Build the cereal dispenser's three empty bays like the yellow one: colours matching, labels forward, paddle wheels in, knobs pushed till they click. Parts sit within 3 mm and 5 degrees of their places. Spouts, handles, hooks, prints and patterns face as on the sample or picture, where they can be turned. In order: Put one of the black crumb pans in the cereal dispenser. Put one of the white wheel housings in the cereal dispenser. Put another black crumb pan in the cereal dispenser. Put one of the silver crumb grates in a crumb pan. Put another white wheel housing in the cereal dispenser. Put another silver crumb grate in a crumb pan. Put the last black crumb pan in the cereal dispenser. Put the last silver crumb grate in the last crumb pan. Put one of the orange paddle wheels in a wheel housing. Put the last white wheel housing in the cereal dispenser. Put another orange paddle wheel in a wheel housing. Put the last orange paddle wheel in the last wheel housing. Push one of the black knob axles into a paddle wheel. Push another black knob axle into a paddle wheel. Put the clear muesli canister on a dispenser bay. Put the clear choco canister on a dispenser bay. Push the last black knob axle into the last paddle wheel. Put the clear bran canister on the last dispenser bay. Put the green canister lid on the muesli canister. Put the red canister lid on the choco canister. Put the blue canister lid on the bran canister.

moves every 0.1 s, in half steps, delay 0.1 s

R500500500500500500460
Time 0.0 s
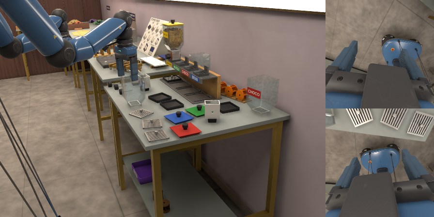C522 R458592568500600500562500422094e412551504 L369592649500600500562500422094e334557581

R501502493500500500460 L500494500502500499500
R505504481500500500460 L501484502505500496500
R512510461501502497500 L503468503509500490500
R520514438504502494500 L507452506515500483500
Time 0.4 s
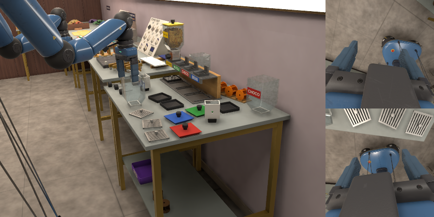C522 R459594563501600500562500421083e412552501 L370589650504600504562501422094e333557580

R527520418503502492460 L508440508518500480500
R531522407505504491460 L508432508520500475500
R532524405504504490470 L510428509521500472500
R532524405504504488500 L510428509519500473500
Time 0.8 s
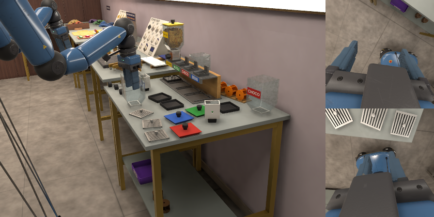C522 R466599544507600504560499420025e406559487 L372574651522596519563501422094e330558578

R533524406505506487500 L509428511518500475500
R533524406508506488500 L508430510517500478500
R533524406507504486500 L508442508513500484500
R535524406507506486500 L504460505507500491500
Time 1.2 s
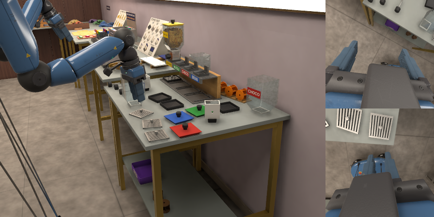C522 R473603525516598509557498418024e400562477 L373561653536588530563500422094e329559578

R535524406507506486500 L501478502502500495500
R533524406507506486500 L500492500
R533524406507506486500
R535524406507506486500 L500500500
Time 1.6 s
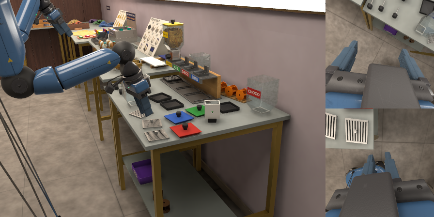C522 R481609502527595515553498415024e390563467 L374556654539587531563500422094e329558579

R535524406507504486500
R533522406507504486500
R532524405507506486500
R534524404508506488500
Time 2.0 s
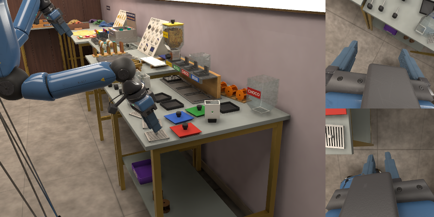C522 R489615480538591520549499413024e387564466 L374556654539587531563500422094e329558579

R533522406506504489500
R535522406504504490500
R532522409505504491500
R528520417506504493500
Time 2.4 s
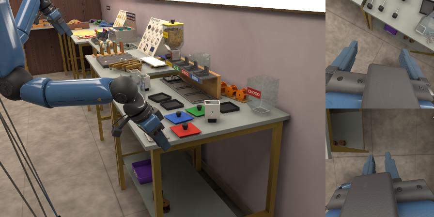C522 R496619462544587523547499412024e391563465 L374556654539587531563500422094e329558579

R520516438 L500500500
R514510460501502497500
R506504478
hold
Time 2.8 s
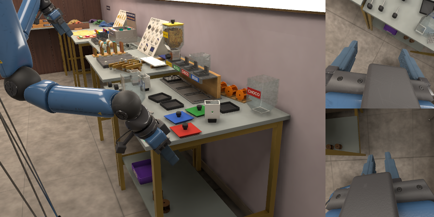C522 R500623449547585525546501411024e398563461 L374556654539587531563500422094e329558579

R500498500
hold
hold
B501501500
B503504500
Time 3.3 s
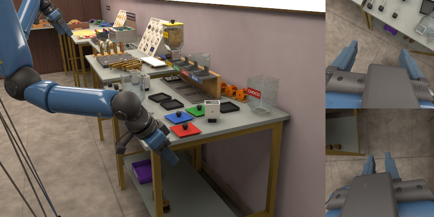C522 R500623449547585524545500411024e398563461 L374556654539587531563500422094e329558579

B507509499
B511513499
B514517499
B517521499
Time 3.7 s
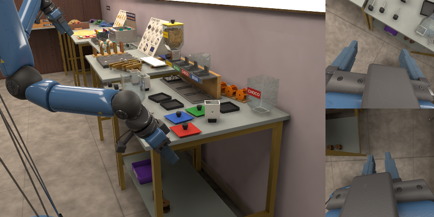C522 R500623454547585525545501411024e398563468 L374556659539587531563500422094e330558586

B520525498
B523528498
B526531498
B528534498
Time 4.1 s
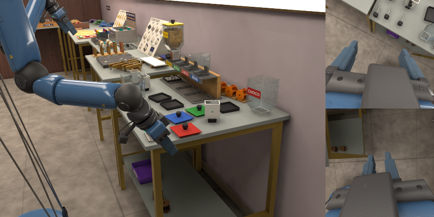C522 R500623468547585524545500411024e398563484 L375556674539587531562500422094e330558602

B531537497
B533540497
B535542497
B536544497
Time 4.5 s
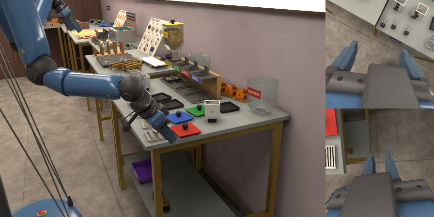C522 R500623489548585524544500410024e398563506 L377556696539587531562500421094e332558625

B537546497
B538547497
B539547497
B540548497
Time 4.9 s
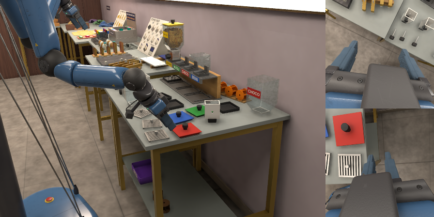C522 R500622515548585523543500410024e398563533 L380556722540587530561500421094e333558653

B540549497
B540549496
B540548496
B539547497
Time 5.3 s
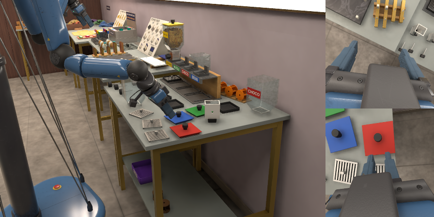C522 R501623541548585523542500409024e399563560 L383556750540587530560500420094e335558681

B537546497
B536544497
B535542497
B533540498
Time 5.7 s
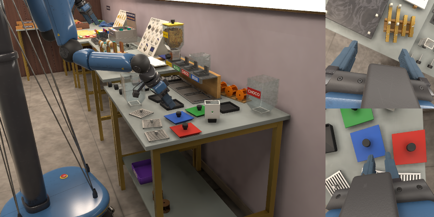C522 R502622566548585522541500409024e400563586 L385557776540587529559500419094e338558707

B531537498
B529535497
B526532497
B523528498
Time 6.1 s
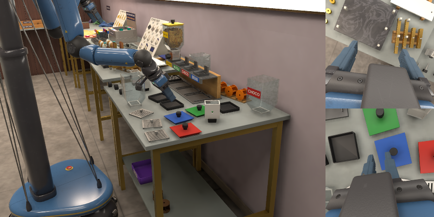C522 R503622586548585522541500409024e401563606 L388557797541587529558500419094e340558727

B520524499
B517521499
B514517499
B511513499
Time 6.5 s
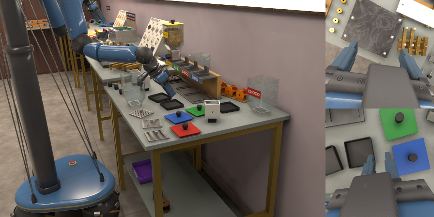C522 R504622599549585521540500408024e402563618 L390557811541587529558500419094e341558740

B507509499
B504505499
hold
hold
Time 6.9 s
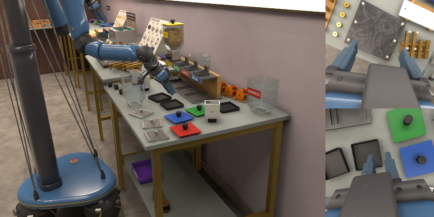C522 R504622603549585521540500408024e402563621 L390557815541587529558500418094e341558743

hold
hold
hold
hold
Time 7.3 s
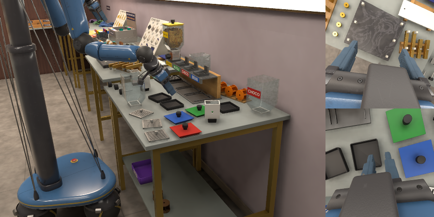C522 R504623602549585521540500408024e402563621 L390556814541587529558500418094e341558743

R499510503
R499526503
R500548504500498500500
R499564507
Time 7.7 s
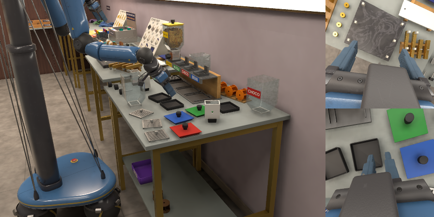C522 R504625603549585521540500408024e402563621 L390557815541587529558500418094e341558743

R498560505
R497548503
R498534501
R500524500
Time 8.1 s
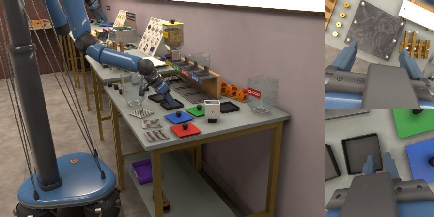C522 R504638604548585522541500409024e405562620 L390556815541587529558500418094e341558743

R499514498
hold
hold
R500498500500500500476
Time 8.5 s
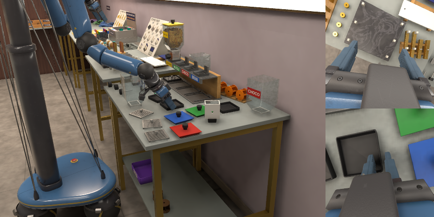C522 R503642604548585522541500409024e406562619 L390556815541587529558500418094e341558743

hold
hold
hold
hold
hold
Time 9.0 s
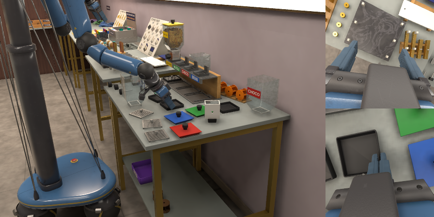C522 R504642604548585522541500409002e406562619 L390556815541587529558500418094e341558743

hold
hold
R500488500
R500472500
R499448503
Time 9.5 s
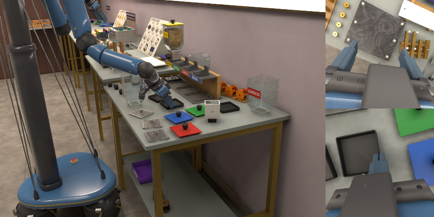C522 R504639604548585522541500409002e405562620 L390556815541587529558500418094e341558743

R500426504497500499500
R500416511
R499418520499502498500
R500428530
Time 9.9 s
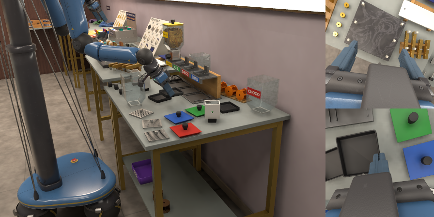C522 R503621607549585520540498408002e400563623 L390556815541587529558500418094e341558743

R500438541497502499500
R498454553
R498470564
R497486572499502498500
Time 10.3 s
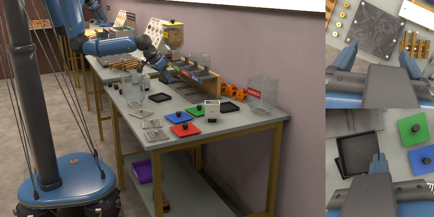C522 R503611618550585518539497408002e396563625 L390556815541587529558500418094e341558743

R497500577497502499500
R505512576497500499500
R513522573497502499500
R524532568
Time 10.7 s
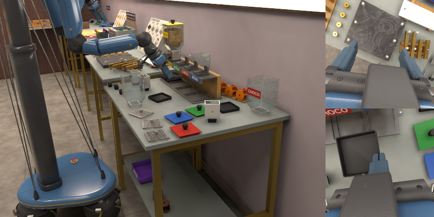C522 R504613635551585515537494407002e394564626 L390556815541587529558500418094e341558743

R532542562499500498500
R545552557499502498500
R554560551497502499500
R555560540
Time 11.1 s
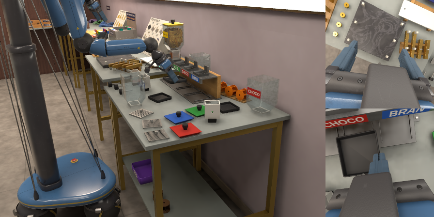C522 R513625648552585513536492407002e405562628 L390556815541587529558500418094e341558743

R553556528499500498500
R537540517
R523522508
R510510502
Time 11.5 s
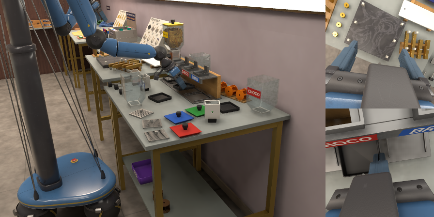C522 R521634653552584512536491407002e415560631 L391556815541587529558500418094e341558743

R502502499
hold
hold
hold
hold
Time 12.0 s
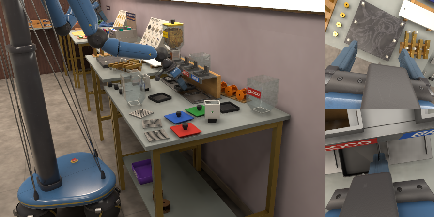C522 R522635653552584512536491407002e417559631 L390556815541587529558500418094e341558743

R507504501500502500500
R514510503
R518512506
R517512510
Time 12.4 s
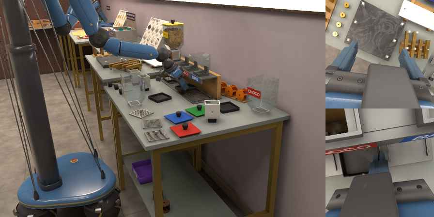C522 R524636654552584512535491407002e421558632 L390556815541587529558500418094e341558743

R513508510501502502500
R508504508503502503500
R503504503505500502500
R502504499507498501500
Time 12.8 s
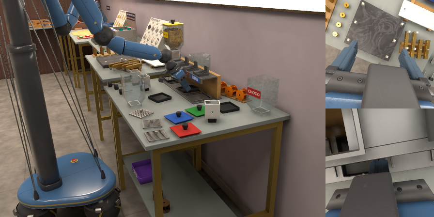C522 R527638656551585513534493406002e425556633 L391556815541587529558500418094e341558743

R501504497507500501500
R501504497505500502500
R502504499505500502500
R502504499
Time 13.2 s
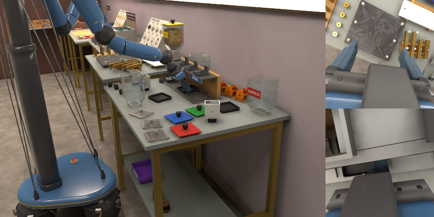C522 R527639655550585517535498406002e427556633 L390556815541587529558500418094e341558743

R500504500503500501500
hold
hold
hold
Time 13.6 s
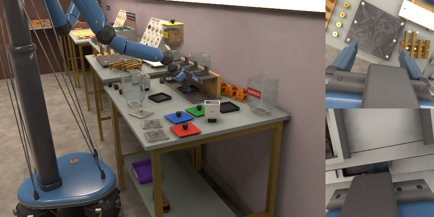C522 R528640655550585518535500406002e427555632 L390556815541587529558500418094e341558743

R500500500500500500514
hold
hold
hold
hold
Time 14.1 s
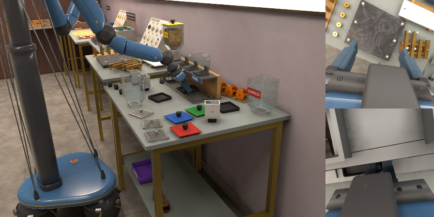C522 R528640655550585518535500406016e427555632 L390556815541587529558500418094e341558743

hold
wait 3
R495488498
R490476498
R482464499499500503500
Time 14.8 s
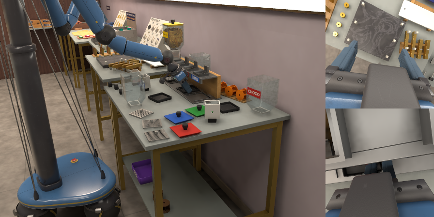C522 R527638655550585518535500406016e425557632 L390556815541587529558500418094e341558743

R475452502
R461452512498498505500
R446456522497498508540
R431462533497498508540
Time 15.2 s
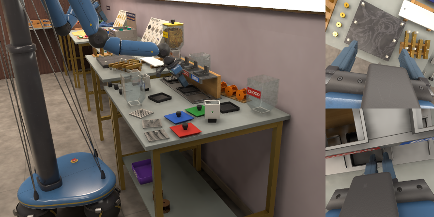C522 R522629656548586518535500406016e417559631 L390556815541587529558500418094e341558743

R418468542496498510540
R411474547495498513540
R410480548495496515540
R408484549495496515540
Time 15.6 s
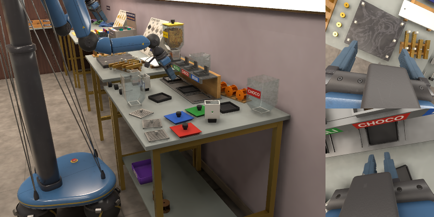C522 R502621666540591515537499407035e402563631 L390556815541587529558500418094e341558743

R408486551495498515539
R408488551495498515500
R408490551495496515500
R416492548496496512500
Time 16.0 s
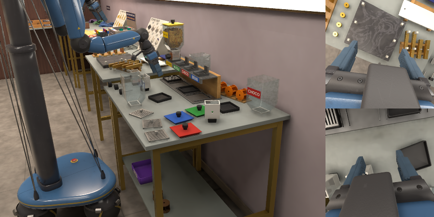C522 R481618676529595512539499408081e394563629 L390556815541587529558500418094e341558743

R426492541497498508500
R448494530498498505500
R468496517
R486498508501500502500
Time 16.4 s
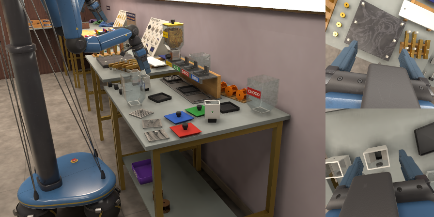C522 R468616684525596510540499408082e391564627 L390556815541587529558500418094e341558743

hold
hold
hold
R499514503501498502500
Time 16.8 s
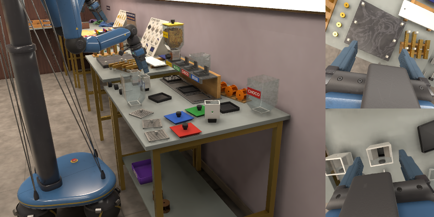C522 R466616685524597510540499408082e391564627 L390556815541587529558500418094e341558743

R499528503
R500538500
R500544500
R500540500
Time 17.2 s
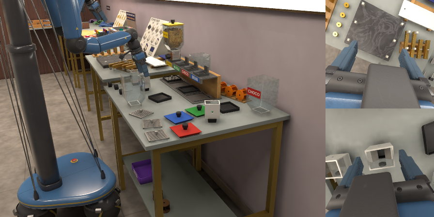C522 R466624685523597510541500409082e391564627 L390556815541587529558500418094e341558743

R500528500
R498514501
hold
hold
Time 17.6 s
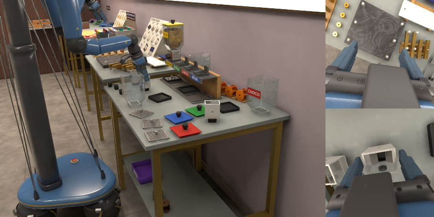C522 R466628685523597510541500409082e392564627 L390556815541587529558500418094e341558743

R499498498502500499474
hold
hold
R500500500
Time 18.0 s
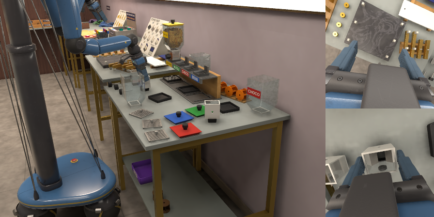C522 R466628685524597511541500409063e391564627 L390556815541587529558500418094e341558743

hold
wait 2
R500500500498500501490
hold
hold
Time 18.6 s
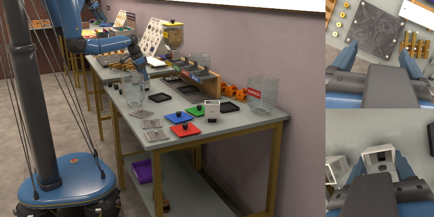C522 R466628685523597511541500409062e391564627 L390556815541587529558500418094e341558743

hold
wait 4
R500490500
R502476499
R512458502
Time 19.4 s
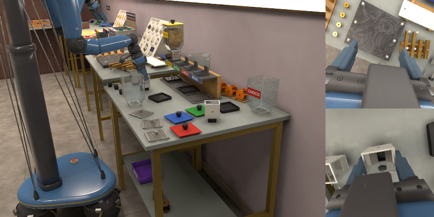C522 R466625685523597510541500409062e391564627 L390556815541587529558500418094e341558743

R521444504
R539432506500502500500
R554426506
R564426508500502500500
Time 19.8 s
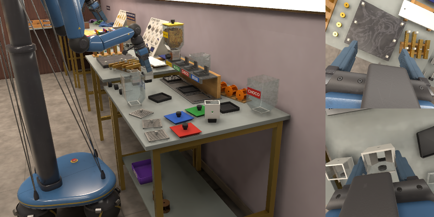C522 R474611686523597510540500409062e397563632 L390556815541587529558500418094e341558743

R567428509500504500500
R569432510
R574436511500502500500
R577446514500504500500
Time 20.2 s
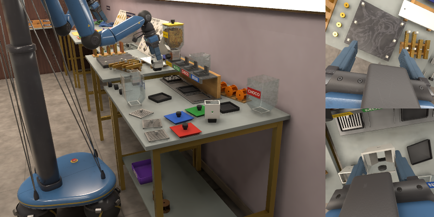C522 R490596689523597510539500408062e412560640 L390556815541587529558500418094e341558743

R579456517
R582470520500502500500
R583480522
R578492522501502497500
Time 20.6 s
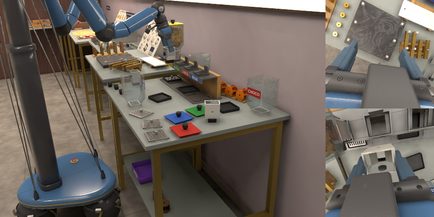C522 R508589693523597509537500407062e428552648 L390556815541587529558500418094e341558743

R569500521
R548502517500502500500
R529502512
R512502504
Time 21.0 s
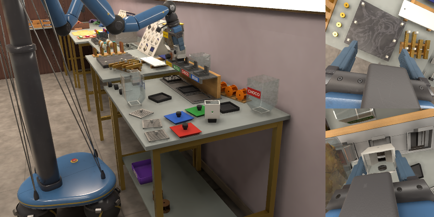C522 R519589697523597509535500406062e436547652 L391556815541587529558500418094e341558743

hold
R498498501
hold
R498500501
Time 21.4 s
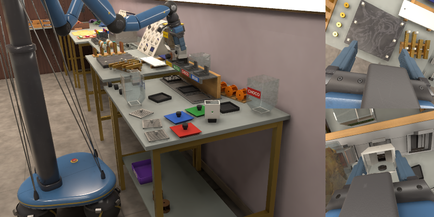C522 R520590697523597509535500406062e438545653 L390556815541587529558500418094e341558743

R500508500501500497500
R502518499
R504530500
R505534502502500499500
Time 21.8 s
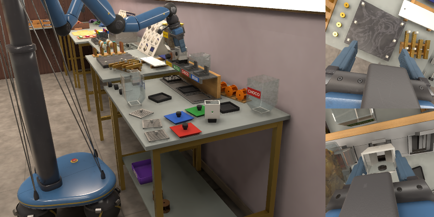C522 R521594697524597509535500406062e437546653 L390556815541587529558500418094e341558743

R505530502
R502526499
R500518500
R498514501
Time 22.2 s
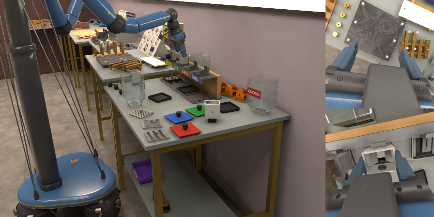C522 R521600698524596510535501406062e437546653 L391556815541587529558500418094e341558743

R500506500
hold
R500506500
hold
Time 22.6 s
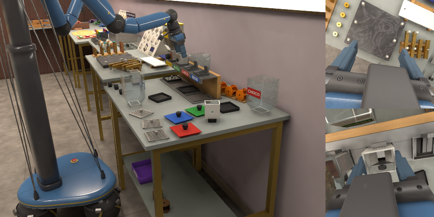C522 R521600698525596510535500406062e437546653 L390556815541587529558500418094e341558743

R500508500
R500512500
R500516500
R500518500
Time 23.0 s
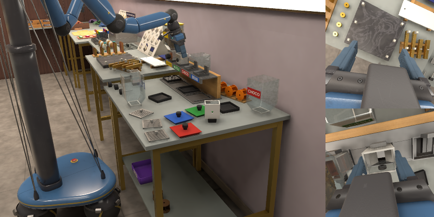C522 R521600698525596510535500406062e438545653 L390556815541587529558500418094e341558743

hold
hold
R497510499
R497500499
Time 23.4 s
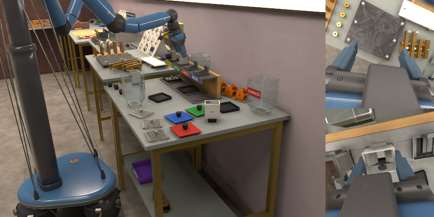C522 R521600698525596510535500406062e438545653 L390556815541587529558500418094e341558743

R495488498
R495472498
R493462499
R492462497
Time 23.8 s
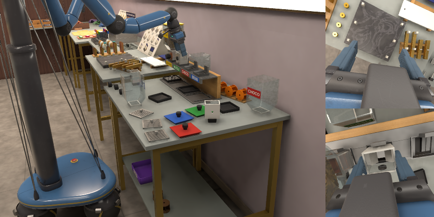C522 R521595697524596510535501406062e437546652 L391556815541587529558500418094e341558743

R495470498
R497478499
R500488500
hold
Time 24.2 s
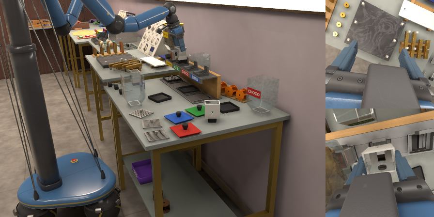C522 R520591697524596510535501406062e437546652 L390556815541587529558500418094e341558743

hold
hold
hold
hold
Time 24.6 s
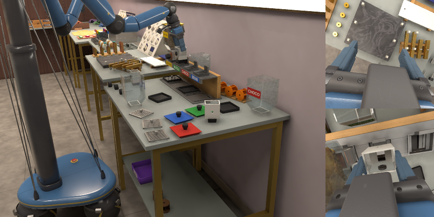C522 R520591697524596510535501406062e437546652 L390556815541587529558500418094e341558743

hold
R499498498
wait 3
R501500502
R503504501498500501500
R504508500
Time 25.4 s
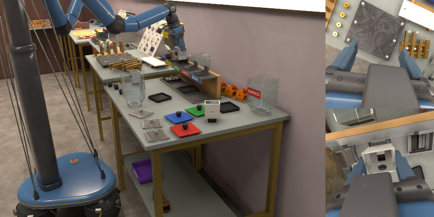C522 R520591697524596510535501406062e437546653 L390556815541587529558500418094e341558743

R503510501
R503510501
R500510500
R500510500
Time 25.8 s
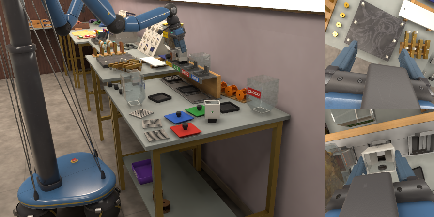C522 R521593697524597509535500406062e437546653 L390556815541587529558500418094e341558743

R503510501
R503508501
R500508500
R500510500
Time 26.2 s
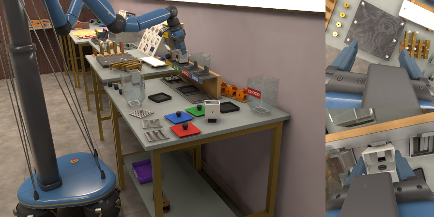C522 R521596698524597509535500406062e438546653 L390556815541587529558500418094e341558743

R500510500
R500510500
R500510500
R500510500
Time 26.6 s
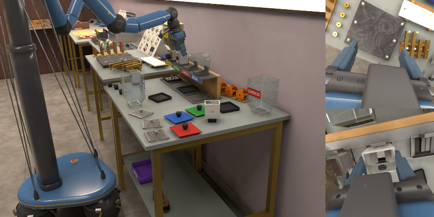C522 R521598698524597509535500406062e438546653 L390556815541587529558500418094e341558743

R500508500
R500508500
hold
hold
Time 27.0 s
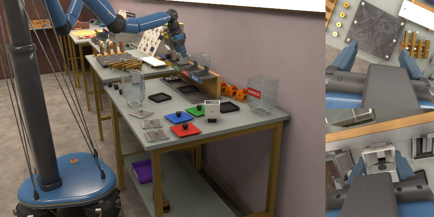C522 R522600698524597509535500406062e438545653 L390556815541587529558500418094e341558743

hold
R500500500500502500515
hold
hold
hold
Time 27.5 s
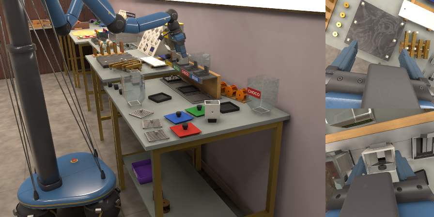C522 R522600698524597509534500406064e438545653 L390556815541587529558500418094e341558743

hold
hold
R498498501
hold
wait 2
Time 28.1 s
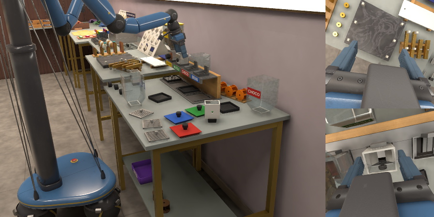C522 R521600698524597509535500406077e437546653 L390556815541587529558500418094e341558743

R495490498
R489478494
R482470492
R474468489500502500500
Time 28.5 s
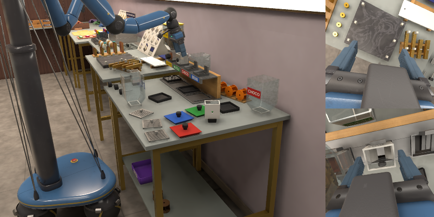C522 R519596697524597509535500406077e435547652 L390556815541587529558500418094e341558743

R462476481498512501500
R452492472496522500500
R446508459493532499500
R448522448493542499460
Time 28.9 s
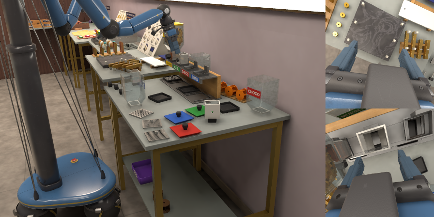C522 R509594690526597502519497402077e427553648 L390556815541587529558500418094e341558743

R455536443492550497460
R462546440491556495460
R473552440492558492500
R480554441493556488460
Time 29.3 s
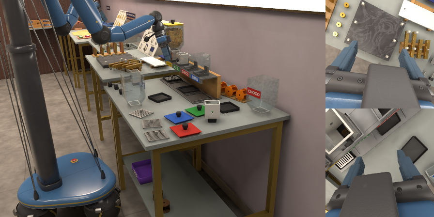C522 R501603677528595486478492403061e417558643 L390556815541587529558500418094e341558743

R483554442492556486463
R483556444491556484500
R483560444492554482500
R483564442494552481500
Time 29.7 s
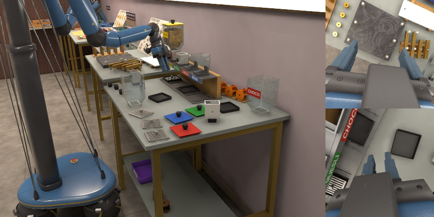C522 R497616664529590468438492422024e413560640 L390556815541587529558500418094e341558743

R485564448494544481500
R486560456495536483500
R490546472497524488500
R497528486500512494500
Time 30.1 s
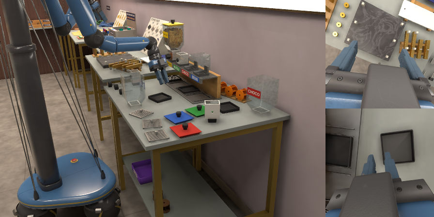C522 R494629655530585457419499442024e411560639 L390556815541587529558500418094e341558743

R498512496
hold
R500500500500500500500
R500500500
hold
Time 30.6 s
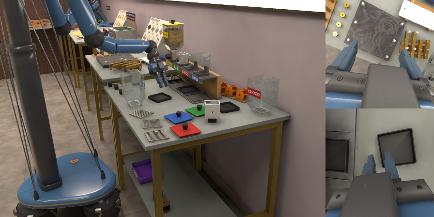C522 R494631654530585456417500444024e411560639 L390556815541587529558500418094e341558743

R500502500
R500510500
R502522499
R502532499
R500538500
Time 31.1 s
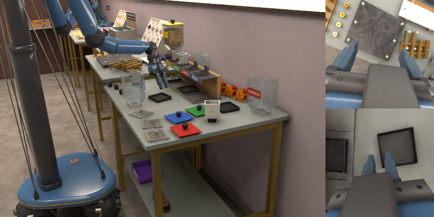C522 R495635654530585456417500444024e413560640 L390556815541587529558500418094e341558743

R500532500
R500524500
hold
R500504500
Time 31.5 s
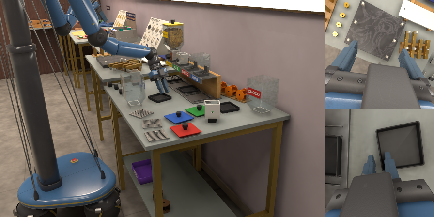C522 R495642654530585456417500444024e415559642 L390556815541587529558500418094e341558743

R500500500
R500498500500500500476
hold
R500500500
hold
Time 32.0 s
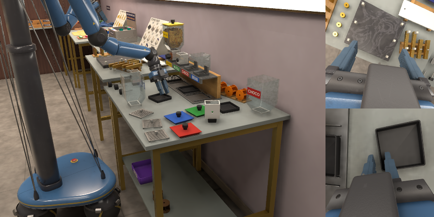C522 R495642654530585456417500444012e415559642 L390556815541587529558500418094e341558743

hold
hold
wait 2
R500486500
R500472500501496502500
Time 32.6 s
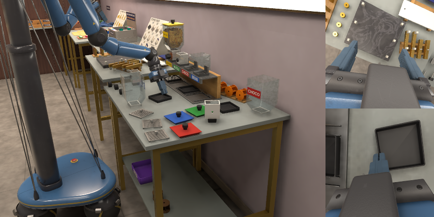C522 R495642654530585456417500444002e415559642 L390556815541587529558500418094e341558743

R508462499504482505500
R516458496507468506500
R529466492509456507500
R541480490509446507500
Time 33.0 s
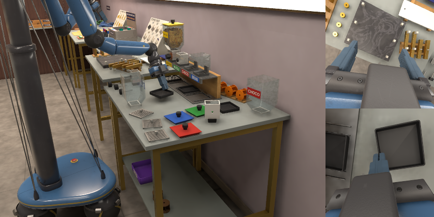C522 R497633654533588465429499430002e410561636 L390556815541587529558500418094e341558743

R545490488509442505500
R545498488508440503500
R543502489506438500500
R543504489507440497500
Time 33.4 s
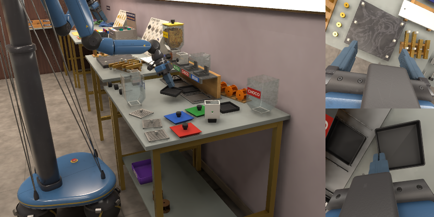C522 R507632651541591489466503406002e410561632 L390556815541587529558500418094e341558743

R543506489506440493500
R543508489504440490500
R545508488504444488500
R542508487504452488500
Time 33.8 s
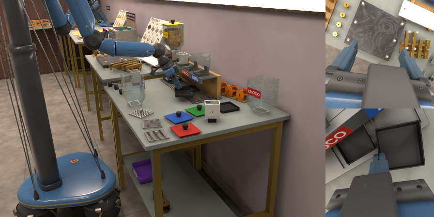C522 R517633649546588513512508401002e415560629 L390556815541587529558500418094e341558743

R535508490502466490500
R525506492501480493500
R511502495500490496500
hold
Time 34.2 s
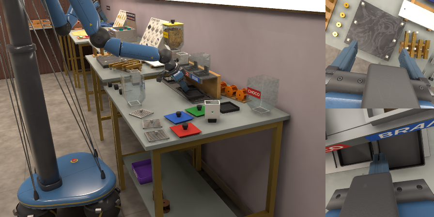C522 R524635647547585525534509406002e422558628 L391556815541587529558500418094e341558743

hold
hold
R508506503
R518514506
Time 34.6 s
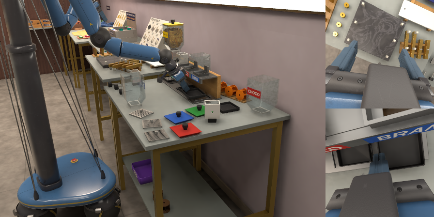C522 R524635647547584525535509407002e423558628 L390556815541587529558500418094e341558743

R523512503
R522506500498500501500
R514504498495500498500
R504504500492500497500
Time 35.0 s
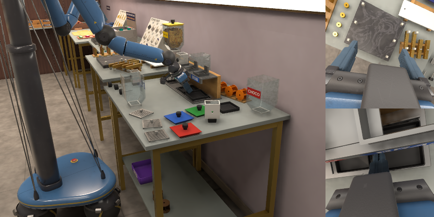C522 R529638647547585525535508407002e429555629 L391556815541587529558500418094e341558743

R499504503492500497500
R499506503493500499500
R501508502495500498500
R503504501495500498500
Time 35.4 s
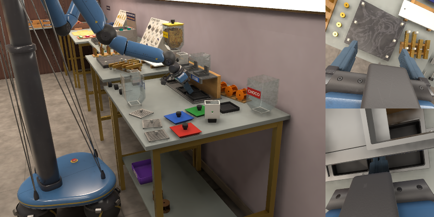C522 R529639648549585520535502406002e429555630 L390556815541587529558500418094e341558743

R498504501
hold
R498500501
hold
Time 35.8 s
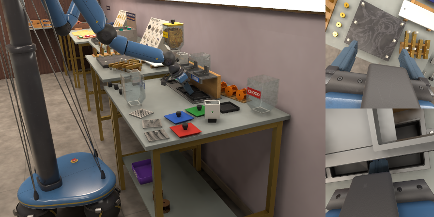C522 R530640648549585518535500406002e429555630 L390556815541587529558500418094e341558743

R500500500500500500514
hold
hold
R500498500
hold
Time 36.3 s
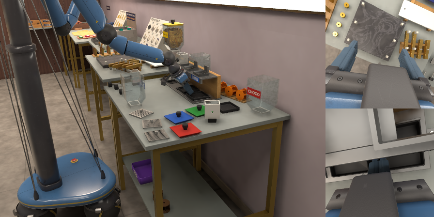C522 R529640648549585518535500406011e429555630 L390556815541587529558500418094e341558743

hold
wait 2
R495488498
R488474496
R479454491499500498500
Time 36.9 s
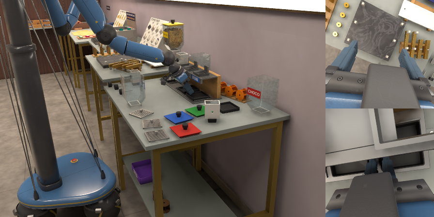C522 R529638648549585518535500406016e426556630 L391556815541587529558500418094e341558743

R471440486501502497500
R463432478501504497500
R459432469500504496519
R458438461500504496500
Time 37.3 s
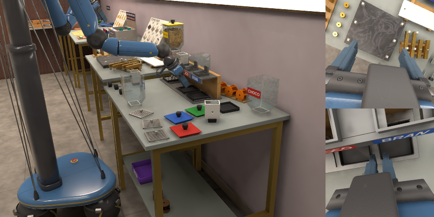C522 R522624644551584518533499406016e411561628 L390556815541587529558500418094e341558743

R457446453502506495500
R455456443501506493500
R454466435501506493500
R450474426501506493500
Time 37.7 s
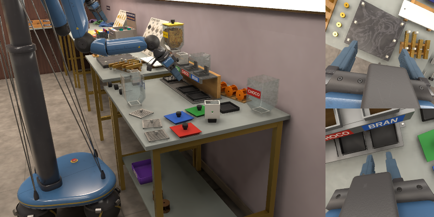C522 R512613633556581516529499404035e397563626 L390556815541587529558500418094e341558743

R449484417501508493500
R451496412501508493500
R454502409501508491500
R453508407501508491500
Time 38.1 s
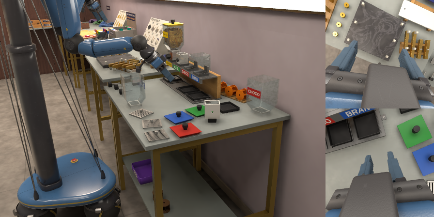C522 R501610614561578514524499403035e387564627 L390556815541587529558500418094e341558743

R454514404501508491500
R454516404501508491500
R454518404503508492500
R454520404503508492500
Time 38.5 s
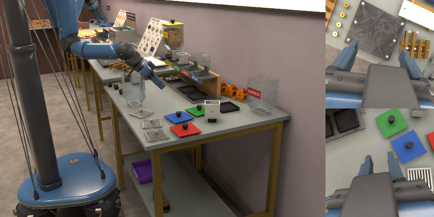C522 R490613592567573512518499402035e385563630 L390556815541587529558500418094e341558743

R455524406501508493500
R457532412500508494500
R460538419500506496500
R469544435501504497500
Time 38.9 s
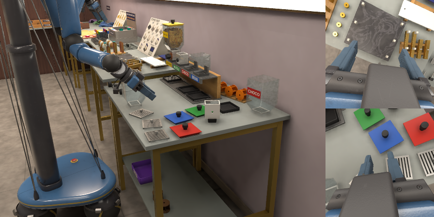C522 R481619572572569509513500401035e390564627 L390556815541587529558500418094e341558743

R476546453501504497500
R487540473
R495530487
R498516496
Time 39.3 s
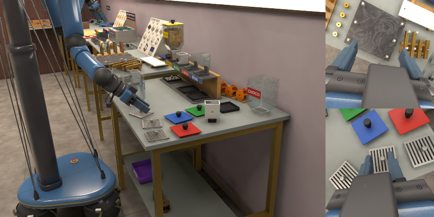C522 R477628563574567509511500401035e392564622 L390556815541587529558500418094e341558743

hold
hold
R510508502499500498500
R519520503
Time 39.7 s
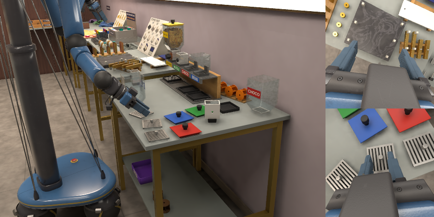C522 R477630563573567508511500401035e393563621 L390556815541587529558500418094e341558743

R522530502
R520538502500502500500
R513534501
R505528502
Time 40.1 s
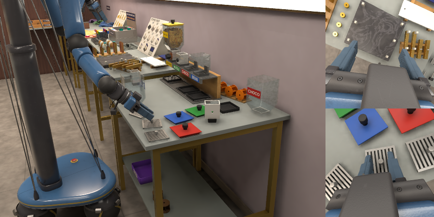C522 R481638564574567508510500401035e396563617 L390556815541587529558500418094e341558743

R500514500
hold
hold
R500500500500500500472
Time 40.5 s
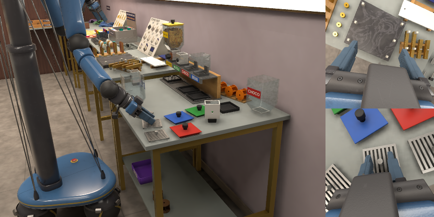C522 R481640563574567507510500401035e397563616 L390556815541587529558500418094e341558743

R500500500
hold
hold
hold
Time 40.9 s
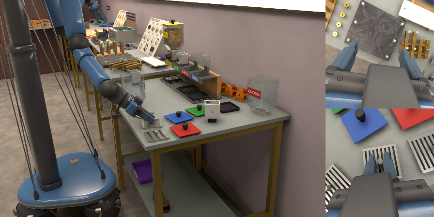C522 R482640563574567507510500401012e397563616 L390556815541587529558500418094e341558743

hold
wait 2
R503488501
R507474501
R525466498
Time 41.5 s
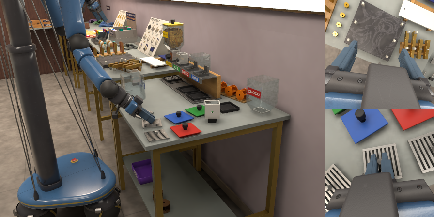C522 R482638564574567507510500401012e396563617 L390556815541587529558500418094e341558743

R545462499
R564456504
R576454512
R578456522
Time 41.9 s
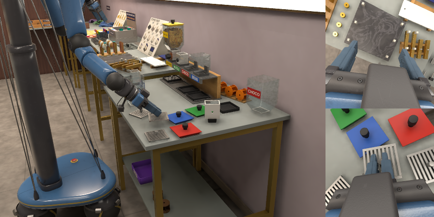C522 R493630564574567507510500401012e400562615 L390556815541587529558500418094e341558743

R569462532
R562468541
R556474551
R547482561
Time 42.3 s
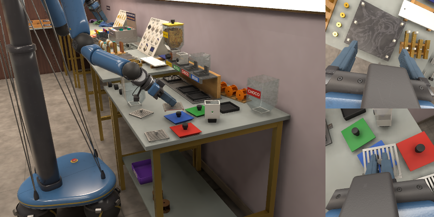C522 R509622572574567507510500401012e404562616 L390556815541587529558500418094e341558743

R540488570
R530494578
R524500585502498499500
R518506596502494499500
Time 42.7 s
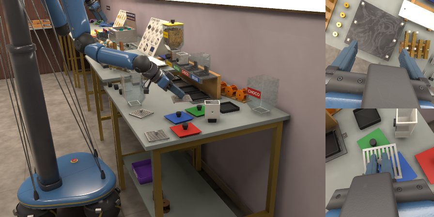C522 R517620589574567507510500401012e404562620 L390556815541587529558500418094e341558743

R513510605500492500500
R512512608500490500500
R510512608500488500500
R510514608500486500500
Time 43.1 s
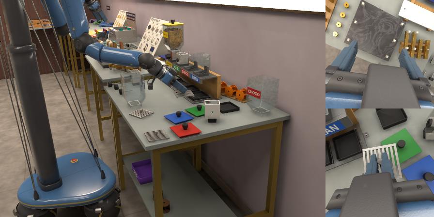C522 R520623612573567512516500401012e402563624 L390556815541587529558500418094e341558743

R511516610500484500500
R513514609502486499500
R515514609502486499500
R516516608500486500500
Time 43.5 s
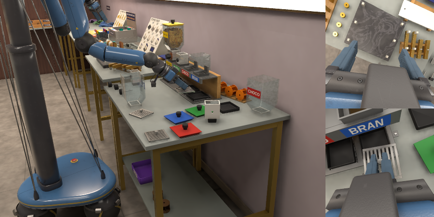C522 R522627637572567520527500404012e405562626 L390556815541587529558500418094e341558743

R516516606500488500500
R517516599502492499500
R515514589500494500500
R511510563500496500500
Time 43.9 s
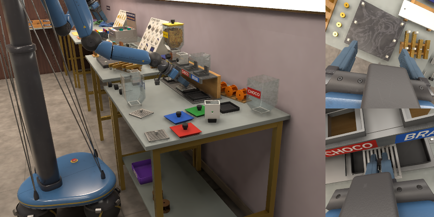C522 R526631660570567525534500406012e413560631 L390556815541587529558500418094e341558743

R506506536
R504502516
hold
hold
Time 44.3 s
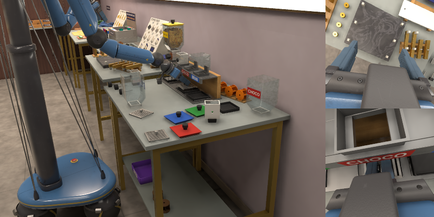C522 R527632668570567526535500406012e416560633 L390556815541587529558500418094e341558743

hold
R498498501
R503498501
R510502502
R510506502
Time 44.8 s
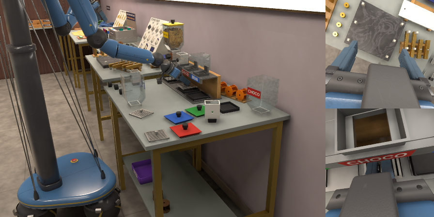C522 R528632668570567526535500406012e417559634 L390556815541587529558500418094e341558743

R504508500
R499514498
R499514498
R500512500
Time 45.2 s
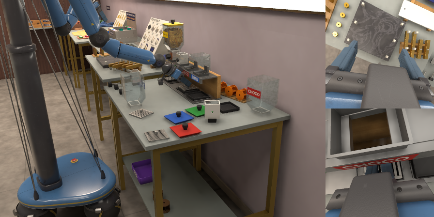C522 R529635668570567526535500406012e420558634 L390556815541587529558500418094e341558743

R500512500
R500508500
R497504499
hold
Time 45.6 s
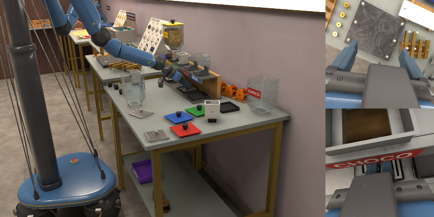C522 R529637668570566526535500406012e421558634 L390556815541587529558500418094e341558743

hold
R500498500
R500498500500500500517
hold
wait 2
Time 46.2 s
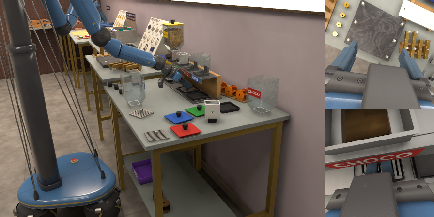C522 R529637668570567526535500406012e421558634 L390556815541587529558500418094e341558743

hold
hold
hold
hold
R490492496
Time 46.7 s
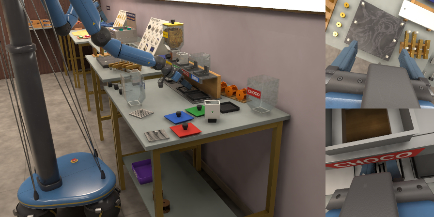C522 R529637668570566526535500406029e421558634 L390556815541587529558500418094e341558743

R478482494
R468476496
R458472504499500503500
R438472523497500508500
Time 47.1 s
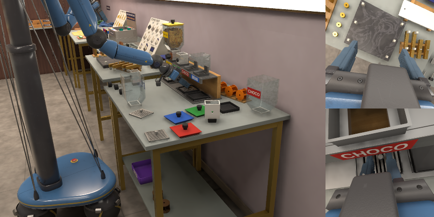C522 R523633667570567526535500406029e411561632 L390556815541587529558500418094e341558743

R424472540495500513540
R416476552493500516540
R412478560494500518540
R409480563494500522540
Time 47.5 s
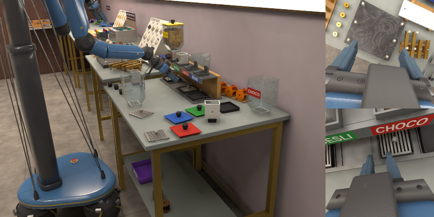C522 R506627676562575523535499406034e398563630 L390556815541587529558500418094e341558743

R409482563493500525540
R410484565493500525500
R411484567493500525500
R411484567490500524500
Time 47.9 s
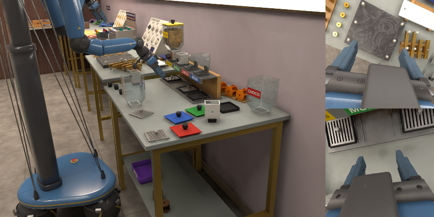C522 R485623690549586518534500406076e395563630 L390556815541587529558500418094e341558743

R408482566490500524500
R408482566492500523500
R411482567494498522500
R416482563495498519500
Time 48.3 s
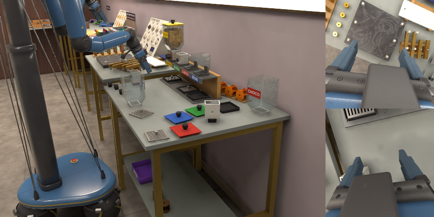C522 R465619704534593511534499406081e396563635 L390556815541587529558500418094e341558743

R426482557497500514500
R447488544498500510500
R468494528499500507500
R486498512
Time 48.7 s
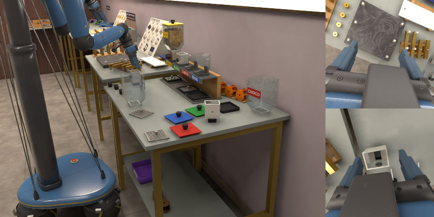C522 R451616714526596508534499406081e397562640 L390556815541587529558500418094e341558743

hold
hold
hold
hold
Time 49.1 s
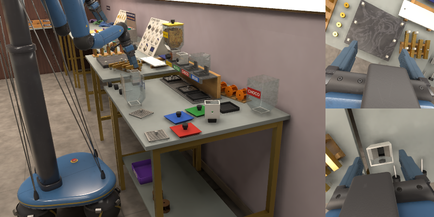C522 R450616715525597508534499406081e398562640 L390556815541587529558500418094e341558743

R499512503502498499500
R501526502
R499540498
R499544498501500502500
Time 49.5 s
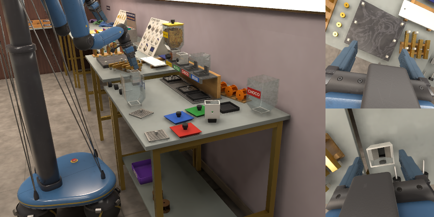C522 R450620715525596509535500406081e397562640 L390556815541587529558500418094e341558743

R500538500
R500528500
R500514500
hold
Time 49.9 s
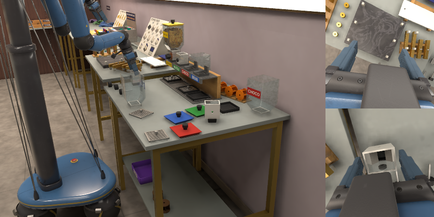C522 R450628715524597509535500406081e398562640 L390556815541587529558500418094e341558743

hold
R500500500500500500474
hold
hold
R500498500
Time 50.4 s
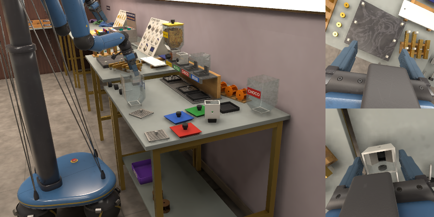C522 R450628715524597509535500406070e398562640 L390556815541587529558500418094e341558743

hold
hold
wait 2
R500486500500500500490
R501472497
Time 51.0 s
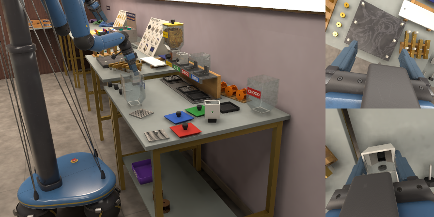C522 R450627715524597509535500406063e398562640 L390556815541587529558500418094e341558743

R513464490
R527460480
R546454466
R566452451
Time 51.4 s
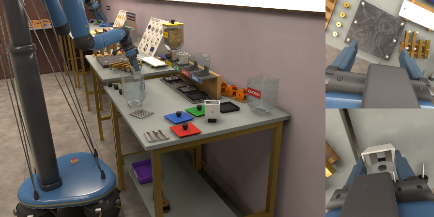C522 R453620713524597509535501406062e398562639 L390556815541587529558500418094e341558743

R576452443
R578454442
R580456443
R582458442
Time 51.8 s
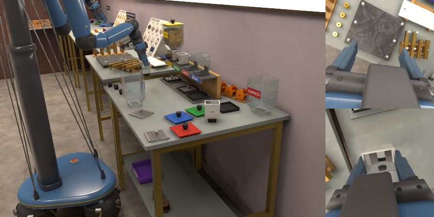C522 R471609700523597510535501406062e403562638 L390556815541587529558500418094e341558743

R580460441499498498500
R580460441
R581460440
R582460442
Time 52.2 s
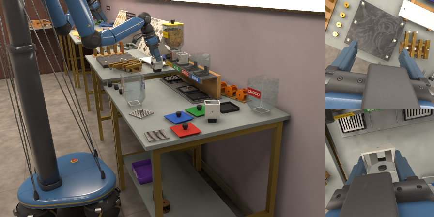C522 R490600687524597510536501407062e412560639 L390556815541587529558500418094e341558743

R583460444
R586462445
R589468448
R589472454
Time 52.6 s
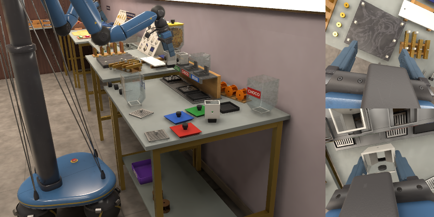C522 R509591675524597510536501407062e426555640 L390556815541587529558500418094e341558743

R585482465500500500500
R577492477
R555500492
R533504502
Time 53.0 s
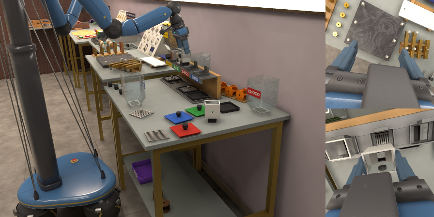C522 R527589668523597510536501407062e439548641 L391556815541587529558500418094e341558743

R514502503
R503500501
hold
hold
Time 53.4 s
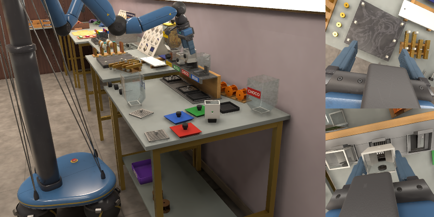C522 R530589669524597510536501407062e441547641 L390556815541587529558500418094e341558743

R501508502
R503520501500502500500
R505530502
R508534503
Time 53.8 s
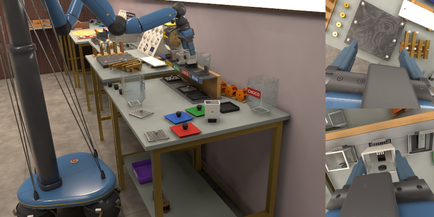C522 R531593669524597509535501406062e441547641 L390556815541587529558500418094e341558743

R505530502
R502524499
R500520500
R500514500
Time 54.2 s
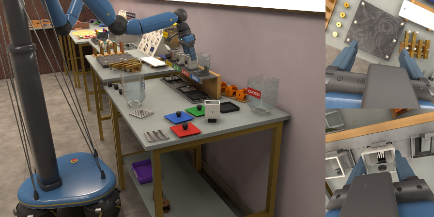C522 R532599669524597509535501406062e441546641 L390556815541587529558500418094e341558743

R500506500
hold
hold
R497500499500500500515
R500498500
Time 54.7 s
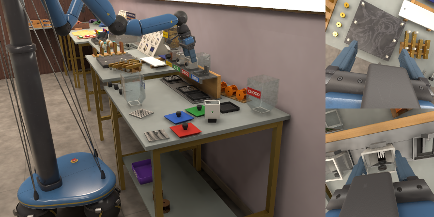C522 R532601669524597509535501406062e441546641 L390556815541587529558500418094e341558743

hold
hold
hold
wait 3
R493490499
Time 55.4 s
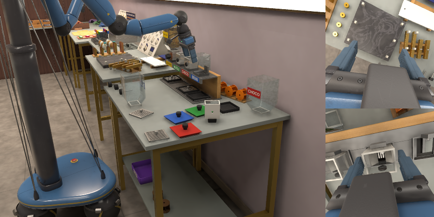C522 R532601669524597509535501406077e442546641 L390556815541587529558500418094e341558743

R487478495
R482466492
R475462487
R465470473501498497500
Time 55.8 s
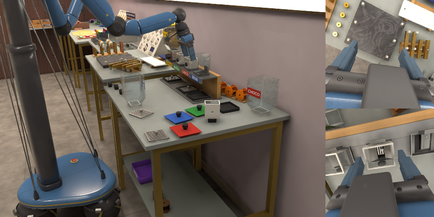C522 R529595668524597509535500406077e438549640 L390556815541587529558500418094e341558743

R456482457503494497500
R445492440505492496500
R436496429508492492460
R432500424510490492460
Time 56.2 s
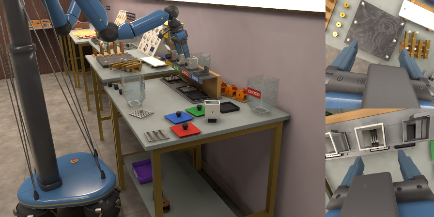C522 R520592659526596512538502408077e429554635 L390557815541587529558500418094e341558743

R434502423507490491460
R436504425507488491500
R436506425509488490500
R436508425510488487500
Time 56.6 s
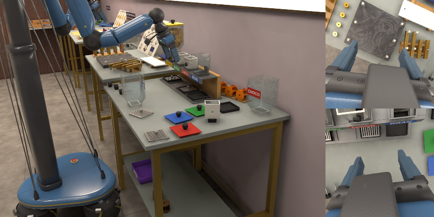C522 R504592640532592523547505412077e406562626 L390556815541587529558500418094e341558743

R436508425510488487500
R436506423509488485466
R434506423507486486500
R437508426507488486500
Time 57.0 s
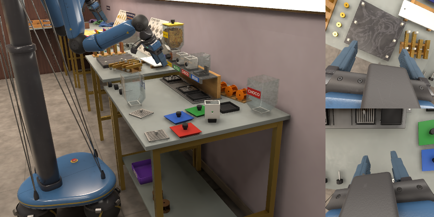C522 R489593622539586533556506417037e391564626 L390556815541587529558500418094e341558743

R441512431508488488500
R445520436508488488500
R449528439506490489500
R455536443506492489500
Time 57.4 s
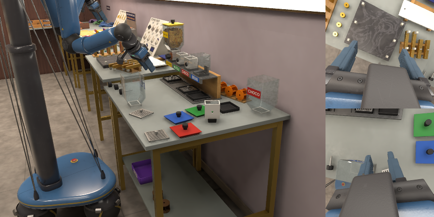C522 R477597607545579542564505423035e387564629 L390556815541587529558500418094e341558743

R458542450505492491500
R463550457505492491500
R470558463504494490500
R477566471502494490500
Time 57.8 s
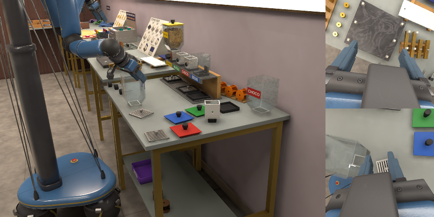C522 R468607596548573549569503428035e388564629 L390556815541587529558500418094e341558743

R482574477503494492500
R487578484504494494500
R491574489502496495500
R494554496500498496500
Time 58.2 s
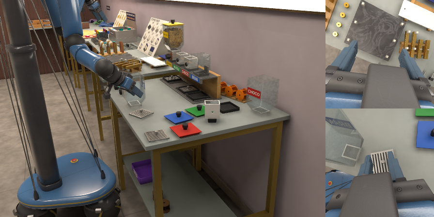C522 R464623592550568554572501431035e392564624 L390556815541587529558500418094e341558743

R497534499
R500516500
hold
hold
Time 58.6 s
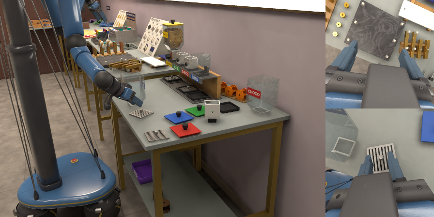C522 R464630591551567554573500431035e392564623 L390556815541587529558500418094e341558743

hold
R507508506
R512518514500498500500
R515530515
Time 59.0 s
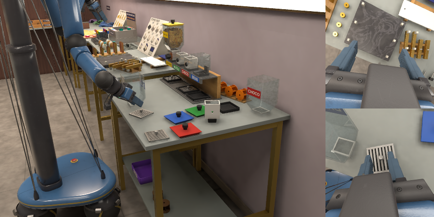C522 R465631593551567554573500432035e393563622 L390556815541587529558500418094e341558743

R514538514
R508534510
R502526506
R500514500
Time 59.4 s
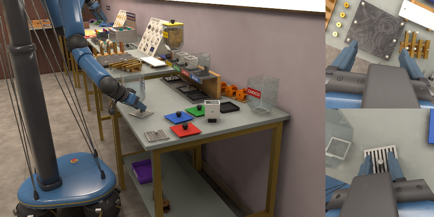C522 R467638595550567555573500432035e394563620 L390556815541587529558500418094e341558743

R499504498
hold
R500500500500500500472
hold
hold
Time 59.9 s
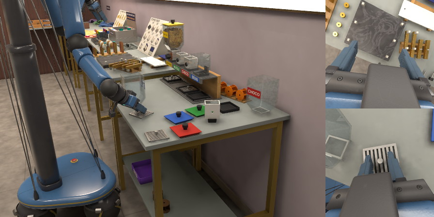C522 R467640595551567554573500432035e395563620 L390556815541587529558500418094e341558743

hold
hold
hold
hold
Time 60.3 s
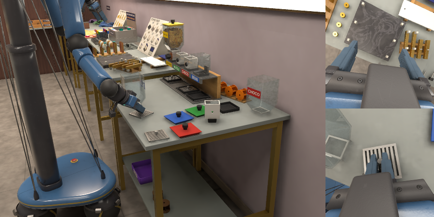C522 R467640595551567554573500432012e395563620 L390556815541587529558500418094e341558743

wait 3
R500488500
R501476502
R509470507500502500500
R524470516500504500500
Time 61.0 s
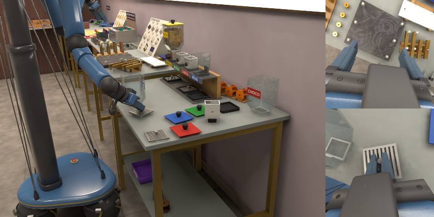C522 R468636596551567554573500431012e394563622 L390556815541587529558500418094e341558743

R545474529500506500500
R565478542500510500500
R579482550500514500500
R586484556500516500500
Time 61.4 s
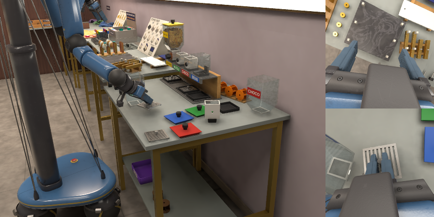C522 R481631605554568550568500426012e393564624 L390556815541587529558500418094e341558743

R588486557500518500500
R587490555502520499500
R587492553502520499500
R587492555499520498500
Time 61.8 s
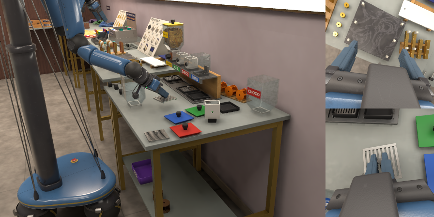C522 R501629617560568542557501417012e396563623 L390556815541587529558500418094e341558743

R589494554499520498500
R589496552500520500500
R589500552502518499500
R590502550501516497500
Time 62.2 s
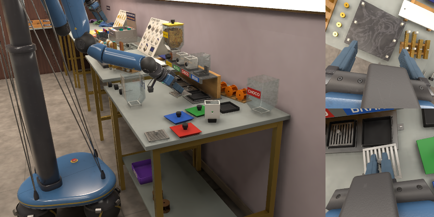C522 R520629630566568533544500410012e407562623 L390556815541587529558500418094e341558743

R583506544499514498500
R574510537500512500500
R553512524
R531508511500504500500
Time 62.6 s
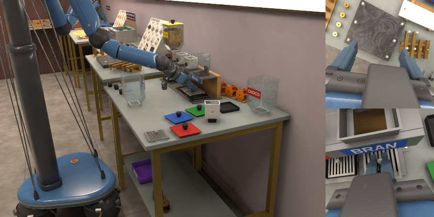C522 R536631638569567527536500407012e423557625 L391556815541587529558500418094e341558743

R512504504
hold
hold
hold
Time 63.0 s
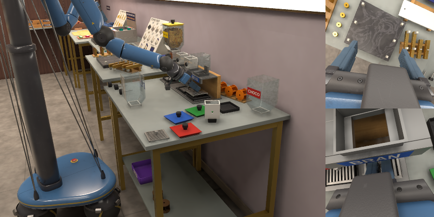C522 R538632639569567526535500406012e426556625 L390556815541587529558500418094e341558743

R505502502499500498500
R510506504
R508510503
R503514501
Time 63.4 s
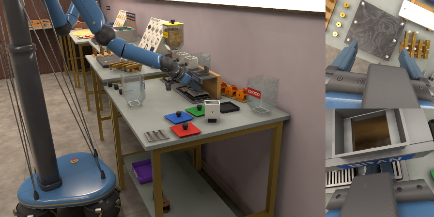C522 R539633640570567526535500406012e428555625 L390556815541587529558500418094e341558743

R500514500
R497514499
R497516499
R500514500
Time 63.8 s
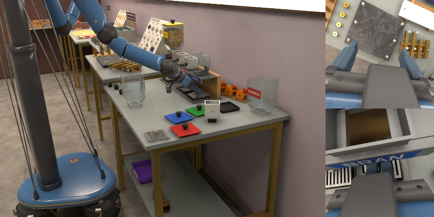C522 R539636639570566526535500406012e431554625 L390556815541587529558500418094e341558743

R500512500498500501500
hold
hold
R498502501
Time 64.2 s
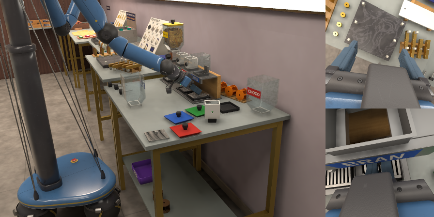C522 R540636639571566526535499406012e431554625 L390556815541587529558500418094e341558743

R496492500
R497482499
R497476499
R497482499
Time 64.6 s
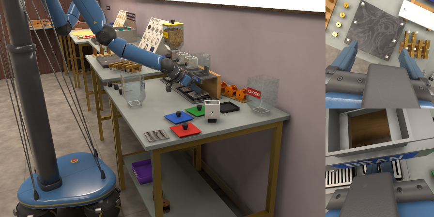C522 R539633639570567526535499406012e427556625 L391556815541587529558500418094e341558743

hold
hold
hold
hold
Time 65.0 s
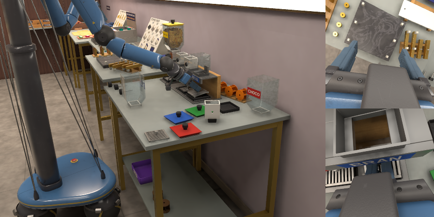C522 R539632639570567526535499406012e427556625 L390556815541587529558500418094e341558743

hold
R488492496
R473486487501500502500
R453486474500500504500
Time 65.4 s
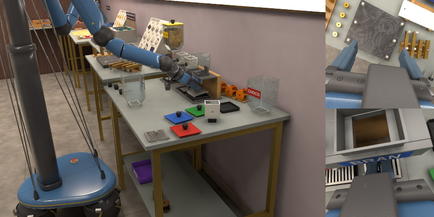C522 R536631638570567526535500406012e423557625 L391556815541587529558500418094e341558743

R438486459499500507500
R428496445497500508500
R423508434496498510500
R423518428495498513500
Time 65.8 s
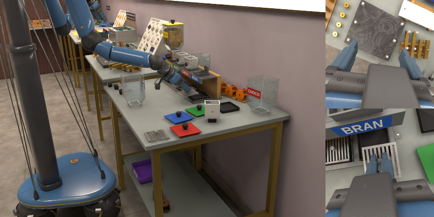C522 R523630628566571525536500407012e411561624 L390556815541587529558500418094e341558743

R432524429496500510500
R446524442497500508500
R464522459498500505500
R482522477
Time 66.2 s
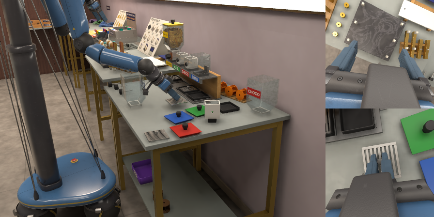C522 R509635613560577523536500407012e402563622 L390556815541587529558500418094e341558743

R493524494
R499520498
R502516499500500500516
R500508500
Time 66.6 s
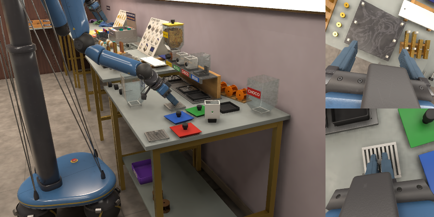C522 R508640612560577523536500407012e403563622 L390556815541587529558500418094e341558743

R500502500
hold
hold
hold
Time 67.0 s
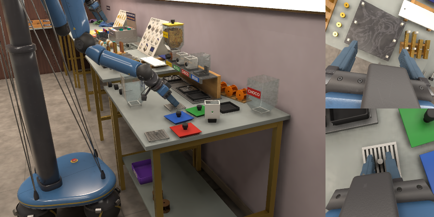C522 R508640612560577523536500407028e404562622 L390556815541587529558500418094e341558743

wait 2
R497490499
R492478497
R488468496
R485460495500500500507
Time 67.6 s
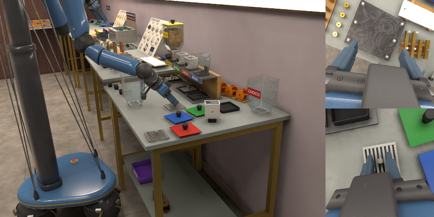C522 R507637612560577523536500407028e401563623 L390556815541587529558500418094e341558743

R488464496500500496500
R493472499504500490500
R495482498507502486500
R494488496507502484500
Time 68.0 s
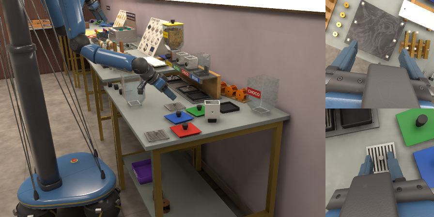C522 R505630611564573524536500407035e395563624 L390556815541587529558500418094e341558743

R492498497505500487500
R495504498503500492500
R497504499
hold
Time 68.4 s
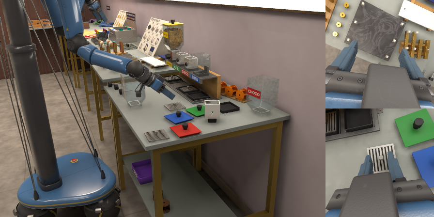C522 R503630610569567526535500406035e393564625 L390556815541587529558500418094e341558743

hold
hold
hold
R510510504501500497500
R518520508
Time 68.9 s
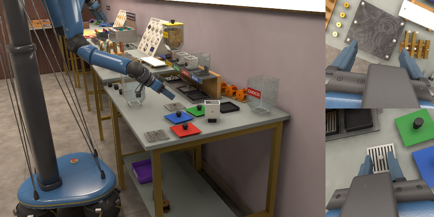C522 R504631611570567526535500406035e394564624 L390556815541587529558500418094e341558743

R520530507
R519536505
R512534504
R503528503
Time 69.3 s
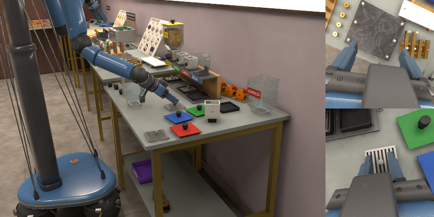C522 R508638612570566527535500406035e400563622 L391556815541587529558500418094e341558743

R500514500
hold
hold
R500500500500500500472
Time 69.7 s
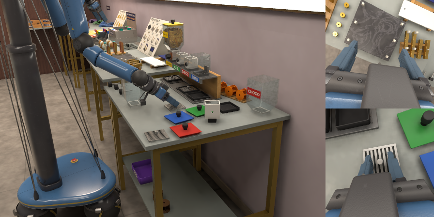C522 R508640612570566527535500406035e401563622 L390556815541587529558500418094e341558743

hold
R500500500
hold
hold
hold
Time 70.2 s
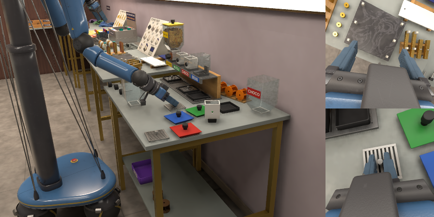C522 R508640612570566527535500406012e402563622 L390556815541587529558500418094e341558743

hold
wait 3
R500488500
R500476500
R504464505
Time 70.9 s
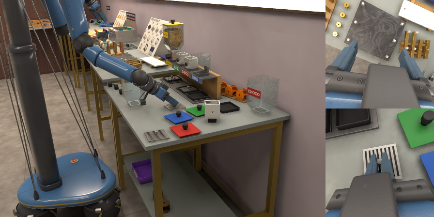C522 R508639612570566526535500406012e400563622 L390556815541587529558500418094e341558743

R511456511
R526458522
R540470533
R554484547
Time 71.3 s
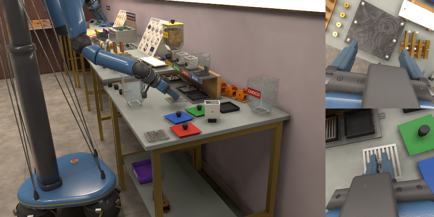C522 R512630616570566526535500406012e401563623 L390556815541587529558500418094e341558743

R565494558
R571502562
R571506562
R564508556502502499500
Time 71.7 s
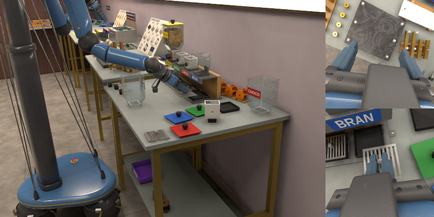C522 R525630627570566526535500406012e410561623 L390556815541587529558500418094e341558743

R552510548
R536508535
R521504519
R509500507
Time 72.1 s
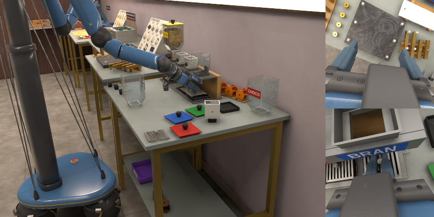C522 R537632639571566526534501406012e425557625 L391556815541587529558500418094e341558743

hold
hold
hold
R505502502497500499500
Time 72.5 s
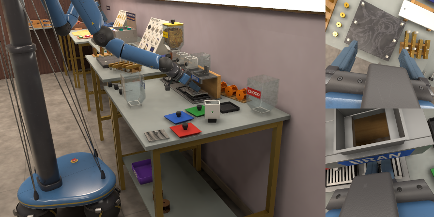C522 R538632639570566526534501406012e425556625 L390556815541587529558500418094e341558743

R510506504
R507508501
R502512499
R501514497
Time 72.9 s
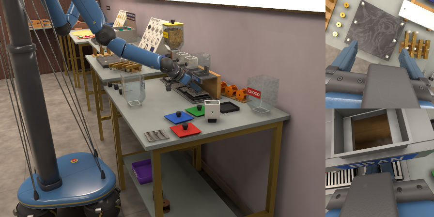C522 R539634640571566526534500406012e429555626 L390556815541587529558500418094e341558743

R499514498
R498514501
R498512501
hold
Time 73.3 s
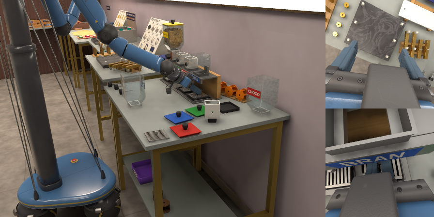C522 R539637640571566526534500406012e432554626 L390556815541587529558500418094e341558743

hold
R500500500500500500517
hold
hold
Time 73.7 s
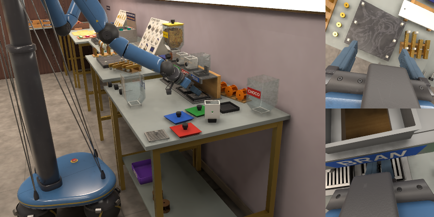C522 R539637640571566526534500406012e432553626 L390556815541587529558500418094e341558743

hold
hold
hold
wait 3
R490490498
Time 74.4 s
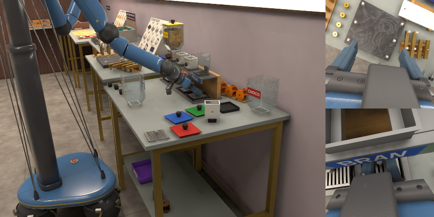C522 R539638640571566526534500406029e432553626 L390556815541587529558500418094e341558743

R480480493
R466470486499498503500
R455460480
R455452471499500503500
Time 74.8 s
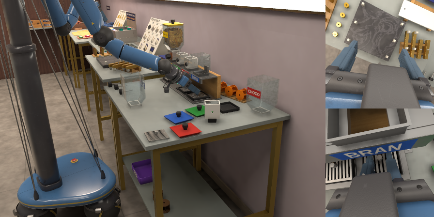C522 R535634638570567526535500406029e423557625 L391556815541587529558500418094e341558743

R466446464498502505495
R487442458498502510500
R504440453496500510500
R525436446496500510500
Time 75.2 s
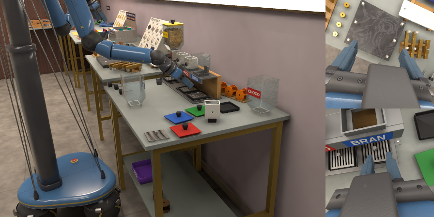C522 R528620629566571524534500406024e412561623 L390556815541587529558500418094e341558743

R540436445496500512500
R553438444495500515500
R561440444495500515500
R567442448495500515500
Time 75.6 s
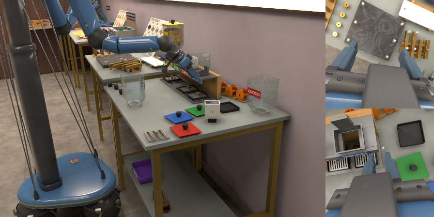C522 R538606617559578521534499406024e427555619 L390556815541587529558500418094e341558743

R570444456495500513500
R569454469496500510500
R566466481497502508500
R552478494498502505500
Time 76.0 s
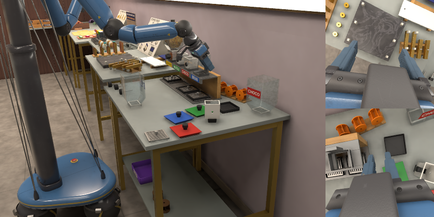C522 R553595608552584519534500406024e447543614 L390556815541587529558500418094e341558743

R531490502499500503500
R514496503
hold
hold
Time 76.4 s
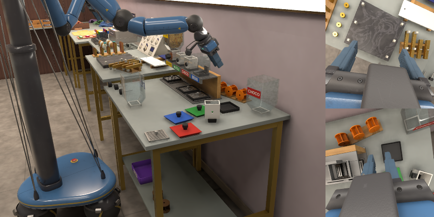C522 R560593608550585518534500406024e452538614 L391556815541587529558500418094e341558743

R500500500
R500508500e500508500 L500506500e500506500
R500518500e498520501 L500518500e500518500
R500530500e498534501 L500530500e500532500
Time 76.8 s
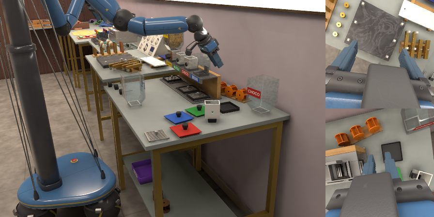C522 R560595608550585518534500406024e452540614 L390558815541587529558500418094e341560743

R500540500e500540500 L500540500e499540498
R500550500e500540500 L500550500e498544494
R500548500e500540500 L500548500e498542494
R500540500e500540500 L500540500e499540498
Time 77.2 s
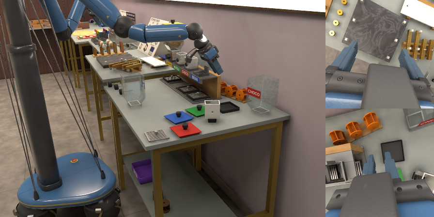C522 R560605608550585518534500406024e452549614 L390568815541587529558500418094e341569742

R500538500e500540500 L500538500e500540500
R500538500e500542500 L500538500e500540500
R500542500e500542500 L500542500e500540500
R500542500e500542500 L498540501e500540500
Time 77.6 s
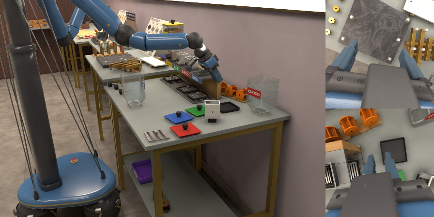C522 R560614608550585518534500406024e452558614 L391577815541587529558500418094e341578742

R500538500e498542501 L498538501e500540500
R500536500e498542501 L500538500e500540500
R498540501e498542501 L500540500e500540500
R498540501e500540500 L499540498e500540500
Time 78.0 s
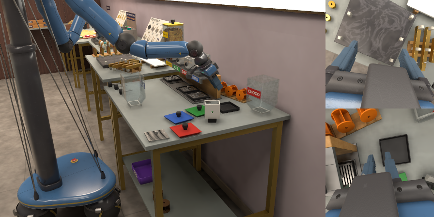C522 R560623608550585518534500406024e452567614 L390586815541587529558500418094e341588742

R500538500e500540500 L500538500e500540500
R499530498e500542500 L500530500e502538506
R499518498e498534501 L500518500e503530507
R500508500
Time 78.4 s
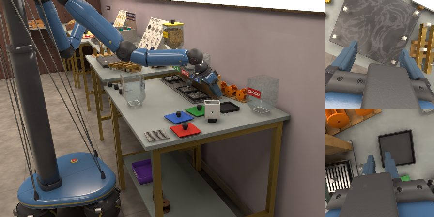C522 R560631608550585518534500406024e452576614 L390594815541587529558500418094e341596743

hold
hold
hold
hold
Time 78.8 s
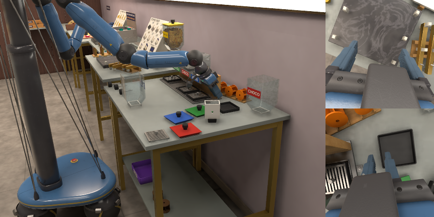C522 R560631608550585518534500406024e452576614 L390594815541587529558500418094e341596743

R500512500
R500524500
R500532500
R497538499
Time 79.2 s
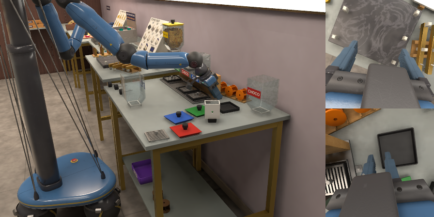C522 R560635608550585518534500406024e453575614 L390594815541587529558500418094e341596743

R497534499
R500524500
R500512500
hold
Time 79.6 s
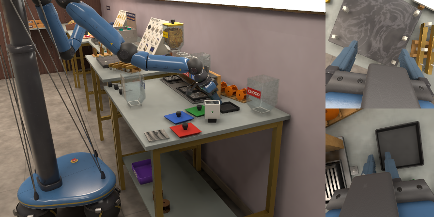C522 R560641608550585518534500406024e454574613 L391594815541587529558500418094e341596743

hold
R500500500500500500476
hold
hold
hold
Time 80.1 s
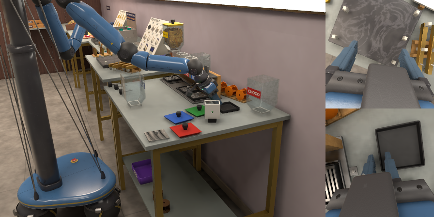C522 R560642608550585518534500406011e454574613 L390594815541587529558500418094e341596743

hold
hold
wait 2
R497488499
R495472498
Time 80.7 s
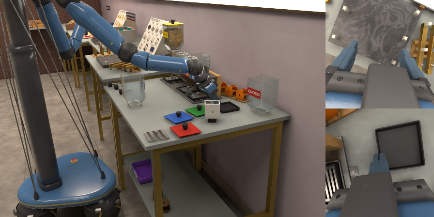C522 R560641608550585518534500406002e453575613 L391594815541587529558500418094e341596743

R482454492
R467436488
R451424486503500501500
R444418484
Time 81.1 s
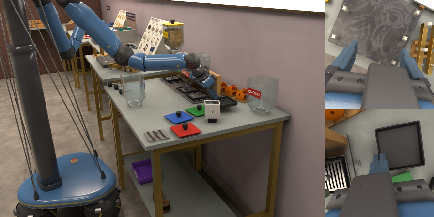C522 R555632607550585518534499406002e448580613 L391594815541587529558500418094e341596743

R443422489
R446432496
R448440504
R447448513503500501500
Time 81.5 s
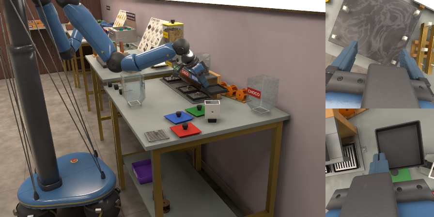C522 R542614604550585518534500406002e437587613 L390594815541587529558500418094e341596743

R445456525
R446462533
R447472544503498501500
R450482553
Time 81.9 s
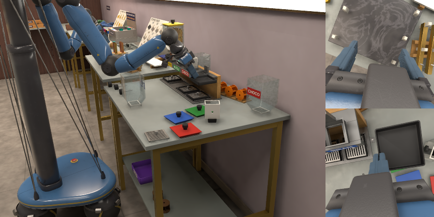C522 R529604610550585519534501406002e430591616 L390594815541587529558500418094e341596743

R453492560
R454502567
R453510576503500501500
R454516584
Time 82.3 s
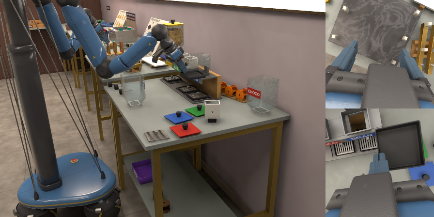C522 R519603624549585520534503406002e421596622 L391594815541587529558500418094e341596743

R455520590503498501500
R456524592
R456524592
R454524593503500501500
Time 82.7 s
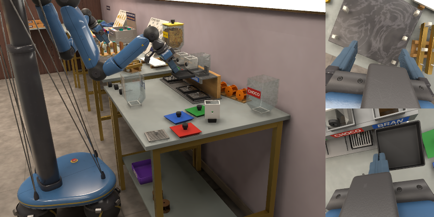C522 R508608644548585521534504406002e410599628 L390594815541587529558500418094e341596743

R454526593504500500500
R456524592
R458524591503498501500
R460528592
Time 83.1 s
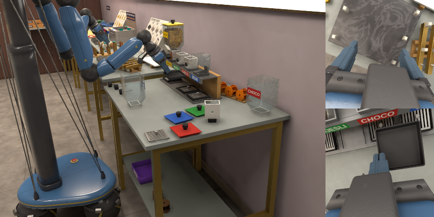C522 R498614665548585523534506406002e401601630 L390594815541587529558500418094e341596743

R469532593503498501500
R479532591
R490532580
R502532568
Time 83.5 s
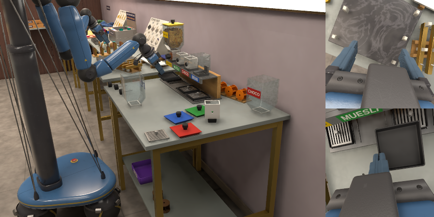C522 R492620682548585524535507407002e400601632 L390594815541587529558500418094e341596743

R514534561503500501500
R525536555
R537538548
R545536540
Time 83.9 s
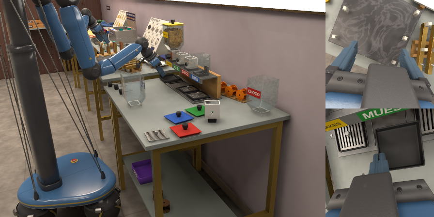C522 R495629698547585525535508407002e407599638 L390594815541587529558500418094e341596743

R539526527
R527516513
R512506504502500499500
hold
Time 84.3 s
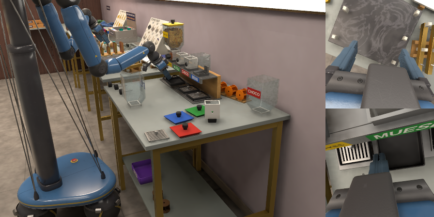C522 R503635704547585525535508407002e411597642 L391594815541587529558500418094e341596743

hold
hold
R508504499
R515510500
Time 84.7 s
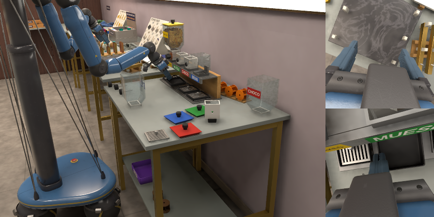C522 R503635704547584526535509407002e411597642 L390594815541587529558500418094e341596743

R520512502
R523510503
R518506501497500499500
R511504500495500498500
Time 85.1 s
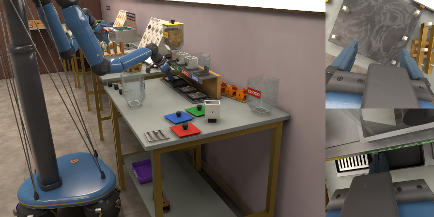C522 R508637704547584525535508407002e415596644 L391594815541587529558500418094e341596743

R504504500495500498500
R500504500495500498500
R498504501495500498500
R500504500493500499500
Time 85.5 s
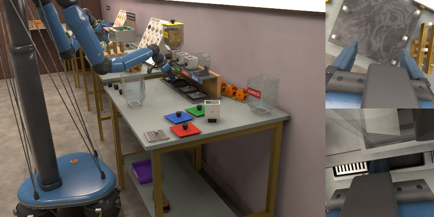C522 R509638704548585522535505406002e416596644 L390594815541587529558500418094e341596743

R501504502495500498500
R501504502495500498500
hold
hold
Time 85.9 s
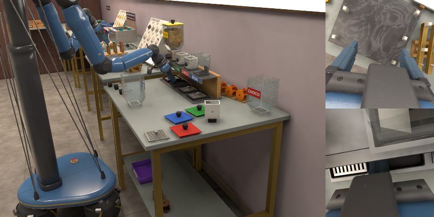C522 R509640704550585518535500406002e416595646 L391594815541587529558500418094e341596743

R500500500
hold
R500500500500500500514
hold
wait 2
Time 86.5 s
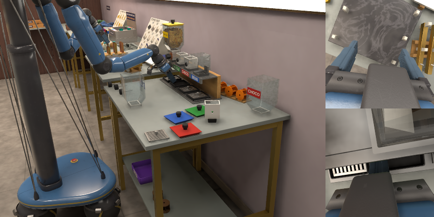C522 R509640704550585518535499406010e416595646 L390594815541587529558500418094e341596743

hold
hold
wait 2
R495486498
R489472494
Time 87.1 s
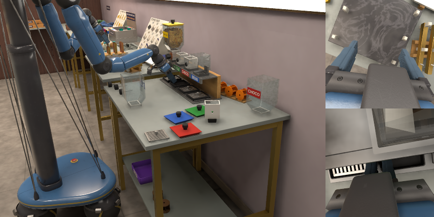C522 R509639704550585518535499406016e416595646 L390594815541587529558500418094e341596743

R479454491
R471438486501500497500
R467430477
R467430466499500498519
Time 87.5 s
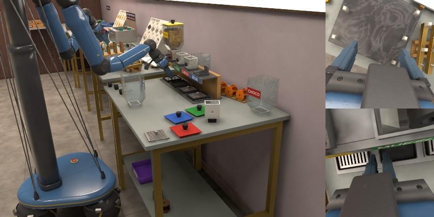C522 R503628702551584519535500406016e411597643 L391594815541587529558500418094e341596743

R469434457
R469442446501502497500
R473450435
R476458426501502497500
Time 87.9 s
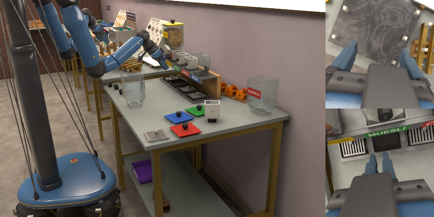C522 R497615693552583519535499406018e407599639 L390594815541587529558500418094e341596743

R479466413
R481474402501502497500
R484484394500502496500
R488494392500502496500
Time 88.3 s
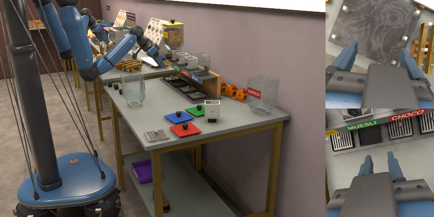C522 R492607671554582519534500406035e397601629 L390594815541587529558500418094e341596743

R490498392500502496500
R492500391500502496500
R492502391500502496500
R493502393500502494500
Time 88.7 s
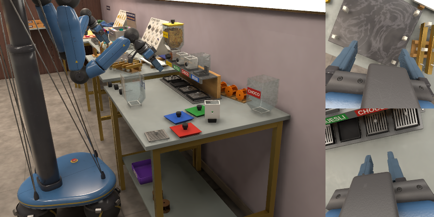C522 R490606647557580520533500406035e388601626 L390594815541587529558500418094e341596743

R492502391500502494500
R492502391502502495500
R492502391502502495500
R492502391500502496500
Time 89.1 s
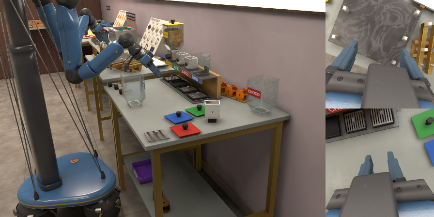C522 R488607622561577520532500405035e385601628 L390594815541587529558500418094e341596743

R493502393500502496500
R494502390500504496500
R494500390500504496500
R494500390500502496500
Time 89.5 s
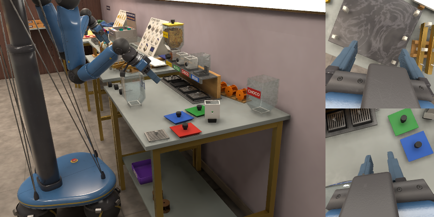C522 R487607598564574520530499405035e392601625 L390594815541587529558500418094e341596743

R492502391500502496500
R492502391500502496500
R492502391501502497500
R493502393501502497500
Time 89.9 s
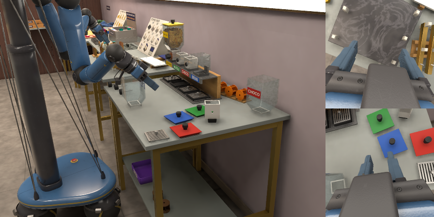C522 R485607573567571520530499404035e400600614 L390594815541587529558500418094e341596743

R491508395500502496500
R490516398500502496500
R492524406501502497500
R494530416
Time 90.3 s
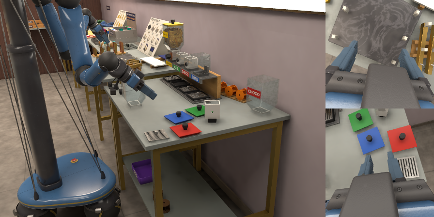C522 R484610550570569521529500404035e405597601 L390594815541587529558500418094e341596743

R495540431499502498500
R496550443
R496558458499502498500
R497560471
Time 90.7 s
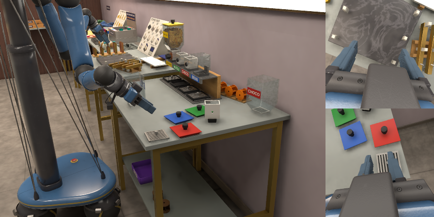C522 R483620535571568521528500404035e406594593 L390594815541587529558500418094e341596743

R498550486
R500536496500500500500
R499518498
hold
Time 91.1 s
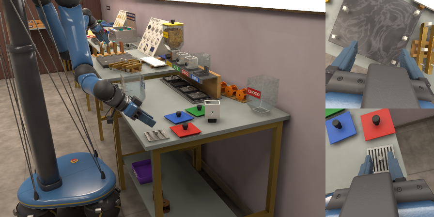C522 R483630533571567521528500404035e406593592 L390594815541587529558500418094e341596743

hold
hold
R509508505
R519518509500502500500
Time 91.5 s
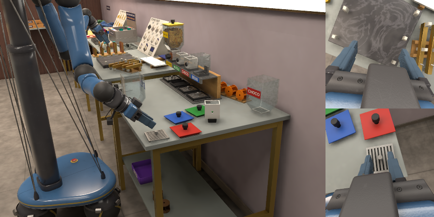C522 R483631533571567521528500404035e406593593 L390594815541587529558500418094e341596743

R521530509
R518538508
R510534504
R505526502
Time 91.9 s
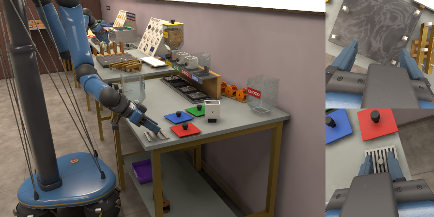C522 R487638534571567520527500404035e408593593 L391594815541587529558500418094e341596743

R502514499
R500504500
hold
R500500500502500499472
hold
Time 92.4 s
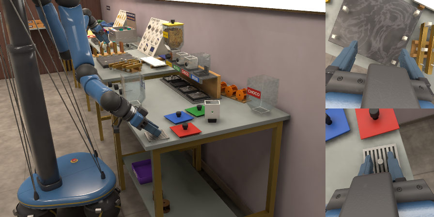C522 R487640535571567520527500404035e408593593 L390594815541587529558500418094e341596743

hold
hold
hold
hold
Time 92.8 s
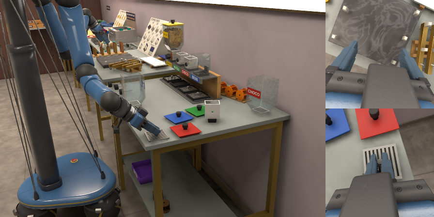C522 R487640534572567521527500404012e408593593 L390594815541587529558500418094e341596743

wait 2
R500486500
R503472503
R518460512
R535448522
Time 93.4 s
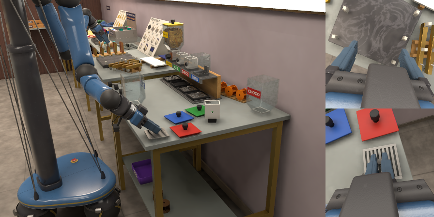C522 R488636535571567520527500404012e408593593 L391594815541587529558500418094e341596743

R550436531
R561430538
R566426540
R564424541
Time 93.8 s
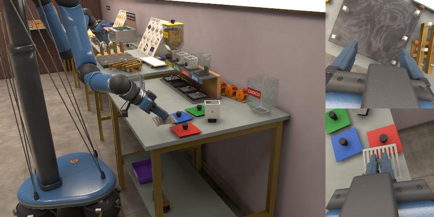C522 R500622542571567520527500404012e413593595 L390594815541587529558500418094e341596743

R562426541
R561428542
R557434544
R550444548500498500500
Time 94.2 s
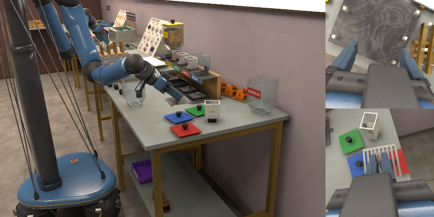C522 R514606552571567520527500404012e420590595 L391594815541587529558500418094e341596743

R544452553
R537460558499498498500
R529468564
R523476571500498500500
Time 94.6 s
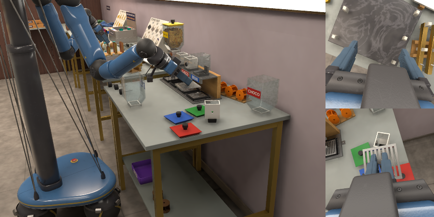C522 R523596565571567521528500404012e425590599 L391594815541587529558500418094e341596743

R518486575
R510494578500498500500
R503502581
R496510584502498499500
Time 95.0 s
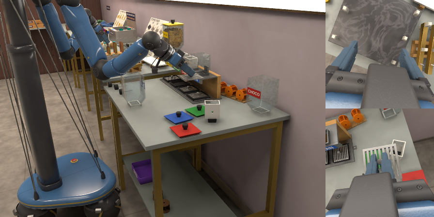C522 R526594582571567521529500404012e424593607 L391594815541587529558500418094e341596743

R489520589502496499500
R485526595
R482530598500498500500
R478532598500498500500
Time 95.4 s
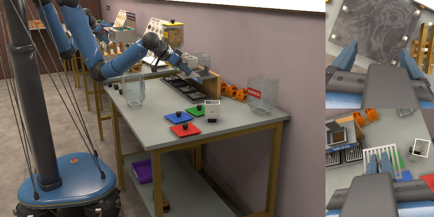C522 R524599602571567523531500405012e415597617 L391594815541587529558500418094e341596743

R478534598500496500500
R480534599
R480532599
R478532598502498499500
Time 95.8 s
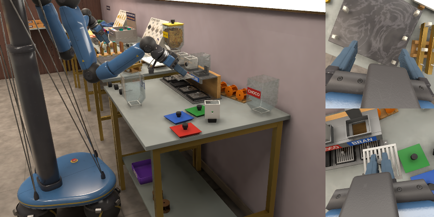C522 R519606625570567524532500405012e405600624 L390594815541587529558500418094e341596743

R478532598
R479532597500496500500
R479534597
R478534600
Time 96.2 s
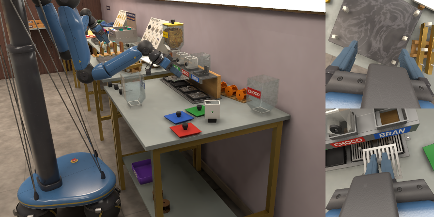C522 R514614646570567525534500406012e397601627 L390594815541587529558500418094e341596743

R480532599
R482534598502498499500
R487534599
R491534599
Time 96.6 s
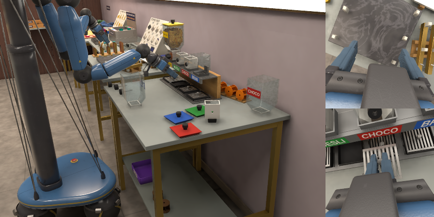C522 R509622669570567526535500406012e395601628 L390594815541587529558500418094e341596743

R500532595
R511530589
R523524573
R531518554
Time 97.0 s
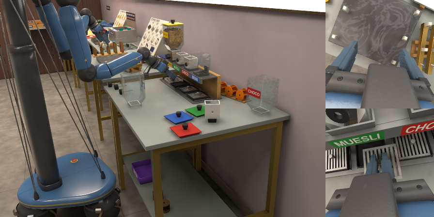C522 R510629690570566526535500406012e403600634 L390594815541587529558500418094e341596743

R533510532
R526504515500500500500
R515500505
hold
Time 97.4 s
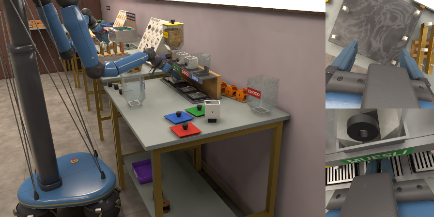C522 R516632696570567526535500406012e408599638 L391594815541587529558500418094e341596743

R499498498
hold
R500500500
R504502500
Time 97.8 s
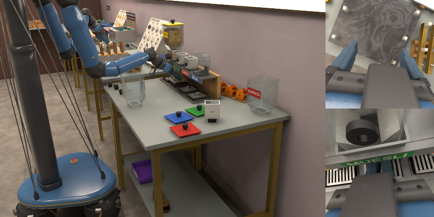C522 R517632696570567526535500406012e408599638 L390594815541587529558500418094e341596743

R509506501
R508510499
R502512499
R497514499
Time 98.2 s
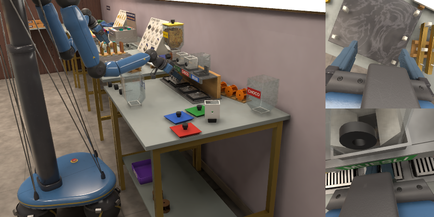C522 R518634696570567526535500406012e410598638 L391594815541587529558500418094e341596743

R497514499
R500514500
R500512500
hold
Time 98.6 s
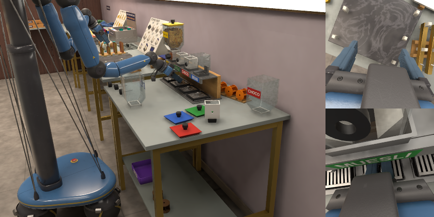C522 R518637696570567526535500406012e409598638 L390594815541587529558500418094e341596743

hold
hold
R500500500500500500517
hold
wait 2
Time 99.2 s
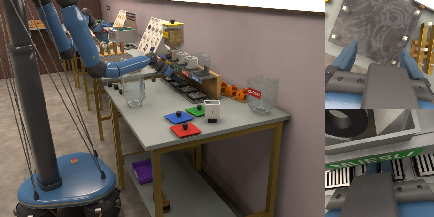C522 R518637696570567526535500406012e409598638 L390594815541587529558500418094e341596743

hold
hold
hold
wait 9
R490492496
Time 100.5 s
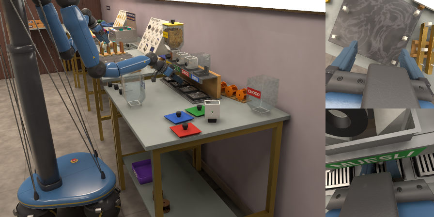C522 R518638696570567526535500406029e409598638 L390594815541587529558500418094e341596743

R479482491
R469476487
R459476478
R457476464
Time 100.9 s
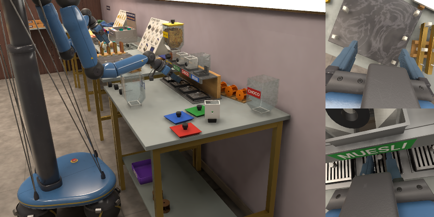C522 R513634694570567526535500406029e403600635 L391594815541587529558500418094e341596743

R462476449
R476472432
R490466422500500500512
R503464412
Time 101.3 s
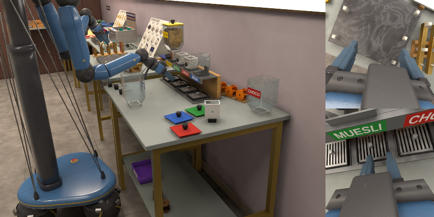C522 R506628681570567526535500406029e394601628 L390594815541587529558500418094e341596743

R514464403
R522464402
R527462402499500498500
R529462403
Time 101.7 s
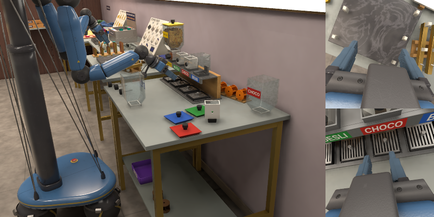C522 R509619660570567527535500406041e394601627 L390594815541587529558500418094e341596743

R532464405
R532464405500504506500
R531466403498508512500
R528470406497514519500
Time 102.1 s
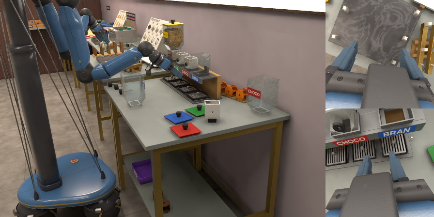C522 R517611638568568526534501406041e404600625 L390594815541587529558500418094e341596743

R525472409496520528500
R522474417495524530500
R520476423493524529500
R518478428492524527500
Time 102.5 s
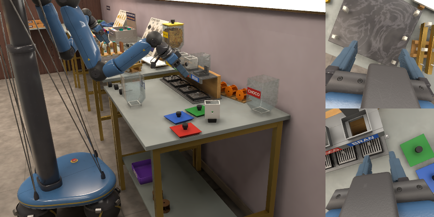C522 R522605619557581514519503402041e422595621 L391594815541587529558500418094e341596743

R519476430492526527500
R521476431492526527500
R522476428491526525500
R527476428491526525500
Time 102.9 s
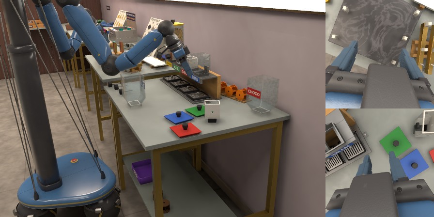C522 R527600602539592499499499400041e439586616 L390594815541587529558500418094e341596743

R534474430490524524500
R539474438491520519500
R543478452491516515500
R539486473493512509500
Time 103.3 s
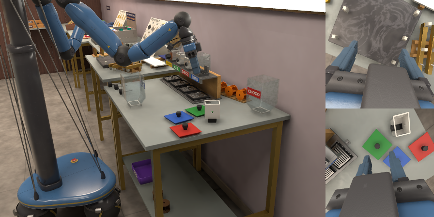C522 R534595589524596488484492402041e451576612 L391594815541587529558500418094e341596743

R529492492496508506500
R515496500
hold
hold
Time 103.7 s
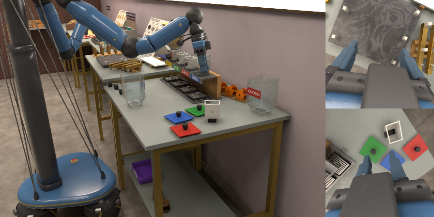C522 R541594586517597483478487403041e459568611 L391594815541587529558500418094e341596743

hold
B498497504
B495493510
B492487517
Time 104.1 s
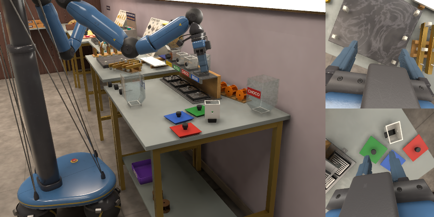C522 R541593587518597483479487403041e459569611 L389594814540587529559500419094e340596741

B489483523
B486478530
L498498496 B483474535
B481470541
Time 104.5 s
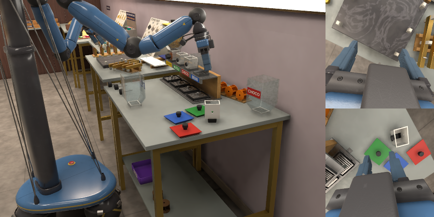C522 R547593593519597485487487402041e463569611 L377594808538587532565500424094e333596730

B479467546
B478463550
B477461553
B476459556
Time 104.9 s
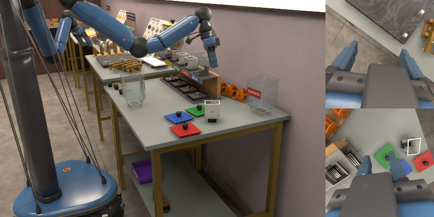C522 R556593606521597488502487401041e471569611 L356594793533587537575500434094e324596708

B474457558
B474456559
B474456560
B474457559
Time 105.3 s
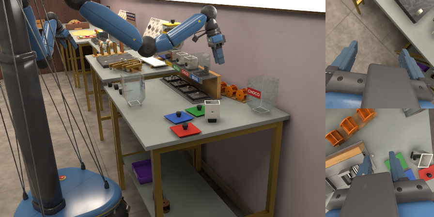C522 R564593623523597492520487403041e480569613 L334594771526587543586500449094e318596682

B474458558
B475459556
B477461553
B478464549
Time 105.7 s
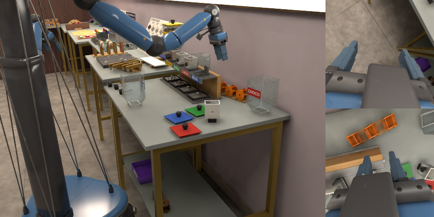C522 R569593639524597496535487407041e487569615 L319594748518587546593500463094e317596662

B480468545
B482471540
B485475535
B487479529
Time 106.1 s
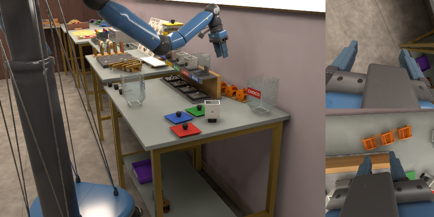C522 R571594654524597499548487413041e493569619 L308594726512587549597500477094e318596640

B489484522
B492489515
B496494509
hold
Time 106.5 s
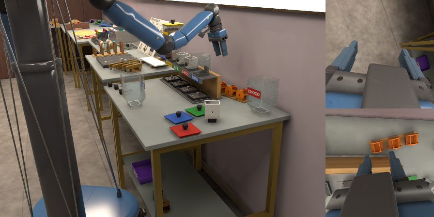C522 R572594661524597501554487417041e496569621 L304594714508587549599500484094e320596629

hold
hold
hold
hold
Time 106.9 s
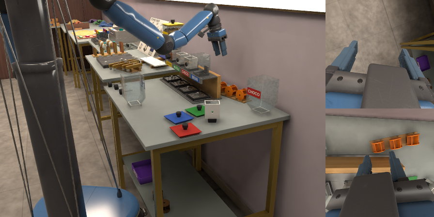C522 R571593663525597501554487417041e496569621 L303594715508587549599500485094e320596629

R501510497
R501522497499500503500
R498540496496502506500
R500558494494502511500
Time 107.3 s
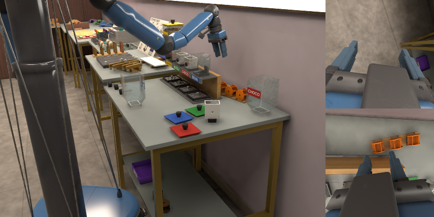C522 R572597662523597500554487417041e496569621 L303594714508587549599500485094e320596629

R499576492491502515500
R501584491490502517500
R501578491491502515500
R499564492494502511500
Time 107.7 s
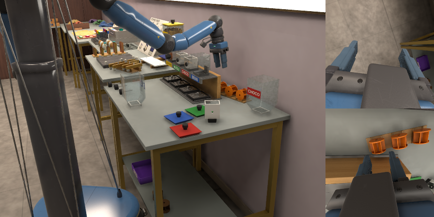C522 R572614660511599493554488417041e499566622 L303594714508587549599500485094e320596629

R498544494
R498526496499500503500
R499512498
hold
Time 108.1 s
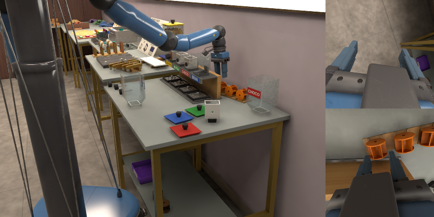C522 R571623659507599490554488417041e500564622 L303594714508587549599500485094e320596629

R500500500500500500500
hold
hold
R499508503
R497520503
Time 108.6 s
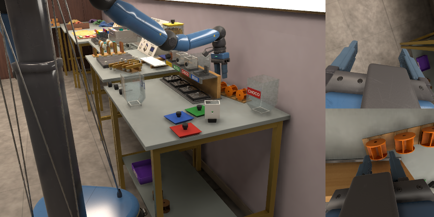C522 R572624659507599490554488417041e500564622 L303594714508587549599500485094e320596629

R497532503
R499538503
R500532500
R500522500
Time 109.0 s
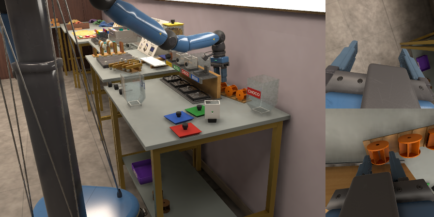C522 R571631660507599490554488417041e500563623 L303594714508587549599500485094e320596629

R500512500
hold
hold
R499498498500500500481
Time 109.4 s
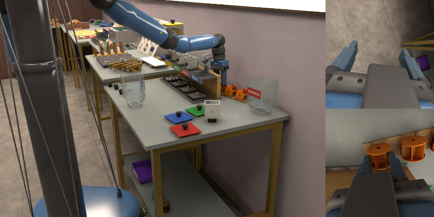C522 R571633660507599490554488417041e501563623 L303594714508587549599500485094e320596629

hold
hold
R500500500
hold
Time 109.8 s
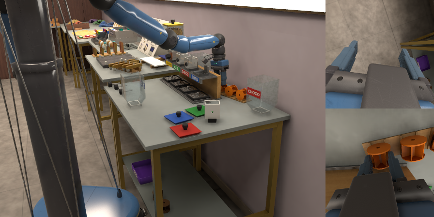C522 R571633660507599490554488417027e500563623 L303594714508587549599500485094e320596629

hold
hold
R500500500500500500493
R500500500500500500504
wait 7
R499502503
hold
hold
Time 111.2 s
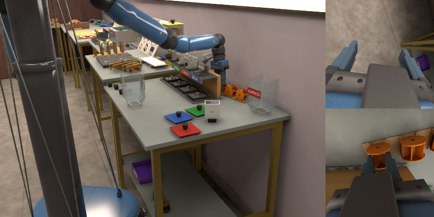C522 R571633660507599490554488417027e501562623 L303594714508587549599500485094e320596629

hold
hold
R500500500 L500498500
R500492500e503488501 L500490500e500490500
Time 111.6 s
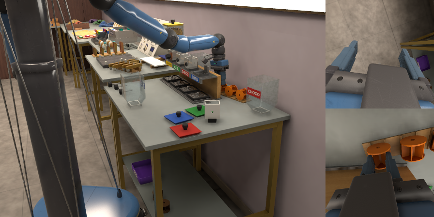C522 R571633660507599490554488417027e500562623 L303594714508587549599500485094e320596629

R500480500e503476501 L500478500e500478500
R502466499e503464501 L500468500e500468500
R499458498e500462500 L499460498e500462500
R499450498e498460501 L499452498e499458503
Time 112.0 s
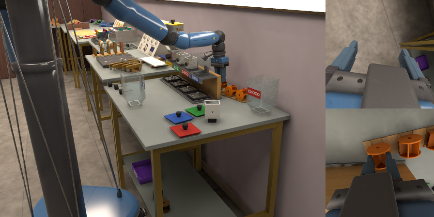C522 R571627660507599490554488417027e501556623 L303587714508587549599500485094e320589629

R500446500e498460501 L500448500e499456507
R500452500e500460500 L500452500e498458505
R500460500e500460500 L500458500e500460500
R500460500e500460500 L500460500e500460500
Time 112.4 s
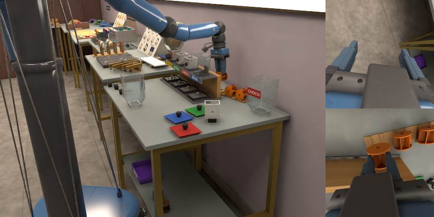C522 R571616660507599490554488417027e500547623 L303576714508587549599500485094e320579630

R500462500e501458502 L500462500e501460497
R499460498e501458502 L500462500e501460497
R499458498e500458500 L500460500e500460500
R500458500e500458500 L499458498e500460500
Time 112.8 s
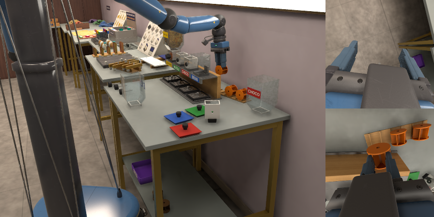C522 R571608660507599490554488417027e500540623 L303569714508587549599500485094e320573630

R500460500e501458502 L499458498e500460500
R500456500e500460500 L500458500e498460501
R500458500e500460500 L500460500e500460500
R500460500e501458502 L498460501e500460500
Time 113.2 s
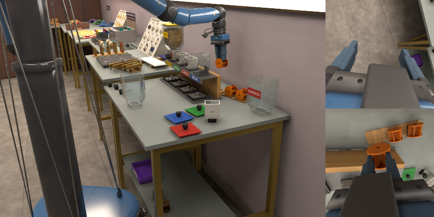C522 R571597660507599490554488417027e500528623 L303558714508587549599500485094e320561630

R500460500e500460500 L498460501e500460500
R500460500e500460500 L500460500e500460500
R497462499e500460500 L500462500e501460497
R499466498e501456502 L499468498e501460493
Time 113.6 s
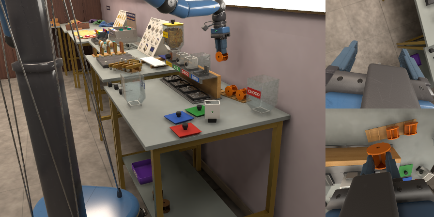C522 R571589660507599490554488417027e500519623 L303549714508587549599500485094e320552630

R500476500e503460503 L499478498e503470492
R500488500e503480501 L500488500e501484497
hold
L500498500
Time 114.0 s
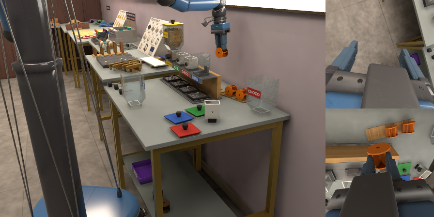C522 R571586660507599490554488417027e501514623 L303546714508587549599500485094e320548629

hold
hold
R499496498
R492492497
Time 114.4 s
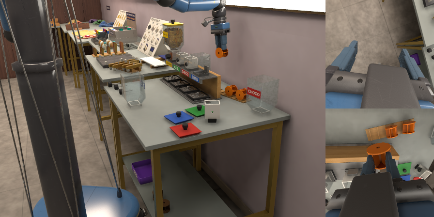C522 R571586660507599490554488417027e501515623 L303546714508587549599500485094e320548629

R481488495500502500500
R459486495503506501500
R441482498503508503500
R424484505506512504500
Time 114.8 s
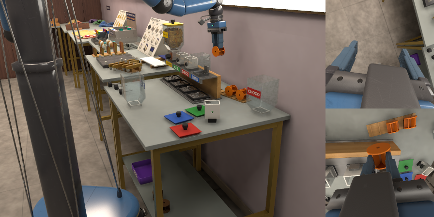C522 R563583659506599492551490415027e493525620 L303546714508587549599500485094e320548629

R415488514508514503500
R410496522507516506500
R409500531508516508500
R418504532507514506500
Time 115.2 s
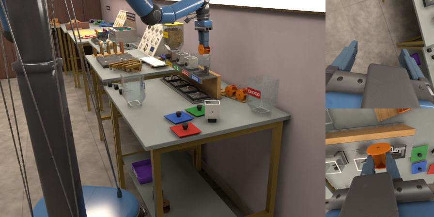C522 R543581664502600497541497409027e480535616 L303546714508587549599500485094e320548629

R432508528506512504500
R453506522
R472504511501502502500
R487502505
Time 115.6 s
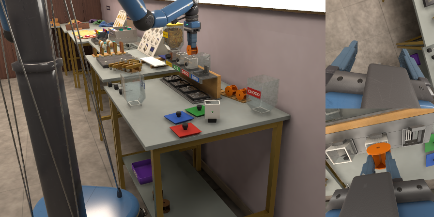C522 R532582668500600500536499407027e474539616 L303546714508587549599500485094e320548629

hold
hold
hold
R500510500502502499500
R499524503502504499500
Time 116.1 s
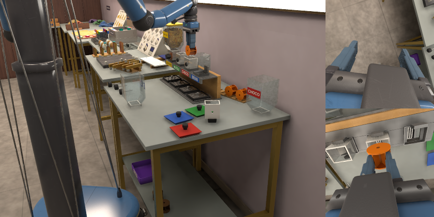C522 R532583669500600500536500407027e474539615 L303546714508587549599500485094e320548629

R499534503
R500540500
R500546500
R500544500
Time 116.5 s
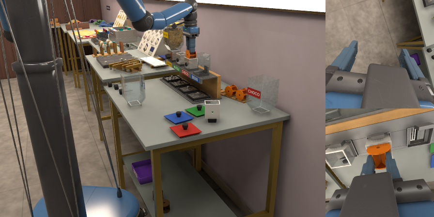C522 R532591669500600500534500406027e473540615 L303546714508587549599500485094e320548629

R500538500
R500532500
R500524500
R499516498
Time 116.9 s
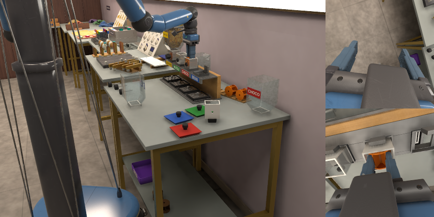C522 R532600669500600500534500406027e473540615 L303546714508587549599500485094e320548629

hold
R500502500
R500500500
hold
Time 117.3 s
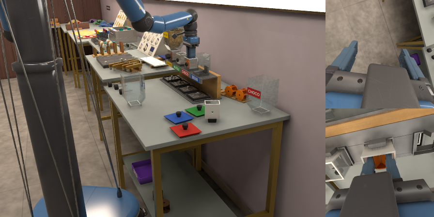C522 R532601669500600500534500406027e473540615 L303546714508587549599500485094e320548629

hold
hold
R500498500500500500510
R500498500500500500508
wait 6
R499488498
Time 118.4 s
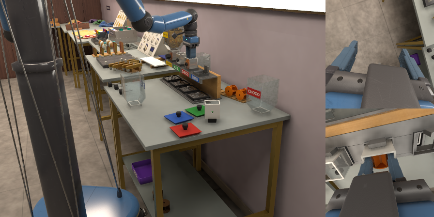C522 R532601669500600500534500406035e473540615 L303546714508587549599500485094e320548629

R499474498
R500458500
R499448498
R500452494500504500500
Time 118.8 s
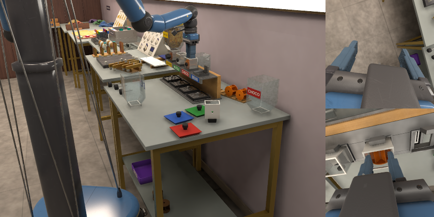C522 R532594669500600501534500406035e473540615 L303546714508587549599500485094e320548629

R502468484498508501500
R506486461498514501500
R508500436496522500500
R511512416496536500500
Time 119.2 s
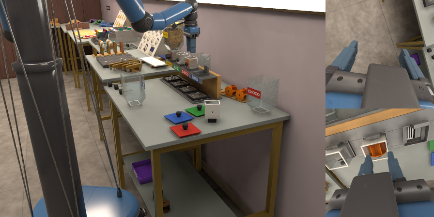C522 R532589663500600499526499403035e472542611 L303546714508587549599500485094e320548629

R512520404494546500540
R513524400493552499540
R512526402492556497540
R511526407492558497540
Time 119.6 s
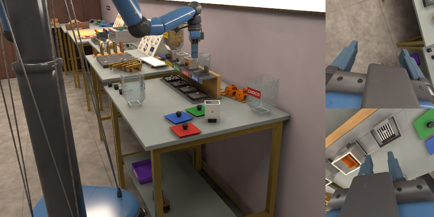C522 R535593642500600495490495401047e468546601 L303546714508587549599500485094e320548629

R511526411492558497527
R510526414492558497500
R511524416490558496500
R511524416491558493500
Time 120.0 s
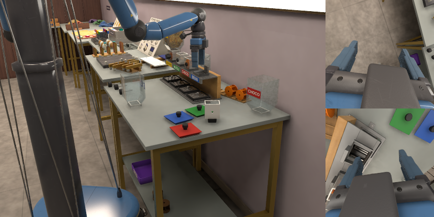C522 R538599622499599489447490416082e466548595 L303546714508587549599500485094e320548629

R511524416491556493500
R511524416491556493500
R512526413490558491500
R512526409491556489500
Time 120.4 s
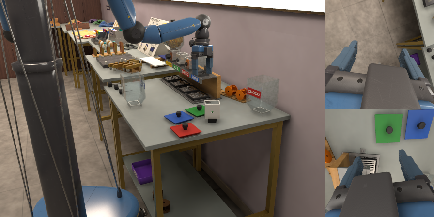C522 R541605603498599483415489448082e465549590 L303546714508587549599500485094e320548629

R511526407491556489500
R512528404491554489500
R512528404491548489500
R511524411492540490500
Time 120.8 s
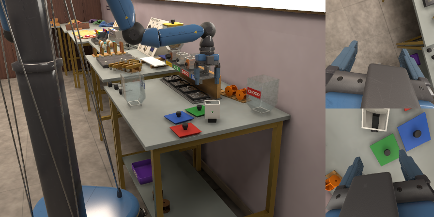C522 R544611581498597477401495489082e466549585 L303546714508587549599500485094e320548629

R511522422495532493500
R509516442496520495500
R505508465497510497500
R501502487
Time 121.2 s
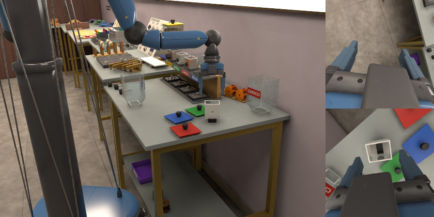C522 R546616566497597475401500510082e468548582 L303546714508587549599500485094e320548629

hold
R500500500
hold
R500502500
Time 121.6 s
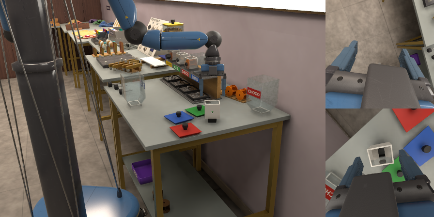C522 R546616565497597474401500511082e468548582 L303546714508587549599500485094e320548629

R500512500
R501526502
R501538502
R498544501
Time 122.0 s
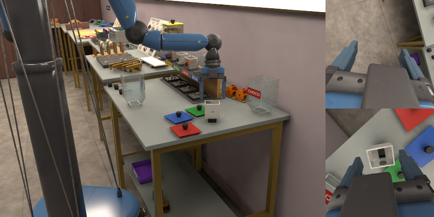C522 R546620565497597474401500511082e469548582 L303546714508587549599500485094e320548629

R498538501
R500528500
R500514500
hold
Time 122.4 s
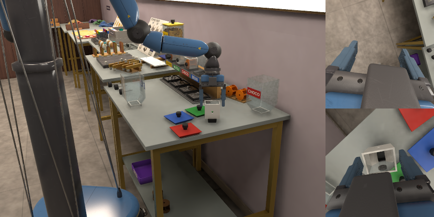C522 R546628566497597474401500511082e471547582 L303546714508587549599500485094e320548629

hold
R500500500500498500474
hold
hold
hold
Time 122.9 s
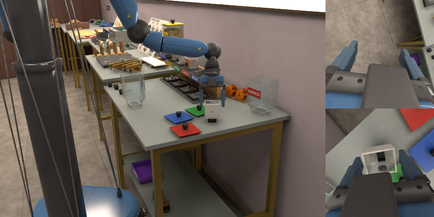C522 R546628566497597474400500510076e471547582 L303546714508587549599500485094e320548629

hold
hold
hold
R500498500
R500498500500500500490
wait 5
R500486500
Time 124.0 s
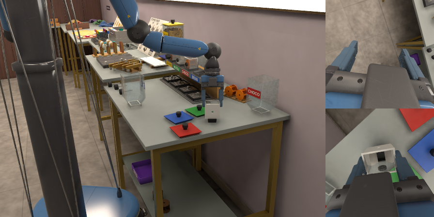C522 R546628566497597474400500510062e471547582 L303546714508587549599500485094e320548629

R500470500502498499500
R500446500503488501500
R501422502503474503500
R499410509506462504500
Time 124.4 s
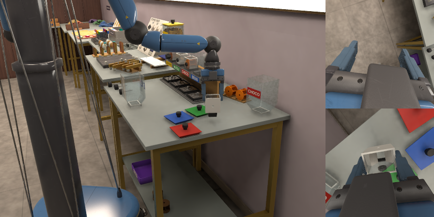C522 R546619566499597475400500503062e469548582 L303546714508587549599500485094e320548629

R501410517509456505500
R500416526509452505500
R499424535508448503500
R499438544505448502500
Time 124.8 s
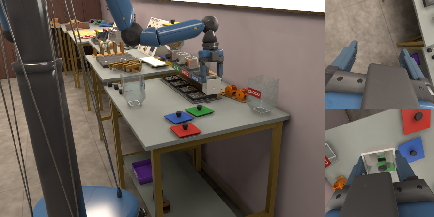C522 R546597571505598483407498463062e464550582 L303546714508587549599500485094e320548629

R498448553505450502500
R497458560505450502500
R496466569506446500500
R496476575506444498500
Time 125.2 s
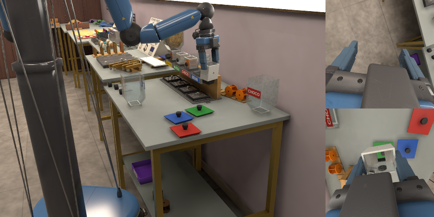C522 R545588585510599489429499429062e462550585 L303546714508587549599500485094e320548629

R497486581503442497500
R496494584503440497500
R495500587503440497500
R495506587501440493500
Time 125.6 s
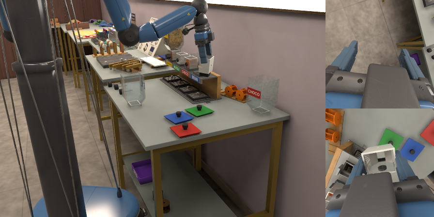C522 R544586604515599497469502405062e460550588 L303546714508587549599500485094e320548629

R494508591501440491500
R493508598501442491500
R494508600499444492500
R494508596499452492500
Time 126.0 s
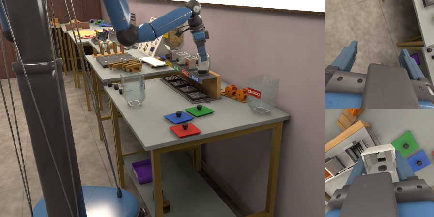C522 R542588625522598505514502401062e458551592 L303546714508587549599500485094e320548629

R495508587499462492500
R495506562500474494500
R498502538501486497500
R500500515
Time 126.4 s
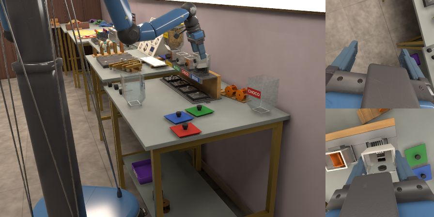C522 R541590640524597509535500406062e459550595 L303546714508587549599500485094e320548629

R499498503
R499498498500500500500
hold
R500500500
R503508501
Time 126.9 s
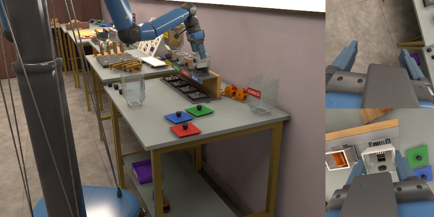C522 R541590640524597509535500406062e459550595 L303546714508587549599500485094e320548629

R504518500
R506528500499500498500
R507534501
R505532502
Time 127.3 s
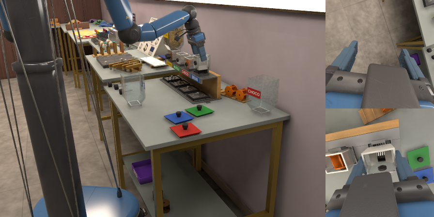C522 R542595641525596509535500406062e459550595 L303546714508587549599500485094e320548629

R503524501
R500518500
R499514498
R499508498
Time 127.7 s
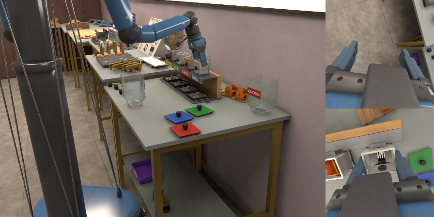C522 R543600641525596509535500406062e459550595 L303546714508587549599500485094e320548629

hold
hold
R500500500498500501515
hold
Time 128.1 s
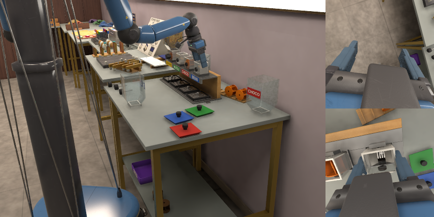C522 R543601641525596509535500406062e460550595 L303546714508587549599500485094e320548629

R500500500500500500500
hold
hold
hold
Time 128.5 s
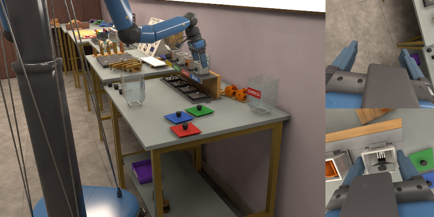C522 R543601641525596509535500406077e459550595 L303546714508587549599500485094e320548629

hold
hold
R495488498 L509506490500504500500
R489476494 L519516479500510500500
R484466492 L537530463500522500500
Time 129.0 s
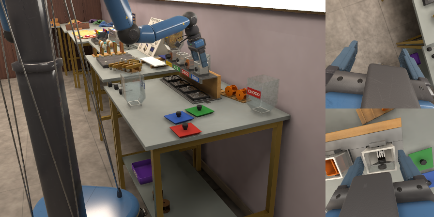C522 R542598640525596509535500406077e459550595 L305548712509587549598500481094e321549626

R484458492500498500500 L554542447499534498500
R498458494 L564550435500548496500
R516466498500496500500 L569552431502558495500
R542480502500492500500 L568552433501562493500
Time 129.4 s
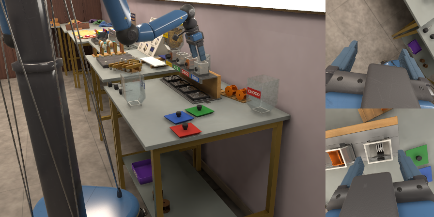C522 R541590639525596509537500407077e459550595 L319559699528586543586498448094e327552612

R567496505500488500464 L567550436503562492500
R585510506500486500500 L567550436507560491500
R594520507497482499500 L566550434508560488500
R596526508499480498500 L567548431511560485500
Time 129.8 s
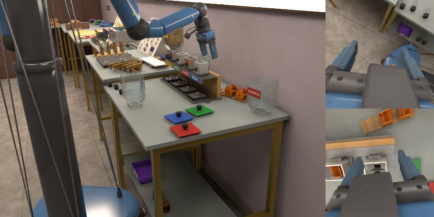C522 R559591641524597511547499412077e473544600 L334570684551581528552497415094e331553600

R594528509501482497500 L566550429510558483500
R587528507498486496500 L562548431508552484500
R576526506498488496500 L555544439507542486500
R554520504501492497500 L540532455504528490500
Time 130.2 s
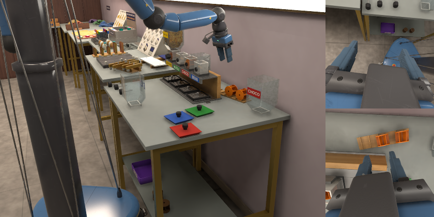C522 R578598643523596513557498418041e491533604 L348581670568573510515500401094e335553590

R531510502 L523520473501516493500
R513504501500498500500 L508508488
L500502496500502500500
hold
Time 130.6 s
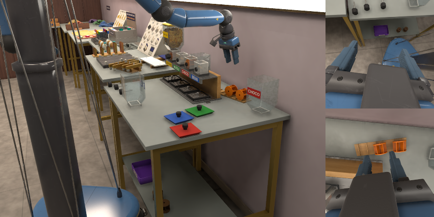C522 R583599643523596514559498419041e496529605 L351584666571571506508500400094e335553588

hold
hold
hold
R500504500 L500502500
R500514500e498518501 L500514500e500516500
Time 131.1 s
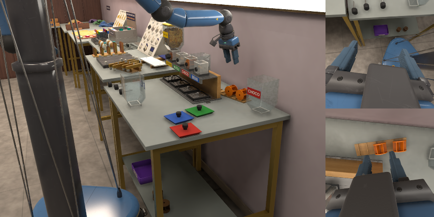C522 R582600643523596514559498419041e496529605 L351584666571571505508500400094e335553588

R500528500e497536499 L500530500e500534500
R500542500e498544501 L500542500e500542500
R500552500e501540502 L500552500e500542500
R500550500e500540500 L500550500e500540500
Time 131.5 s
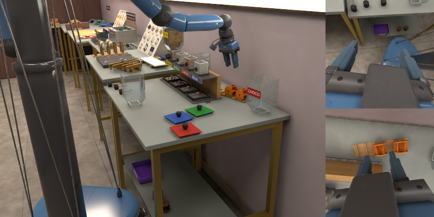C522 R582607643523596514559498419041e496537606 L351592666571571505508500400094e335561588

R500542500e500540500 L500542500e500540500
R500538500e500540500 L498538501e500540500
R500538500e498542501 L498540501e500540500
R500540500e498542501 L500540500e500540500
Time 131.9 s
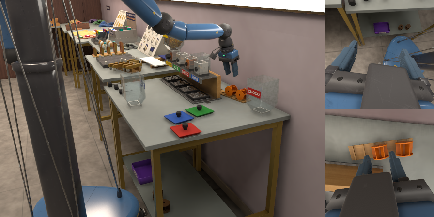C522 R582617643523596514559498419041e496546606 L351602666571571506508500400094e335570588

R500534500e497544499 L500532500e500540500
R500520500e495538498 L500520500e500534500
Re497518499 L500506500
hold
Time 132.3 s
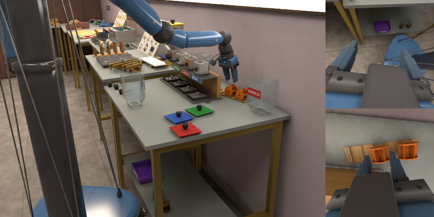C522 R582624643523596514559498419041e495554605 L351608666571571506508500400094e335577588

hold
hold
hold
R500512500499500498500
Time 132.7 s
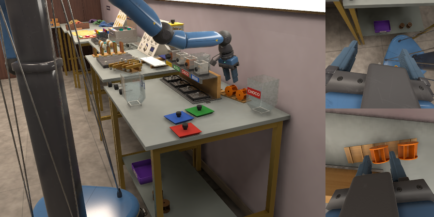C522 R582623643523596514559498419041e496553605 L351607666571571505508500400094e335577588

R499524503
R499532503
R500536500
R500534500
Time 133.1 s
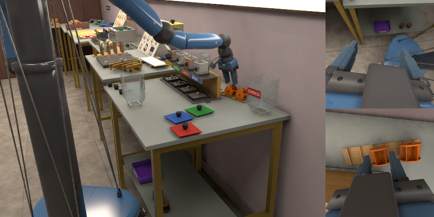C522 R582629643524596514559497419041e497552606 L351608666571571505508500400094e335577588

R500524500
R500512500
hold
hold
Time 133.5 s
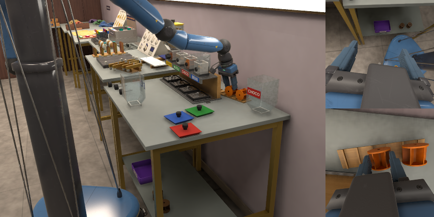C522 R582634643524596514559497419041e499550607 L351608666571571505508500400094e335577588

R500498500500500500481
hold
hold
hold
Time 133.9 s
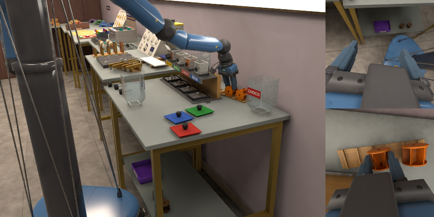C522 R582634644524596514559497419028e499550607 L351608666571571505508500400094e335577588

hold
hold
R500500500500500500493
R500500500500500500504
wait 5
R499488498
R499472498
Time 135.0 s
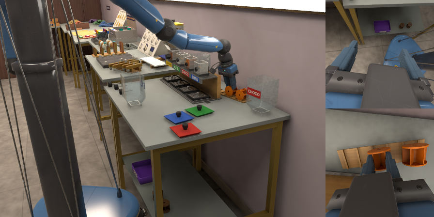C522 R582633644524596514559497419027e499550607 L351608666571571505508500400094e335577588

R500448500500502500500
R498424501500504500500
R493412505500504500500
R490412508500504500500
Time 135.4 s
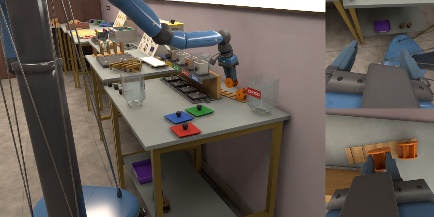C522 R582617644525596514557497418027e494555605 L351608666571571505508500400094e335577588

R484416513501506502500
R480422519501506502500
R474428526500506500500
R467436531500506500500
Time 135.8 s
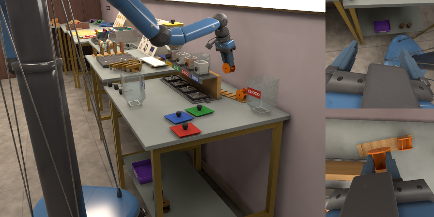C522 R577600648525596513553497415027e491556607 L351608666571571505508500400094e335577588

R461444536501506502500
R456450540501506502500
R452458546500506500500
R447466550500506500500
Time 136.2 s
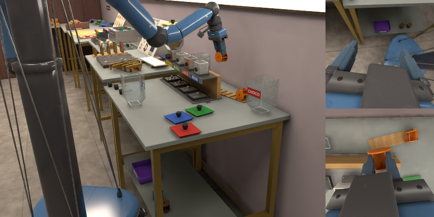C522 R567588657526596512549498413027e487558611 L351608666571571505508500400094e335577588

R440472555501508502500
R434478560501508502500
R427484565501508502500
R424488568503508501500
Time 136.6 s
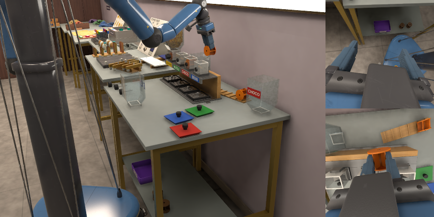C522 R553583670525596511544499410027e481559617 L351608666571571505508500400094e335577588

R427488569502508499500
R424490568500508500500
R424492568501506502500
R426496567501506502500
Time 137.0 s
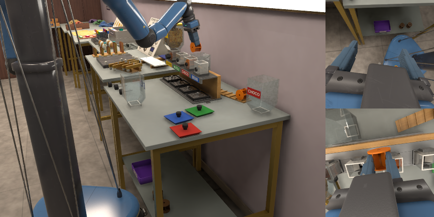C522 R535581685526596510538499408027e473559624 L351608666571571505508500400094e335577588

R431500563
R440504555502504499500
R460510538
R478514520
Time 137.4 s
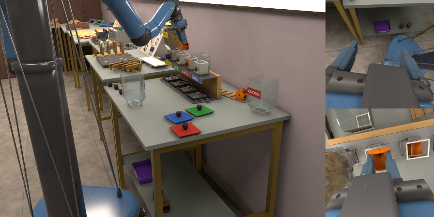C522 R522582697527596510535500406027e468559629 L351608666571571505508500400094e335577588

R492510506
hold
hold
R500498500
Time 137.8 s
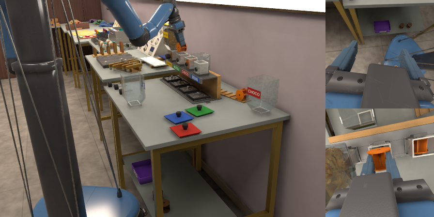C522 R521584697527596510535500406027e467559629 L351608666571571505508500400094e335577588

hold
hold
hold
R500498500
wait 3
R500510500498502501500
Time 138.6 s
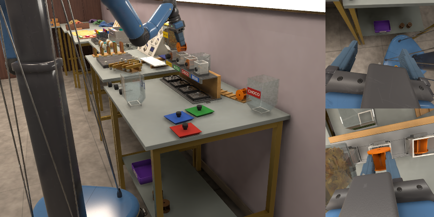C522 R521583698527596510535500406027e467559629 L351608666571571505508500400094e335577588

R500524500
R500534500
R499542498
R499544498
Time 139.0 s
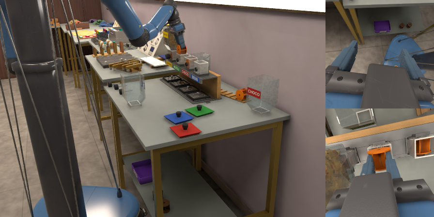C522 R521589698526596509534499406027e466560628 L351608666571571505508500400094e335577588

R499544498
R500538500
R500530500
R500522500
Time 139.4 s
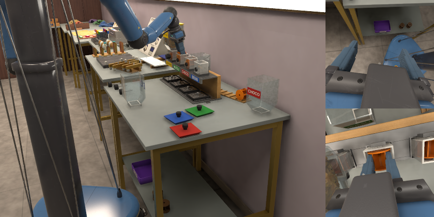C522 R521599698526596509534499406027e465562626 L351608666571571505508500400094e335577588

R500518500
hold
hold
hold
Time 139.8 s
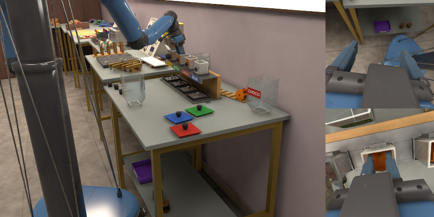C522 R521602698526596509534499406027e465562626 L351608666571571505508500400094e335577588

R499500498501500502510
R499500498501500502508
hold
hold
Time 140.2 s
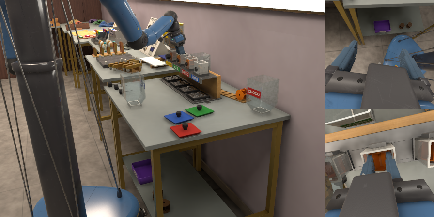C522 R521602698526596509534500406029e465562626 L351608666571571505508500400094e335577588

hold
hold
hold
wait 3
R497486499
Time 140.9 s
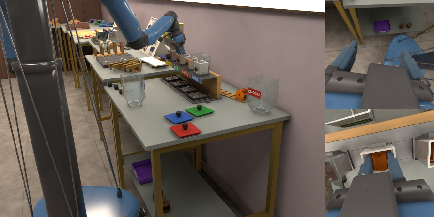C522 R521602697526596509534500406035e465562626 L351608666571571505508500400094e335577588

R493472499
R488454496
R484438493
R490432491499500498500
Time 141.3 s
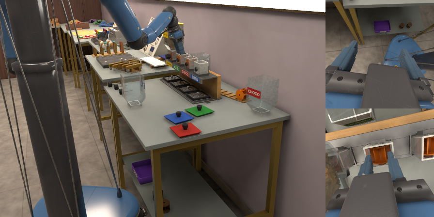C522 R519592697526596509534500406035e465562627 L351608666571571505508500400094e335577588

R502436488499498498500
R516450481
R528466469500498500506
R543486456499496498500
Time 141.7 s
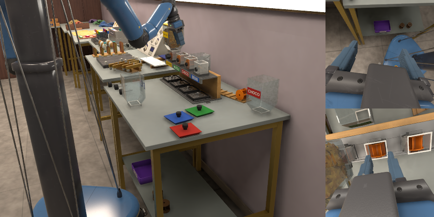C522 R522581692527596510536500407035e467561627 L351608666571571505508500400094e335577588

R554502447497496499500
R564518439497496497500
R568532435498494496500
R569542432498494496500
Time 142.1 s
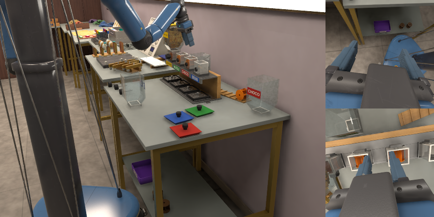C522 R536584679528596509539498408041e471563620 L351608666571571505508500400094e335577588

R570544434498494496500
R570548434497494497500
R570548434496492495500
R569548437498492494500
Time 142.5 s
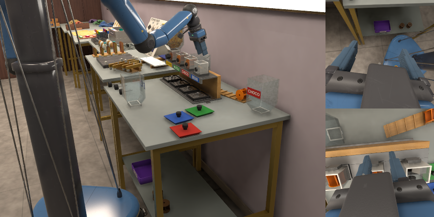C522 R552595665530595509544495411041e475564612 L351608666571571505508500400094e335577588

R568548435498494494500
R570546434498494494500
R568546435498492496500
R569548437498492496500
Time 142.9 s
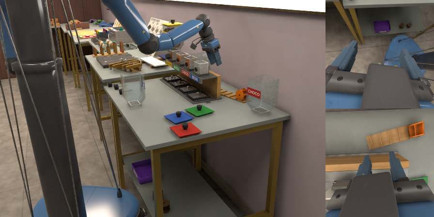C522 R567606650532594509549492413041e480564606 L351608666571571505508500400094e335577588

R571546436498494494500
R570546434496496495500
R569546437497496497500
R564544441499496498500
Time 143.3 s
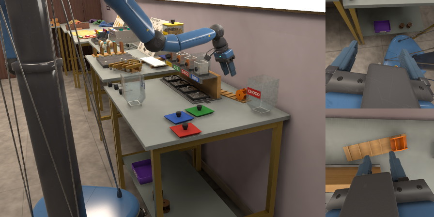C522 R583617636534594509552489416041e489559602 L351608666571571505508500400094e335577588

R556538447499496498500
R540526462
R524514479499500498500
R510504492499500498500
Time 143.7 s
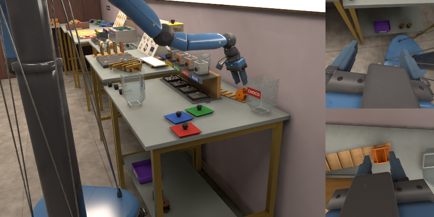C522 R593624627534593509554488417041e497553600 L351608666571571505508500400094e335577588

hold
R500498500
hold
R500502500
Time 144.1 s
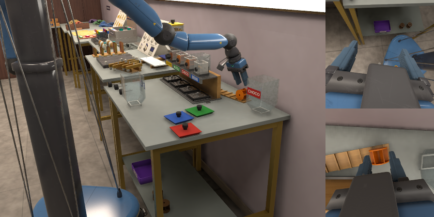C522 R593624627535593509554488417041e497553600 L351608666571571505508500400094e335577588

R500510500
R501520502499500498500
R501530502
R498536501
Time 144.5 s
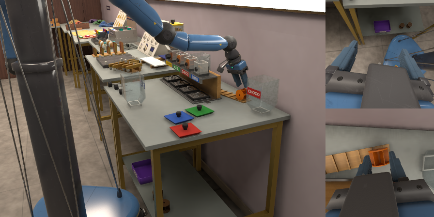C522 R593627627536593509554487417041e498553600 L351608666571571505508500400094e335577588

R500534500
R500524500502498499500
R500512500
R499504498500500500500
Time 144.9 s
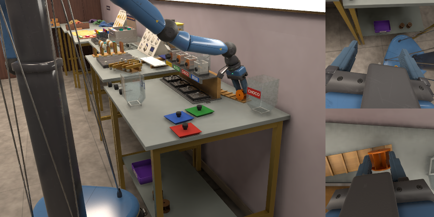C522 R593634627536593510555487417041e501550601 L351608666571571505508500400094e335577588

hold
R500498500500500500481
hold
hold
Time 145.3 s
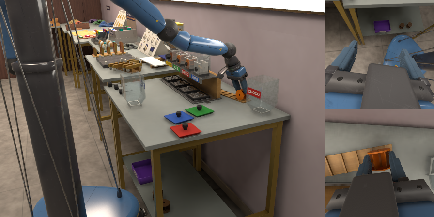C522 R593634627536593509554487417033e501550601 L351608666571571505508500400094e335577588

hold
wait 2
R498498501500500500493
R498498501500500500504
R500500500
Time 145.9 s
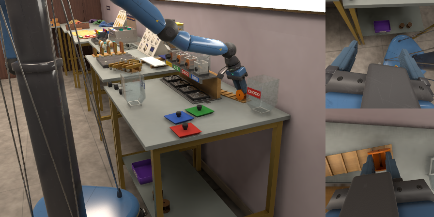C522 R593634627536593509554487417027e501550601 L351608666571571505508500400094e335577588

hold
hold
hold
hold
R497486499
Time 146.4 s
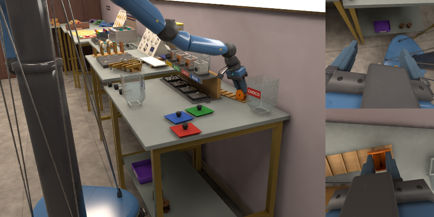C522 R593634627536593509554487417027e501550601 L351608666571571505508500400094e335577588

R495470498
R484452493500502500500
R474434489503504501500
R462420487503506501500
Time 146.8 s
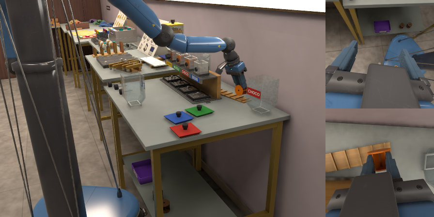C522 R590623626536593510553488416027e493557598 L351608666571571505508500400094e335577588

R455410484503506501500
R452406483503508503500
R452406483506510504500
R450412490506510504500
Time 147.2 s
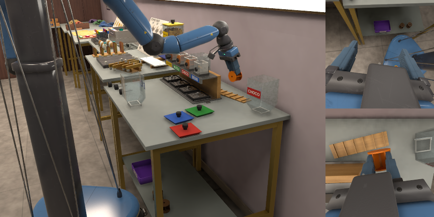C522 R580603622535593510548491413027e484564595 L351608666571571505508500400094e335577588

R451422496503508503500
R450434504503508503500
R446442511503508503500
R441450520503506503500
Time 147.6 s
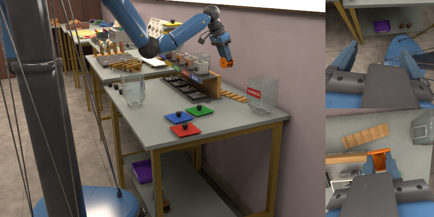C522 R568587623535593511542495410027e479567595 L351608666571571505508500400094e335577588

R441460529503506503500
R438476539503506503500
R438488545503506503500
R439498551503506503500
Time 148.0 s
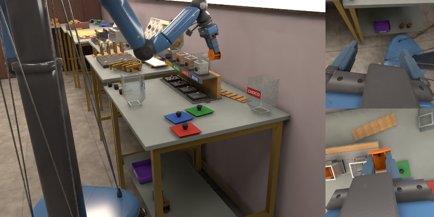C522 R556581629534593511539497408027e474569597 L351608666571571505508500400094e335577588

R440508555503506503500
R452512546
R470510532
R483506518
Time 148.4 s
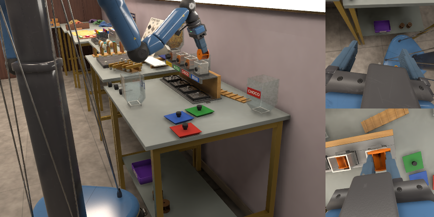C522 R544583639533594512536499407027e467571599 L351608666571571505508500400094e335577588

hold
hold
hold
R500500500500502500500
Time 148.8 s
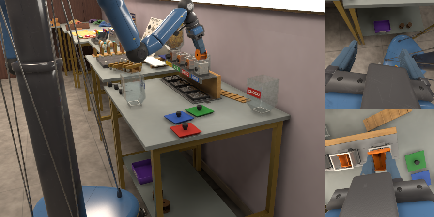C522 R543584641533594512536499407027e466572599 L351608666571571505508500400094e335577588

R500502500
R500512500502502499500
R500524500
R500536500
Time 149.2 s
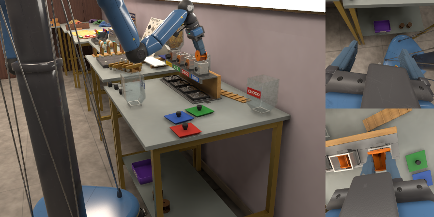C522 R543586641533594512534500406027e465572599 L351608666571571505508500400094e335577588

R498542501
R498544501
R500542500
R500538500
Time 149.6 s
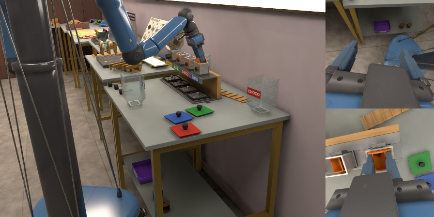C522 R543596641533594512534500406027e461574596 L351608666571571505508500400094e335577588

R500530500
R499522498
R499514498
R500506500
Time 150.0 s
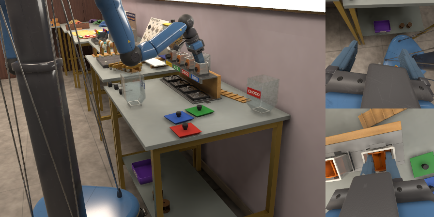C522 R543602641533594512534500406027e459574595 L351608666571571505508500400094e335577588

hold
hold
R500500500500500500510
R500500500500500500508
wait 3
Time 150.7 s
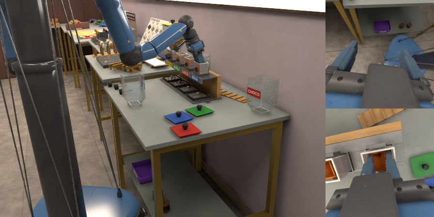C522 R543602641533594512534500406030e459574595 L351608666571571505508500400094e335577588

hold
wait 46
R496488500
R490474498
R484458493
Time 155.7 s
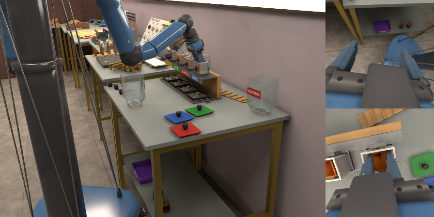C522 R542600641533594512534500406030e459574595 L351608666570571505508500400094e335577588

R480446493
R475454497
R471470503
R456488518
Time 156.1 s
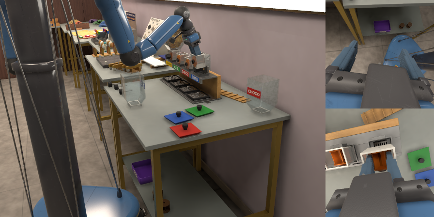C522 R537590640533594512534500406030e458574596 L351608666571571505508500400094e335577588

R437502530
R422514541501500502500
R413520547501500502510
R410524548
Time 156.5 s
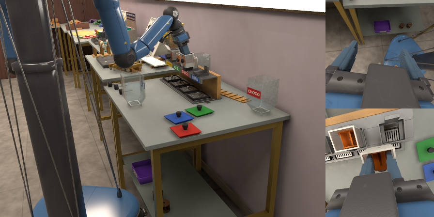C522 R520593649532594512534500406030e450576594 L351608666571571505508500400094e335577588

R411526547499500503500
R413528547
R414528548
R414530548501500502500
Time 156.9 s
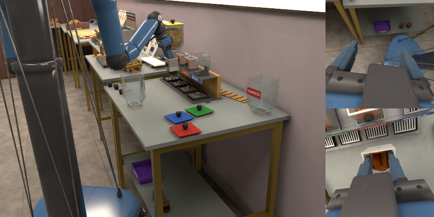C522 R500599659532594511534500406038e443577591 L351608666571571505508500400094e335577588

R414528548
R411528547499500503500
R411530547500500504500
R414530548
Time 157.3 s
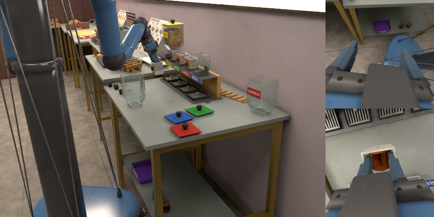C522 R480606670530595511534500406038e441577591 L351608666571571505508500400094e335577588

R415528550
R412528549499500503500
R412528549500500504500
R414528548
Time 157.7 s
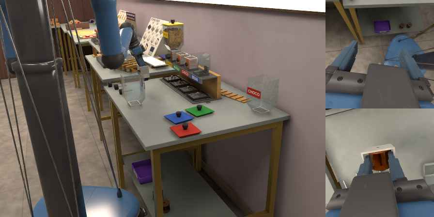C522 R461613680529595510534500406038e439577597 L351608666571571505508500400094e335577588

R414528548
R414528548499500503500
R414526548
R413526551500500504500
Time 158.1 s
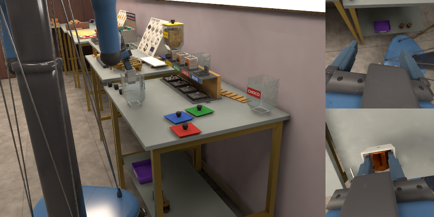C522 R441619691528595510533500406038e435574607 L351608666571571505508500400094e335577588

R413528551
R414528548
R414526548
R416530543
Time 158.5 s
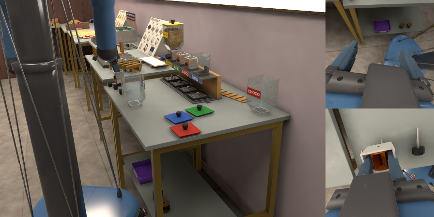C522 R422624702528596510533500406036e427569619 L351607666570571506508500400094e335577588

R429534538500500504500
R449522530
R471522514
R487506510
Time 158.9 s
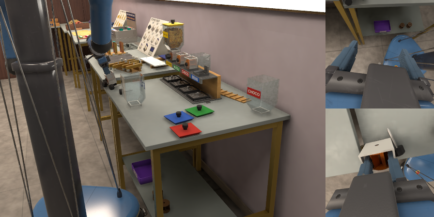C522 R410629708527596509533500406037e421564628 L351608666571571505508500400094e335577588

hold
hold
hold
R507506491
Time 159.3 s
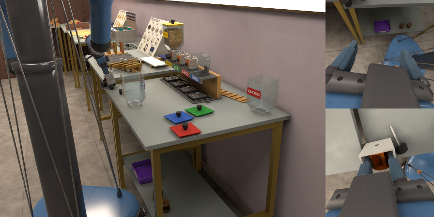C522 R409629708527596510533500406037e421564628 L351608666571571506508500400094e335577588

R515506479
R528506458
R539504438498498501500
R547504424
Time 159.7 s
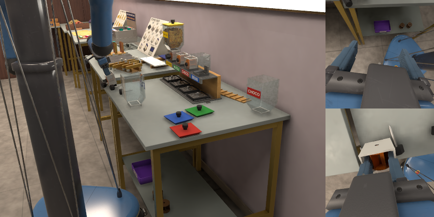C522 R414629700526596510534501406037e425569618 L351608666571571505508500400094e335577588

R553506418498498501510
R556506414
R554508415496498500500
R548508422
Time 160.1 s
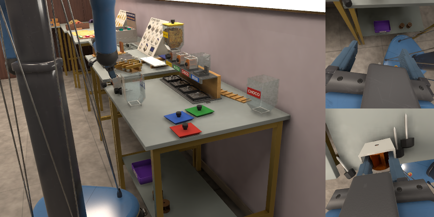C522 R425629682525596511536501407039e433576599 L351608666571571505508500400094e335577588

R543508430
R531508450
R522508469
R513508484
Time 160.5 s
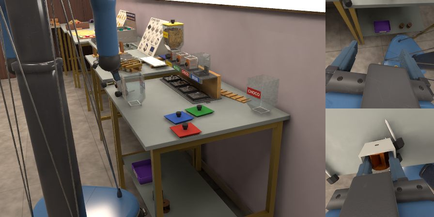C522 R432629672525596510536501407039e436577588 L351608666571571506508500400094e335577588

hold
hold
hold
hold
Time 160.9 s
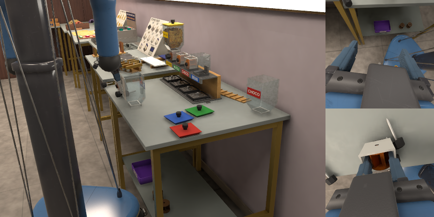C522 R432629671525596510536501407039e437578588 L351608666571571505508500400094e335577588

hold
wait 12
R502508490497498499500
R501510480497494499500
R497510471497488499500
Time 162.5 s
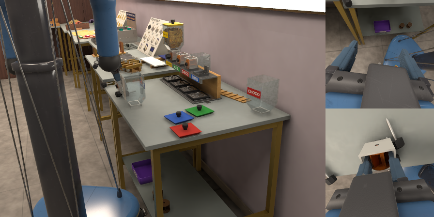C522 R432629671525596510536500407039e437578588 L351608666571571505508500400094e335577588

R494510466497482499500
R494510464497482499500
R494510464497482499500
R494510470496486502500
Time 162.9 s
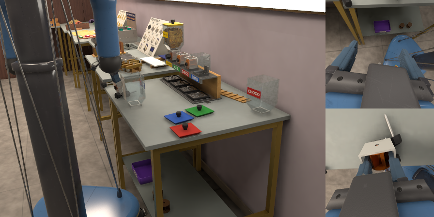C522 R430629664525596514548500412039e439578579 L351608666571571505508500400094e335577588

R497512477496492502500
R498512486
hold
hold
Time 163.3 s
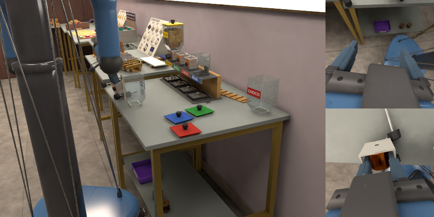C522 R429629661524596516553500415039e440577576 L351608666571571505508500400094e335577588

hold
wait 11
R500512485496496502500
R500512474494490502500
R500512463494484502500
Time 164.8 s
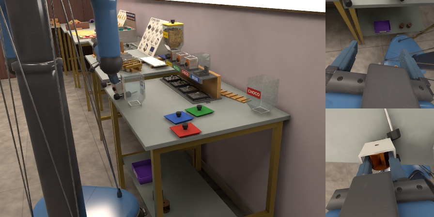C522 R429629660524596516554500416039e440577575 L351608666571571505508500400094e335577588

R501512454494478502500
R501512454494476502500
R500516459494480500500
R501534471
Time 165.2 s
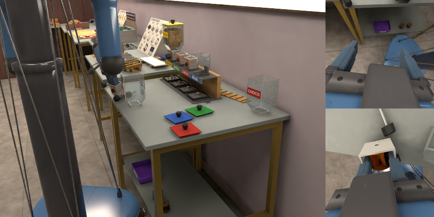C522 R429629652520596519567500426039e444576565 L351608666571571505508500400094e335577588

R503556486
R505576487
R502502504500500500500
hold
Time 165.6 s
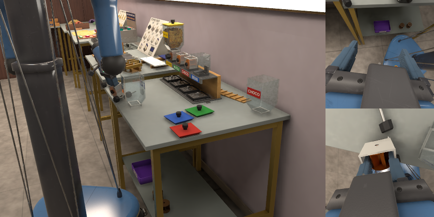C522 R428630650521596521569501428039e445576564 L351608665571571506508500400094e335577588

hold
hold
hold
hold
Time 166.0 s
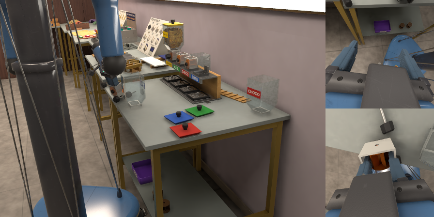C522 R428630651521596521569501428039e445576564 L351607666571571505508500400094e335577588

hold
hold
hold
hold
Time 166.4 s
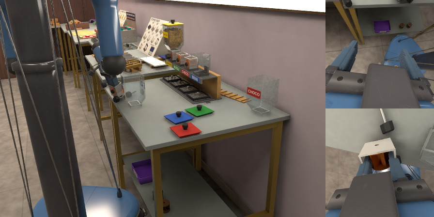C522 R428630651521596521569501428039e445576564 L351607666571571505508500400094e335577588

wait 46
R503510497498500501500
R504516494496500502500
R505512491
R506504489
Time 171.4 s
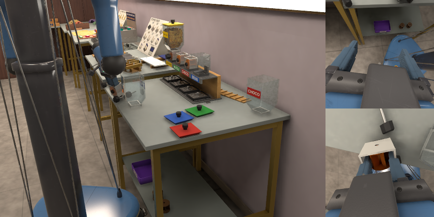C522 R428630651520596521569501428039e445575564 L351608666571571506508500400094e335577588

R505504491494500502500
hold
L500498500
hold
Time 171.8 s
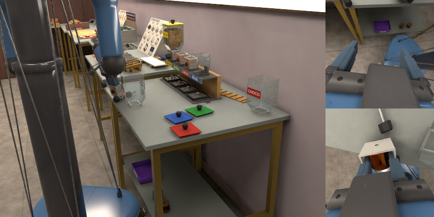C522 R429630650519596520569501428039e445575564 L351608666571571505508500400094e335577588

hold
hold
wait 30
R502502495
R502502484497498499500
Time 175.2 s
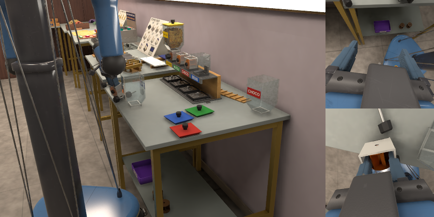C522 R429630650519596520569501428039e445575564 L351607666571571505508500400094e335577588

R503504471497494499500
R505504455497490499500
R505506444497488499500
R504522457
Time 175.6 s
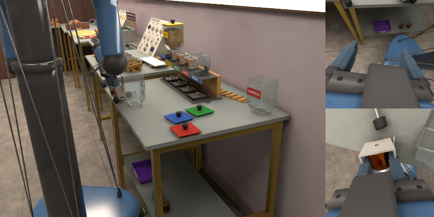C522 R430630643519596520573500432039e449573555 L351607666571571505508500400094e335577588

R503540477497498499500
R505560485
R505582485
R504502505500500500500
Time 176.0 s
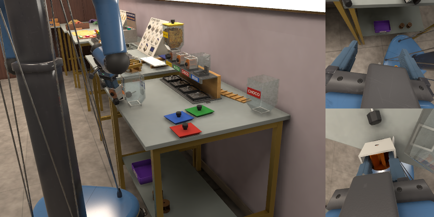C522 R429630640520595523574500433039e451572554 L351607666571570506508500400094e335577588

hold
hold
hold
hold
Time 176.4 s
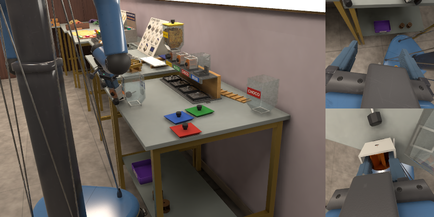C522 R430630641520595523575501433039e451572554 L351607666570571505508500400094e335577588

R499498498500500500500
hold
hold
hold
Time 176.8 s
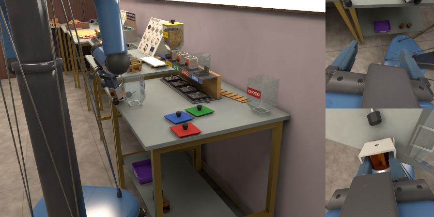C522 R430630641520595523575501433039e451572554 L351607666571571505508500400094e335577588

hold
hold
hold
hold
hold
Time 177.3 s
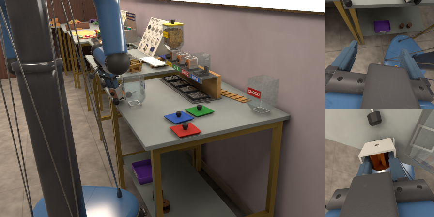C522 R430630641520595523575501433039e451572554 L351607666571571505508500400094e335577588

hold
hold
R500500500
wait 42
R500500500
R500508496496500502500
R502516488494500502500
R501510487494500502500
R500504485493500503500
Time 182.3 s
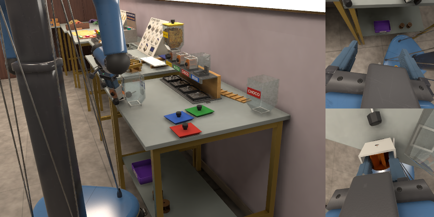C522 R430630640519595523574501433039e451572553 L351607666571571505508500400094e335577588

R502502490
hold
hold
hold
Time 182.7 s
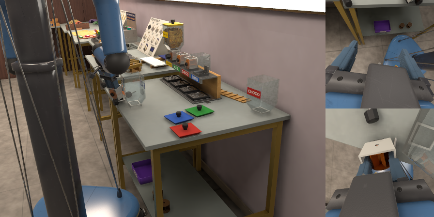C522 R430630639518596521574501433039e450572553 L351608666571571505508500400094e335577588

hold
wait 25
R501502491497504499500
R501502482497510499500
R500502474499520498500
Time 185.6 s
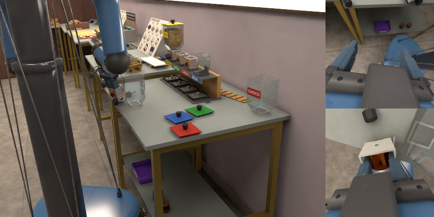C522 R430630637519596520572500431039e451572553 L351607666571571505508500400094e335577588

R502502467500528500500
R501502465498528501500
R502506467497526499500
R502518478499518498500
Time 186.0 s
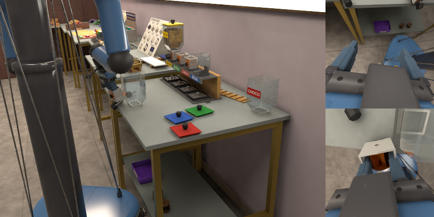C522 R430630630523596515556499417039e455570552 L351607666571571505508500400094e335577588

R501534487
R502556490498502501500
R504578490
R505500507501500502500
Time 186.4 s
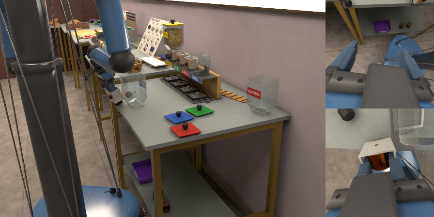C522 R429630629526595515554499416039e456570553 L351607666571570506508500400094e335577588

hold
hold
hold
R500502500502500499500
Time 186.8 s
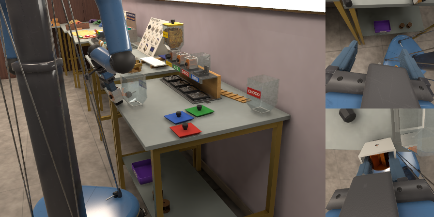C522 R430630630525596515554499416039e456571553 L351607666571571505508500400094e335577588

R500500500500500500500
hold
hold
R500498500
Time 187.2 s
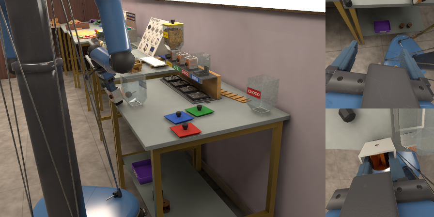C522 R430630630525596515553499416039e455571553 L351607666571571505508500400094e335577588

hold
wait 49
R500500500
R501506497
R504512494501500502500
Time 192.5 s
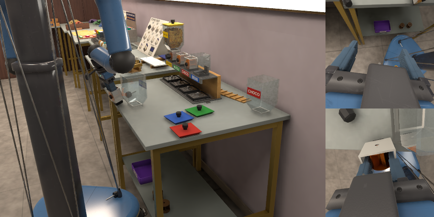C522 R430630630525596515554499416039e456571552 L351607666571571505508500400094e335577588

R504510494
R503502492
R504500494
R504500498501502502500
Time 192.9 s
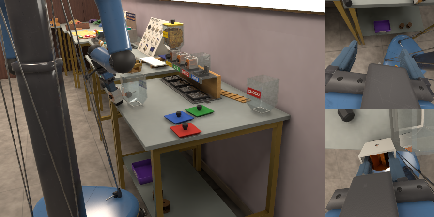C522 R430630629524596515554500416039e456570551 L351608666571571505508500400094e335577588

hold
R502500499500500500500
hold
R500500500
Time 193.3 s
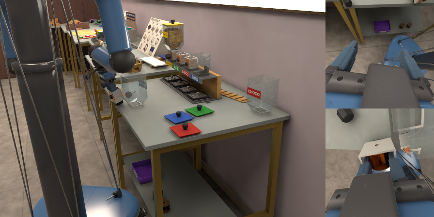C522 R430630629523596515553501415039e456570551 L351607666571571505508500400094e335577588

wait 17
R502502499
hold
hold
hold
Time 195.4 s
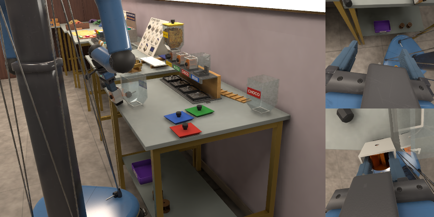C522 R430630629523596515553501415039e456570551 L351607666571571505508500400094e335577588

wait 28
R498502510500498500500
R495502524500494500500
R494500548500486500500
R497502566500480500500
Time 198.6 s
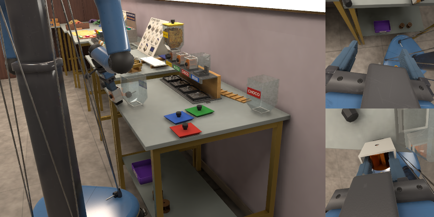C522 R429630634522596516558500418039e453572554 L351607666571571506508500400094e335577588

R509502574500474500500
R527502571500470500500
R544502564502470499500
R556502553502472499500
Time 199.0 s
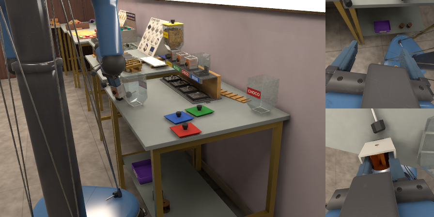C522 R434630650518596520574500433039e444575561 L351607666571571505508500400094e335577588

R557502539501478497500
R549506525501484497500
R529524514
R512544504
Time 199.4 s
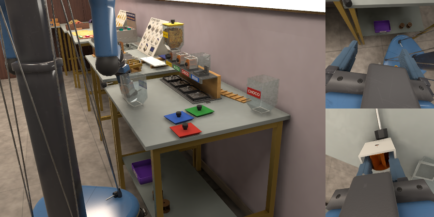C522 R443630656515596524582502443039e439575563 L351607666571571506508500400094e335577588

R506564498
R506582498
R506506508498500501500
hold
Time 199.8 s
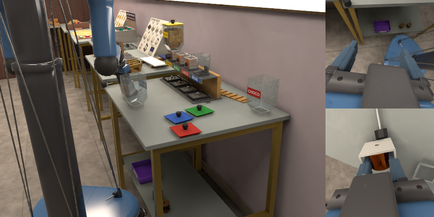C522 R443630656515596524582501443039e439575563 L351608665571571506508500400094e335577588

hold
hold
hold
R499504498
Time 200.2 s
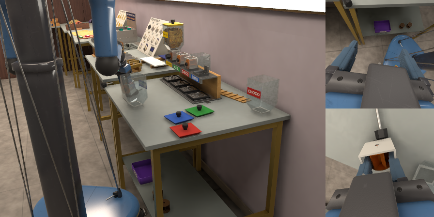C522 R444630658515596524582502443039e439576564 L351607666571571506508500400094e335577588

hold
R501502502
R501502502500500500500
hold
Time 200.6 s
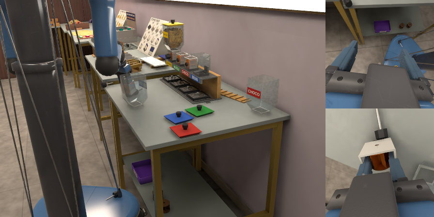C522 R444630658515596525582502443039e439576564 L351607666571571505508500400094e335577588

hold
R500500500
hold
hold
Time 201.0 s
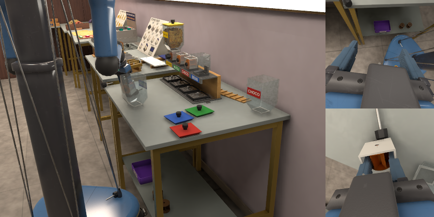C522 R444630658515596525582502443039e439576564 L351607666571571505508500400094e335577588

hold
hold
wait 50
R500506496
R500514489497502499500
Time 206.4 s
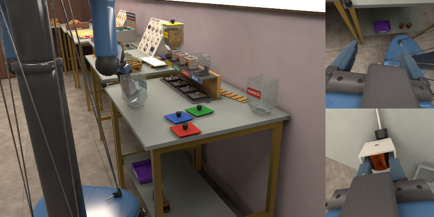C522 R444630658516596525582502443039e439575563 L351607666571571505508500400094e335577588

R498514486496502500500
R500508485
R502504488494500500500
hold
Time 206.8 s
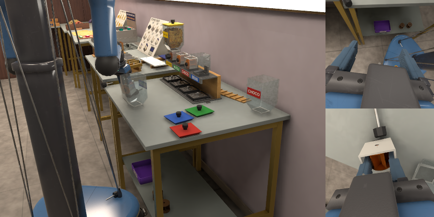C522 R444630656516596525582501442039e439575562 L351608666571571505508500400094e335577588

hold
hold
hold
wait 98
R499500498 L500496500
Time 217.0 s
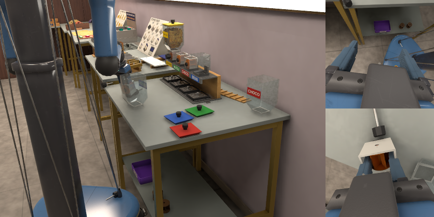C522 R444630656516596523581501442039e439575563 L351607666571571505508500400094e335577588

R499488498e501484502 L500484500e500484500
R500470500e501466502 L500468500e500466500
R500454500e499458503 L500456500e500458500
R500450500e500460500 L500450500e500460500
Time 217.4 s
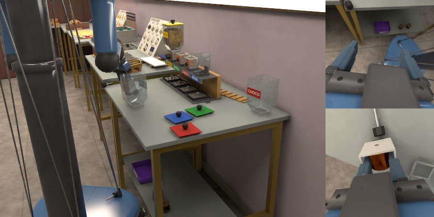C522 R444624656516596523581500442039e439569563 L351601666571571506508500400094e335571588

R500450500e500460500 L500452500e500460500
R500460500e500460500 L500462500e500460500
R500476500e500464500 L500478500e501464497
hold
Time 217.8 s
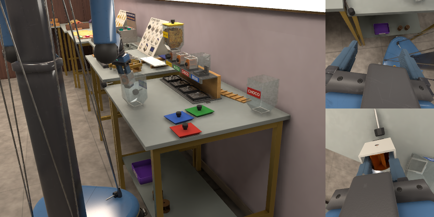C522 R444616656516596523582500442039e439563563 L351593666571571506508500400094e335564588

hold
hold
hold
hold
hold
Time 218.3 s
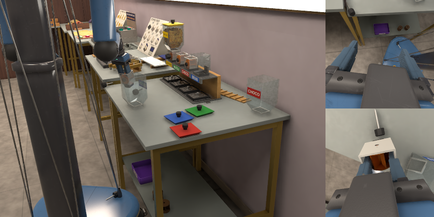C522 R444615656516596523582500442039e439560563 L351593666571571505508500400094e335562588

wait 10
R502498499
R512496497
R524492495501502502500
R545484488501506502500
R565476484500510504500
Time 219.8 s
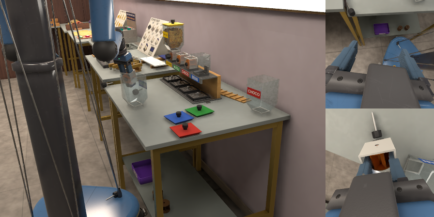C522 R450614655516596522580501440039e437560561 L351593666571571505508500400094e335562588

R581472482500512504500
R589470480500514504500
R593468479498518505500
R593466479498520505500
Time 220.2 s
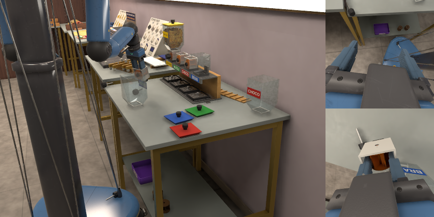C522 R469607650513597520573504432039e431561565 L351593666571571505508500400094e335562588

R592468477497520503500
R592468477495520504500
R595468478496522506500
R595470478496522506500
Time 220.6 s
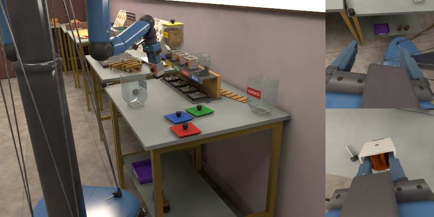C522 R490600645511598516561506421039e433562577 L351593666571571505508500400094e335562588

R595470478493522505500
R593470479493522505500
R594470481493520505500
R595474483493520503500
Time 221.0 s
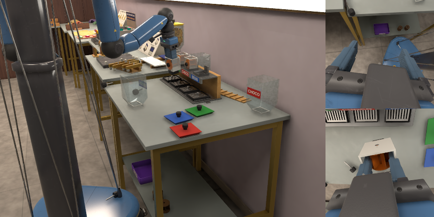C522 R511594641509599510547504412039e446562589 L351593666571571505508500400094e335562588

R597478484494518502500
R596482486495516504500
R586490495495514504500
R574498500493510505500
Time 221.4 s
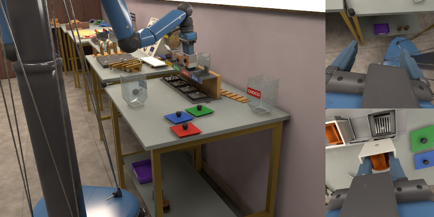C522 R532591639506600505536502407039e463558597 L351593666571571505508500400094e335562588

R551504503495506504500
R530504505497504503500
R512502502
hold
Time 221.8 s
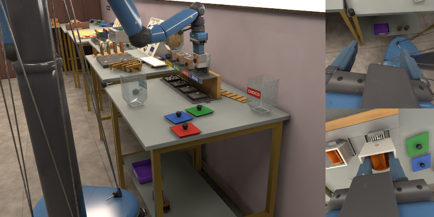C522 R540592639503600502533500405039e470555601 L351593666571571505508500400094e335562588

hold
hold
hold
hold
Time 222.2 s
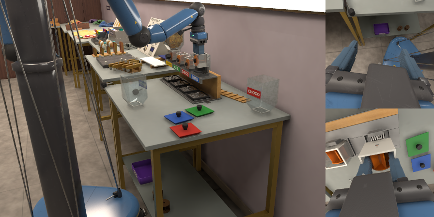C522 R539592639504600502533500405039e470555601 L351593666571571505508500400094e335562588

hold
hold
R502508504
R504520505
R506528504
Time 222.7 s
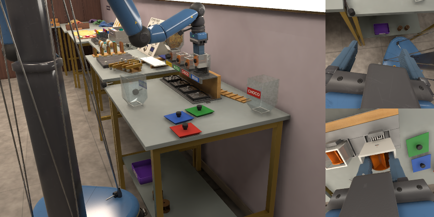C522 R540593640504600502533500405039e470555601 L351593666571571505508500400094e335562588

R508534503
R505532502
R503526501
R500520500500500500500
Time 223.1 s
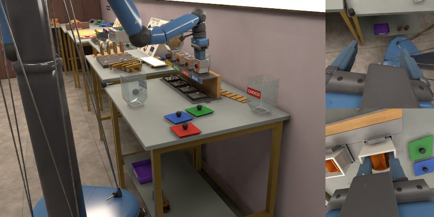C522 R541601641504600502533500405039e470555601 L351593666571571505508500400094e335562588

R500514500
R500506500
hold
hold
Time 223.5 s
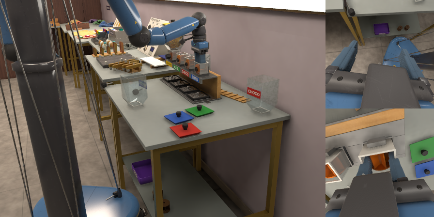C522 R541603641503600502533501405039e470555601 L351593666571571505508500400094e335562588

hold
R500500500500500500493
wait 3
R500504500
hold
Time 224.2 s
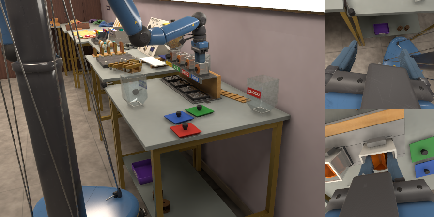C522 R541603640503600501533500406032e470555601 L351593666571571505508500400094e335562588

hold
R500500500500500500500
R503498501499498503500
hold
R504496500499498503500
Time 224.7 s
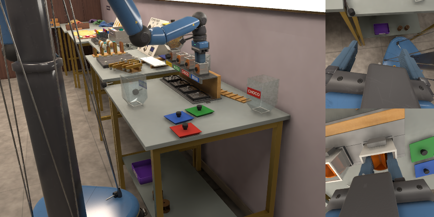C522 R541603641502600501534500406032e471554601 L351593666571571505508500400094e335562588

R504494500499498503500
R503494501499498503500
R500496500499498503500
hold
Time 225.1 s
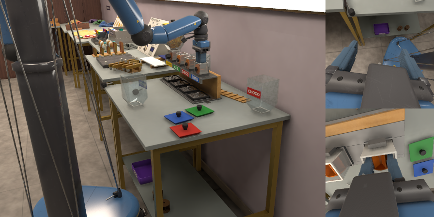C522 R542602641500600500535500406032e473553602 L351593666571571505508500400094e335562588

hold
R500500500500500500490
hold
hold
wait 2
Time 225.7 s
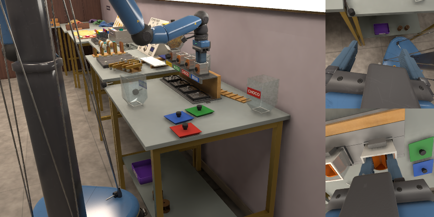C522 R542602641500600500535500406027e473553602 L351593666571571505508500400094e335562588

hold
hold
R500500500500500500493
R500500500500500500504
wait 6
R500498500500500500510
R500498500500500500508
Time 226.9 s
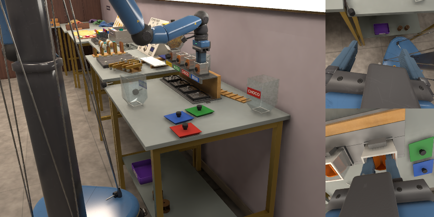C522 R542602641500600500535500406037e473553602 L351593666571571505508500400094e335562588

hold
hold
hold
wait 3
L497504493502502506500
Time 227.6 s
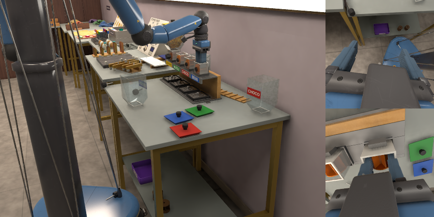C522 R542602641500600500535500406035e473553602 L351593666571571505508500400094e335562588

L494508485505504513500
R499500498 L492514480511506526500
L487520475513508538500
L484522472514512544500
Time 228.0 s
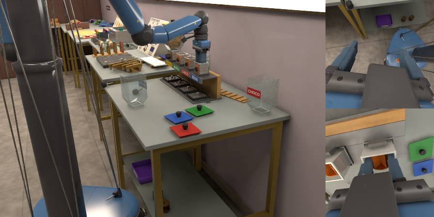C522 R542602641500600500535500406035e473553602 L349596662556582508502508400094e336561581

L483522470514514549500
L483522470514514549500
L483520470510514546500
L484520466507510532500
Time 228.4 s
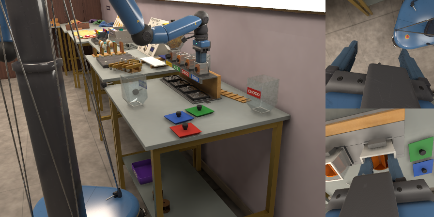C522 R542602641500600500535500406035e473553602 L346601655524596512487515402094e331558570

L485524459504506516500
L487528447500502506500
L487530443
L490524454
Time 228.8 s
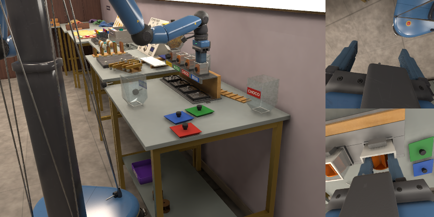C522 R542602641500600500535500406035e473553602 L343607644517598512483515403094e330552557

L495516472
L499506487
hold
hold
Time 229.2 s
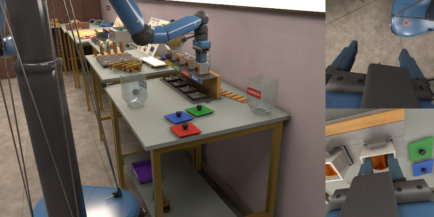C522 R542602641500600500535500406035e473553602 L342609640517598512483515403094e330550553

hold
R500488500 L500500500
R500472500
R500456500
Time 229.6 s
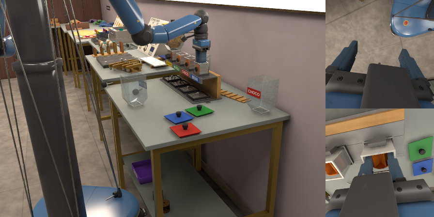C522 R542599641500600500535500406035e473553602 L342609640517598512483515403094e330550553

R500446500
R497454503504500494500
R492472506506498489500
R473492509506496489500
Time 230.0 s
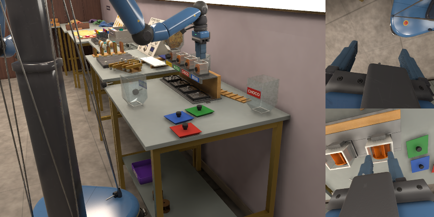C522 R541590642504600503536501407035e472554602 L342609641517598512483515403094e330550553

R453506513506494493500
R430520520507490495500
R414532527507486495513
R407540527505482496500
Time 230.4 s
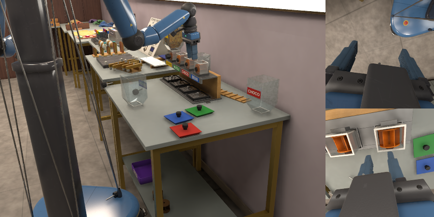C522 R527594646509599508543504410035e459559597 L342609640517598512483515403094e330550553

R407542527505480496500
R409542527507480495500
R411544526507480495500
R411544526507478495500
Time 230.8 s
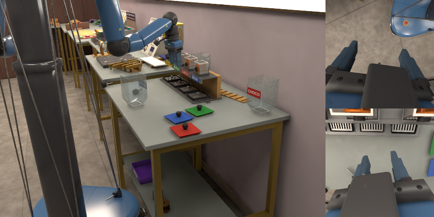C522 R506604652511598514556505418048e444562589 L342609641517598512483515403094e330550553

R410544528507476495500
R410544528504476494500
R409544527504478494500
R409546527504480494500
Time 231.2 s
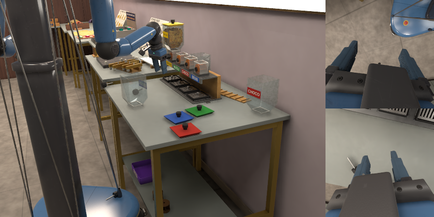C522 R486614657513597519570504429048e435562579 L342609641517598512483515403094e330550553

R409544527504480494500
R409544527503480497500
R411544526501482497500
R417542524500486496500
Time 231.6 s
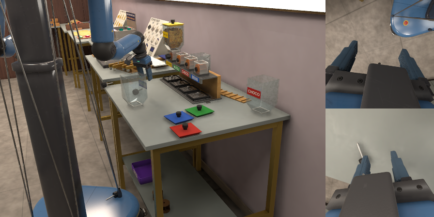C522 R465624663514596523580502440048e435562573 L342609640517598512483515403094e330550553

R427536522500490496500
R448526515499494498500
R470514510500496500500
R487506505
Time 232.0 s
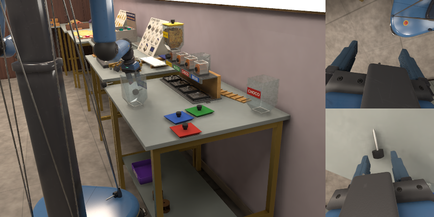C522 R453630666516596523583500445048e437562574 L342609641517598512483515403094e330550553

R496502502
hold
hold
R500508500
R500518500
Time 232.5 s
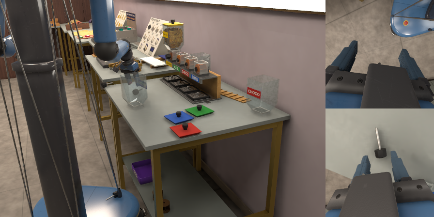C522 R453630666515596523584500445048e437562574 L342609640517598512483515403094e330550553

R502530499
R502540499
R502538499
R500532500
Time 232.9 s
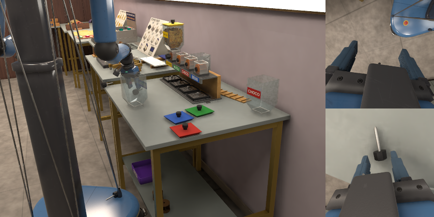C522 R453636666515596523584500445048e437562575 L342609640517598512483515403094e330550553

R500524500
R500518500
hold
R499502498
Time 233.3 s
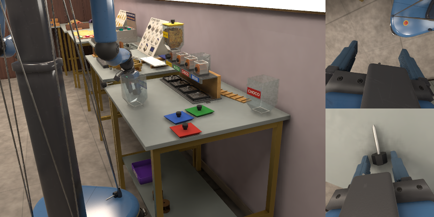C522 R453643666515596523584500445048e437562577 L342609641517598512483515403094e330550553

R500500500498500501471
R500500500
hold
hold
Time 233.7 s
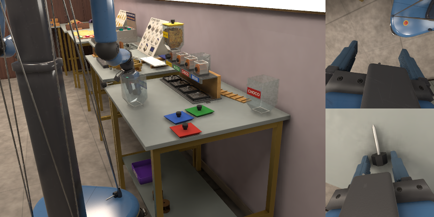C522 R453643666515596522584500445048e437562577 L342609640517598512483515403094e330550553

hold
hold
hold
hold
R500486500
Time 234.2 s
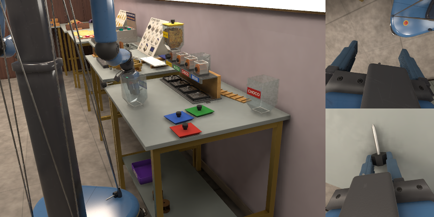C522 R453643666515596522584500445030e437562577 L342609641517598512483515403094e330550553

R502472499500502500500
R514462498497506499500
R533456495495510498500
R557448492490518496500
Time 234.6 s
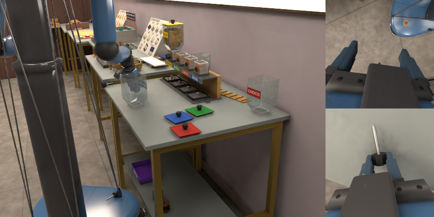C522 R454638666516596521582499443030e437562576 L342609641517598512483515403094e330550553

R578446490484526493500
R584450489481530491500
R582452488482532488500
R579454487482532488500
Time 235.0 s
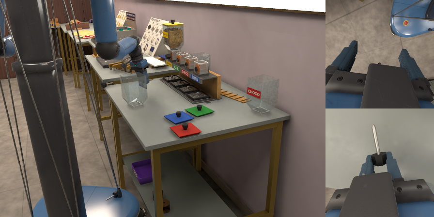C522 R472625664524597506569487428030e438563584 L342609640517598512483515403094e330550553

R579456487481530486500
R581456486483530485500
R583454487485530485500
R583456487487528484500
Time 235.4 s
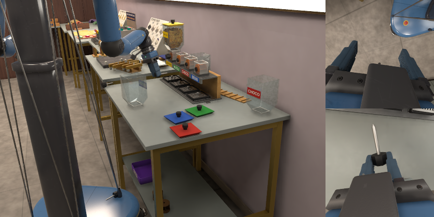C522 R487616661531594489551474418030e441562592 L342609641517598512483515403094e330550553

R577458488488522487500
R557468492492514490500
R535480496495508493500
R516490498
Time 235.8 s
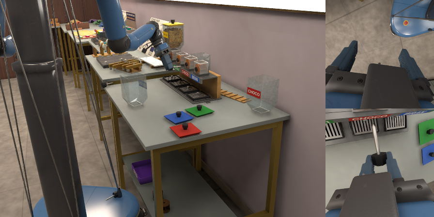C522 R505607659538589475533462413030e448560602 L342609641517598512483515403094e330550553

hold
hold
hold
R508500503
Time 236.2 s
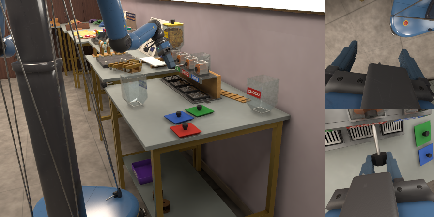C522 R506607659538589475532462413030e448560602 L342609640517598512483515403094e330550553

R518500508
R525500509
R528500510
R533498512
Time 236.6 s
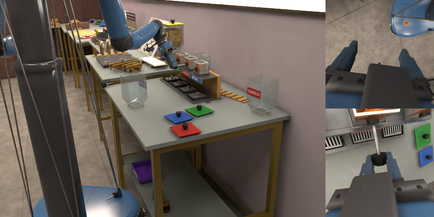C522 R509607660538589475532462413030e450559605 L342609641517598512483515403094e330550553

R540500514
R543498515
R540498514
R531500513
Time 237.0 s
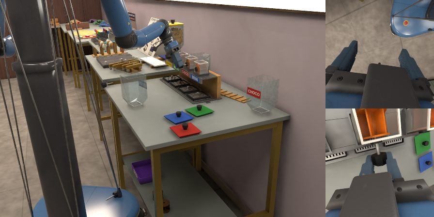C522 R519607664538589475532462413030e456556611 L342609641517598512483515403094e330550553

R523498508
R518498506
R524500510
hold
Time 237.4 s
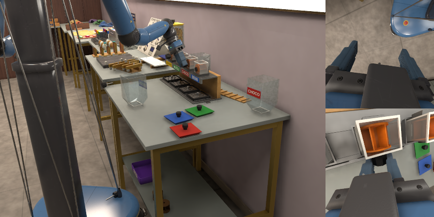C522 R522606665536589474533461414030e458555614 L341609640517598512483515403094e330550553

hold
R521502509
hold
R521502509
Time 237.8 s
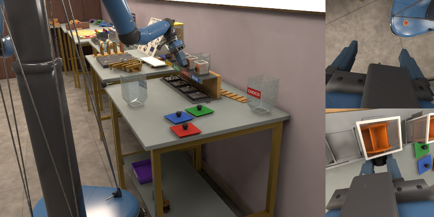C522 R522606665536589473533461414030e458555614 L341609640517598512483515403094e330550553

R513502505
R506502504
R498502501
R492502497
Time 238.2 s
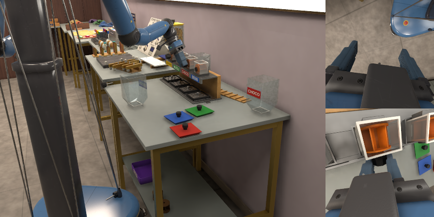C522 R522607665537589474532461414030e457555613 L342609641517598512483515403094e330550554

R490500498
hold
hold
R495500498501500502500
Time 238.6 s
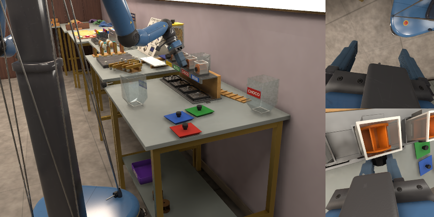C522 R521607665539589475532461413030e456556612 L342609641517598512483515403094e330550554

R495500498
R495500498501500502513
R496500500
R496500502
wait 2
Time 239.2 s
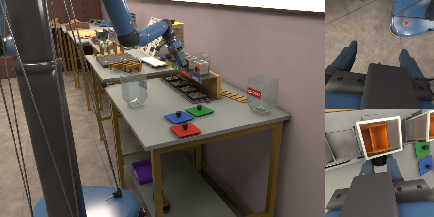C522 R521607665539589475532462413032e456556612 L342609640517598512483515403094e330550553

hold
R500500500
hold
hold
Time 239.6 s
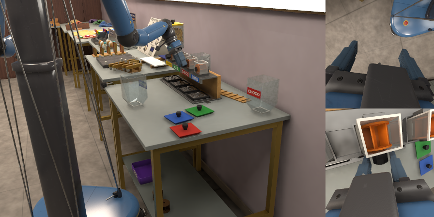C522 R521607665538589475532462413043e456556612 L342609641517598512483515403094e330550553

hold
R488494498 L497498514
R474490495 L495498530
R460490497 L492496555
R445490503501498502500 L490494580
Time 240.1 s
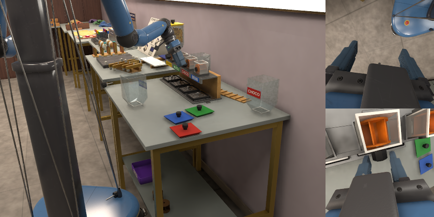C522 R517605664538589475532462413043e453557610 L342608645517598512483515403094e332554560

R426498515503496503500 L486492597
R412506528506496504505 L484492604
R403512533506494504500 L485492606
R402514536507492506500 L487492605499500498500
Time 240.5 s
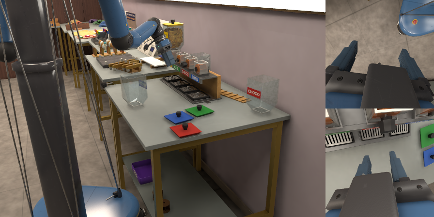C522 R500605668537591479536466413043e447559606 L338607667517598512483515403094e332561584

R400516537508492508500 L491492603495502483500
R401516539509492507500 L495490599489504468500
R400518541509492507500 L497488592484506455500
R403518542509490507500 L499486581480506447500
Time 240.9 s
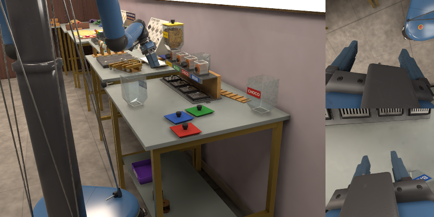C522 R478609676534593487543473414048e442560606 L336605690534594505483512402094e329562613

R408518540511490506500 L499486572480506446500
R411516537511492506500 L501486565481506449500
R422514532509492505500 L501486556484506457500
R433512527507492506500 L501488549488504466500
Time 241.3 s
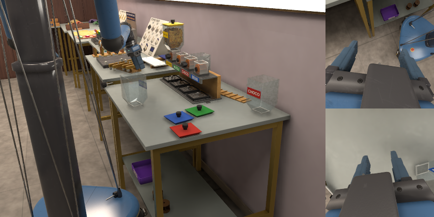C522 R457613685531595497550481415048e438559607 L336602706568572490481504402094e319553638

R439512525507492506500 L498490546488502470500
R432512528509492505500 L498492542490502476500
R416514537510492504500 L498494533493502483500
R404516540510492504500 L498498520496502491500
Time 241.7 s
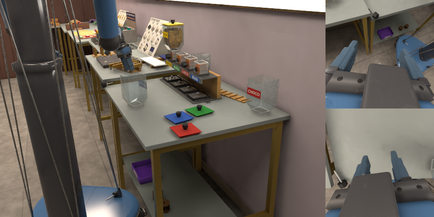C522 R444615690528596503555487417048e435559609 L336600715581556484480501402094e313544652

R400516541510490504500
R401518539509490505500 L500500500
R403516538509492505500
R408514538509494505500
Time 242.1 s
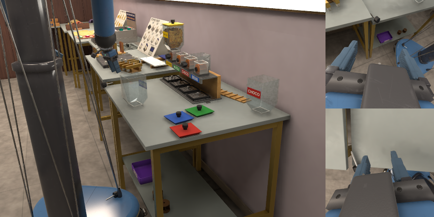C522 R419620700524596512561495421048e427555617 L335599718583553482479500402094e311538658

R413514536506494504500
R432512528505496502500
R456506518503498503500
R475502508
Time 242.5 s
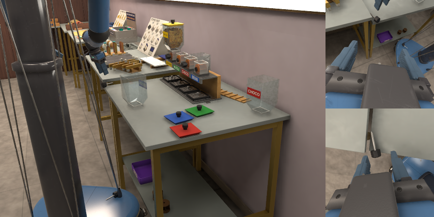C522 R402623707522596517564499423048e420550625 L335600718583553482479500402094e311538658

R490500502501498502500
hold
hold
hold
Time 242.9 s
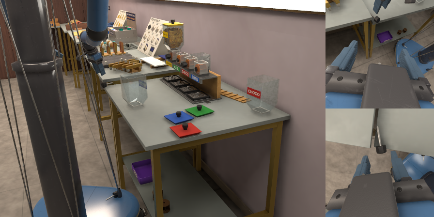C522 R400623707521596518565500424048e419550625 L335599718583553482479500402094e311538658

R501504502 L498506501
R500516500e500516500 L500518500e500516500
R500528500e499534498 L500528500e501536497
R502532499e499538498 L502532499e501540497
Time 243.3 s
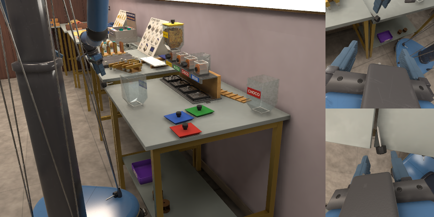C522 R400625707521596518564500424048e419551625 L335601718583553482479500402094e311539659

R500522500e500526500 L500522500e500526500
L500508500
hold
hold
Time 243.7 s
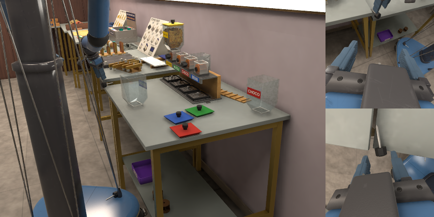C522 R400630707521596518565500424048e419557625 L335606718583553482479500402094e311545658

R502500499
hold
R500504500
R502510499
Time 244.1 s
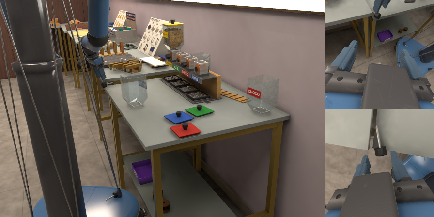C522 R400630707521596518565500424048e419556625 L335606718583553482479500402094e311545658

R502518499
R504532498501500497500
R504540498
R500538500
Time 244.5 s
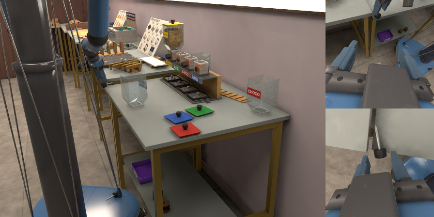C522 R401634707521596518565500424048e419556626 L335606718583553482479500402094e311545658

R501530502
R500524500
R500516500
R499506498
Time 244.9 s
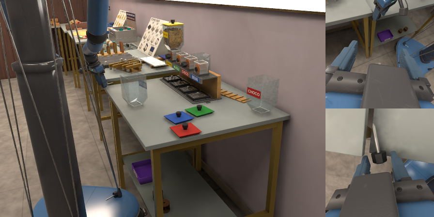C522 R401642707522596518565500424048e417553630 L335606718583553482479500402094e311545658

hold
hold
R500500500500500500471
hold
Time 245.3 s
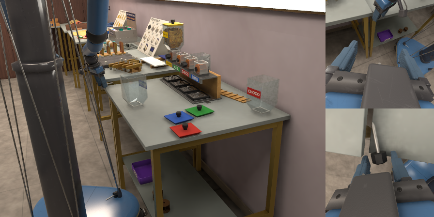C522 R401643707522596518565500424048e417553630 L335606718583553482479500402094e311545658

hold
hold
hold
hold
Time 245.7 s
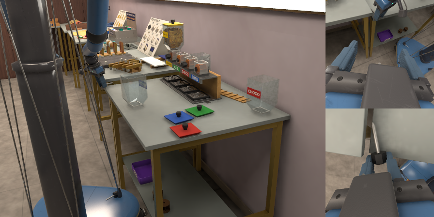C522 R401643707522596518565500424030e417553630 L335606718583553482479500402094e311545658

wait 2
R500488500
R502474499
R516466496501502502500
R532462493503502501500
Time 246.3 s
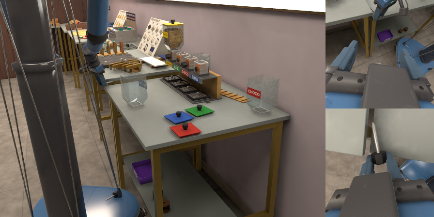C522 R401640707522596518565500424030e418554628 L335606718583553482479500402094e311545658

R557462487505504502500
R581462482508508503500
R595464478510510502500
R599464479510510502500
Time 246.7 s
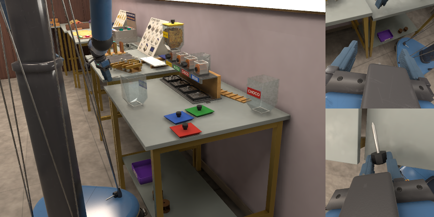C522 R416631704520596522561505421030e429563614 L335606718583553482479500402094e311545658

R599466479512512504500
R599470479512514504500
R599470479513514505500
R600470480513512505500
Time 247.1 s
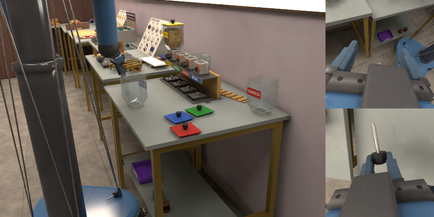C522 R438623700518594529553515416030e436567602 L335606718583553482479500402094e311545658

R600470480513512505500
R599470479513514505500
R599470479511514506500
R599470479511512506500
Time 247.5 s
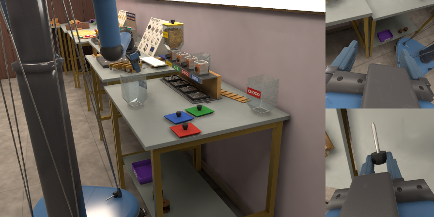C522 R460617695517592536543526414030e440568595 L335606718583553482479500402094e311545658

R599470479511510506500
R599472479509510507500
R594472481509508505500
R581474482505506502500
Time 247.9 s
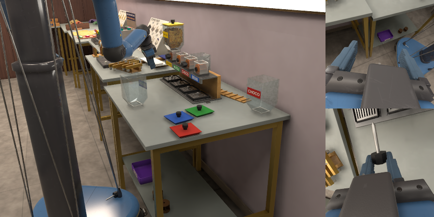C522 R483610691514590542535535413030e443568594 L335606718583553482479500402094e311545658

R557482487503506501500
R536488492503504501500
R516494496
hold
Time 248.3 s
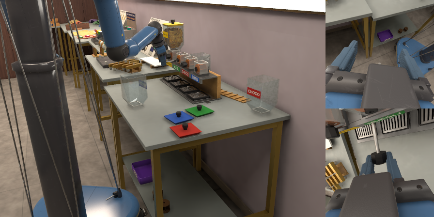C522 R494607688514589544531538413030e445568595 L335606718583553482479500402094e311545658

hold
hold
hold
R510500502500498500500
R519498505
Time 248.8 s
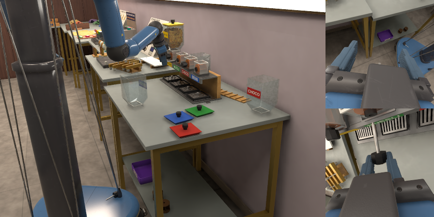C522 R494607688514589544532538413030e446568595 L335606718583553482479500402094e311545658

R525498507
R528500510
R533498512
R540498514
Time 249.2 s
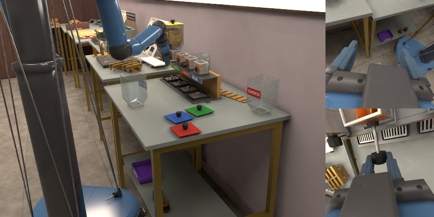C522 R500607691514589544532538413030e449567599 L335606718583553482479500402094e311545658

R543500515
R540500514
R532498510
R523498508
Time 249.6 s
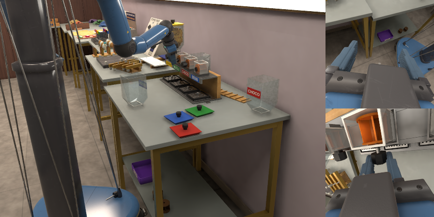C522 R509607694514589544532538413030e454565605 L335606718583553482479500402094e311545658

R520500507
R525500509
R525502509
hold
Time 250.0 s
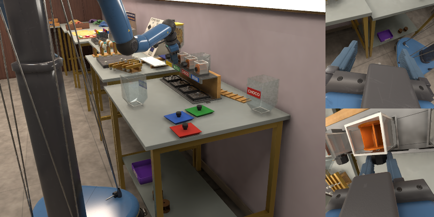C522 R510606694511589543532538413030e456564606 L334606717583552482479501402094e311545658

hold
R516502507
R506502504
R498502501
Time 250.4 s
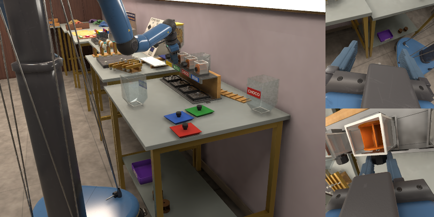C522 R510606694511589543532538413030e456564606 L335606717583553482479501402094e311545658

R492500497
R492500497
hold
R495500498
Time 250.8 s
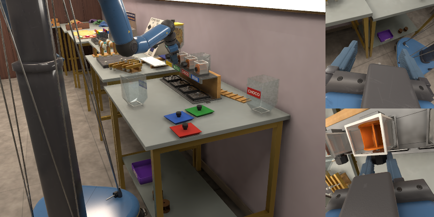C522 R510607694514589544532538413030e454565604 L336606718583553482479500402094e311545659

hold
R495500498501500502513
R497500499
R498500501
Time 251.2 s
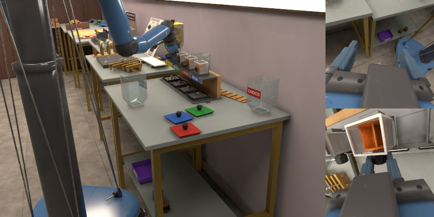C522 R510607694514588545533538414030e454565604 L336606718583553482479500402094e311545658

hold
hold
hold
hold
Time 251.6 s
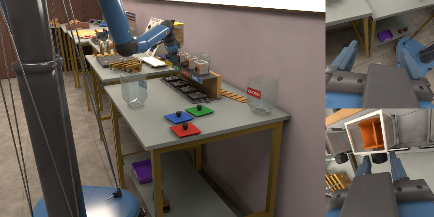C522 R509607694514588545532538414043e454565604 L335606718583553482479500402094e311545658

hold
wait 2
R491494495
R483490490
R478484488497500499500
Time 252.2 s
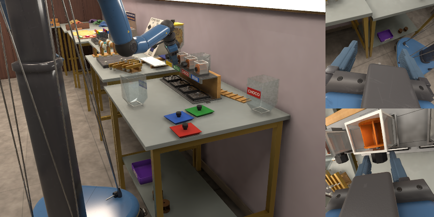C522 R508606693514588545532539414043e453566603 L335606718583553482479500402094e311545658

R477474486497500497500
R487458490497500493500
R503448497494500490500
R525444509489500485500
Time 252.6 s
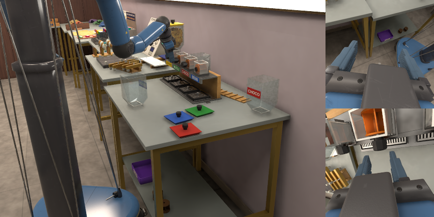C522 R504600691517589543533536413043e451566601 L335606718583553482479500402094e311545658

R544448518487502479483 L500500500
R558458526484502476500
R566470529484500476500
R570486527484500476500
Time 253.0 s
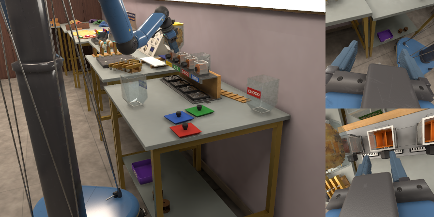C522 R515588696532589533538520410043e457562614 L335606718583553482479500402094e311545658

R566504525485502478500
R560522521488502481500
R554534517489500485500
R537532511494500490500
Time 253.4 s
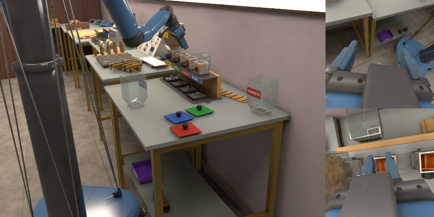C522 R528590701544586524539505408026e461558620 L335606718583553482479500402094e311545658

R522522506498500494500
R509512501498500496500
R502502499
hold
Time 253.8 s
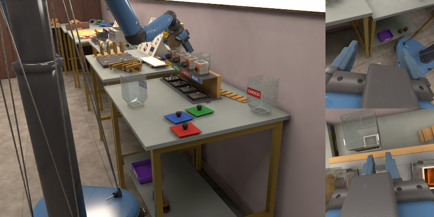C522 R534595702549585521539500408026e463556623 L335606718583553482479500402094e311545658

hold
R510502504
R524504510
R542508517
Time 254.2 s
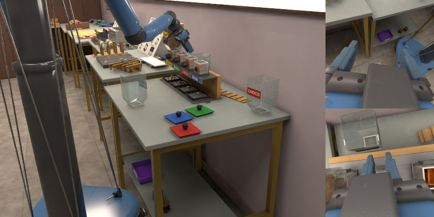C522 R535595703549584521539500408026e464555624 L335606718583553482479500402094e311545658

R557512522501500502500
R559510521
R553512519
R542516517500502500500
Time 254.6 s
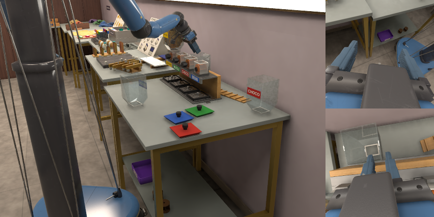C522 R547598708549585521539500408026e473546631 L335606718583553482479500402094e311545658

R534522514
R525528509
R520530507
R515528505
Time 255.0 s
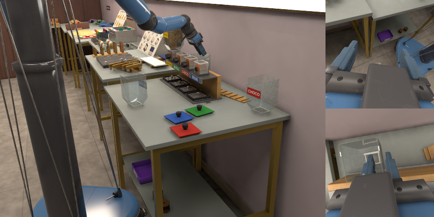C522 R554604711549585520538500407026e479539637 L335606718583553482479500402094e311545658

R508520503
R503510501
hold
hold
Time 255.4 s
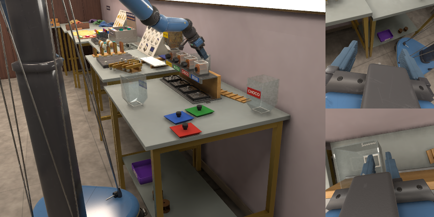C522 R556607712549585520538500407026e480536638 L335606718583553482479500402094e311545658

R500500500500500500474
hold
hold
hold
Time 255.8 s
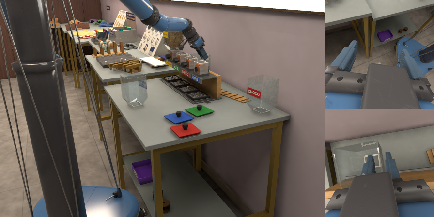C522 R556607712549585520538500407025e481536639 L335606718583553482479500402094e311545658

hold
hold
hold
hold
R501486497
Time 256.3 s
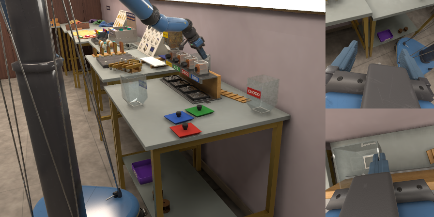C522 R556607712549585520538500407002e481536639 L335606718583553482479500402094e311545658

R502468495
R508442482
R513420469
R515408457500502500500
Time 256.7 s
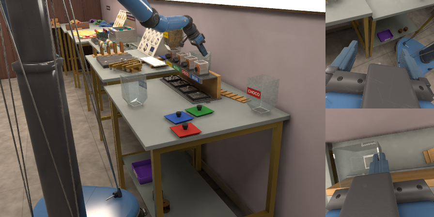C522 R557599709549585520538500407002e479541634 L335606718583553482479500402094e311545658

R513400453
R509398453500504500500
R502400458
R491408463502504499500
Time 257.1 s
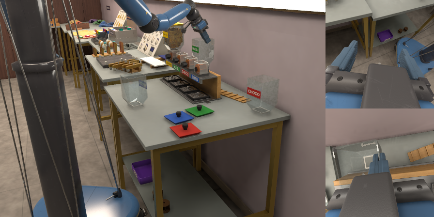C522 R559577699549585519536500407002e479545629 L335606718583553482479500402094e311545658

R479416470
R463430478500502500500
R448444485
R427458485
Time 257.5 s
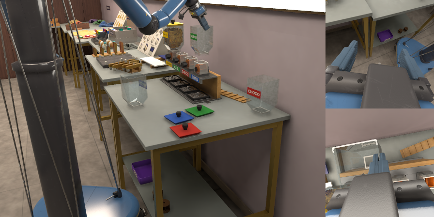C522 R553560693549585518535500406002e477547628 L335606718583553482479500402094e311545658

R409468484
R404482483
R412496480
R435502484
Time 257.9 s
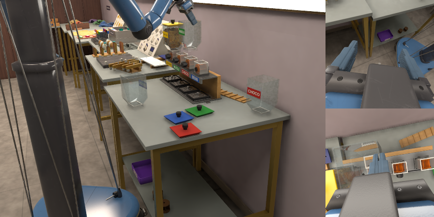C522 R534555689549585518535500406002e467553625 L335606718583553482479500402094e311545658

R461504490
R483502496
hold
R498500501
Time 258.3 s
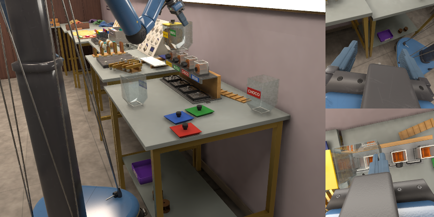C522 R527555687549585518535500406002e464555623 L335606718583553482479500402094e311545658

hold
hold
hold
R499496498
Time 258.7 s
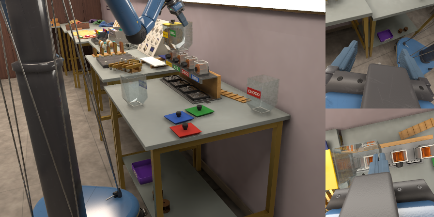C522 R527556687549585518535500406002e464555623 L335606718583553482479500402094e311545658

hold
hold
hold
R500506500502500499500
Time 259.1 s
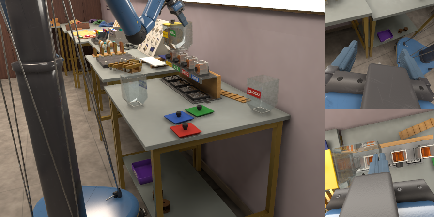C522 R527555687549585518535500406002e464555623 L335606718583553482479500402094e311545658

R500514500
R500518500503500501500
R500518500
R501516497
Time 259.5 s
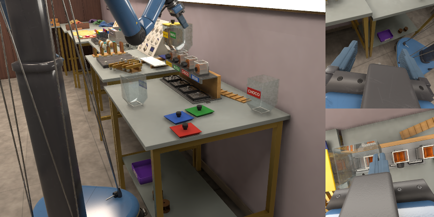C522 R527559687549585519535501406002e463556622 L335606718583553482479500402094e311545658

R499518498
R500520500
hold
hold
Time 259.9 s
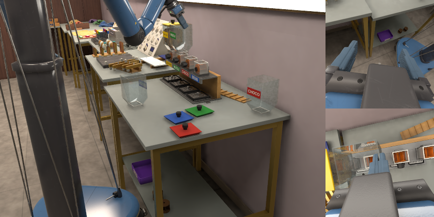C522 R527559686550584520535502406002e463557621 L335606717583553482479501402094e311545658

R503510501
R501500502
R501490502
R500480500
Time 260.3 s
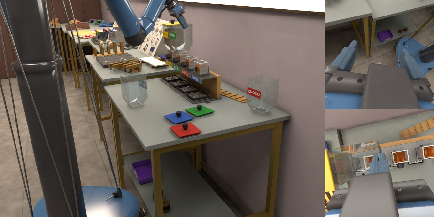C522 R527559687549585519535501406002e463557621 L335606718583553482479500402094e311545658

R499482498
hold
hold
hold
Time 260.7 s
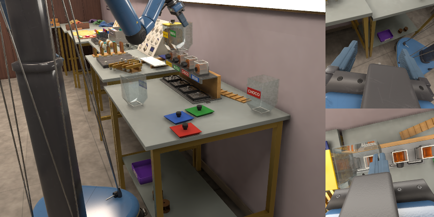C522 R527556687549585519535501406002e464556623 L335606718583553482479500402094e311545658

hold
hold
hold
R499498498
hold
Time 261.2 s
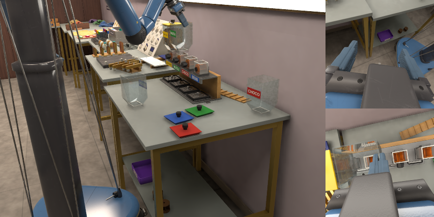C522 R527556687549585519535501406002e464556623 L335606718583553482479500402094e311545658

hold
hold
R494498502498502496500
R488500503499502492500
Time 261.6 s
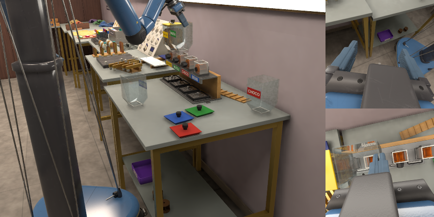C522 R527556687550585518534500406002e463556623 L335606718583553482479500402094e311545658

R486502503499500492500
R488504503498498494500
R497508499
R508512494501500502500
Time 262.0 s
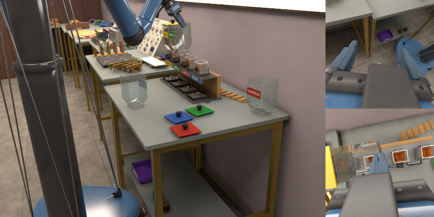C522 R525558688554582517535497406002e461557622 L335606718583553482479500402094e311545658

R511512495502500506500
R509510496503500507500
R506508498
R503508497503502503500
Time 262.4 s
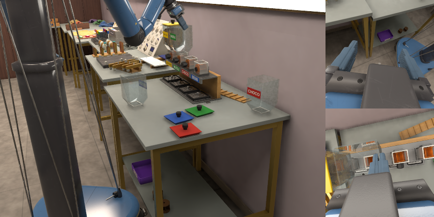C522 R527561687550584518535500406002e462557621 L336606718583553482479500402094e311545658

hold
R500500500
R500500500
hold
R500500500500500500513
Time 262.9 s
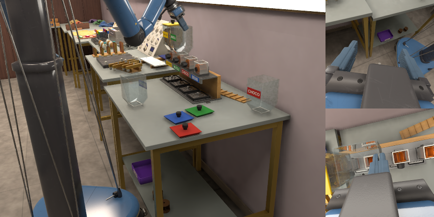C522 R527561687550585519534501406002e462557621 L335606718583553482479500402094e311545658

hold
hold
hold
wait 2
R497488499
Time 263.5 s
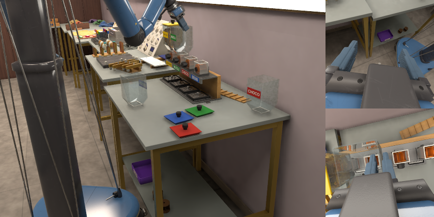C522 R527562687550585519534501406015e462557621 L335606718583553482479500402094e311545658

R494474496
R490460496
R489456494
R496468480
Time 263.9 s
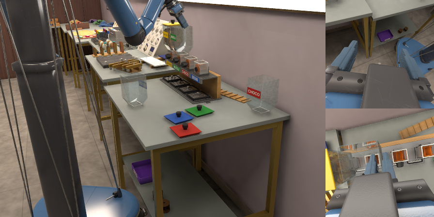C522 R526555686550585519534501406015e463556623 L335606718583553482479500402094e311545658

R509486464500498500500
R525502440
R536514420499498498510
R541522410501498497500
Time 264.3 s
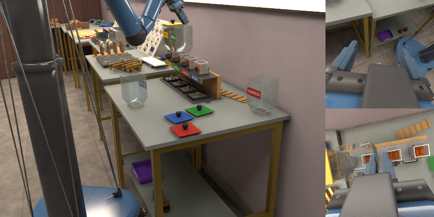C522 R529553676550584519535501406015e464559616 L335606718583553482479500402094e311545658

R542528407501498497500
R542530409501498497500
R543530411501498497500
R542532409501498497500
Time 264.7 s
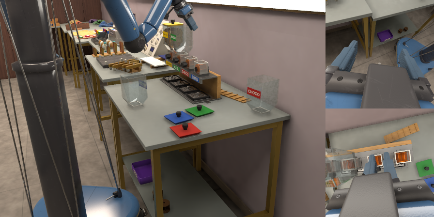C522 R539559656551583521537501407025e463563603 L335606718583553482479500402094e311545658

R544532408500498496500
R545532410500498496500
R543532411501496497500
R542532409501496497500
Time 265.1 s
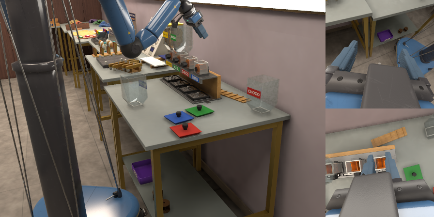C522 R549567636552582523539501408025e460566592 L335606718583553482479500402094e311545658

R542530409500498496500
R543532411500498496500
R545532410500498496500
R544532408500498496500
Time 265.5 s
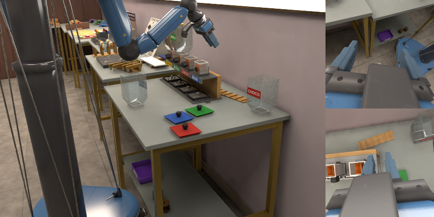C522 R558573618554581525541501409025e459567587 L335606718583553482479500402094e311545658

R542530409500496496500
R543530411
R543532411501498497500
R542532409501498497500
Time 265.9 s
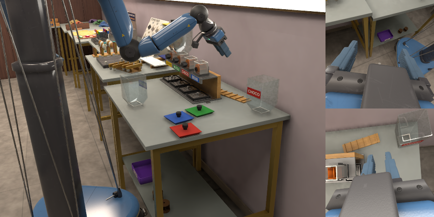C522 R569581595555579527544500410025e464566581 L335606718583553482479500402094e311545658

R542530409500498496500
R545530410
R543532411501498497500
R539530417
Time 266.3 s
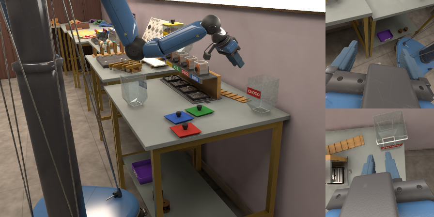C522 R579588575556577529546500411025e472562574 L335606718583553482479500402094e311545658

R534526425
R524518447499500498500
R515510468
R507502486
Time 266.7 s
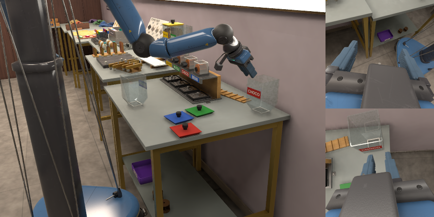C522 R586594562557576530547500412025e477559569 L335606718583553482479500402094e311545658

R500500496
hold
hold
R511500506
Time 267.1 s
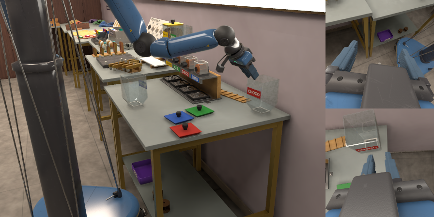C522 R586594560557576530547500411025e478559568 L335606718583553482479500402094e311545658

R525504513
R545508525
R562510535
R567510537
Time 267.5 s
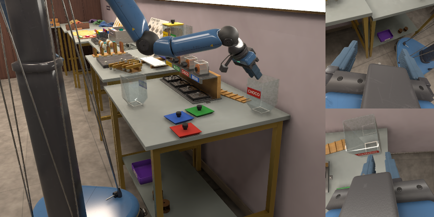C522 R594595564557576530547500411025e486555569 L335606718583553482479500402094e311545658

R561512533
R550516527500502500500
R539522521
R530528516
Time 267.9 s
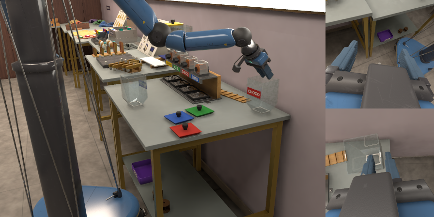C522 R607599571557577530546500411025e496547570 L335606718583553482479500402094e311545658

R524532510
R516528508
R511522506
R505512502
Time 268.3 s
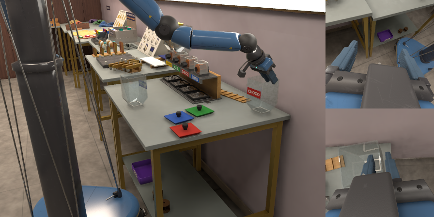C522 R611606574557576530546500411025e502542571 L335606718583553482479500402094e311545658

hold
hold
R499498498500500500475
hold
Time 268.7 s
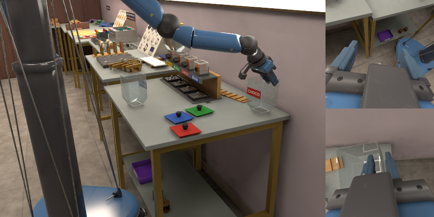C522 R612606574557576530546500411025e502542571 L335606718583553482479500402094e311545658

R500500500
hold
hold
hold
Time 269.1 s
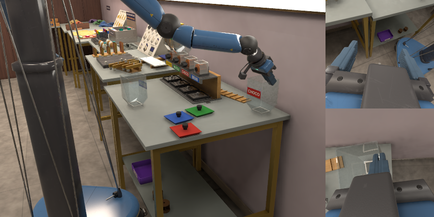C522 R612606574557576530546500411002e502542571 L335606718583553482479500402094e311545658

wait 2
R500486500
R500470500
R500442500
R496418502
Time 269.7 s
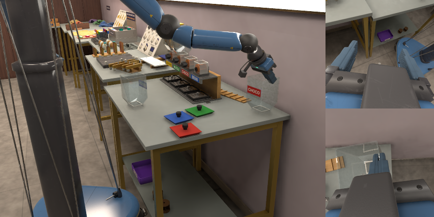C522 R612602574557577529546500411002e500543571 L336606718583553482479500402094e311545658

R493404505500502500500
R489406511
R486412519502502499500
R482418525
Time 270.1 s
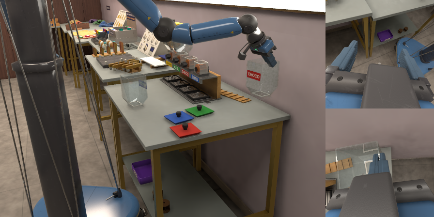C522 R610582575557577529545500411002e498546572 L335606718583553482479500402094e311545658

R474426532500502500500
R468434539
R463442546502502499500
R456450551
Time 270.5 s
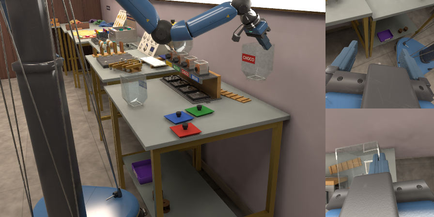C522 R604566583558577527543499410002e494549576 L335606718583553482479500402094e311545658

R453458558500502500500
R447468565500502500500
R441476572503502501500
R437482578503504501500
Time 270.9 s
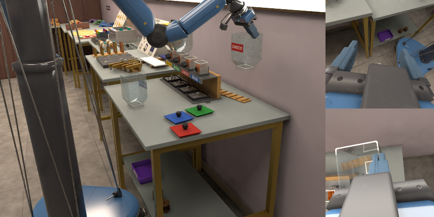C522 R592558596559577526542499409002e488554582 L335606718583553482479500402094e311545658

R432484582
R430486583500502500500
R430488583500502500500
R430490583502502499500
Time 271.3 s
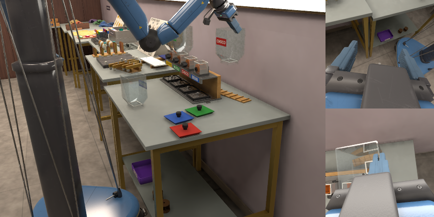C522 R577555614559577525539499408002e479559590 L335606718583553482479500402094e311545658

R432490582502504499500
R431488580
R431488580501502502500
R430490583501502502500
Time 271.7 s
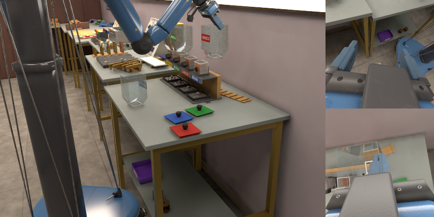C522 R561553632560576524537500407002e470562597 L335606718583553482479500402094e311545658

R430492583
R431494580500502500500
R435500574
R443506567
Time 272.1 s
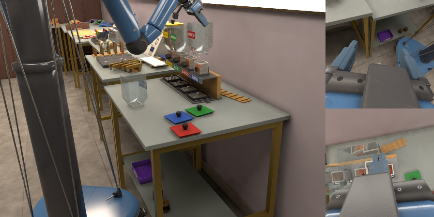C522 R546551650561576522535499406002e464563603 L335606718583553482479500402094e311545658

R463510546503500501500
R479514524
R492510508
R498502501
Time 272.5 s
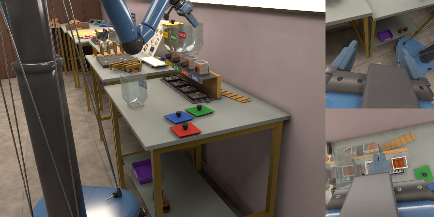C522 R538554659560577522535500406002e461564605 L335606718583553482479500402094e311545658

hold
hold
R498502501
R494506502501500497500
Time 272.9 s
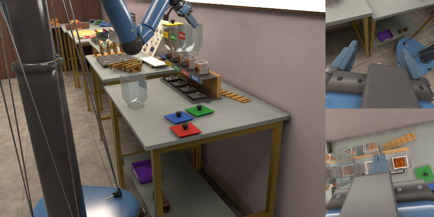C522 R538554659560577522535500406002e460564604 L335606718583553482479500402094e311545658

R489504505500500494500
R485502506497500493500
R488504503498500494500
R496510500
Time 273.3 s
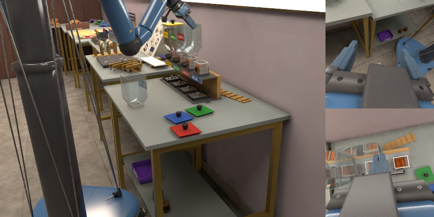C522 R536556660564574521535497406002e457565603 L335606718583553482479500402094e311545658

R506510498
R511510495502500504500
R509508496503500507500
R507506497
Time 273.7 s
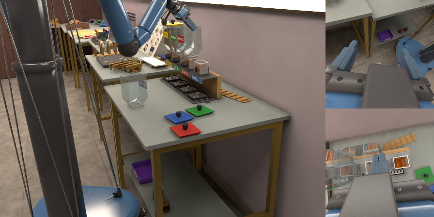C522 R537559659562575522535498406002e457565602 L335606718583553482479500402094e311545658

R505508496503500503500
R501510497503500503500
R500504500501500502500
R500500500
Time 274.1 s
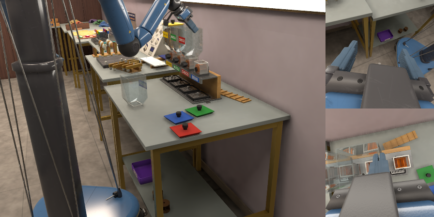C522 R538560659560576523535501406002e458565602 L335606718583553482479500402094e311545658

hold
hold
R500500500500500500514
hold
R500498500
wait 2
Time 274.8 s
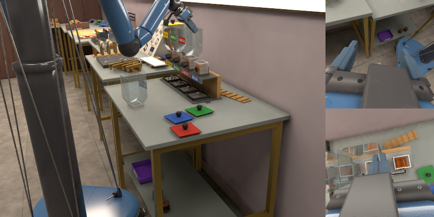C522 R538560659560576523535500406016e458565602 L335606718583553482479500402094e311545658

hold
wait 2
R495488498
R491474495
R487462495
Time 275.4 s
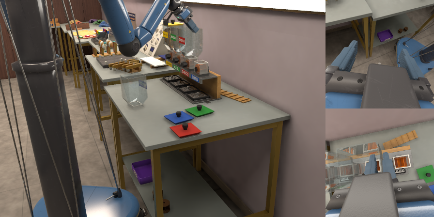C522 R537558659560576523535501406016e458565603 L335606718583553482479500402094e311545658

R485458491
R496474480
R512496465
R527518445
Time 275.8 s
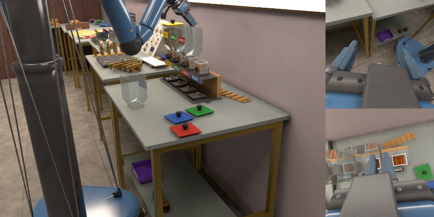C522 R536552655560576523535501406016e460564603 L335606718583553482479500402094e311545658

R539534432
R543542430
R539542436
R527530454
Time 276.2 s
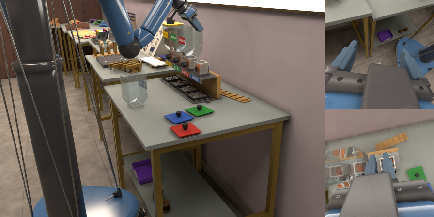C522 R545560641560577523535501406016e457566594 L335606718583553482479500402094e311545658

R515518472
R508508488
hold
hold
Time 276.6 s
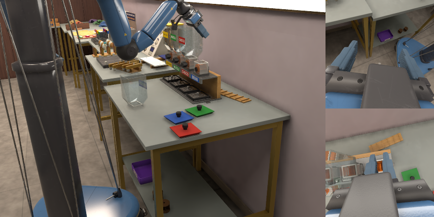C522 R548563636560576523535501406016e456567592 L335606718583553482479500402094e311545658

hold
B499502498
B496508494
B491516487
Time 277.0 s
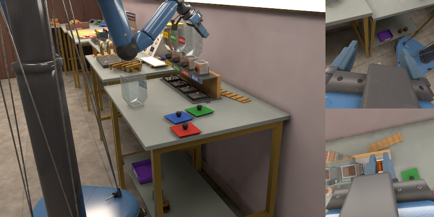C522 R548564634560577522534500406016e455567591 L336606718583553482478500402094e310545658

B486524480
B483531475
B480536471
B479540468
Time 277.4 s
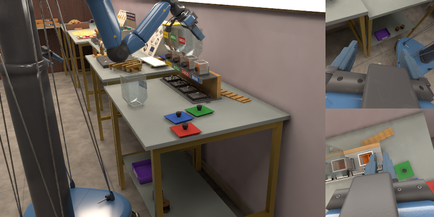C522 R537563617562576518527501404016e442567581 L332606716581553475471500404094e303545659

B478542466
B478542465
B479539467
B481536470
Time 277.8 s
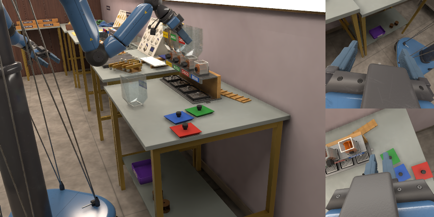C522 R521563594564576511517501401016e423567568 L327606714578553467461500408094e292545660

B483531474
B486525479
B490518485
B495510492
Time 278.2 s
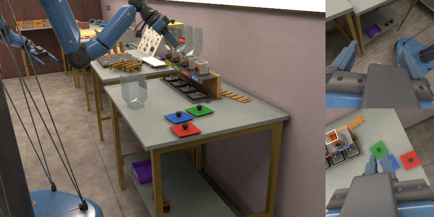C522 R509563580564576507510501400016e410567561 L324606713576553462455501411094e286545662

hold
hold
hold
hold
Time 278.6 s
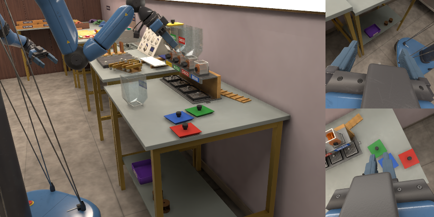C522 R509564579564577506510500400016e409567561 L325606713576553461454500411094e286545662

hold
hold
hold
hold
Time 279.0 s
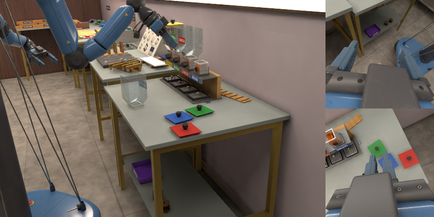C522 R508563579564576507510500400016e409567561 L324606713576553462454500411094e286545662

hold
hold
R492510501497498499504 L500508489504506500500
R481520506491494499500 L500518478510514502500
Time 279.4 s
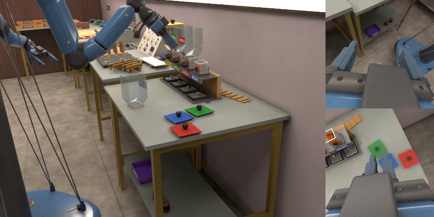C522 R508564579564576506510500401016e408567561 L325607712575554461453501412094e286545661

R465540510483486501500 L502530467517528504500
R451558512475478502500 L503540460522540506500
R439570514467470505500 L503542455525548507500
R433574515462464507500 L501542454526554506500
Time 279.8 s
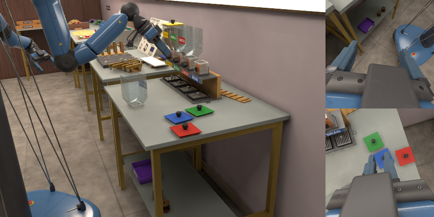C522 R498576582562578502526481405020e395569558 L325615704560563451430512430094e290548658

R431572511459462510500 L501542454523554503500
R430566507459460515500 L500538459518548501500
R430560507459458517500 L502530467512536502500
R432556504462458518500 L501522476507522501500
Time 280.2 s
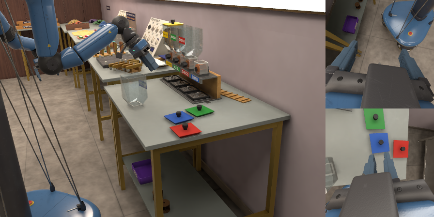C522 R482591584555583494556458428020e383569553 L325624695539572442410518461094e296550655

R434552501463458520500 L500512489
R434548501463458522500
R434546501467456524500 L500500500
R435544499469456526500
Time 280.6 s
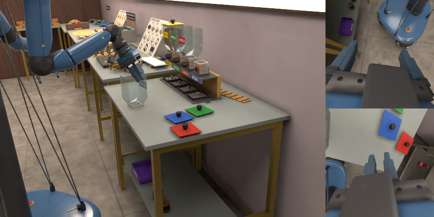C522 R467602584545588487581454465020e377568548 L325625693537573442408518465094e296551654

R435542499470456527500
R436540498471456529500
R436538496474454530500
R434536497478454531500
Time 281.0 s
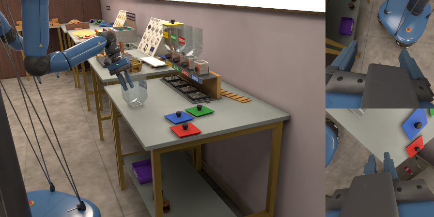C522 R453612584531593479595469505020e375567544 L326625693537573442408518465094e296551654

R433536495479454533500
R433534495480454534500
R434534497482456535500
R433536495485456537500
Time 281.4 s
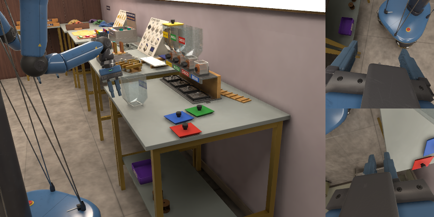C522 R439619583518595473592494538020e374567541 L325625693537573442408518465094e296551654

R433536495487456538500
R431534496490456539500
R429534497493456540500
R429536497493456542500
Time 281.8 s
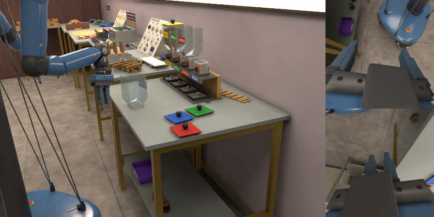C522 R422628581498594466567526569020e375566538 L326625693537573442408518465094e296551654

R428536497496458543500
R426536498499460544500
R425536496501460545500
R423538497502462547500
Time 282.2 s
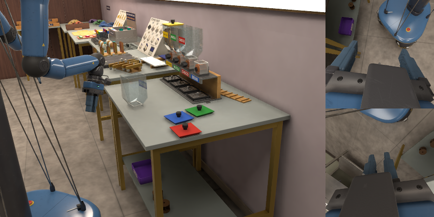C522 R405636581479589460529545585020e377567537 L326625693537573442408518465094e296551654

R419538497503464549500
R417538498502466551500
R413540499500468552500
R411540500499470550500
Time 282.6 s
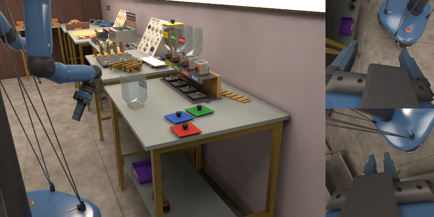C522 R387645579459577451487548587020e382568541 L326625693537573442408518465094e296551654

R416536500498474546500
R424532499495478541500
R444524499495486530500
R466514501497492519500
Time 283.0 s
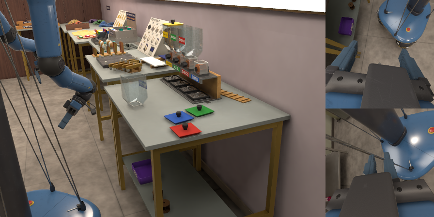C522 R370652578447560440458543580020e388569551 L326625693537573442408518465094e296551654

R486506502
hold
R500500500500502500500
hold
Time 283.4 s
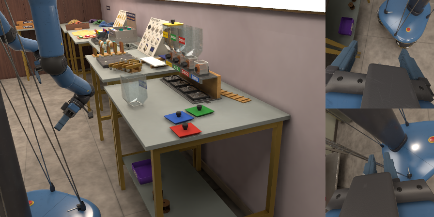C522 R368653579446558439455542579020e388569553 L326625693537573442408518465094e296551654

hold
hold
R500504500 L500502500
R500510500e501510502 L499508498e500510500
R500516500e500518500 L499516498e502520499
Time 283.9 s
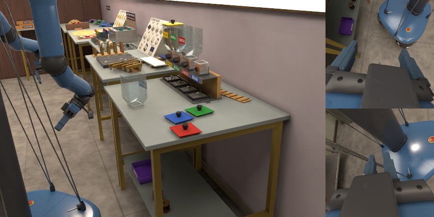C522 R368654579446558439456542579020e388569553 L326626693537573442408518465094e296551654

R500520500e499524498 L500522500e500526500
R500526500e499530498 L500526500e500530500
R500534500e500536500 L500532500e500536500
R500540500e501540502 L500540500e501538502
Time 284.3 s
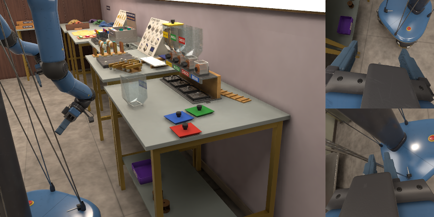C522 R368660579446558439456542579020e388576553 L325633693537573442408518465094e296558654

R500544500e502540504 L500546500e502536506
R500550500e502540510 L500550500e501532508
R500544500e500538506 L500544500e502534506
R500536500e500538500 L500536500e500538500
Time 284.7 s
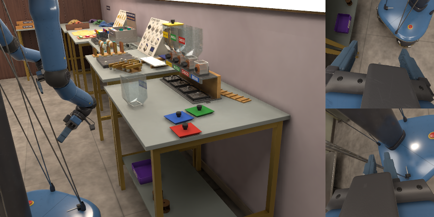C522 R368671579446558439456542579020e389585555 L326643693537573442408518465094e296566655

R500536500e499538498 L500534500e502538499
R500538500e500538500 L500536500e500538500
R500538500e500540500 L500538500e501538502
R500536500e499540498 L500538500e500540500
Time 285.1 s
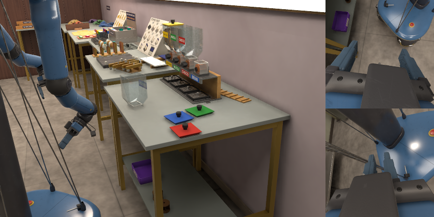C522 R368679579446558439456542579020e389594555 L326651693537573442408518465094e296575655

R500538500e500540500 L500538500e500540500
R500538500e500540500 L500536500e500540500
R500538500e500540500 L500540500e501538502
R500538500e500540500 L500540500e500540500
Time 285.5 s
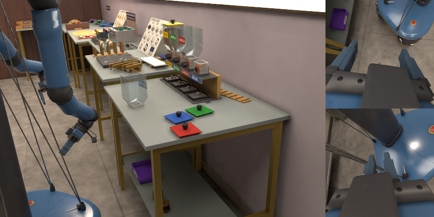C522 R368688579446558439456542579020e388603555 L326660693537573442408518465094e296583655

R500538500e499540498 L500536500e501542497
R500540500e500540500 L499540498e500540500
R500540500e501540502 L500540500e501538502
R500538500e500540500 L500538500e500538500
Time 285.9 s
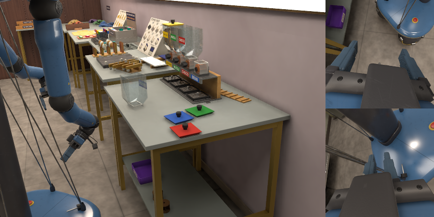C522 R368696579446558439456542579020e388609555 L326668693537573442408518465094e296590655

R500538500e500540500 L500538500e500540500
R500538500e499540498 L500538500e500540500
R500538500e499540498 L500536500e502542499
R500540500e500540500 L500540500e500540500
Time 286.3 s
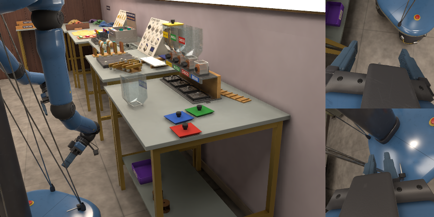C522 R368706579446558439456542579020e388620555 L326678693537573442408518465094e296601655

R500540500e500540500 L500540500e501540502
R500538500e499540498 L500538500e500540500
R500536500e499540498 L499538498e501540497
R500540500e500540500 L499540498e501538502
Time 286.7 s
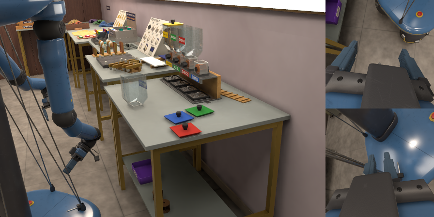C522 R368715579446558439456542579020e388629555 L326687693537573442408518465094e296610655

R501540497e500540500 L500538500e501538502
R502536499e499540498 L501536502e500540500
R500538500e499540498 L500538500e500540500
R498540501e501540502 L500540500e500540500
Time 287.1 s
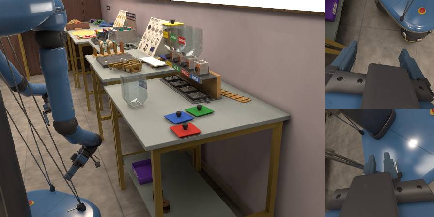C522 R369723579446558439456542579020e388638554 L326696693537573442408518465094e296619655

R500540500e500540500 L500540500e500540500
R500538500e500540500 L500538500e500540500
R500540500e500540500 L500540500e501538502
R500538500e500540500 L500538500e500540500
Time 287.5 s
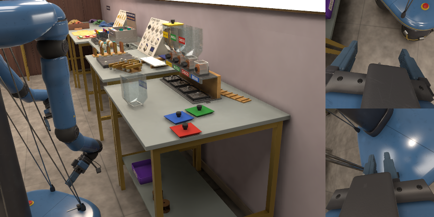C522 R368733579446558439456542579020e388647555 L326705693537573442408518465094e296628655

R500536500e499540498 L500536500e501540497
R500540500e500540500 L499540498e500540500
R500540500e500540500 L500540500e500540500
R500538500e499540498 L500538500e500540500
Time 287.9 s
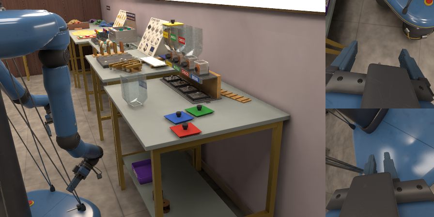C522 R368740579446558439456542579020e388654555 L326713693537573442408518465094e296635655

R499538498e499540498 L500536500e500540500
R499536498e499540498 L500534500e501542497
R500528500e499540492 L500530500e500544494
R500522500e499532492 L500524500e500538494
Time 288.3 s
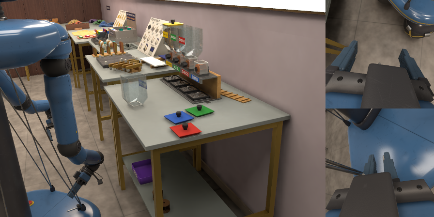C522 R368749579446558439456542579020e388665554 L326721693537573442408518465094e296646654

R500518500e499520498 L499516498e501522497
R500510500e501510502 L499508498e500510500
L500504500e501502502
L500502500
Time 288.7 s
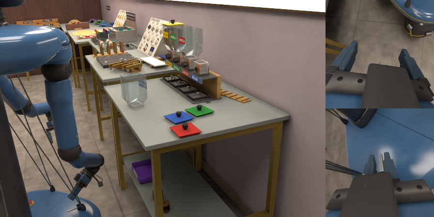C522 R368751579446558439456542579020e388668553 L325723693537573442408518465094e296650654

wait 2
R499502498
R497510493
R495520487
R495530483
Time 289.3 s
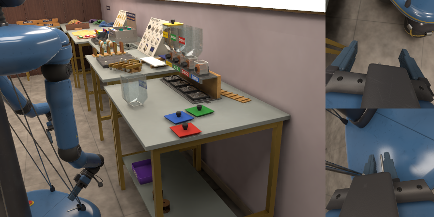C522 R368753578446558439456542579020e388668553 L325724693537573442408518465094e296650654

R493534479
R496530480501500497500
R499524487
R501518493
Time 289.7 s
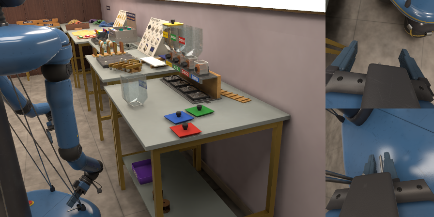C522 R367760573446558439456542579020e389668555 L325724693537573442408518465094e296650654

R503512497
hold
hold
hold
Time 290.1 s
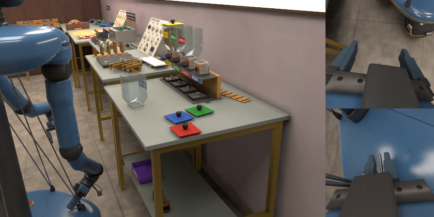C522 R367762573447559439456542579020e389668556 L325724693537573442408518465094e296650654

R499500498500500500491
hold
hold
hold
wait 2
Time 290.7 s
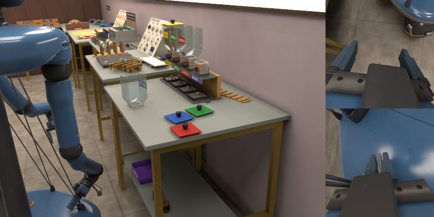C522 R367762573446559439456542579011e389668556 L325724693537573442408518465094e296650654

hold
hold
R502502499
R502504499500500500489
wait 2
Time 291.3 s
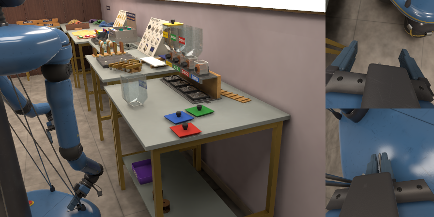C522 R367762573446559439456542579011e389668557 L325724693537573442408518465094e296650654

hold
hold
hold
hold
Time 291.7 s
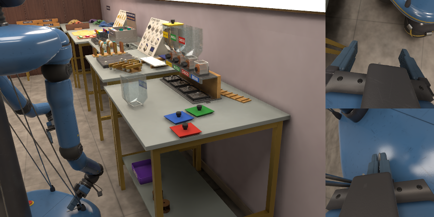C522 R367762573446559439456542579007e389668557 L325724693537573442408518465094e296650654

hold
R496496502499504503500
R495490504496508506500
R493488509495510509500
R492486512497512508500
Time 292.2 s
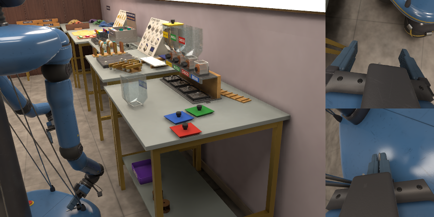C522 R367761573443557440458542580007e389668557 L325724693537573442408518465094e296650654

R494486511497512508500
R492484512495512509500
R491480521494514507500
R493476531494518500500
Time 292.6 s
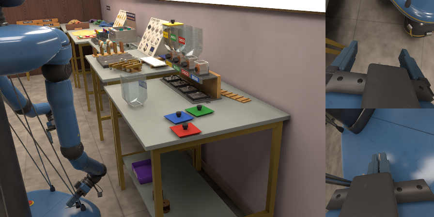C522 R365758576433550444463543582007e390668559 L325724693537573442408518465094e296650654

R501474549491516482500
R509472563487514464500
R512472566488514460500
R512470560492518464500
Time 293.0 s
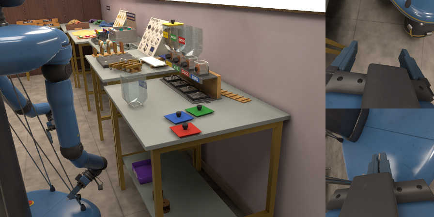C522 R365752588437558449482554583007e389668557 L325724693537573442408518465094e296650654

R511466554500524470500
R510460546509530475500
R510456539519538479500
R513452536527544482500
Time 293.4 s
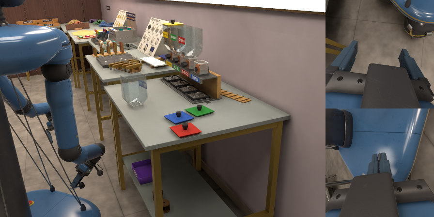C522 R368745598442571460507554584007e388668552 L325724693537573442408518465094e296650654

R514448533530546483500 L499494498504496500500
R514444533532548483500 L500484496509488501500
R515446531529546481500 L499472492510478498500
R517448530527544480500 L497462488513468495500
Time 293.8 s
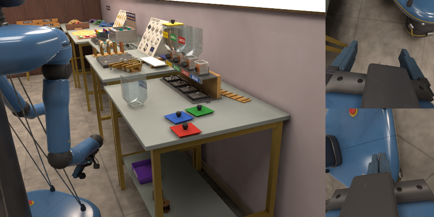C522 R371732607447585502548528583007e381663528 L326721693540575448411520460094e294656645

R521448530526544479500 L498454486510456492500
R526444531523546477500 L499446483504448490500
R529444533518548480500 L499442483498446486500
R533444534512546482500 L499442483491448482500
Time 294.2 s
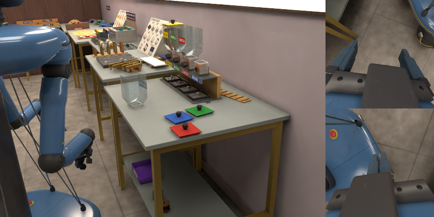C522 R376720614468589533577504564007e383658515 L325710689559575470431528433094e290664625

R537446532505542487500 L499444483485448478500
R537450532503540492500 L498444486484450476500
R543452536498542496500 L498440486480452473500
R551450540492544501500 L498438484478454472500
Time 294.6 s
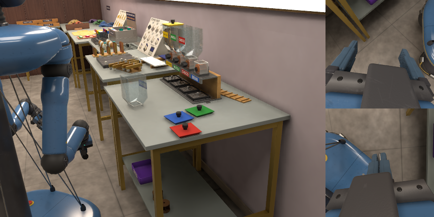C522 R384708621488589545593494536007e386659517 L325698686578562490467528410094e289667611

R560448545487544510500 L494436481474456469500
R566446549486544519500 L493432479474460468500
R563448548489542520500 L493430477474468469500
R558452545491540519500 L493430477475474471500
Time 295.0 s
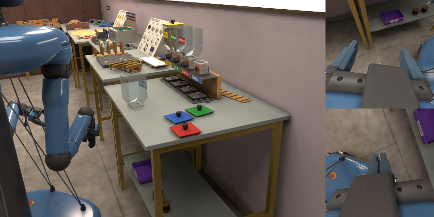C522 R398696632494592539600506502007e384666537 L323683681590542508502513401094e291668599

R542464534493530516500 L492444482480484478500
R526478522498518510500 L495464487488494487500
R513490510500508504500 L498482494
L499494498
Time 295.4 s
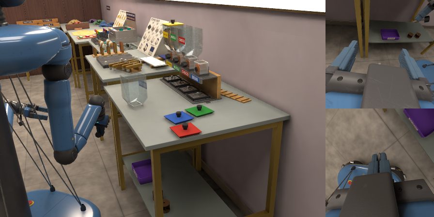C522 R406689639492593537597515482006e386667548 L322672677594531513513501401094e292668595

R500498500 L500498500499500498500
R500498500500500500500 L500500500
hold
R500498500 L500498500
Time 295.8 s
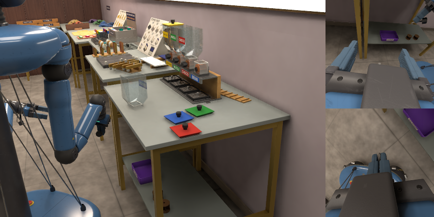C522 R406689639492593537597516482006e386667548 L322672677594531513513500401094e292668595

R500492500e500492500 L500492500e500492500
R500484500e500484500 L500484500e500484500
R500478500e500478500 L499478498e500478500
R499474498e500472500 L499474498e500472500
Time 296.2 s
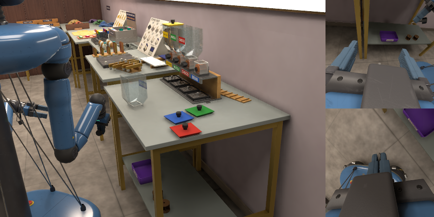C522 R406687639492593537597516482006e386664548 L322670677594531513513500401094e292665595

R499466498e500466500 L500468500e500466500
R500460500e500462500 L500462500e500462500
R500456500e501460502 L500456500e499460503
R500452500e502460504 L500450500e499460503
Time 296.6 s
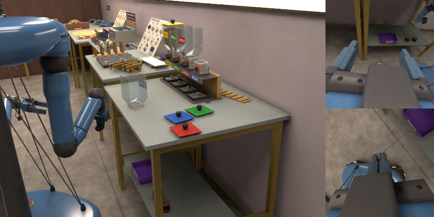C522 R406679639492592537597516482006e386656548 L322662677594531513513500401094e292656595

R500452500e502460504 L500450500e499460503
R500454500e502460504 L500454500e499460503
R500458500e501460502 L500460500e500460500
R500462500e500460500 L500462500e500460500
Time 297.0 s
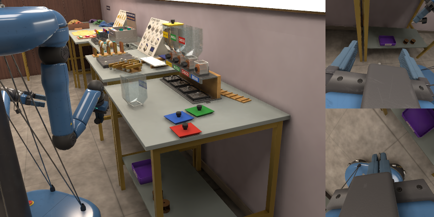C522 R406668639492593537597516482006e386647549 L322651677594531513513500401094e292647596

R500462500e500460500 L500462500e500460500
R500460500e500460500 L500460500e500460500
R500460500e500460500 L500462500e500460500
R500460500e500460500 L500460500e500460500
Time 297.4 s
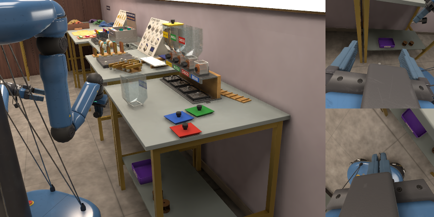C522 R406659639492593537597516482006e386638549 L322642677594531513513500401094e292638596

R499460498e500460500 L499460498e500460500
R499458498e500460500 L499458498e500460500
R500460500e500460500 L500460500e500460500
R500462500e500460500 L500462500e500460500
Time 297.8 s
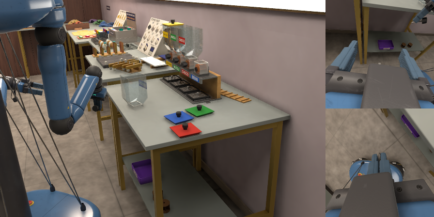C522 R406650639492593537597516482006e386629549 L322633677594531513513500401094e292629595

R500458500e501460502 L500460500e500460500
R500458500e501460502 L500458500e500460500
R500460500e500460500 L500460500e500460500
R500462500e500460500 L500462500e500460500
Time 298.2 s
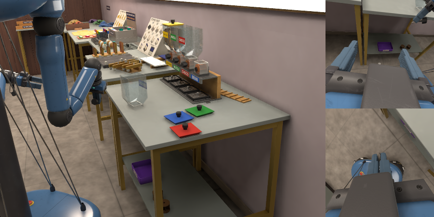C522 R406641639492593537597516482006e386620549 L322624677594531513513500401094e292620595

R500462500e500460500 L500462500e500460500
R500458500e501460502 L500458500e500460500
R499458498e500460500 L500458500e500460500
R500460500e500460500 L500460500e500460500
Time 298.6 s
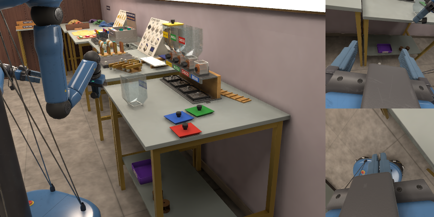C522 R406634639492593537597516482006e386613549 L322617677594531513513500401094e292614596

R500458500e501460502 L499458498e500460500
R500458500e500460500 L499460498e500460500
R500458500e500460500 L500460500e500460500
R500460500e500460500 L500460500e500460500
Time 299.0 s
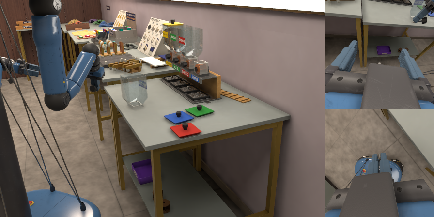C522 R406623639492593537597516482006e386602549 L322606677594531513513500401094e292602595

R500460500e500460500 L500460500e500460500
R499460498e500460500 L500460500e500460500
R499458498e500460500 L500460500e500460500
R500460500e500460500 L500460500e500460500
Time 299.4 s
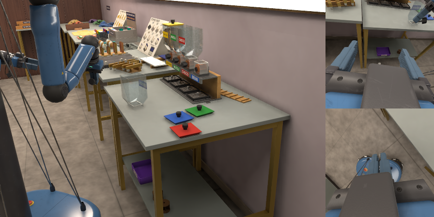C522 R406614639492593537597516482006e386593549 L322597677594531513513500401094e292593595

R500460500e501460502 L500458500e500460500
R500460500e500460500 L500460500e500460500
R500458500e501460502 L500460500e500460500
R500460500e500460500 L500460500e500460500
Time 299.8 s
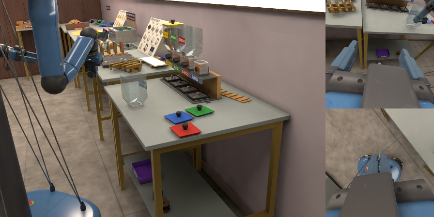C522 R406605639492593537597516482006e386584549 L322588677594531513513500401094e292584596

R500458500e500460500 L500458500e500460500
R500460500e500460500 L500460500e500460500
R500460500e500460500 L499462498e500460500
R499464498e499460498 L499464498e500460500
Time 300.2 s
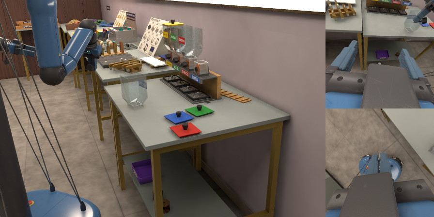C522 R406596639492593537597516482006e386575549 L322579677594531513513500401094e292575595

R499470498e498460494 L500470500e499460498
R500476500e498466496 L502476499e499468498
R500482500e499478498 L502482499e500478500
R500490500e500490500 L500490500e500490500
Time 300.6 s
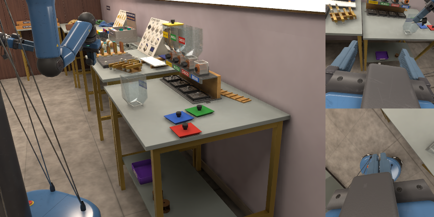C522 R406590639492593537597516482006e386568548 L322573677594531512513500401094e292568595

R500494500
hold
hold
hold
B502499498
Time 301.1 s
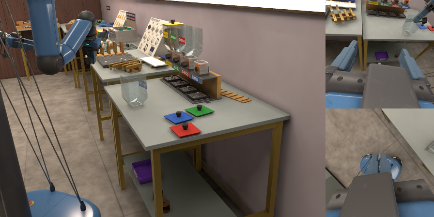C522 R406590639492593537597516482006e386568548 L322573677594531513513500401094e292568595

B508496492
B516492484
B523487477
B528483471
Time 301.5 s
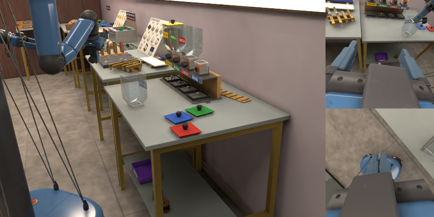C522 R412589639494592538596515479006e389568549 L329572680595530509510500400094e296568599

B533481467
B535480464
B535480463
B534480464
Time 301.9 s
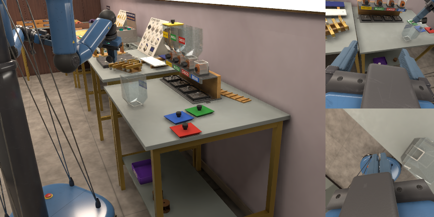C522 R438590640498593538593516467006e404568554 L361573691595531498498500400094e318568614

B532481467
R499498498 B528484471
B523487476
B516491483
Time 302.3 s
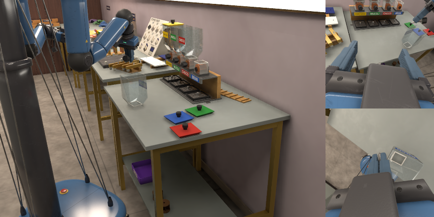C522 R457590639501593538590516459006e415568555 L386573696594531489489500401094e336568624

B509495490
hold
hold
hold
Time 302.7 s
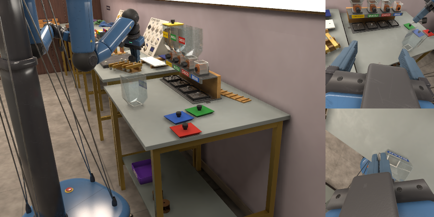C522 R460590638502593538589516457006e417568556 L390573697594531487487500401094e339568625

hold
hold
hold
hold
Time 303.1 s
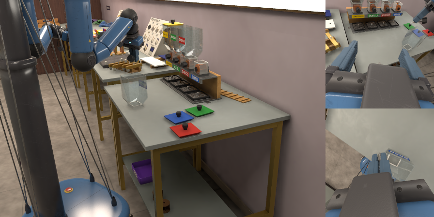C522 R460590638502593538589516457006e417568556 L390573697594531487487500401094e339568625

hold
hold
hold
R510504498502502499500
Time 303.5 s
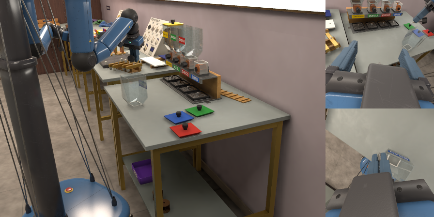C522 R460589638502593538589516457006e417568556 L389573697594531487487500401094e339568625

R526512494504504498500
R547524489507508497500
R566532488512512497500
R578538485517516495500
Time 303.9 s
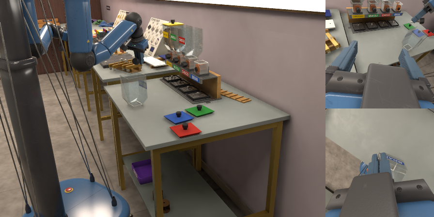C522 R470595636505590543587517453006e415568555 L390573697594531487487500401094e339568625

R586544484521520493500
R588548483524524495500
R585550485526524494500
R578554485528522495500
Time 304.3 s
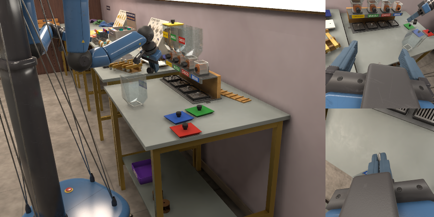C522 R489605633517581557579524443006e413567556 L389573697594531487487500401094e339568625

R575558487528522495500
R566562488526522496500
R556566490525520498500
R544570492521516498500
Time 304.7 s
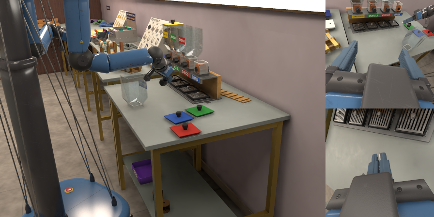C522 R503617631527569568571533438006e414568558 L389573697594531487487500401094e339568625

R534570494519512499500
R521566498514510498500
R510558498509508501500
R504542498504504500500
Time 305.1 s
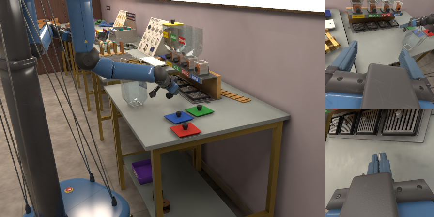C522 R510634630534559574565542437006e420568562 L390573697594531487487500401094e339568625

R499528498
R498520501
R498516501500498500510
R500508500
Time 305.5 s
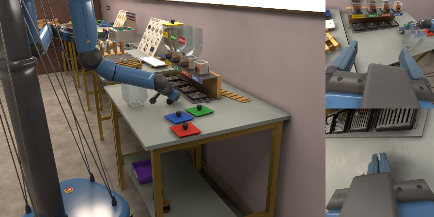C522 R510639630534558574565542437006e423568563 L389573697594531487487500401094e339568625

hold
hold
hold
hold
R503490497
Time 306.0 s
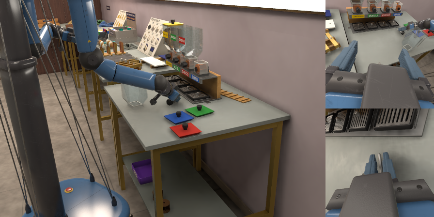C522 R510640630534558574566542437016e423568563 L389573697594531487487500401094e339568625

R506478493
R508470488494500500500
R507466486486500502500
R495472487471496503500
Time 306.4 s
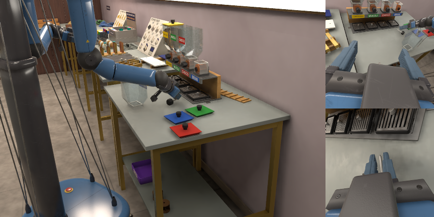C522 R511634627534562571565539435016e421568562 L390573697594531487487500401094e339568625

R481482484457494505531
R473488483447492507500
R471492482444490510500
R472494484446490511500
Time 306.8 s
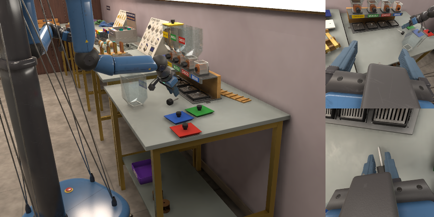C522 R506630624526586544568516429038e420568561 L389573697594531487487500401094e339568625

R470496484453492511500
R474496489466494507500
R482498492480496504500
R490498498491496504500
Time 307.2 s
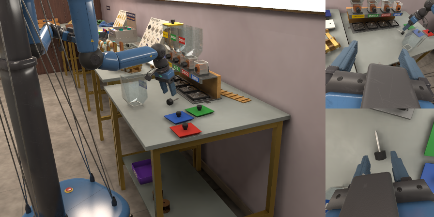C522 R501630621520595522571501430047e423568563 L390573697594531487487500401094e339568625

hold
R500500500500500500500
hold
R500502500
R500508500
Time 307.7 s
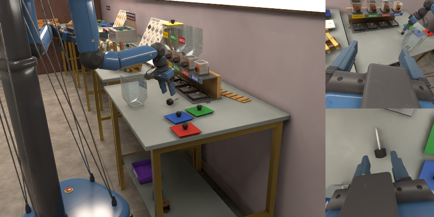C522 R500630621519596520572500430047e423568563 L390573697594531487487500401094e339568625

R499516498
R499530498
R500542500
R502540499
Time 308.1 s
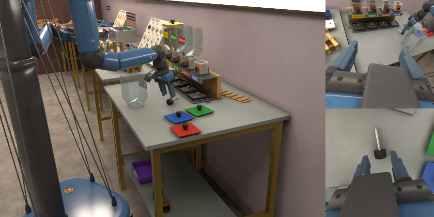C522 R500635621519596520572500430047e424568564 L389573697594531487487500401094e339568625

R500534500
R500526500
R500518500
R499510498
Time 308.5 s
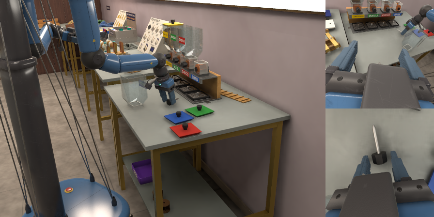C522 R500642621519596520572500430047e425568564 L390573697594531487487500401094e339568625

hold
hold
R500498500500500500471
hold
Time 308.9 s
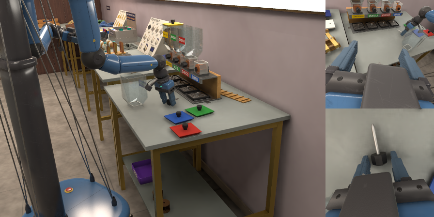C522 R500643620519596520572500430047e425568564 L389573697594531487487500401094e339568625

hold
hold
hold
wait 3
R500488500
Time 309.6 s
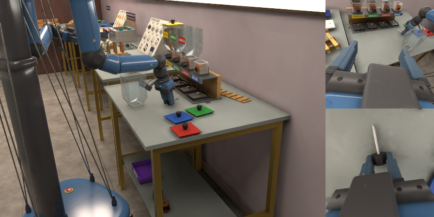C522 R500643621519596520572500430030e425568564 L389573697594531487487500401094e339568625

R501476502
R507460506505506502500
R515444509510512504500
R521438515516518507500
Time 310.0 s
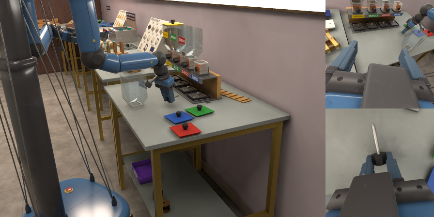C522 R501636621519596522569503428030e425568564 L389573697594531487487500401094e339568625

R527440519519524509500
R530444520520526511500
R530446520518524512500
R530448520518524512500
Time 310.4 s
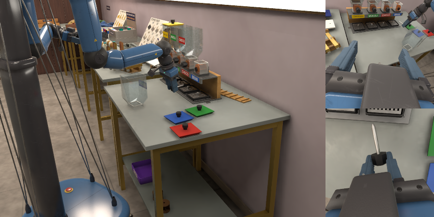C522 R507623626516593532555518418030e429568567 L389573697594531487487500401094e339568625

R530446520518524512500
R530448520518522512500
R530450520515518511500
R523460514509512507500
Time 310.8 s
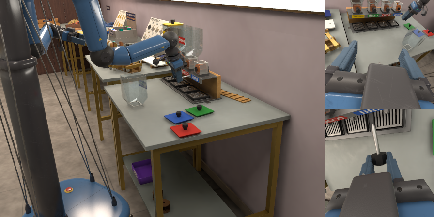C522 R514612630514590541537534414030e436567569 L389573697594531487487500401094e339568625

R515474509506506504500
R506488504
R500496500
hold
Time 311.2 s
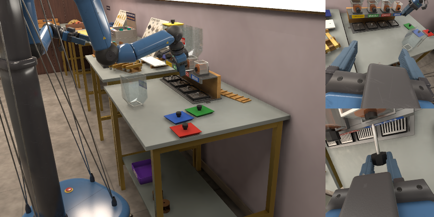C522 R516607632513589544532538414030e438566570 L390573697594531487487500401094e339568625

hold
R508500503
R518502506
R525500509498500501500
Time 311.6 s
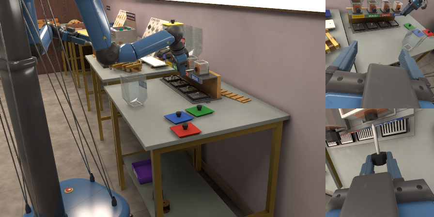C522 R518607633513589544533538414030e440566571 L389572697594531487487500401094e339568625

R528500510
R533500512
R540498514
R543498515
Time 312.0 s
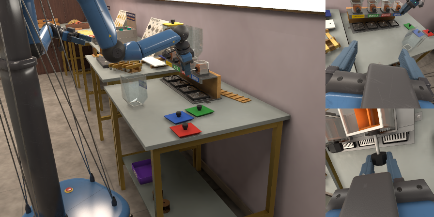C522 R526607636513589543532538413030e447564575 L389573697594531487487500401094e339568625

R540498514
R531498511
R523498508
R520500507
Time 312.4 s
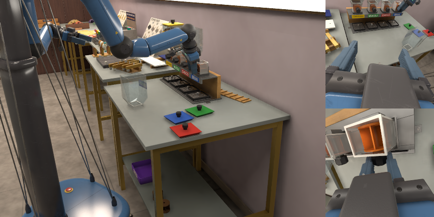C522 R532607638511589543532538413030e454561578 L389572697594531487487500401094e339568625

R525500509
R525502509
hold
hold
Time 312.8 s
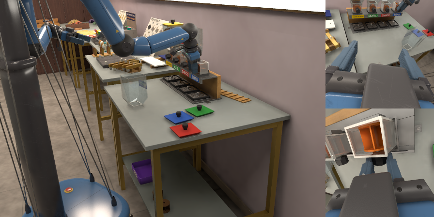C522 R532607638510590543532538413030e455560578 L388572696594530488487500401094e339568625

R515502505
R507502501
R498502501
R492502497
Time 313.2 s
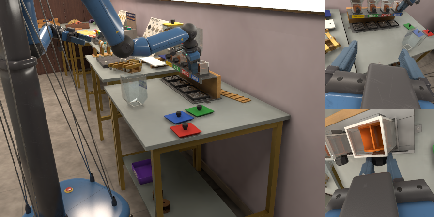C522 R532607638511589543533538413030e453561578 L390573697594531487487500401094e339568626

R492502497
hold
hold
R496500500
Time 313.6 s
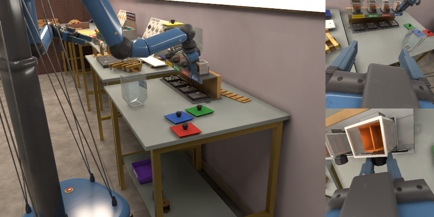C522 R531607638514589544533538413030e452562577 L390573697594531487487500401094e339568626

R496500500501500502513
hold
R498500501
hold
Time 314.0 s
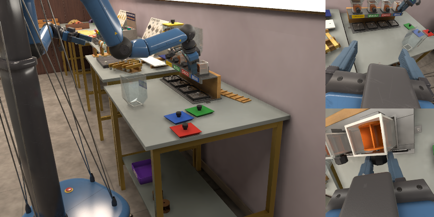C522 R531607638513589544533538413043e452562577 L390573697594531487487500401094e339568625

hold
hold
hold
R500500500
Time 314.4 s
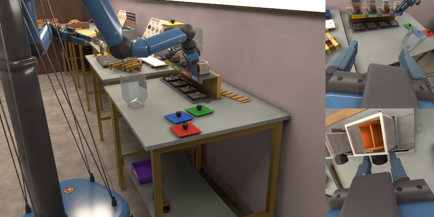C522 R531607638513589544533538413043e452562577 L390573697594531487487500401094e339568625

hold
hold
R489494494
R478488488
R477478486496500500500
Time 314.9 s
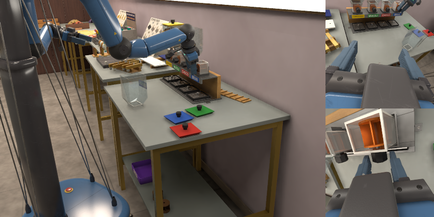C522 R529606636513589544533538414043e450563576 L390573697594531487487500401094e339568625

R481466486492500501465
R492454490484500502500
R507450497475498502500
R530456505470496501500
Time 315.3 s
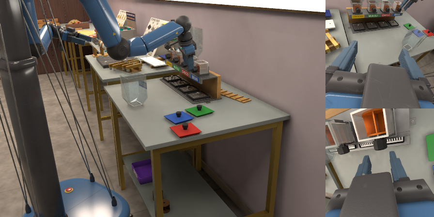C522 R527596634512594533533527410043e452562578 L389572697594531488487500401094e339568625

R547472513467496503500
R557486518467498503500
R560496519468498502500
R547502515478498500500
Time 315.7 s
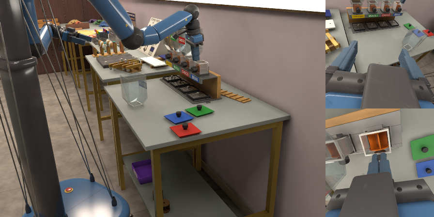C522 R539593638510599509535505406006e467551591 L390573697594531488487500401094e339568625

R531502511489498500500
R513500505496498500500
R504498500
hold
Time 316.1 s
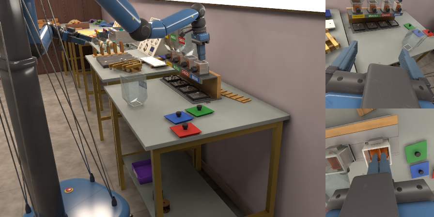C522 R543593639510599504536500407006e471547594 L390573697594531487487500401094e339568625

hold
R500510500
R500518500
R499522498
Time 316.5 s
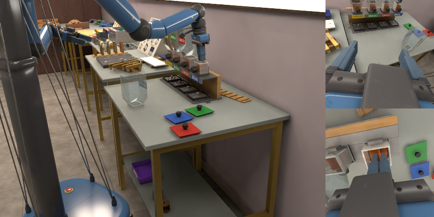C522 R543595639510599504536500407006e471547594 L389573697594531487487500401094e339568625

R499524498
R499524498
R500518500
R500510500
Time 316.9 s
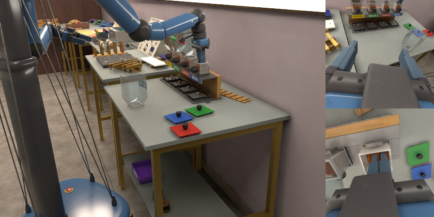C522 R543600639510599504536500407006e471547594 L389573697594531487487500401094e339568625

R501502497
hold
R500498496
R502500495
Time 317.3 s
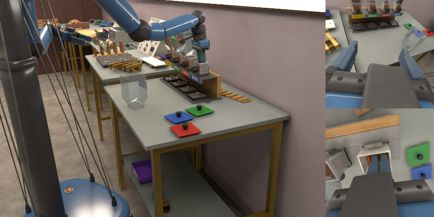C522 R543601639510599504536500407006e470548593 L389573697594531487487500401094e339568625

R502500495
hold
R500498500
R498494501
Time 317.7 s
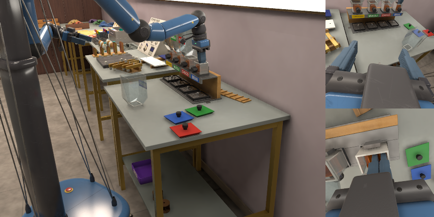C522 R544601638510599504536500407006e471548593 L389573697594531487487500401094e339568625

R499488503
R498478501
R500468500
R500470500
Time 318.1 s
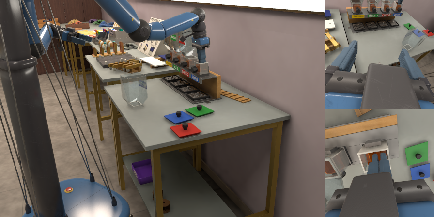C522 R544596638510599504536500407006e471547593 L390573697594531487487500401094e339568625

R500478500
hold
R500498500
hold
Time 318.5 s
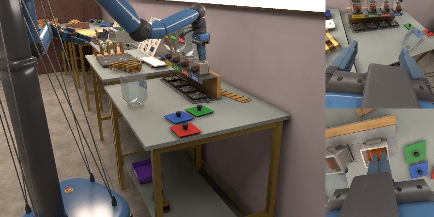C522 R544593638510599504536500407006e471547594 L390573697594531487487500401094e339568625

hold
R497490499
R492482497
R475482491501494497500
R455488486502484495500
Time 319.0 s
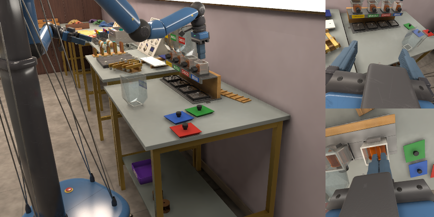C522 R541590637511599504538500407006e469549593 L390573697594531487487500401094e339568625

R433490478503472492500
R414492470505462491520
R404496466503452492500
R402500467501446491500
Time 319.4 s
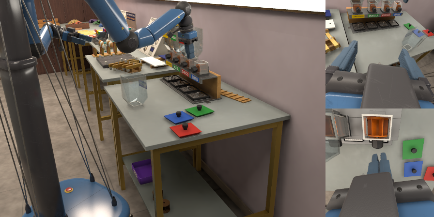C522 R523589631515598511562499422006e453560583 L389573697594531487487500401094e339568625

R405506468501442491500
R405510470500440494500
R408512471498440494500
R410514470498440494500
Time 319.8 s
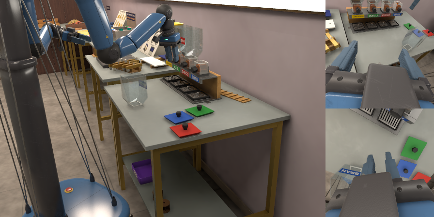C522 R505590625515597517587495452026e439566574 L389573697594531487487500401094e339568625

R411518472497440497500
R408520471497440497500
R408522471497440499500
R405526470496440502500
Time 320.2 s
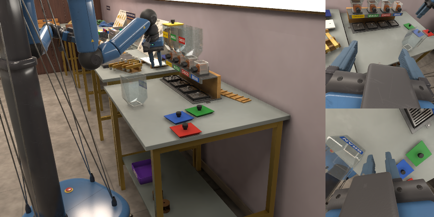C522 R482595617508597521600491502026e419568560 L389573697594531487487500401094e339568625

R403526469495444504500
R402526467495448504500
R409524468494454507500
R419522471495464509500
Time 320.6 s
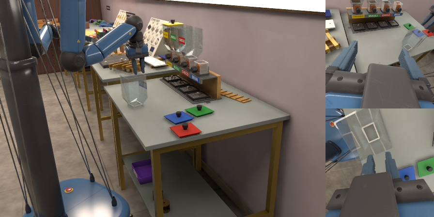C522 R461600610497598518591495541026e406565548 L389573697594531487487500401094e339568625

R441516479495476509500
R465510488496488506500
R485504495
hold
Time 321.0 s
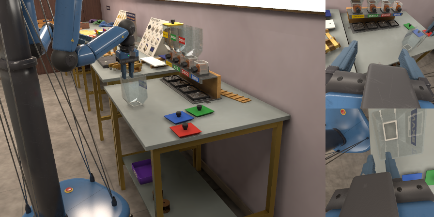C522 R452603607491598515585500552026e402564542 L389572697594531487487500401094e339568625

R500500500500500500500
hold
R500498500
R500488500e501490502 L500490500e500490500
R500474500e501474502 L500474500e500474500
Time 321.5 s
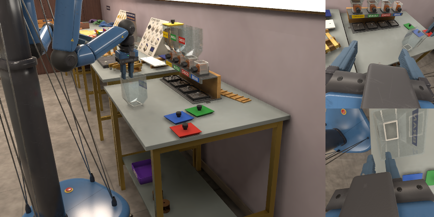C522 R452602607491598515585500552026e402563542 L389572697594531487487500401094e339567625

R500460500e501462502 L500458500e500462500
R500452500e501460502 L500452500e501458502
R500452500e501460502 L500452500e501458502
R500460500e501460502 L499458498e500460500
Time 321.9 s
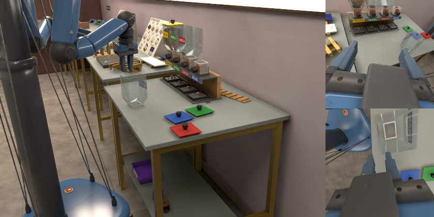C522 R452592607491598515585500552026e403554543 L390561697594531488487500401094e339558626

R500472500e497460499 L500472500e501460497
L500490500
hold
hold
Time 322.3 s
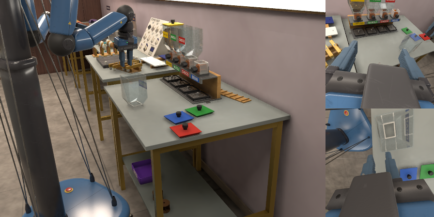C522 R452588607491598515585500552026e402549542 L389558697594531487487500401094e339553625

hold
L500498500
R500500500
R498508505
R492518512
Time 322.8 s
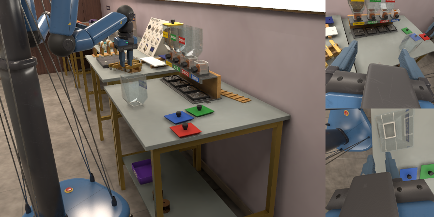C522 R451589607491598515585500552026e403549542 L389558697594531487487500401094e339553625

R486534523500498500500
R483548531
R484554530
R486552523
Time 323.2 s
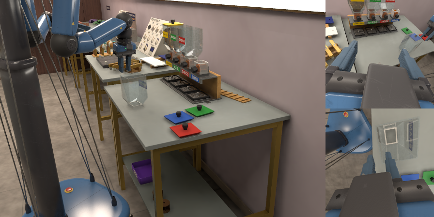C522 R448597612491599515585500553026e405549541 L389558697594531487487500401094e339553625

R491544515
R495536509
R496528506
R497520503
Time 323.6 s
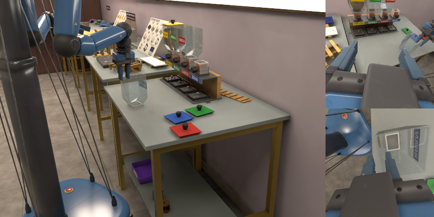C522 R446608616491598515585500553026e407550540 L389558697594531487487500401094e339553625

R498510501
R500502500
hold
R500500500500500500474
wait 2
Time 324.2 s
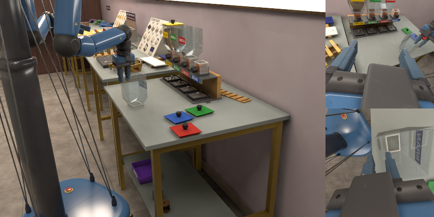C522 R446609616491598515585500553026e407550540 L389558697594531487487500401094e339553625

hold
hold
hold
hold
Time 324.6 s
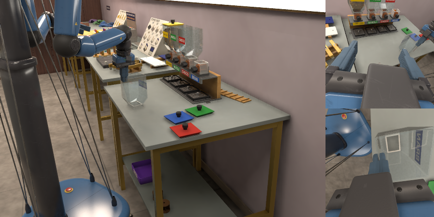C522 R446609616491598515585500553002e407550540 L389558697594531487487500401094e339553625

hold
R500486500
R503470501502502499500
R513450505508516494500
R523432508514530492500
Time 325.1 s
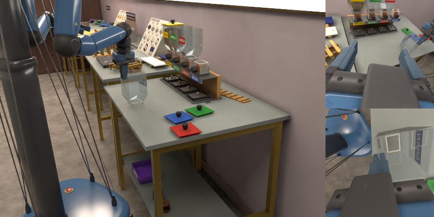C522 R448603616493598518588497548002e407549540 L390558697594531487487500401094e339553625

R539424512516542491500
R556424516518552492500
R564430519517556495500
R566438518516558498500
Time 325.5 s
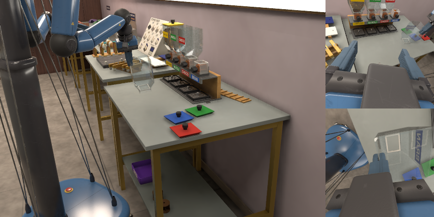C522 R459587620507595530599489511002e405550542 L389558697594531487487500401094e339553625

R565446516515558500500
R564450515516558502500
R564452515515558505500
R562452513515558505500
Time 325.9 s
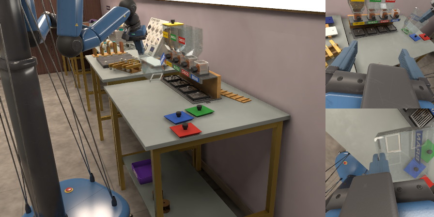C522 R473575623520592535594493465002e410552550 L390558697594531487487500401094e339553625

R562456513514556507500
R560458514514556507500
R561458512514558507500
R559458512516558508500
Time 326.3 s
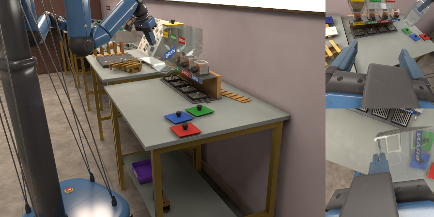C522 R487566626529590533569504428002e419553560 L390558697594531488487500401094e339553625

R559460512516556508500
R559464512515556509500
R562466513515558509500
R564468515515556509500
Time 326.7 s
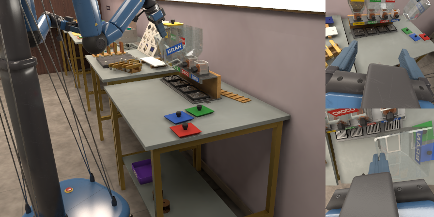C522 R501558629536589529530518407002e431553570 L389558697594531488487500401094e339553625

R564472515513556510500
R564476515513558512500
R567478516513558512500
R568482517512556513500
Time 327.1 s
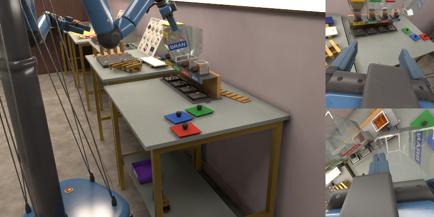C522 R515553633539590521485529405002e444549580 L390558697594531488487500401094e339553625

R570488519508556514500
R570494519507556517500
R572498518503556518500
R573502520499556520500
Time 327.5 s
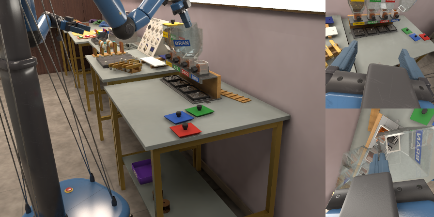C522 R532552638533594509443528423002e459540591 L390558697594531488487500401094e339553625

R571506520496556521500
R571510520491552521500
R561514518489544520500
R552514515488536518500
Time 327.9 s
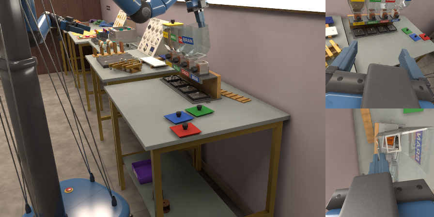C522 R546554642520598494416514448002e472529600 L390558697594531488487500401094e339553625

R540510514489526515500
R527506508492516512500
R513504505494510507500
R503500501
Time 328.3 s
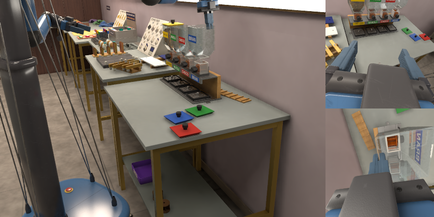C522 R554557644507598483407500464002e485509608 L390558697594531488487500401094e339553625

hold
hold
R500498500501500502500
R500498500
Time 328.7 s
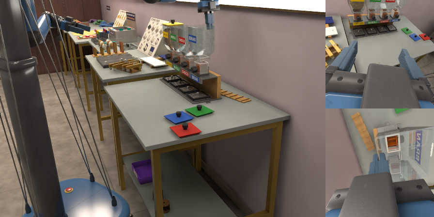C522 R554557645506598484407500464002e486509608 L389558697594531487487500401094e339553625

hold
R497500499
R495504498
R492506492504500500500
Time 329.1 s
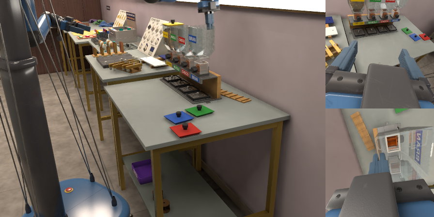C522 R554558644506598484407500464002e485510608 L390558697594531487487500401094e339553625

R490502487507500497500
R492504486507500497500
R494508492504500498500
R500510500
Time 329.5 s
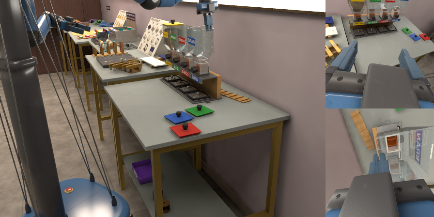C522 R552559642508599489407504465002e483516604 L390558697594531487487500401094e339553625

R503510507496500502500
R505508511495500504500
R504506509495500504500
R502506506494500502500
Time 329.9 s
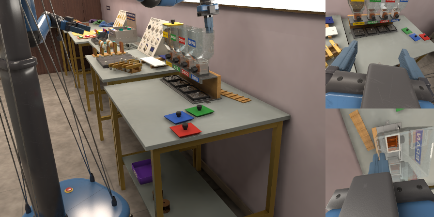C522 R553562644506599486406501465002e485512606 L390558697594531487487500401094e339553625

R501508502496500502500
R500506500
hold
hold
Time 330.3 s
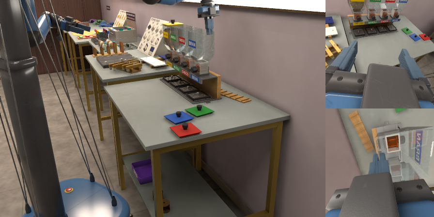C522 R554563644506599484406500465002e485510607 L390558697594531487487500401094e339553625

R500500500500500500513
R500498500
hold
hold
hold
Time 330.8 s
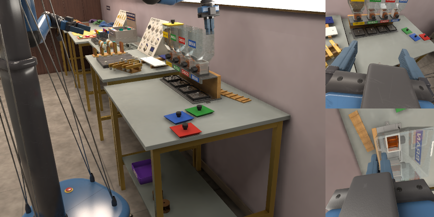C522 R554563644506599484406500465015e485510607 L390558697594531487487500401094e339553625

hold
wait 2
R500488500
R499472503
R499454503503498497500
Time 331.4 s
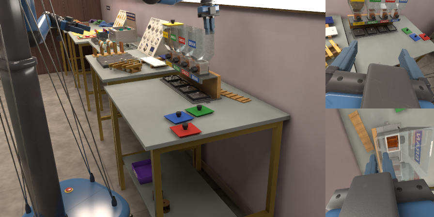C522 R554561644506599484406500465015e485510608 L390558697594531487487500401094e339553625

R499440503505494491500
R498438496509488485500
R497446488511482480500
R492464471511480480500
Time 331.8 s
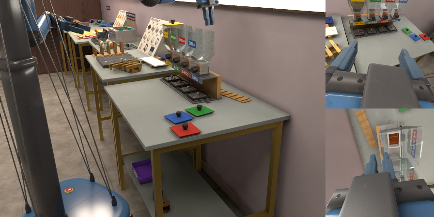C522 R554549644515598490410510458015e482517605 L390558697594531487487500401094e339553625

R487486453508478484533
R482512436502472484500
R478530425498466486500
R474546420495462489500
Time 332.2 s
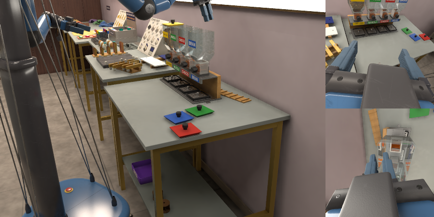C522 R550547633530596500422524442019e472532593 L390558697594531487487500401094e339553625

R474556420492458490500
R472564423488454492500
R473568425486452493500
R475572430486452493500
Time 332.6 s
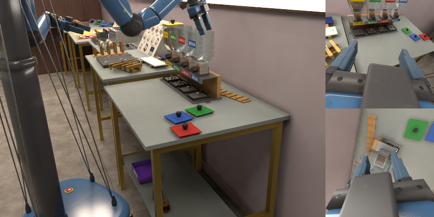C522 R545560615536593505448524418048e458544580 L389558697594531487487500401094e339553625

R478576436486452493500
R480582441486452493500
R482586447485452495500
R484590457485452495500
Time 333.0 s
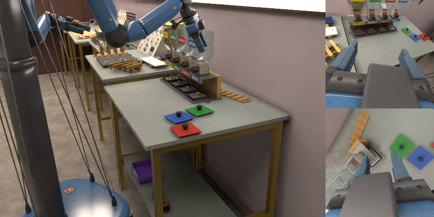C522 R540578601538592509483517403048e445550570 L389558697594531487487500401094e339553625

R486594465487452495500
R488598470486456497500
R491600478486458497500
R492604486488458498500
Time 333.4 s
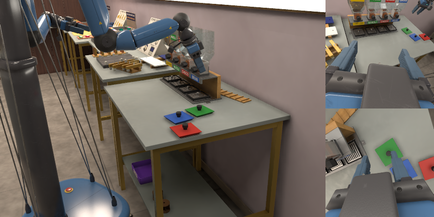C522 R537600594537592513518506402048e438552566 L389558697594531487487500401094e339553625

R494602492492462501500
R497594497493468503500
R498584501493476503500
R498560501494484502500
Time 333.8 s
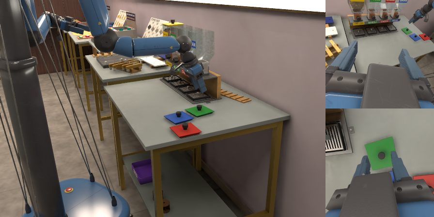C522 R536622592532593516544500410048e442551566 L389558697594531487487500401094e339553625

R500534500499490503500
R497516499
R499502498500500500500
hold
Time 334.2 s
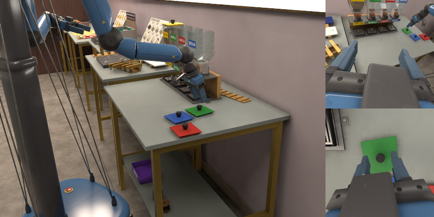C522 R536629592529594517550500413048e444551567 L390558697594531487487500401094e339553625

hold
R499512503
R497526503500502500500
R498536501
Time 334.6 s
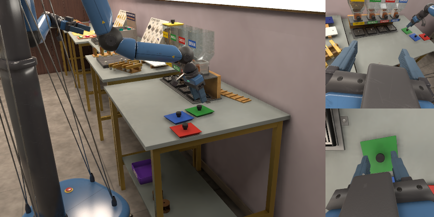C522 R536631592530594517550500413048e444551567 L389558697594531487487500401094e339553625

R498540501
R498536501
R500526500
R499512498
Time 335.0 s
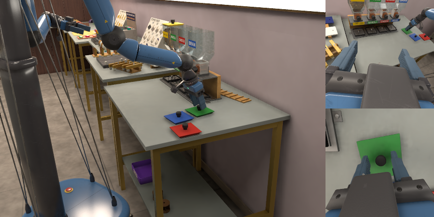C522 R536639593530594517549500413048e448550568 L390558697594531487487500401094e339553625

hold
hold
R500500500500500500466
R500500500
hold
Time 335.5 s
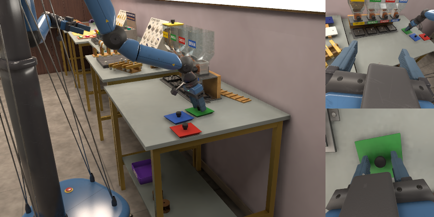C522 R536640592530594517549500413048e448550568 L389558697594531487487500401094e339553625

hold
hold
hold
hold
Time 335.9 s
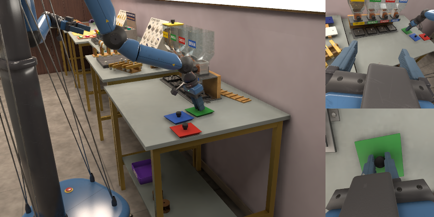C522 R536640592530594517549500413023e448550568 L389558697594531487487500401094e339553625

hold
R500486500
R499472503
R493456514
R484444528500502500500
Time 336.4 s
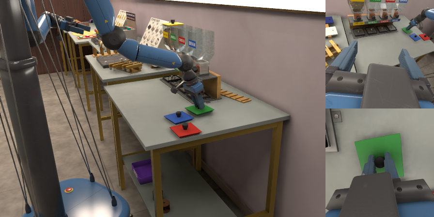C522 R535636593530594517549500413023e445551567 L390558697594531487487500401094e339553625

R474434547
R467428561500502500500
R462428570
R461428572500502500500
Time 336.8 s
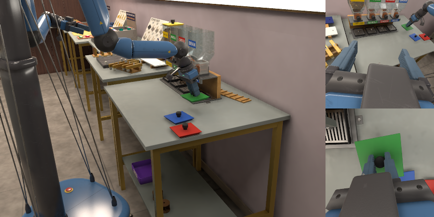C522 R529621604530594516548499412023e436552568 L389558697594531487487500401094e339553625

R463430572500504500500
R461432572
R460430575501502502500
R460430575501504502500
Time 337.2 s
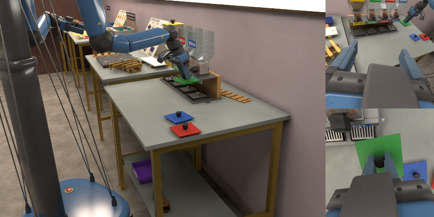C522 R520605620531594515546499411023e434552570 L390558697594531487487500401094e339553625

R461432574
R461432572500502500500
R461430572500504500500
R461430574501504502500
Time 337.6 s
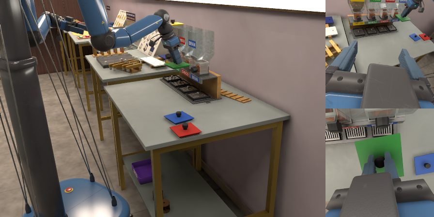C522 R511590637531594514543499410023e436551576 L390558697594531487487500401094e339553625

R461432574501504502500
R461432572
R461432572500504500500
R461432572
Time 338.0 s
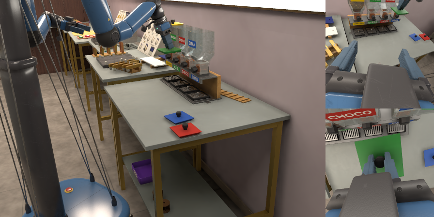C522 R502574653531594513540499409023e440548587 L390558697594531487487500401094e339553625

R466436570500502500500
R476440568500504500500
R486446566
R498452564503502501500
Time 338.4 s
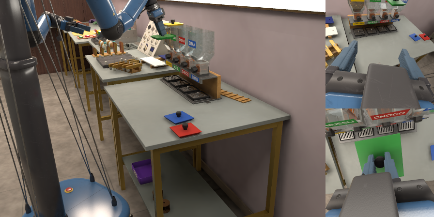C522 R495560669532594512538499407023e443542602 L389558697594531488487500401094e339553625

R510458561503502501500
R520464559
R534470557500502500500
R546478554
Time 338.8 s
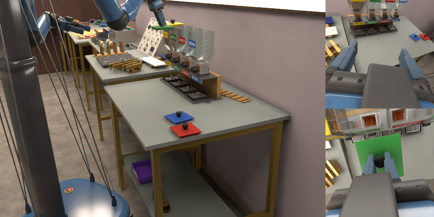C522 R498552682531594512536500407023e448533614 L389558697594531488487500401094e339553625

R557486548
R566492544502502499500
R572498537
R571502531
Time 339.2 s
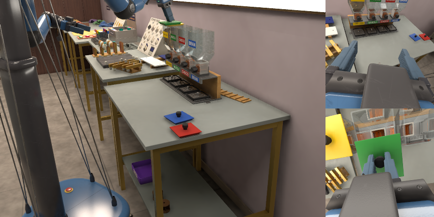C522 R509549692531594511535500406023e454524621 L389558697594531488487500401094e339553625

R557504522
R538504513
R519502503
hold
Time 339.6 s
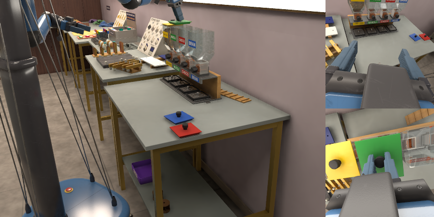C522 R522550698531594512535500406023e462515625 L390558697594531488487500401094e339553625

hold
R500500500500502500500
R500500500
R500504500
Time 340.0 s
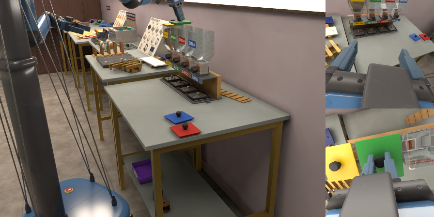C522 R522550698532594512534500406023e462515626 L389558697594531487487500401094e339553625

R502510499499500498500
R502516499499502498500
R500518500
R500520500
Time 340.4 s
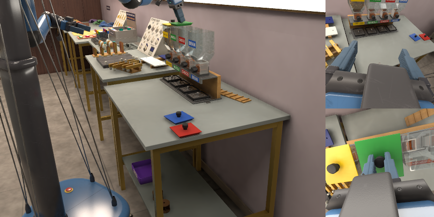C522 R522553698533594511533499406023e461515625 L390558697594531487487500401094e339553625

R499518498
R499516498
R500518500
R500516500
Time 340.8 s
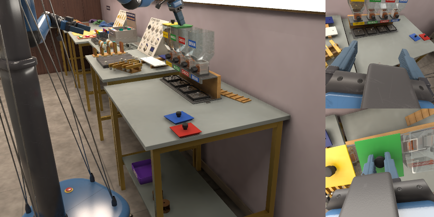C522 R522556698533594511533500406023e461516625 L389558697594531487487500401094e339553625

hold
hold
R500512500
R500508500498500501518
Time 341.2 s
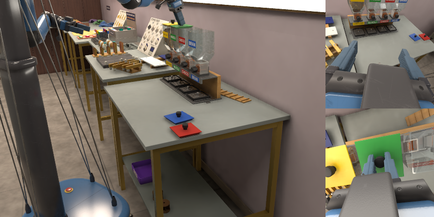C522 R522556698533594511533500406023e461516625 L389558696594531488487500401094e339553625

R500504500
R500502500
hold
hold
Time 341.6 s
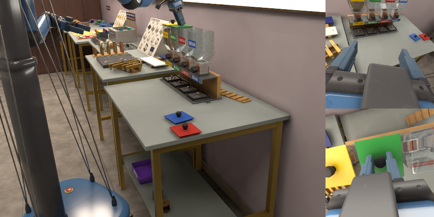C522 R522556698533594511533499406036e461516625 L389558697594531487487500401094e339553625

R499498498
hold
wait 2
R490490498
R481480495
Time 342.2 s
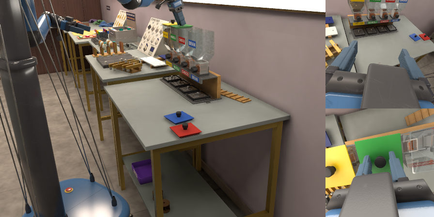C522 R522556698533594511533499406041e461516625 L390558697594531487487500401094e339553625

R469476489
R463476483
R458486472
R457498459
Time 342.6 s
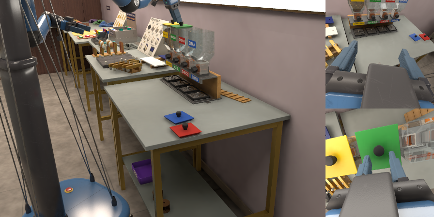C522 R515551695533594511533499406041e456522622 L389558697594531487487500401094e339553625

R461514442
R468524429501500502508
R478534416
R488540408498500501500
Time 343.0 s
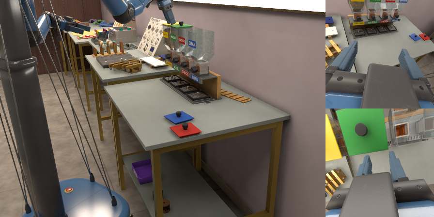C522 R507554681533594512533500406041e450535610 L389558697594531487487500401094e339553625

R495546403
R499550403
R502552404500498500500
R506552404
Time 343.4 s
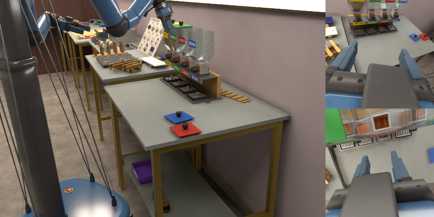C522 R506565660532594511534500406049e444546592 L390558697594531487487500401094e339553625

R508552404
R507552406
R507552406
R508552404
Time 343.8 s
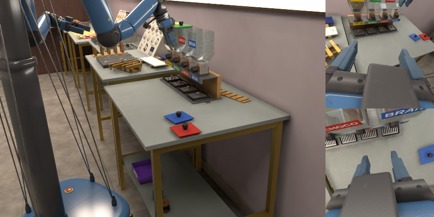C522 R508577638532594512535500406049e436551576 L389558697594531487487500401094e339553625

R508550404
R507550406
R507552406
R506552404500498500500
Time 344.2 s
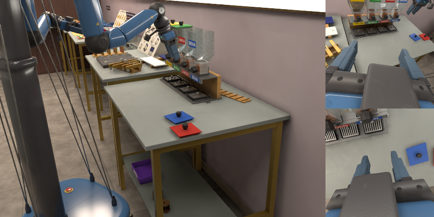C522 R510588617532594512535500406049e426553565 L389558697594531487487500401094e339553625

R508552404
R509552406
R507552406
R506550404
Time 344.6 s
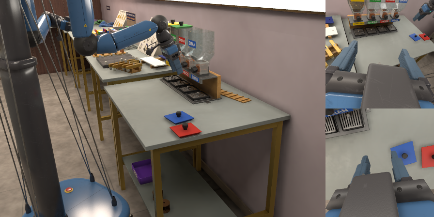C522 R512600595532594512536500407049e418553561 L389558697594531487487500401094e339553625

R506550404
R507552406
R509552406
R508552404
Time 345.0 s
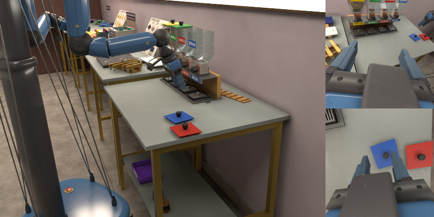C522 R513612574532594513536500407049e415553562 L389558697594531487487500401094e339553625

R508550404
R509550406
R509548412497498499500
R508542421
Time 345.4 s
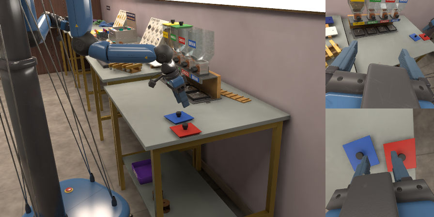C522 R515623553532594513536500407049e421554563 L389558697594531487487500401094e339553625

R504530442
R503516466
R502506484
hold
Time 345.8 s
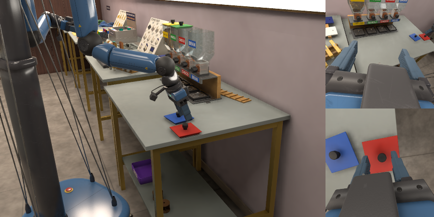C522 R516629542532594512536500407049e424554561 L390558697594531487487500401094e339553625

R500500500
hold
R500502500
R499512503501500502500
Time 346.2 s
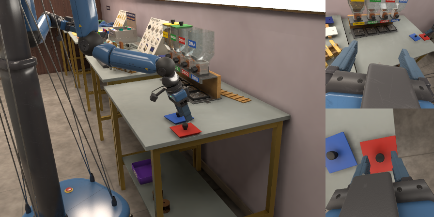C522 R516629542532594512536499407049e425553561 L389558697594531487487500401094e339553625

R497524503
R499534503
R498540501
R500536500
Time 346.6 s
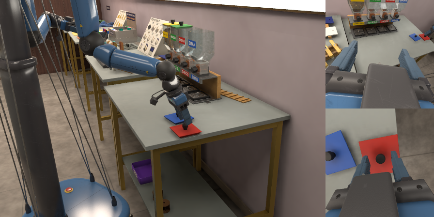C522 R516636542532594512536500407049e427553560 L389558697594531487487500401094e339553625

R500526500
R498512501
hold
R500500500
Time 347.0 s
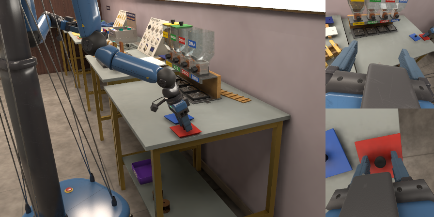C522 R516640542532594512536500407049e428553560 L390558697594531487487500401094e339553625

R500500500500500500466
hold
hold
hold
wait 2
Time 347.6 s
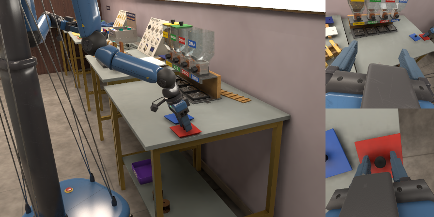C522 R516640542532594512536500407037e428553560 L390558697594531487487500401094e339553625

hold
hold
hold
R500500500500500500490
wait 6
R500486500
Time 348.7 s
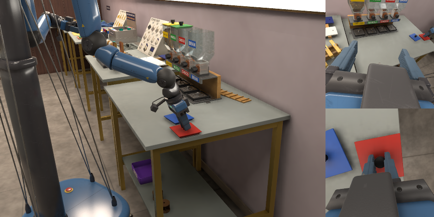C522 R516640542532594512536500407022e428553560 L389558697594531487487500401094e339553625

R501470502
R499448509
R498430522501500497500
R500422541500500496500
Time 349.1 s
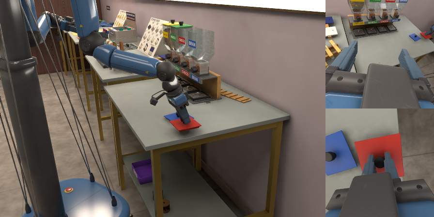C522 R516629545532594512536500407022e424554562 L390558697594531488487500401094e339553625

R500420558498502496500
R499422572500502496500
R500428578
R499432582503500497500
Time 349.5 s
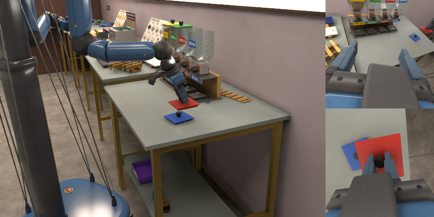C522 R516612560535593511535498406022e416553563 L389558697594531488487500401094e339553625

R500434584
R499434587503498497500
R497436588503498497500
R497438588504500498500
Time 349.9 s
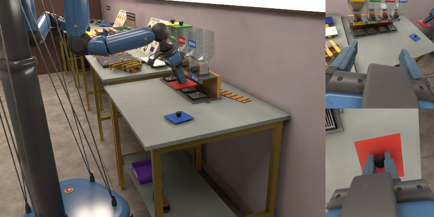C522 R515598579538592512535498406022e414553561 L390558697594531487487500401094e339553625

R500436589504500498500
R500436589504498498500
R499438587504498498500
R499438587504500498500
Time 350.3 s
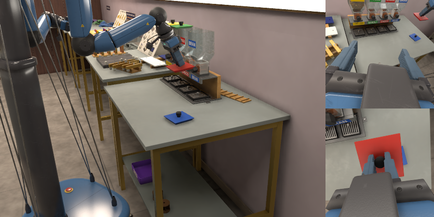C522 R514583598539591515536500407022e420554562 L389558697594531487487500401094e339553625

R500436589504500500500
R499436587
R497436588502498499500
R497438588504498498500
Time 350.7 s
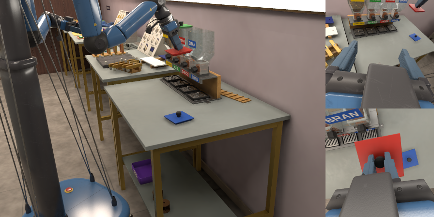C522 R514569618539591516536501407022e432553569 L390558697594531488487500401094e339553625

R499438587
R499438587503500501500
R502438588
R508442588
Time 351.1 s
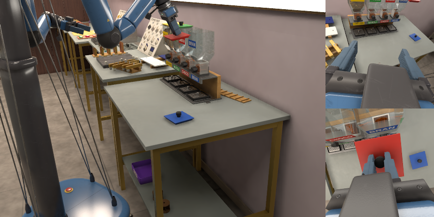C522 R513555638539590518536503407022e443549583 L389558697594531488487500401094e339553625

R514450587501498502500
R522460584
R530470578501500502500
R538484566499502503500
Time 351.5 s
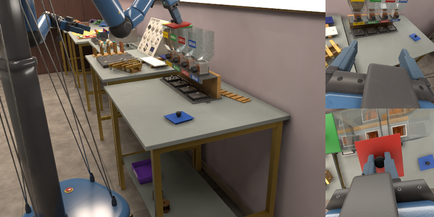C522 R517547655538591518536503407022e451543594 L389558697594531488487500401094e339553625

R544498555498502505500
R551510546496500506500
R554518536494500507500
R542520524494500507500
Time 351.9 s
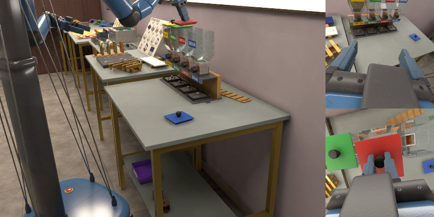C522 R528548668533593514535501406022e462531607 L389558697594531488487500401094e339553625

R529516512495500504500
R514508503
hold
hold
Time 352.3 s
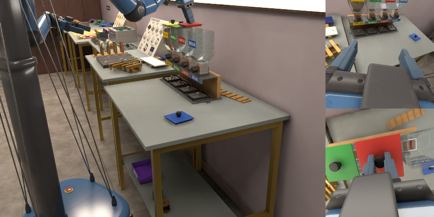C522 R532550670532594512535500406022e465528609 L390558697594531487487500401094e339553625

hold
R502508499500502500500
R502516499
R500520500
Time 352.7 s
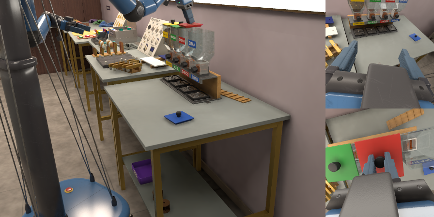C522 R533552670532594511534500406022e464528609 L389558697594531487487500401094e339553625

R499520498499500498500
R499518498
R500514500
R500516500
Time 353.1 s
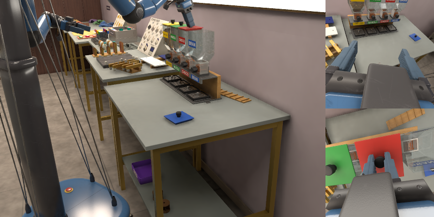C522 R533555670533594511534499406022e464529608 L389558697594531487487500401094e339553625

R499518498
R499516498
hold
hold
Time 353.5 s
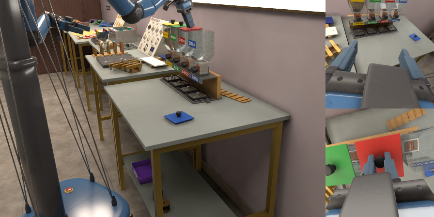C522 R532556670533594512534500406022e463530608 L389558697594531488487500401094e339553625

R502512499
R502506499499500503518
R500502500
R497500499
hold
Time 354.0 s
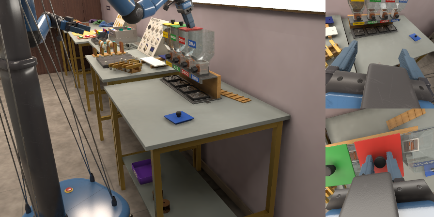C522 R532556670532594511534500406038e463530608 L390558697594531487487500401094e339553625

R499498498
hold
hold
hold
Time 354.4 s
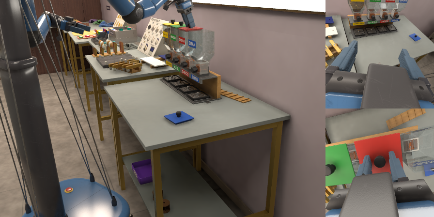C522 R532556670532594511534500406040e463530608 L389558697594531487487500401094e339553625

hold
R492490497
R482480494
R469476489
R461478484
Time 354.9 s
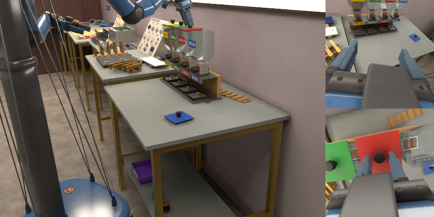C522 R529552668532594511534500406040e462531607 L390558697594531487487500401094e339553625

R457490474
R455504464500498500500
R456520451
R460534441500498500508
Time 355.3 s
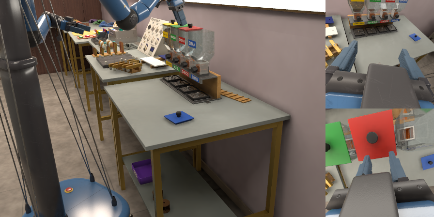C522 R519553660533594512535500406040e455538601 L389558697594531487487500401094e339553625

R468548429
R477558423500496500500
R484566420
R489570420499496503500
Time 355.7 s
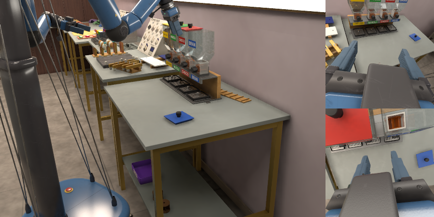C522 R514563646532594513537500407048e448546590 L389558697594531487487500401094e339553625

R493572421498494501500
R496572422500494500500
R496572422500496500500
R496572422500496500500
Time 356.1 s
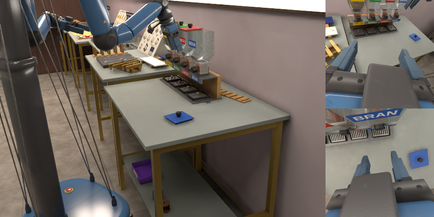C522 R513582626531594514541500409048e434552571 L390558697594531487487500401094e339553625

R496572422500496500500
R496572422500496500500
R498574421500496500500
R498574421500496500500
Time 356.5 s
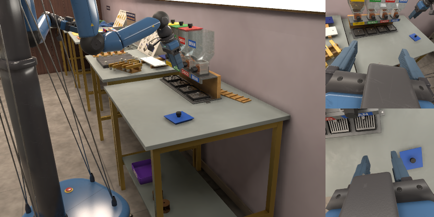C522 R512598608530594516544501410048e424554563 L389558697594531487487500401094e339553625

R496572422499496498500
R496572422499496498500
R496572422500496500500
R497570424500496500500
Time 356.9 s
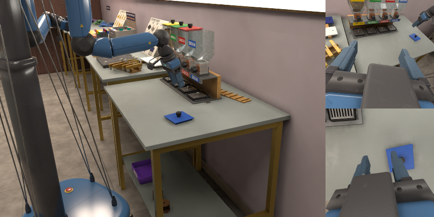C522 R512615590530594517547501412048e417553561 L389558697594531487487500401094e339553625

R496566428
R497558434
R500542452497498499500
R499526472
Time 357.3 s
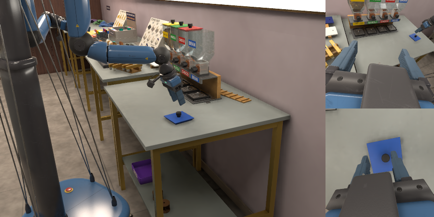C522 R511627577530594517548501413048e416553562 L389558697594531487487500401094e339553625

R499512487
hold
R500498500
hold
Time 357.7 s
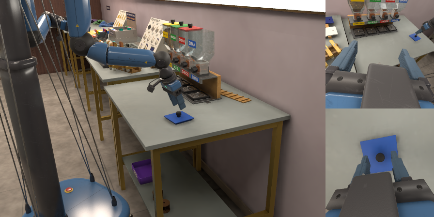C522 R511629575530594517549500413048e416553562 L389558697594531487487500401094e339553625

R500502500
R498512501
R499524503
R501534502
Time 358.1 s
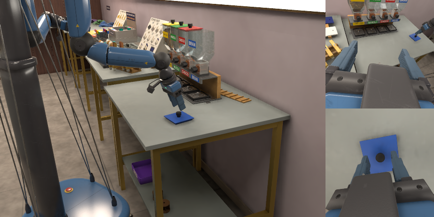C522 R511632575530594517549500413048e417553562 L389558697594531487487500401094e339553625

R500540500
R498534501
R500524500
R500512500
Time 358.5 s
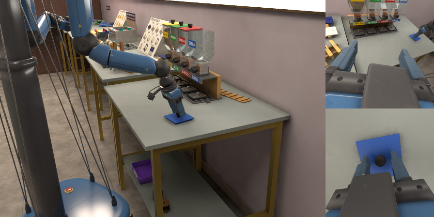C522 R511639575530594517549500413048e419553562 L390558697594531487487500401094e339553625

hold
hold
R500500500501500502466
hold
R500500500500500500500
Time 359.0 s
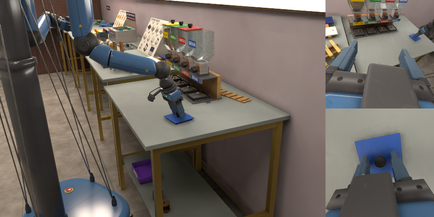C522 R511640575529594517549500413048e420554562 L389558697594531487487500401094e339553625

hold
hold
hold
hold
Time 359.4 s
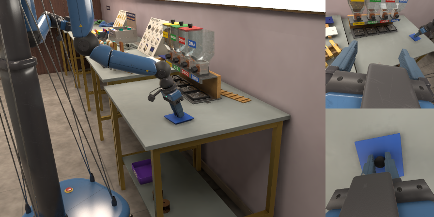C522 R511640575529594517549500413023e420554562 L389558697594531487487500401094e339553625

hold
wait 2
R500486500
R500470500
R500446506499500498500
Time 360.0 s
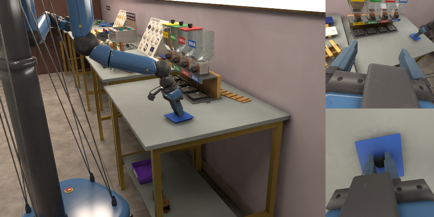C522 R511637575529594517549500413023e419553562 L390558697594531487487500401094e339553625

R500422515500502496500
R498408527502504495500
R497404540502504495500
R498404546502504495500
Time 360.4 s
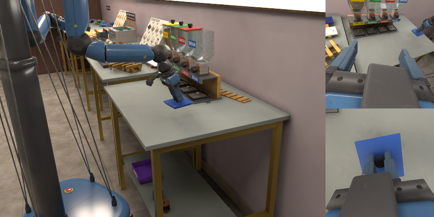C522 R510618581533593517547499412023e412553561 L389558697594531487487500401094e339553625

R497406551502502495500
R497408555503502497500
R498408557503504497500
R498410557503504497500
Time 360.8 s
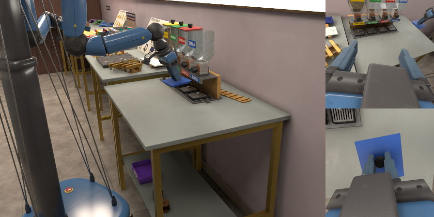C522 R510597593537591517544499410023e412553559 L389558697594531487487500401094e339553625

R496412558504502498500
R497410560504502498500
R497410560504504498500
R500414558504504498500
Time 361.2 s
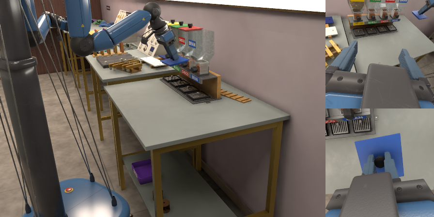C522 R508576606539590518542500409023e420553561 L389558697594531487487500401094e339553625

R507418558504502500500
R516424560503502501500
R524430559502504499500
R534440555
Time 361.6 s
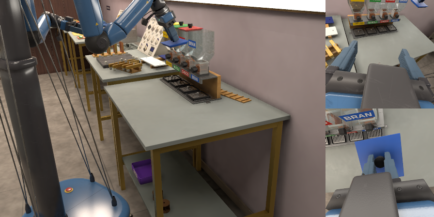C522 R511559619540590519539502408023e434552571 L389558697594531488487500401094e339553625

R540452550502502499500
R548462547501502502500
R556470546501502502500
R568478545499504503500
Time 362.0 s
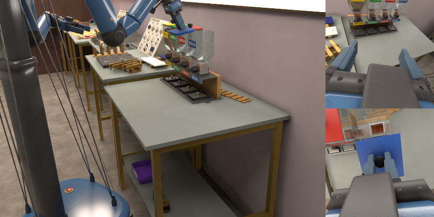C522 R522550631539590519538503407023e449547582 L389558697594531488487500401094e339553625

R578486543498504505500
R580496536495502509500
R572502529493502509500
R553504519494502507500
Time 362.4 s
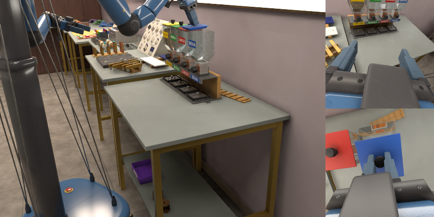C522 R539549639534593514535501406023e464538592 L390558697594531488487500401094e339553625

R532504510498502505500
R514502503499500503500
hold
hold
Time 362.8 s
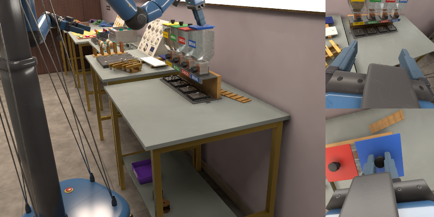C522 R543550641532594512535500406023e468535594 L390558697594531487487500401094e339553625

hold
R501508502
R502516504
R501520502
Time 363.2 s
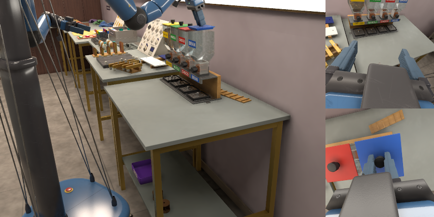C522 R543552641532594512535500406023e467535594 L390558697594531487487500401094e339553625

R500518500
R499518498
R499516498
R498516501
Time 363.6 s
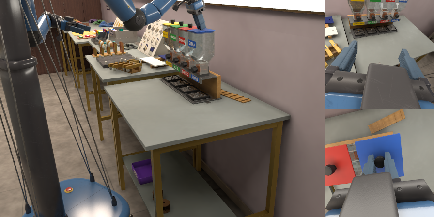C522 R543555641532594512535500406023e466536593 L389558697594531487487500401094e339553625

R498518501498500501500
R500516500
hold
hold
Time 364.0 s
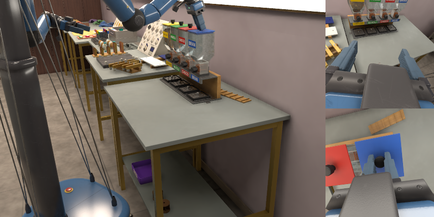C522 R543556641533594512535500406023e466536593 L389558697594531488487500401094e339553625

R500512500
R498508501499500503518
R498504501
R498502501
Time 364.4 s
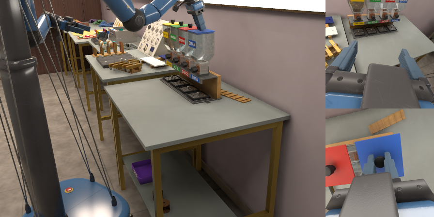C522 R543556641532594512535500406029e466536593 L389558697594531487487500401094e339553625

R500498500
hold
hold
hold
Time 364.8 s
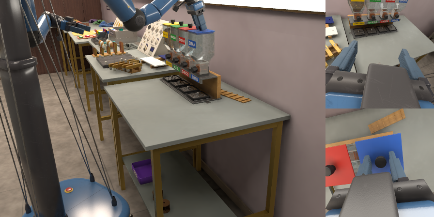C522 R543556641532594512535500406041e466536593 L389558697594531487487500401094e339553625

hold
hold
R492490497
R480480493
R467474488501500497500
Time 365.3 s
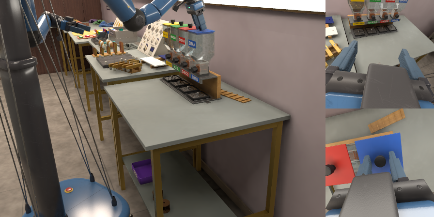C522 R543555641532594512535500406041e466536593 L390558697594531487487500401094e339553625

R454472482500500496500
R434474477502500490500
R419478473507500484540
R415480468506500482540
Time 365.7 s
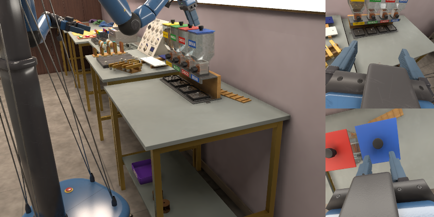C522 R530549636537592514535500406041e455544588 L390558697594531487487500401094e339553625

R421482470505500485540
R443488478504500490540
R466496486502500495531
R485500495
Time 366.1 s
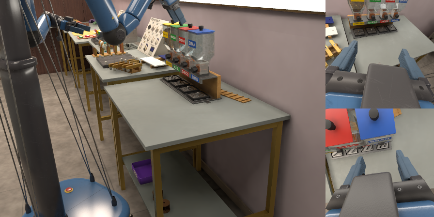C522 R516545631546587517535500406078e445548582 L389558697594531487487500401094e339553625

hold
hold
hold
hold
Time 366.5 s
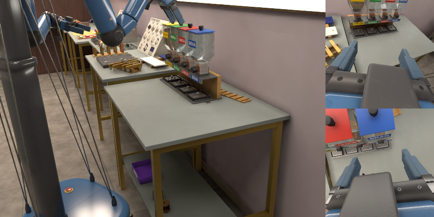C522 R514545630547587517535500406094e443549581 L390558697594531487487500401094e339553625

hold
hold
hold
hold
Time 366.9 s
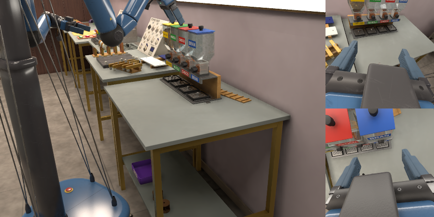C522 R514545630547587517535500406094e443549581 L389558697594531487487500401094e339553625

hold
hold
hold
hold
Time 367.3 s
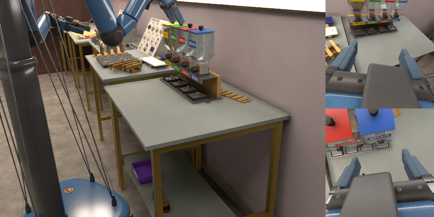C522 R514545630547587517535500406094e443549581 L390558697594531487487500401094e339553625

hold
hold
hold
hold
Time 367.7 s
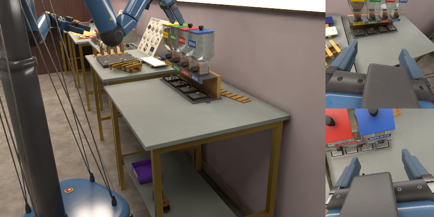C522 R514545630547587517535500406094e443549581 L389558697594531487487500401094e339553625

done
